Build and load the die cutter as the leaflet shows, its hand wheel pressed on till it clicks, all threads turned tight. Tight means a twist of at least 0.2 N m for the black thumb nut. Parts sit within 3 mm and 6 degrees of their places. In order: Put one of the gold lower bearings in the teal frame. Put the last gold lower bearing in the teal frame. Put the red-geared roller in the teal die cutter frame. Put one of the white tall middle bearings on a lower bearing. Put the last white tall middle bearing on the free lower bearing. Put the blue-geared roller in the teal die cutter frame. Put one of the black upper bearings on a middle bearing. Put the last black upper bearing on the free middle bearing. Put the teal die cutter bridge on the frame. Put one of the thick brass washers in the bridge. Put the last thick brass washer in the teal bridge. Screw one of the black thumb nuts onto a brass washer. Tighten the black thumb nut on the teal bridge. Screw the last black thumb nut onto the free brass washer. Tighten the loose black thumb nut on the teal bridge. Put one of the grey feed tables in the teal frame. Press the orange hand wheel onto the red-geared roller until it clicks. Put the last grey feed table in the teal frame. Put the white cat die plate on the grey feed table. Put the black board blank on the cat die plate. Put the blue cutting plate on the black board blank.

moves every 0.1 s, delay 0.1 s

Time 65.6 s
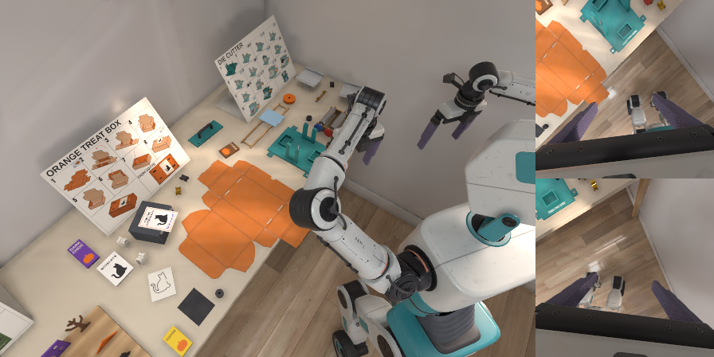C556 R644707426500600500595500533128e716653406 L560700392500600500594500533128e524645328

hold
R500498500 L500498500
R500493500e500493500 L500493500e500493500
R500486500e500485500 L500486500e500485500
R500480500e500480500 L500480500e500480500
R500475500e499478500 L500475500e501479500
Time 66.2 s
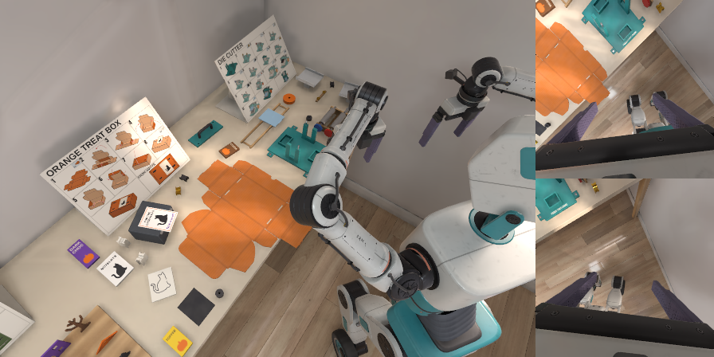C556 R645701426500600500595500532128e716647406 L560694392500600500594500533128e524639328

R500475500e499478499 L500475500e501478500
R500479500e500479500 L500479500e500479500
R500479500e500479500 L500479500e500479500
R500480500e500480500 L500480500e500479500
R500480500e500480500 L500480500e500480500
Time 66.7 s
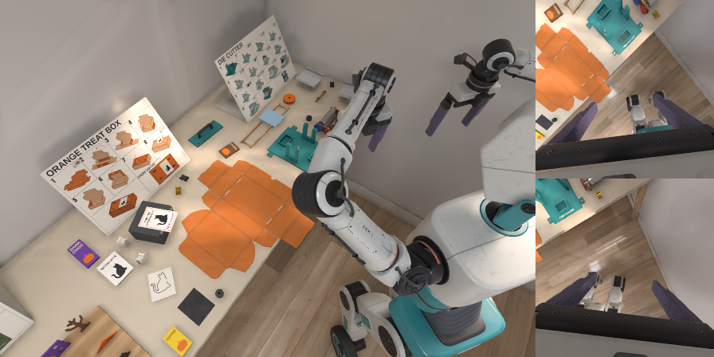C556 R644688426500600500595500533128e715635406 L560681392500600500594500533128e524627328

R500480500e500480500 L500480500e500480500
R500480500e500480500 L500480500e500480500
R500480500e500480500 L500480500e500480500
R500480500e500480500 L500480500e500480500
R500483500e501481500 L500483500e499481500
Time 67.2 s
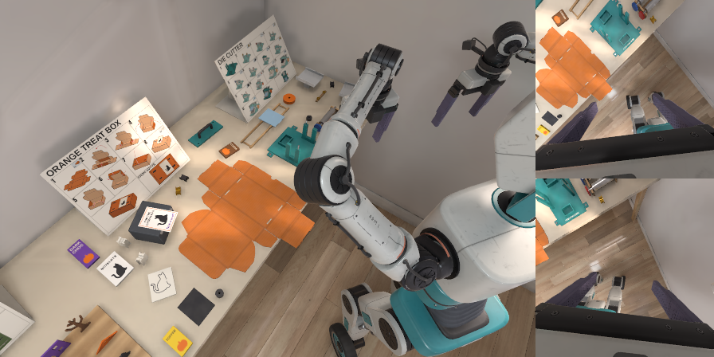C556 R644678426500600500595500532128e715626406 L560671392500600500594500533128e524618328

R500489500e501484501 L500489500e498484500
hold
hold
hold
hold
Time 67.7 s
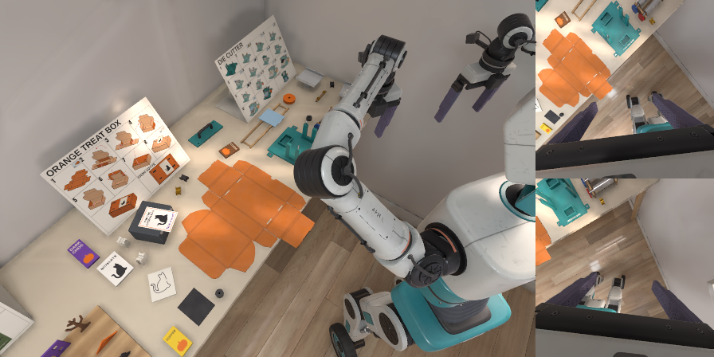C556 R644674426500600500595500532128e716620406 L560667392500600500594500533128e524612328

hold
B500500501
B500500506
B500500516
B499500527
L499500499 B499500537
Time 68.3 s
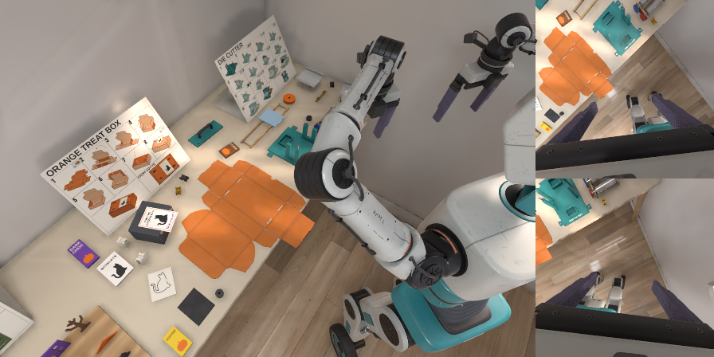C556 R642674426500600500594500535128e714620408 L558667391500600500594500535128e524612325

R499500499 B499500546
B499500554
R499500500 B499500561
B499500567
L499500499 B498500572
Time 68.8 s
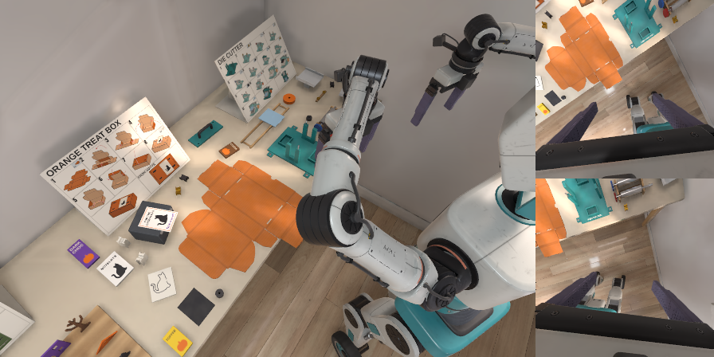C556 R619674424500600500584500554128e690620422 L544667371500600500584500554128e525612297

B498500576
B499500578
B499500578
R499500500 B498500576
B498500574
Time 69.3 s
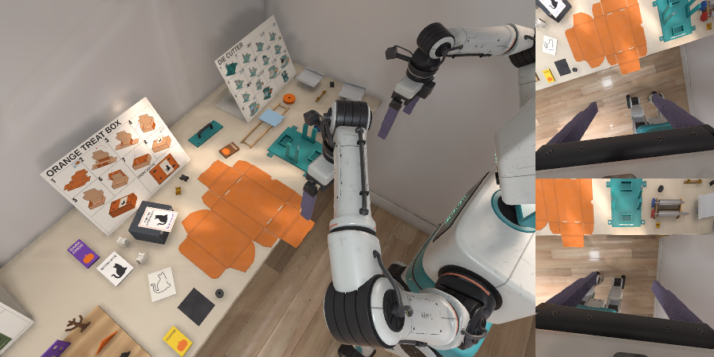C556 R588674412500600500565500576128e656620432 L532667340500600500565500576128e536612263

B499500570
B499499565
R500500501 L500500501 B499499558
R501500501 B499500551
B499501542
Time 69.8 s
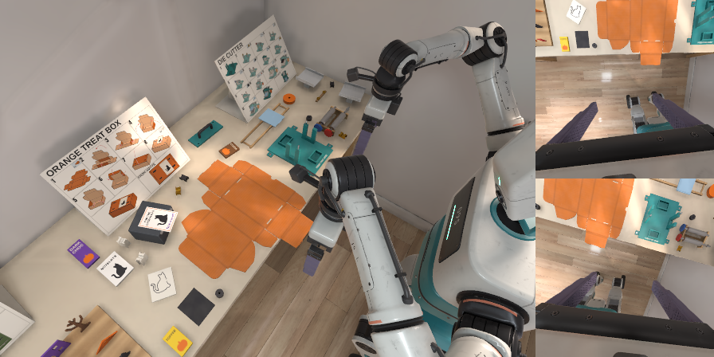C556 R566674396500600500544500590128e629620432 L530667312500600500544500590128e552612240

B499500532
R501500501 L500500501 B499500522
B500500512
L500500502 B503500500
B512500484
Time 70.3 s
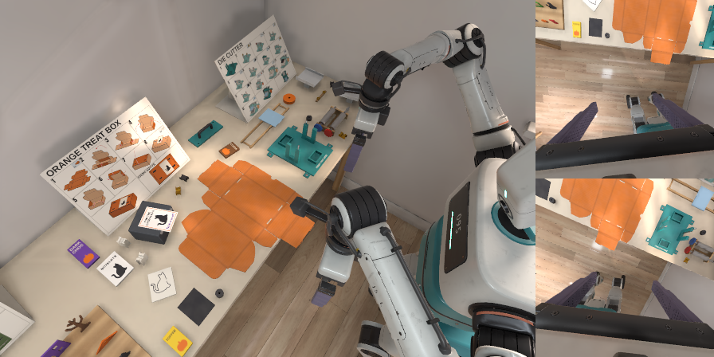C556 R560674389500600500536500593128e620620431 L531667302500600500535500594128e558612233

B524499468
R499501502 B536498454
R499501503 B545498443
L499500502 B551498436
B553497433
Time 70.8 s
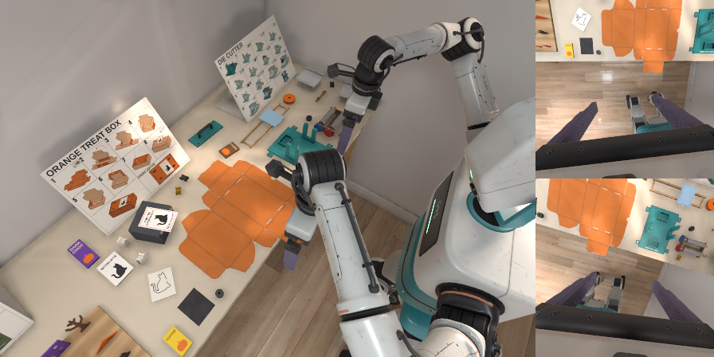C556 R557674405500600500548500588128e623620439 L517667324500600500547500588128e534612252

B552496433
L501500501 B548497438
R501500500 B540498448
B530499461
L501499497 B519499475
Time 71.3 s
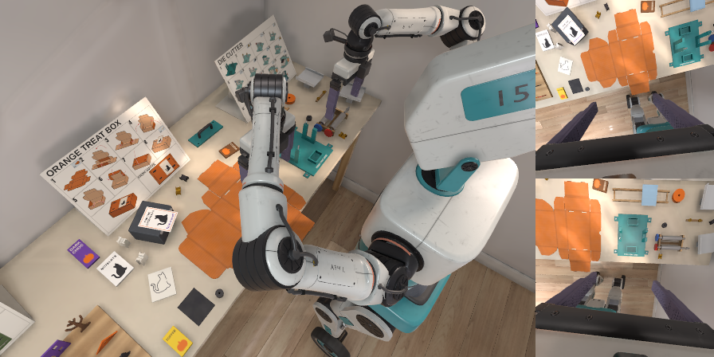C556 R557674436500600500568500574128e630620452 L499667366501600500567500574128e498612292

R501499498
R500499498 B501500499
B500500499
B502500497
L499501501 B504500495
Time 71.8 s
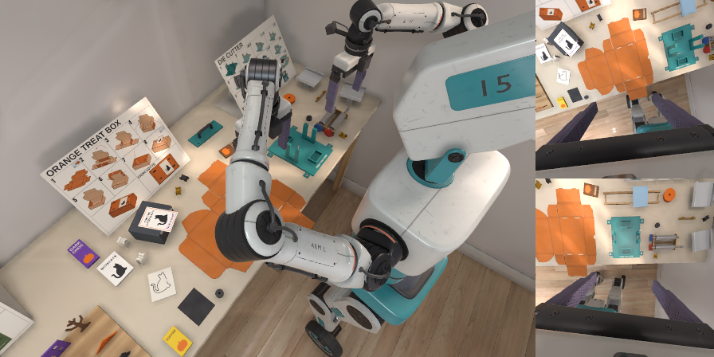C556 R559674441500600500571500570128e631620455 L497667374500600500571500571128e493612301

B505500494
B506500493
B507500492
B508500491
B508500490
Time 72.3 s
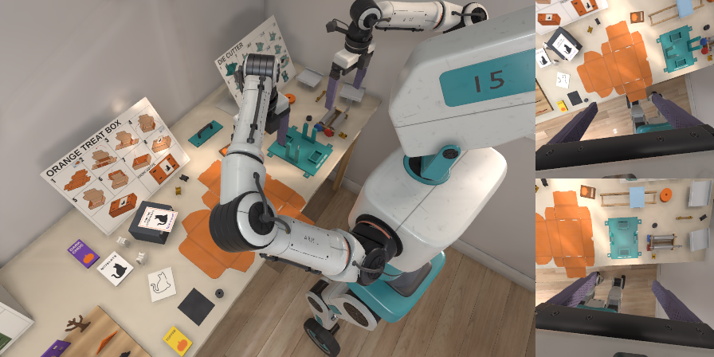C556 R559674444500600500573500569128e632620456 L496667379500600500572500569128e489612306

B508500489
B509500488
B510500487
B510500487
B510500487
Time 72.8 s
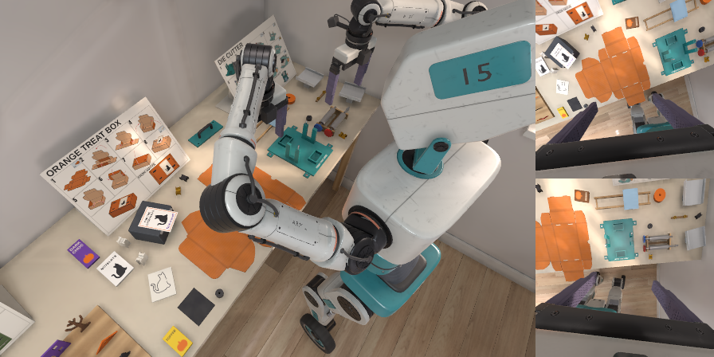C556 R560674449500600500576500566128e634620458 L494667386500600500575500566128e485612313

B510500487
B510500487
B511500487
B511500486
B510500487
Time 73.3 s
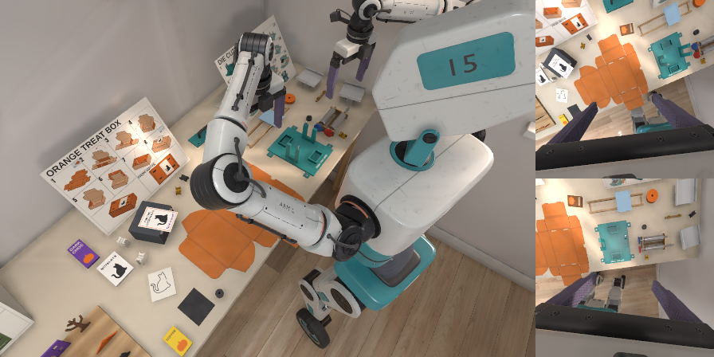C556 R562674456500600500579500561128e636620461 L493667397500600500579500562128e479612325

B510500487
B509500488
B509500489
B508500489
B508499490
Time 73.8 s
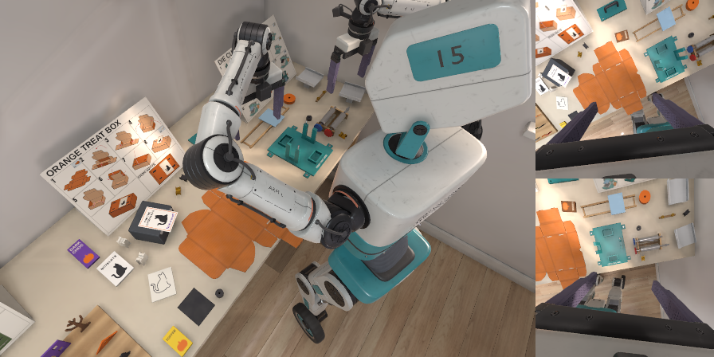C556 R564674461500600500582500557128e638620463 L492667406500600500581500558128e475612335

B507499491
B506500492
B505501493
B504500495
B503500496
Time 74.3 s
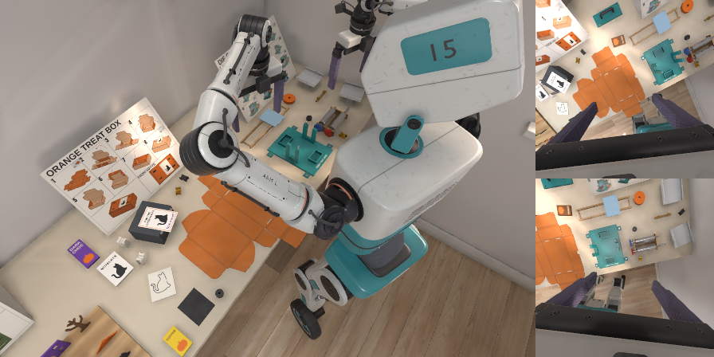C556 R565674465500600500584500555128e639620464 L492667411500600500583500555128e473612340

B503500497
hold
hold
B500500499
hold
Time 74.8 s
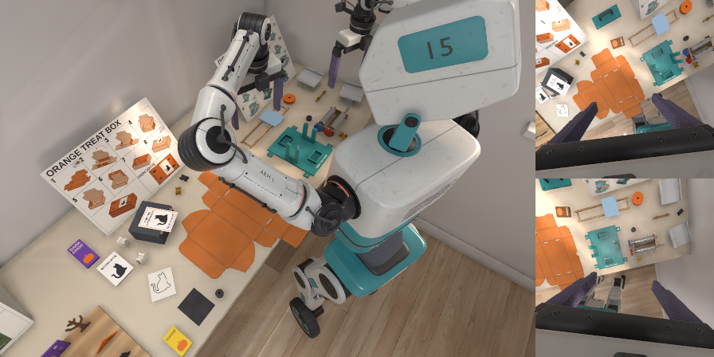C556 R565674466500600500584500554128e640620464 L491667413500600500584500555128e472612342

B502500498
B503500497
B503500497
B502500496
B503500496
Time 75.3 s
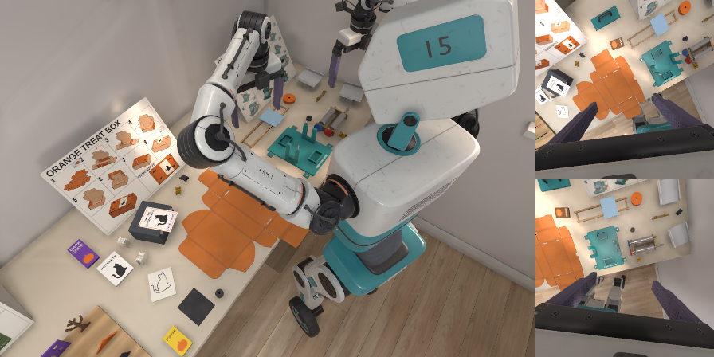C556 R566674467500600500584500554128e640620464 L491667415500600500584500554128e471612344

B504500495
B504500495
B504500494
B505500494
B505500494
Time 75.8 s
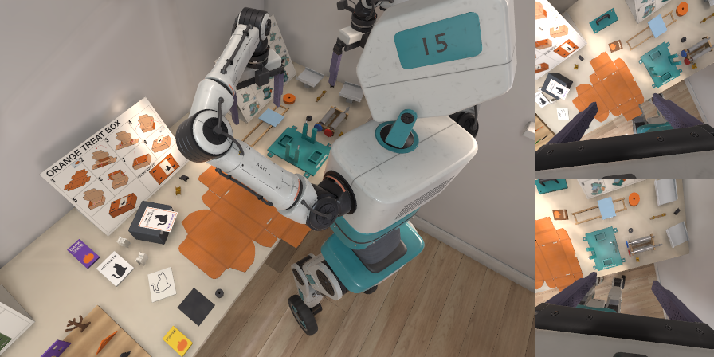C556 R567674469500600500586500552128e641620465 L492667419500600500585500552128e470612349

B505500494
B505500493
B505500493
B505500493
B505500494
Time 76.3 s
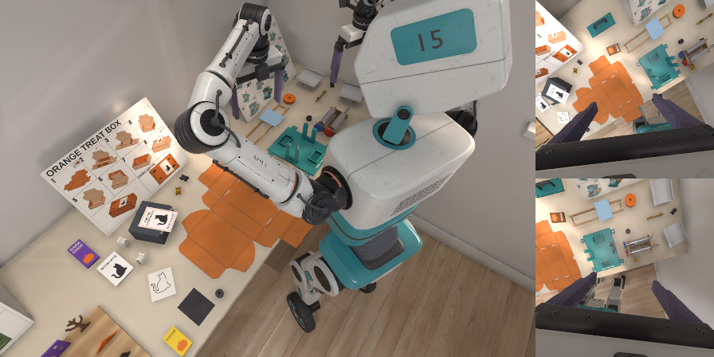C556 R568674472500600500587500550128e642620466 L492667423500600500586500550128e468612353

B505500494
B505500494
B505500494
B505500494
B504500494
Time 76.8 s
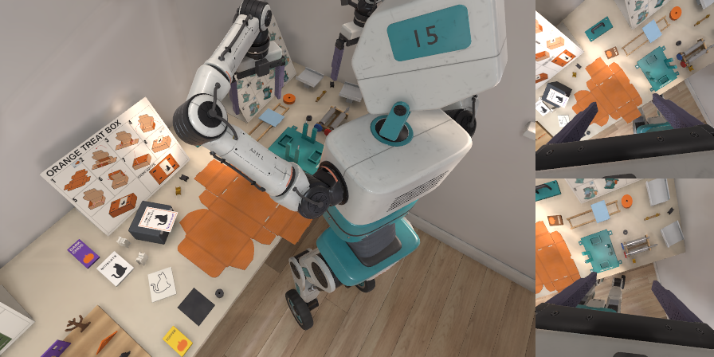C556 R570674475500600500588500547128e643620467 L492667428500600500588500548128e467612359

B504500495
B503500496
B503500496
B503500497
B502500498
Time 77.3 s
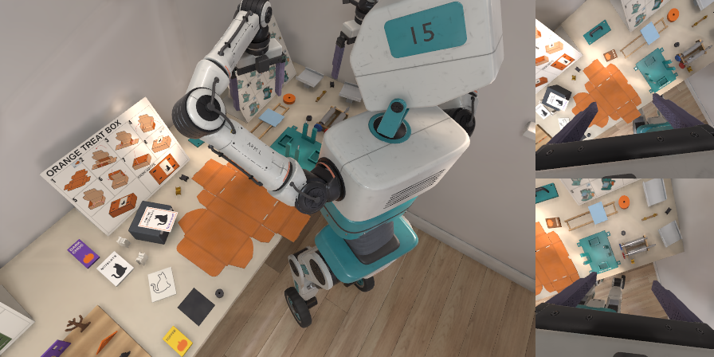C556 R571674477500600500589500546128e644620468 L492667431500600500589500546128e466612362

B501500498
hold
hold
hold
L490511497500500500460
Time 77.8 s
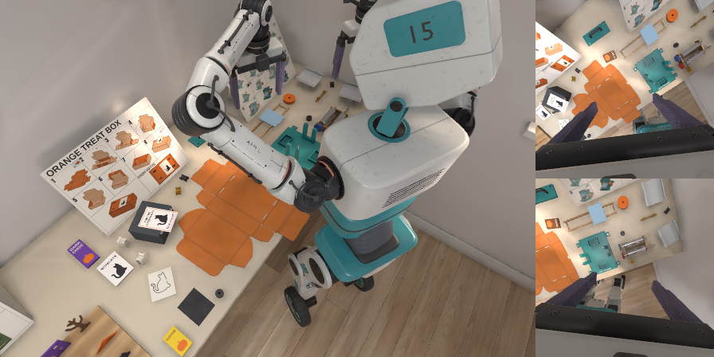C556 R571674477500600500589500545128e644620468 L492667432500600500589500546128e465612363

L479523494500501500460
L467535490500503500460
L458544488500504500460e477528480
L455548487500505500460e478530478
L455548487500505500460e478537480
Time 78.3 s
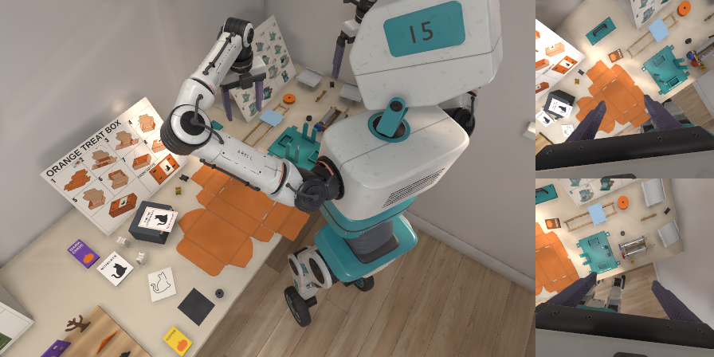C556 R571674477500600500589500545128e644620468 L479682428501600500590499543088e457622357

L455549486500505501463e480540481
L454549486500506501500e484540482
L454549487500506501500e488537482
L454549487500505501500e491535484
L454548487500505501500e494531485
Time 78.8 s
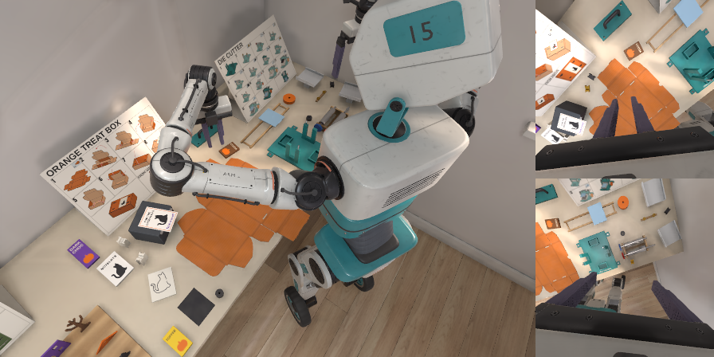C556 R571674477500600500589500545128e644620468 L451712420501600500595499532030e446647344

L454548487500506501500e497523487
L454549487501506501500e498518492
L454548487501505501500e498518496
L455547488500505501500e498516502
L458544489500504501500
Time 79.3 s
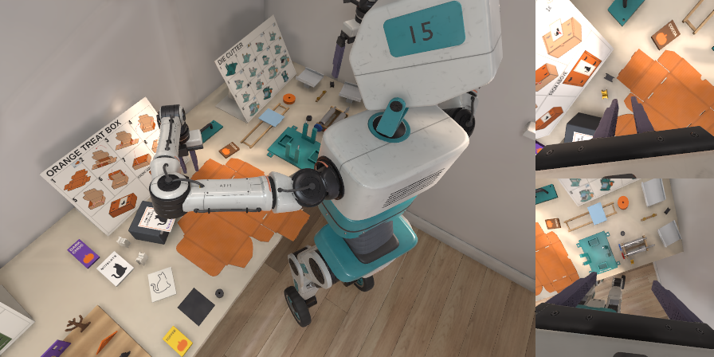C556 R571674477500600500589500545128e644620468 L428736412501600500597499522030e445656341

L468533492
L479521496501501501500
L489510499
hold
L499501501
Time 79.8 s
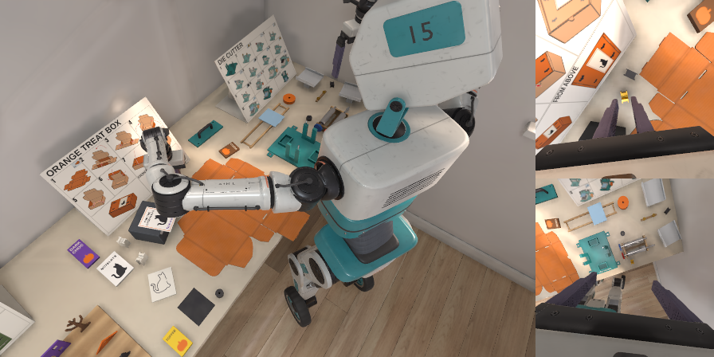C556 R571674477500600500589500545128e644620468 L413752408501600500598500518030e444661344

hold
hold
hold
L500499500
hold
hold
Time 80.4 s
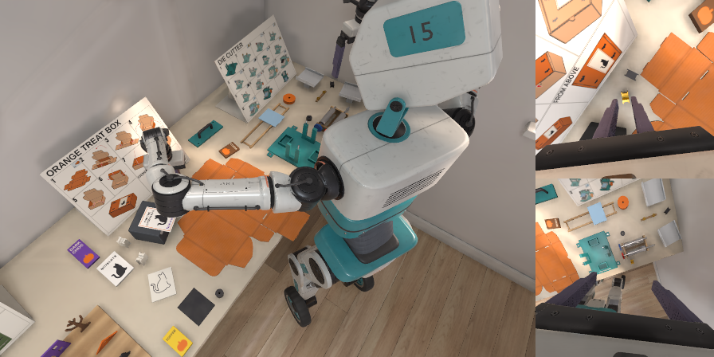C556 R571674477500600500589500545128e644620468 L413752408500600500598500518030e444661344

hold
L501512500
L501524501
L501526501
L501520501
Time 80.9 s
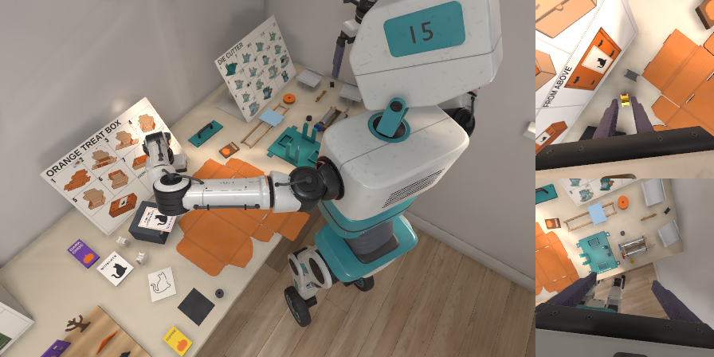C556 R571674477500600500589500545128e644620468 L413759408500600500598500518030e444662346

L500511500
hold
hold
hold
L500500500500499500470
hold
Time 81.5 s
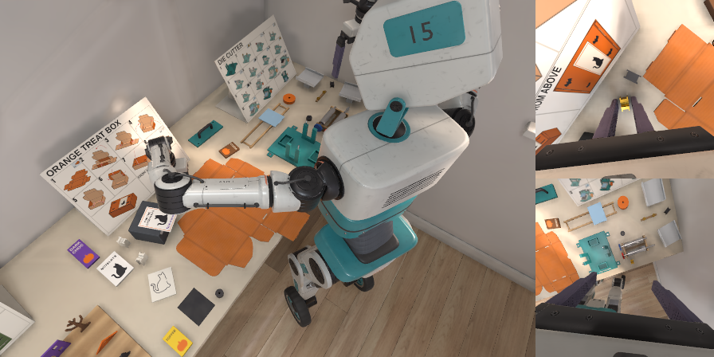C556 R571674477500600500589500545128e644620468 L414763408500600500598500519030e444664347

L500500500500500500500
hold
hold
hold
L502495500
L504486501
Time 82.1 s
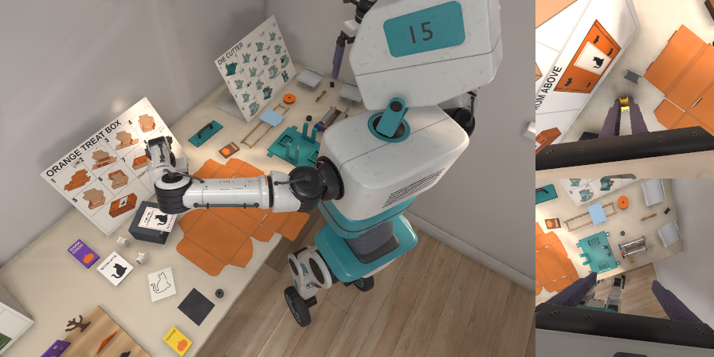C556 R571674477500600500589500545128e644620468 L414763408500600500598500519017e444664347

L513476505500498500500
L530470510500496500500
L544469516500493500500
L552472518499490499500
L556474519499488499500
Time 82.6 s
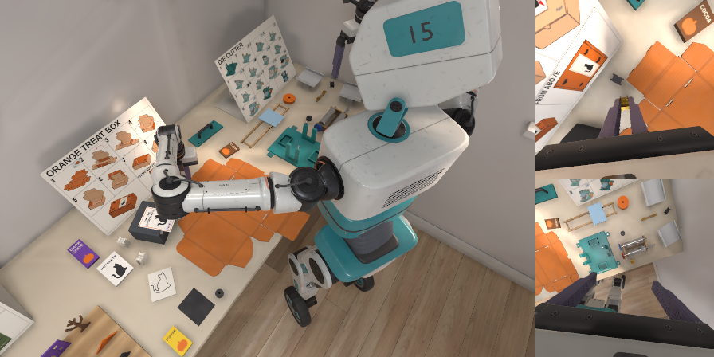C556 R571674477500600500589500545128e644620468 L426750413499600501597501525017e445661343

L558476520500487499500
L560479520500487499500e500489519
L560480521500487499500e501486527
L560481521500487499500e502486530
L560483521500487498500e505485536
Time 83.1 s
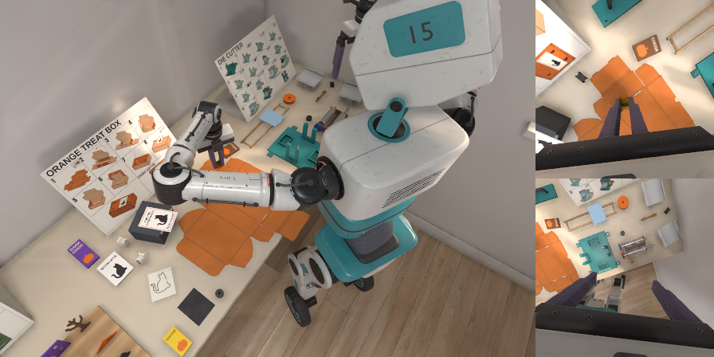C556 R571674477500600500589500545128e644620468 L457738424499600500588501547017e445655352

L561484520500487498500
L561485521500486499500
L561486521500486499500
L561488521501487499500e520485547
L562490521501488499500e525485548
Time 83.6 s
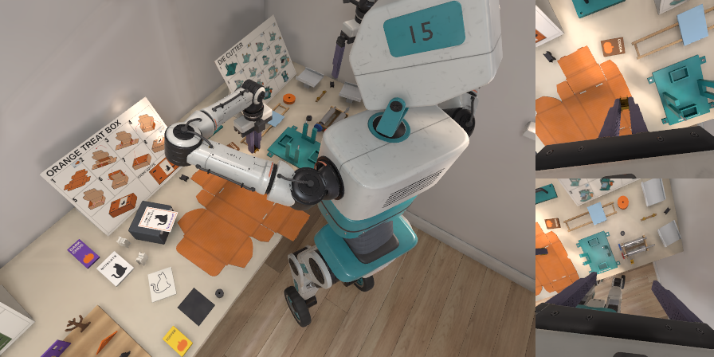C556 R571674477500600500589500545128e644620468 L490729436499600499573501568017e450647375

L562493521500488499500e530487548
L556499519500490499500
L547505517501493499500
L532511511
L514515505501499499500
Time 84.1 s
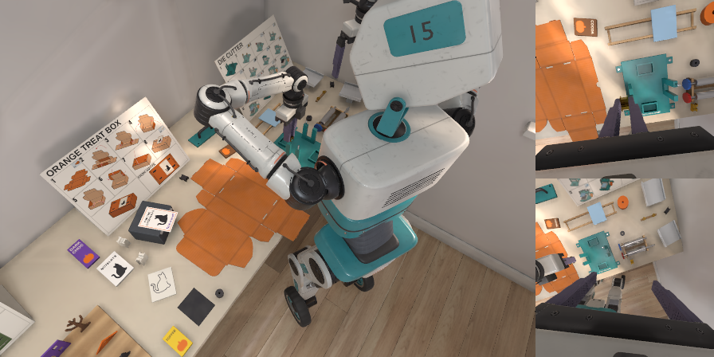C556 R571674477500600500589500545128e644620468 L523728447499600499558501581017e468643402

L503514502
L500508501
L500503500
hold
hold
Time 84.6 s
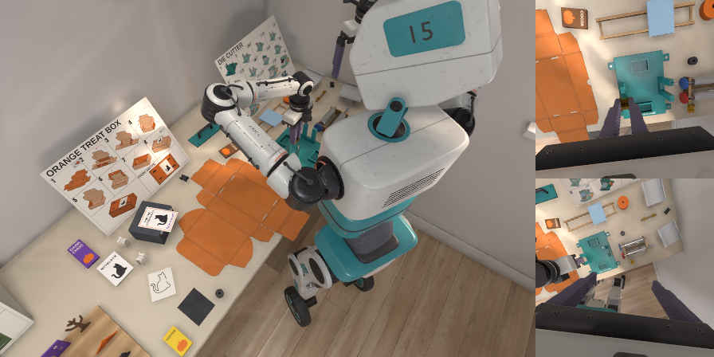C556 R571674477500600500589500545128e644620468 L525732448500600500558500582017e468645404

hold
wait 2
L499508500
L499516499
L499518499500499501500
L499515499e503504504
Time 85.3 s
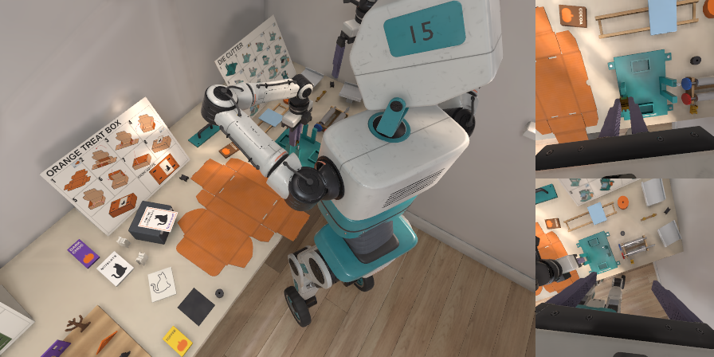C556 R571674477500600500589500545128e644620468 L525737448500600500558500582017e468648405

L500512499
L500511500
L500516500
L500521500
L500523500
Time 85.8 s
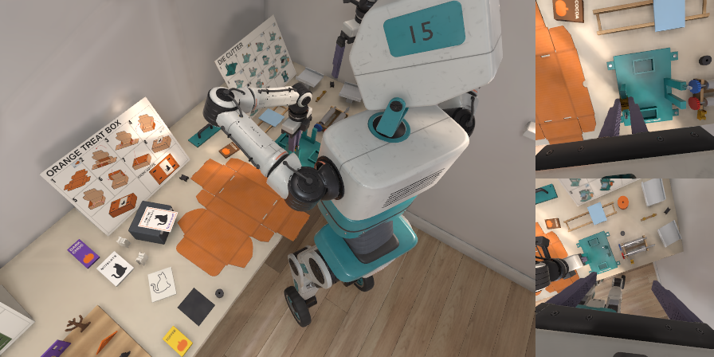C556 R571674477500600500589500545128e644620468 L525744447499600500557500582017e469650406

L500523500
L500521500
L500518500
L500511500e503503503
hold
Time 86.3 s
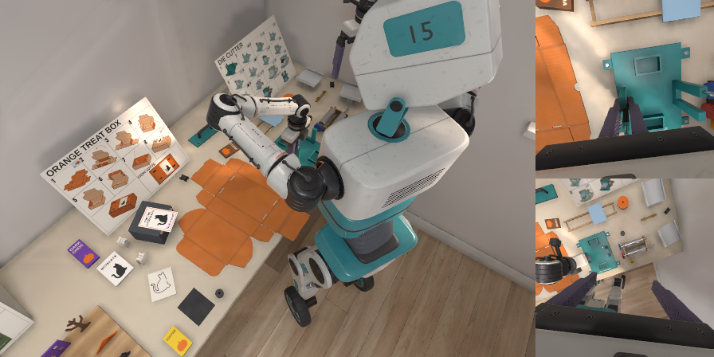C556 R571674477500600500589500545128e644620468 L525756447499600500557500582017e469658408

hold
hold
R500500500500500500460 L500501500500500500510
R500500500500500500460 L500501500500500500508
R500500500500500500460
R500500500500500500460
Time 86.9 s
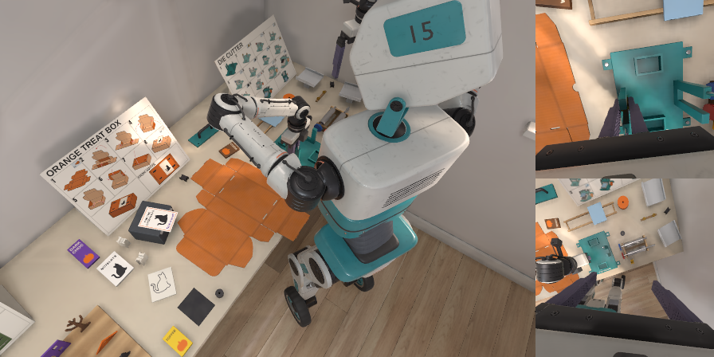C556 R571674477500600500589500545113e644620468 L525757447499600500557500582017e470657408

R500500500500500500460
R500500500500500500460
R500500500500500500460
R500500500500500500476
hold
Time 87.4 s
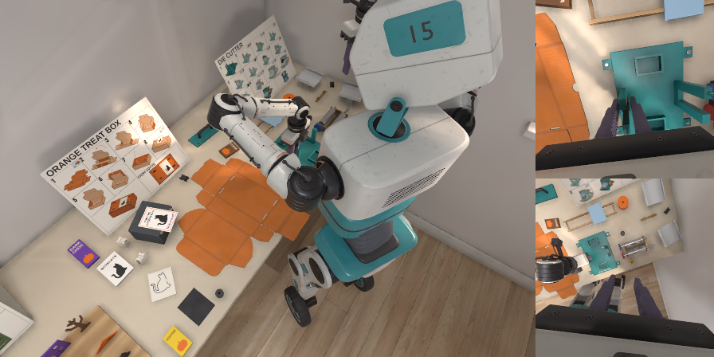C556 R571674477500600500589500545035e644620468 L525757447499600500557500582025e470657408

hold
R500502500 L500498500
R502513501500499500500 L500492500
R504527502500498500500 L500483500
R506542503500495500500 L500470500
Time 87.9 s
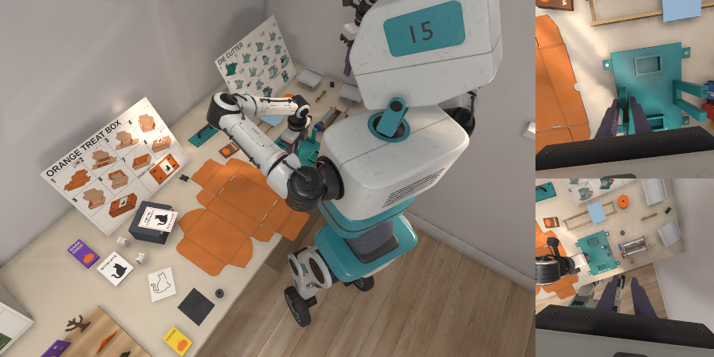C556 R572678477500600500589500546030e645621468 L525754447499600500557500582025e470656408

R507554503500492500500e511521509 L499460500
R508560503500490500500e511523509 L496457498
R509561503500489500500e510525510 L490459494
R509562503500489500500e508526510 L474466485
R508562503500489501500e505527509 L459474475
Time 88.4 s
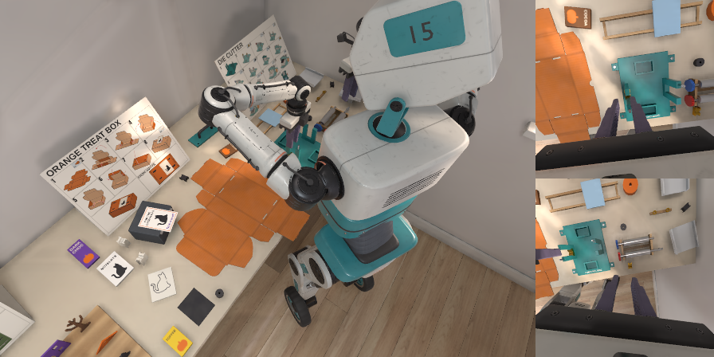C556 R576709479500600500579500561030e650633474 L521733445499600501557500582025e466646402

R507562503500489501500e502528509 L449481470
R508561503500490500500e502525508 L445487467
R509559503501491500500 L444491466
R508554502501492500500 L444493466
R506541502500494500500 L445493467e486511440
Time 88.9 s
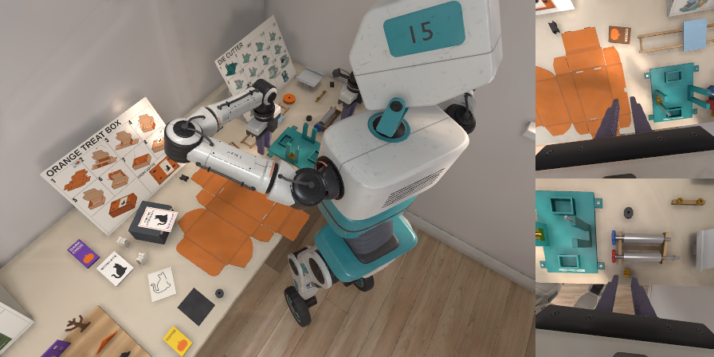C556 R581746481500600500565500576030e650651479 L490724426500600501557499582025e447646364

R504526502 L449494469e492511445
R501513501 L460495476
R501505500 L473496484
L485497493
hold
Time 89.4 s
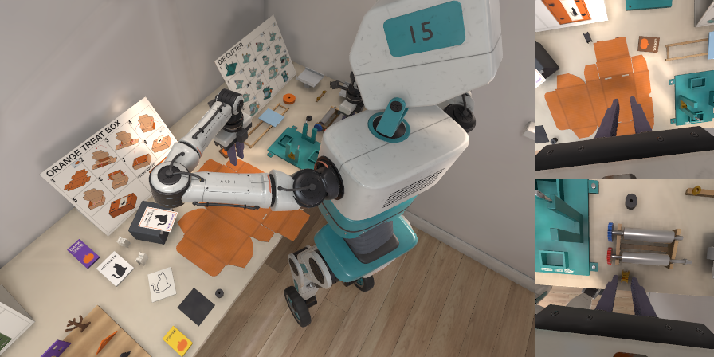C556 R582753481500600500563500577030e650654480 L472721415500600501557499582025e446651345

hold
L500501500499500500500
hold
hold
hold
R500511500500500501500
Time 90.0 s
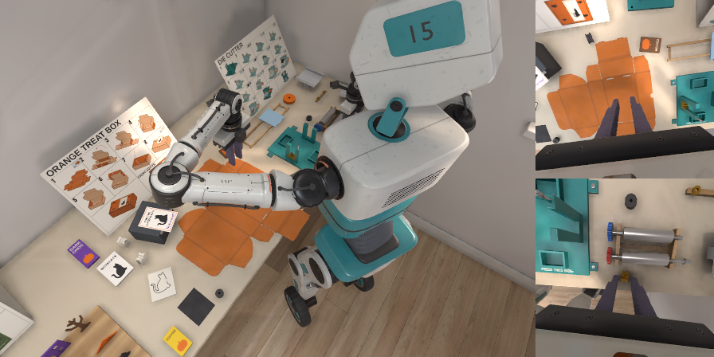C556 R582753481500600500563500577030e650654480 L472721415500600500557500582025e446651345

R500522500
R500524500
R499518501501500500500
R500510500
hold
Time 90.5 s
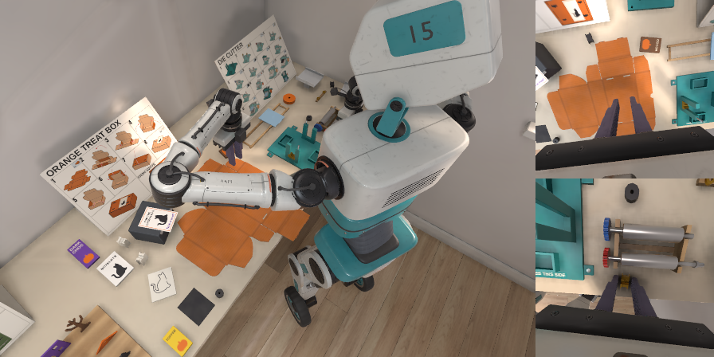C556 R582763481500600500563500577030e648659481 L472721415500600500557500582025e446651345

hold
R500500500
R500500500500500500470
hold
hold
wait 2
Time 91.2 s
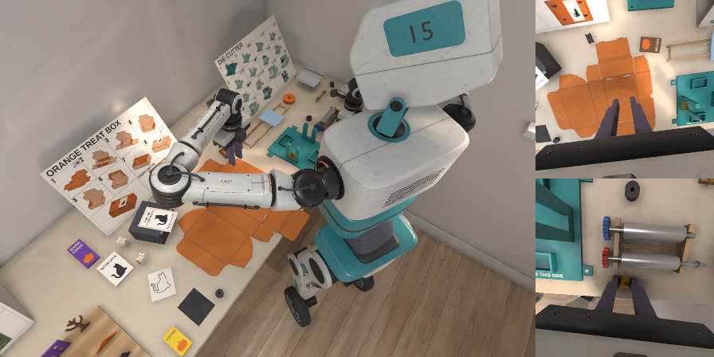C556 R582763481500600500563500577017e648659481 L472721415500600500557500582025e446651345

hold
R500499500
R500492498
R499483494
R494472485500499500500e500484498
R486463478e492478499
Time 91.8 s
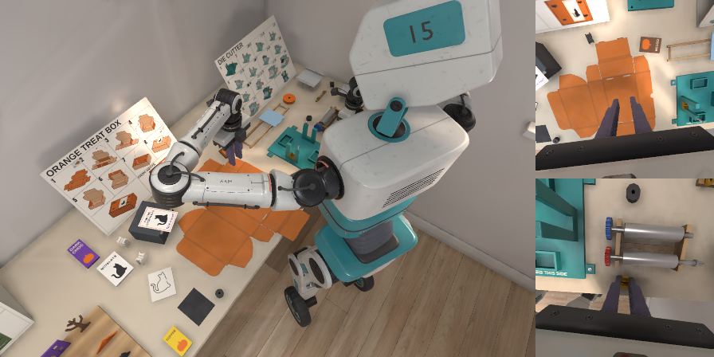C556 R582760480499600500563500577017e649657481 L472721415500600500557500582025e446651345

R475457477500498500500
R466454480500497500500
R458456484499497500500
R453459489499497500500
R450467496e456484498
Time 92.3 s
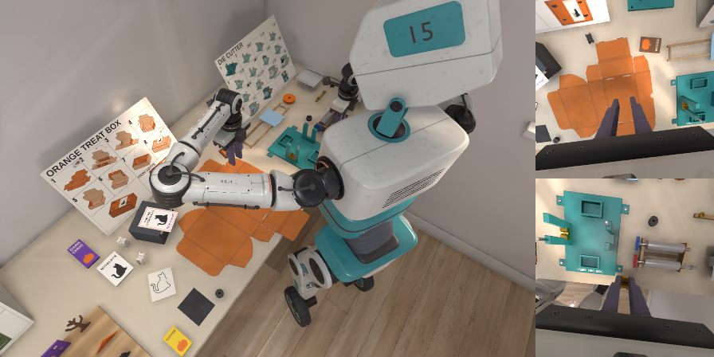C556 R564734468499600500560500580017e633643481 L472721415500600500557500582025e446651345

R451477503500498500500e456488496
R461493511
R473507516501499501500
R487514513
R496515507
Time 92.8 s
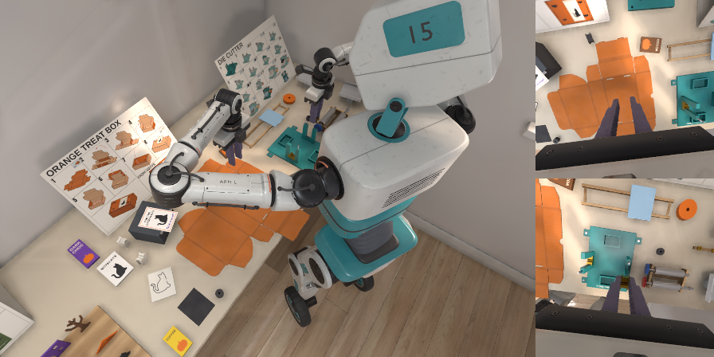C556 R544728471500600500557500582017e617642479 L472721415500600500557500582025e445651345

R500510503
R500504501
hold
hold
hold
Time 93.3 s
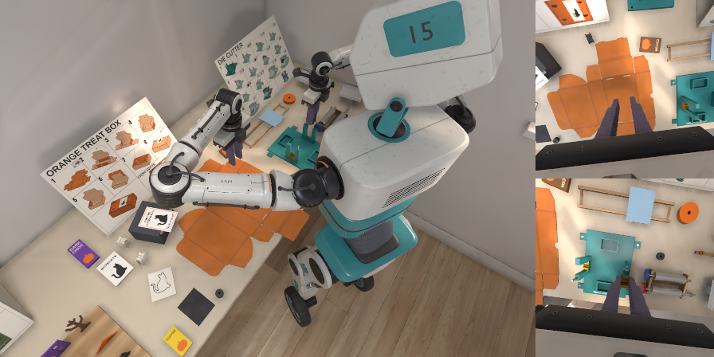C556 R543732473499600501557500582017e616645480 L472721415500600500557500582025e446651345

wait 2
R501508501
R501516501499500500500
R501519501
R501516501
R501513500
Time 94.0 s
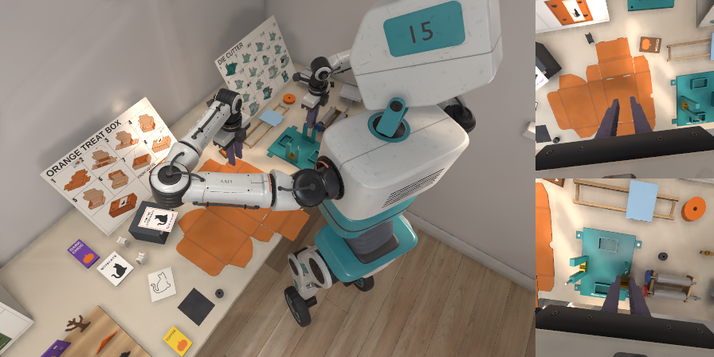C556 R544739474499600500557500582017e615648481 L472721415500600500557500582025e446651345

R500511500
R500516500
R500521500
R500523500
R500523500
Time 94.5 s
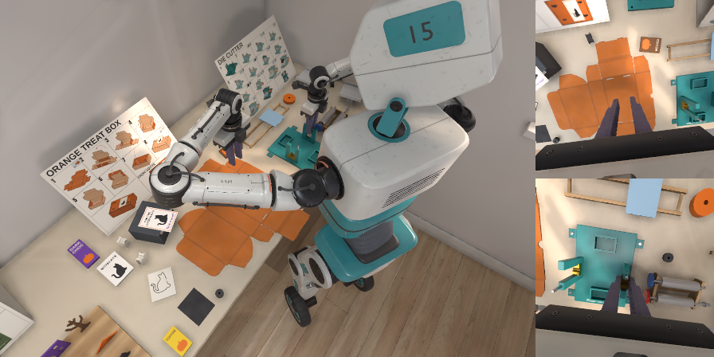C556 R544748474499600500557500582017e614653481 L472721415500600500557500582025e446651345

R500522500e495509500
R500519500
R500510500
hold
hold
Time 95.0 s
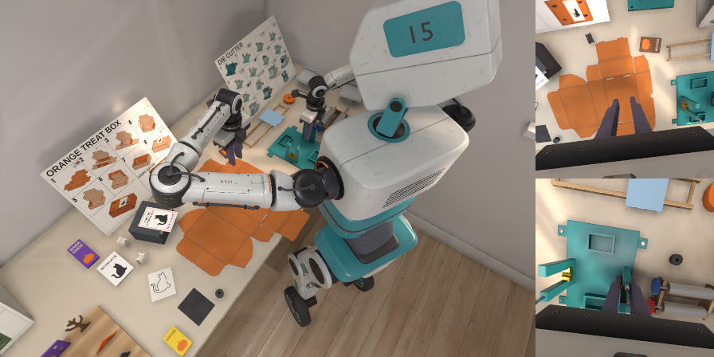C556 R544757474499600500557500582017e612658481 L472721415500600500557500582025e446651345

R500501500500500500522
hold
hold
hold
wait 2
R500498500
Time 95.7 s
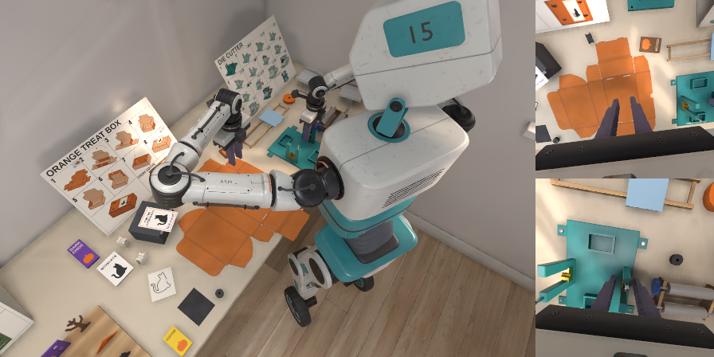C556 R544757474499600500557500582039e612658481 L472721415500600500557500582025e446651345

R500492500
R500484500
R500473500
R500465500
R501466499
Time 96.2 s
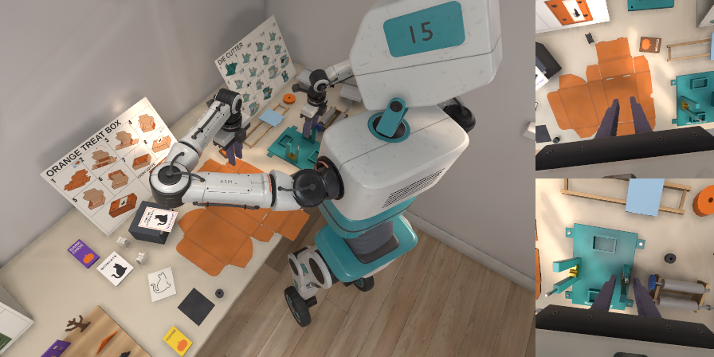C556 R544748474499600500557500582039e613654481 L472721415500600500557500582025e446651345

R503471498500501500500
R510476494500508499500
R518481491499516499500e516482498
R526489496499525500500
R531497503500532500500
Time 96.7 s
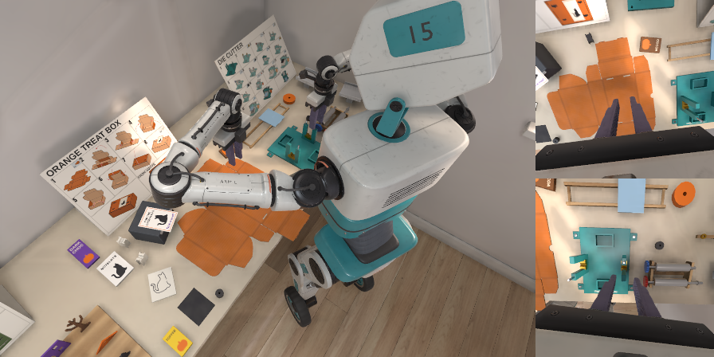C556 R549734471499600500571500571039e619645481 L472721415500600500557500582025e446651345

R532505510499535499500
R531509515499536499500
R528512518500536500500
R526514521500536500500e522504499
R524515523499536499500e518504499
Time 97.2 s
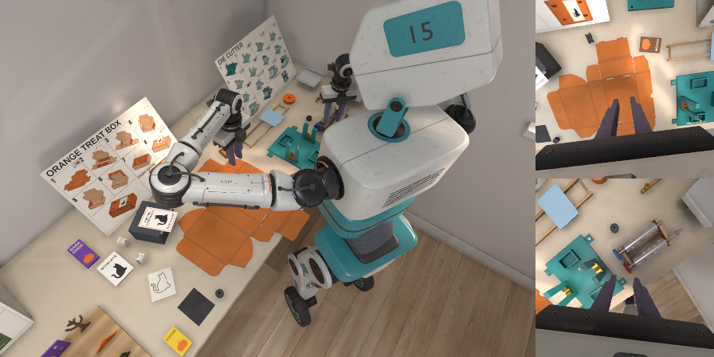C556 R566738479499600500599501511039e636644481 L472721415500600500557500582025e446651345

R522514526500536499500e515505499
R519513527500535500500e513506499
R515511527500531500500
R510509524500522500500
R506506520500512500500
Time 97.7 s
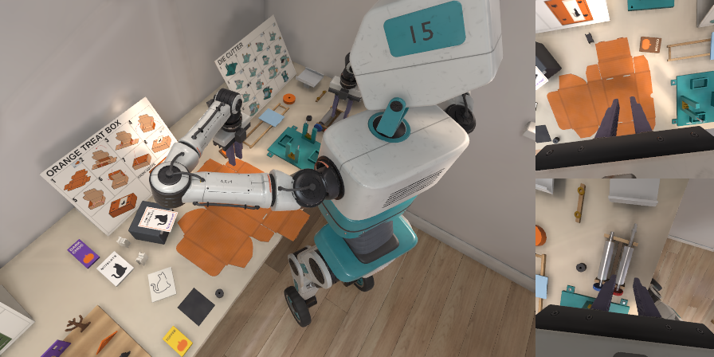C556 R576745493500600499586500450039e644647480 L472721415500600500557500582025e445651345

R503503512500505500500
R501501505501502500500
hold
hold
hold
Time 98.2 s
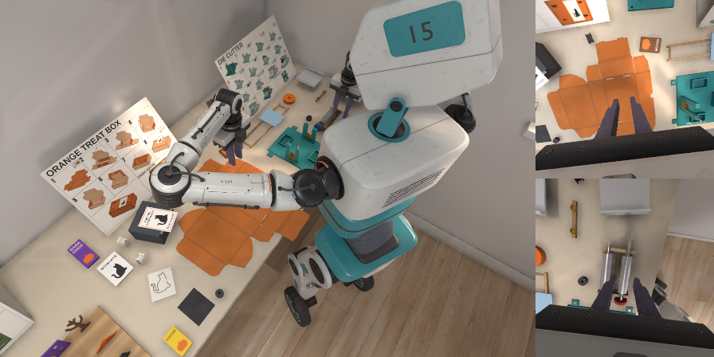C556 R577746498500600500582500443039e644649481 L472721415500600500557500582025e446651345

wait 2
R500509501
R500519501500500499500
R500523500
R500522500
R500519500
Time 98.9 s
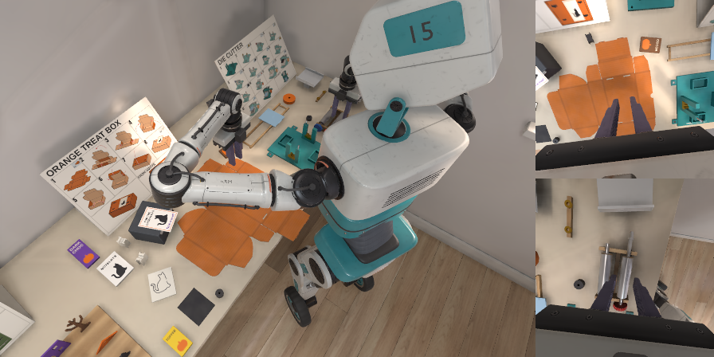C556 R577753498501600500582499443039e642652482 L472721415500600500557500582025e446651345

R500515500
R500509500
R500503500
hold
hold
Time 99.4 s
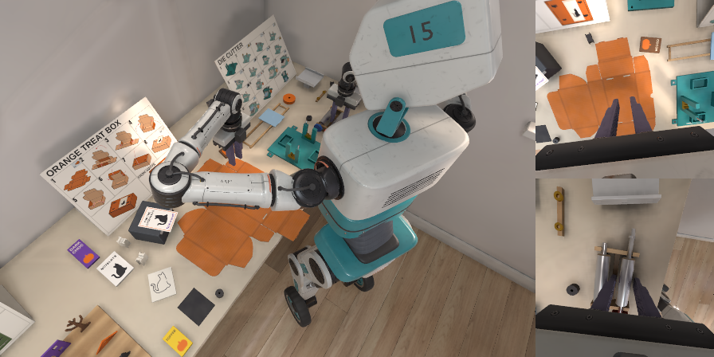C556 R577760498501600500582499443039e641656482 L472721415500600500557500582025e446651345

R500500500500500500460
hold
hold
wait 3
R500495500
R500487500
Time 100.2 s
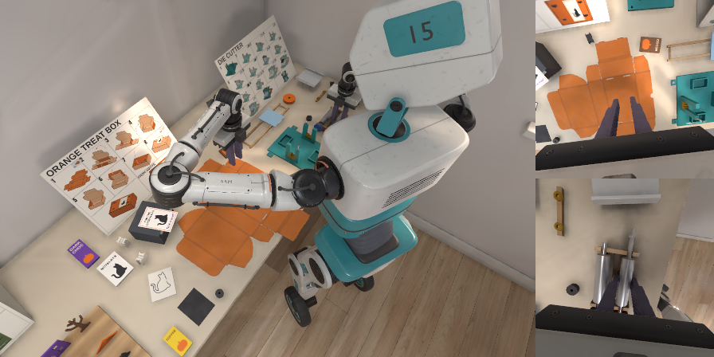C556 R577760498501600500582499443027e641656482 L472721415500600500557500582025e446651345

R498472500
R497458499
R494445496
R490437492
R483435486
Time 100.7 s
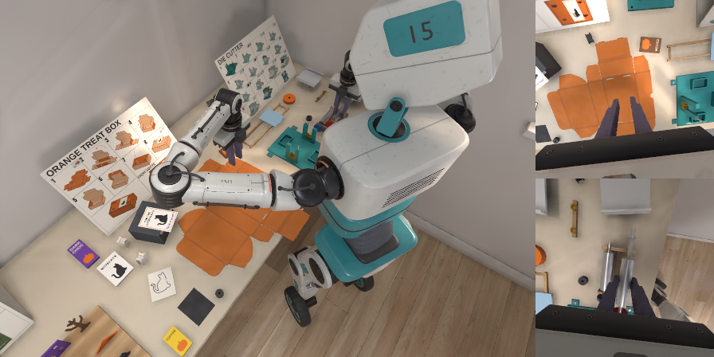C556 R576743497500600500582500443027e644648480 L472721415500600500557500582025e446651345

R476438480
R468445473e477471494
R460455467e467473494
R454471462e459480494
R451490458e453489495
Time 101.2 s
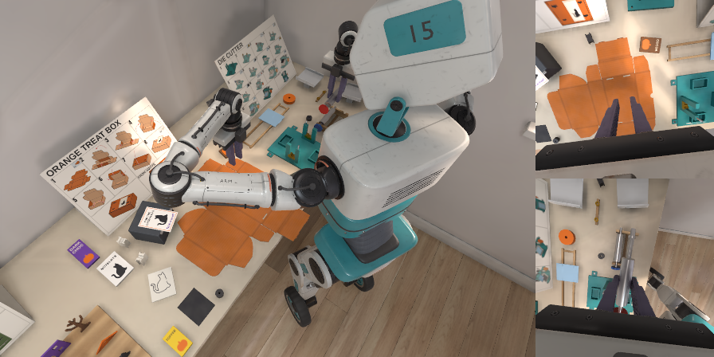C556 R559711482501600500582499443027e630631476 L472721415500600500557500582025e446651345

R452510459e451498496
R456529463e452507497
R466545471e458517499
R477554481e467524501
R487550490e478524502
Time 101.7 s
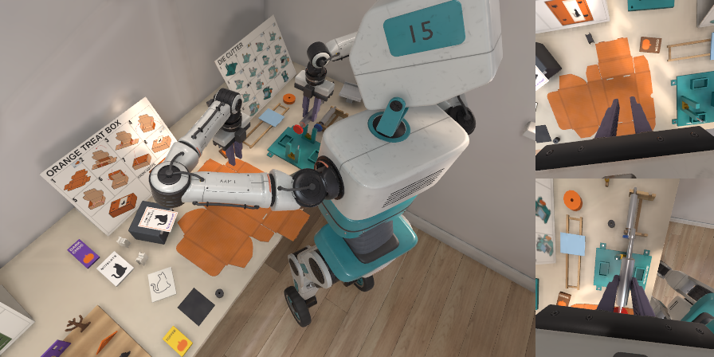C556 R538722464502600500582499443027e608634475 L472721415500600500557500582025e446651345

R495537496e487519502
R500521499e495511502
R501509500e499504501
hold
hold
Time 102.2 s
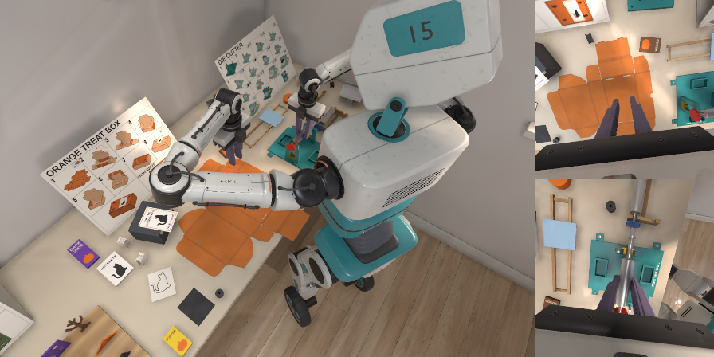C556 R534739461501600500582499443027e601643475 L472721415500600500557500582025e446651345

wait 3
R500499500
hold
hold
R500498500
R500500500
R500503500
R499507499
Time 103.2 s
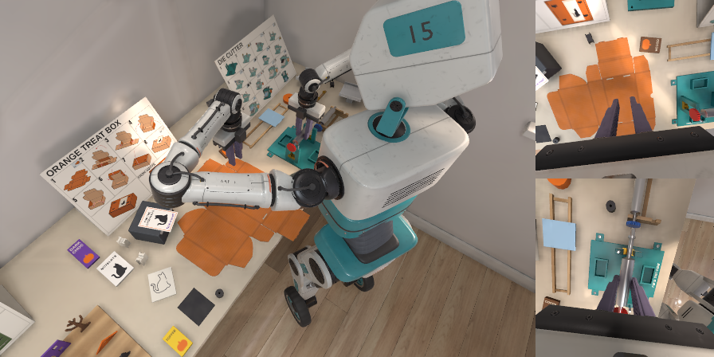C556 R534740461501600500582499443027e601643475 L472721415500600500557500582025e446651345

R499510500
R500515500
R501522500
R500524500
R500522499
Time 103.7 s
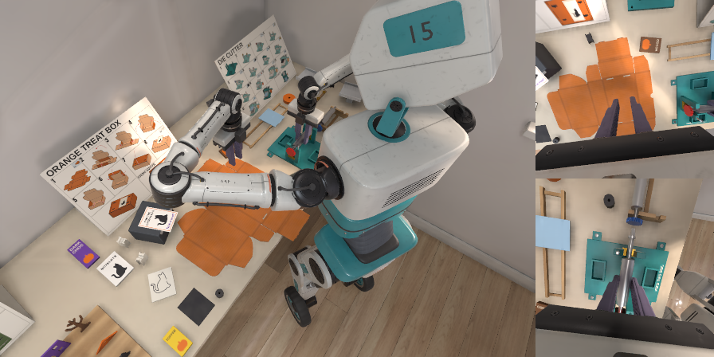C556 R534750461501600500582499443027e599649476 L472721415500600500557500582025e446651345

R500515499
R500506500
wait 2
R500500500500500500510 L500500500500500500504
R500500500500500500508
hold
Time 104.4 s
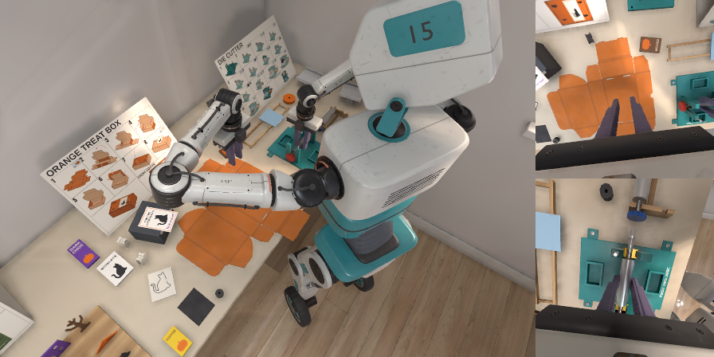C556 R534756461501600500582499443027e598652476 L472721415500600500557500582025e446651345

hold
hold
hold
R501497500 L495501495
R500490500 L486504486500502500500
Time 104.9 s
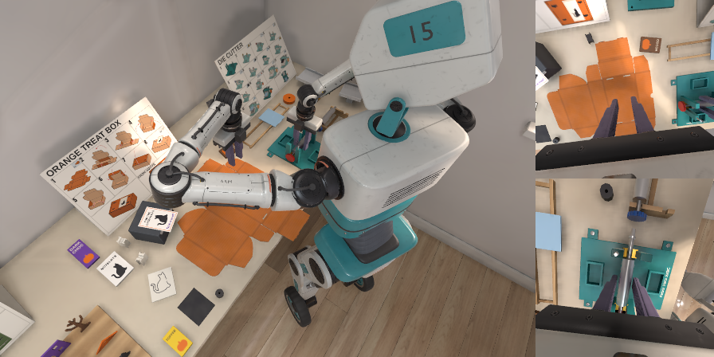C556 R534756461501600500582499443035e598652476 L472721415500600500557500582029e446651345

R500479500 L474508475500507500500
R501469500 L464511465500513500500
R509464501 L457513459500518500500
R523463505e528474502 L455513457500522501500
R537466508e541475504 L455513456499524501500
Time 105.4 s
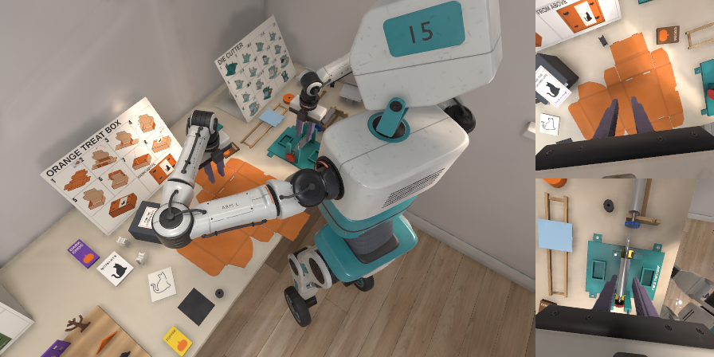C556 R537741461500600500582500443035e603645476 L454726397501600501574499567029e449661325

R548472511e552480504 L454513455499524501500
R555477513e559485502 L454513455499524501500
R558481513e562490498 L454513456499523501500e518517477
R557484513e561494494 L453513456499523501500e515514482
R554485512e559499490 L453514456499524501500e513509487
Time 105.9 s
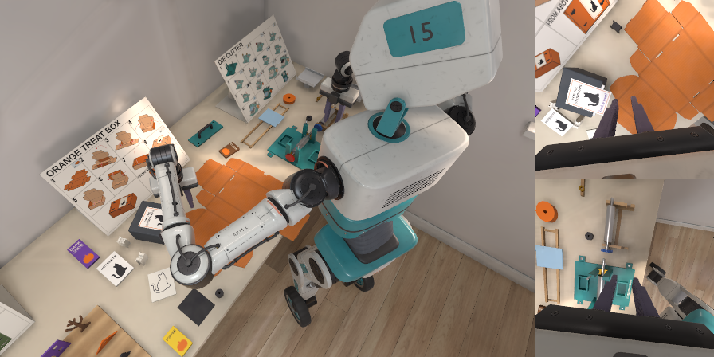C556 R565727468499600500582501443035e632634478 L429734373501600500596499528029e459673306

R545487510500500499500e549502489 L453514456499524501500e509505490
R532490507e534502490 L454515456499524501500e506502496
R519494505 L454516458499522501500e501499499
R508497502 L456516459500519502500e497496502
L463514466500514502500e496497504
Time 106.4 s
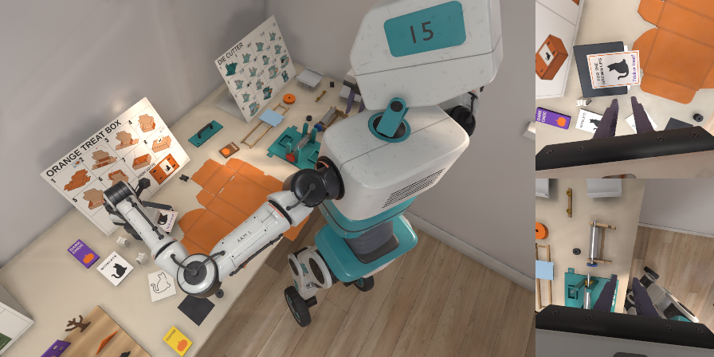C556 R583721472499600500582501443035e656635473 L405742349501600500599499485029e463676302

L473510477499507502500e495498506
L483505488499503502500
R500501501 L492502495
L497500499
hold
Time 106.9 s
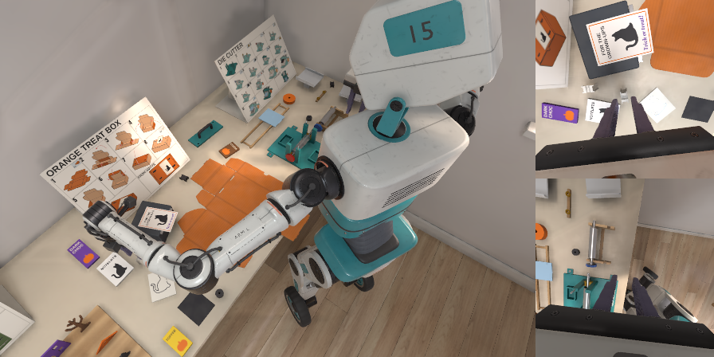C556 R583721472500600500582500443035e656635473 L395746339500600500597500474029e461675304

hold
L500500500500500500500
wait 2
L500513501
L500526502
L500527502
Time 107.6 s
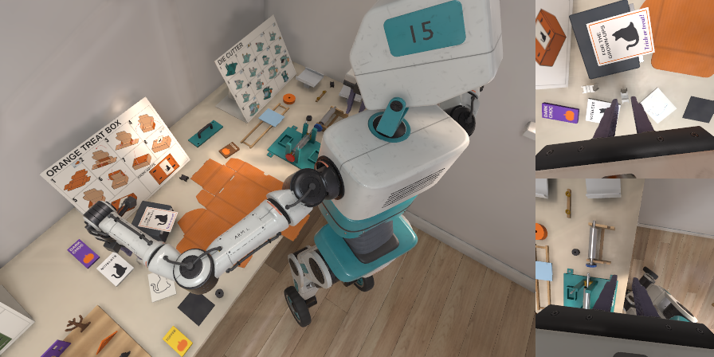C556 R583721472500600500582500443035e656635473 L395750339500600499597500474029e461674304

L500522501501499500500
L500512500
L500504500
hold
hold
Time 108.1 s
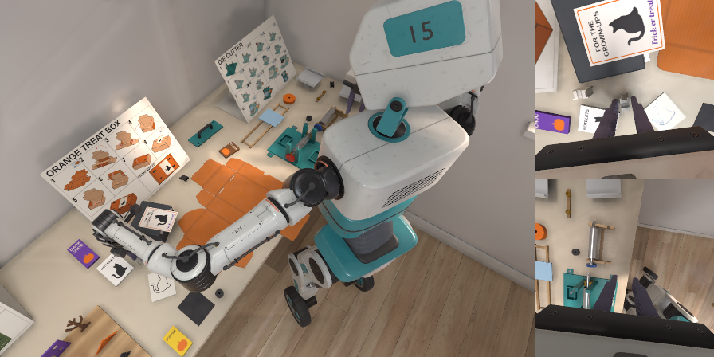C556 R583721472500600500582500443035e656635473 L395758340500600500597500475029e460674305

L500499500500500500470
hold
hold
hold
hold
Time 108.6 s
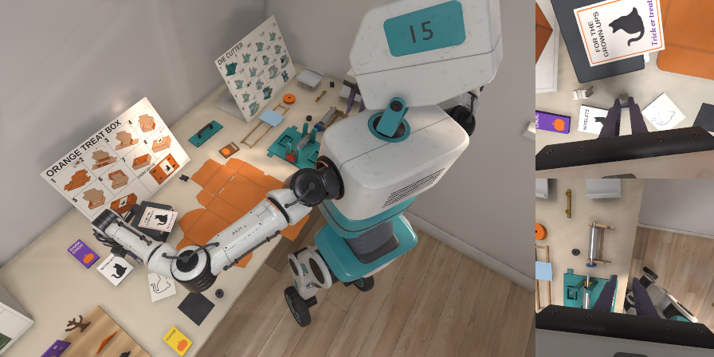C556 R583721472500600500582500443035e656635473 L395758340500600500597500475017e460674305

hold
L500499500
L500490500
L502479502
L510467508500498500500e507504492
L519458515500496500500e507506492
L529457524500492499500e505503494
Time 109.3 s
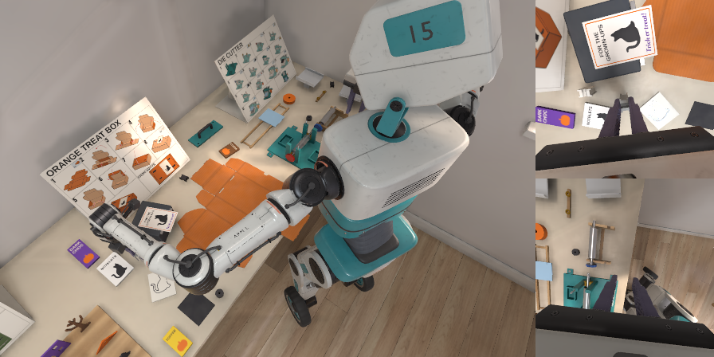C556 R583721472500600500582500443035e656635473 L397749341500600501597500476017e462675303

L538462531500489499500e503503497
L543469535499487499500
L546473538500486499500
L548479539500486498500
L549482540501486498500e492497509
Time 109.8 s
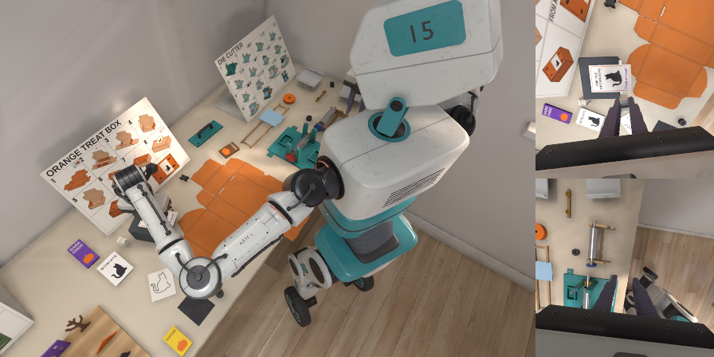C556 R583721472500600500582500443035e655635473 L417730358498600500600502497017e464676301

L550485541501486498500e489495512
L551487541500486498500e485489517
L552490541500486498500e482485524
L552491542501486499500
L551493542501486499500
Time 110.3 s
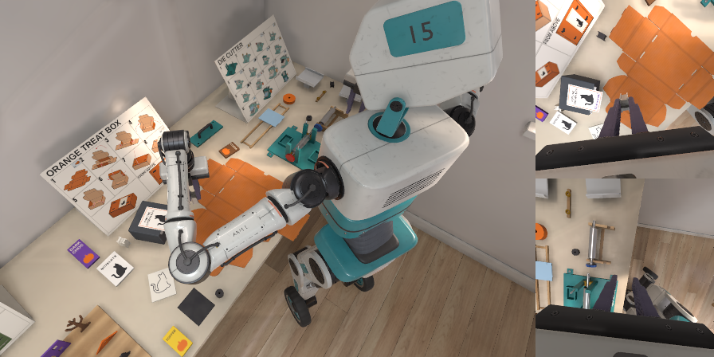C556 R583721472500600500582500443035e655635473 L446721382499600500596501526017e455669312

L552495542501486498500
L552496542501486498500
L552497542501485498500e486468554
L553498542501485498500e491467561
L552499542501486499500e496470564
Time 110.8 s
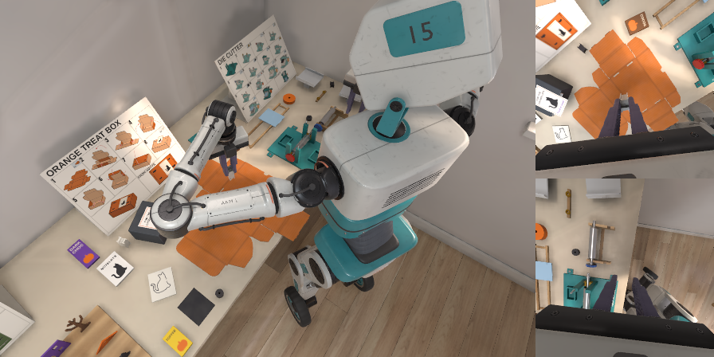C556 R583721472500600500582500443035e655635473 L471718403499600500587501549017e447656333

L553502542501486498500e503474567
L552504542501485498500e510477567
L552505541501485498500
L552507541501486499500
L552510541501487499500
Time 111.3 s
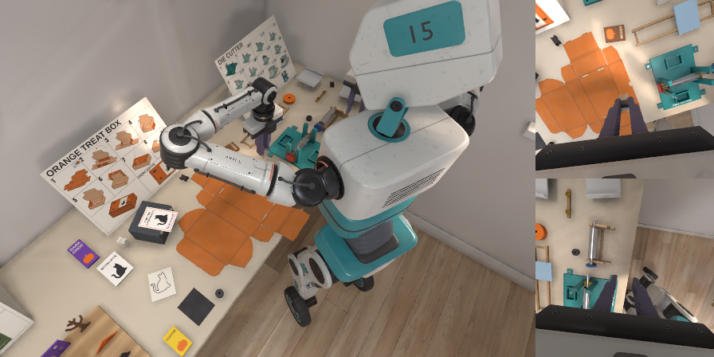C556 R583721472500600500582500443035e655635473 L501719428499600500569500573017e452641377

L551513541501489499500e533497560
L544518536501492499500e533501550
L536523528501495499500e528507539
L522523517e517509524
L508521507
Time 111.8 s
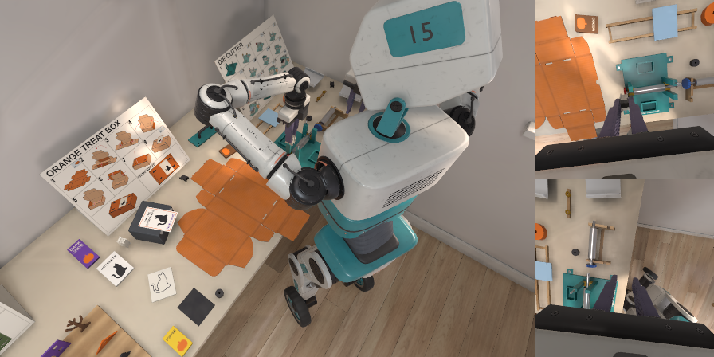C556 R583721472500600500582500443035e655635473 L524729447499600500557500582017e468643402

L502514501
L501506500
hold
hold
hold
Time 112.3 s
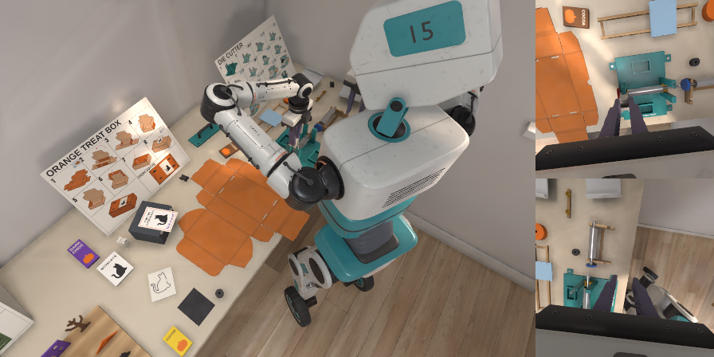C556 R583721472500600500582500443035e656635473 L525733447500600501557499582017e468645403

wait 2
L500503501499500500500
L501507501
L501510500
L500512500
L500518500
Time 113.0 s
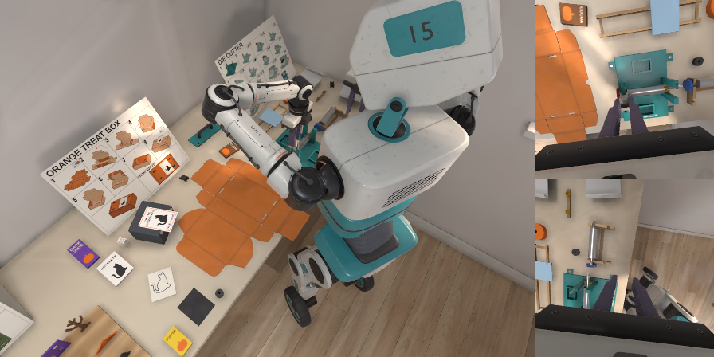C556 R583721472500600500582500443035e656635473 L525737448500600500557500582017e468647405

L500524500
L500524500
L500521500
L500512500
hold
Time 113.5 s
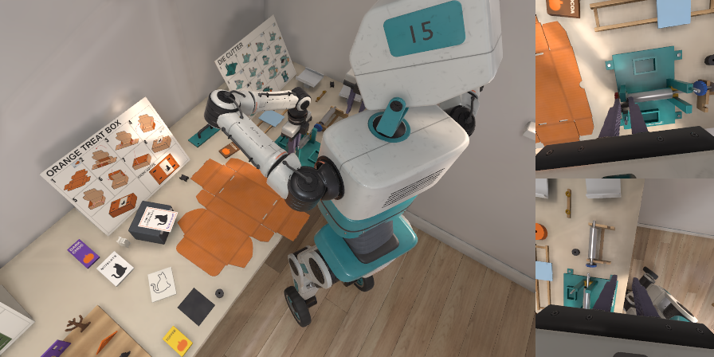C556 R583721472500600500582500443035e656635473 L525748447500600500557500582017e469653407

L500502500
hold
L500500500
hold
hold
hold
L500500500500500500510
L500500500500500500508
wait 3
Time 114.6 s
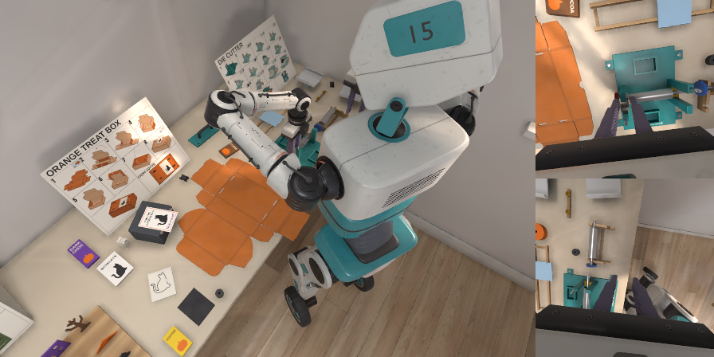C556 R583721472500600500582500443035e656635473 L525748447500600500557500582025e469653407

L500494500
L500486500
L499479501
L497475502
L485476501
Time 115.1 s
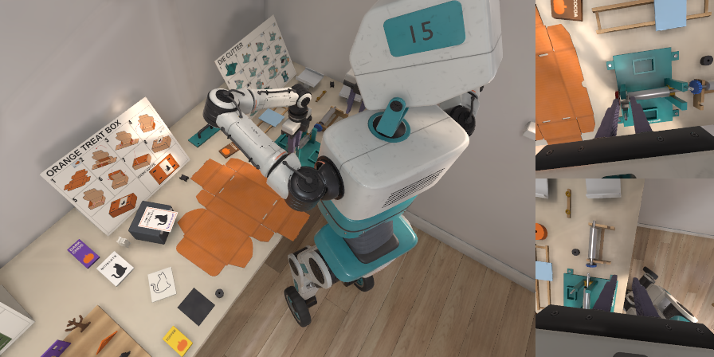C556 R583721472500600500582500443035e656635473 L525741448500600500557500582025e468649405

L470480498
L454486490499499499500e474493466
L443491480499498500500
L439495474500497500500
L439497471500496500500
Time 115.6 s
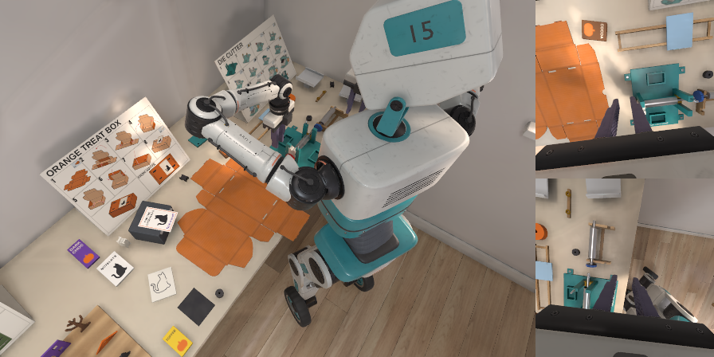C556 R583721472500600500582500443035e656635473 L506733443501600500555500583025e457646390

L440499469499496501500e478506443
L441501468499496501500e484507444
L441502467499496501500e488510443
L441503466499496501500e493513446
L441503465499496501500e498513449
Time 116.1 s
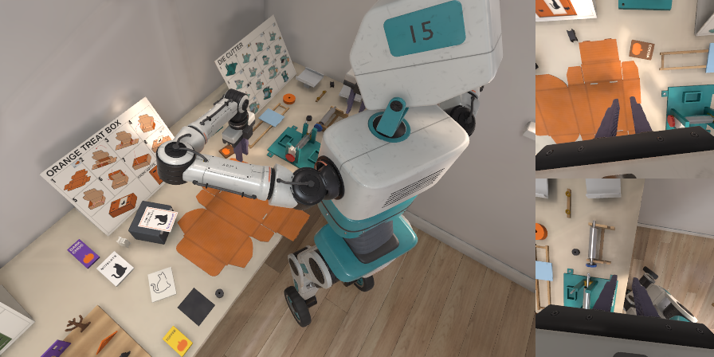C556 R583721472500600500582500443035e656635473 L473732426501600500549499587025e445651357

L441503465499495501500
L442503464500495501500
L442504463500496501500
L442504463499496501500
L443504463499496502500
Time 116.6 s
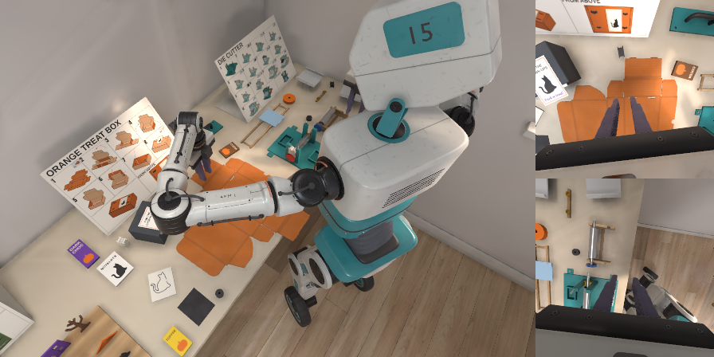C556 R583721472500600500582500443035e656635473 L439735403502600501541499591025e448662328

L443504462499496502500
L443504461499496501500
L444504460499496501500
L445504460499496501500
L445504459499496501500
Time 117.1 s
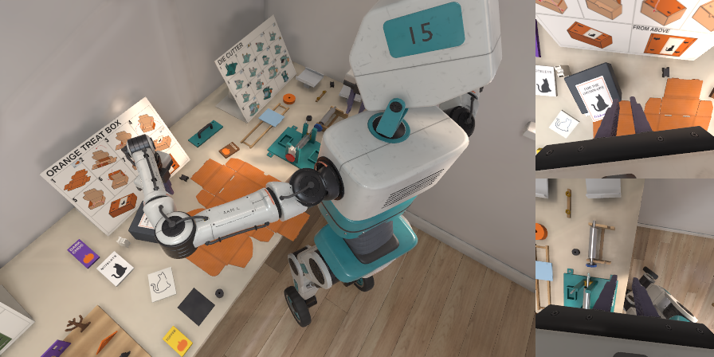C556 R583721472500600500582500443035e656635473 L408737382501600500534499594025e450665320

L445503459499496502500
L448502459499497502500e495494512
L452502460500497501500e493492520
L462501468e493494521
L474500478e495497518
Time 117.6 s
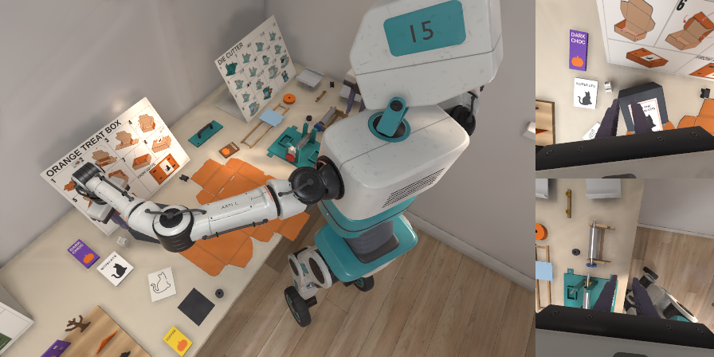C556 R583721472500600500582500443035e656634473 L384738361502600500529499596025e448663326

L485499489499500502500e497498512
L493500496e499498505
hold
hold
hold
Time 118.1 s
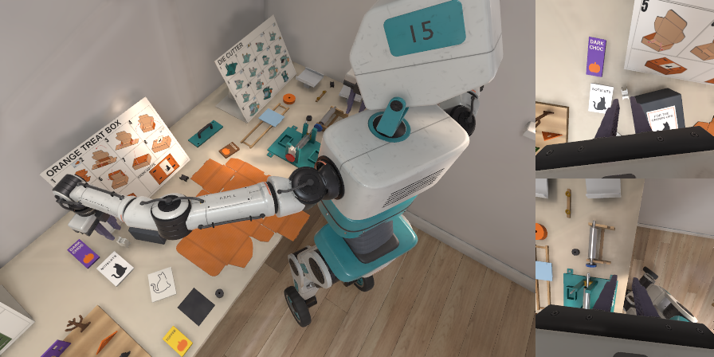C556 R583721472500600500582500443035e656635473 L376739354500600500528500596025e447662331

hold
hold
L500509500500500500504
L500518500
L500523500
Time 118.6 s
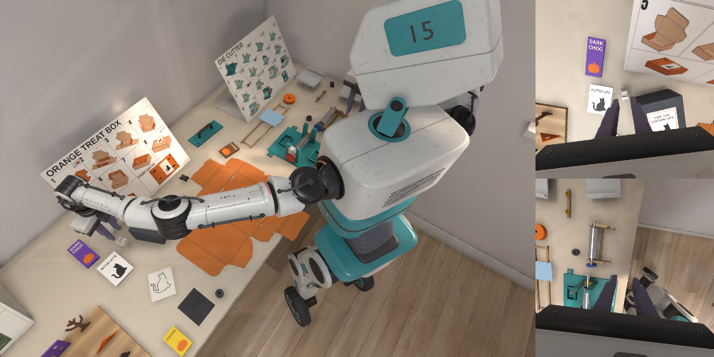C556 R583721472500600500582500443035e656635473 L376741354500600500528500596025e447662331

L500524500
L500525500
L500524500
L499521500
L500517500
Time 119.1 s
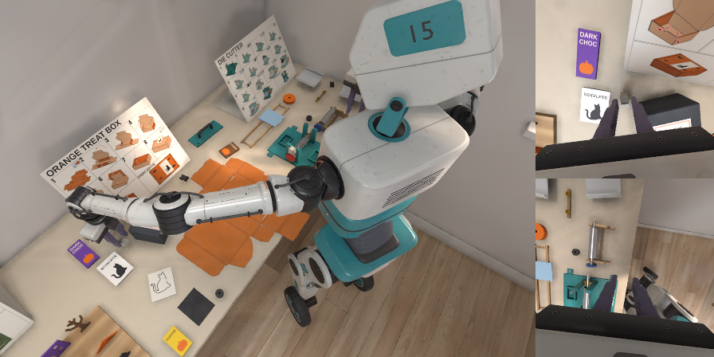C556 R583721472500600500582500443035e656635473 L376755354500600500528500596029e446666335

L500509500
L500503500
hold
hold
L500499500500500500470
hold
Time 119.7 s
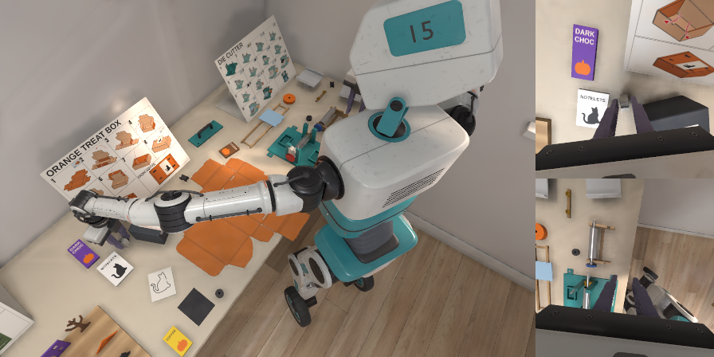C556 R583721472500600500582500443035e656635473 L376758354500600500528500596029e445668337

hold
hold
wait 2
L500499499
L502493497
L506486493
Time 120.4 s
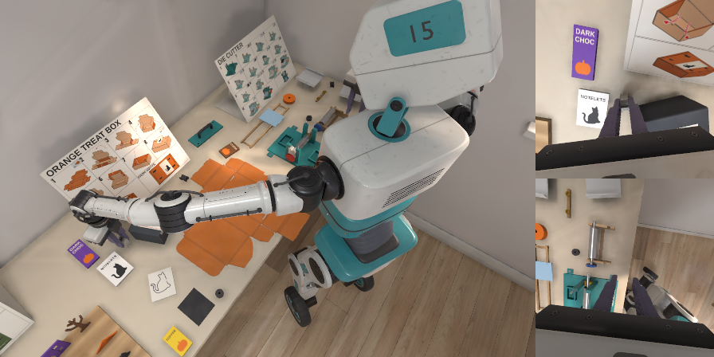C556 R583721472500600500582500443035e656635473 L376758354500600500528500596017e445668337

L517477486
L529471482
L541470487
L549470494
L554472503
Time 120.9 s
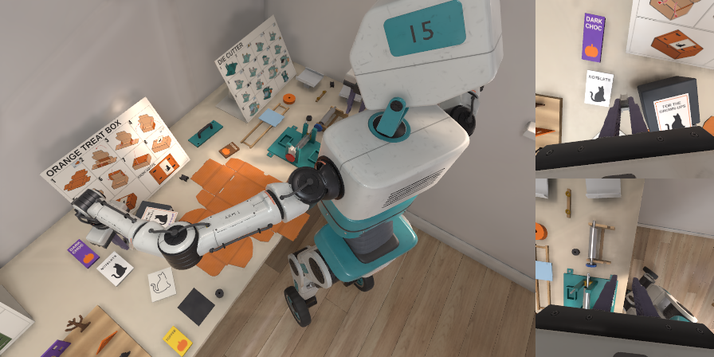C556 R583721472500600500582500443035e655635473 L388745348499600500528500596017e454668313

L557475511
L557479519
L556482525500500498500e510507490
L555484530
L554485533
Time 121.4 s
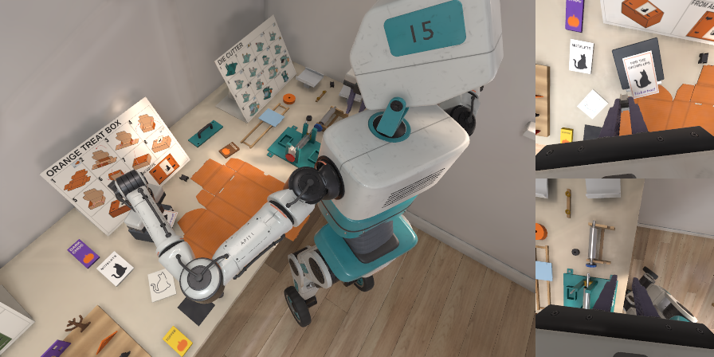C556 R583721472500600500582500443035e655635473 L418732355498600500528501596017e466673298

L552487537
L550488541e484495517
L548488544
L545488546
L541488549
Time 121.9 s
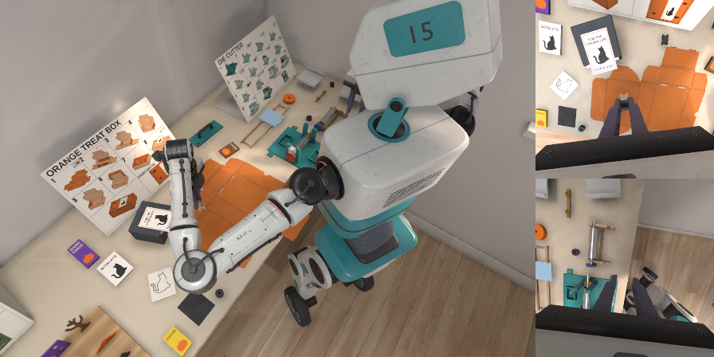C556 R583721472500600500582500443035e655635473 L445724376498600500528501596017e460671304

L538488551
L532489553
L526489552
L518492541e489483543
L510495527e495488527
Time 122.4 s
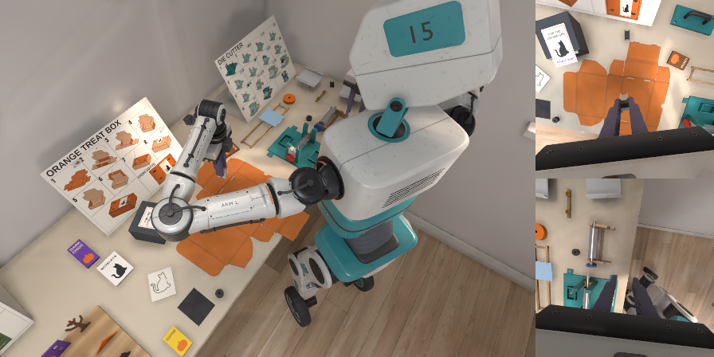C556 R583721472500600500582500443035e655635473 L463717406499600499528501596017e446658336

L505497515e498493514
L502499506
L501499502
hold
hold
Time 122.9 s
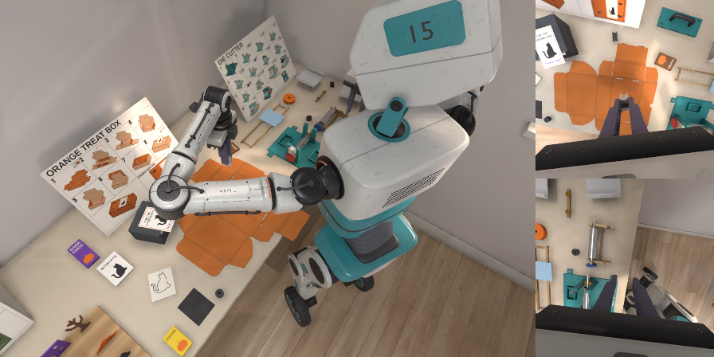C556 R583721472500600500582500443035e656635473 L465716411500600500528500596017e445656340

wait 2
B500500504
B500500517
B500500532
R499500499 L499501499 B500500540
B500500536
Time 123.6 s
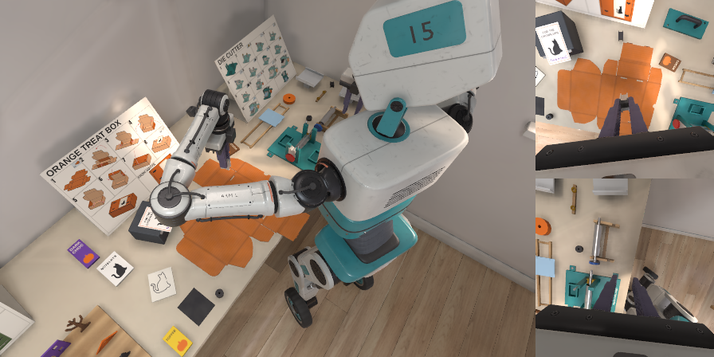C556 R576721472500600500586500448035e647635479 L463716404500600500522500598017e448656329

B500500520
hold
R501500501 L501499501
hold
hold
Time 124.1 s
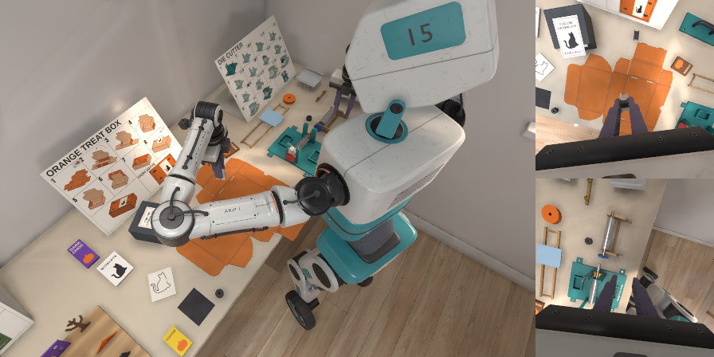C556 R571721472500600500588500453035e642635481 L461716397500600500517500599017e450656324

R511500507 L509501508
R523500515 L521503519500501500500
R536500524 L533504530500504500500
R545500530 L541504537500506500500
R551501533 L545504540500507500500e500486556
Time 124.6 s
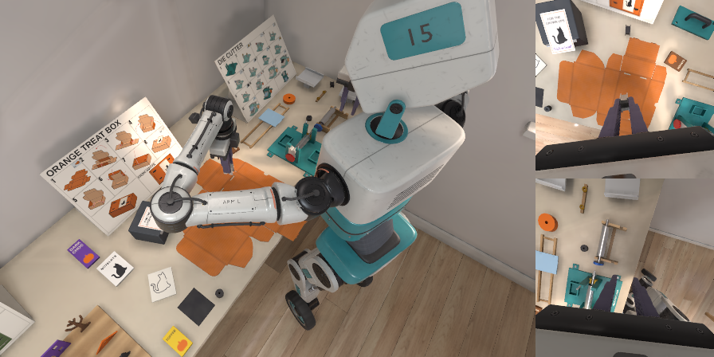C556 R582721480500600500588500453035e659642477 L471717407500600499521501598017e447653340

R552501533 L546503542501507500500
R551500532 L547502542501508499500
R547500530 L547502542501508499500
R536500524 L546502542501508499500e521493557
R524500516 L546501543501508499500
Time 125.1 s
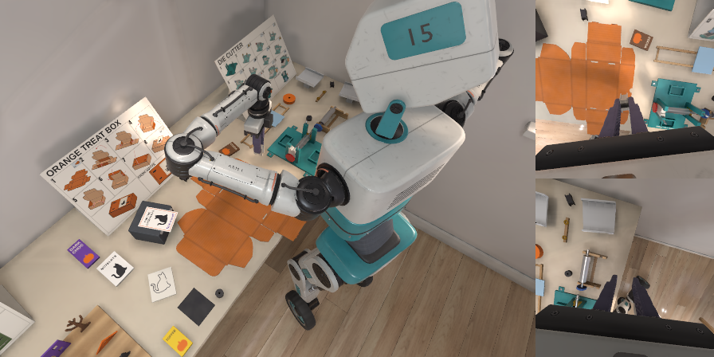C556 R607721496499600500588501453035e677654468 L494719428500600499533501594017e452649368

R512500508 L546502543501508500500
L547503543501508500500
L546504543501508499500
R500500500 L546505542501508499500e541502541
L545508542502508500500
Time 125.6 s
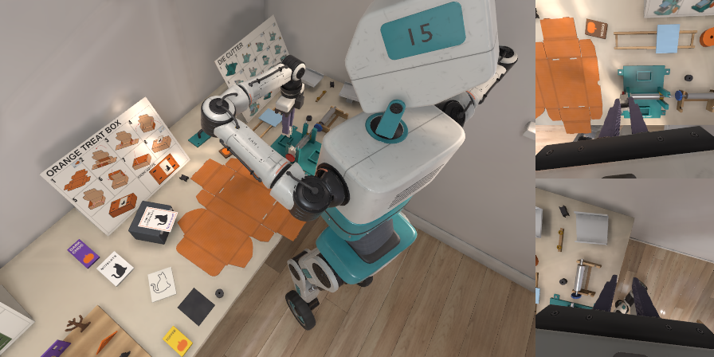C556 R613721500500600500588500453035e680656465 L522721454500600498548502587017e475649402

L544511542502508500500
L537516536501506500500
L528521528501503500500
L516522516
L504519507
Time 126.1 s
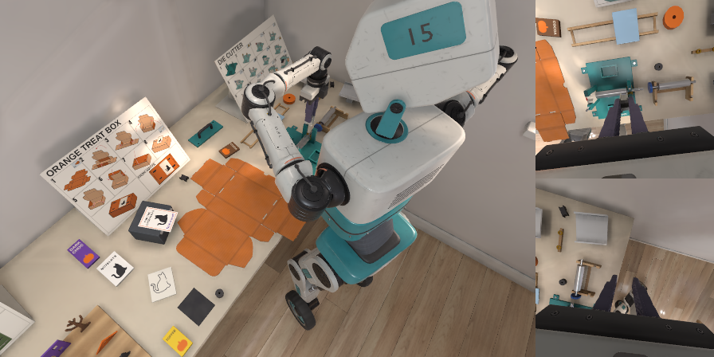C556 R613721500500600500588500453035e680656465 L542728472500600498557502582017e494655415

L498512502
L498505500
L499501500
hold
hold
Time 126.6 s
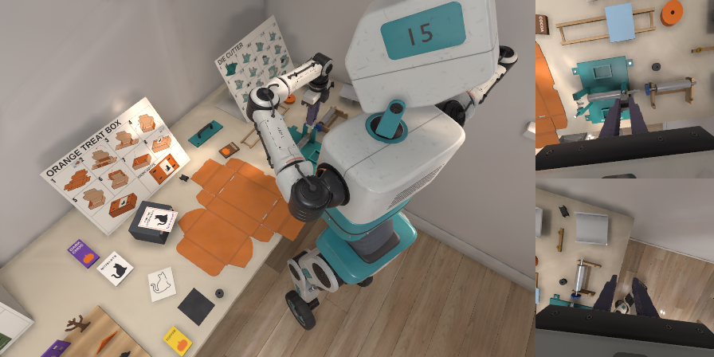C556 R613721500500600500588500453035e680656465 L543734473500600499557501582017e496658416

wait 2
L500503501
L500507501501501500500
L500510501
L500513500e500503500
L500519500
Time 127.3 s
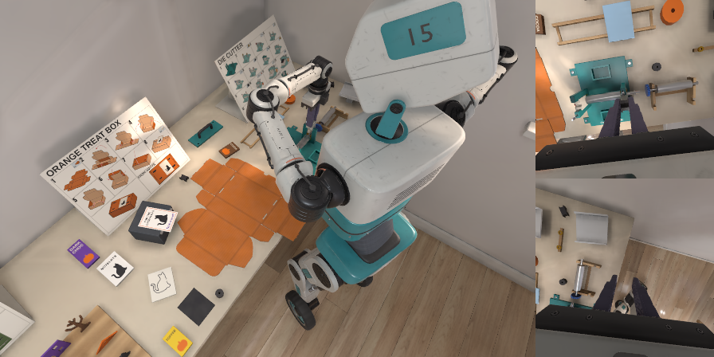C556 R613721500500600500588500453035e680656465 L543738474500600500558500582017e496660417

L500523500
L500523500
L500519501
L500511500
hold
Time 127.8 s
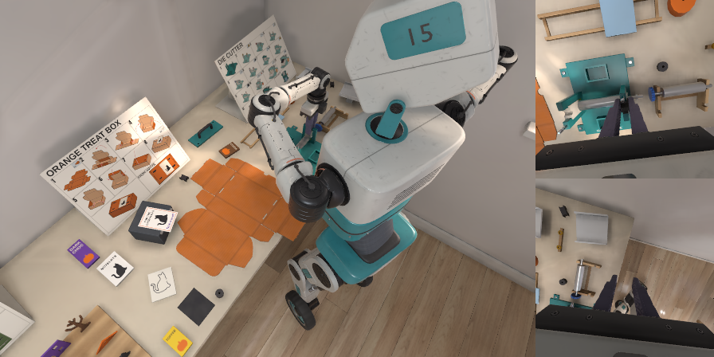C556 R613721500500600500588500453035e680656465 L543748474500600500558500582017e497665417

hold
R500500500500500500505 L500501500500500500510
L500501500500500500508
hold
hold
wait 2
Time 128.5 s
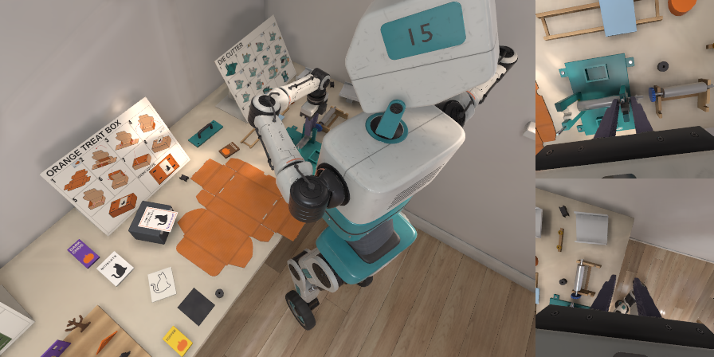C556 R613721500500600500588500453040e680656465 L543748474500600500558500582025e497666417

L499496500
L499488500
R494503501 L500481500
R483509502500501500500 L501476499
R468517504500502500500e476491521 L501473492e495481497
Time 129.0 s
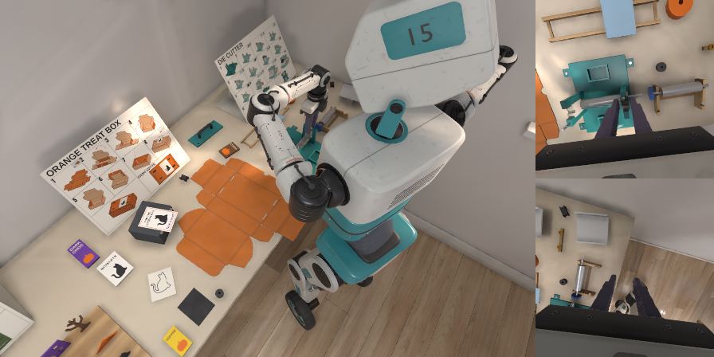C556 R612722500500600500588500453040e679656466 L543744474500600500558500582025e496663417

R455524506500503500500 L501474480
R447528506500504501500 L493476467
R444528506500505501500 L480479455
R444528506501505501500 L467482449
R445528506501504501500 L460487449e451487461
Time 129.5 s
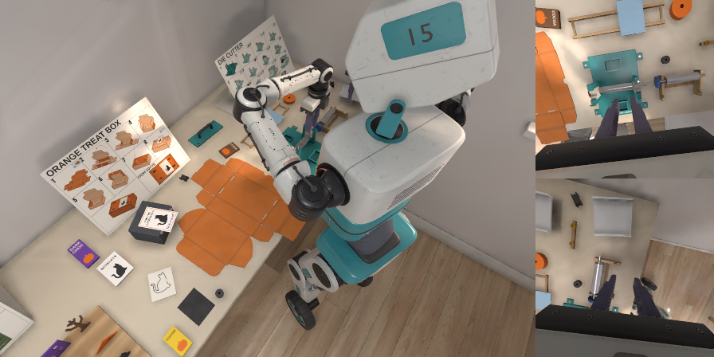C556 R588735503501600499585499447040e657651480 L540730460500600501558499582025e484653410

R455524506501503501500 L456491451e454489456
R468516504501502501500 L453493454e457494452
R482509503 L450495456e460499447
R491503502 L448496458e464501442
R497501501 L447495462e470504440
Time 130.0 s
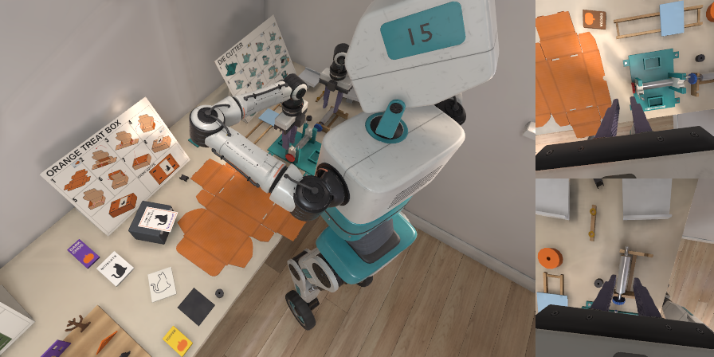C556 R567746505501600500582499443040e635653488 L513724431500600501558499582025e455649377

L446495467e477504440
L453495475
L465496484
L478497492
L490499497
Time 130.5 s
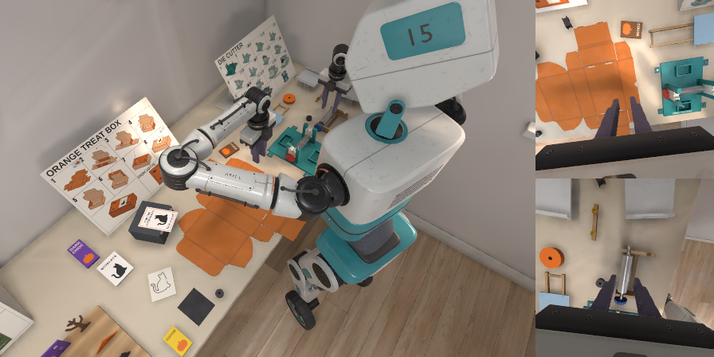C556 R566746505500600500582500443040e635653487 L491722418501600501558499581025e448651355

hold
hold
R501510501
R501519501500501500500
R500523500
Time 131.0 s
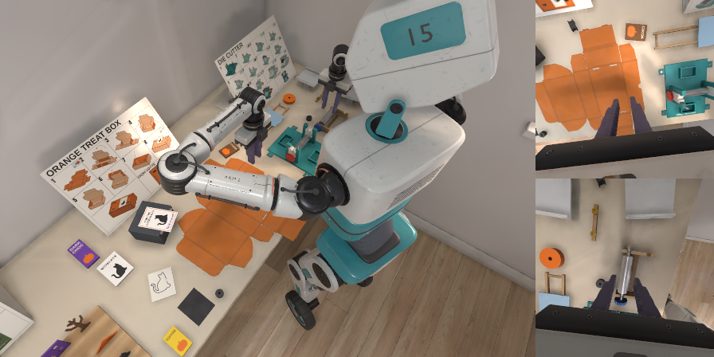C556 R567749505500600500582500443040e634655488 L488721417500600500558500582025e448651354

R500523500e493508502
R500521500e495505501
R500516500
R500509500
hold
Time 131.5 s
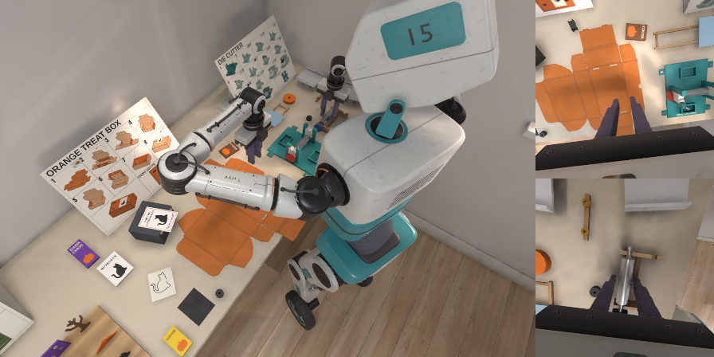C556 R567759505500600500582500442040e632658488 L488722417500600500558500582025e448651354

hold
hold
R500500500500500500460
hold
hold
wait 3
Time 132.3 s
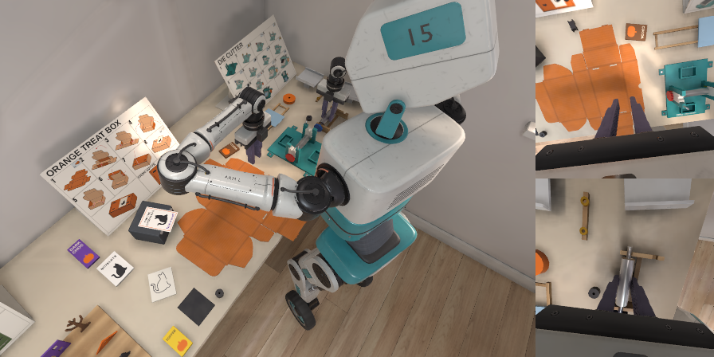C556 R567760505500600500582500442027e631658489 L488721417500600500558500582025e448651354

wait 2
R500495500
R500487500
R499473500
R498459498
R495446495
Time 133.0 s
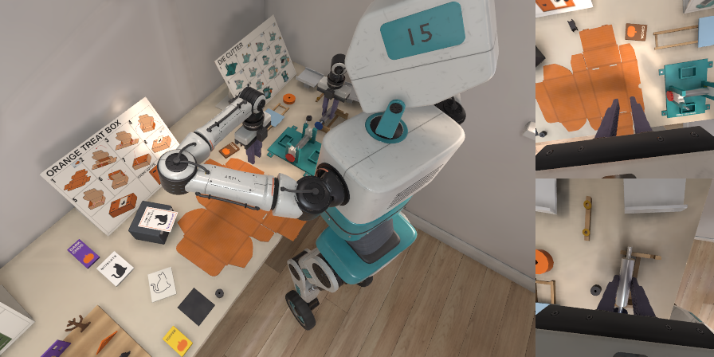C556 R567752505500600500582500442027e634654488 L488721417500600500558500582025e448651354

R492437490
R488435483e499472494
R482438476e493470493
R476445468e485473494
R469454460e477475494
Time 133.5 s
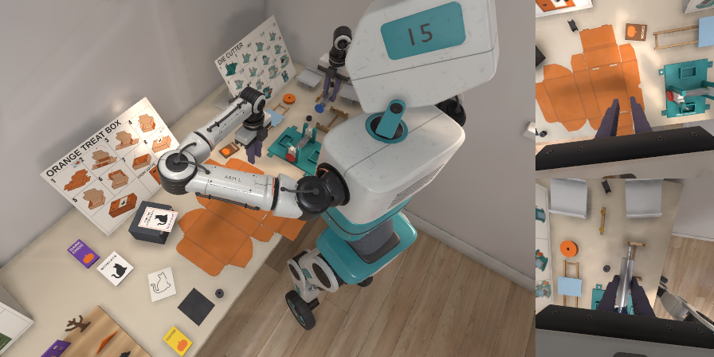C556 R560720496500600501582500442027e633639484 L488721417500600500558500582025e448651354

R465471453e469479494
R462490449e462484494
R463510450
R466529455
R474545465
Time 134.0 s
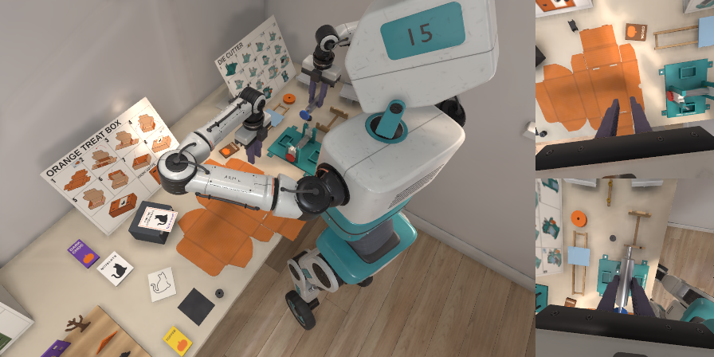C556 R543712473501600501582500442027e616632482 L488721417500600500558500582025e448651354

R482554477
R490550487e478522502
R496537495e488516502 L500500500
R499522499e496511502
R500509500e499505501
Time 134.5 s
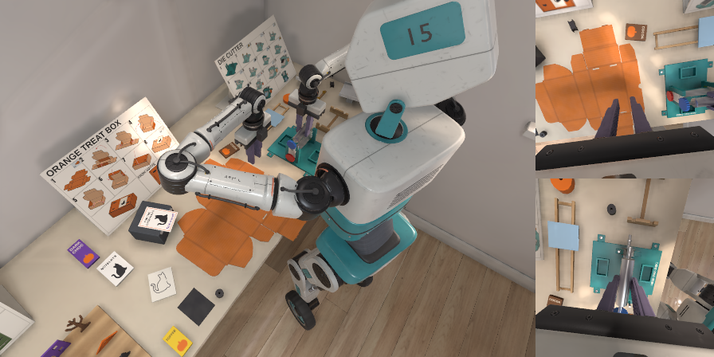C556 R534738461500600500582500442027e600643482 L488721417500600500558500582025e448651354

R500502500e500500500
R500499500
hold
hold
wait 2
R500502500
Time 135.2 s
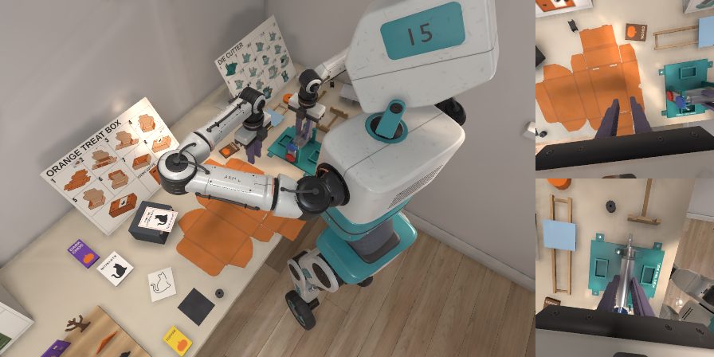C556 R534740461500600500582500442027e600644482 L488721417500600500558500582025e448651354

R500507500
R500511499
R500513499
R500509499
hold
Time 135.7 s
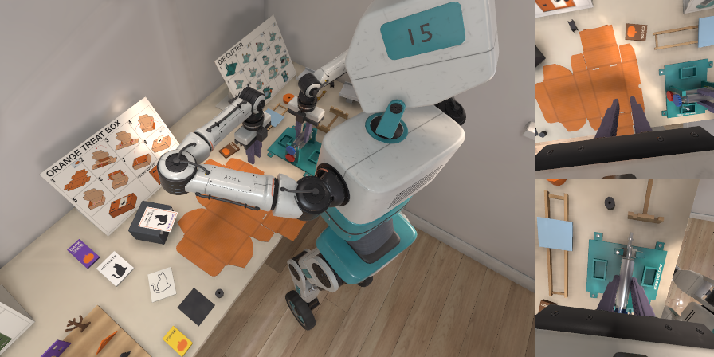C556 R534745461500600500582500442027e599646483 L488722417500600500558500582025e448651354

hold
R500500500499500501510 L500500500500500500504
R500500500499500501509
R500500500500500500500
hold
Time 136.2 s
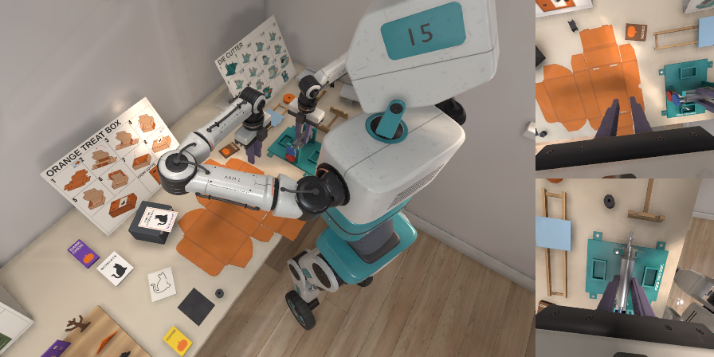C556 R534746461500600500582500442028e599647483 L488721417500600500558500582025e448651354

hold
hold
R500499500 L498501500
R500492500 L488505501500499500500
R501483500 L476511503
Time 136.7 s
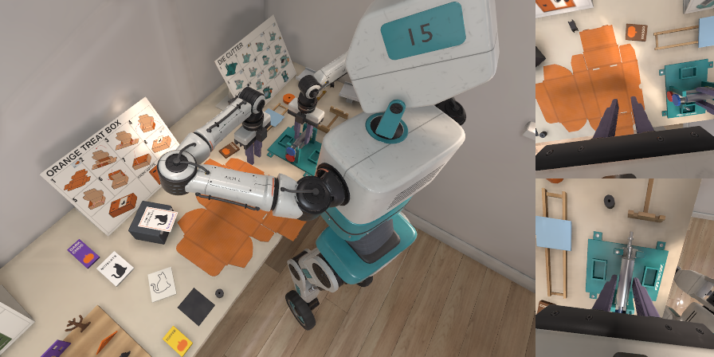C556 R534745461500600500582500442036e599647483 L487722417500600500558500582029e448651353

R505474502 L462517504500497500500
R512468505 L451522505500496500500
R529469512 L446524506500495500500
R546475520e553485504 L444525506500494501500e499508492
R556481524 L443525506501494501500e499508496
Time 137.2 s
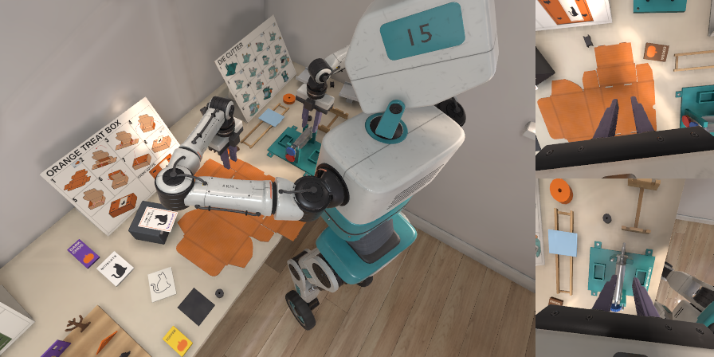C556 R546729466499600500582501442036e616638484 L460734420501600500551500586029e447658347

R560487525 L443525506501495501500e500509502
R560491526e568508494 L443526506500495501500e499509508
R562493526e566510489 L444525507500494501500e500511513
R560492526e561513485 L446523507501495501500e501510517
R556495523e555517481 L450523506501496501500
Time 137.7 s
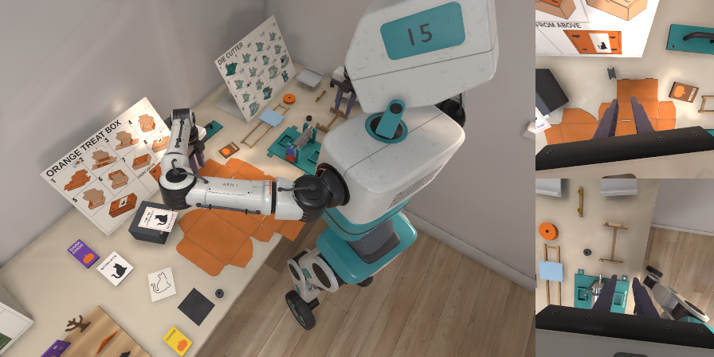C556 R576724479499600500582501442036e647640482 L432747422501600499542500591029e447662350

R543495518 L462517506
R529496512 L476510504
R515497506 L487504503501499502500
R505499502 L495502502
hold
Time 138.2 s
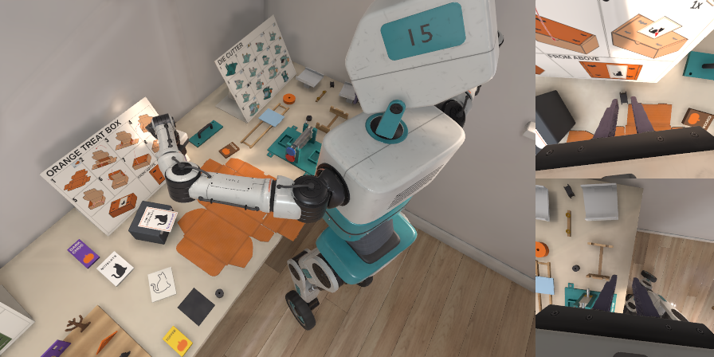C556 R592721486499600500582501442036e667647474 L417754424500600501539499592029e448667358

hold
hold
hold
hold
L500508499
L501516498499500499500
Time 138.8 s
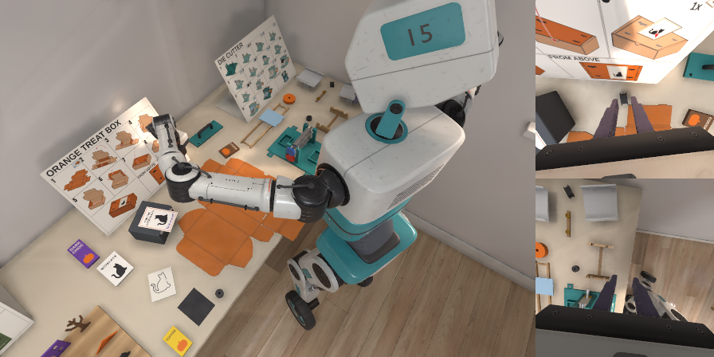C556 R592721486500600500582500442036e667647474 L417754424500600501539499592029e448667358

L501518498
L500514499
L500508500
hold
hold
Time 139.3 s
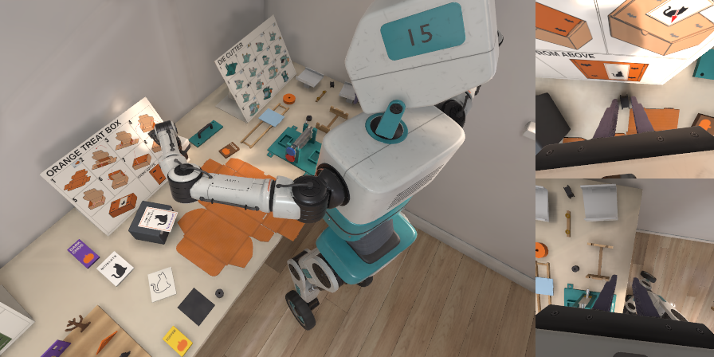C556 R592721486500600500582500442036e666647474 L417761423501600500539500592029e448671359

hold
L500500500500500500470
hold
hold
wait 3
L501494500
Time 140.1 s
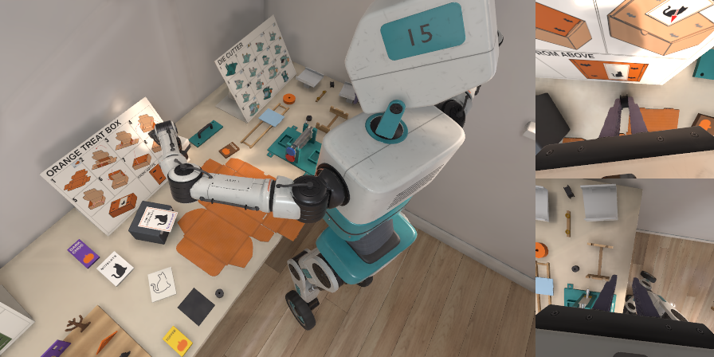C556 R592721486500600500582500442036e666647474 L417761423501600500539500592017e448671359

L504484501
L516476503500501500500
L534471507500502500500e497481491
L549470510500502500500
L558472512499503499500
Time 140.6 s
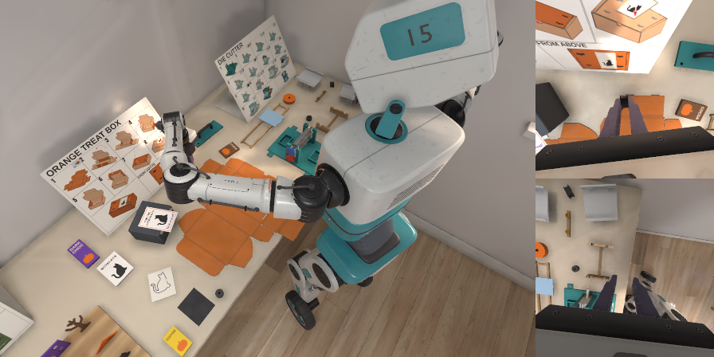C556 R592721486500600500582500442036e666647474 L431748426500600500541500591016e447664355

L561476513499504499500
L563478514499504499500
L565480514500504499500e504489518
L565482514500504499500e506487523
L565484513500504499500e508489527
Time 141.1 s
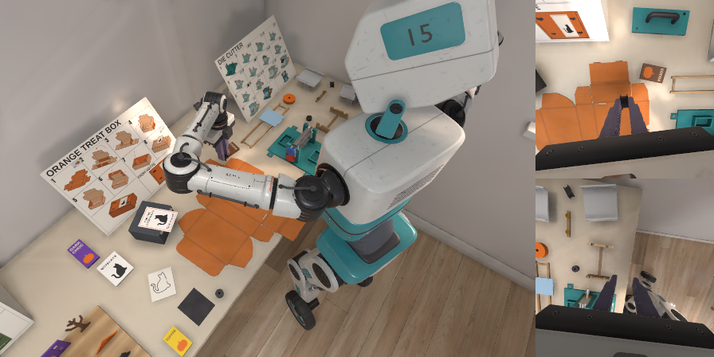C556 R592721486500600500582500442036e666647474 L465736434499600500548500588016e449657362

L566486513499504498500e510490530
L566487514500504499500
L566489514500504499500
L566492514500504499500
L566494514500503499500
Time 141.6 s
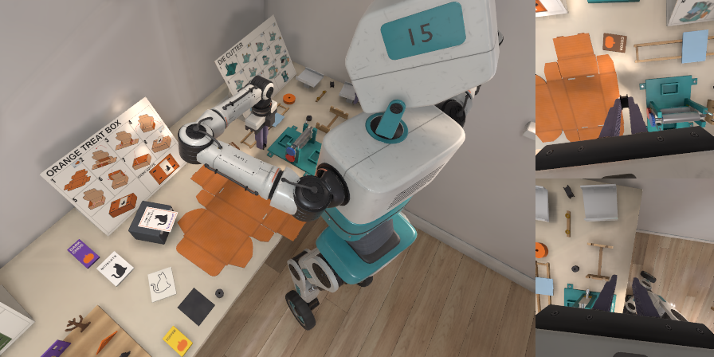C556 R592721486500600500582500442036e666647474 L498730441500600499554501584016e455654378

L561500513500503499500e529495540
L552507511
L536513508501501499500
L517517504
L505515501
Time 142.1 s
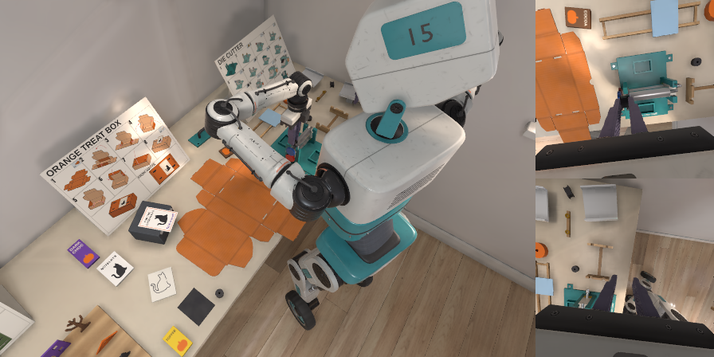C556 R593721486500600500582500442036e666647474 L525734447500600499557501582016e469654399

L500508500
L500503500
hold
hold
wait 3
L500502500
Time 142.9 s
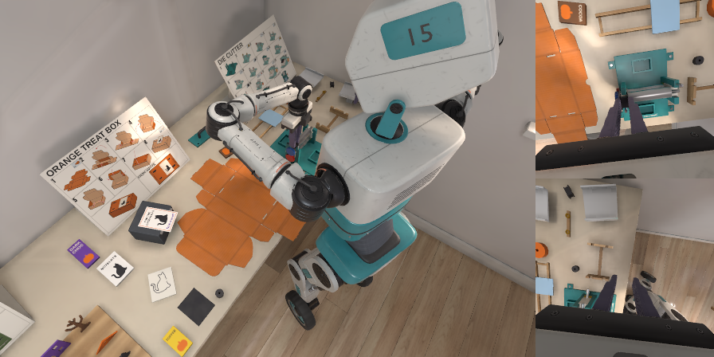C556 R592721486500600500582500442036e667647474 L525737447501600499557500582016e469656399

L500504500
L500506500
L500505500
L500503500
L500501500500501500500
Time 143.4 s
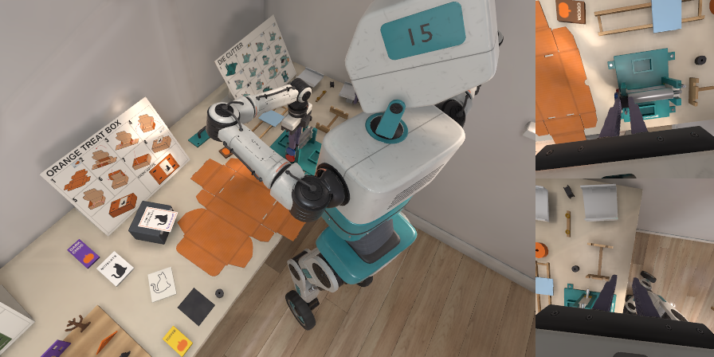C556 R592721486500600500582500442036e667647474 L525739447501600499557500582016e469657399

hold
hold
R500500500500500500494 L500500500500500500510
L500500500500500500508
hold
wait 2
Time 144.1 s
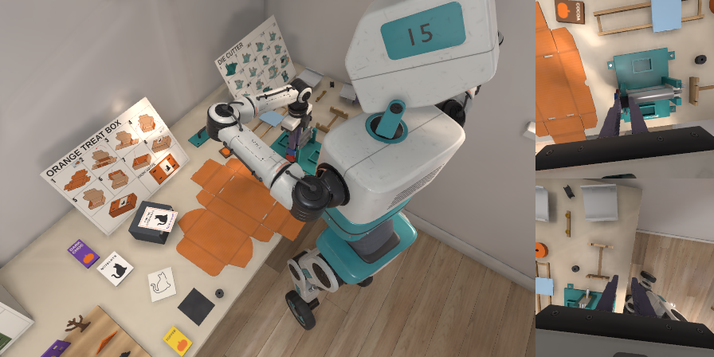C556 R592721486500600500582500442030e667647474 L525739447501600499558500582024e469657399

hold
R500501503 L500499500
R498505514500499500500 L500492500
R496511527501497499500 L498484499
R494517543503493498500 L491476492
R492522555504489498500 L483471483
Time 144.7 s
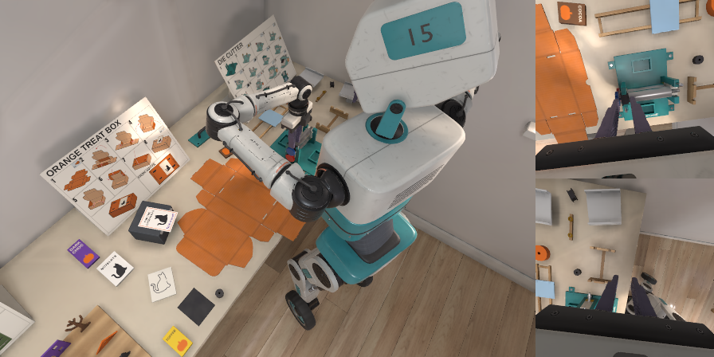C556 R591725495501600501584500445030e662647477 L524734447501600500558500582024e467654397

R491524560505486498500e471500515 L473473473500500501500e478483469
R491524562507485497500 L467479466e474487461
R490524564508484498500 L473485471e479492465
R490525564508484498500 L482490481
R490525565508485499500 L491495491
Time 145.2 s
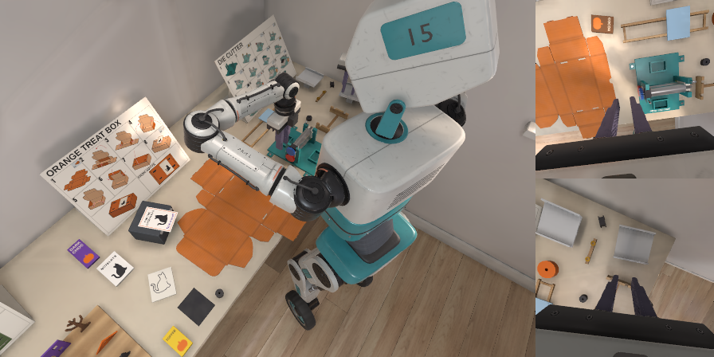C556 R586737524504599510594500467030e648649484 L511722433500600501558499582024e458648381

R490524564508485499500
R490523562507485499500
R490522557507487500500
R492517544505492501500 L500500500
R495510529
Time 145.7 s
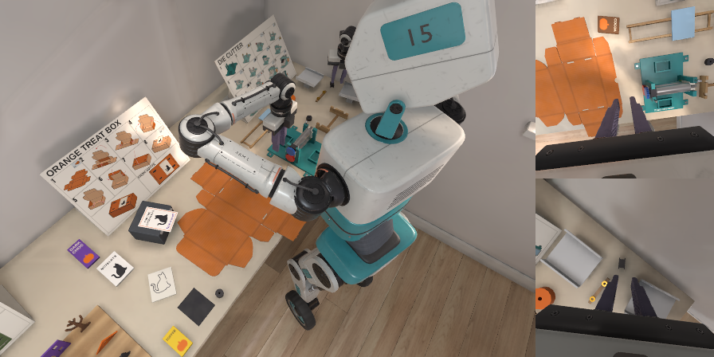C556 R581751560501597522600500495030e623664489 L509721431500600500558500582024e456648378

R497504515502499500500
R498502506
R499500503
hold
hold
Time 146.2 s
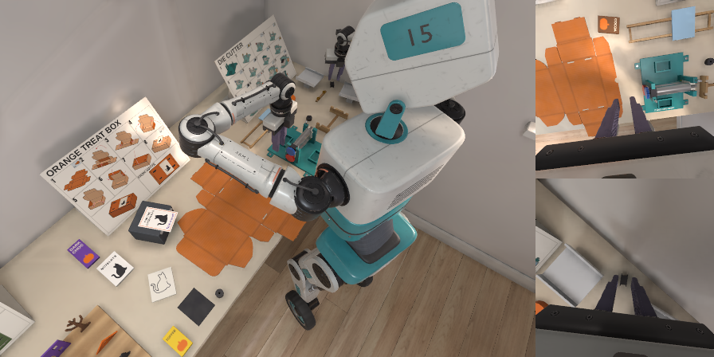C556 R580753566501597524600500496030e618668489 L509721431500600500558500582024e456648378

hold
hold
R500508501501500500500
R500516501
R499518501
R499514501
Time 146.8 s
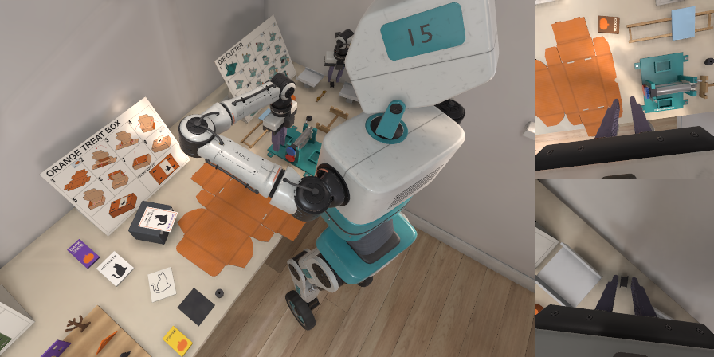C556 R579758566501597525600500496030e617671488 L509721431500600499558500582024e456648378

R500508500
hold
hold
R500500500
R500500500500500500470
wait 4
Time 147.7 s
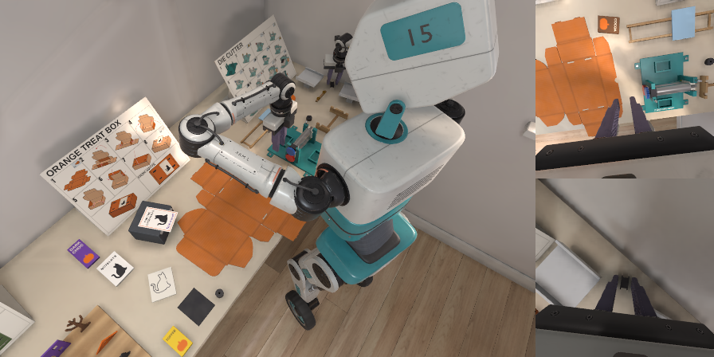C556 R579760566501597525600500496030e616672488 L509721431500600499558500582024e456648378

hold
R500498500
R499490497
R497480493500498500500
R492473480500494500500e524470502 Le500499500
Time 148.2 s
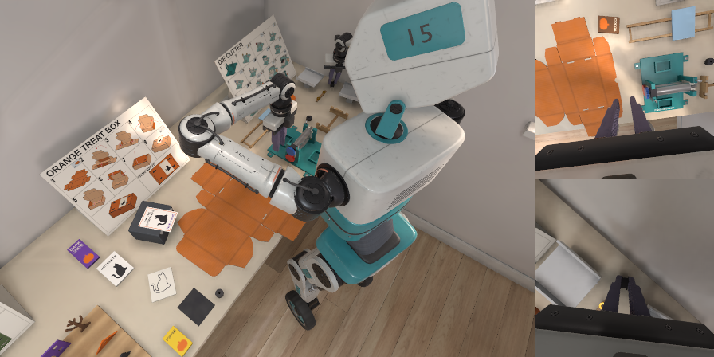C556 R579757566501597525600500497016e619668489 L509721431500600499558500582024e456648378

R486471466500491500500
R482472455500487500500
R479473446499482500500
R476475440498479500500
R475477438499479500500
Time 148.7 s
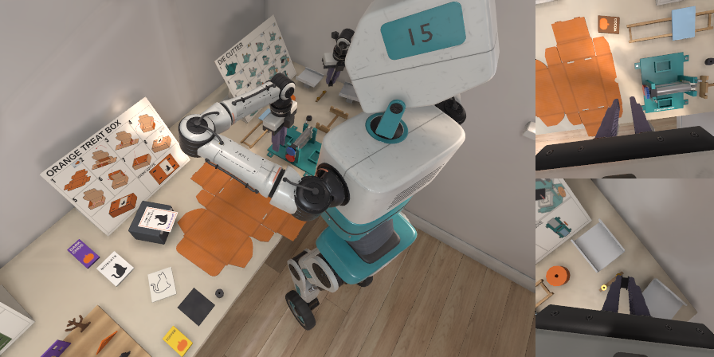C556 R570742543494596526598500522016e635652487 L509721431500600499558500582024e456648378

R474480437499479499500e509483495
R473482437499478499500e503484496
R473484436499478500500e498486497
R474486436498478500500
R474489435498478500500
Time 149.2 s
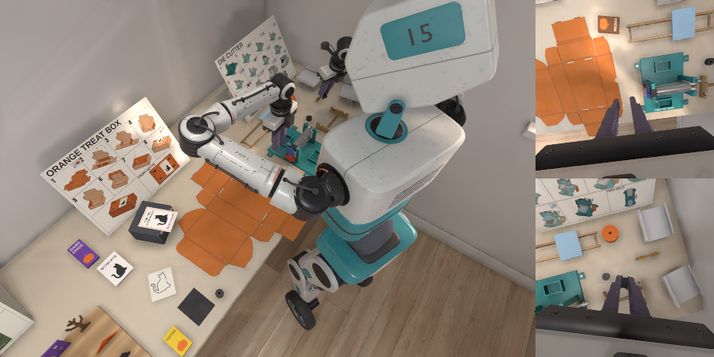C556 R557732512486596522583500555016e638645485 L509721431500600499558500582024e456648378

R473492434499479500500
R475499440500482500500
R479507448499487500500e472495501
R486514465499493500500
R494518484
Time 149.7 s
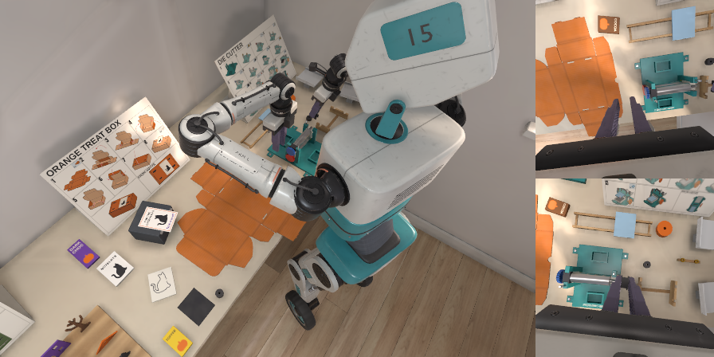C556 R544731477479597515559499581016e625641486 L509721431500600499558500582024e456647379

R498515495499499500500
R499508499
hold
hold
hold
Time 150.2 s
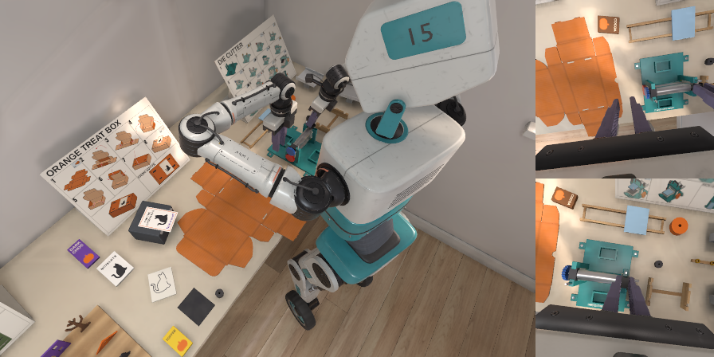C556 R543736474479597514557500582016e623643486 L509721431500600499558500582024e456648379

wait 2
R500503501
R500506501
R500508500
R500507500
R500505500
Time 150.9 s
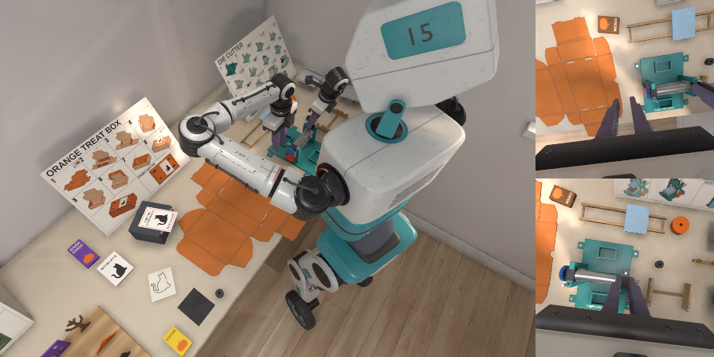C556 R543739474479597515558500582016e623644486 L509721431500600500558500582024e456648378

hold
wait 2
R500499500500501500510
R500499500500501500509
R500500500
hold
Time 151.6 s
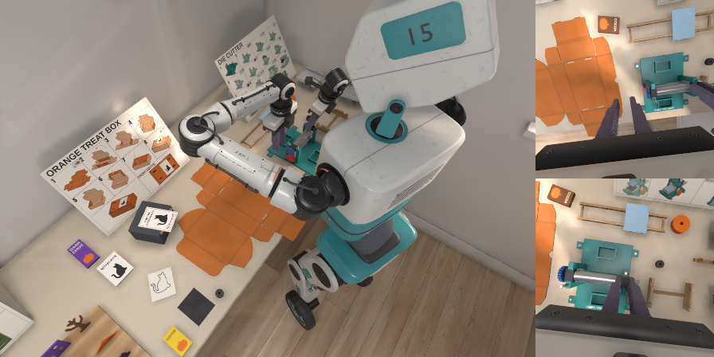C556 R543739474480597515558500581016e622645487 L509721431500600499558500582024e456648378

hold
hold
R500496500
R500488500
R506480499498500498500
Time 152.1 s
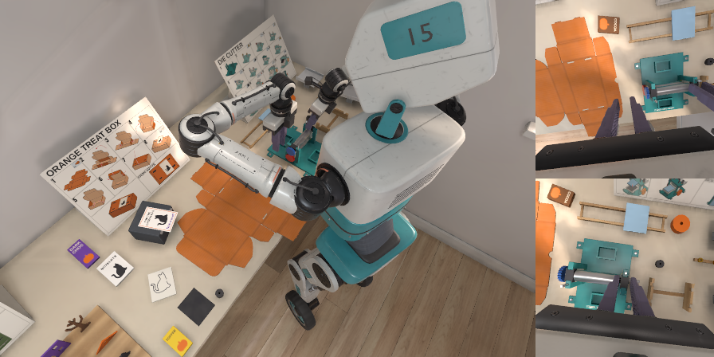C556 R543739474480597515558500581025e622645487 L509721431500600499558500582024e456648378

R517473495496500494500
R531471491493500491500
R544475487491500488500
R545481487492500488500e523490494
R534486490494500491500
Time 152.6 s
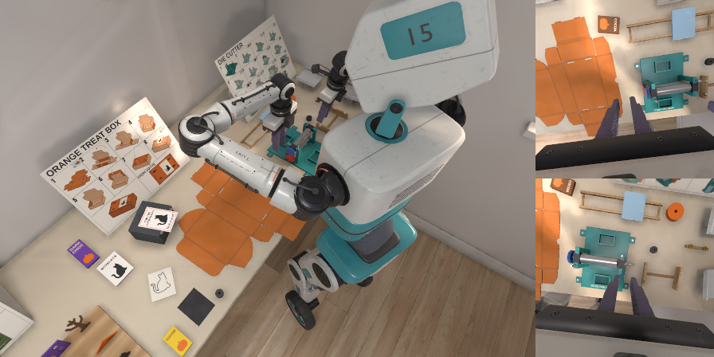C556 R558724470494600504558500581025e634638484 L509721431500600499558500582024e456648378

R520492493
R508497497498500498500
hold
R500500501500500499500
hold
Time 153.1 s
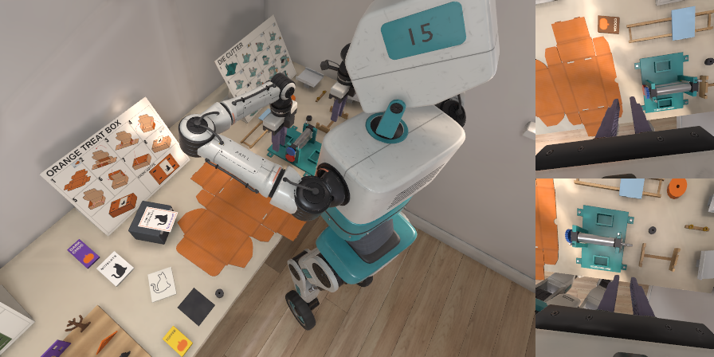C556 R565721468500600500558500581025e637637483 L509721431500600499558500582024e456648378

R500500500 B500500498
B500500494
B500500491
B500500490
B500500493
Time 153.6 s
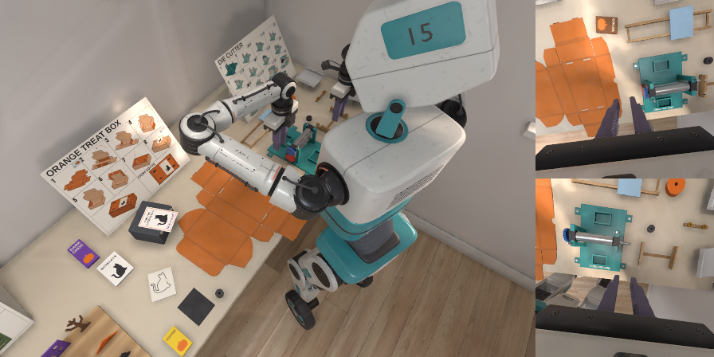C556 R567721468500600500559500580025e639637482 L510721432500600500559500581024e456648380

hold
hold
B500500499
hold
B500500498
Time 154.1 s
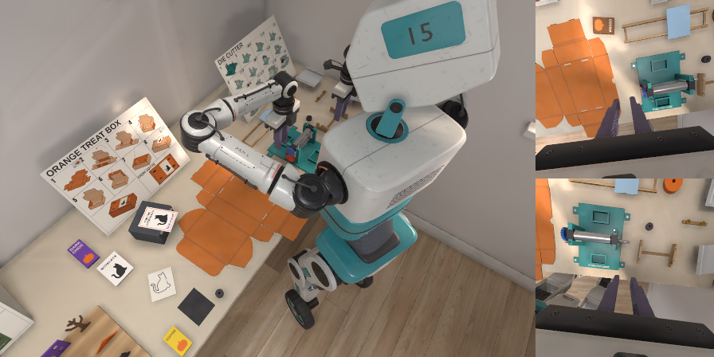C556 R568721469500600500561500580025e641637481 L511721433500600499560500580024e457648382

B500500497
B500500496
B500500496
B500500496
B500500495
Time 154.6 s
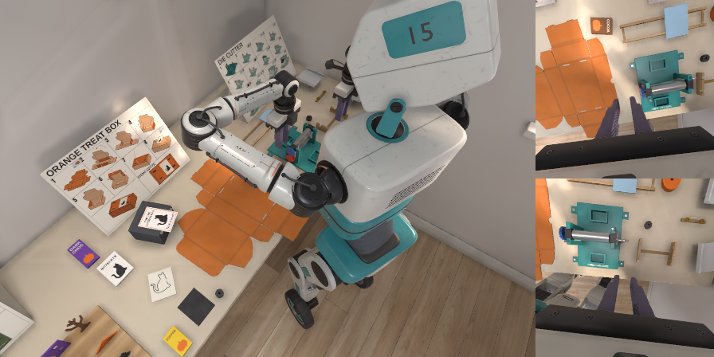C556 R570721469500600500562500579025e642637481 L512721434500600499561500579024e457648384

B500500494
B500500494
B500500494
B500500493
B500500493
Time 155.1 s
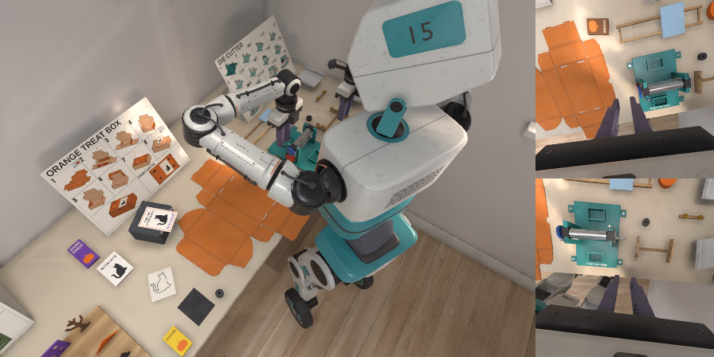C556 R572721469500600500563500577025e644637479 L514721435500600499563500578024e457648386

B500500493
B500500492
B500500491
B500500492
B500500492
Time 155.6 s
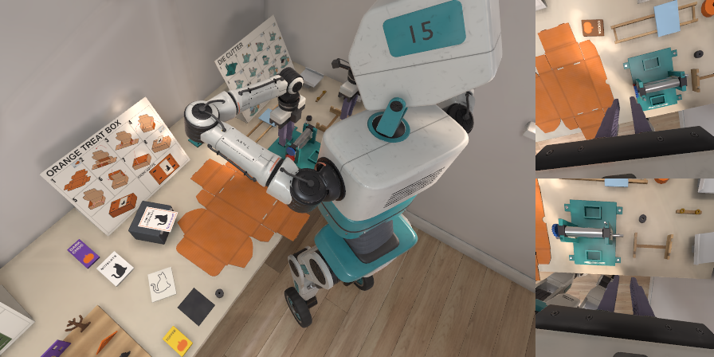C556 R575721469500600500566500575025e648637477 L516721438500600499565501576024e458648391

B500500491
B500500491
B500500491
B500500491
B500500492
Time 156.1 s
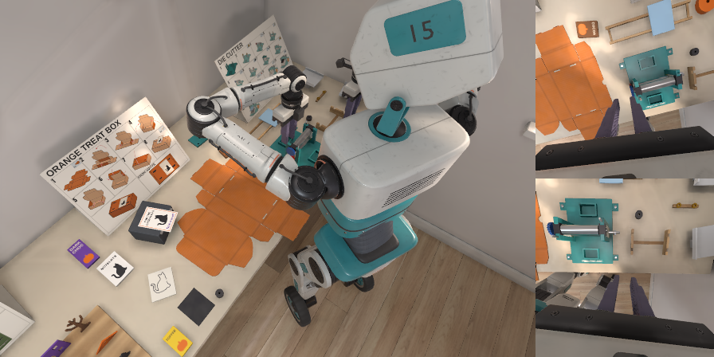C556 R579721469500600500568500573025e651637475 L518721440500600499568500574024e459648394

B500500492
B500500491
B500500491
B500500492
B500500492
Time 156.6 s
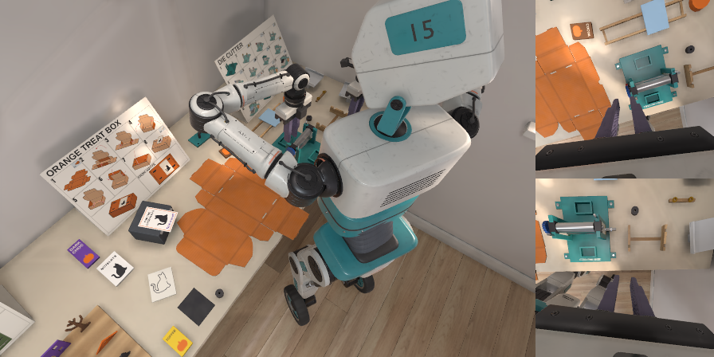C556 R582721469500600500571500571025e655637473 L521721442500600499570501571024e460648398

B500500492
B500500492
B500500493
B500500493
B500500494
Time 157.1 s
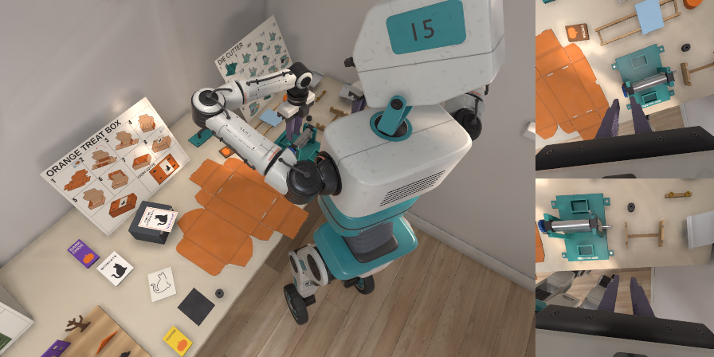C556 R585721469500600500573500569025e658637470 L523721444500600500572500569024e461648402

B500500494
B500500494
B500500495
B500500496
B500500496
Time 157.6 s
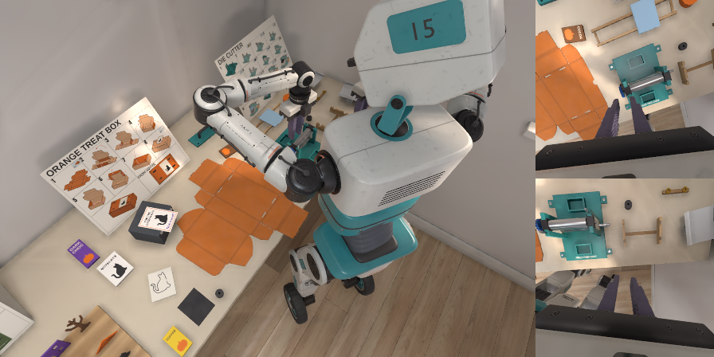C556 R587721469500600500574500567025e660637469 L524721445500600500574500568024e461648405

B500500496
B500500497
B500500498
B500500498
hold
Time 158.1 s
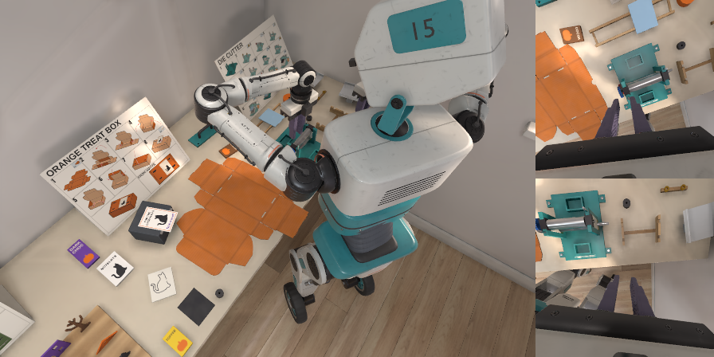C556 R588721469500600500575500566025e662637468 L525721445500600500575500567024e462648406

hold
B500500499
B500500498
B500500496
B500500493
B500500491
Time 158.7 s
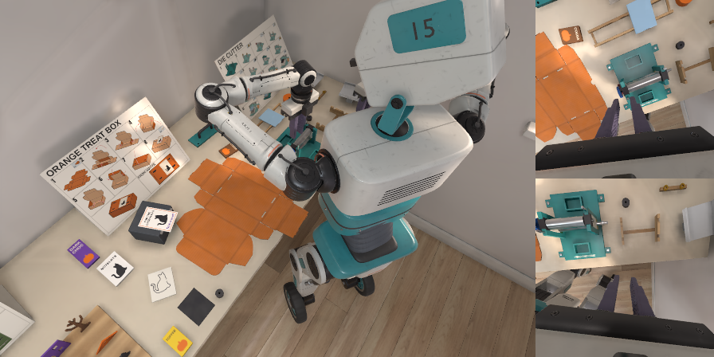C556 R589721469500600500575500566025e662637467 L526721446500600500575500566024e462648407

B500500489
B500500488
B500500486
B500500485
B500500484
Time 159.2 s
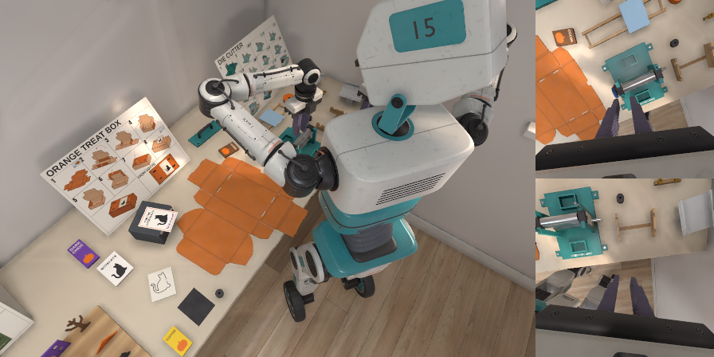C556 R594721469500600500579500562025e668637462 L530721448500600500578500562024e465648414

B500500484
B500500483
B500500483
B500500484
B500500485
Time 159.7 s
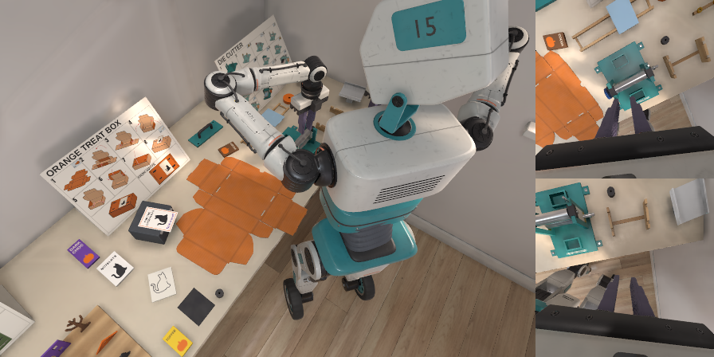C556 R600721468500600500582500557025e673637458 L535721451500600500582501558024e467648420

B500500485
B500500487
B500500488
B500500490
B500500492
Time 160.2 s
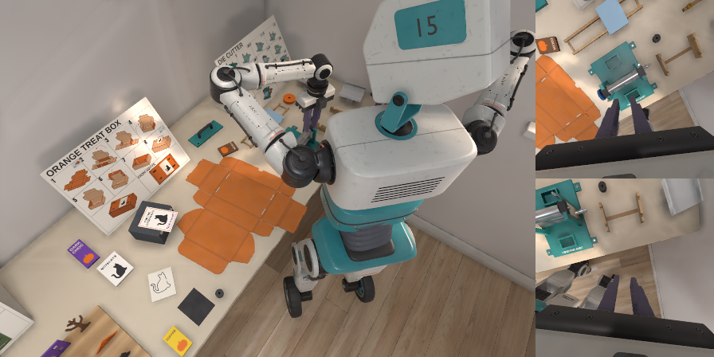C556 R605721467500600500585500553025e677637453 L539721454500600500585501553024e470648426

B500500494
hold
B500500499
B500500498
hold
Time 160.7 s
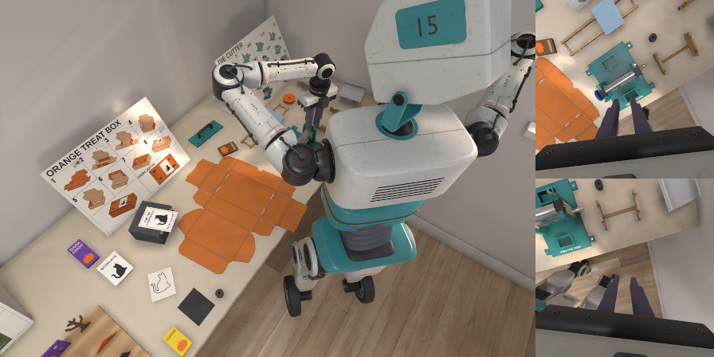C556 R607721466500600500586500551025e679637451 L541721454500600500586500552024e471648428

hold
hold
L486503504500501500505
L471507508500504500500
L455510512500510500500
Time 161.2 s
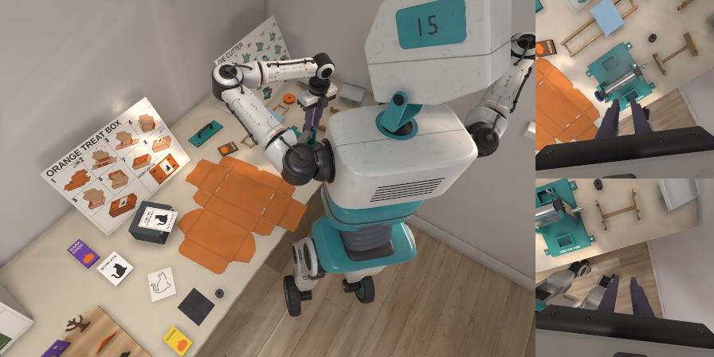C556 R608721466500600500586500551025e679637450 L537722456500600500587501550024e467649425

L443512516500516500500
L438514516500521500500e471512468
L437515517500523501500e476510470
L437514517501524501500e481510473
L436515517500524501500e485509477
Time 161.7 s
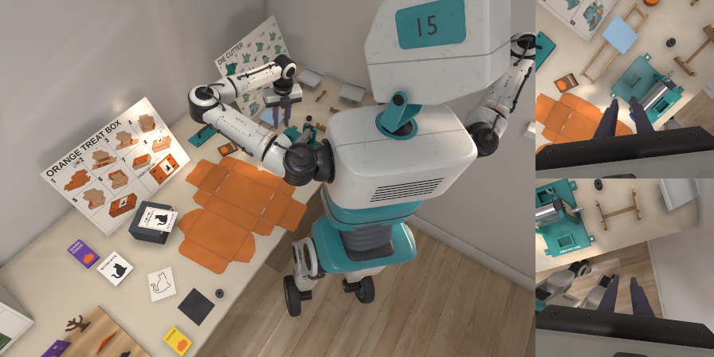C556 R608721466500600500586500551025e679637450 L505729464500600499598500517029e453656408

L436514518500524501500
L437514518501524501500
L437514517501524501500
L437514518500524501500
L437514519500524501500e502505504
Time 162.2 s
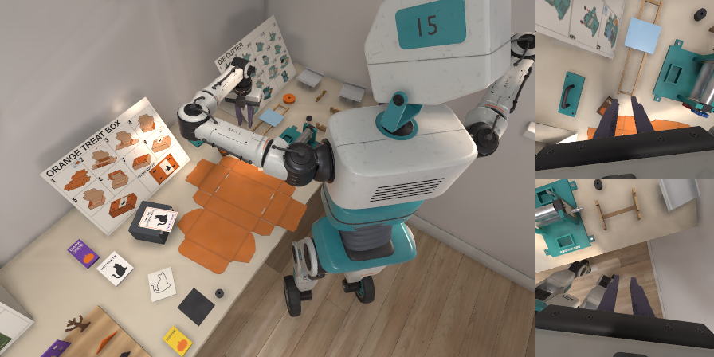C556 R608721466500600500586500551025e679637450 L470737473500600499596499472029e449661402

L437514519501524500500e504505508
L439514518501521501500e507507514
L444513516501518501500e511509520
L458510513501511501500
L473506510501505501500
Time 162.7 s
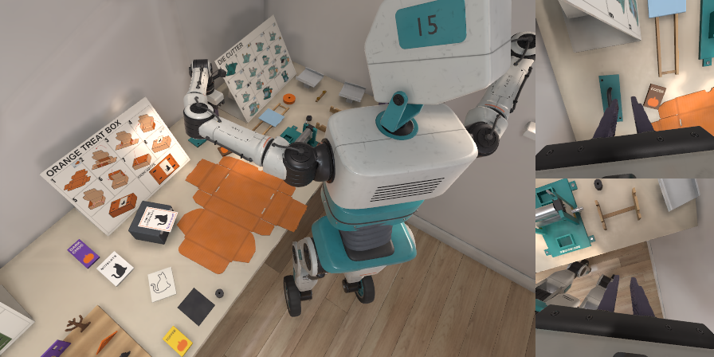C556 R607721466500600500586500551025e679637450 L439744480501600499580498440029e452665408

L487502507
L495501504
hold
hold
hold
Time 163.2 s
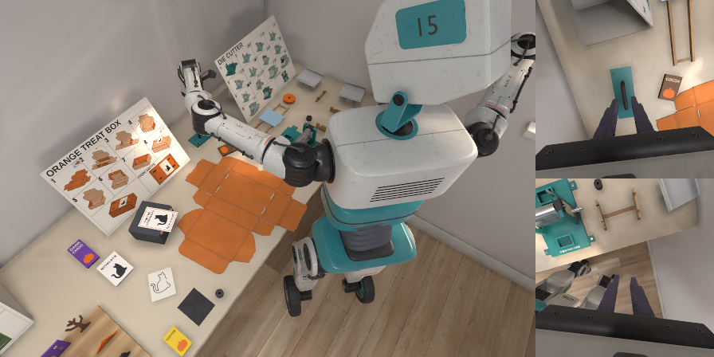C556 R608721466500600500586500551025e679637450 L431746483501600500577499436029e455667413

hold
hold
L500511501
L500522501500500501500
L501525500
L501520500
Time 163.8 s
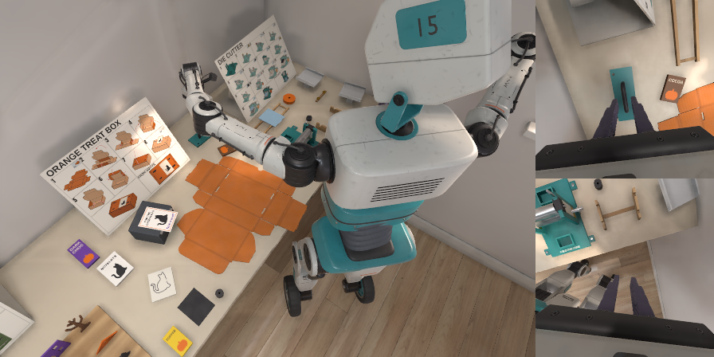C556 R608721466500600500586500551025e679637450 L431751483500600500577500437029e456669414

L500512500
hold
hold
hold
L500499500500500500470
hold
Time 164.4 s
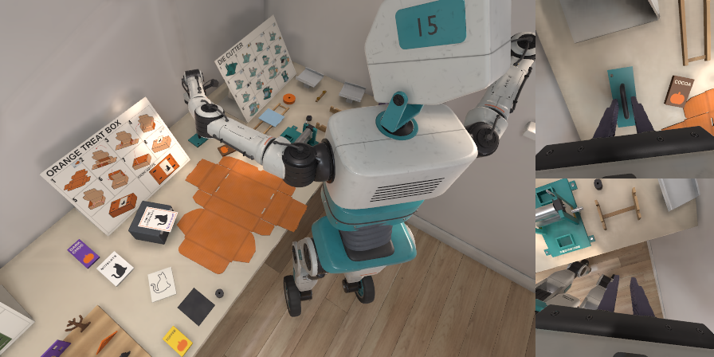C556 R608721466500600500586500551025e679637450 L431757483499600500577500436029e457672414

L500500500
hold
hold
hold
L501495500
L503486499
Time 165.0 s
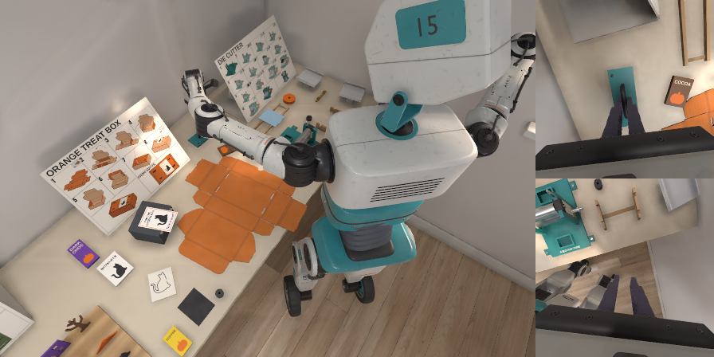C556 R607721466500600500586500551025e679637450 L432756483499600500577500436011e457671414

L513475496
L529467490e484479478
Re499499500 L542466484e484478473
L552470480e487483475
L556474479e491487480
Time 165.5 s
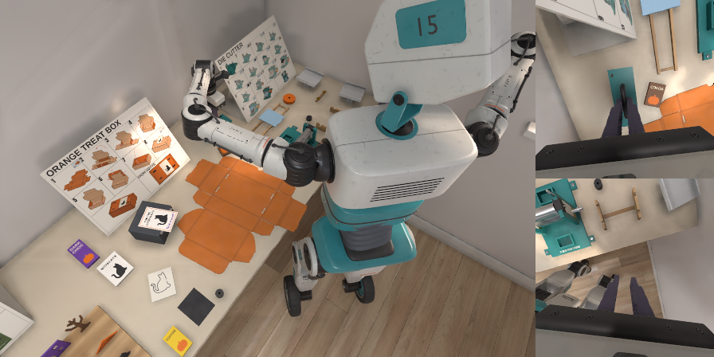C556 R607721466500600500586500551025e679637450 L446742478498600501577502436011e451664405

L558476479
L560478478
L560480478
L560480478
L560480478e503490506
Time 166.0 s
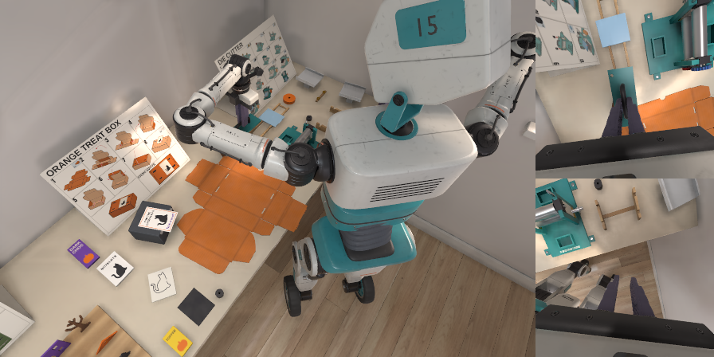C556 R607721466500600500586500551025e679637450 L478730466498600500577501436011e448659398

L560481478e507488513
L561481478e510487518
L560481478
L557481479
L548484483
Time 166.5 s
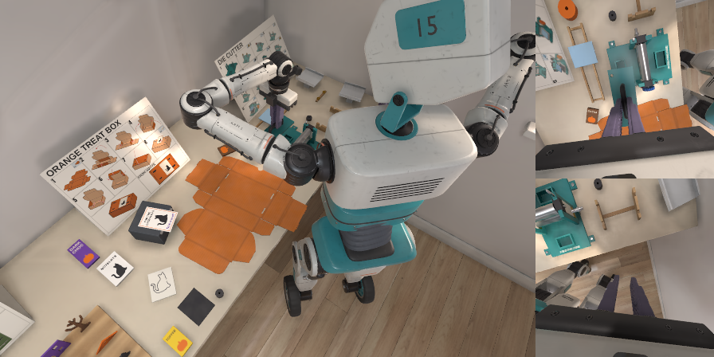C556 R608721466500600500586500551025e679637450 L513718454498600500577501436011e454651409

L534488488
L520492493
L510496497500500499500
hold
hold
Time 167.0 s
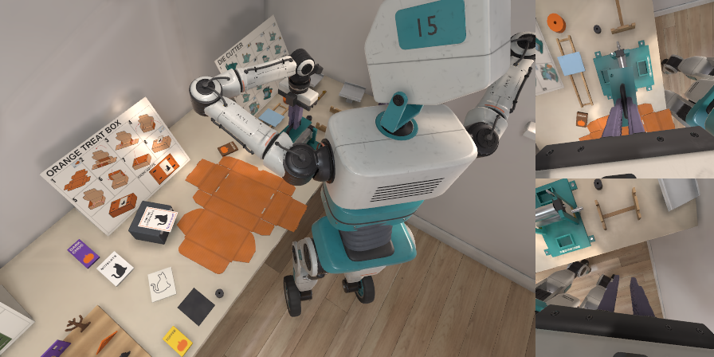C556 R607721466500600500586500551025e679637450 L523714450499600500577501436011e458648414

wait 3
L500499500
hold
hold
B500500503
B500500513
B500500527
R499500500 B500500541
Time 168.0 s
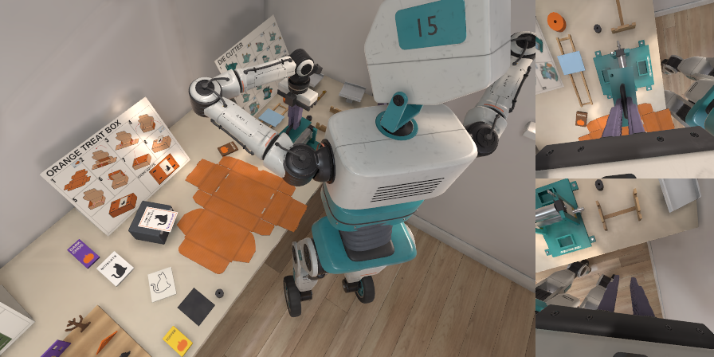C556 R606721466500600500585500552025e678637452 L522714449499600500578501438011e457648412

B500500552
R499500500 L499500499 B500500561
B500500568
B500500572
B500500572
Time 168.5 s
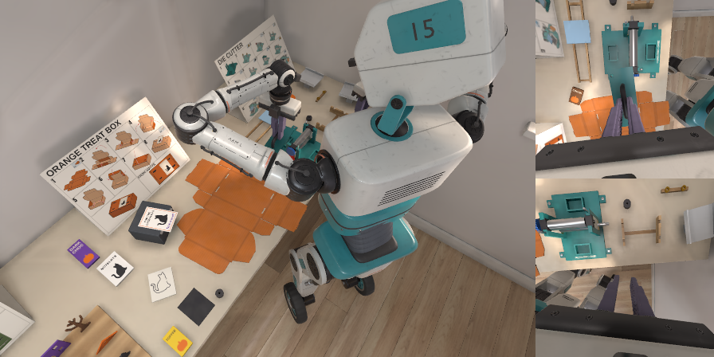C556 R582721470500600500571500571025e652637474 L504715433499600500591501458011e450648378

B500500569
B500500563
B500500555
B500500545
B500500533
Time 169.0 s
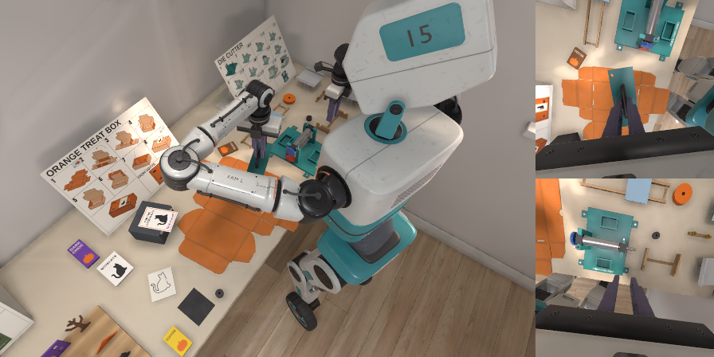C556 R557721467500600500552500586025e626637488 L491715413500600500598500481011e451648348

L501499501 B500500519
R501500500
hold
hold
hold
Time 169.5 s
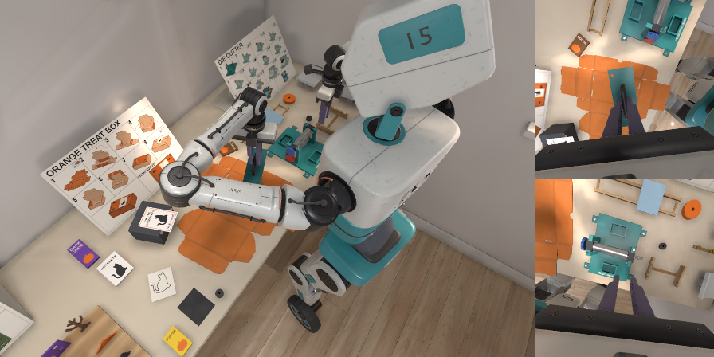C556 R553721465500600500547500588025e622637489 L489714408499600500599501485011e452648344

hold
R508500507 L510501511500501500500
R518500515 L522502525500504500500
R529500524 L534502539500508500500
R536500530 L542501548500512500500e520495561
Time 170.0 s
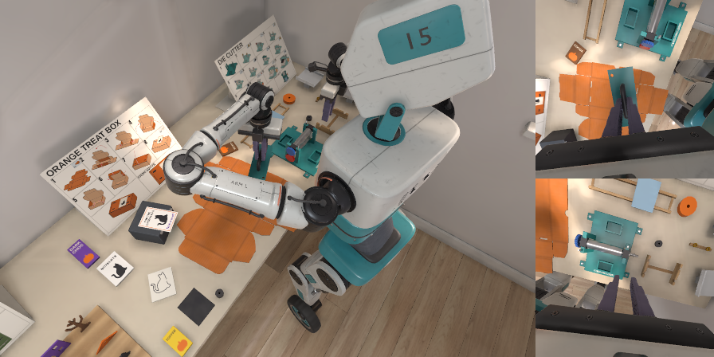C556 R558721470500600500547500588025e627638489 L495715416499600499598500481011e453648351

R538500531 L546500551501515500500e529494564
R536500529 L547500552501515500500e534497560
R527500522 L547501553501515500500e539502557
R518500514 L546504552501515499500e543505552
R508500508 L543511549501514499500e543510544
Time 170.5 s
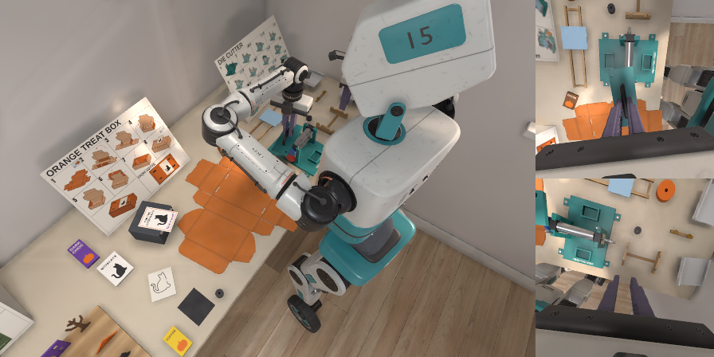C556 R576721485500600500547501588025e651648485 L523716447499600499588500453011e474647391

R502500503 L538517543502512500500e541513536
R500500500 L524521528502507500500e527513522
L510521512501503500500e511511509
L502513504
L500505501
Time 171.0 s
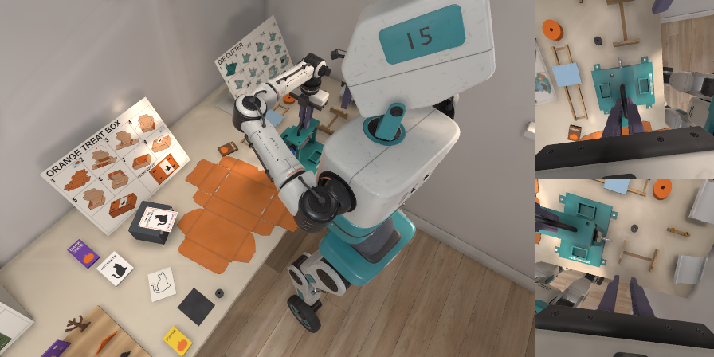C556 R577721486500600500547500588025e652648485 L534726460500600500582500442011e487653403

L499501500
hold
hold
L500500500
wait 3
L500502500
L500505500
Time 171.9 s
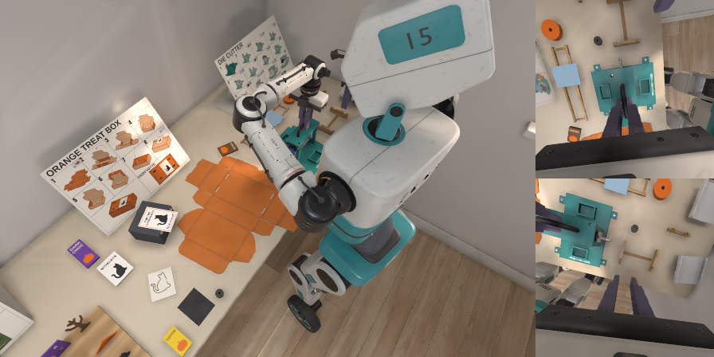C556 R577721486500600500547500588025e652648485 L534727461499600500582500442011e487654403

L500507500
L500508500
L501511500
L501513500
L500508500501500500500
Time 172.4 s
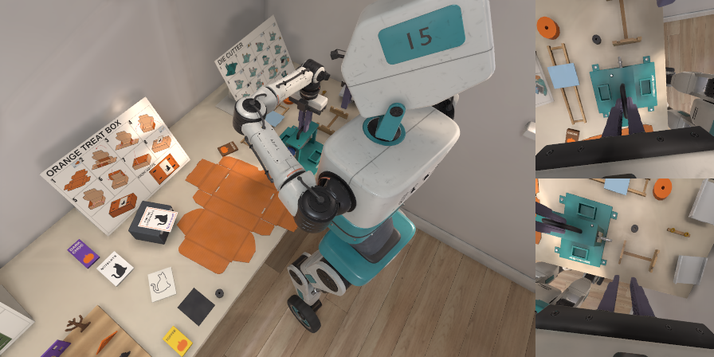C556 R577721486500600500547500588025e652648485 L534731460499600500582500442011e487656403

hold
hold
L500498500
L500495500
L500494501
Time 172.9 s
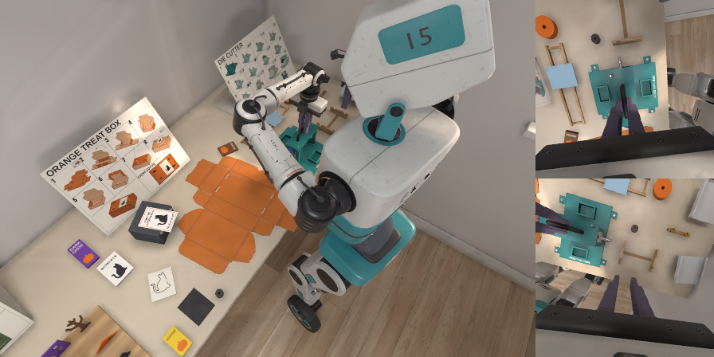C556 R577721486500600500547500588025e652648485 L534733461499600500582501442011e487657403

L501497501
L501501501
L501503501
L501503501
L501503501
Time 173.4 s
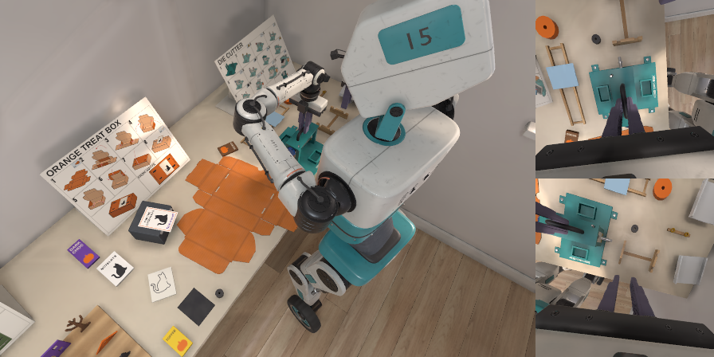C556 R577721486500600500547500588025e652648485 L534732461499600500582501443011e487657403

hold
L501501501
hold
hold
L500500500500500500500
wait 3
R500500500500500500503 L500500500500500500510
L500500500500500500509
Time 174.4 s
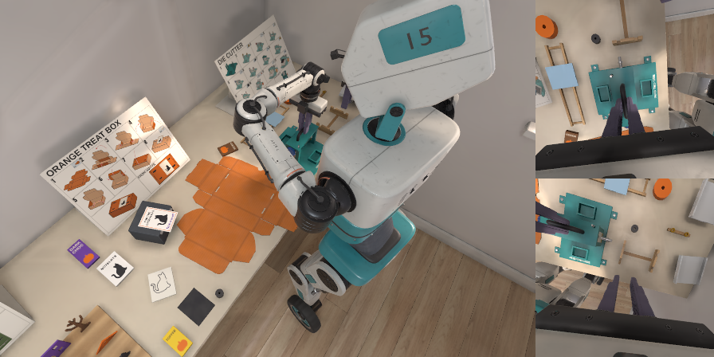C556 R577721486500600500547500588025e652648485 L534733461499600500582501443011e487657403

hold
hold
R499502504500501500500 L500497500
R496508514500503500500 L500491501
R492516526500507500500 L499483499
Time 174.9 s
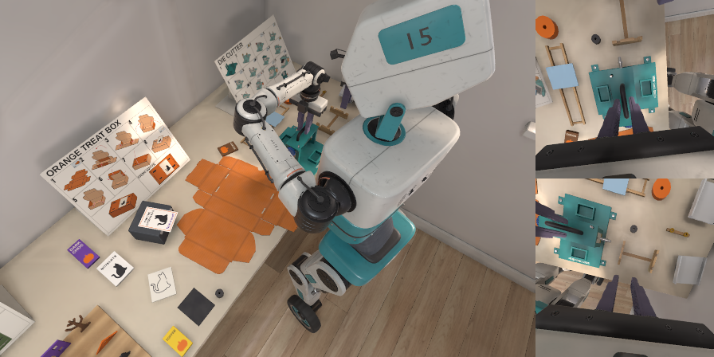C556 R576723488500600500549500587028e651648485 L534731461499600500582501443020e487656403

R488523538500514500500 L494477493500500499500
R486528546500520500500 L485475484
R484531550501522500500e472504511 L472480471
R484531551501523501500e468506511 L463487461
R484531552501524501500e466509510 L458494455e458493457
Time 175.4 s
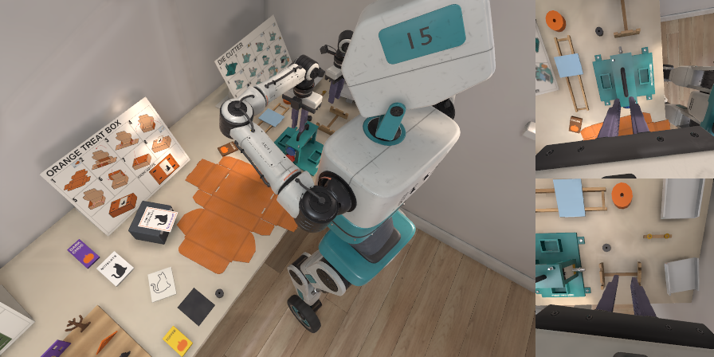C556 R568738513500600499577500564028e637651491 L523720449500600501582501443020e474651392

R484531551501524500500 L456499453e460497452
R485530549502522500500 L456502453e463502448
R487526543502518501500 L456503453e468504445
R490518531501511501500 L456504452e473505442
R494510519 L457504453e478505439
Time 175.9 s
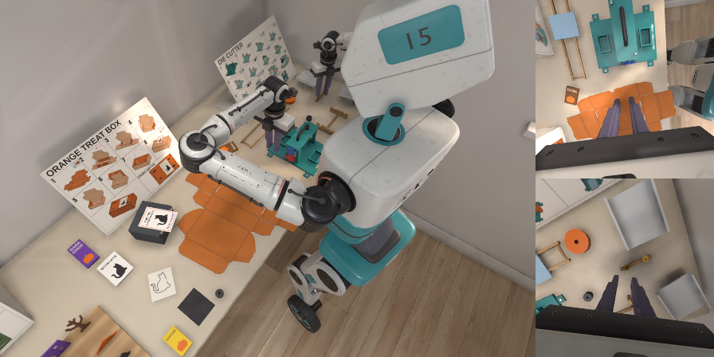C556 R561753536500600499594500534028e617660494 L500721423500600501582501443020e455651362

R496504509 L458504455
R499502504 L463502460
R500501501501501500500 L473501471
R500500501 L483500482
R500500501 L492500492
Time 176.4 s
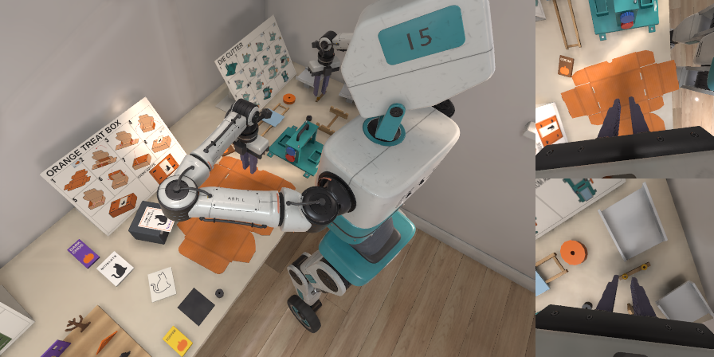C556 R560754539500600500595500532028e614661494 L484722405500600501582500443020e450654338

hold
L500500500500500500500
L500500500
hold
hold
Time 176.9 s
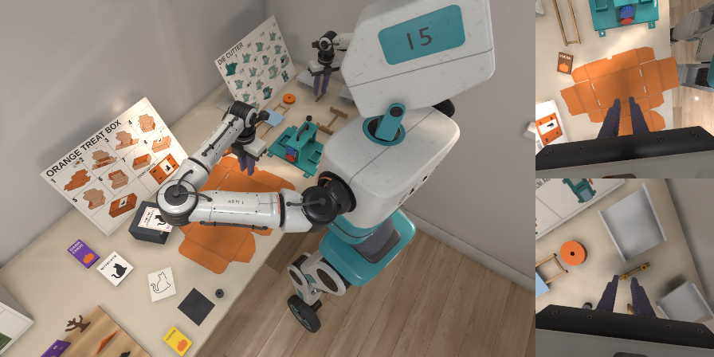C556 R560754539500600500595500532028e614661494 L482721404500600501582500443020e450655335

R500509500
R500517500
R500518500500499500500
R500514500
R500508500
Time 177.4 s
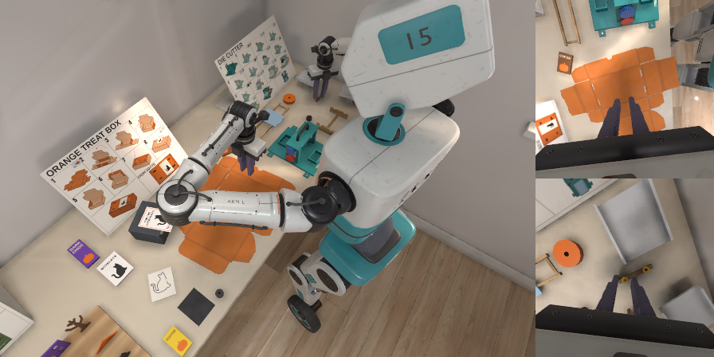C556 R560760539500600500594500533028e613664494 L482721404500600501582500443020e450655336

R500503500
hold
hold
R500500500500500500471
hold
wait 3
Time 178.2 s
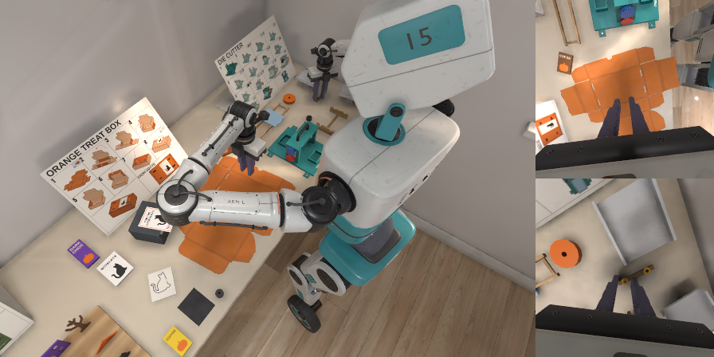C556 R560762539500600500594500533014e613665494 L482721404500600501582500443020e450655336

hold
R502497499
R505491498
R513485491500501500500
R522480480500502500500
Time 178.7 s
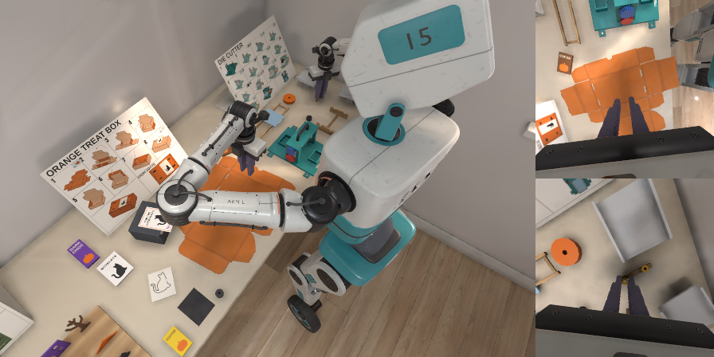C556 R562759538500600500594500533014e614664494 L482722404500600501582500443020e450655336

R524476467500503500500
R519474454499505500500
R511474446498506500500e539490491
R504474442499507500500
R498476441499507499500
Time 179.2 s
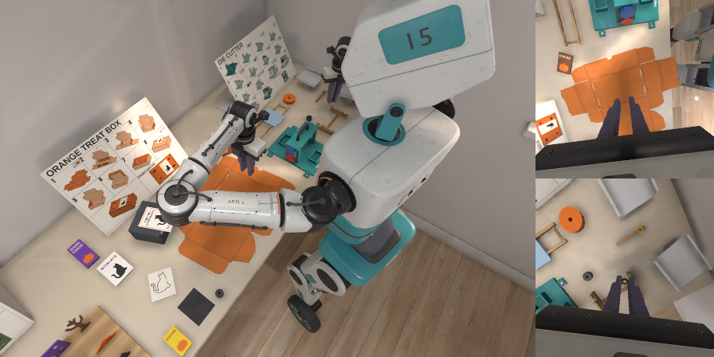C556 R571746516499600501597501525014e637655491 L482721404500600501582500443020e450655336

R493478441499507499500
R488480441498507499500
R484482441498507500500
R481483441499507500500e478484503
R478485442499507500500e468482504
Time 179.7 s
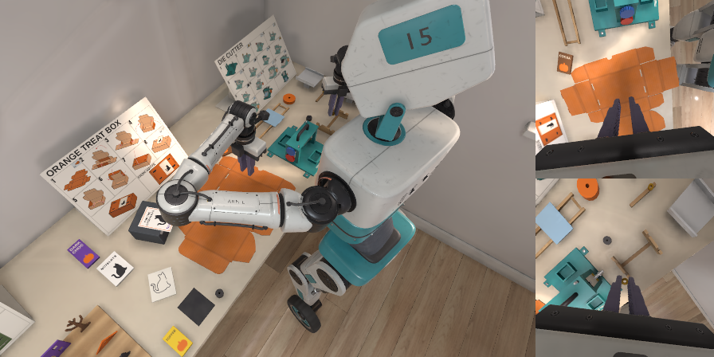C556 R566734483500600501599500511014e640651490 L482721404500600500582500443020e450655336

R473487443499507500500e458482504
R469489444499507500500e449483502
R464492448499507500500e440484497
R459496452499507500500e436487493
R455501461499506501500e438494489
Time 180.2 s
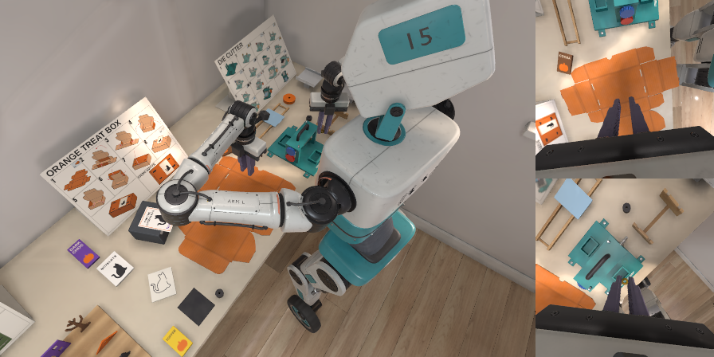C556 R547728451501600501600499497014e608639489 L482721404500600500582500443020e450655336

R452508474499505501500e446502488
R460511487
R474511496499501501500
R486509500
R494505501
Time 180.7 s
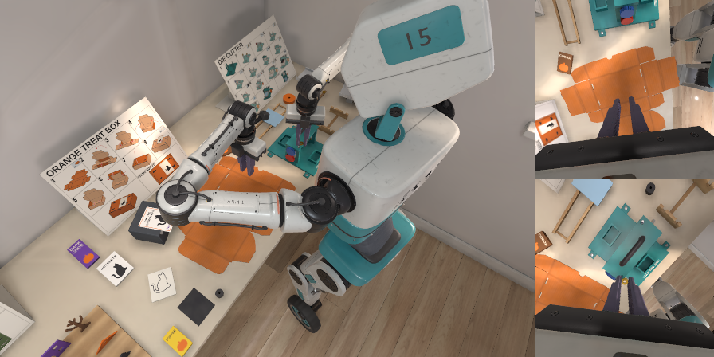C556 R531733444500600500600500492014e589642485 L482721404500600501582500442020e450655336

hold
hold
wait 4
R499503501
R498506501500501500500
R498507500
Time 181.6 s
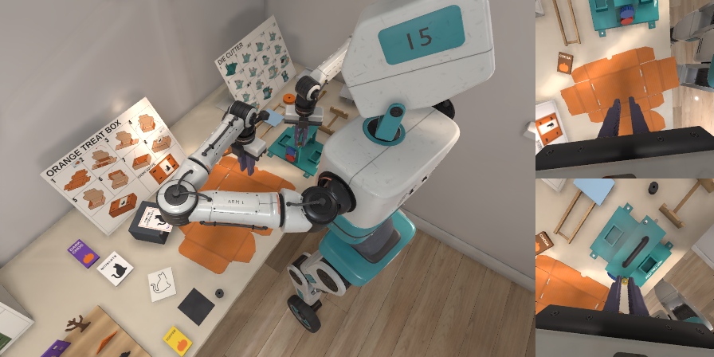C556 R530734444500600500600500492014e589642485 L482721404500600501582500443020e450655336

R499508500
R500508500
R501507500
R500505500
R500502500
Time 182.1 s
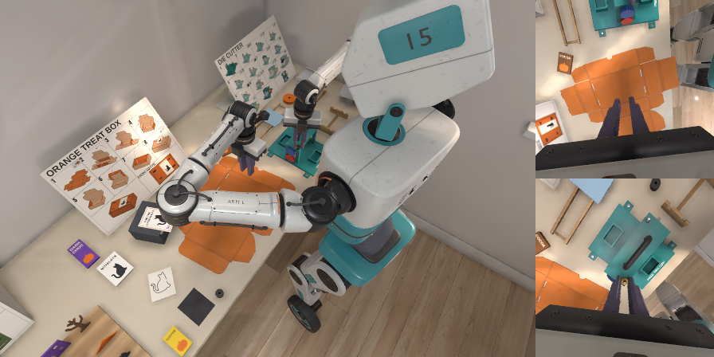C556 R529738445500600500600500491014e587644485 L482721404500600501582500443020e450655336

hold
hold
R500500500500500499510
R500500500500500499509
hold
hold
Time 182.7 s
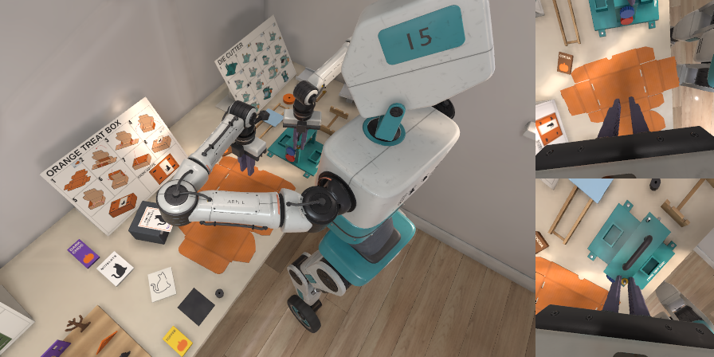C556 R529738445501600500600499491024e587645485 L482721404500600501582500443020e450655336

hold
hold
R500496500
R500488500
R502478505
R505468512
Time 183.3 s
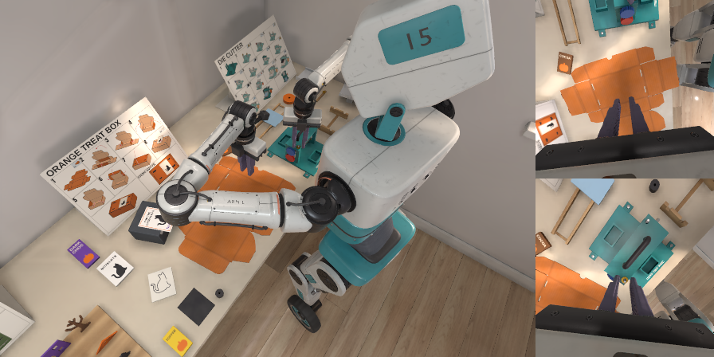C556 R529735445501600500600499491023e587644485 L482721404500600501582500443020e450655336

R509466525
R515470541500501500500e540489509
R520477553500502500500e544495509
R522485557500502500500e542502508
R522492559500502499500e536505506
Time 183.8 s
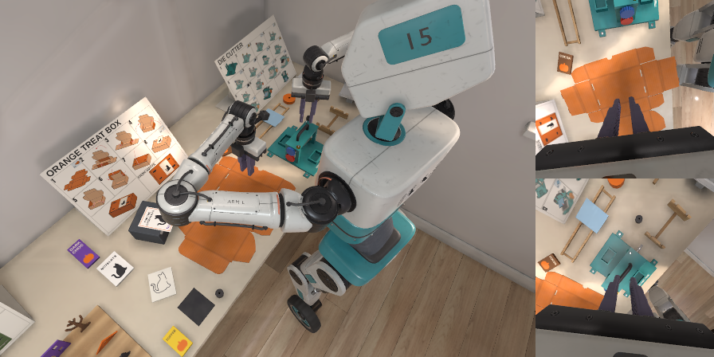C556 R537719465500600500599500489023e605638488 L482722404500600501582500443020e450655335

R522497560500502499500
R522501560
R522505559501502500500
R522508559
R522512559501502500500e512511502
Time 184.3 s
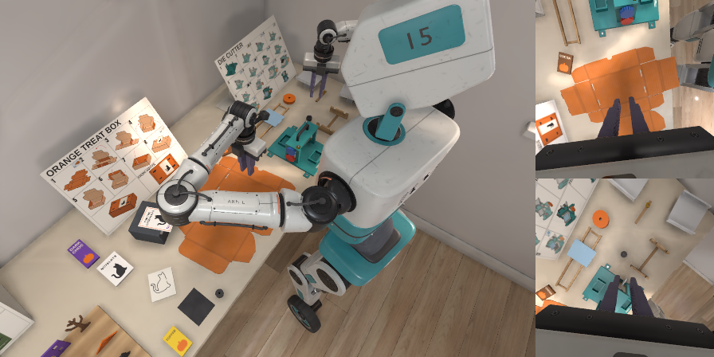C556 R549719498500600499599500486023e622643491 L482721404500600501582500443020e450655335

R522515558501502500500e506509502
R521519557501502500500
R520523556501502500500
R520527554
R518531551501501500500
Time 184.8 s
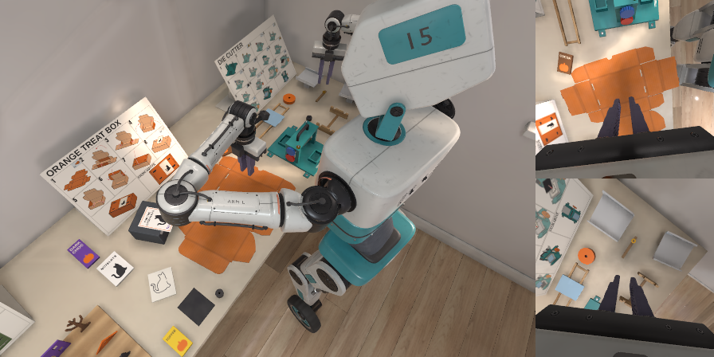C556 R562731533500600498598500483023e624653493 L482721404500600501582500443020e450655336

R515534546502502500500
R512531536
R507524524
R503515514
R500507507501500500500
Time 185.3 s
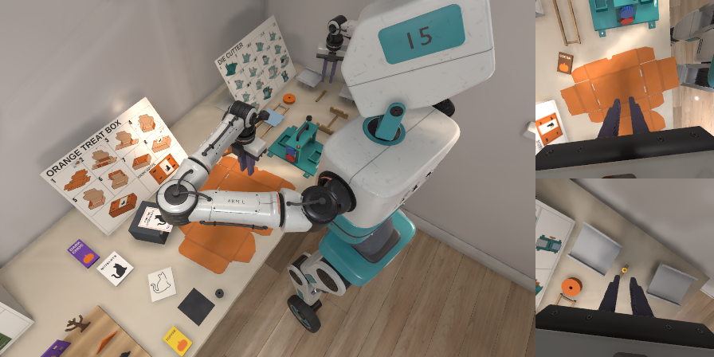C556 R568744549500600499598500481023e617661494 L482721404500600501582500443020e450655336

hold
hold
hold
hold
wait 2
R500511500500500500504
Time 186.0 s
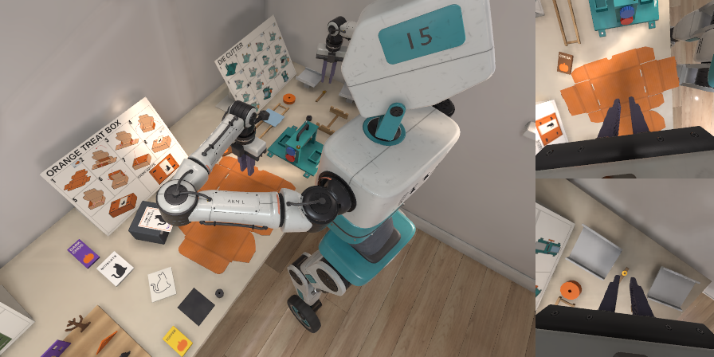C556 R568745550500600500598500481023e615663494 L482721404500600501582500443020e450655336

R500522500
R500527500
R499526500
R499524500
R500521500
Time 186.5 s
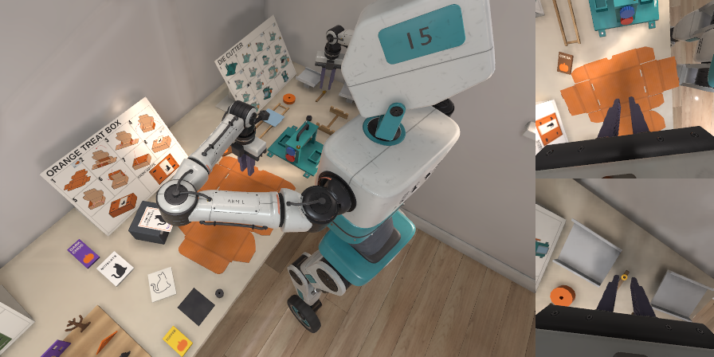C556 R568756550500600500598500481027e613668494 L482721404500600501582500443020e450655336

R500512500
R500504500
hold
hold
R500500500500500500472
hold
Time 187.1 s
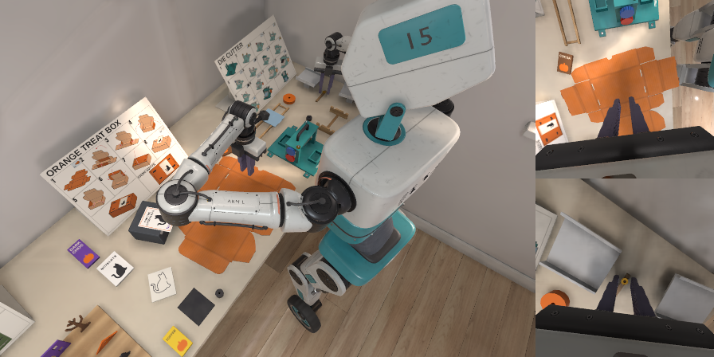C556 R568762550500600500598500481027e612671494 L482721404500600501582500443020e450655336

hold
hold
hold
hold
R500494499
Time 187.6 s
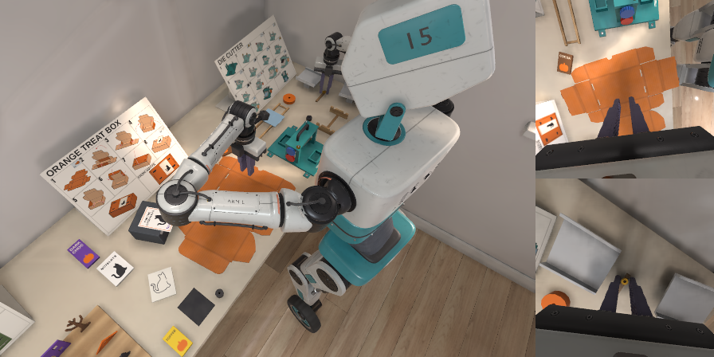C556 R568762550500600500598500479021e612671494 L482721404500600501582500443020e450655336

R499485497
R494471487e513477502
R489462472500498500500
R484465460500498500500
R480468451500498499500
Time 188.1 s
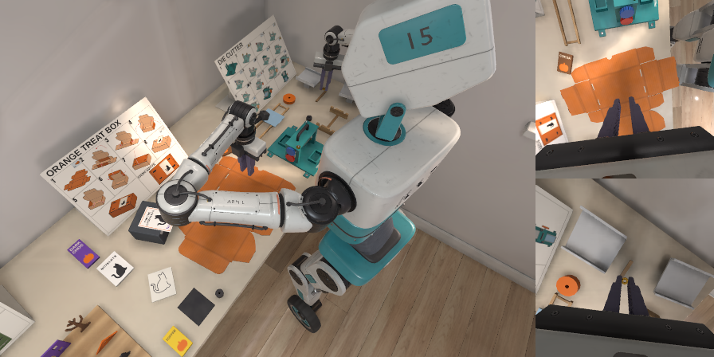C556 R563748539500600501598501482014e620660494 L482721404500600501582500443020e450655336

R478470445499497499500
R478473443499497500500
R477476442499498500500e501482497
R476479442498498500500
R475482440498498500500
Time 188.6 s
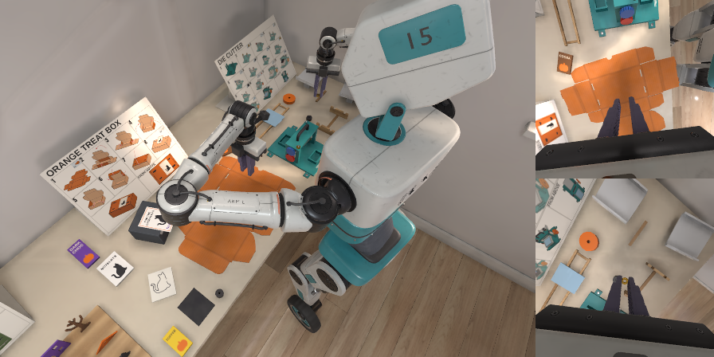C556 R553734512500600501599500487014e624652493 L483722404500600500582500443020e450655336

R475485439499498500500
R476491442499498500500
R478498447499498500500e473490497
R483506460
R491513478
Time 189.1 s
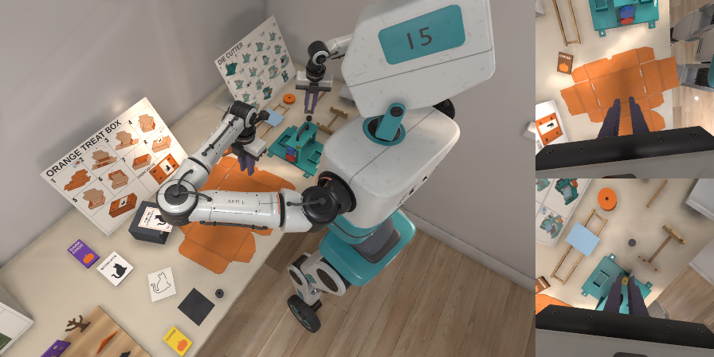C556 R540729481500600501600500490014e614645492 L482721404500600500582500443020e450655336

R497514491
R499508498
R499503499
hold
hold
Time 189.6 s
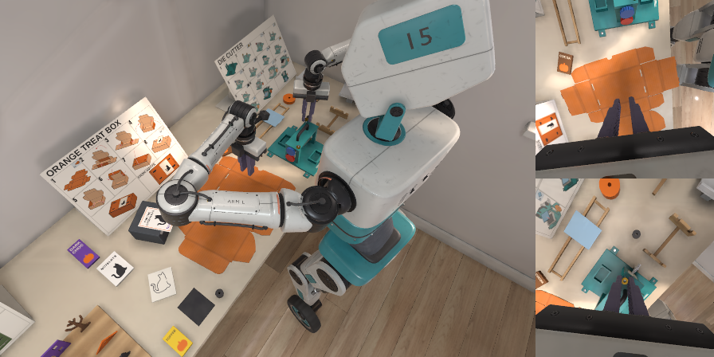C556 R539734477500600500600500490014e610647492 L482721404500600501582500443020e450655336

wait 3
R501503500
R502505501500499500500
R501507501
R500507500
R500507500
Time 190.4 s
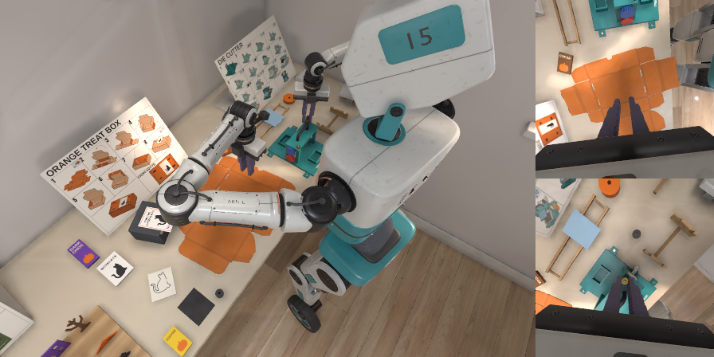C556 R539736477500600500600500491014e610648492 L482721404500600501582500443020e450655336

R500507500
hold
hold
hold
R500501501
hold
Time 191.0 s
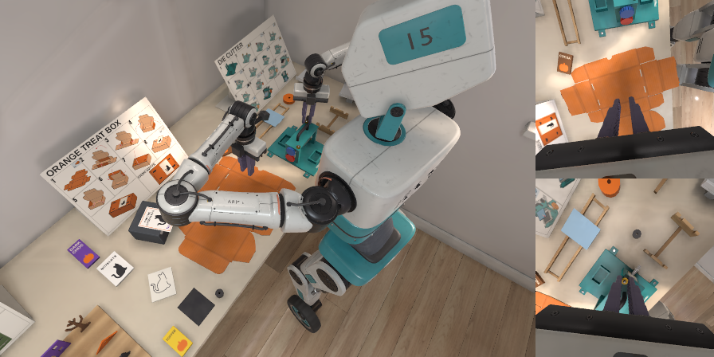C556 R539737477500600500600500491014e610648492 L483721404500600501582500443020e450655336

hold
hold
R500500500
hold
hold
hold
R500500500500500500510 L500500500500500500520
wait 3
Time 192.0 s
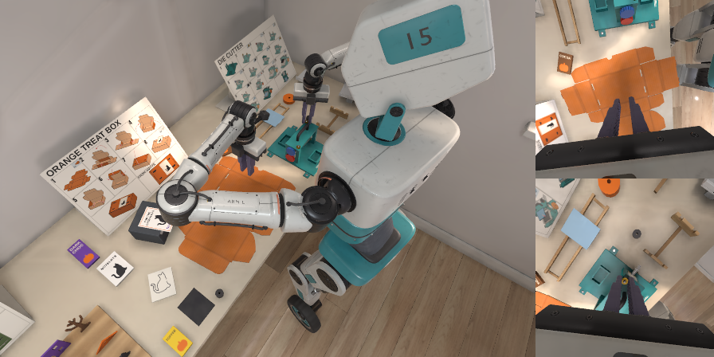C556 R539737477500600500600500491024e610648492 L482721404500600501582500443038e450655336

R500499500 L498501498
R500495500 L492505488
R500489501 L484510475500499500500
R502480505 L477515460500497500500
R504474514 L473519449500496500500
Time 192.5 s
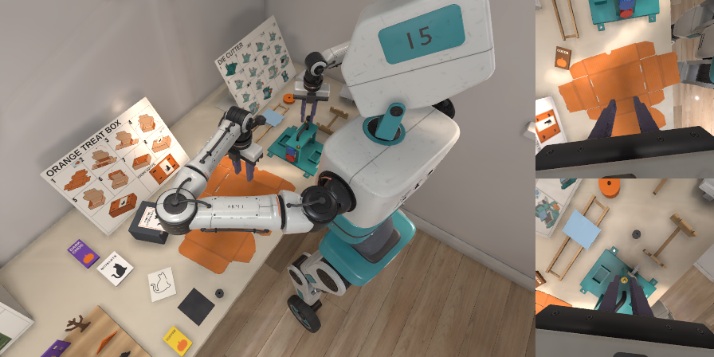C556 R539735477500600500600500491024e610647492 L479724398500600501582500443040e451657328

R508476530 L473521443499495500500
R511481544 L475522441499494500500
R513488549 L478522441499494500500
R512492547 L481522439499494501500
R510494536 L484522437499494501500e550507445
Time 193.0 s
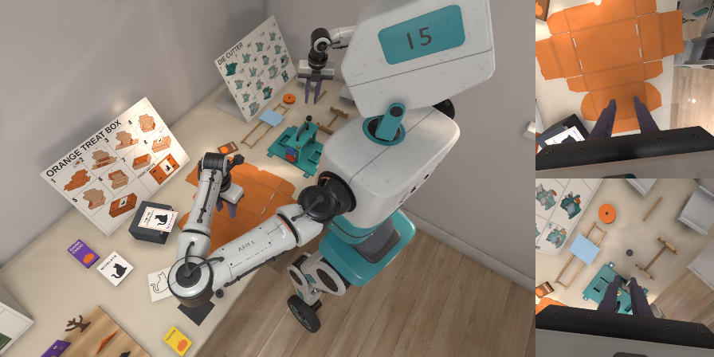C556 R544723498500600500600500491024e619646492 L464736364501600501588500452040e469665286

R506495523 L488521437500495500500e554507452
R503498511 L492521437500495500500e557506459
L496521437499494500500
R500500500 L500520439499494501500
L503518444499496501500e550495481
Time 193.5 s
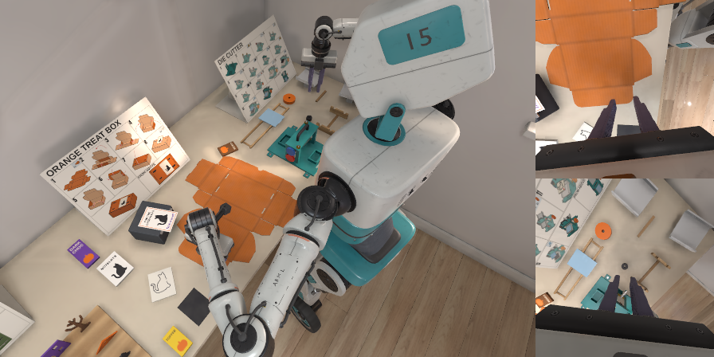C556 R547721506500600500600500491024e620647492 L460748330501600501592500462040e501667264

Re498496499 L505513457499498500500e537498490
L505508473
L502504487
L501502495
hold
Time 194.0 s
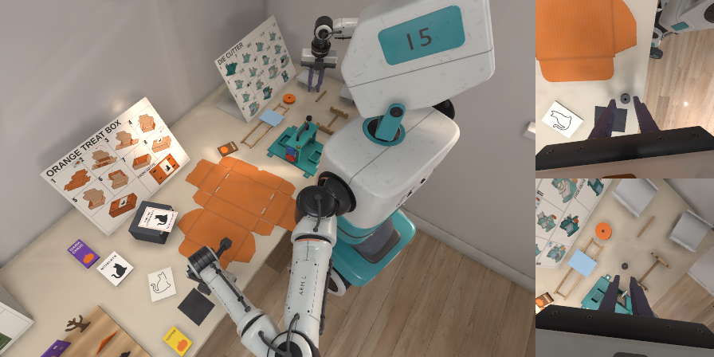C556 R547721506500600500600500491024e620646492 L462754313500600501593500465040e513666261

hold
hold
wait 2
L500510500500497500500
L500520501500496501500
L500522501500497501500e494505502
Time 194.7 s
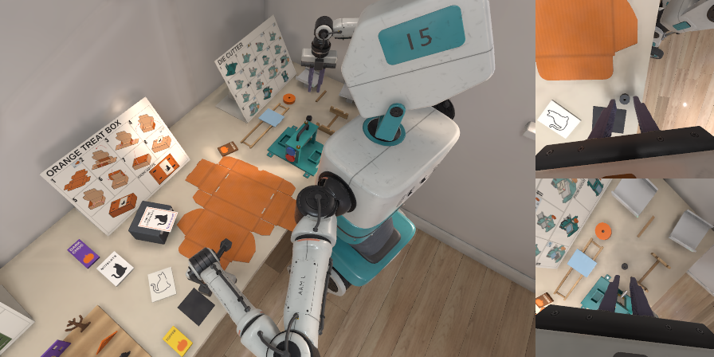C556 R547721506500600500600500491024e620646492 L462758313500600500595500468040e511666261

L500518500e496506501
L500509500
L500502500
hold
hold
L500500500500500500460
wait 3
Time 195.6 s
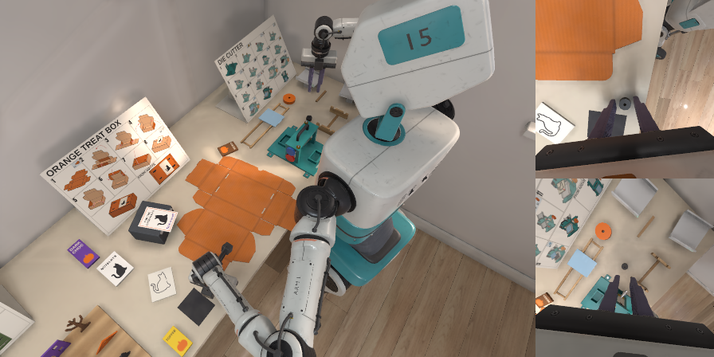C556 R547721506500600500600500491024e620646492 L462763313500600500595500469040e510667262

hold
hold
hold
hold
L499497501
L495490502
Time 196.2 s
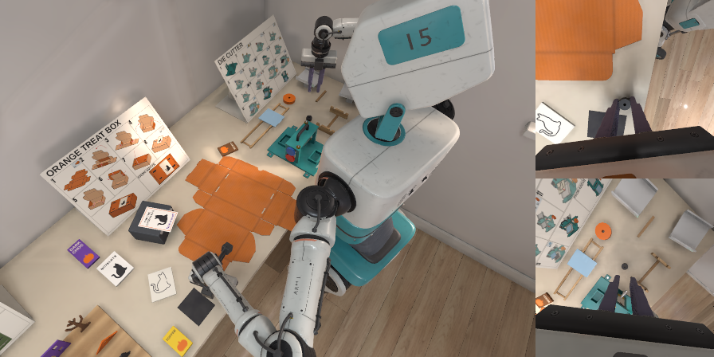C556 R547721506500600500600500491024e620646492 L462763313500600500595500469024e510667262

L493482512
L492476528500499500500
L497473543500497500500e468504511
L507474553500495499500e460506516
L514477558500494500500e453504523
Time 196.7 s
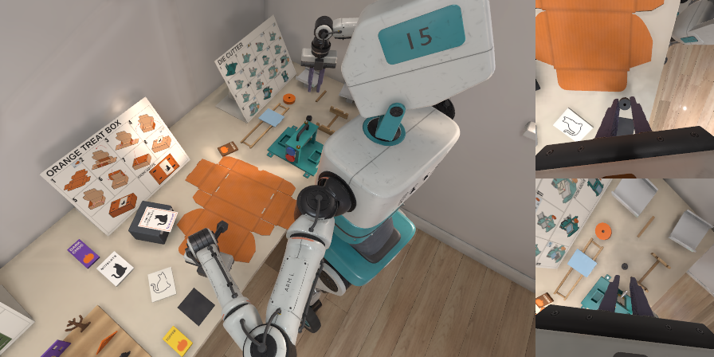C556 R547721506500600500600500491024e620645492 L461750330500600500596500473024e497668266

L519479560500494500500e449502528
L522481560501493500500
L524483559501492499500
L526484559501493499500
L528485559501493499500
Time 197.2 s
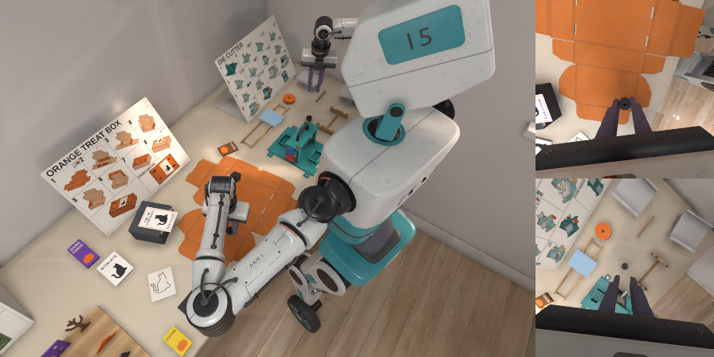C556 R547721506500600500600500491024e620645492 L471740360499600499599501484024e473667282

L529486559501493499500
L530487559501493499500e468483577
L531488559501493499500
L531488558501492500500
L533490558501492499500
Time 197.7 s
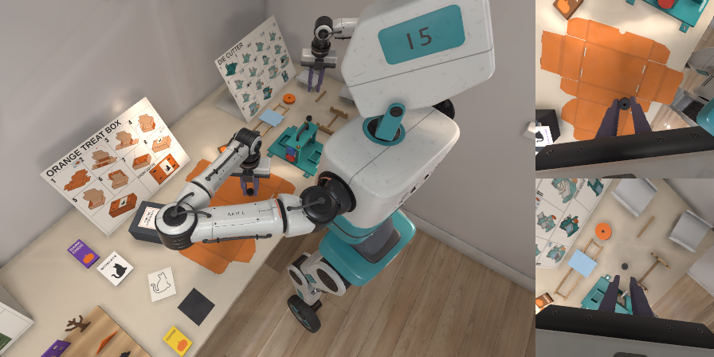C556 R547721506500600500600500491024e620645492 L487733392499600499600501497024e451659323

L534491558501493499500e505489572
L535492557501493499500e514489570
L536493556501493500500
L538495555502493500500
L540497554502493499500
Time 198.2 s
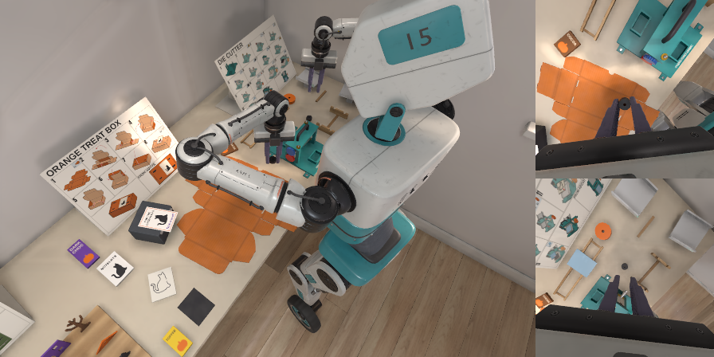C556 R547721506500600500600500491024e620646492 L506728423499600498599502510024e456653365

L542502549501494499500e533499551
L543507541501496499500
L535510529502497500500
L521512514
L510510505
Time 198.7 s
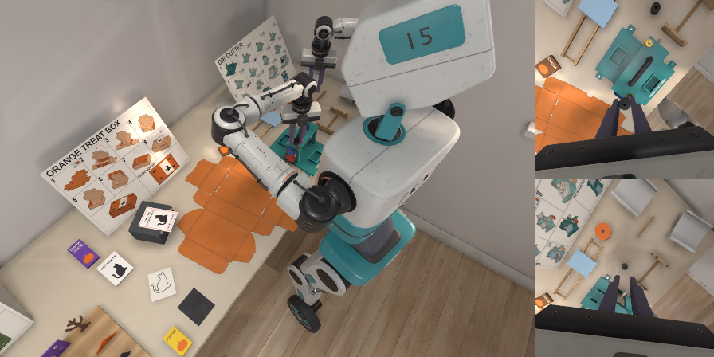C556 R547721506500600500600500491024e620645492 L528731444498600499598502519024e475655394

L503506502501500499500
L501502501
hold
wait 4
L500503499
L501506499499501500500
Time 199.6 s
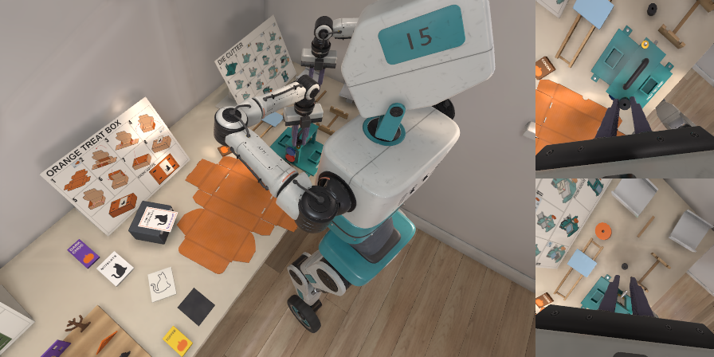C556 R547721506500600500600500491024e620645492 L529733445499600500598501519024e475656394

L501507499
L501507500
hold
hold
hold
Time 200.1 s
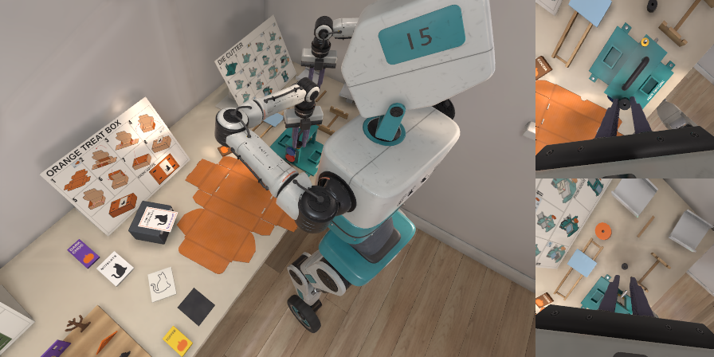C556 R547721506500600500600500491024e620645492 L529736444499600499598501518024e475657394

L500502500500524499500
L500502500500549499500
L499502500500557500500e499501499
L499502500500558500500
L499502500500558499500
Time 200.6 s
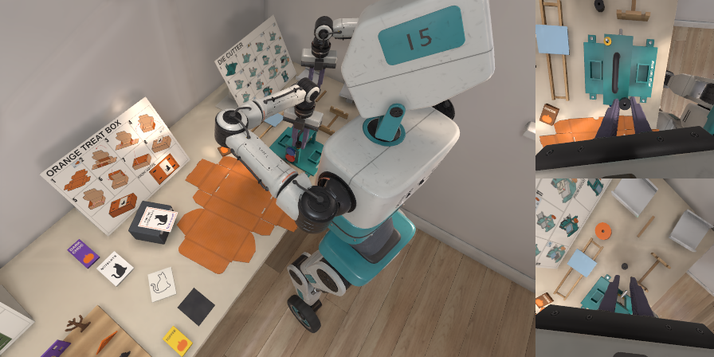C556 R547721506500600500600500491024e620646492 L529736444499600500582500442024e475658394

L499502500499558499500
L499502500499559500500e500501500
L499502500500559500500
L499502500500558500500
L499502500499558500500e500501500
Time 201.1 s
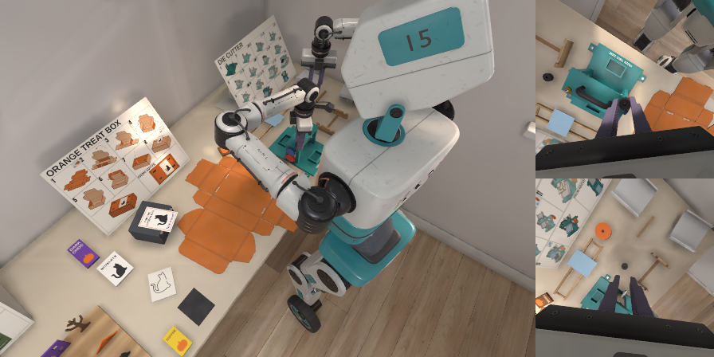C556 R547721506500600500600500491024e620646492 L529736444500600500485500401024e475660394

L499502500499558500500
L499502500500558500500
L499502500499559500500
L499502500499559500500e502501502
L499502500500558500500
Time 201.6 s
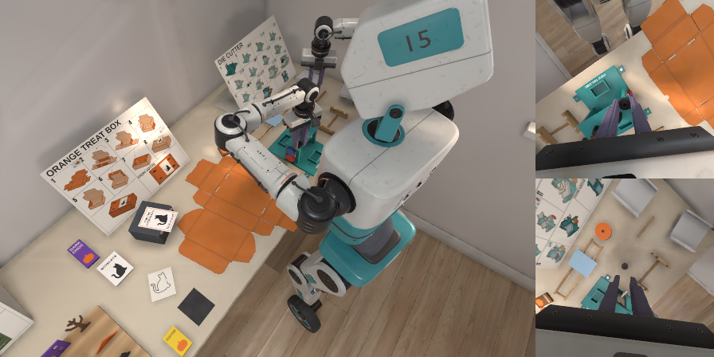C556 R547721506500600500600500491024e620646492 L529736444500600500409500459024e474661394

L499502500500558500500
L499502500499558500500e501501501
L500502500500554500500
L500502500500534500500
hold
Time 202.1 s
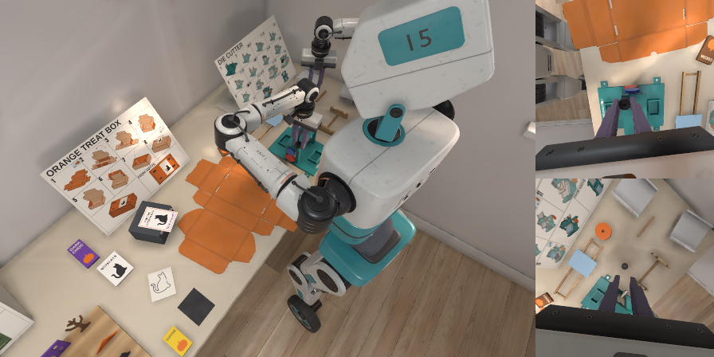C556 R547721506500600500600500491024e620646492 L529736444500600500419500559024e474662394

L500502500500502500500
hold
L500500500
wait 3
L500501500500499500510
L500502500500496500505
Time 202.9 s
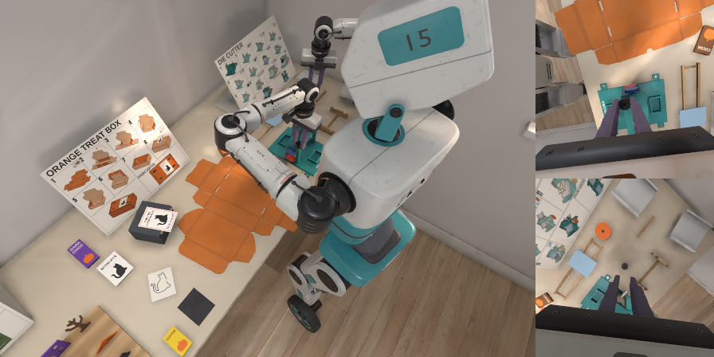C556 R547721506500600500600500491024e620646492 L529736444500600500420500560024e474662394

L500502500500485500500
L500501500500471500500
L500500500500458500500
L500500500500449500500e500498500
L499500500500446500500
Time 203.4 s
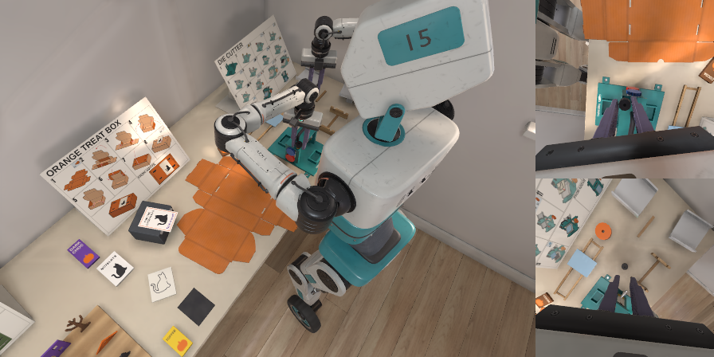C556 R547721506500600500600500491024e620646492 L529736444500600500403500523029e474663394

L500500500500445500500e500497500
L500500500500444500500
L500500500500444501500e502495501
L500500500500445501500
L500499500500445500500
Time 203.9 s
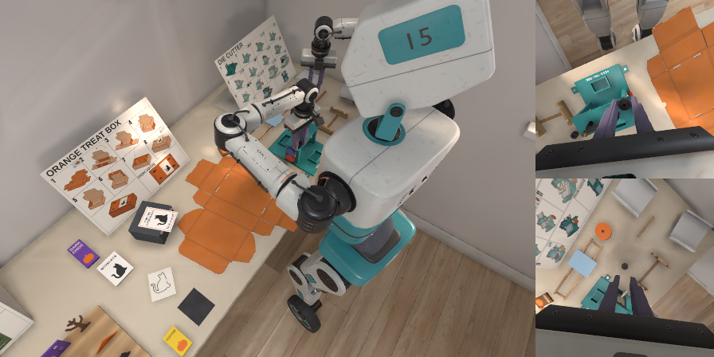C556 R547722506500600500600500491024e620646492 L529737444500600499440499420029e475661394

L500499500500444500500
L500501500500444500500e501497501
L500500500500445500500
L500500500500445500500
L500501500500444500500e502496501
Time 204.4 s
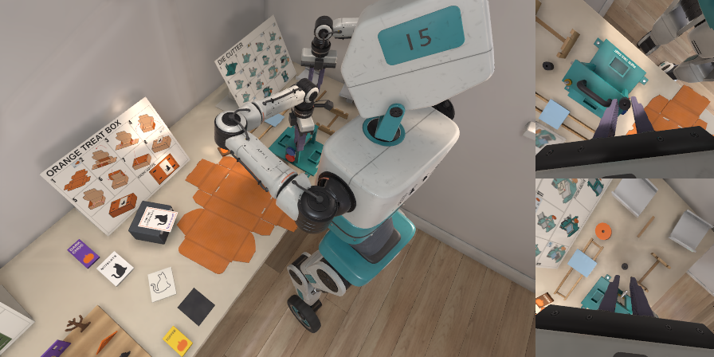C556 R547721506500600500600500491024e620646492 L529736444500600500531500405029e474660394

L500500500500444501500
L500499500500445501500
L500500500500445500500
L500500500500445500500e500497500
L500500500500444500500
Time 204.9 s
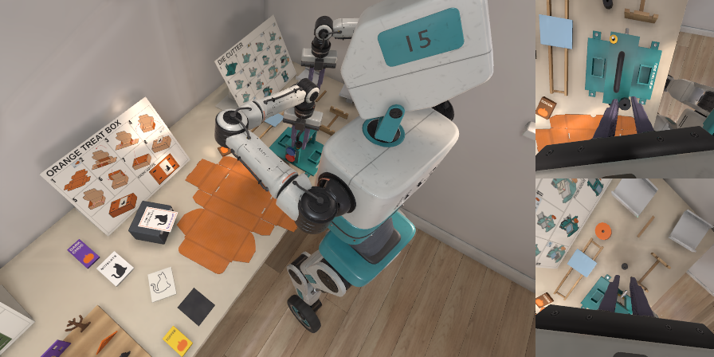C556 R547721506500600500600500491024e620646492 L529736444499600499598501480029e475658394

L500500500500444500500e501494500
L500501500500445500500
L500500500501445500500
L500500500501444500500
L500500500500444500500e501494500
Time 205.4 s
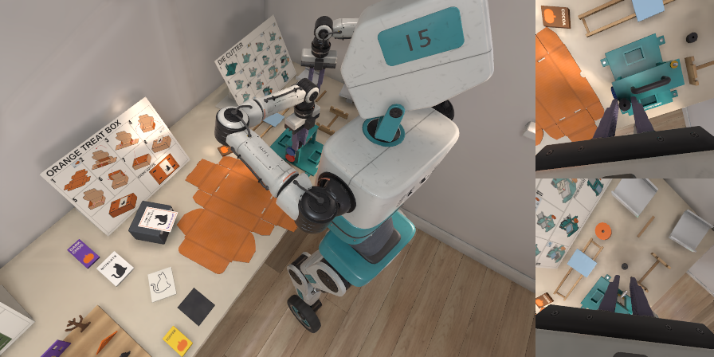C556 R547721506500600500600500491024e620646492 L529736444500600499565501576029e475656394

L500500500500445500500
L500500500500445500500
L500500499500448500500e501495500
L500499500500468500500
L500500500500489500500
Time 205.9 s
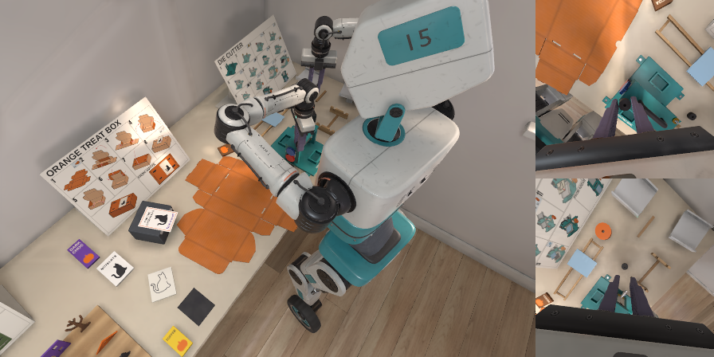C556 R547721506500600500600500491024e620646492 L529736444500600499467501594029e476653394

hold
L500500500
L500500500500501500470
L500500500500502500500
L500500500500504500500
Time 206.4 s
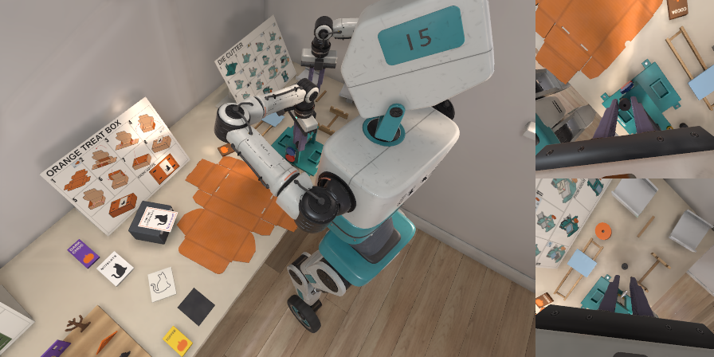C556 R547721506500600500600500491024e620646492 L529736444500600499459501591029e476653394

L500500500500515500500
L500500500500529500500
L500500500500542500500
L500500500500551500500e500502500
L500500500500554499500
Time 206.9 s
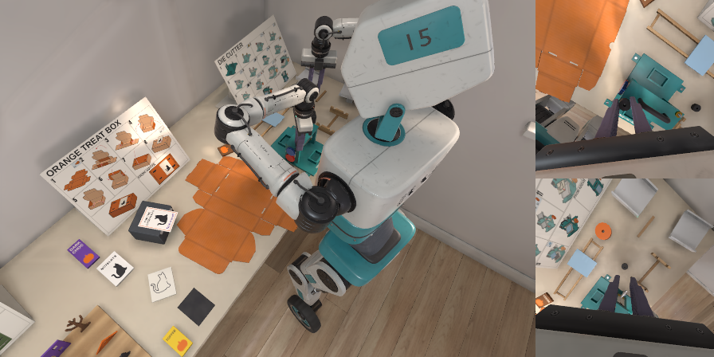C556 R547721506500600500600500491024e620646492 L529736444499600499509501600025e476655394

L500500500500555499500
L500500499500556500500
L500500499500556500500e501501501
L500500499500555500500
L500500499499555500500
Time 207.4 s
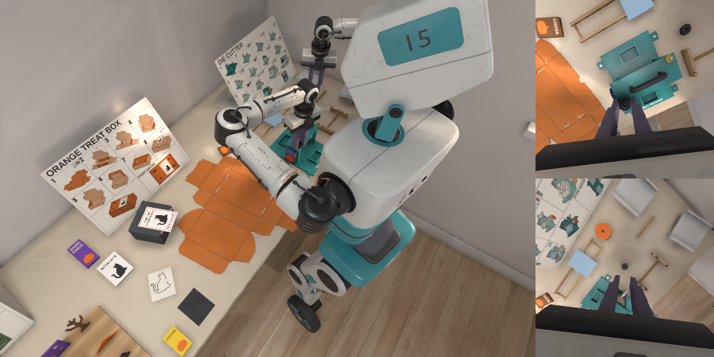C556 R547721506500600500600500491024e620646492 L529736444500600500591500541025e475657394

L500500499499556500500
L500500499500556500500e499503500
L499500499500556500500
L499500499500556500500
L499500499500555500500e500502500
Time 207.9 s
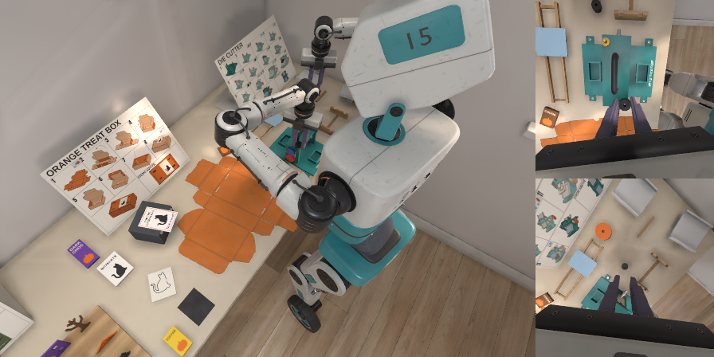C556 R547721506500600500600500491024e620645492 L529736444500600500580500440025e475660394

L499500499499555500500
L499500499499556500500
L499500499500556500500e500501500
L499500500500555500500
L499500500500555500500
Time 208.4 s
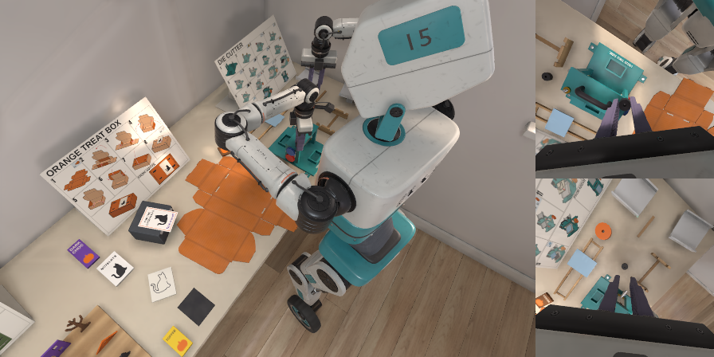C556 R547721506500600500600500491024e620646492 L529736444500600500487500401025e475661394

L499500500500555500500e500500500
L499500500500555500500
L499500500500556500500
L499500500499556500500
L499500500499556500500e500500500
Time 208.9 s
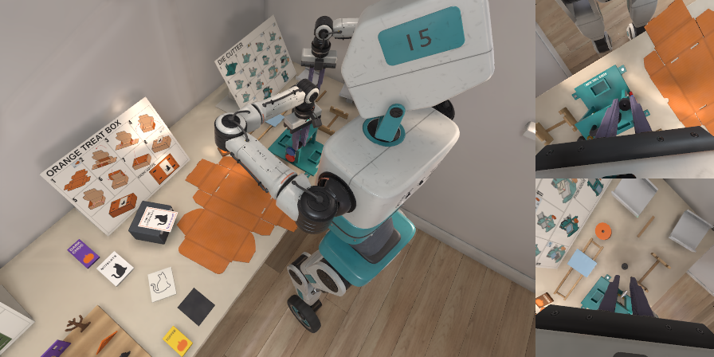C556 R547721506500600500600500491024e620646492 L529736444500600500412500453025e474662394

L499500500500555500500
L499500500500555500500
L500500500500552500500e500500500
L500500500500532500500
L500500500500511500500
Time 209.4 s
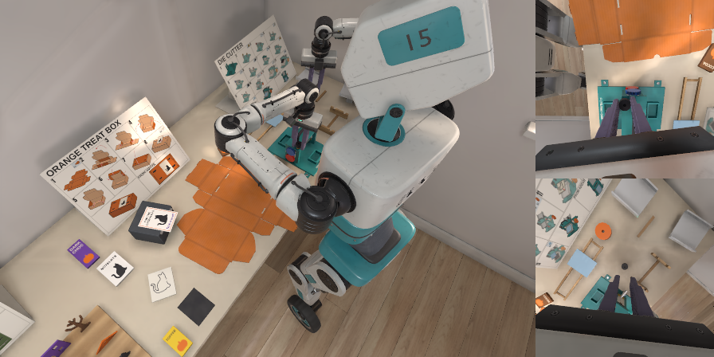C556 R547721506500600500600500491024e620646492 L529736444500600499418500557025e474662394

hold
hold
L500500500500499500510
L500500500500496500505
L500500500500484500500
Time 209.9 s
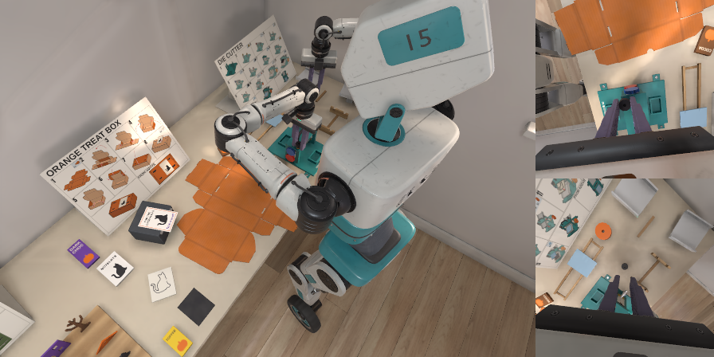C556 R547721506500600500600500491024e620646492 L529736444500600499419500559025e474662394

L500500500500471500500
L500500500500459500500e499498499
L500500500500450500500
L500500500500446500500
L500500500500445500500e500498500
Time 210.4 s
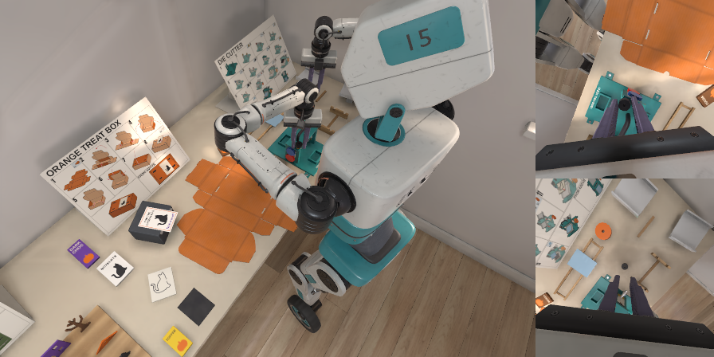C556 R547721506500600500600500491024e620646492 L529736444500600499400500492030e474662394

L500500500500445501500
L500500500500445501500e502495501
L500501500500445500500
L500499500500445500500
L500499500500445500500
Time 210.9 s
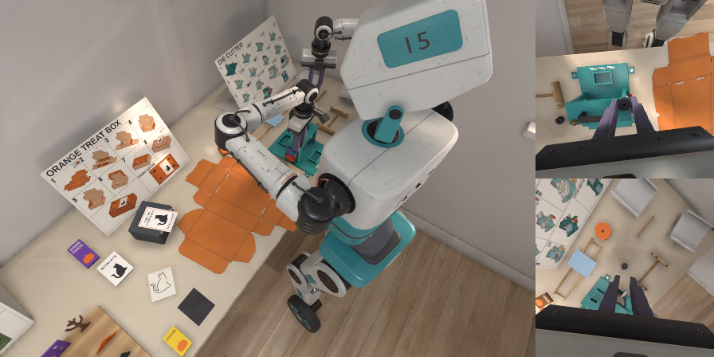C556 R547721506500600500600500491024e620647492 L529736444500600499467499406030e474661394

L500500500500445501500e501496501
L500500500500445501500
L500500500500445500500
L500501500500446500500e500498500
L500500500500446500500
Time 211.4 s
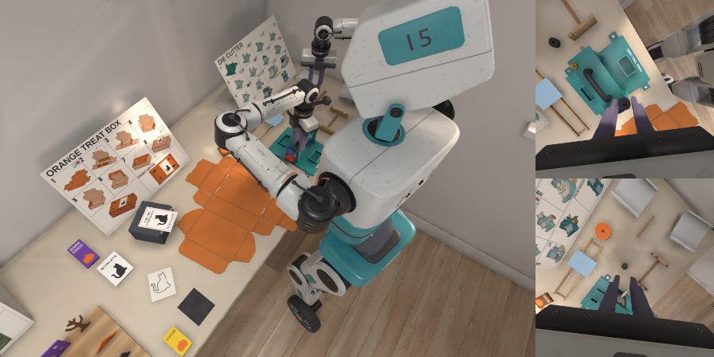C556 R547721506500600500600500491024e620646492 L529737444500600499557499418030e474660394

L501500500500445500500e502494501
L500500500500445500500
L500499500500445501500
L500500500500445500500
L500501500500445500500e500498500
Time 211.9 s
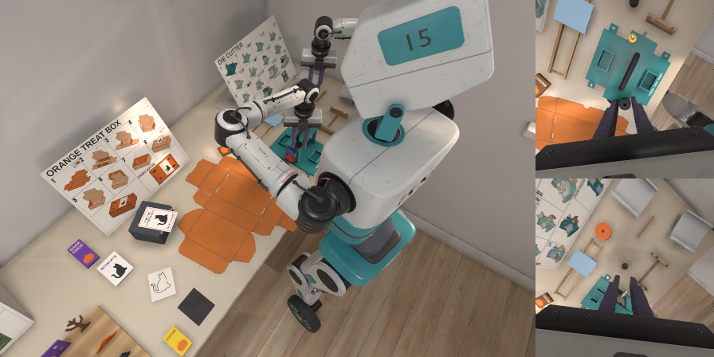C556 R547721506500600500600500491024e620646492 L529736444500600499598500519030e475658394

L500500500500445500500
L500500500500445500500e501494500
L500500500500445500500
L500499500500445500500
L500500500500445500500
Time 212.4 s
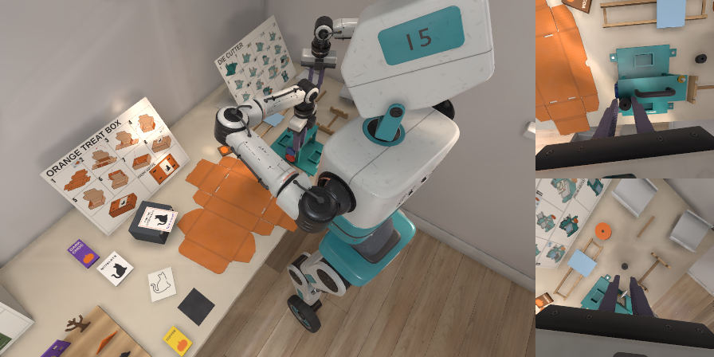C556 R547721506500600500600500491024e620646492 L529737444500600499542501591030e475656394

L500500500500445501500e501495500
L500500500500449501500
L500500500500469500500
L500500500501489500500
hold
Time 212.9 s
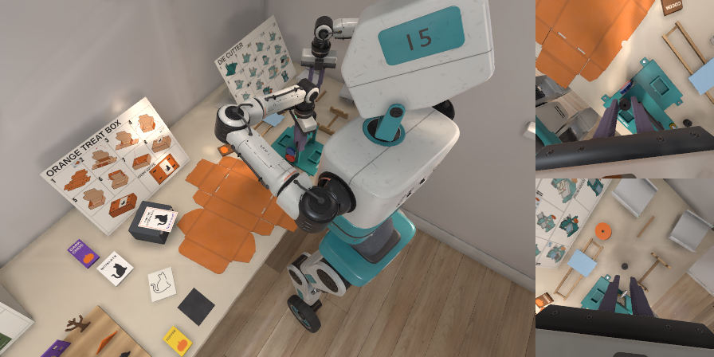C556 R547721506500600500600500491024e620646492 L529737444500600499463500593030e476654394

hold
L500500500500502500470
L500500500500505500500
L500500500499515500500e500500500
L500500500499528500500
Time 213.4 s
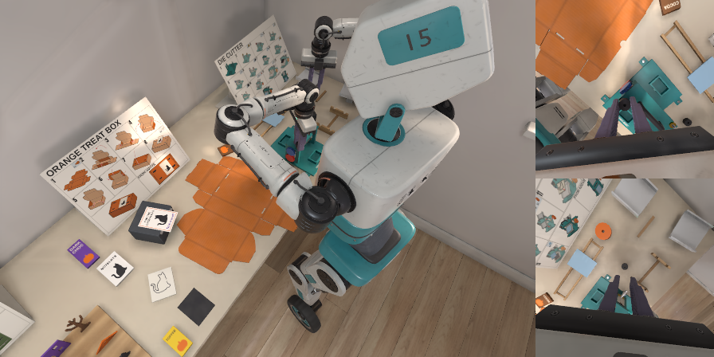C556 R547721506500600500600500491024e620646492 L529737444499600500474500597025e476654394

L500500500500542500500
L500500500500551499500e498504499
L500500500499554499500
L500500500499555500500
L500500500499555500500e500501500
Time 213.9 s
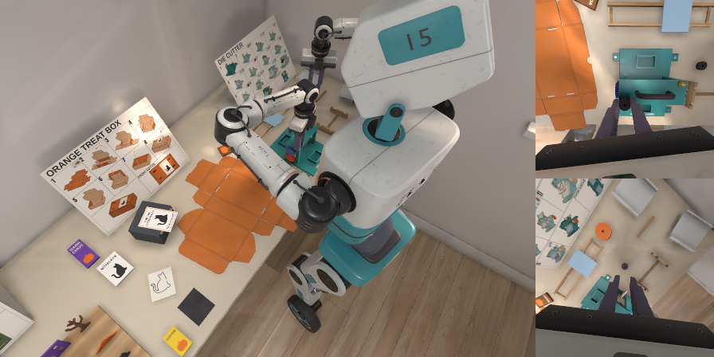C556 R547721506500600500600500491024e620646492 L529737444500600500562500579025e475657394

L500500499499555500500
L500500499499555500500
L500500499499555500500
L500500499499555500500e500501500
L499500499500555500500
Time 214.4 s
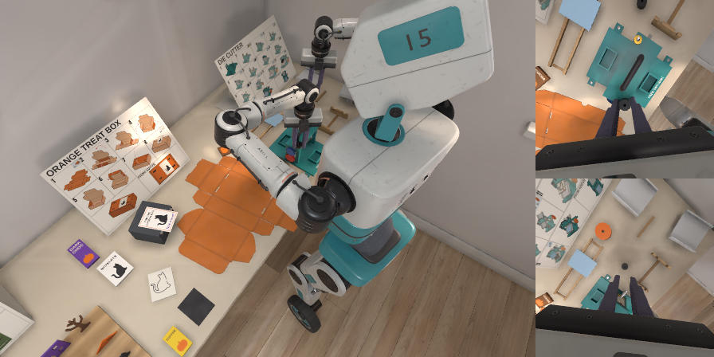C556 R547721506500600500600500491024e620646492 L529737444500600500599500485025e475658394

L499500499500555500500
L499500499500555500500
L499500499500555500500e501500501
L499500499499555500500
L499500500499555500500
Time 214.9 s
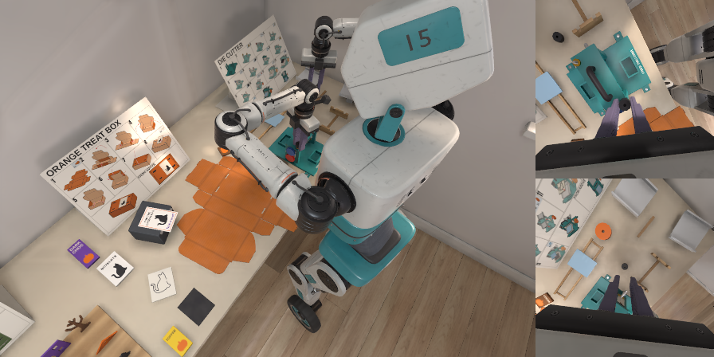C556 R547721506500600500600500491024e620646492 L529737444500600500546500411025e475660394

L499500500499555500500
L499500500500555500500e500501500
L499500500500555500500
L499500500499555500500
L499500500499555500500e501501501
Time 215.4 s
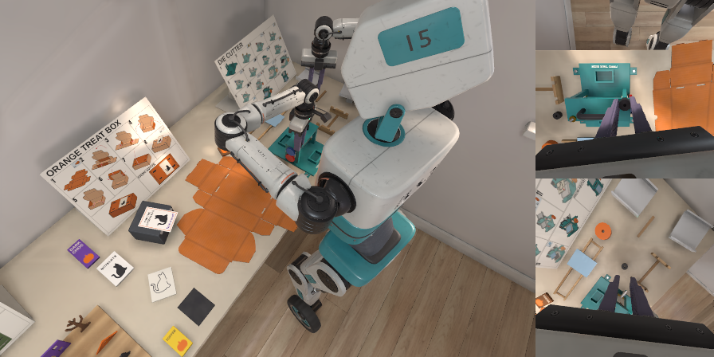C556 R547721506500600500600500491024e620646492 L529737444500600500446500416025e474661394

L499500500500555500500
L499500500500555500500
L499500500500556500500e501501501
L499500500500556500500
L499500500499555500500
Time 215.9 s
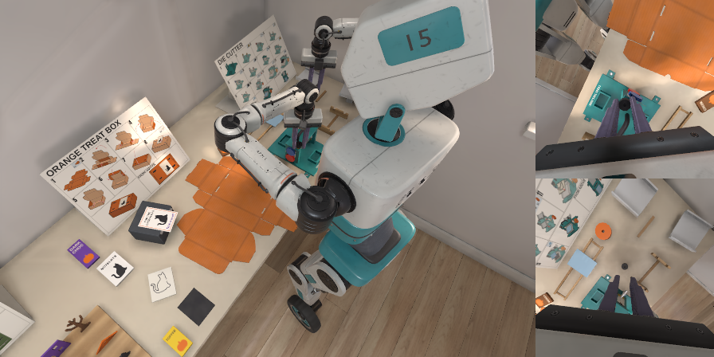C556 R547721506500600500600500491024e620646492 L529737444500600500400500506025e474662394

L500500500499551500500e500499500
L500500500500532500500
hold
hold
hold
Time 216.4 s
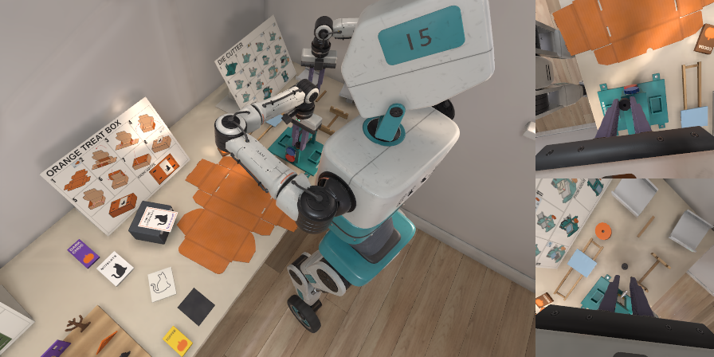C556 R547721506500600500600500491024e620646492 L529737444500600499421500561025e474662394

L500500500500499500510
L500500500500496500505
L500500500500485500500
L500500500500472500500
L500500500500459500500
L500500500500450500500e499497499
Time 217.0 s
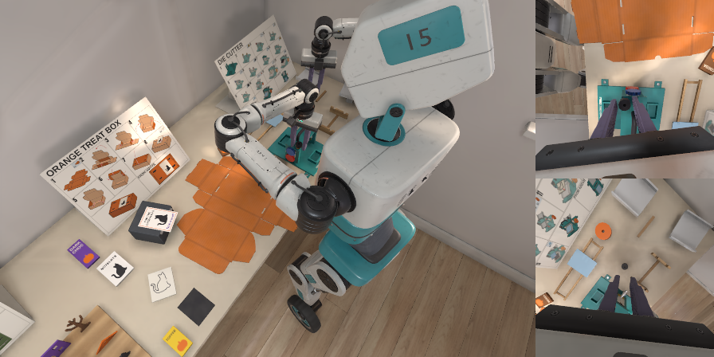C556 R547721506500600500600500491024e620646492 L529737444500600499403500525030e474663394

L500500500500446500500
L500500500500445501500
L500501500500445501500e500499500
L500500500500446500500
L500500500500446500500e500497500
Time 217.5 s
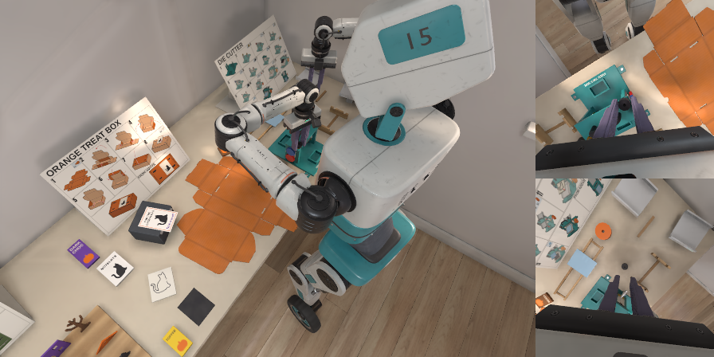C556 R547721506500600500600500491024e620645492 L529737444500600499430499429030e474662394

L500500500500446500500
L500500500500446501500
L500500500500445501500e501495500
L501500500500445500500
L500499500500446500500
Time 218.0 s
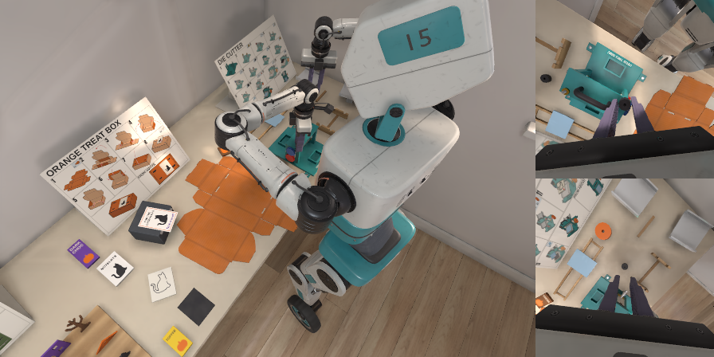C556 R547722506500600500600500491024e620646492 L529737444500600499526499403030e475660394

L500499500500446500500
L500500500500446501500e500497500
L500500500500446501500
L500500500500445500500e500496500
L500501500500445500500
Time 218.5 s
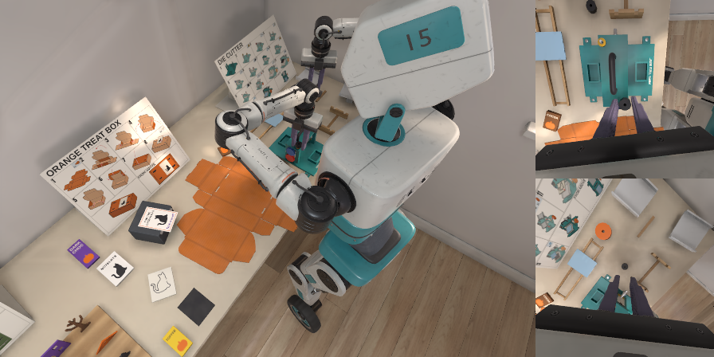C556 R547721506500600500600500491024e620646492 L529737444499600499593500463030e475659394

L500500500500446500500
L500500500500446500500e501495500
L500500500500446500500
L500500500500446500500
L500500499500445500500
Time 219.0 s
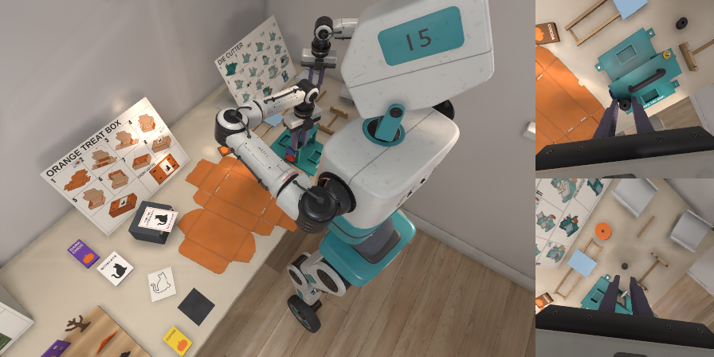C556 R547721506500600500600500491024e620646492 L529737444500600499572501569030e475657394

L500500500500445501500e501494500
L500500500500446501500
L500499500501446500500
L500500500501449500500e500495499
L500500500500469500500
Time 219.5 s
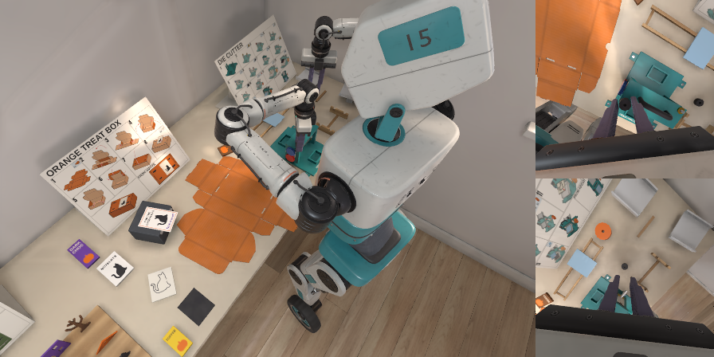C556 R547721506500600500600500491024e620646492 L529737444500600500479500598030e476655394

L500500500500490500500
hold
L500500500500500500500
L500500500500500500470
L500500500500501500500
L500500500500504500500
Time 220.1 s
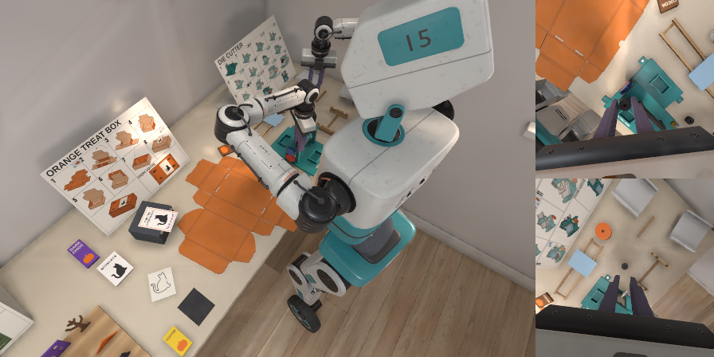C556 R547721506500600500600500491024e620646492 L529737444500600499470500595030e476655394

L500500500500515500500
L500500500499529500500
L500500500499541500500
L500500500500550500500e499504500
L500500500499554499500
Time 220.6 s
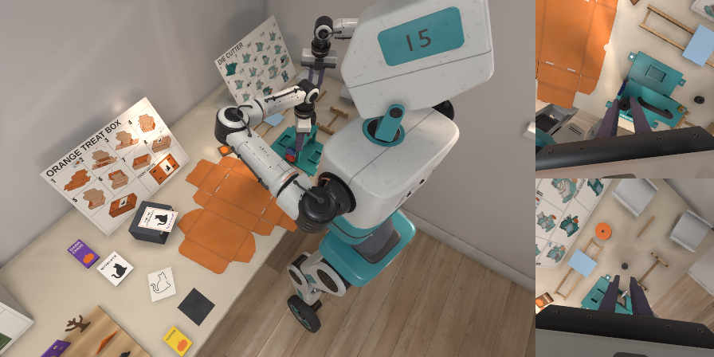C556 R547721506500600500600500491024e620646492 L529737444499600500520500598025e475656394

L500500499499554499500e500501500
L500500499499554500500
L500500499500554500500
L500500499500554500500
L500500499499555500500
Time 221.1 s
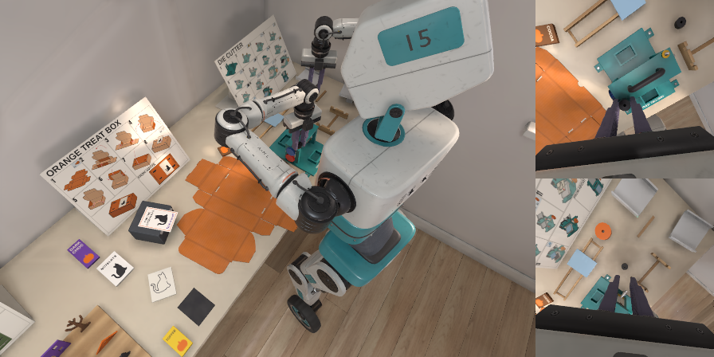C556 R547721506500600500600500491024e620646492 L529737444500600500590500543025e475658394

L500500499499555500500e501501501
L499500499499554500500
L499500499499554500500
L499500499499554500500e500501500
L499500499499554500500
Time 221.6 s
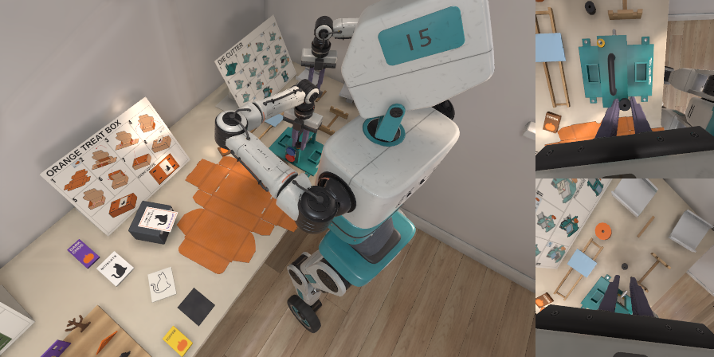C556 R547721506500600500600500491024e620646492 L529737444500600500583500444025e475660394

L499500499499555500500
L499500499499555500500
L499500499499554500500e500500500
L499500500499554500500
L499500500499554500500
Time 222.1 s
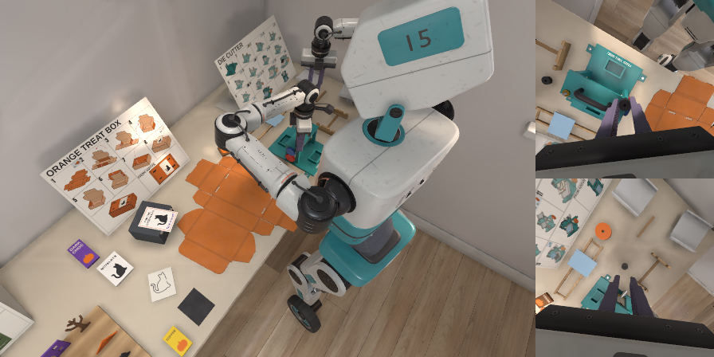C556 R547721506500600500600500491024e620646492 L529737444500600500493500400025e475661394

L499500500499554500500e501501501
L499500500499554500500
L499500500499554500500
L499500500499555500500e501500501
L499500500500555500500
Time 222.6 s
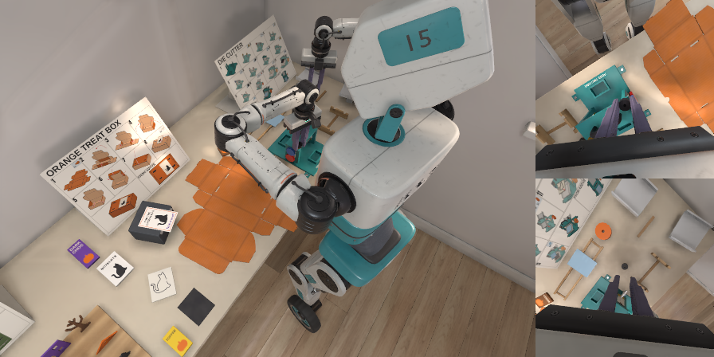C556 R547721506500600500600500491024e620646492 L529737444500600500407500464025e474662394

L499500500500554500500
L499500500500554500500
L500500500500551500500e500499500
L500500500500531500500
L500500500500511500500
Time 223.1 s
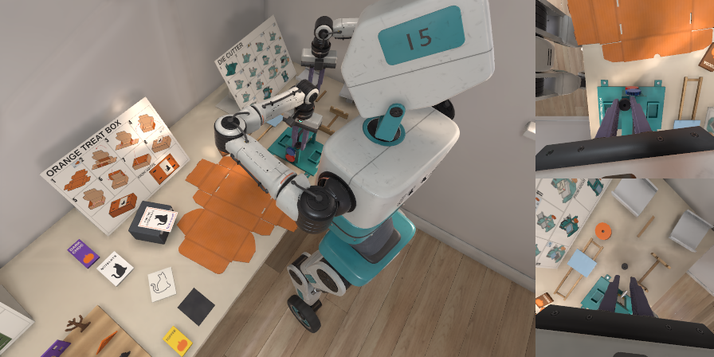C556 R547721506500600500600500491024e620646492 L529737444500600500415500552024e474663394

hold
hold
L500500500500500500510
L500500500500500500505
hold
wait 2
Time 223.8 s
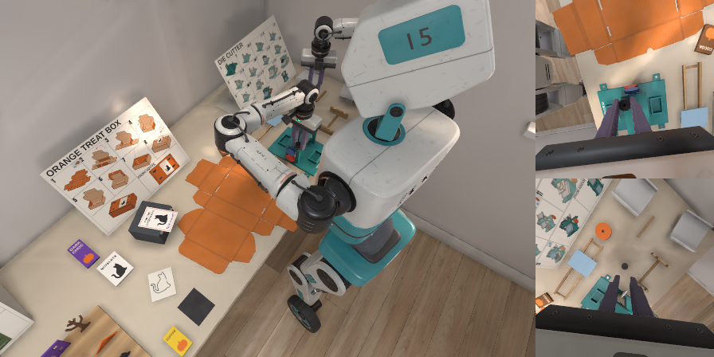C556 R547721506500600500600500491024e620646492 L529737444500600500420500561029e474663394

hold
L500500500500495500500
L500500500500475500500
L500500500500455500500
L500500500500445500500e500497500
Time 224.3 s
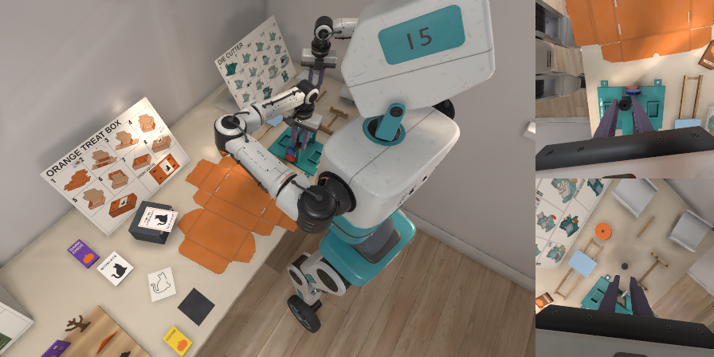C556 R547721506500600500600500491024e620645492 L529737444500600500407500538029e474663394

L500500500500443500500
L500500500500443501500
L500501500500443501500e502497501
L500500501500443500500
L500499500500444500500
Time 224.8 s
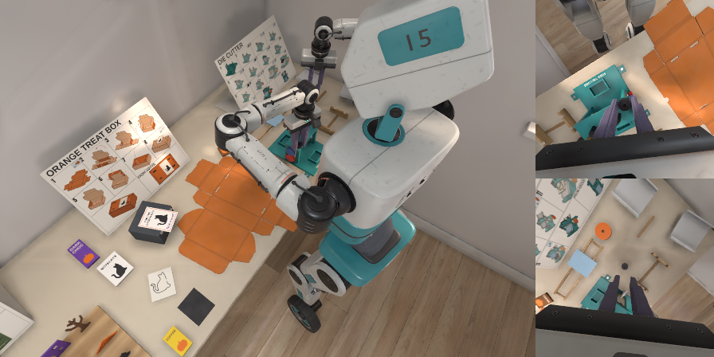C556 R547722506500600500600500491024e620647492 L529738444500600499431499428029e475662394

L500499500500444500500
L500500499500443500500e501497501
L500500500500443500500
L500500500500443501500
L500501500500443501500e500497500
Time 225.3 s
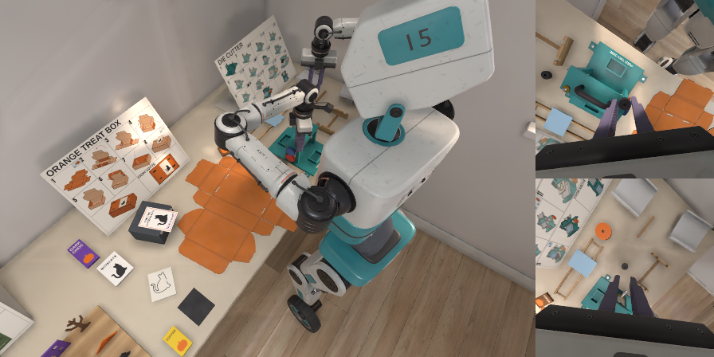C556 R547721506500600500600500491024e620646492 L529737444500600499520499402029e474661394

L500500500500443500500
L500500500500443500500
L500500500500443500500e501495500
L500500500500443500500
L501500499500444500500
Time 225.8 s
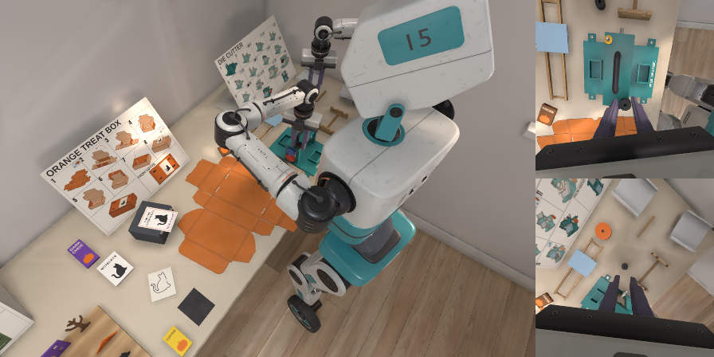C556 R547722506500600500600500491024e620646492 L529737444500600499596500473029e475659394

L500499500500444500500
L500500500500443500500e502495501
L500500500500443500500
L500500500500443500500
L500500500500443500500
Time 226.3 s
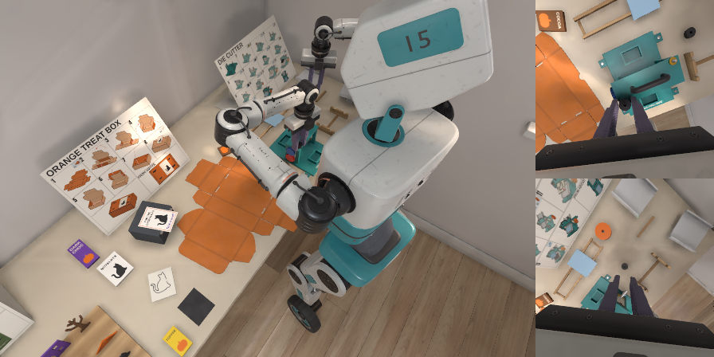C556 R547721506500600500600500491024e620646492 L529737444500600499561501579029e475657394

L500500500500443500500e502494501
L500500500500443500500
L500500500500447501500
L500500500500467500500
hold
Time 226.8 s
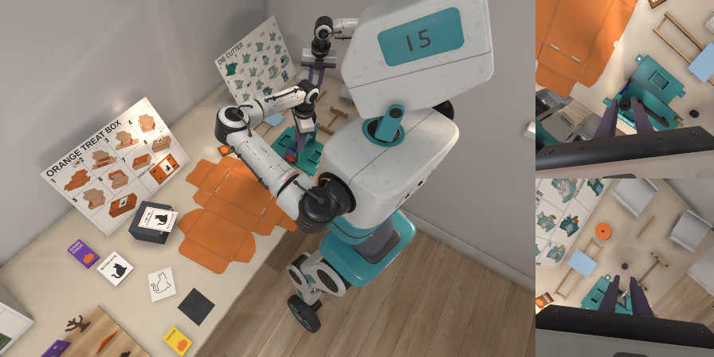C556 R547721506500600500600500491024e620646492 L529737444500600499472501596029e476656394

L500500500
hold
L500500500500500500470
hold
hold
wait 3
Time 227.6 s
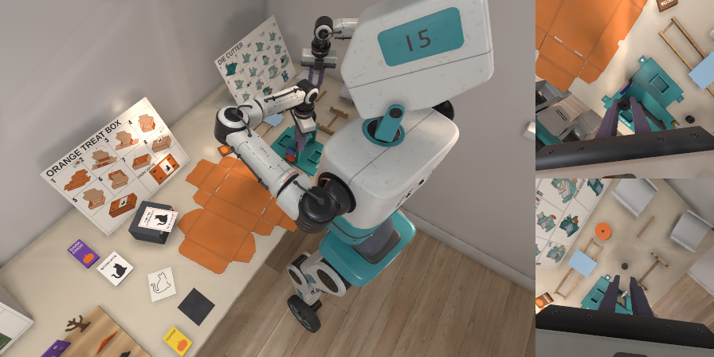C556 R547721506500600500600500491024e620646492 L529737444500600499471501596025e475656394

L500500500500504500500
L500500500500524500500
L500500500500546500500e499503500
L500500500500556500500
L500500500500557500500e500502500
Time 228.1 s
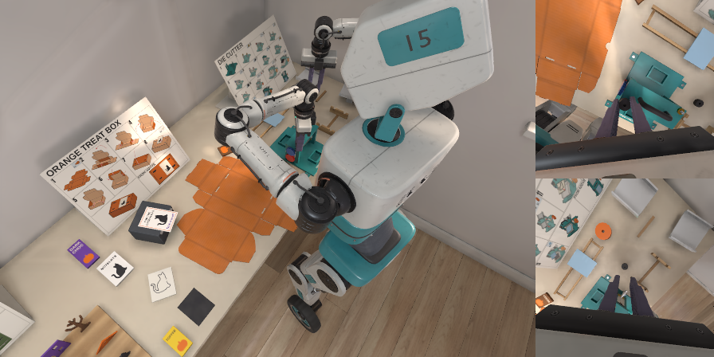C556 R547721506500600500600500491024e620646492 L529737444500600499518501598024e475657394

L500500500500557500500
L500501500500558500500
L500501499500558500500e499504500
L500501499500558500500
L500501499499557500500
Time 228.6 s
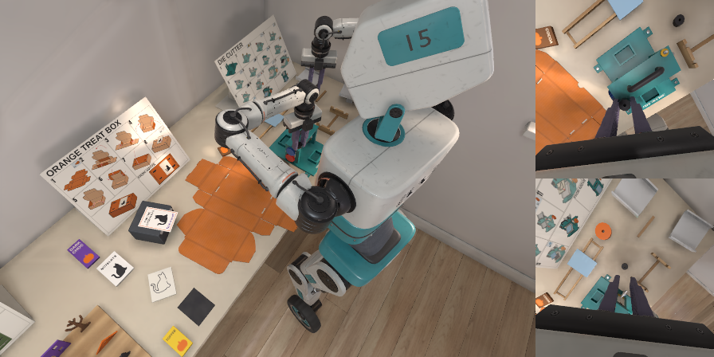C556 R547721506500600500600500491024e620646492 L529737444500600500592501539025e475659394

L500501499499557500500e500502500
L499501499499558500500
L499501499499558500500
L499501499499557500500e500501500
L499501499499557500500
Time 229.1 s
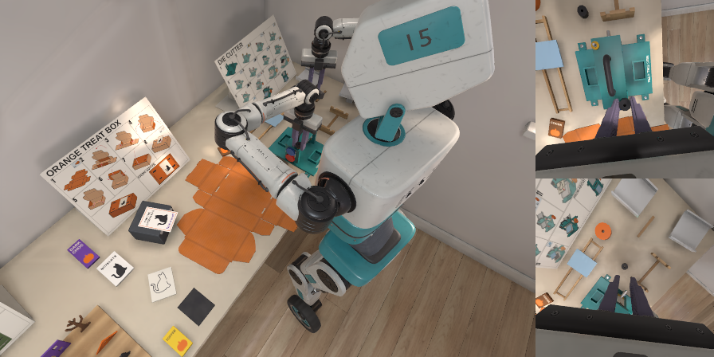C556 R547721506500600500600500491024e620646492 L529737444500600500569500428024e475660394

L499501499499558500500
L499501500499558500500
L499501500499557500500e501500501
L499501500499557500500
L499501500499558500500
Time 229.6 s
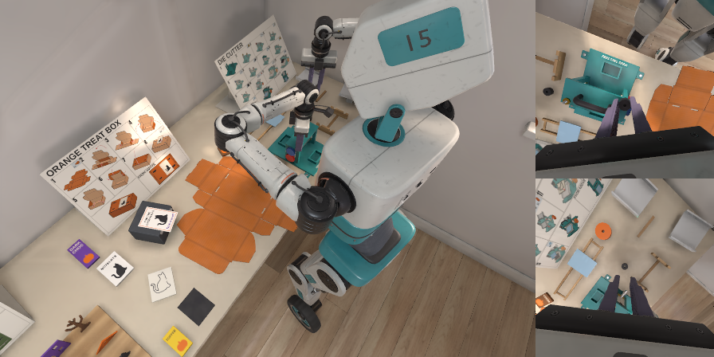C556 R547721506500600500600500491024e620646492 L529737444500600500468500405024e474661394

L499501500499558500500
L499501500499557500500e500500500
L499501500500558500500
L499501500500559501500
L499501500500555500500
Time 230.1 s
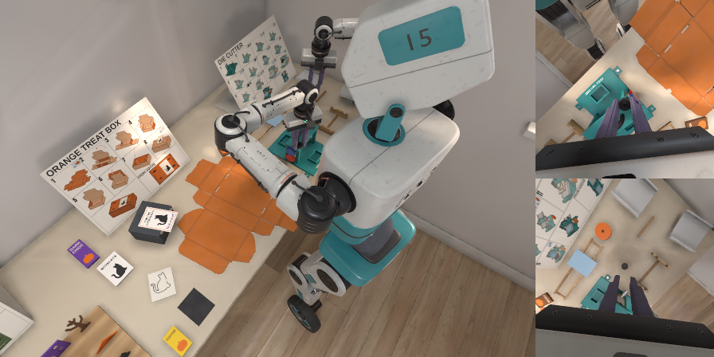C556 R547721506500600500600500491024e620646492 L529737444500600500401500485025e474663394

L500501499500535500500
L499501500500513500500
hold
hold
R500500500500500500516 L500501500500500500510
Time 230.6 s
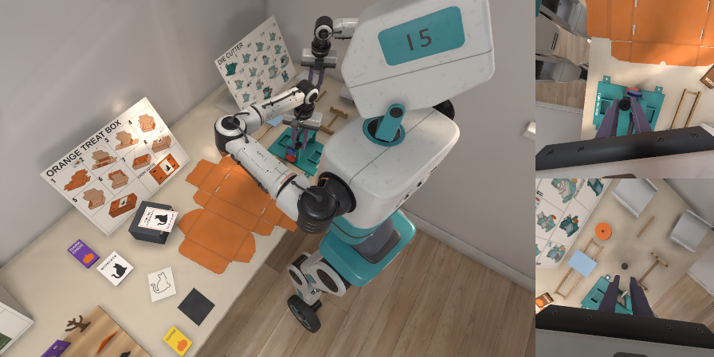C556 R547721506500600500600500491024e620646492 L529737444500600499403500526025e474663394

L500501500500500500507
hold
L500500500
Le500495500
hold
L500499501
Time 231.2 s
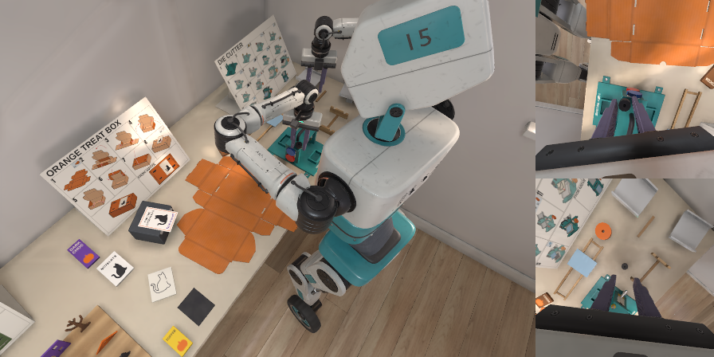C556 R547721506500600500600500491040e620645492 L529737444500600499404500526032e474662394

R500501500 L500492500
R499502500499499500500 L499481499500499500500
R500511500500495500500 L496473490500492500500
R500523500500488500500 L491469479500484500500
R500536500500478500500 L482476462500474500500
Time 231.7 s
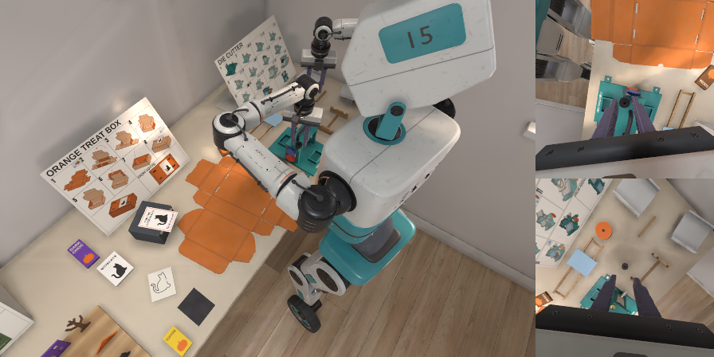C556 R547723506500600500600500495040e620646492 L528730442500600500402500521032e473659392

R500544500500470500500 L475485447500465500500e469486457
R499546499500467500500 L473493441499462500500e468488449
R500543500500469500500 L474497442499465500500
R500534501501478501500 L479498454499475500500
R500525500501487501500 L486498469499486500500
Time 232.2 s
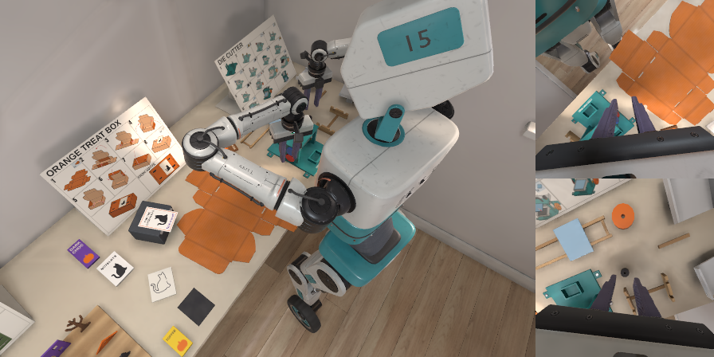C556 R547746506501600499589500545040e617658494 L516722416500600501408500462032e457652368

R500513500500494500500 L493499484
R500505500500498500500 L498500495498499500500
R500501500
R500501500500500500500
R500500500
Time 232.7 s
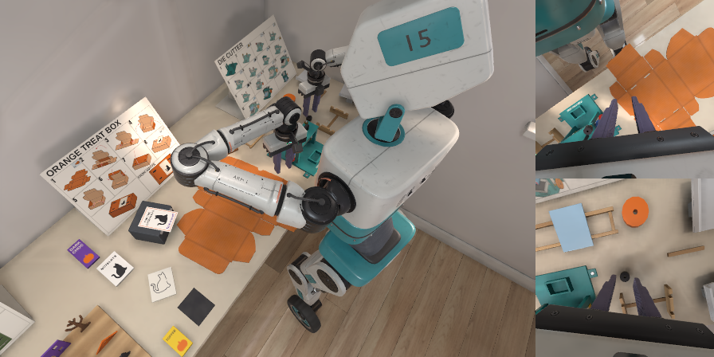C556 R547753506500600500583500556040e616661494 L513722407500600500413500450032e454652360

hold
hold
R500511500500498500500
R500521500500496500500e496506500
R501523499
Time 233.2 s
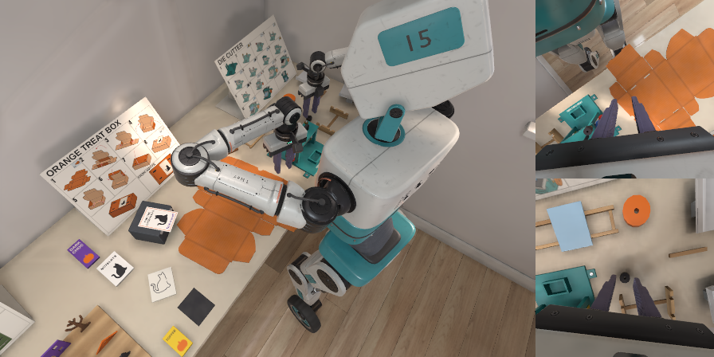C556 R547756506500600500581500558040e616662494 L513722407500600500413500451032e454652360

R500518500
R500511500
hold
hold
R500500500
R500500500501500501460
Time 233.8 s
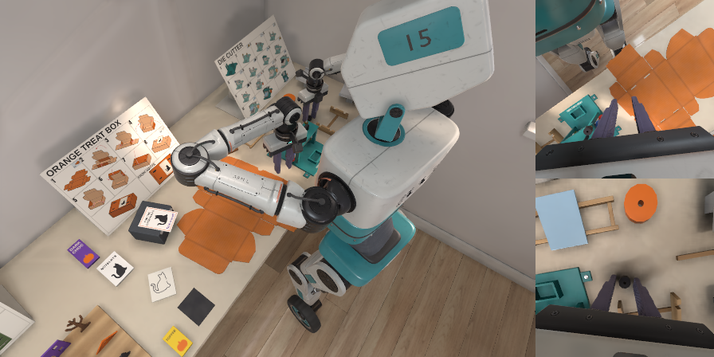C556 R547763506500600500580500559040e614665494 L513722407500600500413500451032e454652360

hold
R500500500500500500500
hold
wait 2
R499499500
R497493501
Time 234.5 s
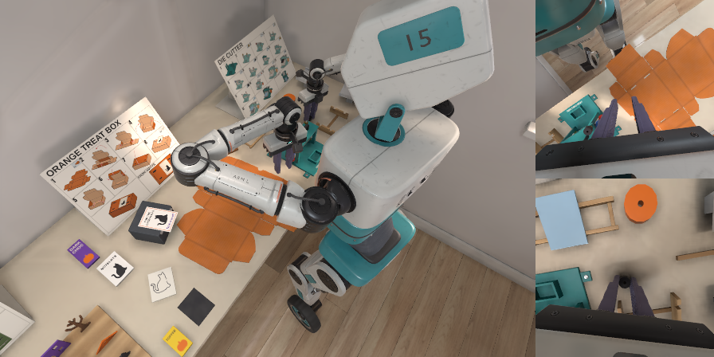C556 R547763506500600500580500559025e614665494 L513722407500600500413500451032e454652360

R493484500500498500500
R484472496500493500500
R477463489500487499500
R475456478500482499500
R478452467500478500500
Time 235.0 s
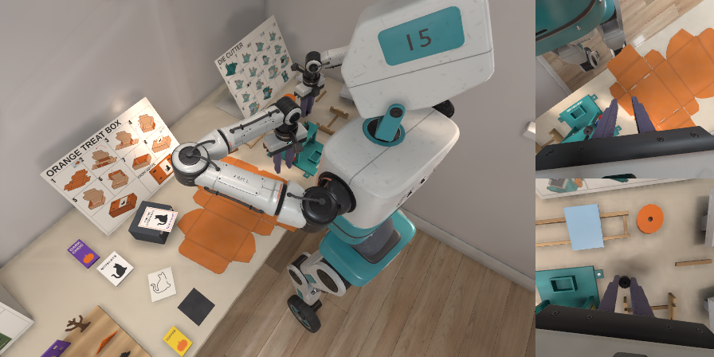C556 R540751504500600500574500568025e611660494 L513722407500600499413500451032e454652360

R486454458499477500500e492476496
R494461455499478499500e494476495
R504476459499482499500
R512492466499487500500
R513504480499493500500
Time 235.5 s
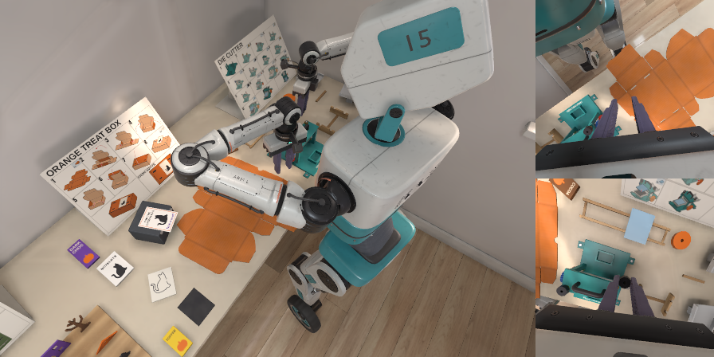C556 R535729481500600501539499592025e609648492 L513722407500600499413500451032e454653360

R510510491
R506509497
hold
R501501500500499500500
hold
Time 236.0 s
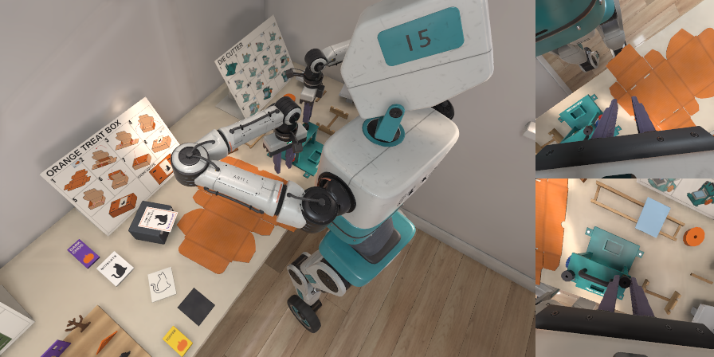C556 R539732477500600500535500593025e611650492 L513722407500600500413500451032e454652360

hold
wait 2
R500503500
R500506500
R500508500
R500507500
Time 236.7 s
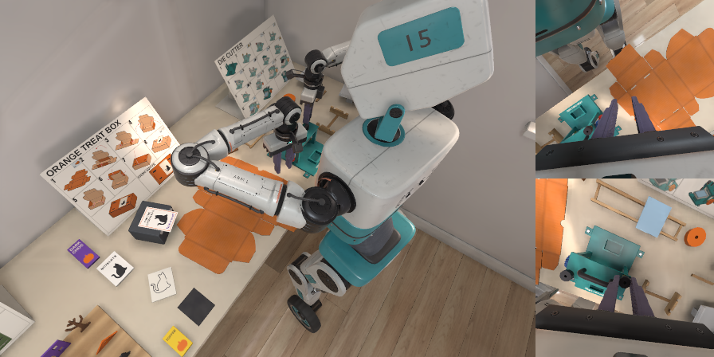C556 R539734477500600500535500594025e611650492 L513722407500600500413500451032e454652360

R500505500
hold
hold
R500501500500523500500
R500501500500547500500e499495499
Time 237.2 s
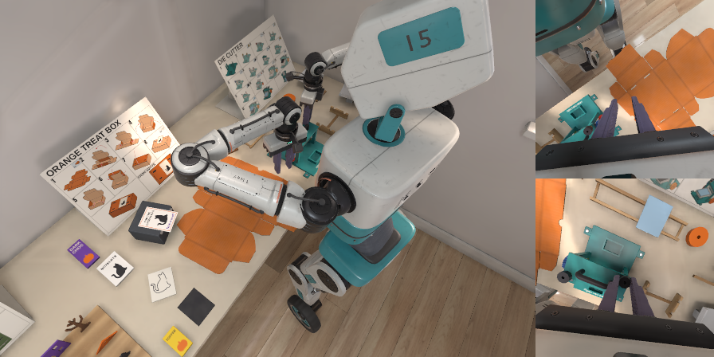C556 R539736477500600500539500592025e611651492 L513722407500600500413500451032e454652360

R500501500500554500500
R500501500500554500500
R500501500500555500500
R500501500500555500500e499495499
R500501500500554500500
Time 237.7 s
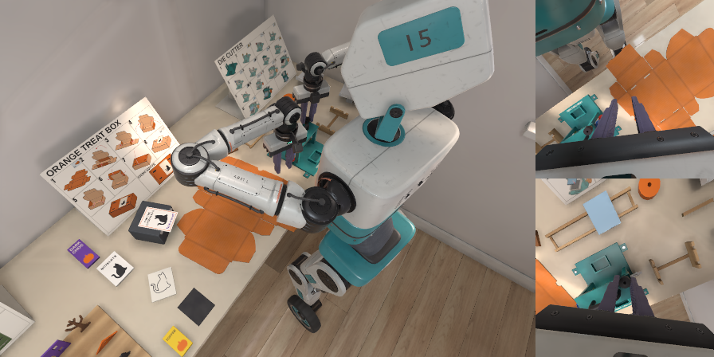C556 R539736477500600500597500524025e610650492 L513722407500600500413500451032e454652360

R500501500500554500500
R501501500500555500500e498494498
R501501500500555500500
R501502500500554500500
R501502500500554500500
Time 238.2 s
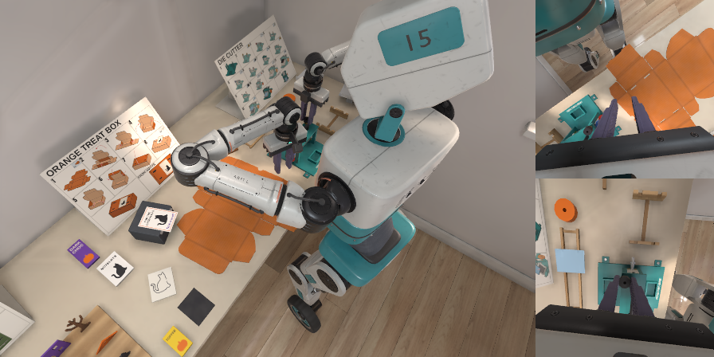C556 R539736477500600500562500422025e610646491 L513722407500600500413500451032e454652360

R501502500500554500500e497493498
R501502500500555500500
R501502500500555500500
R501502500500554500500
R501502500500554500500e497493497
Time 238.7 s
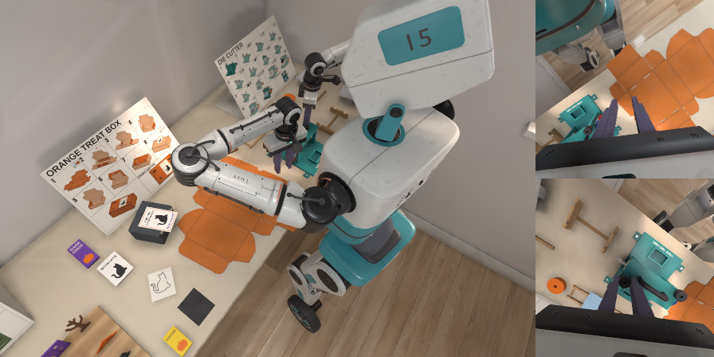C556 R539736477500600500464500407025e609643490 L513722407500600500413500451032e454652360

R501502500500555500500
R501502500500555500500
R501502499500554500500
R501502499500554500500e496490496
R501502499500555500500
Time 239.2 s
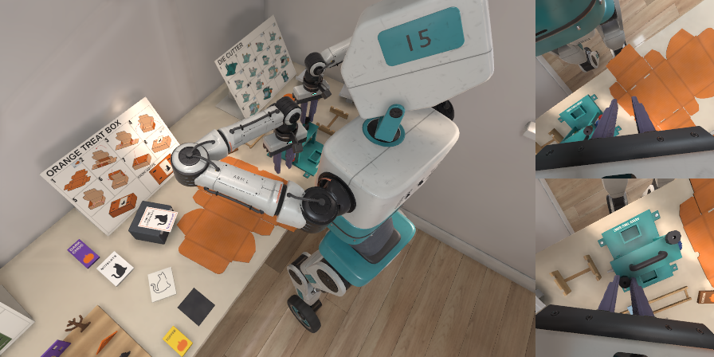C556 R539736477500600500401500484025e607639489 L513722407500600500413500451032e454652360

R501502499500555500500
R500502499500554500500e500503501
R500502499500554500500
R500502499500551500500
R500502500500531500500
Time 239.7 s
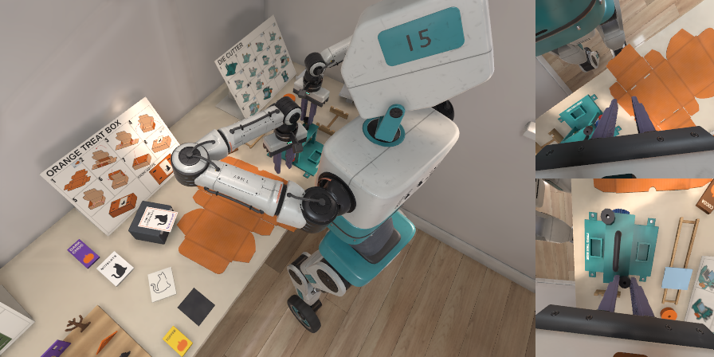C556 R539736477500600500436500576025e606637488 L513722407500600499413500451032e454652360

R500502500500511500500
hold
hold
R500500500500500500500
hold
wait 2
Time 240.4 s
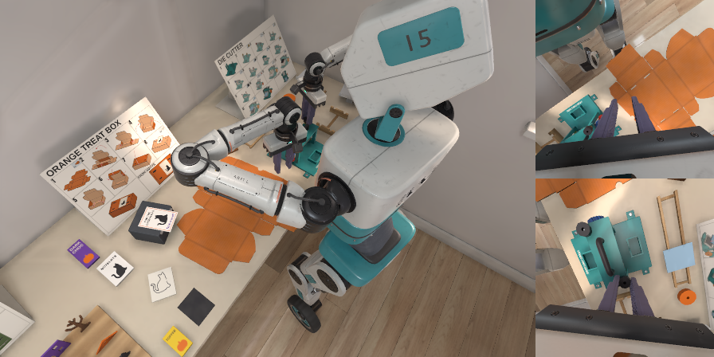C556 R539736477500600500452500587025e606637488 L513722407500600500413500451032e454652360

R500501500500498500510
R500502500500495500505
R500502500500484500500
R500501500500471500500
R500500500500458500500
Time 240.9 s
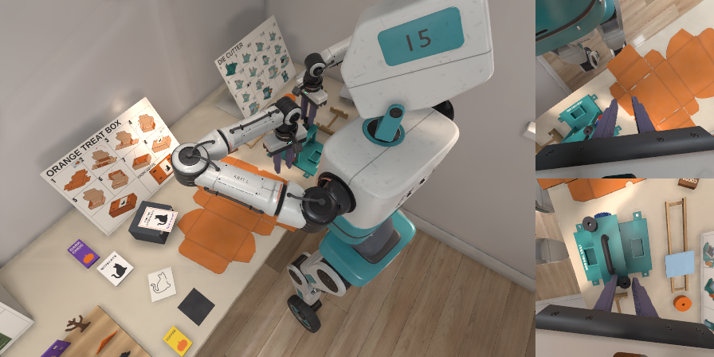C556 R539736477500600500437500577029e606638488 L513722407500600500413500451032e454652360

R500500500500449500500
R500500500500445500500
R500500500500444500500e502505502
R500500500500444500500
R499500500500444500500
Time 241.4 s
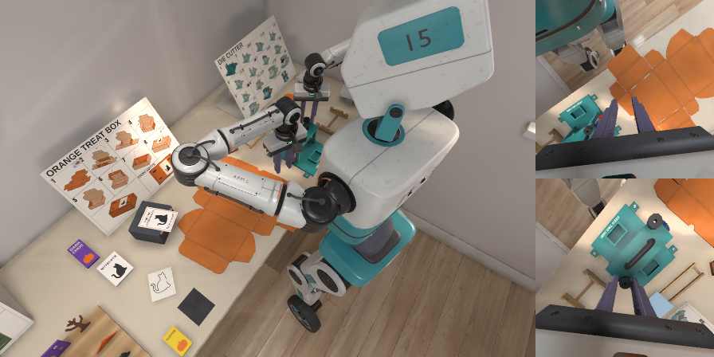C556 R539736477500600500401500490030e608642490 L513722407500600500413500451032e454652360

R500500500500444500500
R500500500500444500500e502506502
R500500500500444500500
R500500500500444500500
R500500500500445500500e501504501
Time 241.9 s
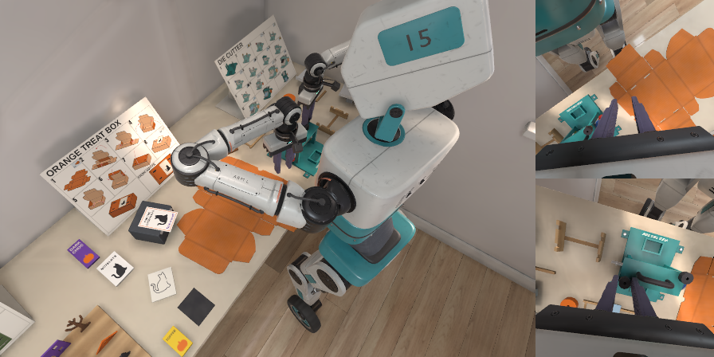C556 R539736477500600501471501404030e609646491 L513722407500600500413500451032e454652360

R500500500499445500500
R500500500500444500500
R500500500500444500500
R500500500500444499500e498501500
R500500500500444499500
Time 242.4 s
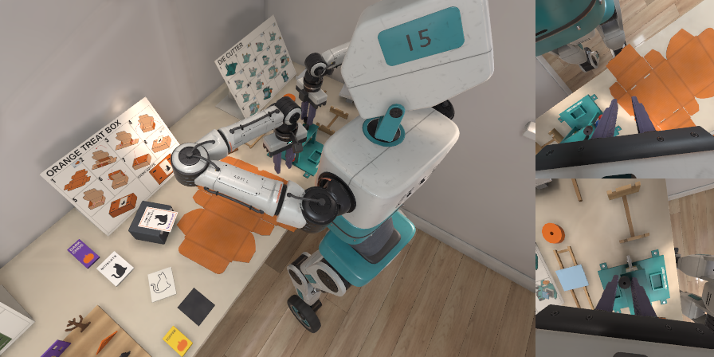C556 R539736477500600500570500429030e610648492 L513722407500600499413500451032e454652360

R500500500500444500500
R500500500500444500500
R500500500500444500500
R500500500500444500500e499502500
R500501500500445500500
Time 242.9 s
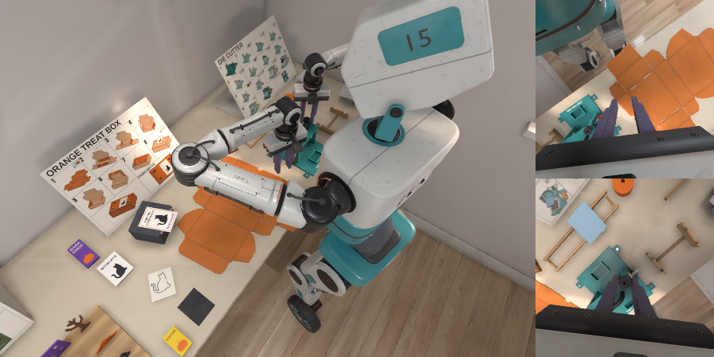C556 R539736477500600500599500517030e610651492 L513722407500600500413500451032e454652360

R500500500500445500500
R500500500500444499500
R500500500500448499500e499500500
R500500500500468500500
R500500500500489500500
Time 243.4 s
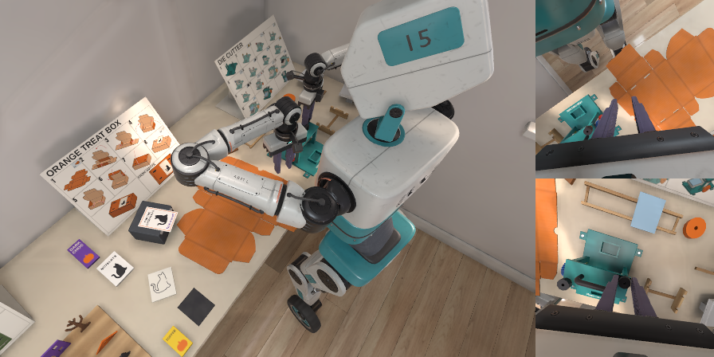C556 R539736477500600500538500593030e611652493 L513722407500600500413500451032e454652360

hold
R500500500500500500500
hold
R500500500500500500470
R500500500500501500500
R500500500500505500500
R500500500500516500500
R500500500500528500500
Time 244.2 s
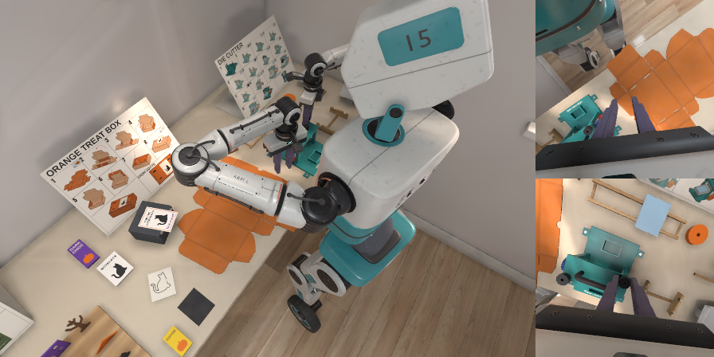C556 R539736477500600500542500591026e611652493 L513722407500600500413500451032e454652360

R500500500500541500500
R500500500500551500500
R500500500500555500500e499494499
R500500500500556500500
R500500500500556500500
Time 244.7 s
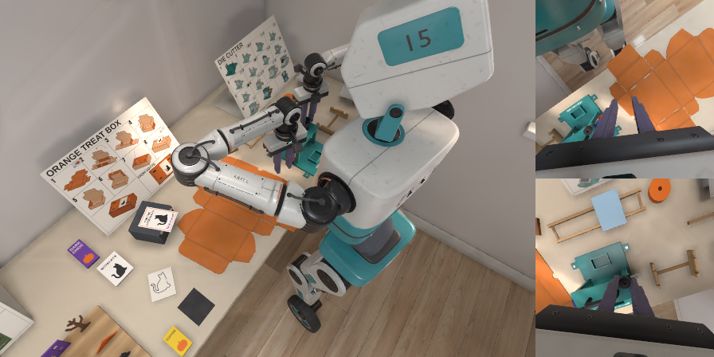C556 R539736477500600500593500536026e610651492 L513722407500600500413500451032e454652360

R500500500500556500500
R500500500500556500500e498493498
R501500500500556500500
R501500500500556500500
R501500500500556500500
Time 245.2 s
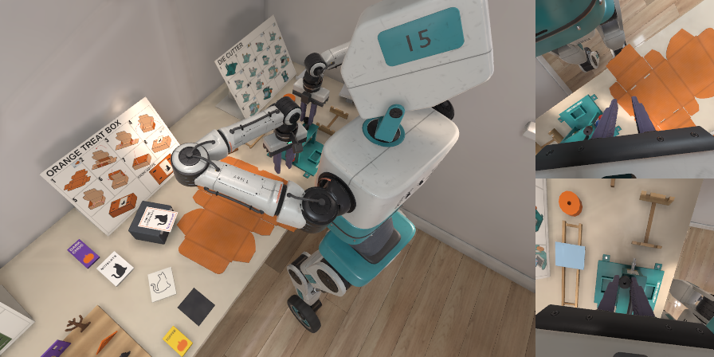C556 R539736477500600500576500436026e610649492 L513722407500600499413500451032e454653360

R501500500500556500500
R501500500500556500500e498493498
R501500500500556500500
R501500500500556500500
R501500500500556500500
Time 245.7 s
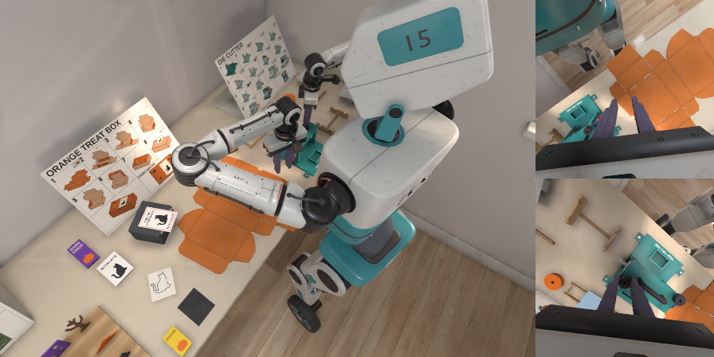C556 R539736477500600500470500405026e609646491 L513722407500600500413500451032e454653360

R501500500500555500500e498493498
R501500500500555500500
R501500500500556500500
R501500500500556500500e497492497
R501500500500556500500
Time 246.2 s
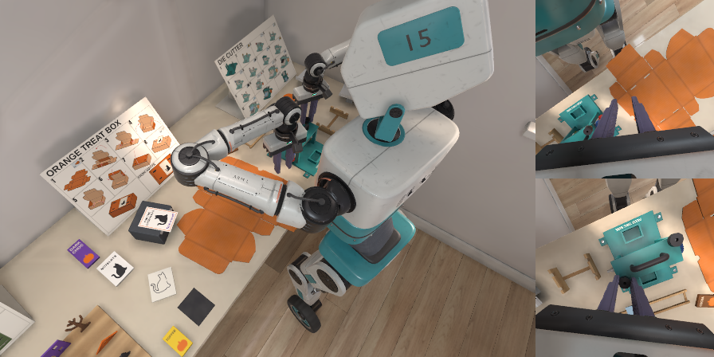C556 R539736477500600500402500480026e608642490 L513722407500600499413500451032e454652360

R500500500500556500500
R500500500500556500500
R500500500500556500500e496491496
R500500500500552500500
R500500500500532500500
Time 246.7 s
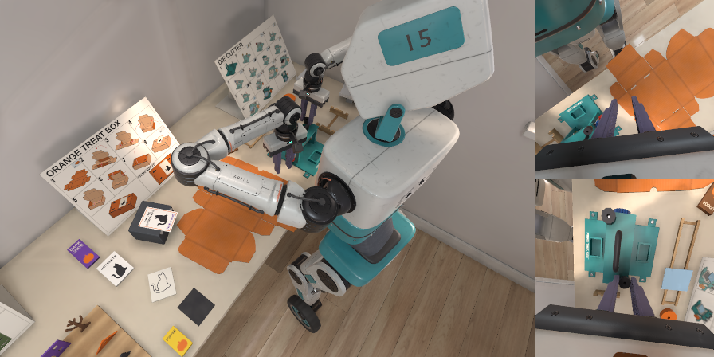C556 R539736477500600500435500576026e607638488 L513722407500600499413500451032e454653360

R500500500500511500500
hold
hold
R500500500500499500510
R500500500500495500504
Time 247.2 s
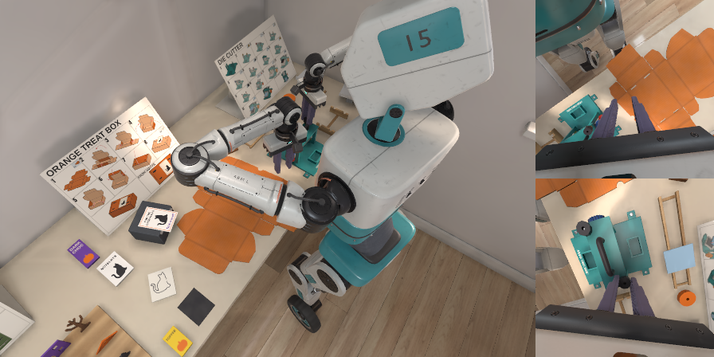C556 R539736477500600500450500587026e606638488 L513722407500600500413500451032e454652360

R500500500500484500500
R500500500500472500500
R500500500500459500500
R500500500500449500500
R500501500500445500500e501505502
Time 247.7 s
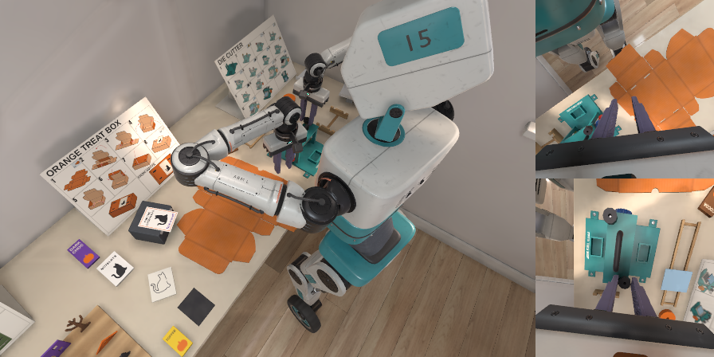C556 R539736477500600500409500542030e608641489 L513722407500600500413500451032e454652360

R500500500500445500500
R500500500500445500500
R500500500500445500500
R500500500500445500500
R500500500500445500500e501504501
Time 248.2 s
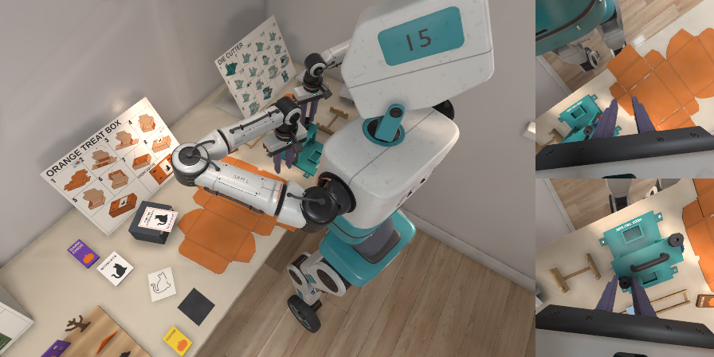C556 R539736477500600500413500450030e608644490 L513722407500600500413500451032e454652360

R500500500500445500500
R500500500500445500500
R500500500500445500500
R500500500500444500500e501504501
R500500500500444500500
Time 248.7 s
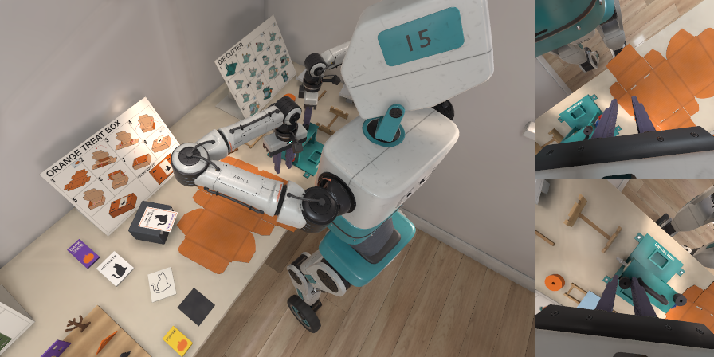C556 R539736477500600500511500401030e609647491 L513722407500600500413500451032e454653360

R500500500500445500500
R500501500500445500500
R500500500500445499500e500502501
R500500499500445499500
R500500500500445500500
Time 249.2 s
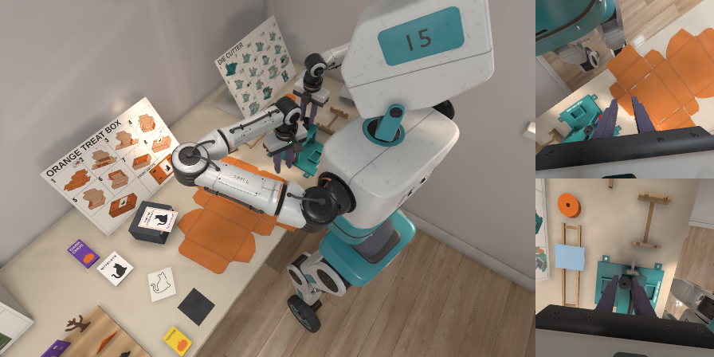C556 R539736477500600500592500461030e610650492 L513722407500600500413500451032e454652360

R500500500500445500500e503504501
R500500500500445500500
R500500500500445499500
R500500500500445499500e499501500
R500500500500444500500
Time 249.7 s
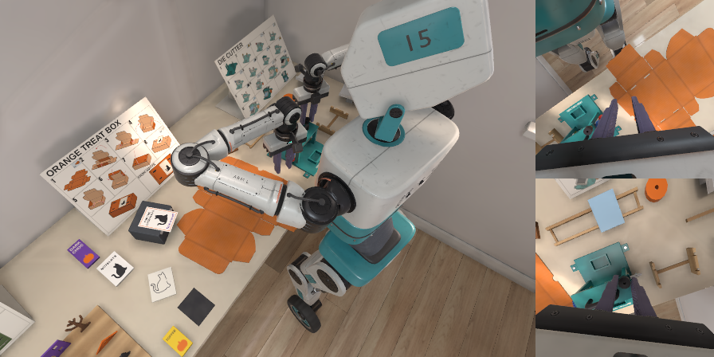C556 R539737477500600500586500552030e611652493 L513722407500600500413500451032e454652360

R500500500500448500500
R500500500500468500500
hold
hold
hold
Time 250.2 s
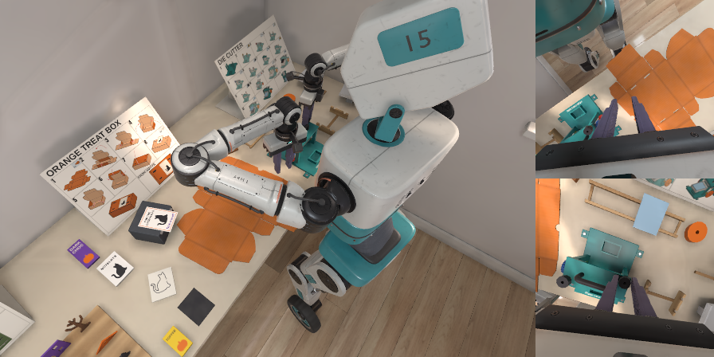C556 R539736477500600500541500591030e611653493 L513722407500600500413500451032e454653360

R500501500500501500470
R500500500500504500500
R500500500500516500500
R500500500500529500500e498495499
R500500500500541500500
R500500500500550500500
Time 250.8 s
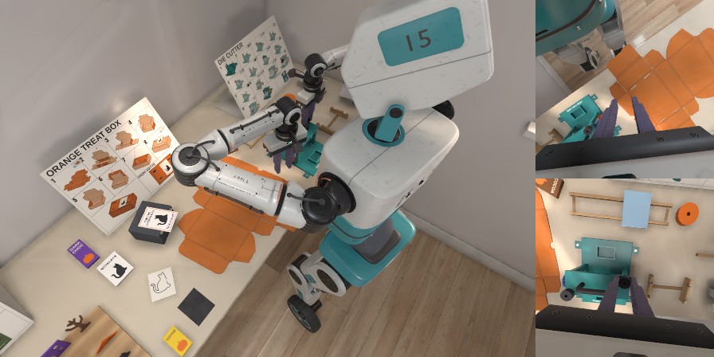C556 R539737477500600500574500567025e610652493 L513722407500600500413500451032e454652360

R500500500500554500500
R500500500500555500500e499495499
R500500500500556500500
R500500500500556500500
R500500500500555500500e500495499
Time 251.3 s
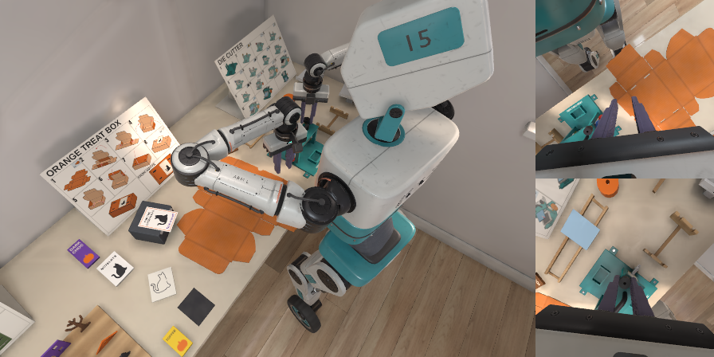C556 R539737477500600500595500469025e610650492 L513722407500600499413500451032e454653360

R500500500500555500500
R501500500500555500500
R501500500500555500500e500494499
R501500500500555500500
R501500500500555500500
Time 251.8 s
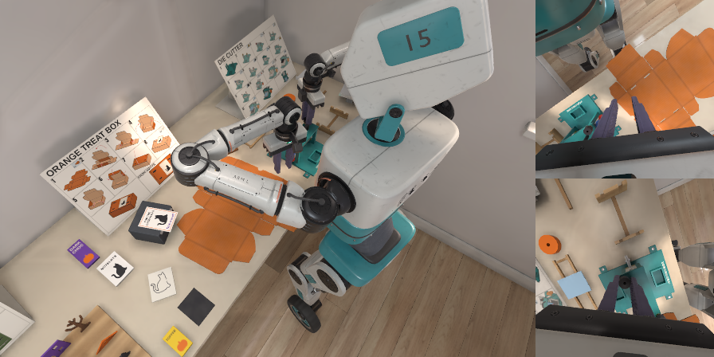C556 R539737477500600500520500402025e609647492 L513722407500600500413500451032e454652360

R501500500500556500500
R501500500500556500500e498493498
R501500500500555500500
R501500500500555500500
R501500500500555500500
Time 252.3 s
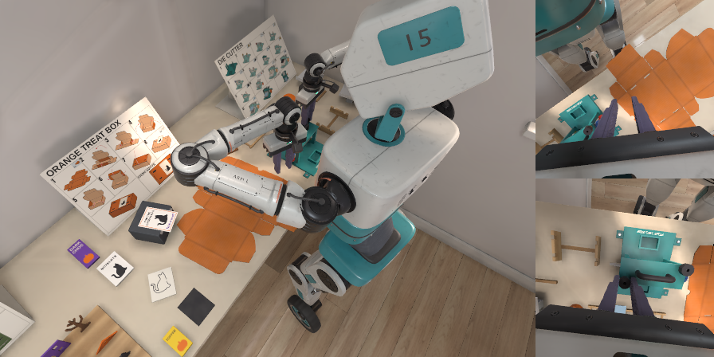C556 R539737477500600500425500434025e609645491 L513722407500600500413500451032e454652360

R501500500500555500500e498492497
R501500500501555500500
R500500500501555500500
R500500500500555500500
R500500500500556500500
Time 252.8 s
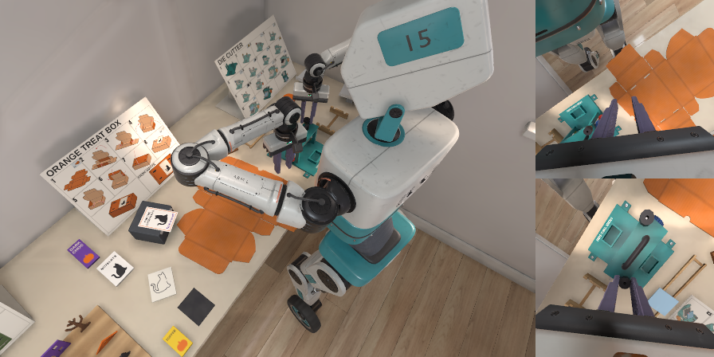C556 R539737477500600500403500523025e608642490 L513722407500600499413500451032e454653360

R500500500500556500500e497490496
R500500500500551500500
R500500500500532500500
hold
hold
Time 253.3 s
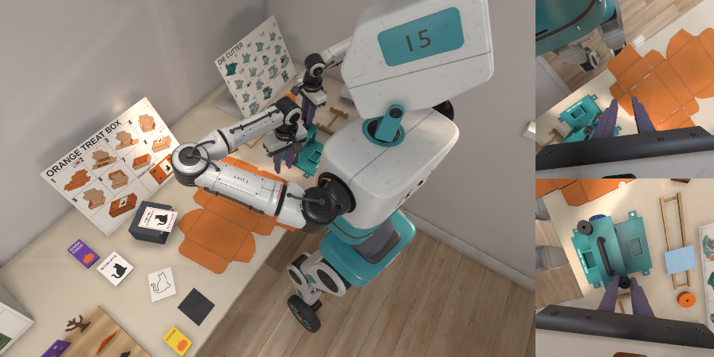C556 R539737477500600500450500586025e606638488 L513722407500600499413500451032e454653360

hold
R500500500500499500510
R500500500500496500505
R500500500500484500500
R500500500500471500500
R500500500500459500500
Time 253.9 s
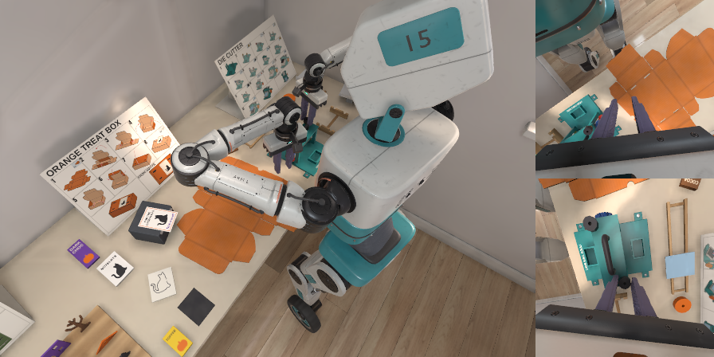C556 R539737477500600500431500572030e607639489 L513722407500600500413500451032e454653360

R500500500500450500500
R501501500500447500500e502505502
R500500500500446500500
R500500500500445500500
R500500500500445500500
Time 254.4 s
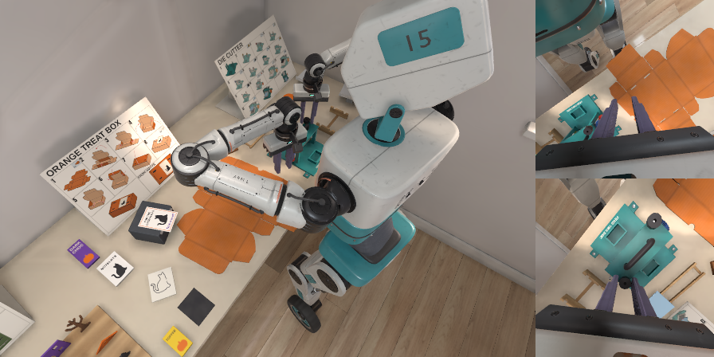C556 R539737477500600500400500491030e608642490 L513722407500600500413500451032e454653360

R500500500500446500500
R500500500500446500500e501503501
R500500500500445500500
R499500500500445500500
R500500500500446500500
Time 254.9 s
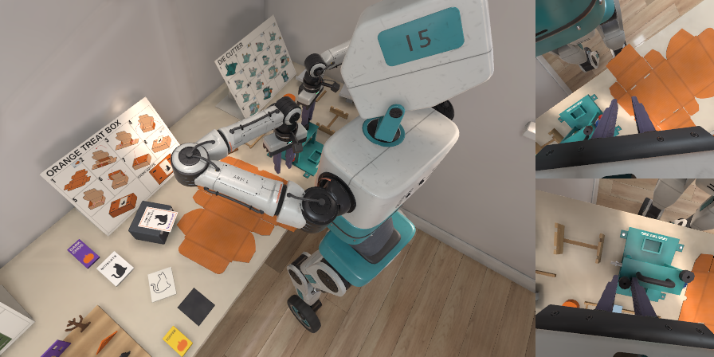C556 R539737477500600501458501409030e609645491 L513722407500600500413500451032e454652360

R500500500499446500500
R500500500499446500500e501503501
R500501500500446500500
R500500500500445500500
R500500500500445500500
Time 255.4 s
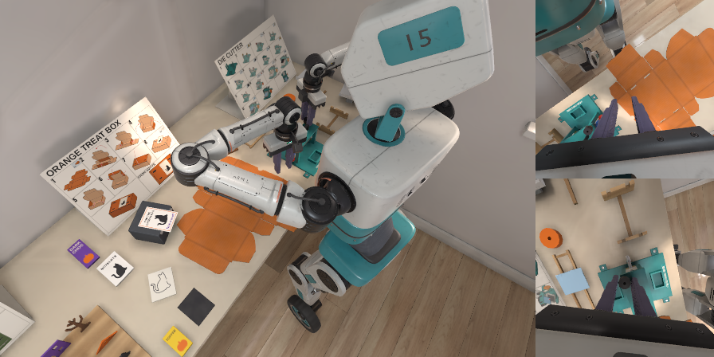C556 R539737477500600500557500418030e610648492 L513722407500600500413500451032e454652360

R500500500500446500500e500501500
R500500500500446500500
R500500500500445500500
R500500500500445500500
R500500500500446500500
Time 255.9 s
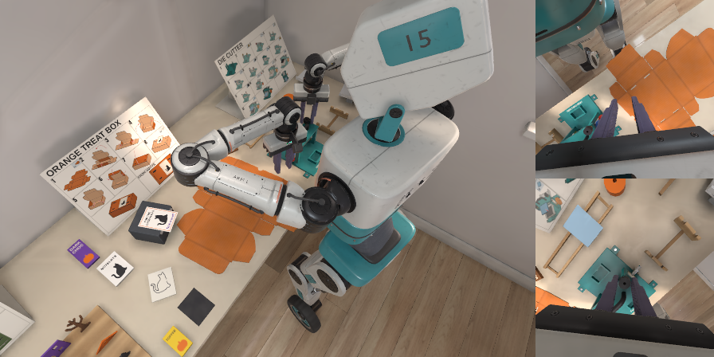C556 R539737477500600500598500518030e611651492 L513722407500600500413500451032e454652360

R500500500500446499500e498501500
R500500500500445499500
R500500500500449500500
R500500500500469500500
R500500500
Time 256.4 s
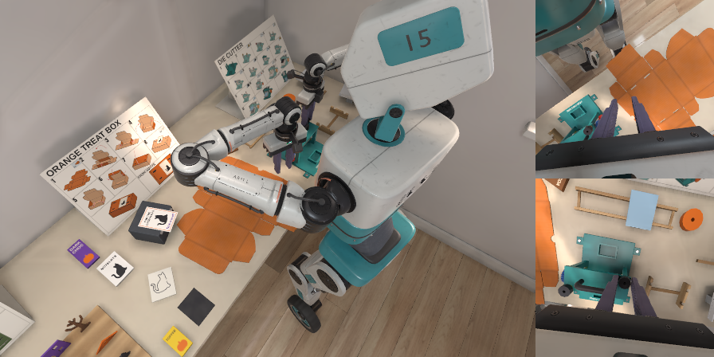C556 R539737477500600500548500588030e611653493 L513722407500600500413500451032e454652360

R500500500500499500500
R500500500500500500500
hold
R500500500500500500470
R500500500500501500500
R500500500500505500500
R500500500500516500500
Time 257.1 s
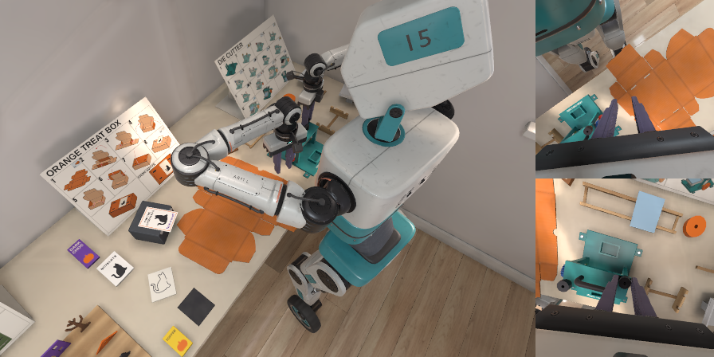C556 R539737477500600500548500588030e611653493 L513722407500600500413500451032e454652360

R500500500500528500500e499495499
R500500500500541500500
R500500500500550500500
R500500500500553500500
R500500500500554500500e499495499
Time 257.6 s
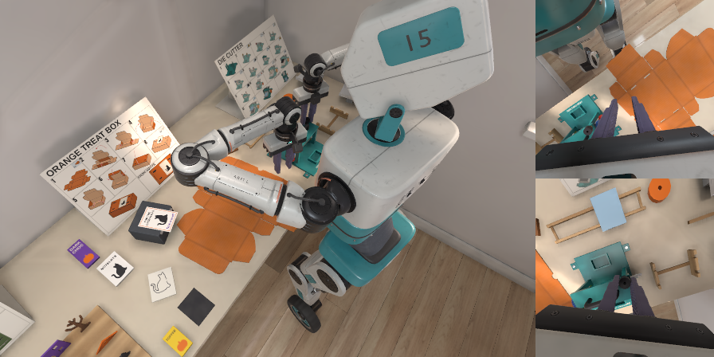C556 R539737477500600500597500526025e610652492 L513722407500600499413500451032e454652360

R500501500500555500500
R500501500500555500500
R500501500500555500500
R501501500501554500500e500495499
R501501500501554500500
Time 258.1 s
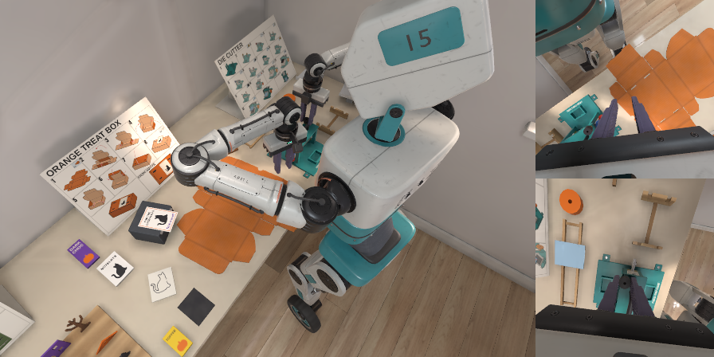C556 R539737477500600500578500437025e610650492 L513722407500600500413500451032e454652360

R501501500500555500500e500495499
R501501500500555500500
R501501500500554500500
R501501500500554500500e498494498
R501501500500555500500
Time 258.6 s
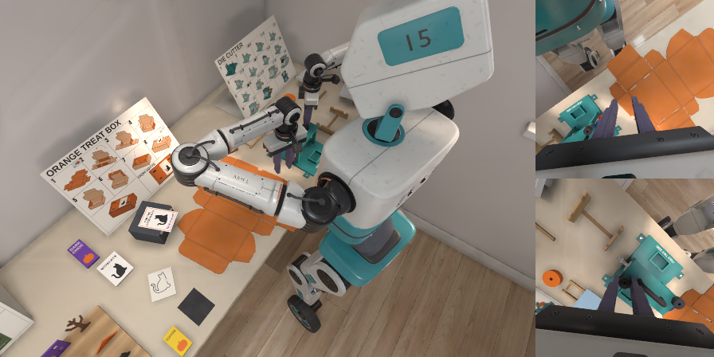C556 R539737477500600500486500401025e609648492 L513722407500600500413500451032e454652360

R501501500500555500500
R501501500500554500500
R501501500500554500500e497493498
R501501500500555500500
R501501500500555500500
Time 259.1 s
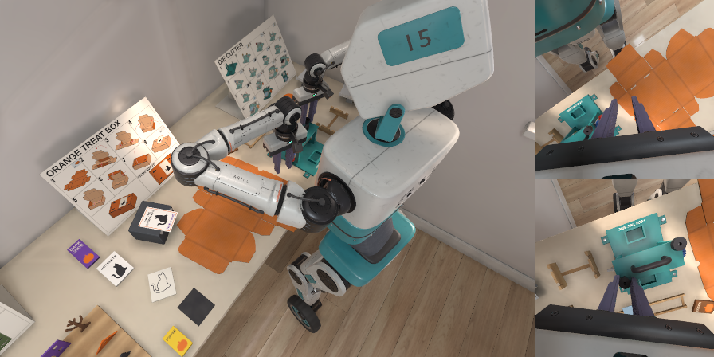C556 R539737477500600500404500473025e608643490 L513722407500600500413500451032e454652360

R500501500500555500500
R500501500500554500500e497492497
R500501500500554500500
R500501500500555500500
R500501500500551500500
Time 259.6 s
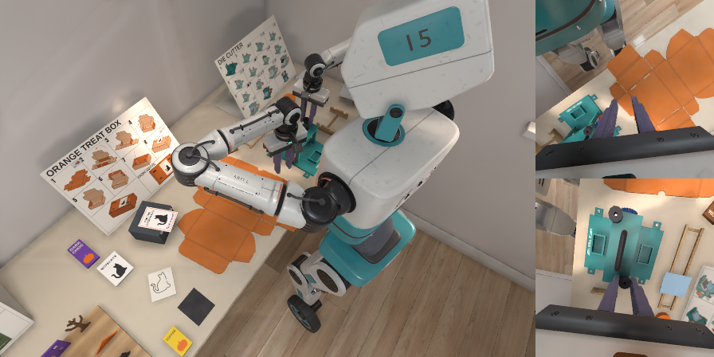C556 R539737477500600500421500561025e607641489 L513722407500600500413500451032e454652360

R500501500500531500500
R500501500500511500500
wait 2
R500501500500499500510
R500501500500499500505
hold
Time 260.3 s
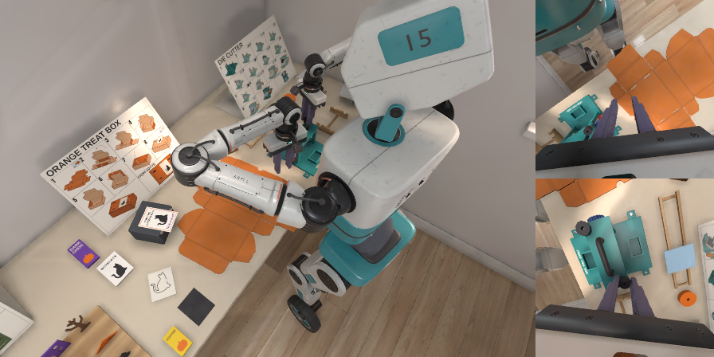C556 R539737477500600500450500587025e607639489 L513722407500600500413500451032e454652360

hold
R500500500500495500500
R500499500500476500500e501500500
R499500500500455500500
R499500500500446500500
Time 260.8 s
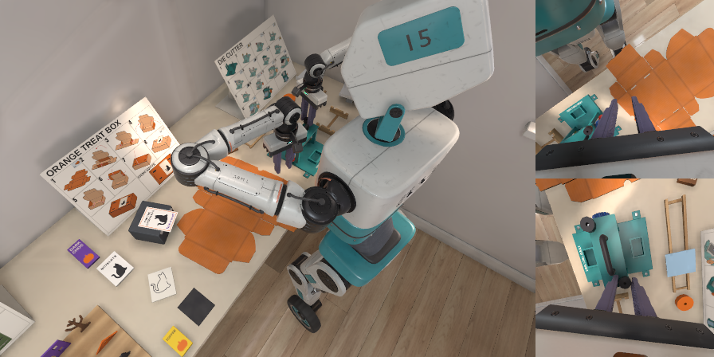C556 R539737477500600500430500571030e607640489 L513722407500600500413500451032e454653360

R500500500500445500500
R500500500500444500500
R500500500500444500500e502505502
R500500500500444500500
R500500500500444500500
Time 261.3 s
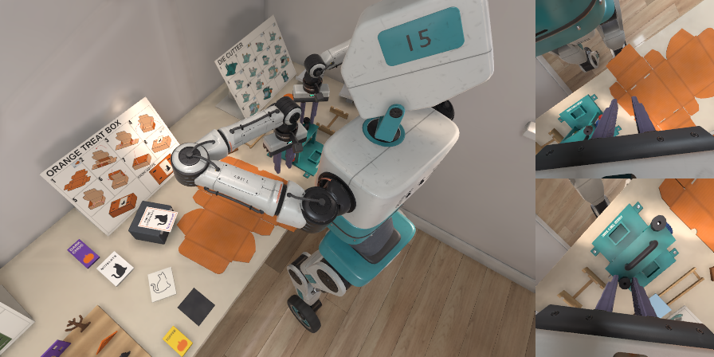C556 R539737477500600500401500484030e608643490 L513722407500600500413500451032e454652360

R500500500500444500500
R500500500500444500500e502504501
R500500500499444500500
R500500500499444500500
R500500500500445500500e501503501
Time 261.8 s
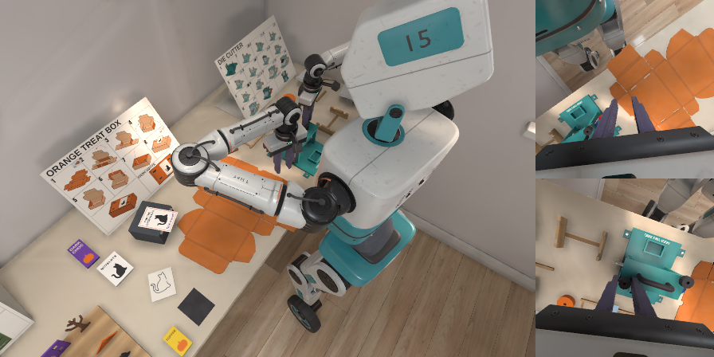C556 R539737477500600500477500403030e609648492 L513722407500600500413500451032e454653360

R500500500500445500500
R500500500500444500500
R500500500500444500500
R500500500500444500500e501504501
R500500500500444500500
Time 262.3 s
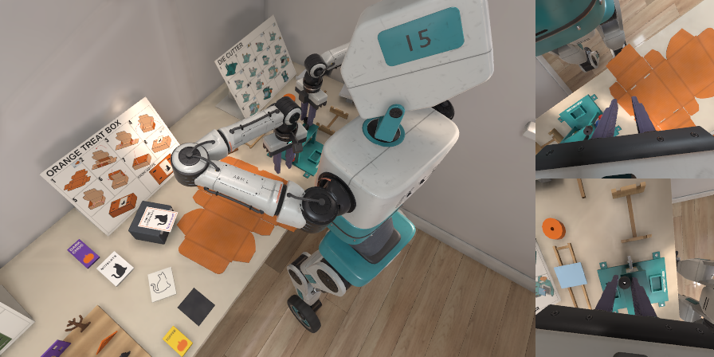C556 R539737477500600500566500425030e610650492 L513722407500600500413500451032e454652360

R500500500500444500500
R500501500500444500500e499502500
R500500500500445499500
R500499500500445500500
R500500500500444500500
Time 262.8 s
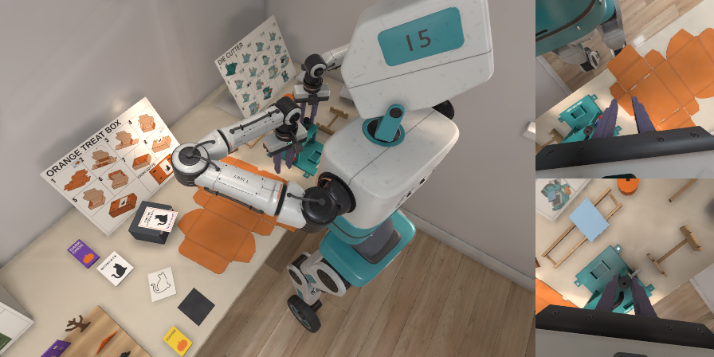C556 R539737477500600500595500532030e611652493 L513722407500600500413500451032e454653360

R500501500500444500500e498502500
R500500500500444500500
R500500500500448500500
R500500500500468500500
R500500501500489500500
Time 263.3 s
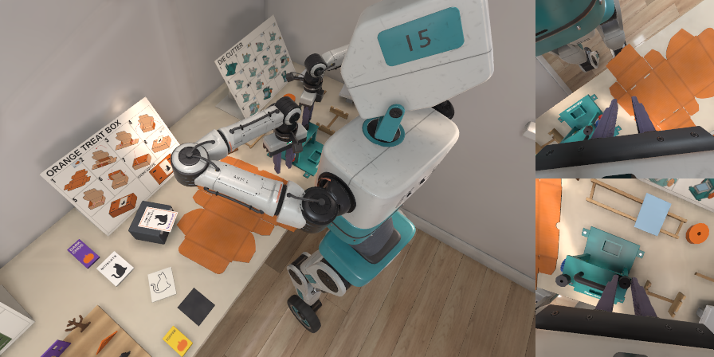C556 R539737477500600500530500595030e611654493 L513722407500600500413500451032e454652360

hold
hold
R500500500501501500470
hold
R500500500500500500500
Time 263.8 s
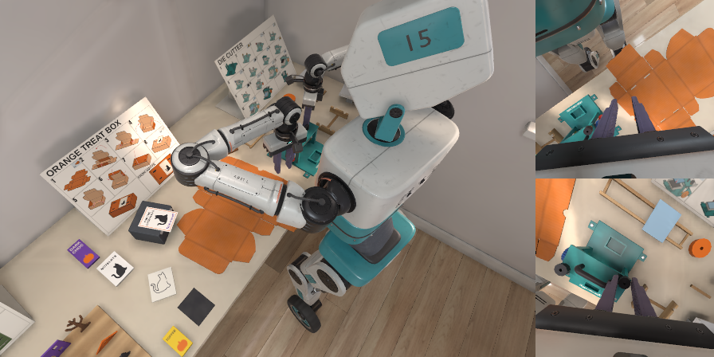C556 R539737477500600501521500598030e611654493 L513722407500600500413500451032e454652360

hold
hold
hold
R500500500500504500500
R500500500500523500500
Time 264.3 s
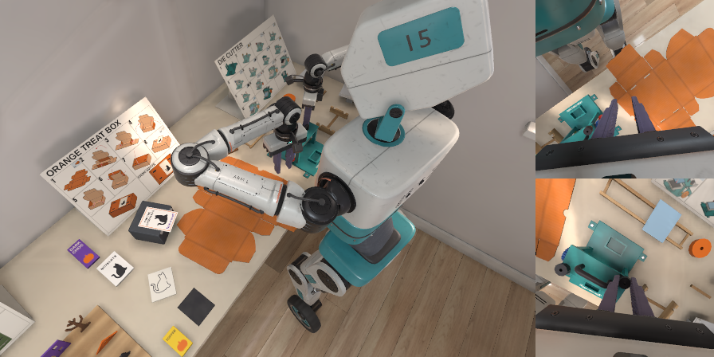C556 R539737477500600500522500598025e611654493 L513722407500600500413500451032e454652360

R500500500500543500500e498495499
R500500500500552500500
R500500500500554500500
R500500500500554500500e498496499
R500500500500554500500
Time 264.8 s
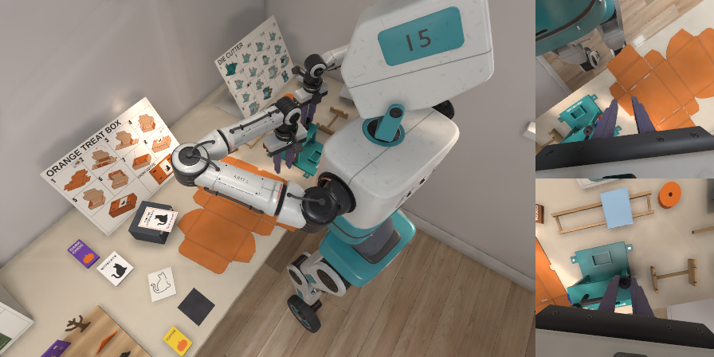C556 R539737477500600500588500548025e610652493 L513722407500600500413500451032e454652360

R500500500500555500500
R500500500500555500500e499496499
R500500500500554500500
R500500500500554500500
R501500500500554500500e500495499
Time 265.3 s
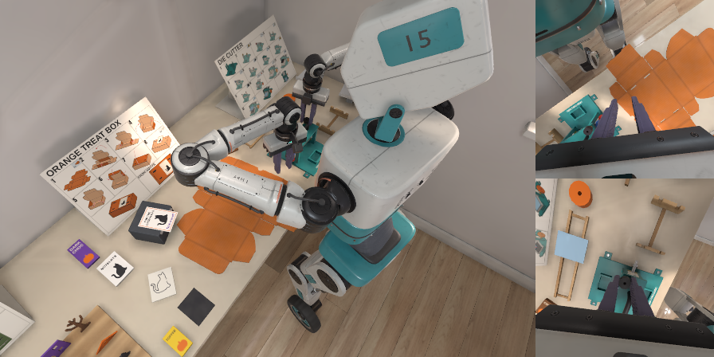C556 R539737477500600500580500440025e610650492 L513722407500600500413500451032e454653360

R501500500500555500500
R500500500500555500500
R500500500500554500500e500494499
R501500500500554500500
R501501500501554500500
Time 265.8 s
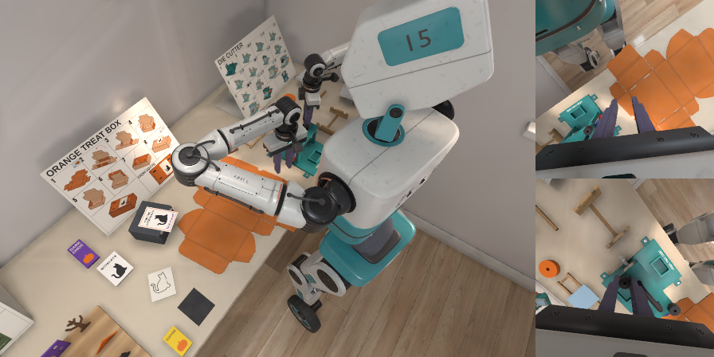C556 R539737477500600500500500400025e609648492 L513722407500600500413500451032e454652360

R501501500501554500500
R501501500501555500500e498493498
R501501500501555500500
R501501500501554500500
R501501500500554500500e498494498
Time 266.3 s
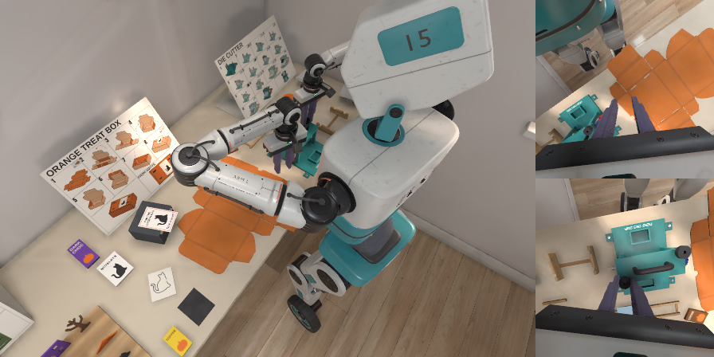C556 R539737477500600500409500458025e609645491 L513722407500600500413500451032e454652360

R501501500500555500500
R500501500500555500500
R500501500500552500500
R500501500500533500500
R501501500500513499500
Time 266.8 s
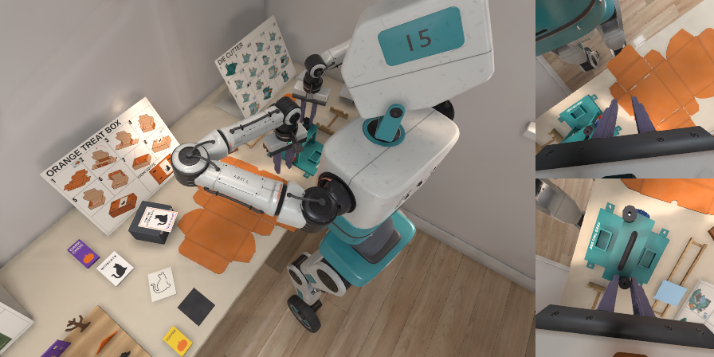C556 R539737477500600500410500543026e608642490 L513722407500600500413500451032e454652360

hold
hold
R501500500500500500540
R501500500500500500540e499497499
R500500500500500500540
R500500500500500500540
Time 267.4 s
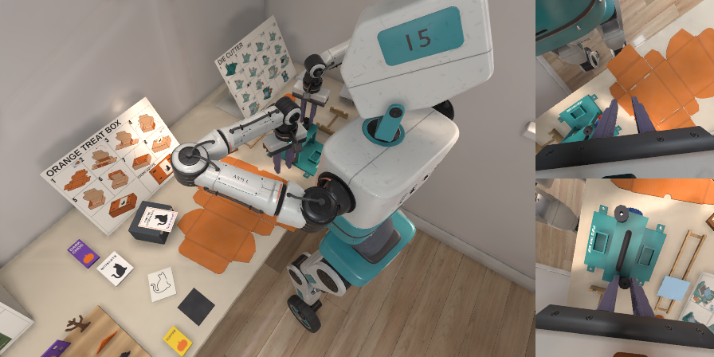C556 R539737477500600500411500546026e607641490 L513722407500600500413500451032e454652360

R501500500500500500540
R500500500500500500540
R499500500500500500540
hold
hold
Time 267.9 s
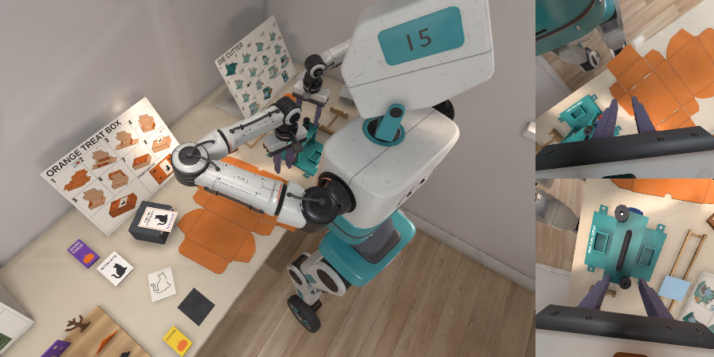C556 R539737477500600500411500546066e607641490 L513722407500600500413500451032e454652360

hold
hold
hold
R500499500
R500492500
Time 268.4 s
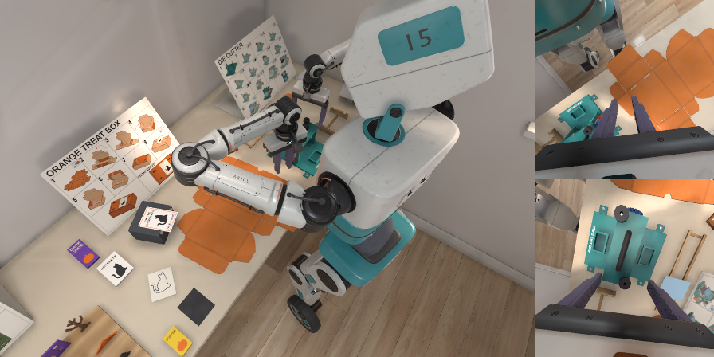C556 R539737477500600500411500546106e607641490 L513722407500600500413500451032e454652360

R501485501
R506480506500498500500
R513479513500494500500
R524485525500484500500
R535494536500474500500
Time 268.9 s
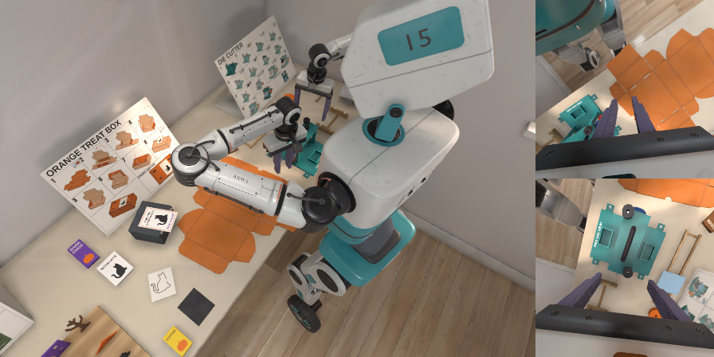C556 R543728481500600500408500539106e613639489 L513722407500600500413500451032e454652360

R541501542500469500500
R542506544500466499500e540514499
R542509543500464499500e535513497
R541509543500463499500
R541511543501463500500
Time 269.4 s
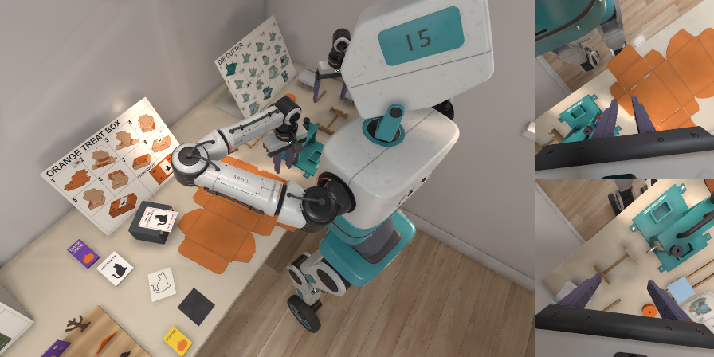C556 R567731507500600500404500471106e639647489 L513722407500600500413500451032e454652360

R542512543501464500500
R541511543501464499500
R541511543501464499500
R540511542500467500500
R537510538500472500500
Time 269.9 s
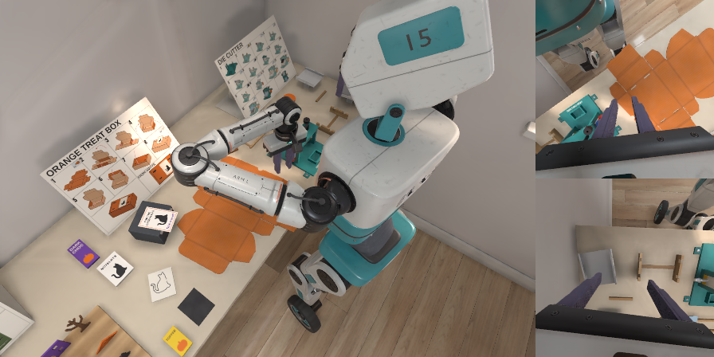C556 R590737531500600499443499418106e649655487 L513722407500600500413500451032e454652360

R527506529501483500500
R517503519501493500500
R509501510501497499500
R503500504
hold
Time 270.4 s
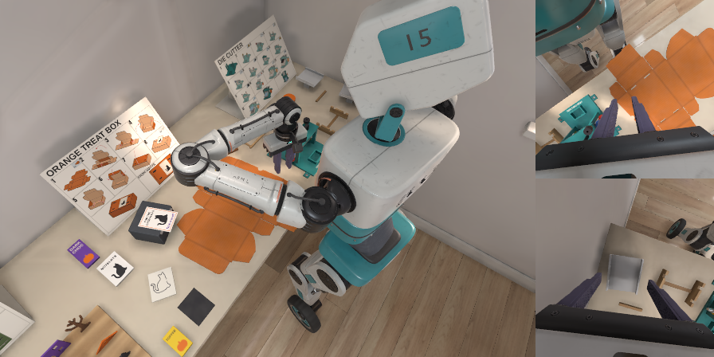C556 R599739540500600500458500409106e650657487 L513722407500600500413500451032e454652360

R500500501
hold
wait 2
R499509500
R499519500
R500525500500500501500
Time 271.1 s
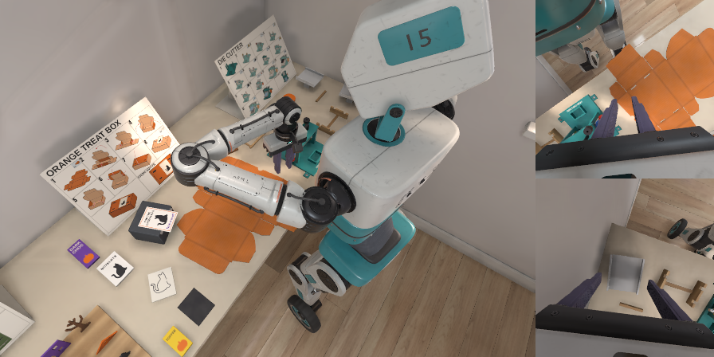C556 R599741540500600500458500409106e649657487 L513722407500600500413500451032e454652360

R499526501
R499522500
R499516500
R500508500
hold
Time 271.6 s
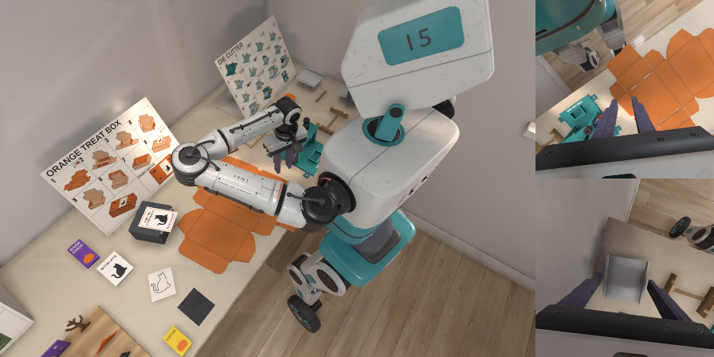C556 R599753541500600500458500409106e647661489 L513722407500600500413500451032e454652360

R500500500
hold
R500500500500500500460
R500500500500500500460
R500500500500500500460
R500500500500500500460
R500498500500500500490
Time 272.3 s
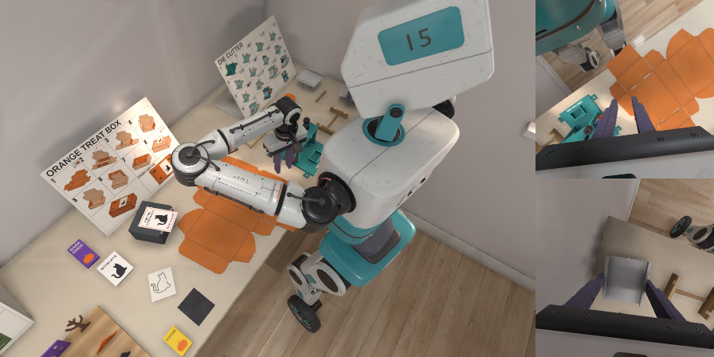C556 R599753541499600500458500409091e647661488 L513722407500600500413500451032e454652360

R499490501500500500490
R495479502500500500490
R486465501500501500500
R475456497
R464455489500502500500
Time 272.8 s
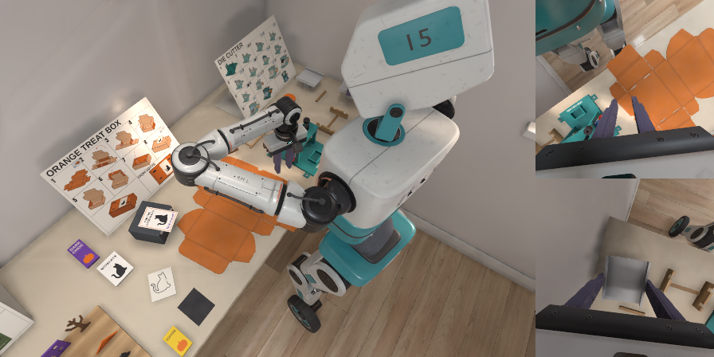C556 R594742541499600500457500410091e646657489 L513722407500600499413500451032e454652360

R456460481500503499500e480481504
R451467474500503500500e476482505
R449475469499502500500e474484504
R448481465499502500500e471486504
R448486463500503500500e470488503
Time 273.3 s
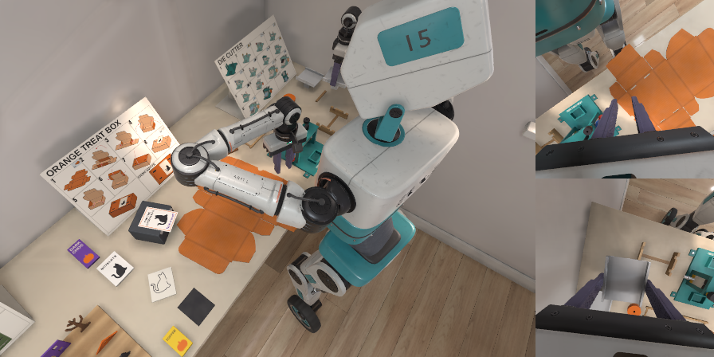C556 R569724528500600500453500412091e632648491 L513722407500600499413500451032e454652360

R448491461500503501500e468489502
R448495460500503501500e464491501
R449499459500503501500e461491499
R451503458499503501500
R452507457500502501500
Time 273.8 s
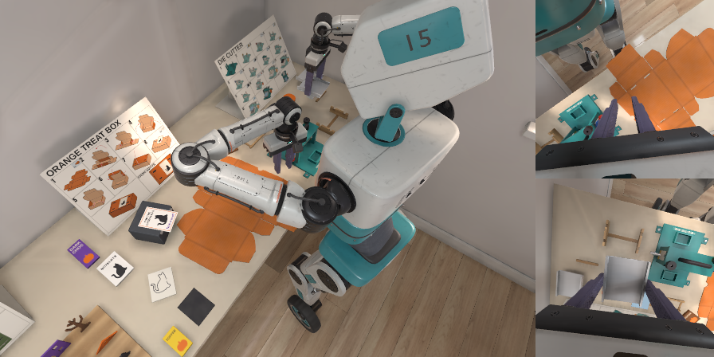C556 R543720508500600501448501415091e616643491 L513722407500600499413500451032e454652360

R454512456500502500500
R457519455500503500500
R462526456499503501500
R474533461
R485538469500501501500
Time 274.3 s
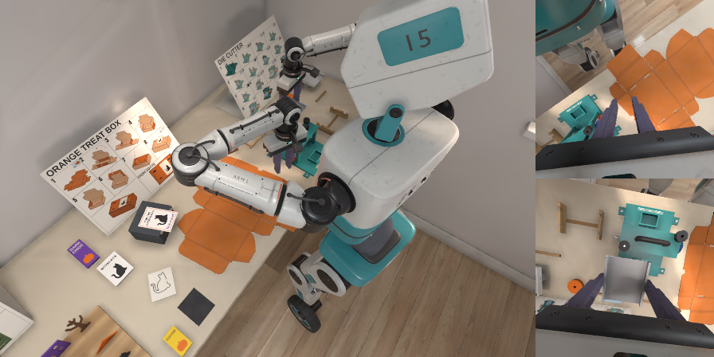C556 R519729483500600500444500417091e593645487 L513722407500600499413500451032e454652360

R495536481e486512497
R501530492
R506518494
R510509493
R508503496
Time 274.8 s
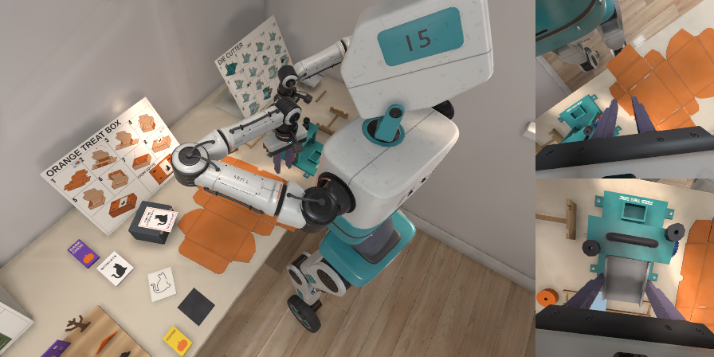C556 R517746472499600500443500418091e587652486 L513722407500600499413500451032e454652360

R503501498
R501500500
hold
hold
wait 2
R500502500500501500500
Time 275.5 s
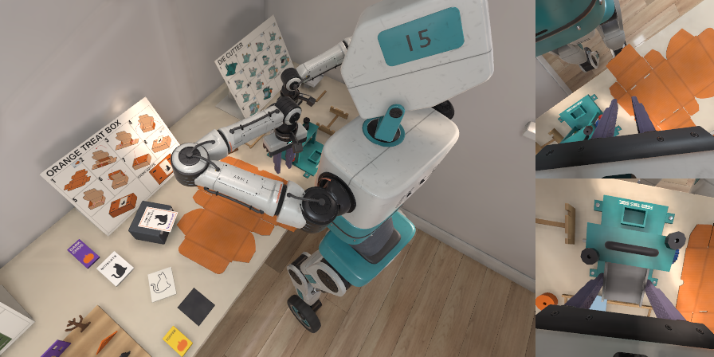C556 R519747472499600500443500418091e588652486 L513722407500600500413500451032e454653360

R500505501
R500507501
R500507500
R500507500
R500506500
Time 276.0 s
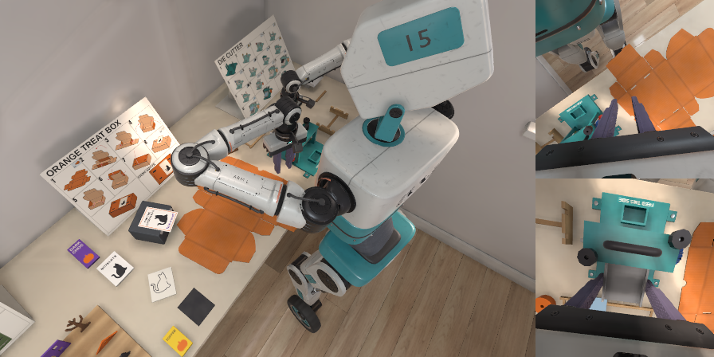C556 R519750472499600500442500418091e587654486 L513722407500600500413500451032e454653360

R500504500
hold
hold
R500500500500500501510
R500500500500500501509
R500500500500500500500
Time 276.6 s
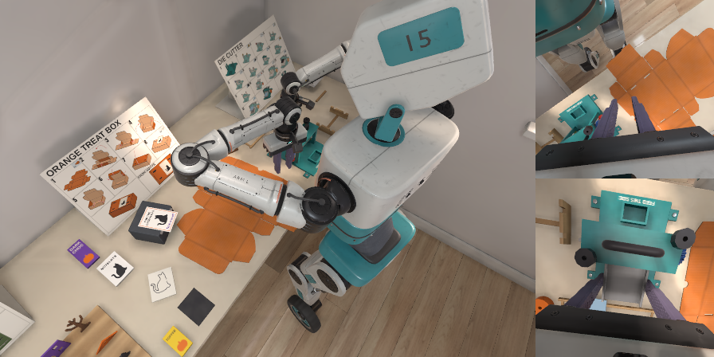C556 R519751472499600500442500418091e587654487 L513722407500600500413500451032e454653360

hold
R500499500
R500492499
R500484501
R501477506499496499500
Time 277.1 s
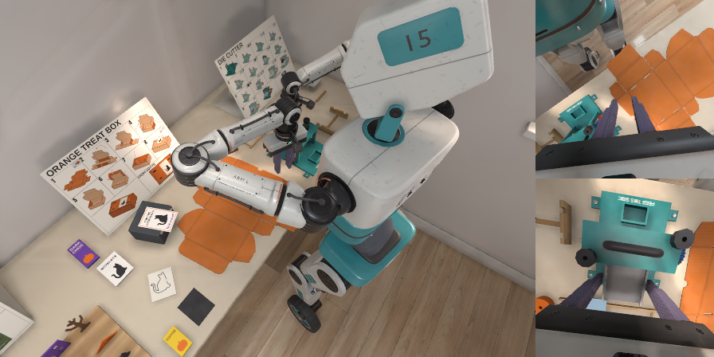C556 R519750472499600500442500418100e587653487 L513722407500600499413500451032e454653360

R502474513498490497500
R504480522497480494500
R506489529497471492500
R506496533497466490500
R507499536498464489500
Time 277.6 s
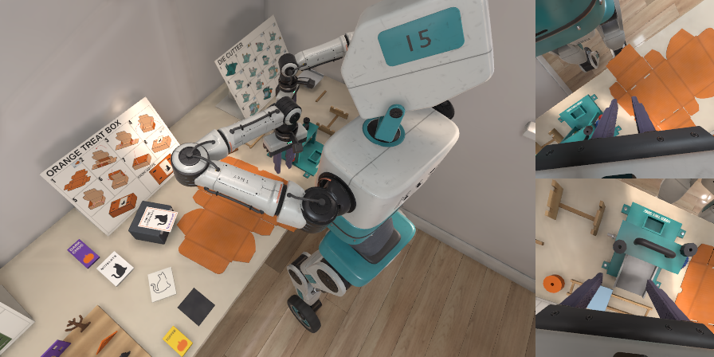C556 R520739481507600497468500405100e588652487 L513722407500600500413500451032e454653360

R507501537500463489500
R506502538502463489500
R506503539504462490500
R505503540505462490500
R504503541507463491500e493499496
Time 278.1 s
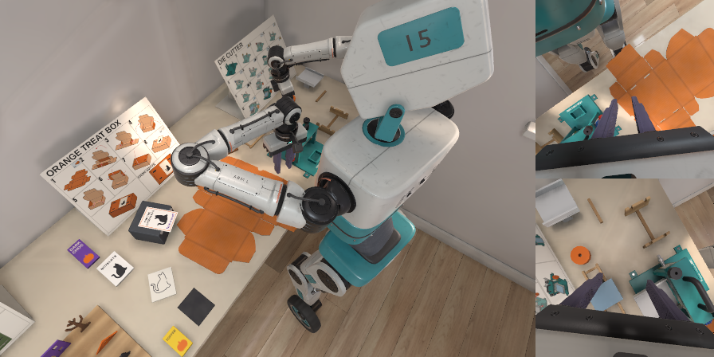C556 R524740501526596510537499407100e578657482 L513722407500600500413500451032e454652360

R503504541508463491500e498496498
R502504541509462492500
R501503540509463494500
R501503540510465496500
R500503538509468497500e524498512
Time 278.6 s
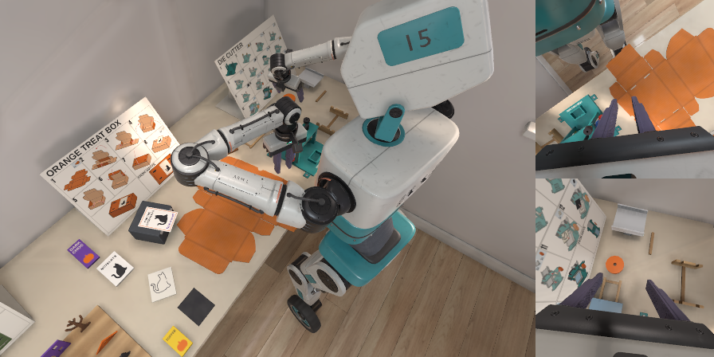C556 R525742524522588542589500454100e579655483 L513722407500600500413500451032e454652360

R500501532506477498500e523504511
R500501525504488500500e515508508
R500500515502495500500e506504503
R501501506501498500500
R500500502
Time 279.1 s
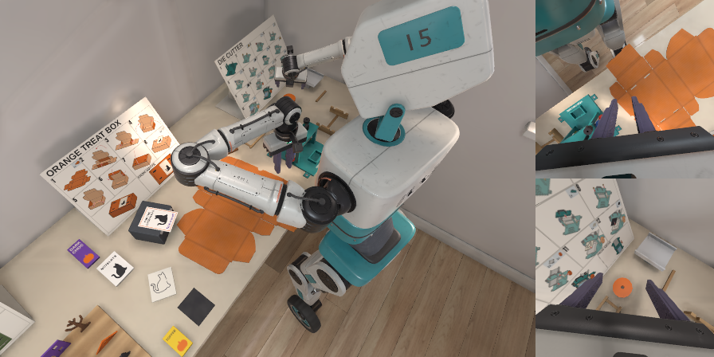C556 R525743539507582556599500489100e588657487 L513722407500600500413500451032e454652360

hold
hold
hold
hold
R500509500500500500475
R500518500500501500500
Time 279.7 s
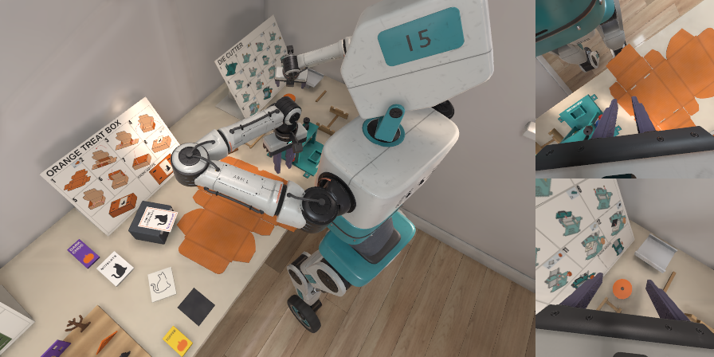C556 R525744540506582557599500490100e588657488 L513722407500600500413500451032e454652360

R500522500
R500522500
R500522500500500500500
R500522500500501500500
R499521500
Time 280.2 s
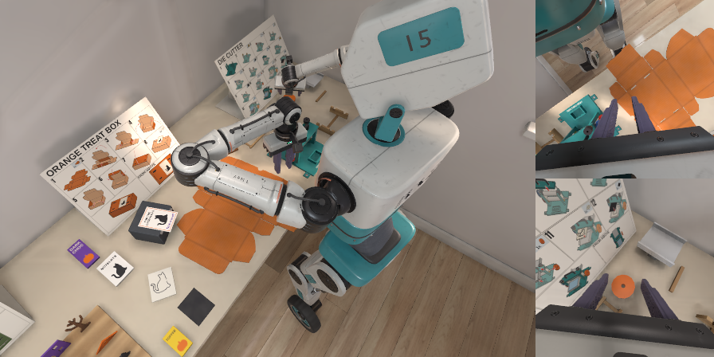C556 R525756540507582557599500488075e585665487 L513722407500600500413500451032e454652360

R500519500
R500512500
hold
hold
hold
R500499500500500500460
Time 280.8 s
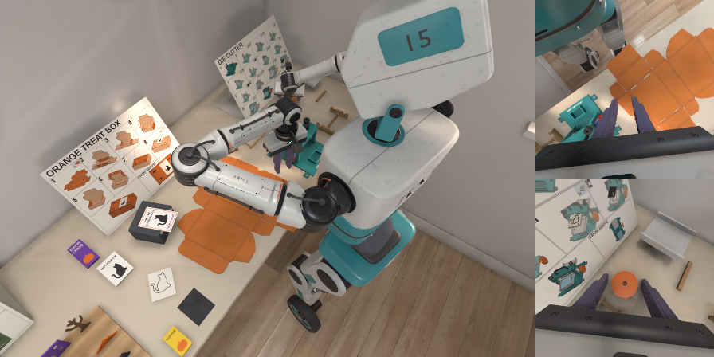C556 R525762540507582557599500488075e583669486 L513722407500600500413500451032e454653360

R500500500500500500460
R500500500500500500460
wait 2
R500500500500500500460
R500500500500500500490
R500500500500500500490
R501495499500500500490
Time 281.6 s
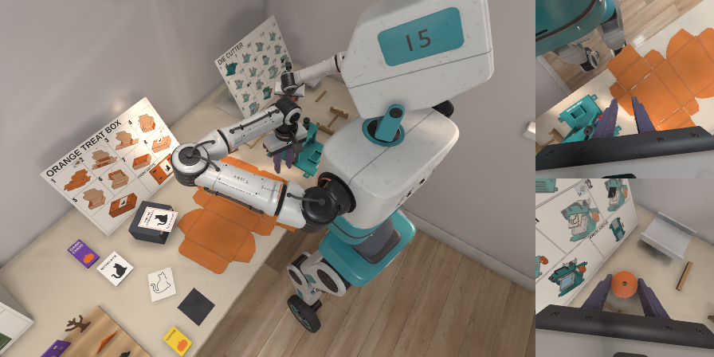C556 R525762540507582557599500488057e583669486 L513722407500600500413500451032e454653360

R501486498499500500500
R506478492493503501500
R512475481484506503500
R519476471476509505500
R523479463470511506500
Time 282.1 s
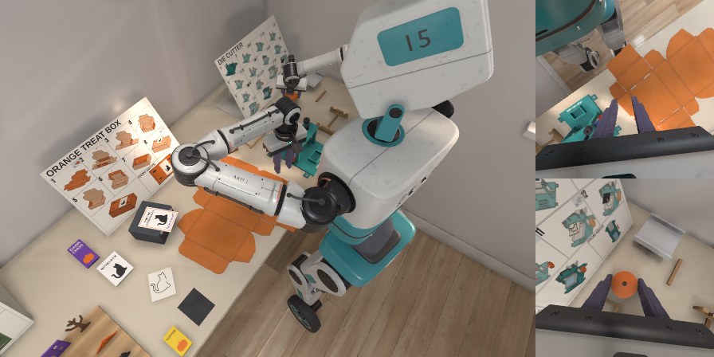C556 R528753536508588547599500483057e589662488 L513722407500600500413500451032e454653360

R525482458467512508500
R525484455466513510500
R525486453466512512500
R525489453467512514500
R524492454468512515500
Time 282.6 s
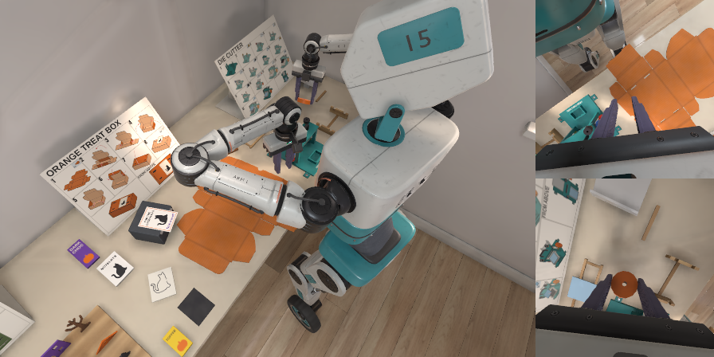C556 R541744514495599489592500462057e613661494 L513722407500600500413500451032e454653360

R523495455469512516500
R520501461473511515500
R516509469480508512500
R510519478487505508500
R503527488494503504500
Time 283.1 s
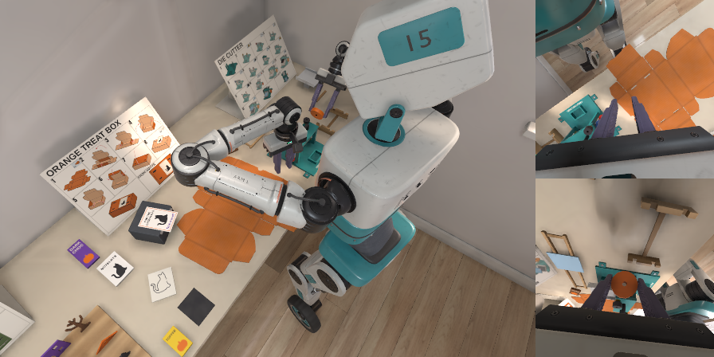C556 R553743492464577447583500444057e640671491 L513722407500600500413500451032e454653360

R499526493498501501500
R496518494
R496510494
R498504497
R499501499
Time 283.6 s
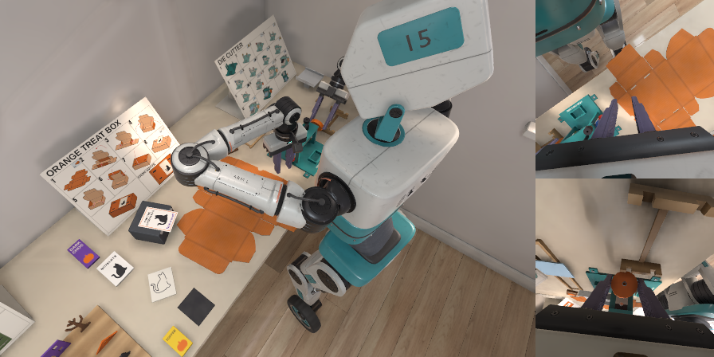C556 R553754487461573444581499442057e640677490 L513722407500600500413500451032e454653360

hold
R500500500
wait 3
R499501498
R498502495
R497501495
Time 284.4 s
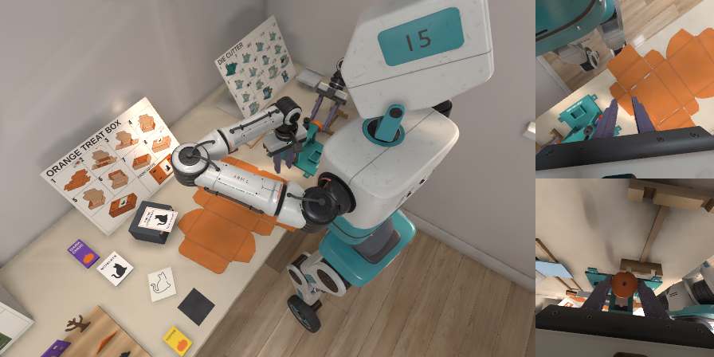C556 R552755486461573444581499442057e640677490 L513722407500600500413500451032e454653360

R497500496
R497501496
R497502495
R497503495499499502500
R498502497497499503500
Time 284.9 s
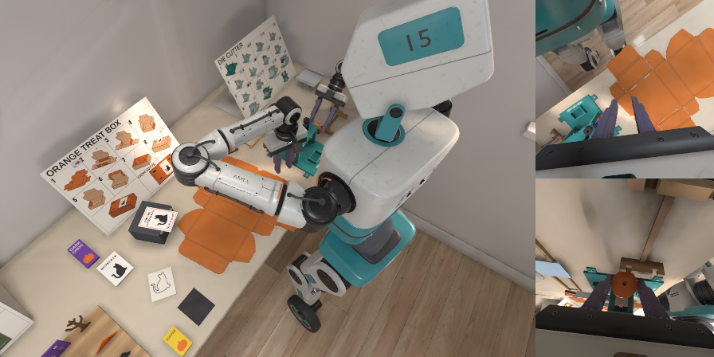C556 R551755484460572444582500442057e639678490 L513722407500600500413500451032e454653360

R499502497493500505500e497504500
R498502497491500506500
R499501498491500506500
R500501499492500505500
R500500500496500503500
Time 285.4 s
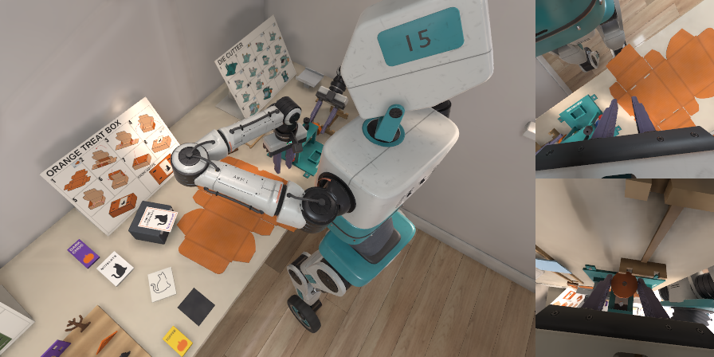C556 R550756483454560435581500442057e637681490 L513722407500600500413500451032e454653360

R500500500
hold
hold
R497500496
R494500491
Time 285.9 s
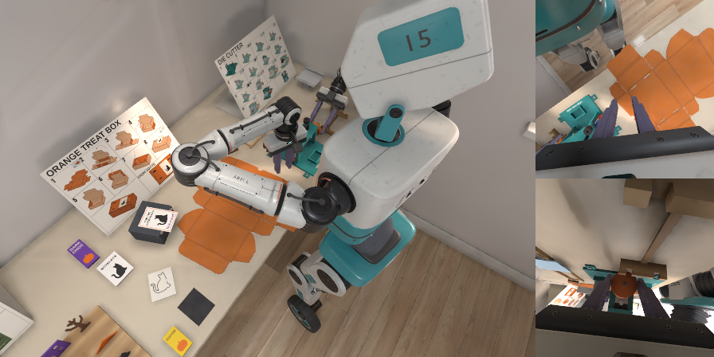C556 R550756483453558433582500442057e637683490 L513722407500600500413500451032e454653360

R493500489
R491500487
hold
hold
R496500492
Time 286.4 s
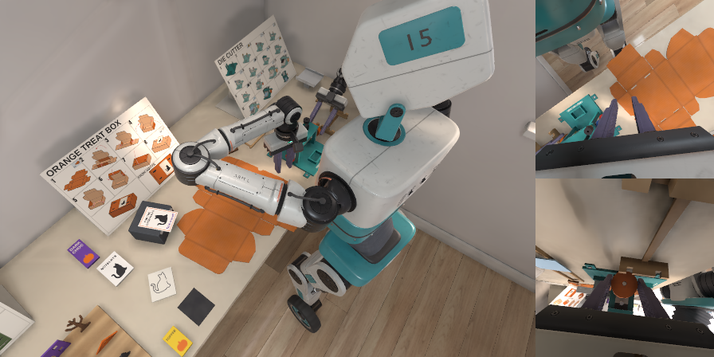C556 R549756482453559434581500442057e638682490 L513722407500600499413500451032e454653360

R499500497
R501500501
R504500505
R504500505
hold
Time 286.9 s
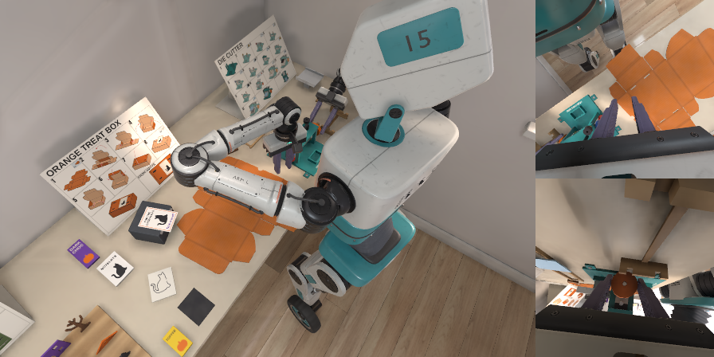C556 R550756483453558433582500442057e637683490 L512722407500600500413500450032e454653360

hold
R500500500
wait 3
R501500501500500500540
R501500501500500500540
R501500501500500500540
R501500501500500500540
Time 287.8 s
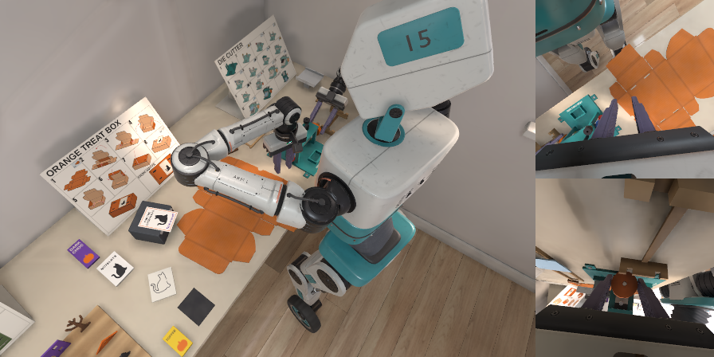C556 R550756483453558433582500442063e637683490 L513722407500600500413500451032e454653360

R500500500500500500532
hold
hold
hold
R502498502
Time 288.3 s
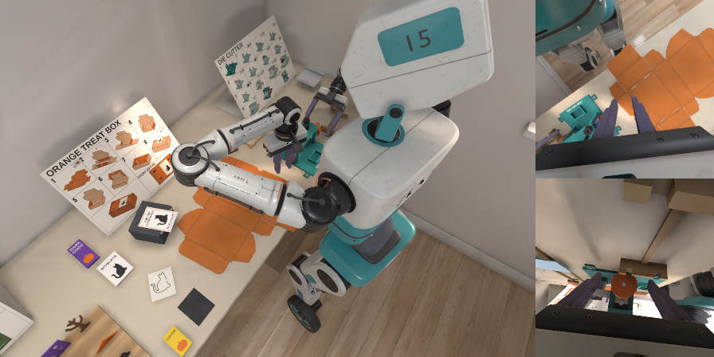C556 R550756483453558433582500442106e637683490 L513722407500600500413500451032e454653360

R506492508
R509486518500503500500
R508481531502510498500
R506480543504518496500
R501483552506527493500
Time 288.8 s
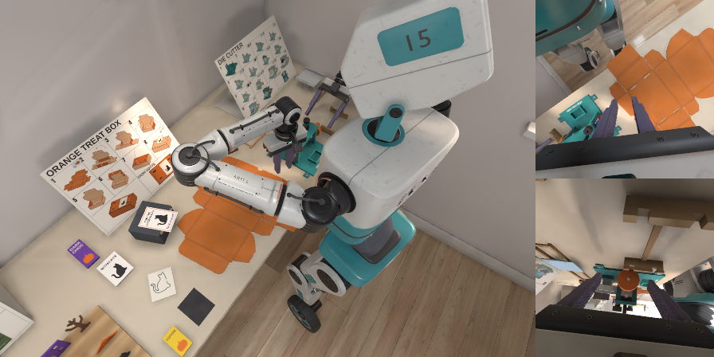C556 R554748496445561443572500430106e643678489 L513722407500600500413500451032e454653360

R497487558507534491500
R495489560506537490500
R495491560505537489500
R496493561503537488500e495483504
R496494560501537488500e486482507
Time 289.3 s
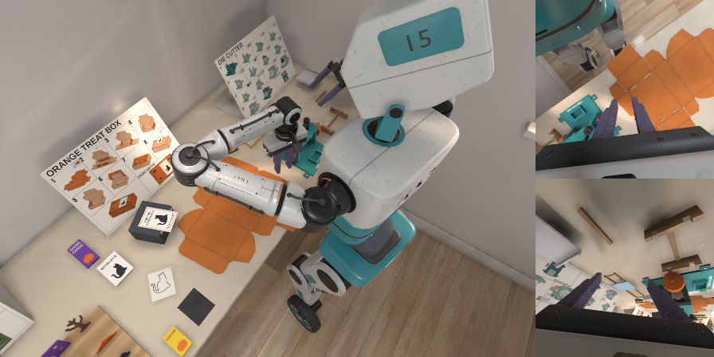C556 R551743529437578492512499401106e649669488 L513722407500600499413500451032e454653360

R496493560500538488500e477483510
R497494558498537488500e465483511
R498494557497535489500
R499494552497529491500
R499494538498518494500
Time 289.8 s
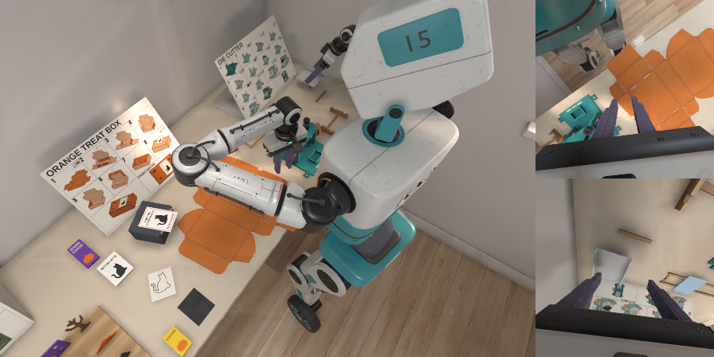C556 R549739558457588521453499412106e634663493 L513722407500600500413500451032e454653360

R500496524499509497500
R500498512
R500500504501501499500
hold
hold
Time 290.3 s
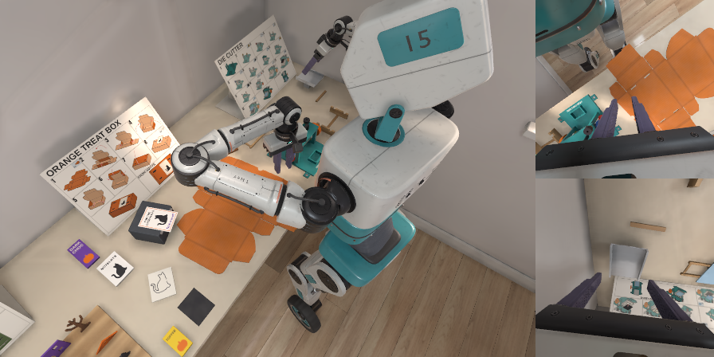C556 R549737567464590525442500418106e622662494 L513722407500600500413500451032e454653360

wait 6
R499500500
hold
hold
hold
R500510500
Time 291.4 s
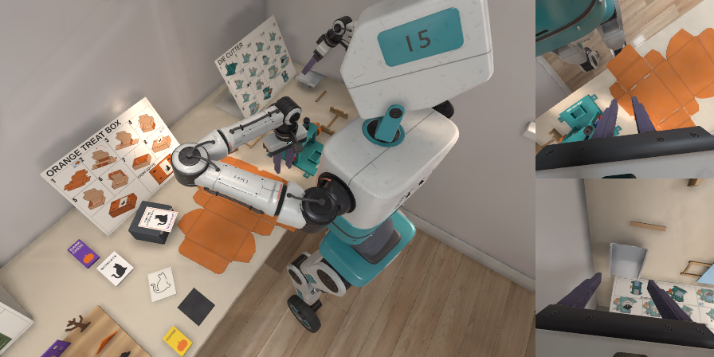C556 R549737567464590525442500418106e622662494 L513722407500600500413500451032e454653360

R500520500
R500526500499500500500
R500527500
R500523500
R499516500
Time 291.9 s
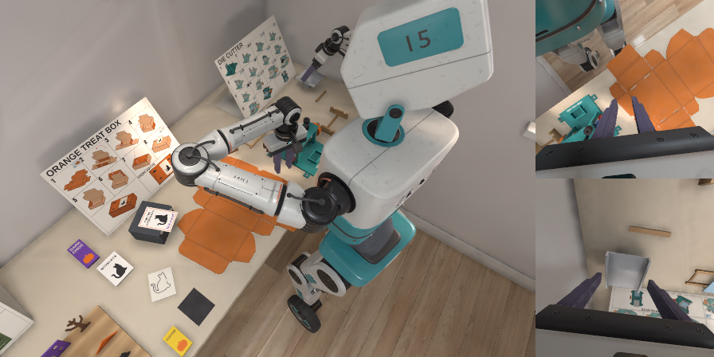C556 R549749567465590524442499418106e619668494 L513722407500600500413500451032e454653360

R499508500
R500503500
hold
R501500500
R501500500500500500460
R500500500500500500460
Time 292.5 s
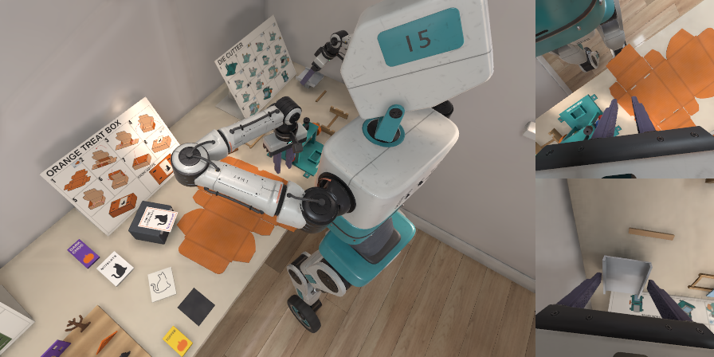C556 R549752567464590525442500418106e618670494 L513722407500600500413500451032e454653360

R500500500500500500460
R500500500500500500460
R500498500500500500490
R500489500500499500490
R500476498500497500490
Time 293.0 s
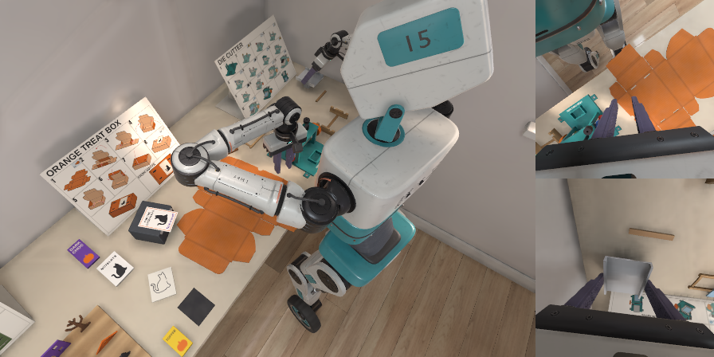C556 R549752567464590525442500418091e618670494 L513722407500600499413500451032e454653360

R499460489500489500500
R498449479500480500500
R498449468500471500500
R498456458499463500500e517484496
R498464451499460500500e511487498
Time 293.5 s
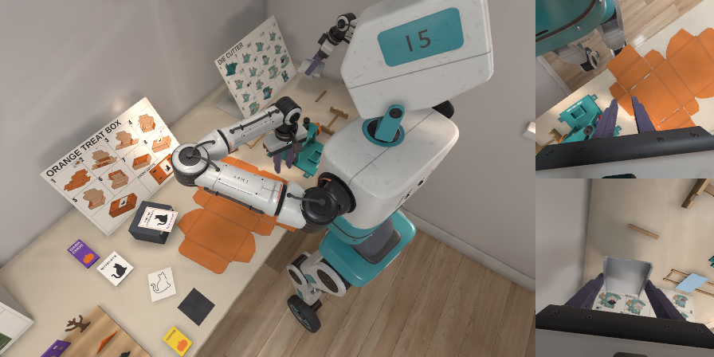C556 R548729556458590511475500403091e629659493 L513722407500600499413500451032e454653360

R499470447499460500500
R499476443499460500500
R500480441499459500500
R501485440499459500500
R502488440499459500500
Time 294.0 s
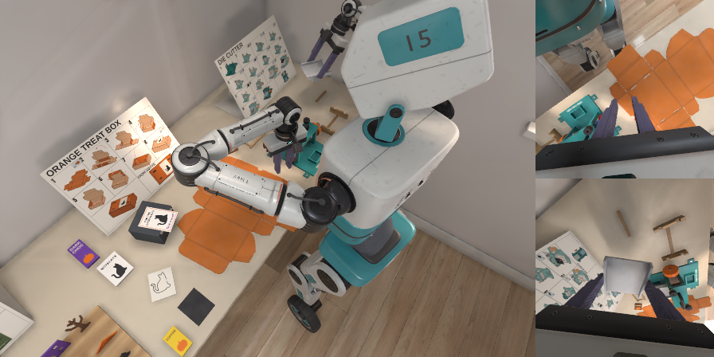C556 R548715529460590482542500409091e632656492 L513722407500600499413500451032e454653360

R502491440499460500500e493495501
R503494440499460499500e490495501
R504498440499459499500e486497502
R504501441499459500500e485498502
R504505442499460500500
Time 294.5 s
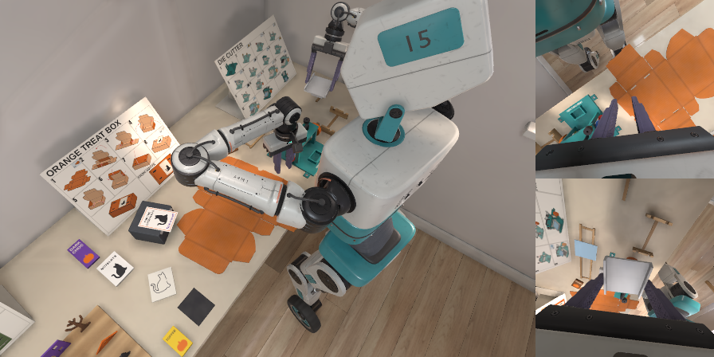C556 R550711497484590460593500463091e629654493 L513722407500600499413500451032e454653360

R504508443499460499500
R504512445499460499500
R503516448499461500500
R504521451499461500500e468505500
R503528454499462500500e463506498
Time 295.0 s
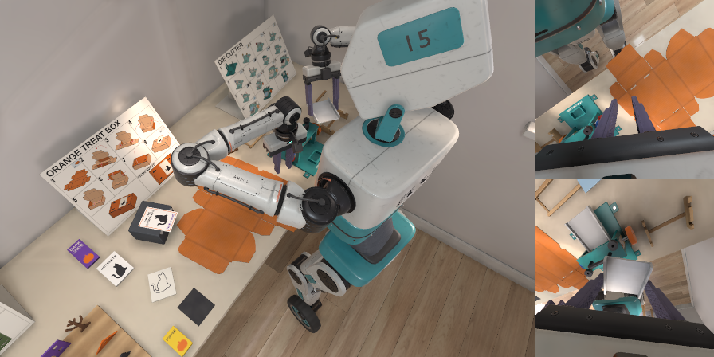C556 R553718464520590462589499545091e612656493 L513722407500600499413500451032e454652360

R502539459499467500500e464515497
R502548467500473500500e468520496
R501547481500484501500
R499538494
R495524503
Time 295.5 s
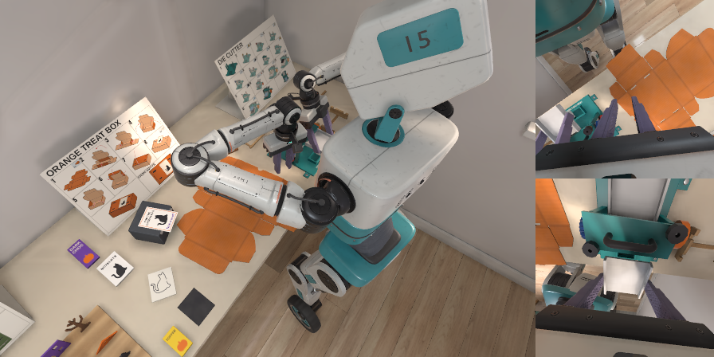C556 R554740447536590475557499582091e598666491 L513722407500600499413500451032e454653360

R491511507500500500500
R492504505
R496501502
R499500501
hold
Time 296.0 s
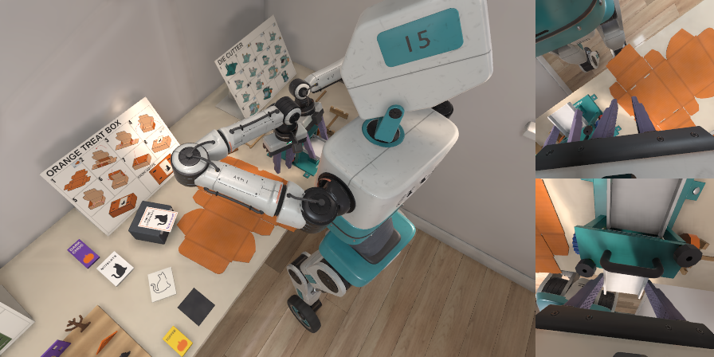C556 R551745449536590475557500582091e595668491 L513722407500600500413500451032e454653360

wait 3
R499502501
R498505502
R499507501
R500508500
R500508500
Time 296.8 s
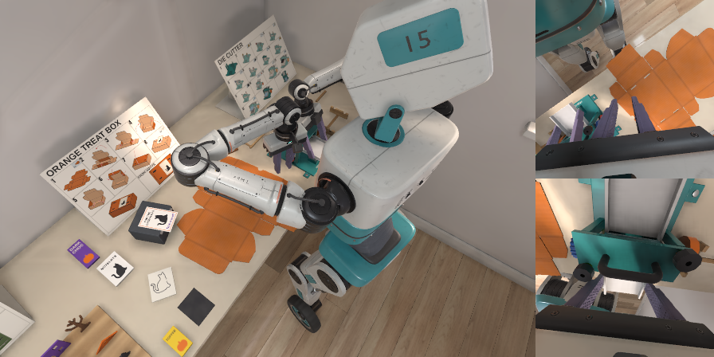C556 R551748449536590475558499582091e595669490 L513722407500600500413500451032e454653360

R500507500500500501500
R499504500
hold
hold
R500500501501500500510 L500500500500500500540
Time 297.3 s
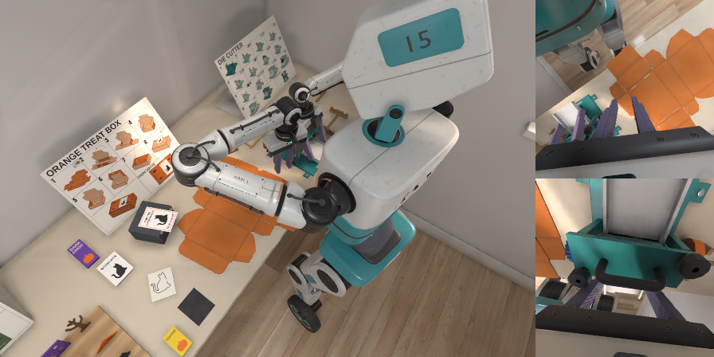C556 R551750449535590475557500582091e595670490 L513722407500600500413500451032e454653360

R500500501501500500509 L500500500500500500540
L500500500500500500540
R499500500 L500500500500500500537
hold
hold
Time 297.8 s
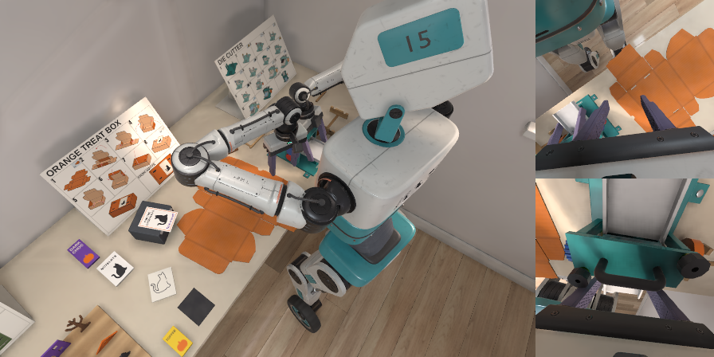C556 R551750449535590476557500582100e595670491 L513722407500600500413500451072e454653360

hold
hold
hold
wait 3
R499499500 L497501499
R500492500 L487503493500497500500
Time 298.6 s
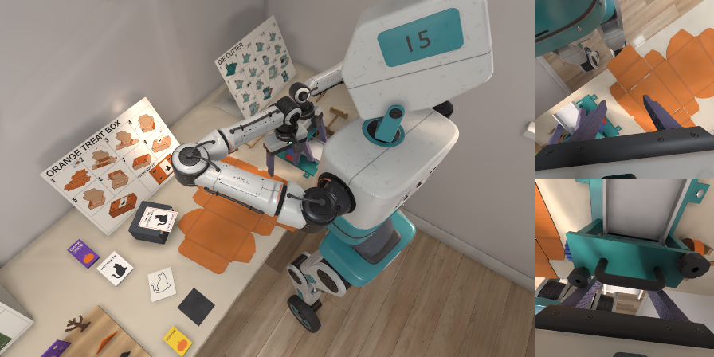C556 R551750449535590476557500582100e595670491 L513722407500600500413500451084e454653360

R499482501 L474507486500493500500
R497468504501500501500 L461510477500483500500
R493458510502501503500 L452512471500472500500
R483454523505501507500 L451512468500465500500
R473456536507500509500 L454511468500462501500
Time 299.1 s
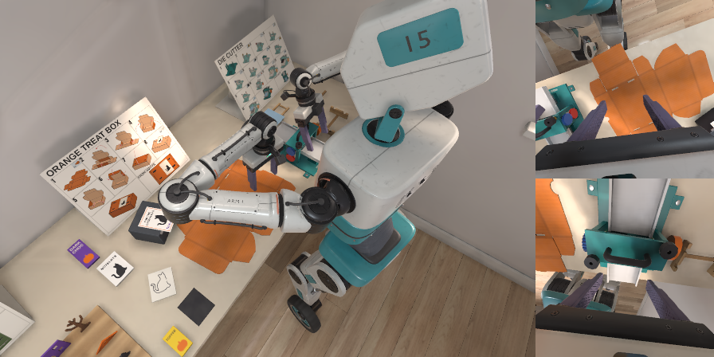C556 R546732455529593479558500581100e598661491 L491727394501600500439501420084e450659330

R465465547508500510500e497477497 L455511468499461501500e510507442
R461476553508500511500e493483496 L456511467499460501500
R459485556508499511500e489492496 L457510466499460501500
R458492557508499511500e485496495 L458510465499461501500
R458499556508500510500 L458511464500461501500
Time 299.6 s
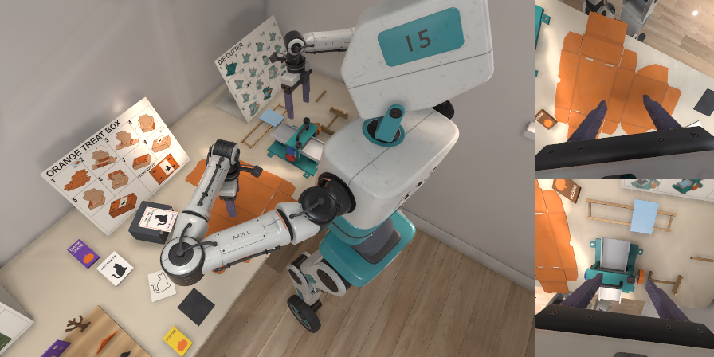C556 R525719483510599493557501582100e594653489 L468733375501600500511500401084e459664301

R460503553507500509500 L458511463500461501500
R470505541505500507500 L460511463499461500500
R480506528504500504500 L461511463499461500500
R490505515 L462511461499461501500
R497503504 L463512460499461501500
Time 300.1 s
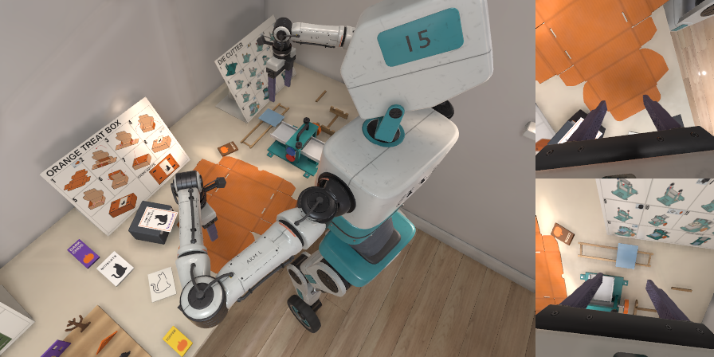C556 R511720502500600499558500582100e585655486 L448739356501600500571499430084e469667286

L464513459500461501500e517504485
L465513458500461501500e514505488
L467514458500461501500
L468515457499462501500
L469517454499466501500
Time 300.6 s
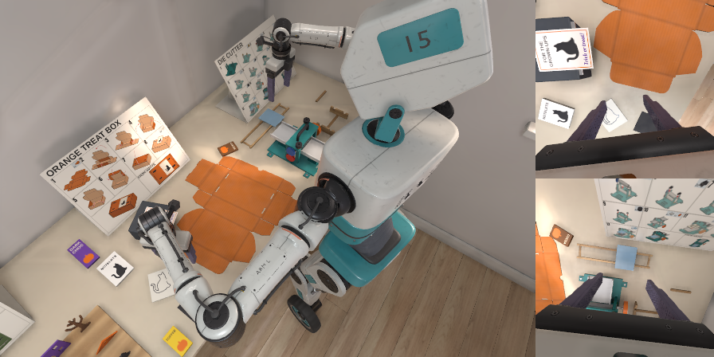C556 R511721502500600500558500582100e584656486 L427747330501600500600499506084e478668277

L471518454500471501500
L478515462500482501500
L486510475499493500500
L493505487499498500500e500504501
L497502496
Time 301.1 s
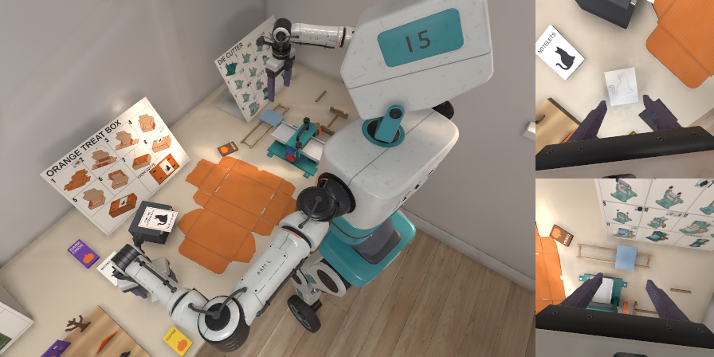C556 R511721502500600500558500582100e584656486 L417754313501600500594499535084e479668276

hold
hold
hold
hold
hold
L501510500
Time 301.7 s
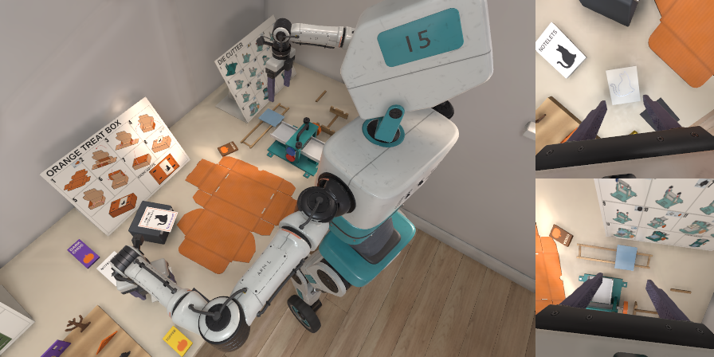C556 R511721502500600500558500582100e584656486 L417754313500600500594500535084e479669276

L502520500500500501500
L501522500
L501518499
L501510499
hold
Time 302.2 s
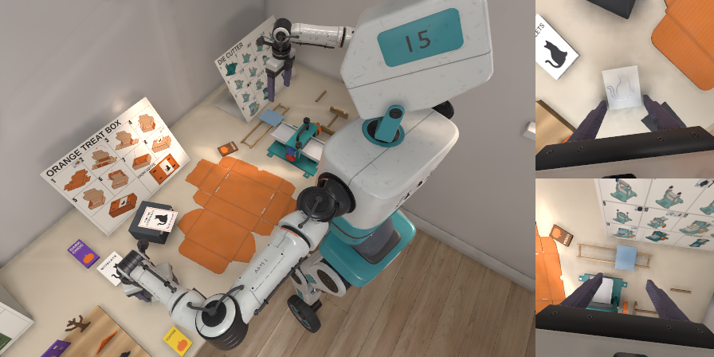C556 R511721502500600500558500582100e584656486 L417763313500600500594500535084e478668277

hold
hold
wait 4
L499500500501500500460
L500500500501500500460
L500500499500500500460
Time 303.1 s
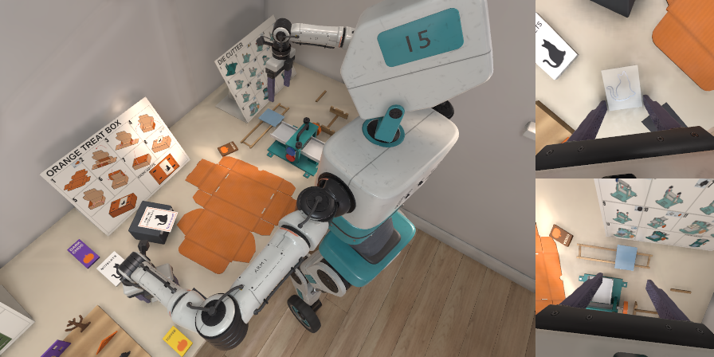C556 R511721502500600500558500582100e584656486 L417763313500600501594500535084e478668277

L500500500
L500500500500500500490
L500500500500500500490
L501494500500500500490
L502484499
L505470499
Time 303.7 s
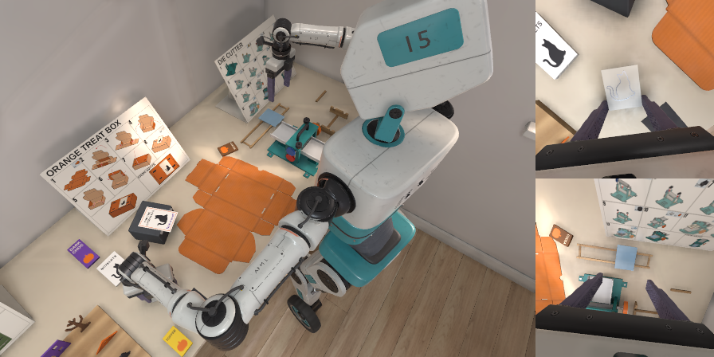C556 R511721502500600500558500582100e584656486 L418761312499600500594500535077e480668276

L510456500499499500500
L517447504499498499500e516504489
L524444510499497499500
L530446516499496499500
L536450522499495498500
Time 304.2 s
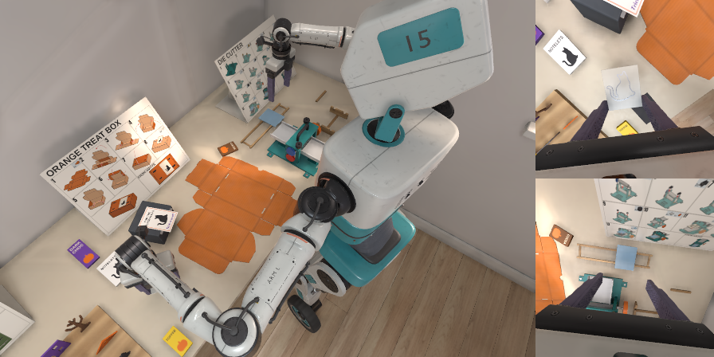C556 R511721502500600500558500582100e584656486 L426735315499600499592502539077e488669271

L540455527499494498500
L543461530499494498500
Re499500500 L545466534499495498500e492486505
Re499500500 L547470537499495498500e488477508
L549474539499495497500e483478513
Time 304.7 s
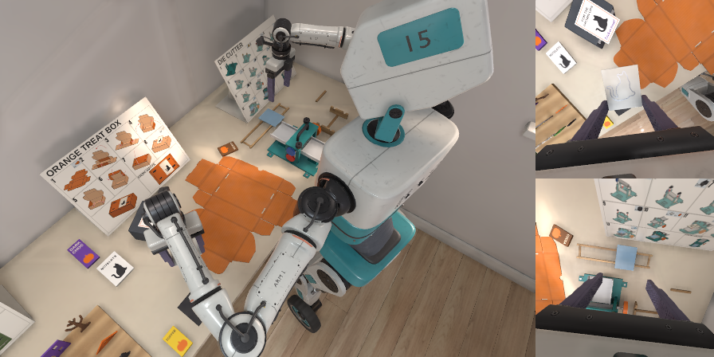C556 R511721502500600500558500582100e584656485 L449713331500600496588502548077e486663272

L550477541500494497500e474488521
L551481542500494497500e464501530
L550484543500495497500
L550487544499495497500
Re500501500 L551490545499495497500e451505571
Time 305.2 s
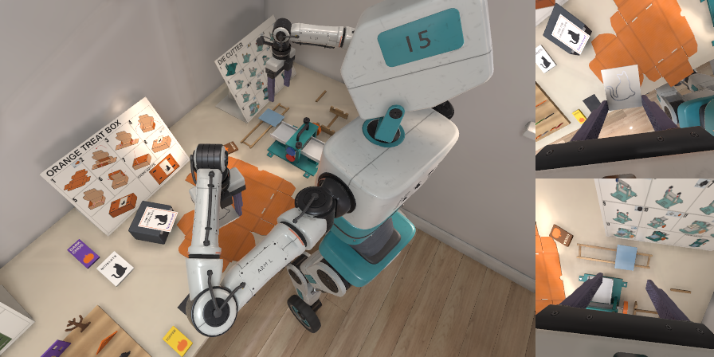C556 R511721502500600500558500582100e584656486 L473702351502600495583502556077e470662285

L552492545499495497500e460497578
R500500500 L552493545499494498500e471484580
L552496545499494497500e485471576
L551498546499494497500e495470575
L550501546500494498500
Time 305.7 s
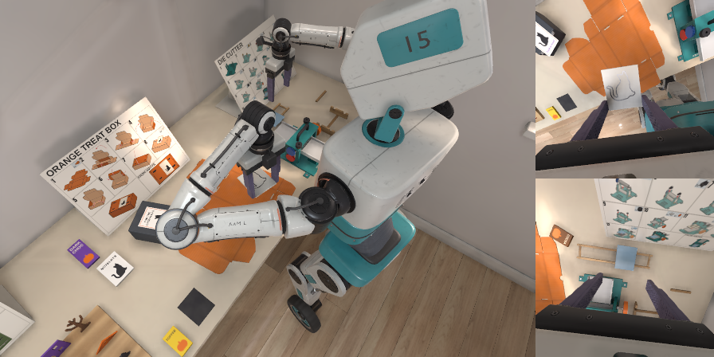C556 R511721502500600500558500582100e584656485 L499698375504600492577502564077e451657327

L550504546500495498500
L550506547500495497500
L550508547500494497500
L548512547500494498500
L547515547500494498500
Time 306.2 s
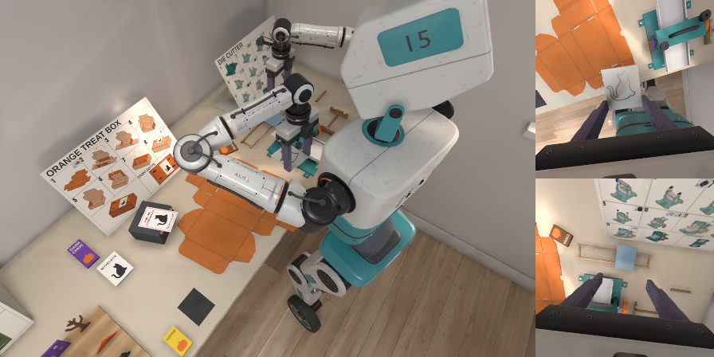C556 R511721502500600500558500582100e584656486 L528701403508599490569502573077e462648374

L546519547500494498500
L544524547500494498500
L541529546501495498500
L537535544501495499500
L531543540501495499500
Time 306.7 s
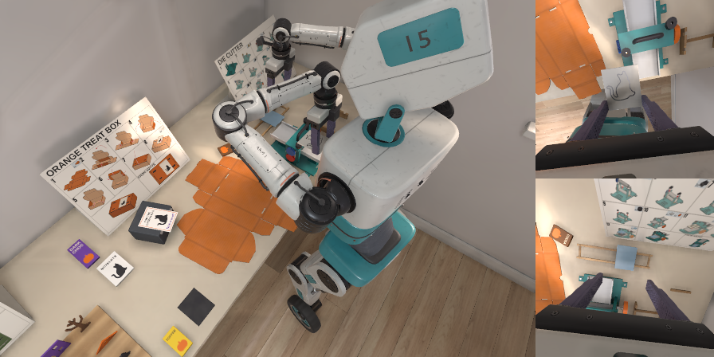C556 R511721502500600500558500582100e584656486 L549712426511599489562502578077e477651395

L523550535
L513551527501498499500
L505547516
L498535509
L493521507
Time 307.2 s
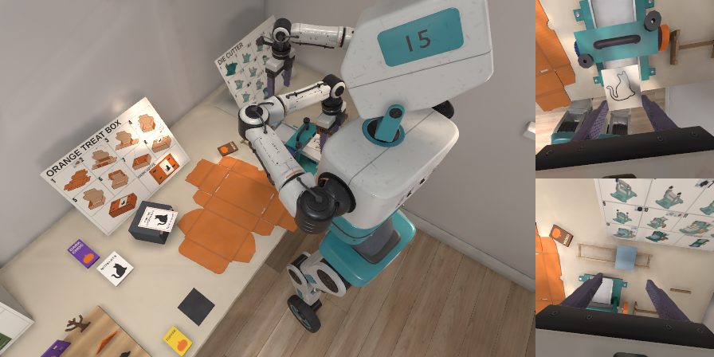C556 R511721502500600500558500582100e584656486 L559737442512599490558501582077e490665405

L493511506
L496505503
hold
L500500500
hold
hold
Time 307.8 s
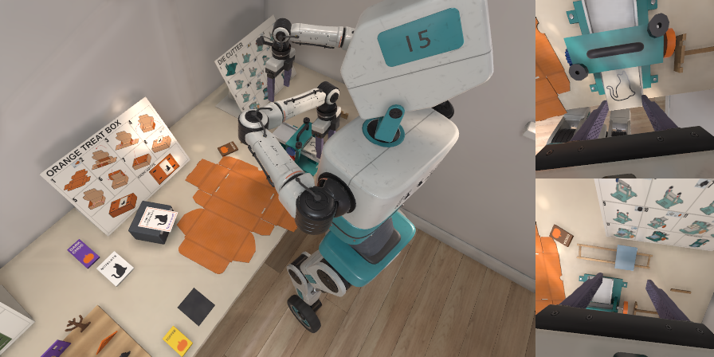C556 R511721502500600500558500582100e584656486 L556743445512599491558501582077e489668405

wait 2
L499501501499500499500
L498502503499500498500
L498504502
L499506501
L500507500
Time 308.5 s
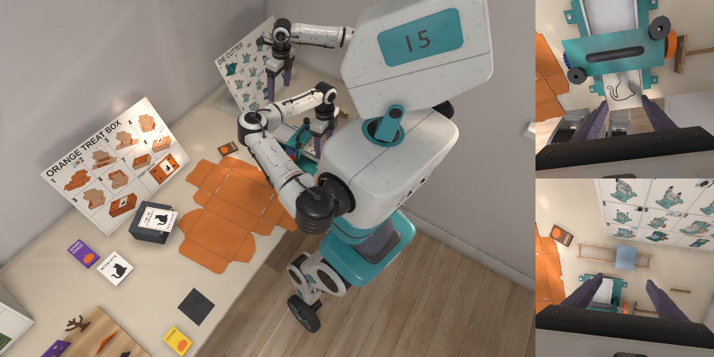C556 R511721502500600500558500582100e584656486 L555744445514598490558500582077e489670405

L501506500
hold
hold
hold
L499500500500500500510
L499500500500500500507
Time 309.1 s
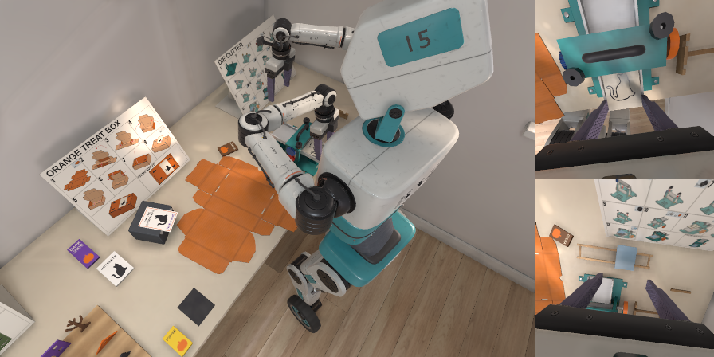C556 R511721502500600500558500582100e584656486 L556746445514598490558500582077e489671405

hold
hold
hold
hold
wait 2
L499493501
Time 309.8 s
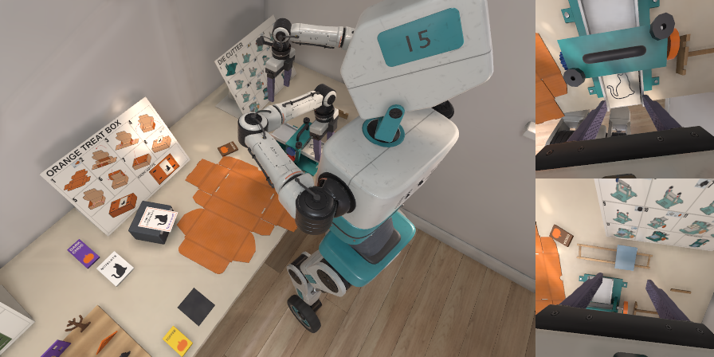C556 R511721502500600500558500582100e584656486 L555746445514598490558500582084e489671405

L495484502
L484475503
L472469503
L459467495500500501500
L451468483
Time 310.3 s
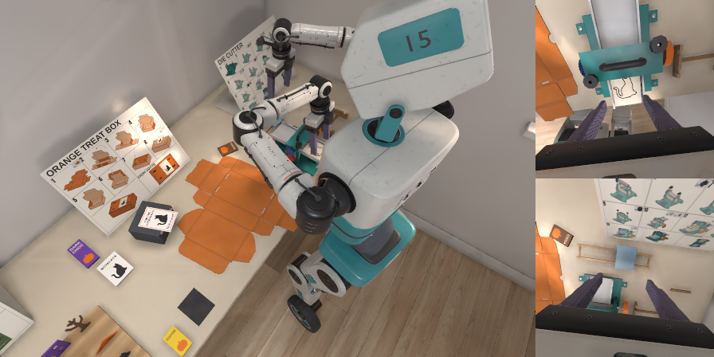C556 R511721502500600500558500582100e584656486 L546734446514599490558500582084e481664399

L449473472500500501500e460484464
L450478464500500501500e460485457
L451483459501500502500
L453488456
L455492452500501502500
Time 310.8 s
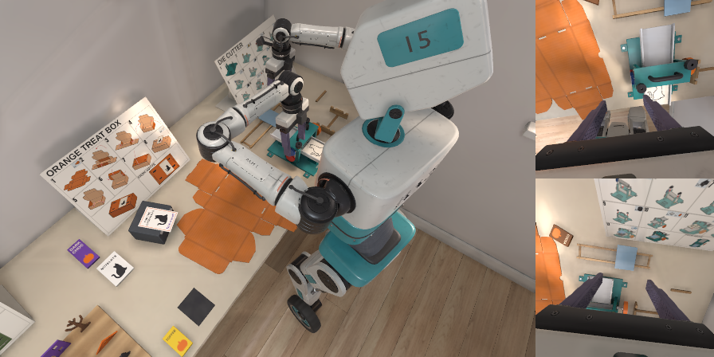C556 R511721502500600500558500582100e584656486 L522722430512599492558499582084e463658380

L456495450
L457497449500500502500
L459499448e486500431
L460502446500500502500
L462504446500500502500
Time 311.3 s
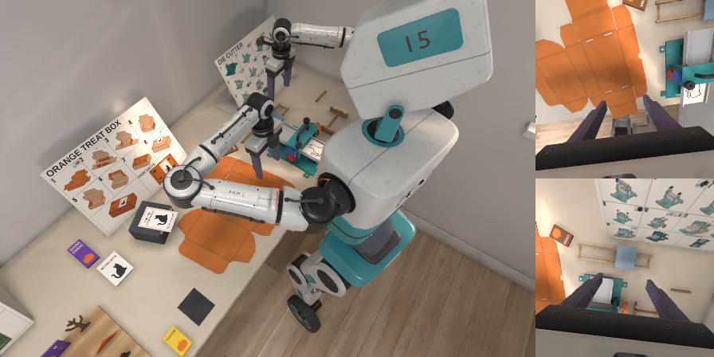C556 R511721502500600500558500582100e584656486 L496719400509599495558499582084e450659336

L463506445499500502500
L464507444499500502500
L465509443500500502500
L467511443500500502500
L468514443500500502500
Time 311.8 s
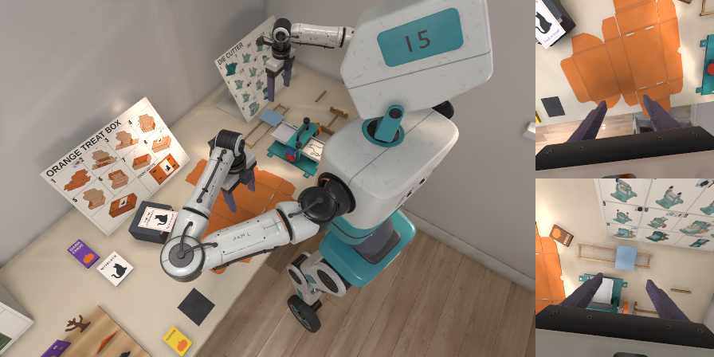C556 R511721502500600500558500582100e584656486 L476723370506600497558499582084e463665295

L470515442500500502500
Re499500500 L472517442500500502500e552507450
L473520442500500502500e552508460
L475523442500500502500
L477524441500500502500
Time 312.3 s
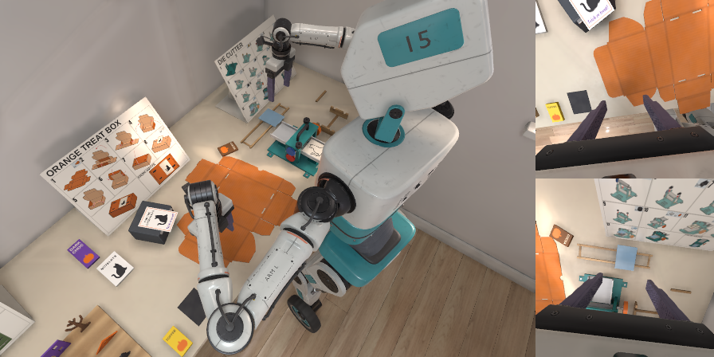C556 R511721502500600500558500582100e584656486 L461732338503600499558499582084e491668269

L480527442500500502500
L483530443500500502500e539501486
Re500499500 L486531445e532503489
L490530450499500502500e526501493
L494525463e517500496
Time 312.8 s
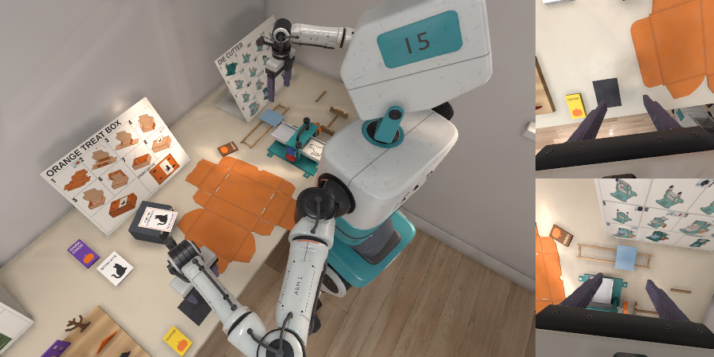C556 R511721502500600500558500582100e584656486 L452748308501600500558499582084e511668262

L498518476
L499509488
L499504495
L500501499500500500500
hold
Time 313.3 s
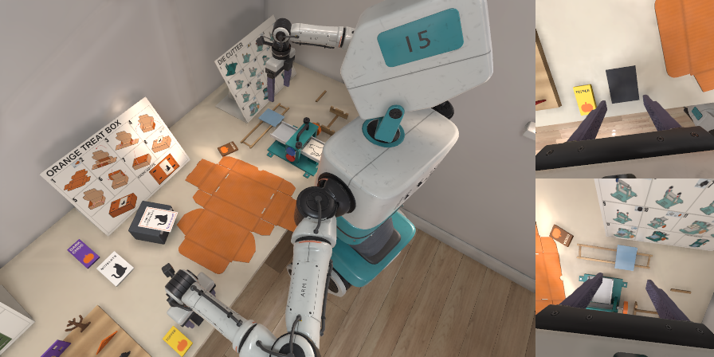C556 R511721502500600500558500582100e584656486 L451755298500600500558500582084e513668261

hold
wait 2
L500510500e496496501
L500520501e492498502
L500523501e492501502
L500519500e496505501
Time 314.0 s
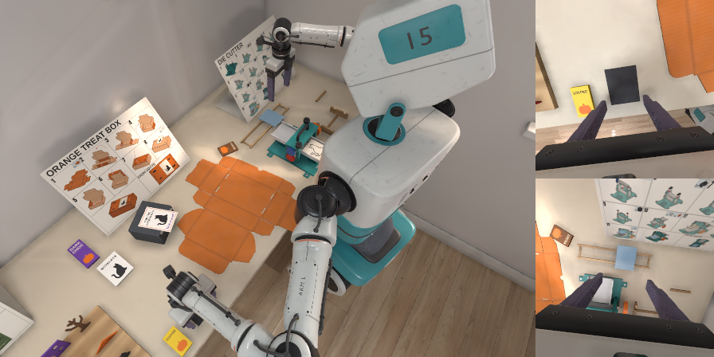C556 R511721502500600500558500582100e584655486 L451759299500600500558500582084e512667261

L500510500
hold
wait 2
L500502500500500500489
hold
hold
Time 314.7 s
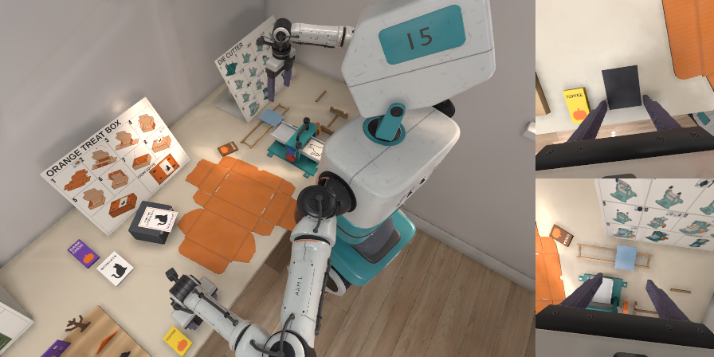C556 R511721502500600500558500582100e584655486 L451764299500600500558500582084e510669262

hold
hold
hold
L500497500499500500497
L500488502
L499474507
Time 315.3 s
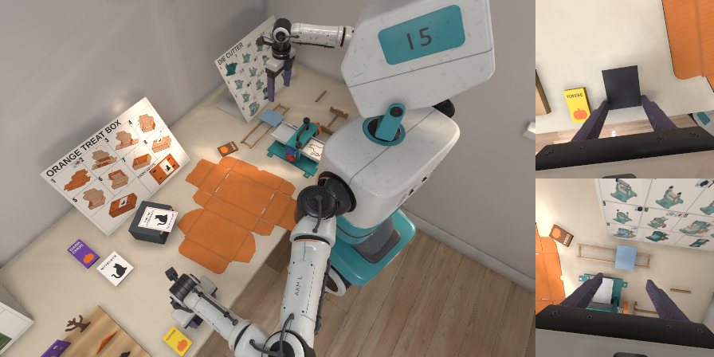C556 R511721502500600500558500582100e584655486 L451763299500600499558500582075e510668262

L497460514e502497499
L497454526
L498456540
L501464552
L504475560500500499500
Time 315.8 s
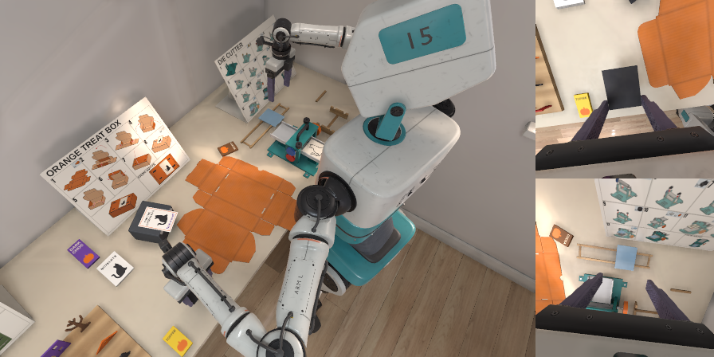C556 R511721502500600500558500582100e584655486 L450741313500600499558501582075e507666262

L507483564e451501522
L508487565500500499500e448502528
L511487565500500499500e447500535
L516487564
L521488561500500499500
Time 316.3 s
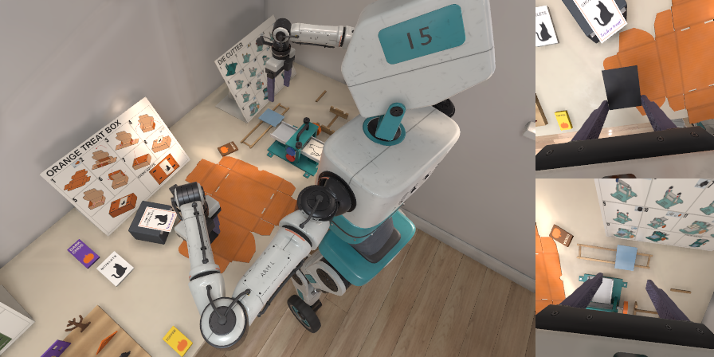C556 R511721502500600501558500582100e584655486 L455731352501600498558501582075e474665281

L528489559500500498500
L535490555
L541492551501500499500
Re500501500 L547494546501500498500e475492557
L552495542500500498500
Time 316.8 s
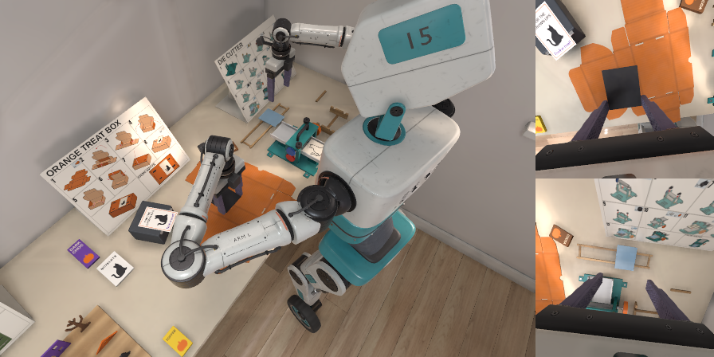C556 R511721502500600501558500582100e584655486 L475726381503600497558501582075e455662311

L556496537
L559497532500500498500
L560498529e499492569
L560499529500500498500e505492570
L560499530e513495572
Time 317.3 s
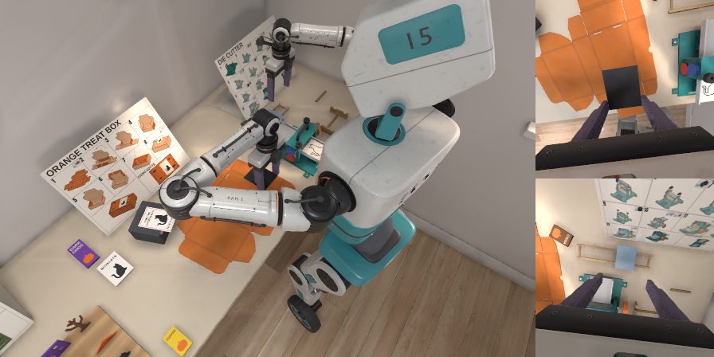C556 R511721502500600500558500582100e584655486 L504725398504600495558502582075e450659341

L559500531501500498500e520497569
L556501533500500498500e527496565
L552503536500500497500
L548505539
L544506540
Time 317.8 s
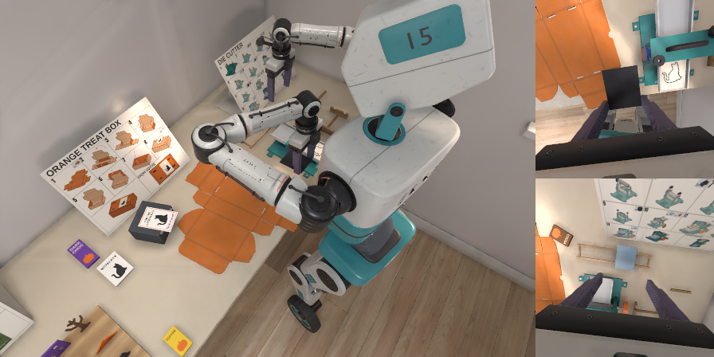C556 R511721502500600500558500582100e584655486 L534725416506600494558501581075e463656380

L541508542
L537510543500500498500
L532512541
L527516537
L519522527e524510515
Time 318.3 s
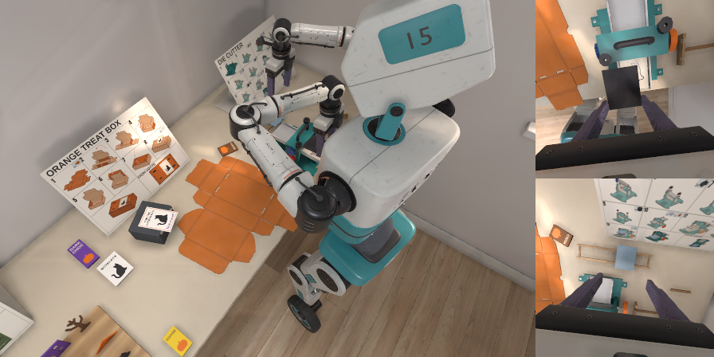C556 R511721502500600500558500582100e584655486 L556731439508599492558502581075e488661404

L508529515e510512506
L499528508
L492519507
L491509507
L495505504
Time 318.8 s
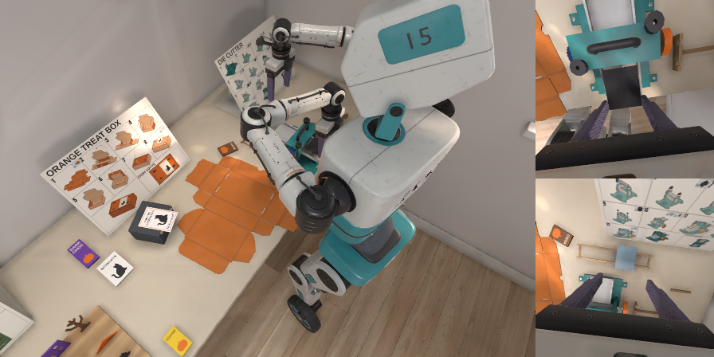C556 R511721502500600500558500582100e584655486 L557742444508599493558501581075e491666406

L498502501
hold
hold
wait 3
L500503501500499499500
L499507501
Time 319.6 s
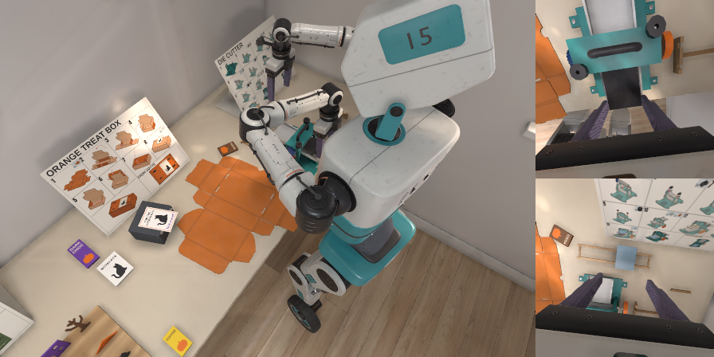C556 R511721502500600500558500582100e584655486 L556743445508599494558500581075e490667405

L499509501
L500508501
L500504500
hold
L500500500
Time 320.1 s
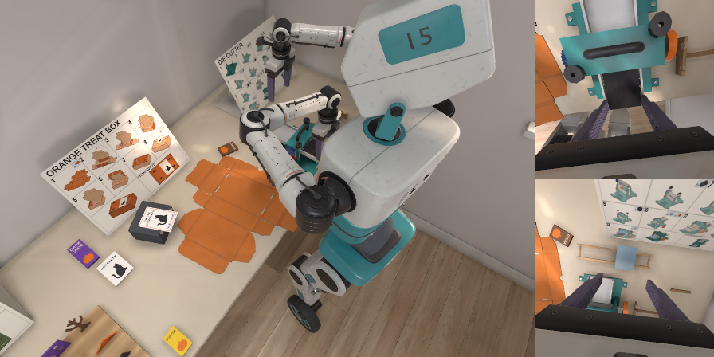C556 R511721502500600500558500582100e584655486 L556747445509599494557500582075e490669405

hold
L500500500500500500509
hold
hold
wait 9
R500510500500500500483 L500491500
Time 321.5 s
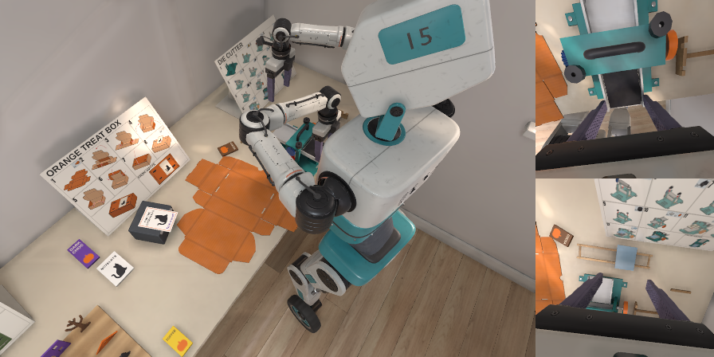C556 R511721502500600500558500582100e584655486 L556747445509599494557500582084e490669405

R500523500 L497481499
R500536500 L484472493501500501500
R499544500 L469467486501500502500
R499547500 L453470479501500502500e462477472
R500544500 L442476474501500503500
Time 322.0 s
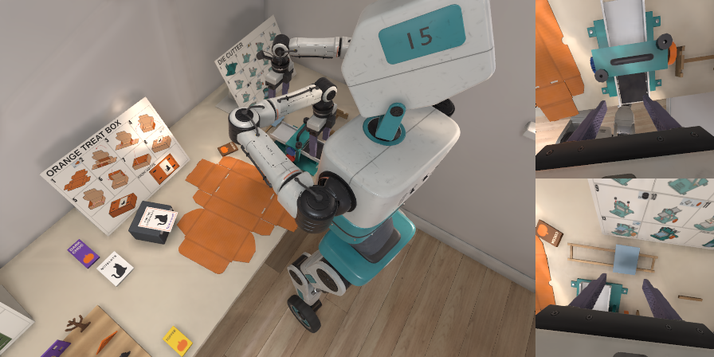C556 R511741502500600500558500582083e583665486 L543732440507600496557499582084e478660397

R500533500 L437482472502500503500
R499521500 L437485472501500503500
R500511500 L438487471501500503500
R500504500 L442488473501500503500e472492449
L454490479500500503500
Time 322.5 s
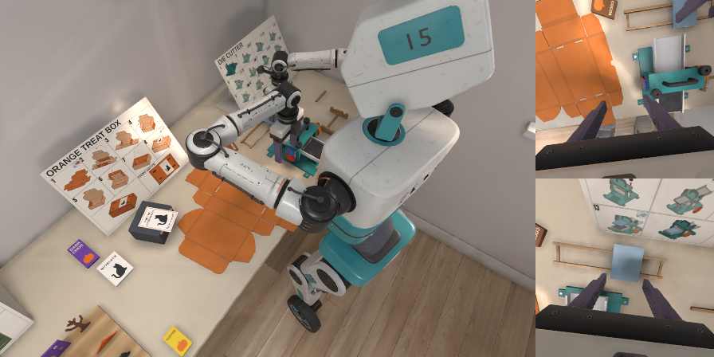C556 R511752502500600500558500582083e583670485 L513724425503600500557498582084e460656375

L469492486
R501501501 L485496493
L495499498
hold
hold
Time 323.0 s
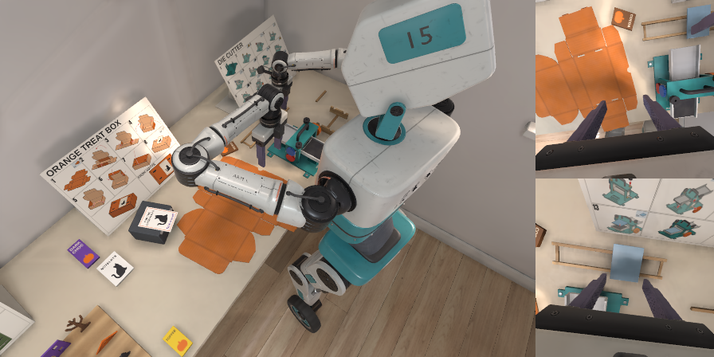C556 R511752502500600500558500582083e583670485 L501721420501600500557500582084e454654361

R500510500499499500500
R500520500
R500523500
R500519500
R500511499
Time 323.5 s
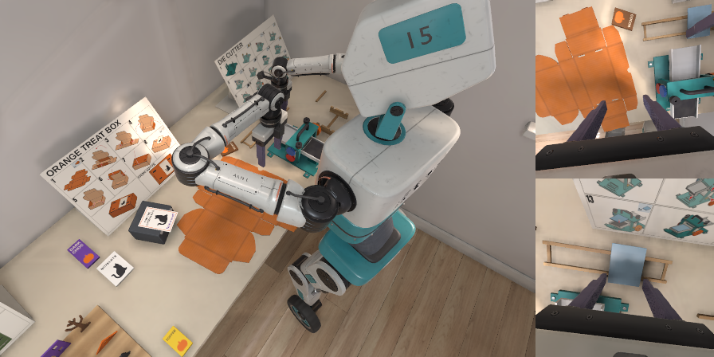C556 R511760502500600499557501582083e582674484 L501721420500600500557500582084e454654362

hold
hold
R500500501500500500460
R500500501500500500460
R500500500500500500460
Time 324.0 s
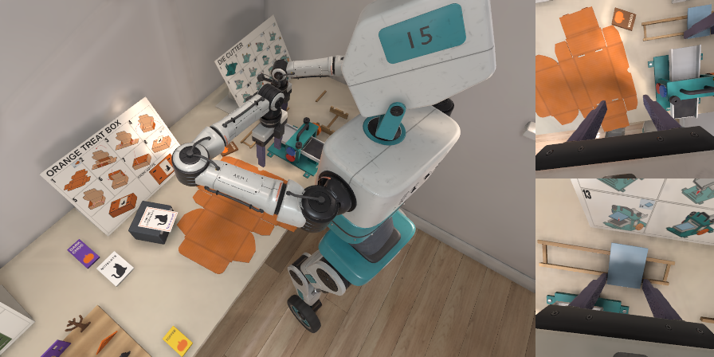C556 R511761502500600499557501582083e581676484 L501721420500600500557500582084e454654362

hold
hold
R500500500500500500490
R500498500500500500490
R500489500500500500490
R500477499
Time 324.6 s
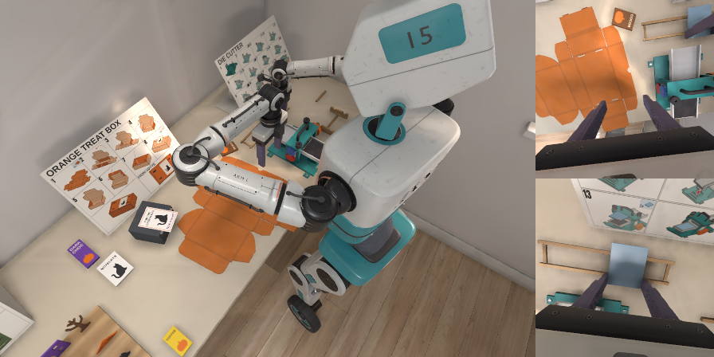C556 R511761502500600499557500582077e581675484 L501721420501600500557500582084e454654362

R503463495
R508451490
R515445483499500499500
R521446475498500498500
R528453466e527471508
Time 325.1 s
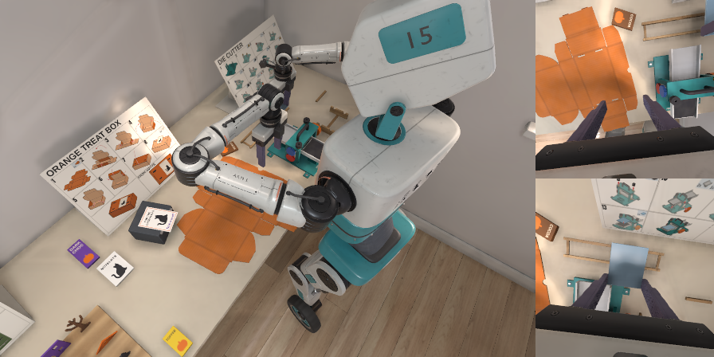C556 R515737497500600500557500582077e591661489 L501721420501600500557500582084e454654362

R533461459498500498500
R537470454
R539478452498500497500
R541488450
R542496449498500498500
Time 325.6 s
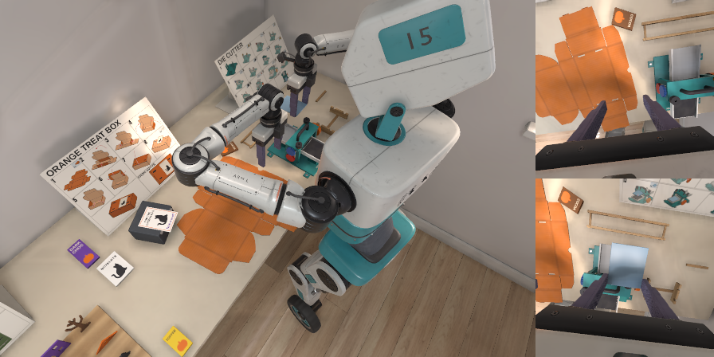C556 R535719473502600499557500582077e608652492 L501721420501600500557500582084e454655362

R541506448498500498500e519499502
R540516450498500498500e512502501
R535528456498500498500e507509502
R528538464
R517542478498500499500
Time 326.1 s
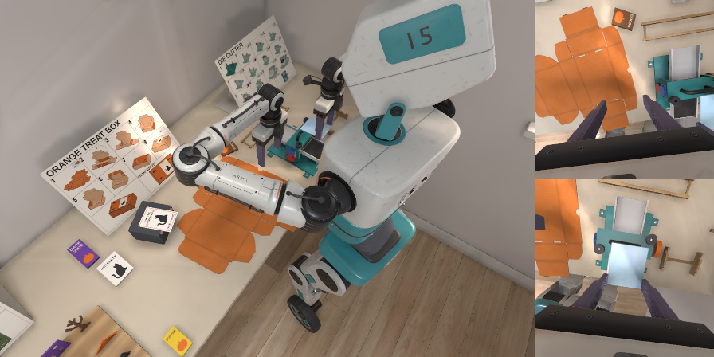C556 R556728448504600497557500582077e614655493 L501721420501600500557500582084e454655362

R507538491
R498526500
R493514505
R494506504
R497502502500500500500
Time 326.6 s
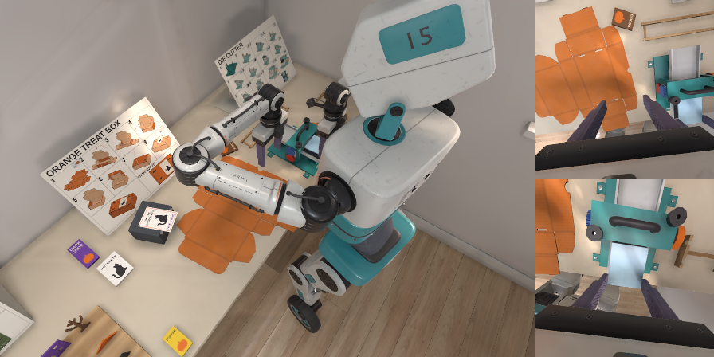C556 R557742445505600496557501582077e612662494 L501721420500600500557500582084e454654362

hold
hold
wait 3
R500502499500501500500
R499505498
R500507499
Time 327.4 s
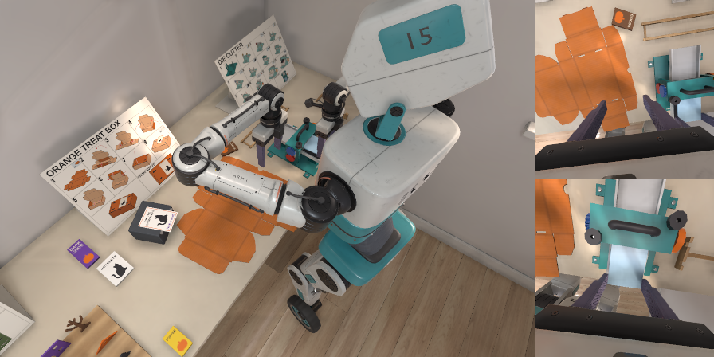C556 R556743445505600495558501582077e611663494 L501721420500600500557500582084e454654362

R500507500
R500507500
R500506500
R500503500
hold
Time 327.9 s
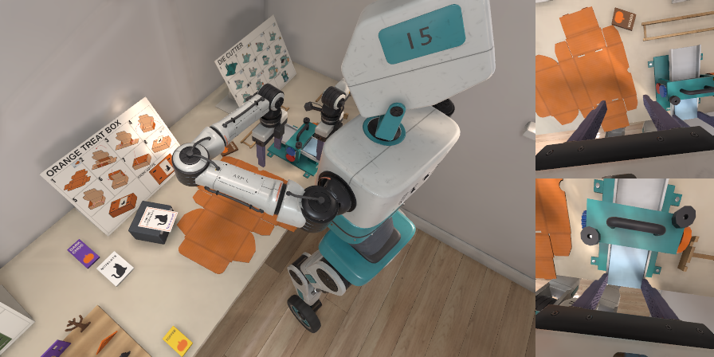C556 R556747445505600495557501582077e611665494 L501721420501600500557500582084e454655362

hold
R500500500500500500510
R500500500500500500507
hold
hold
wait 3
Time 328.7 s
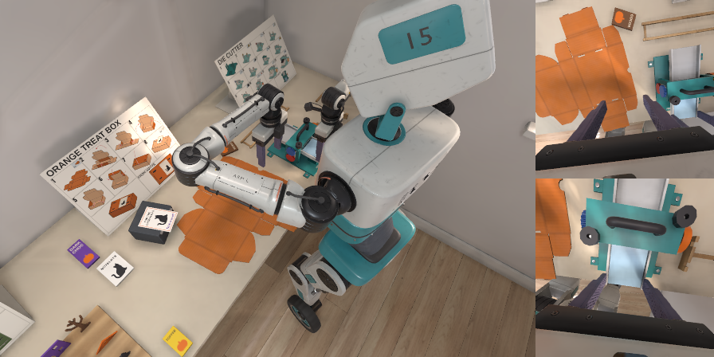C556 R556747445505600495558501582084e611665494 L501721420501600500557500582084e454655362

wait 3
R500492500
R500482501
R498470506501500500500e504480500
R497460513501500501500
R496451522502500502500
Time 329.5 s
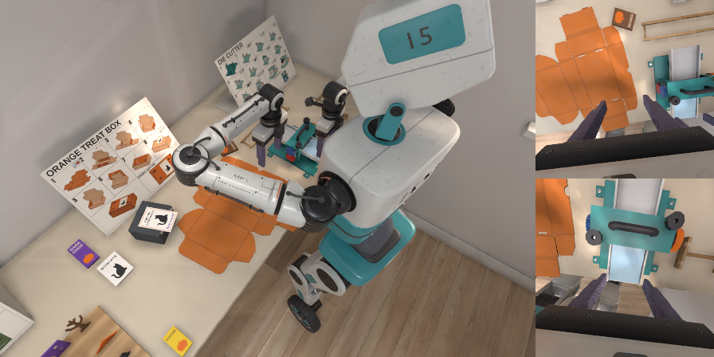C556 R556739446505600496558500582084e612660494 L501721420501600500557500582084e454654362

R495446528502500502500
R494446530502500502500
R494450529502500501500
R496461522e507482496
R497474514501500500500
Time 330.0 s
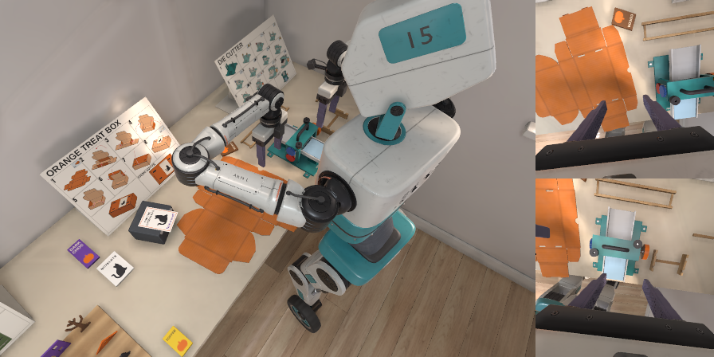C556 R553709462500600500558500582084e621646492 L501722420501600500557500582084e454654362

R499487508
hold
hold
hold
hold
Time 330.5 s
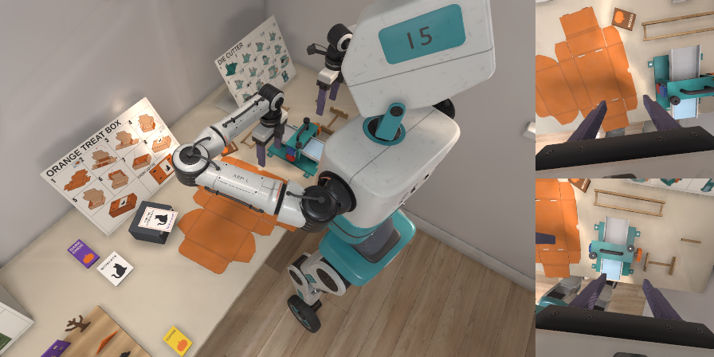C556 R552704464500600500557500582084e622645492 L501721420500600500557500582084e454654362

hold
hold
hold
hold
hold
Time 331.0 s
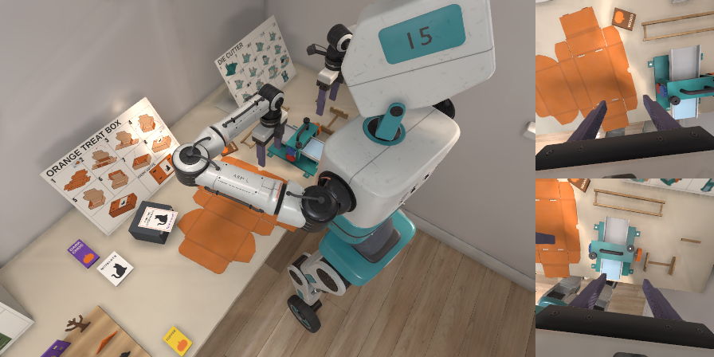C556 R552704464500600500558499582084e622645492 L501721420501600500557500582084e454654362

done
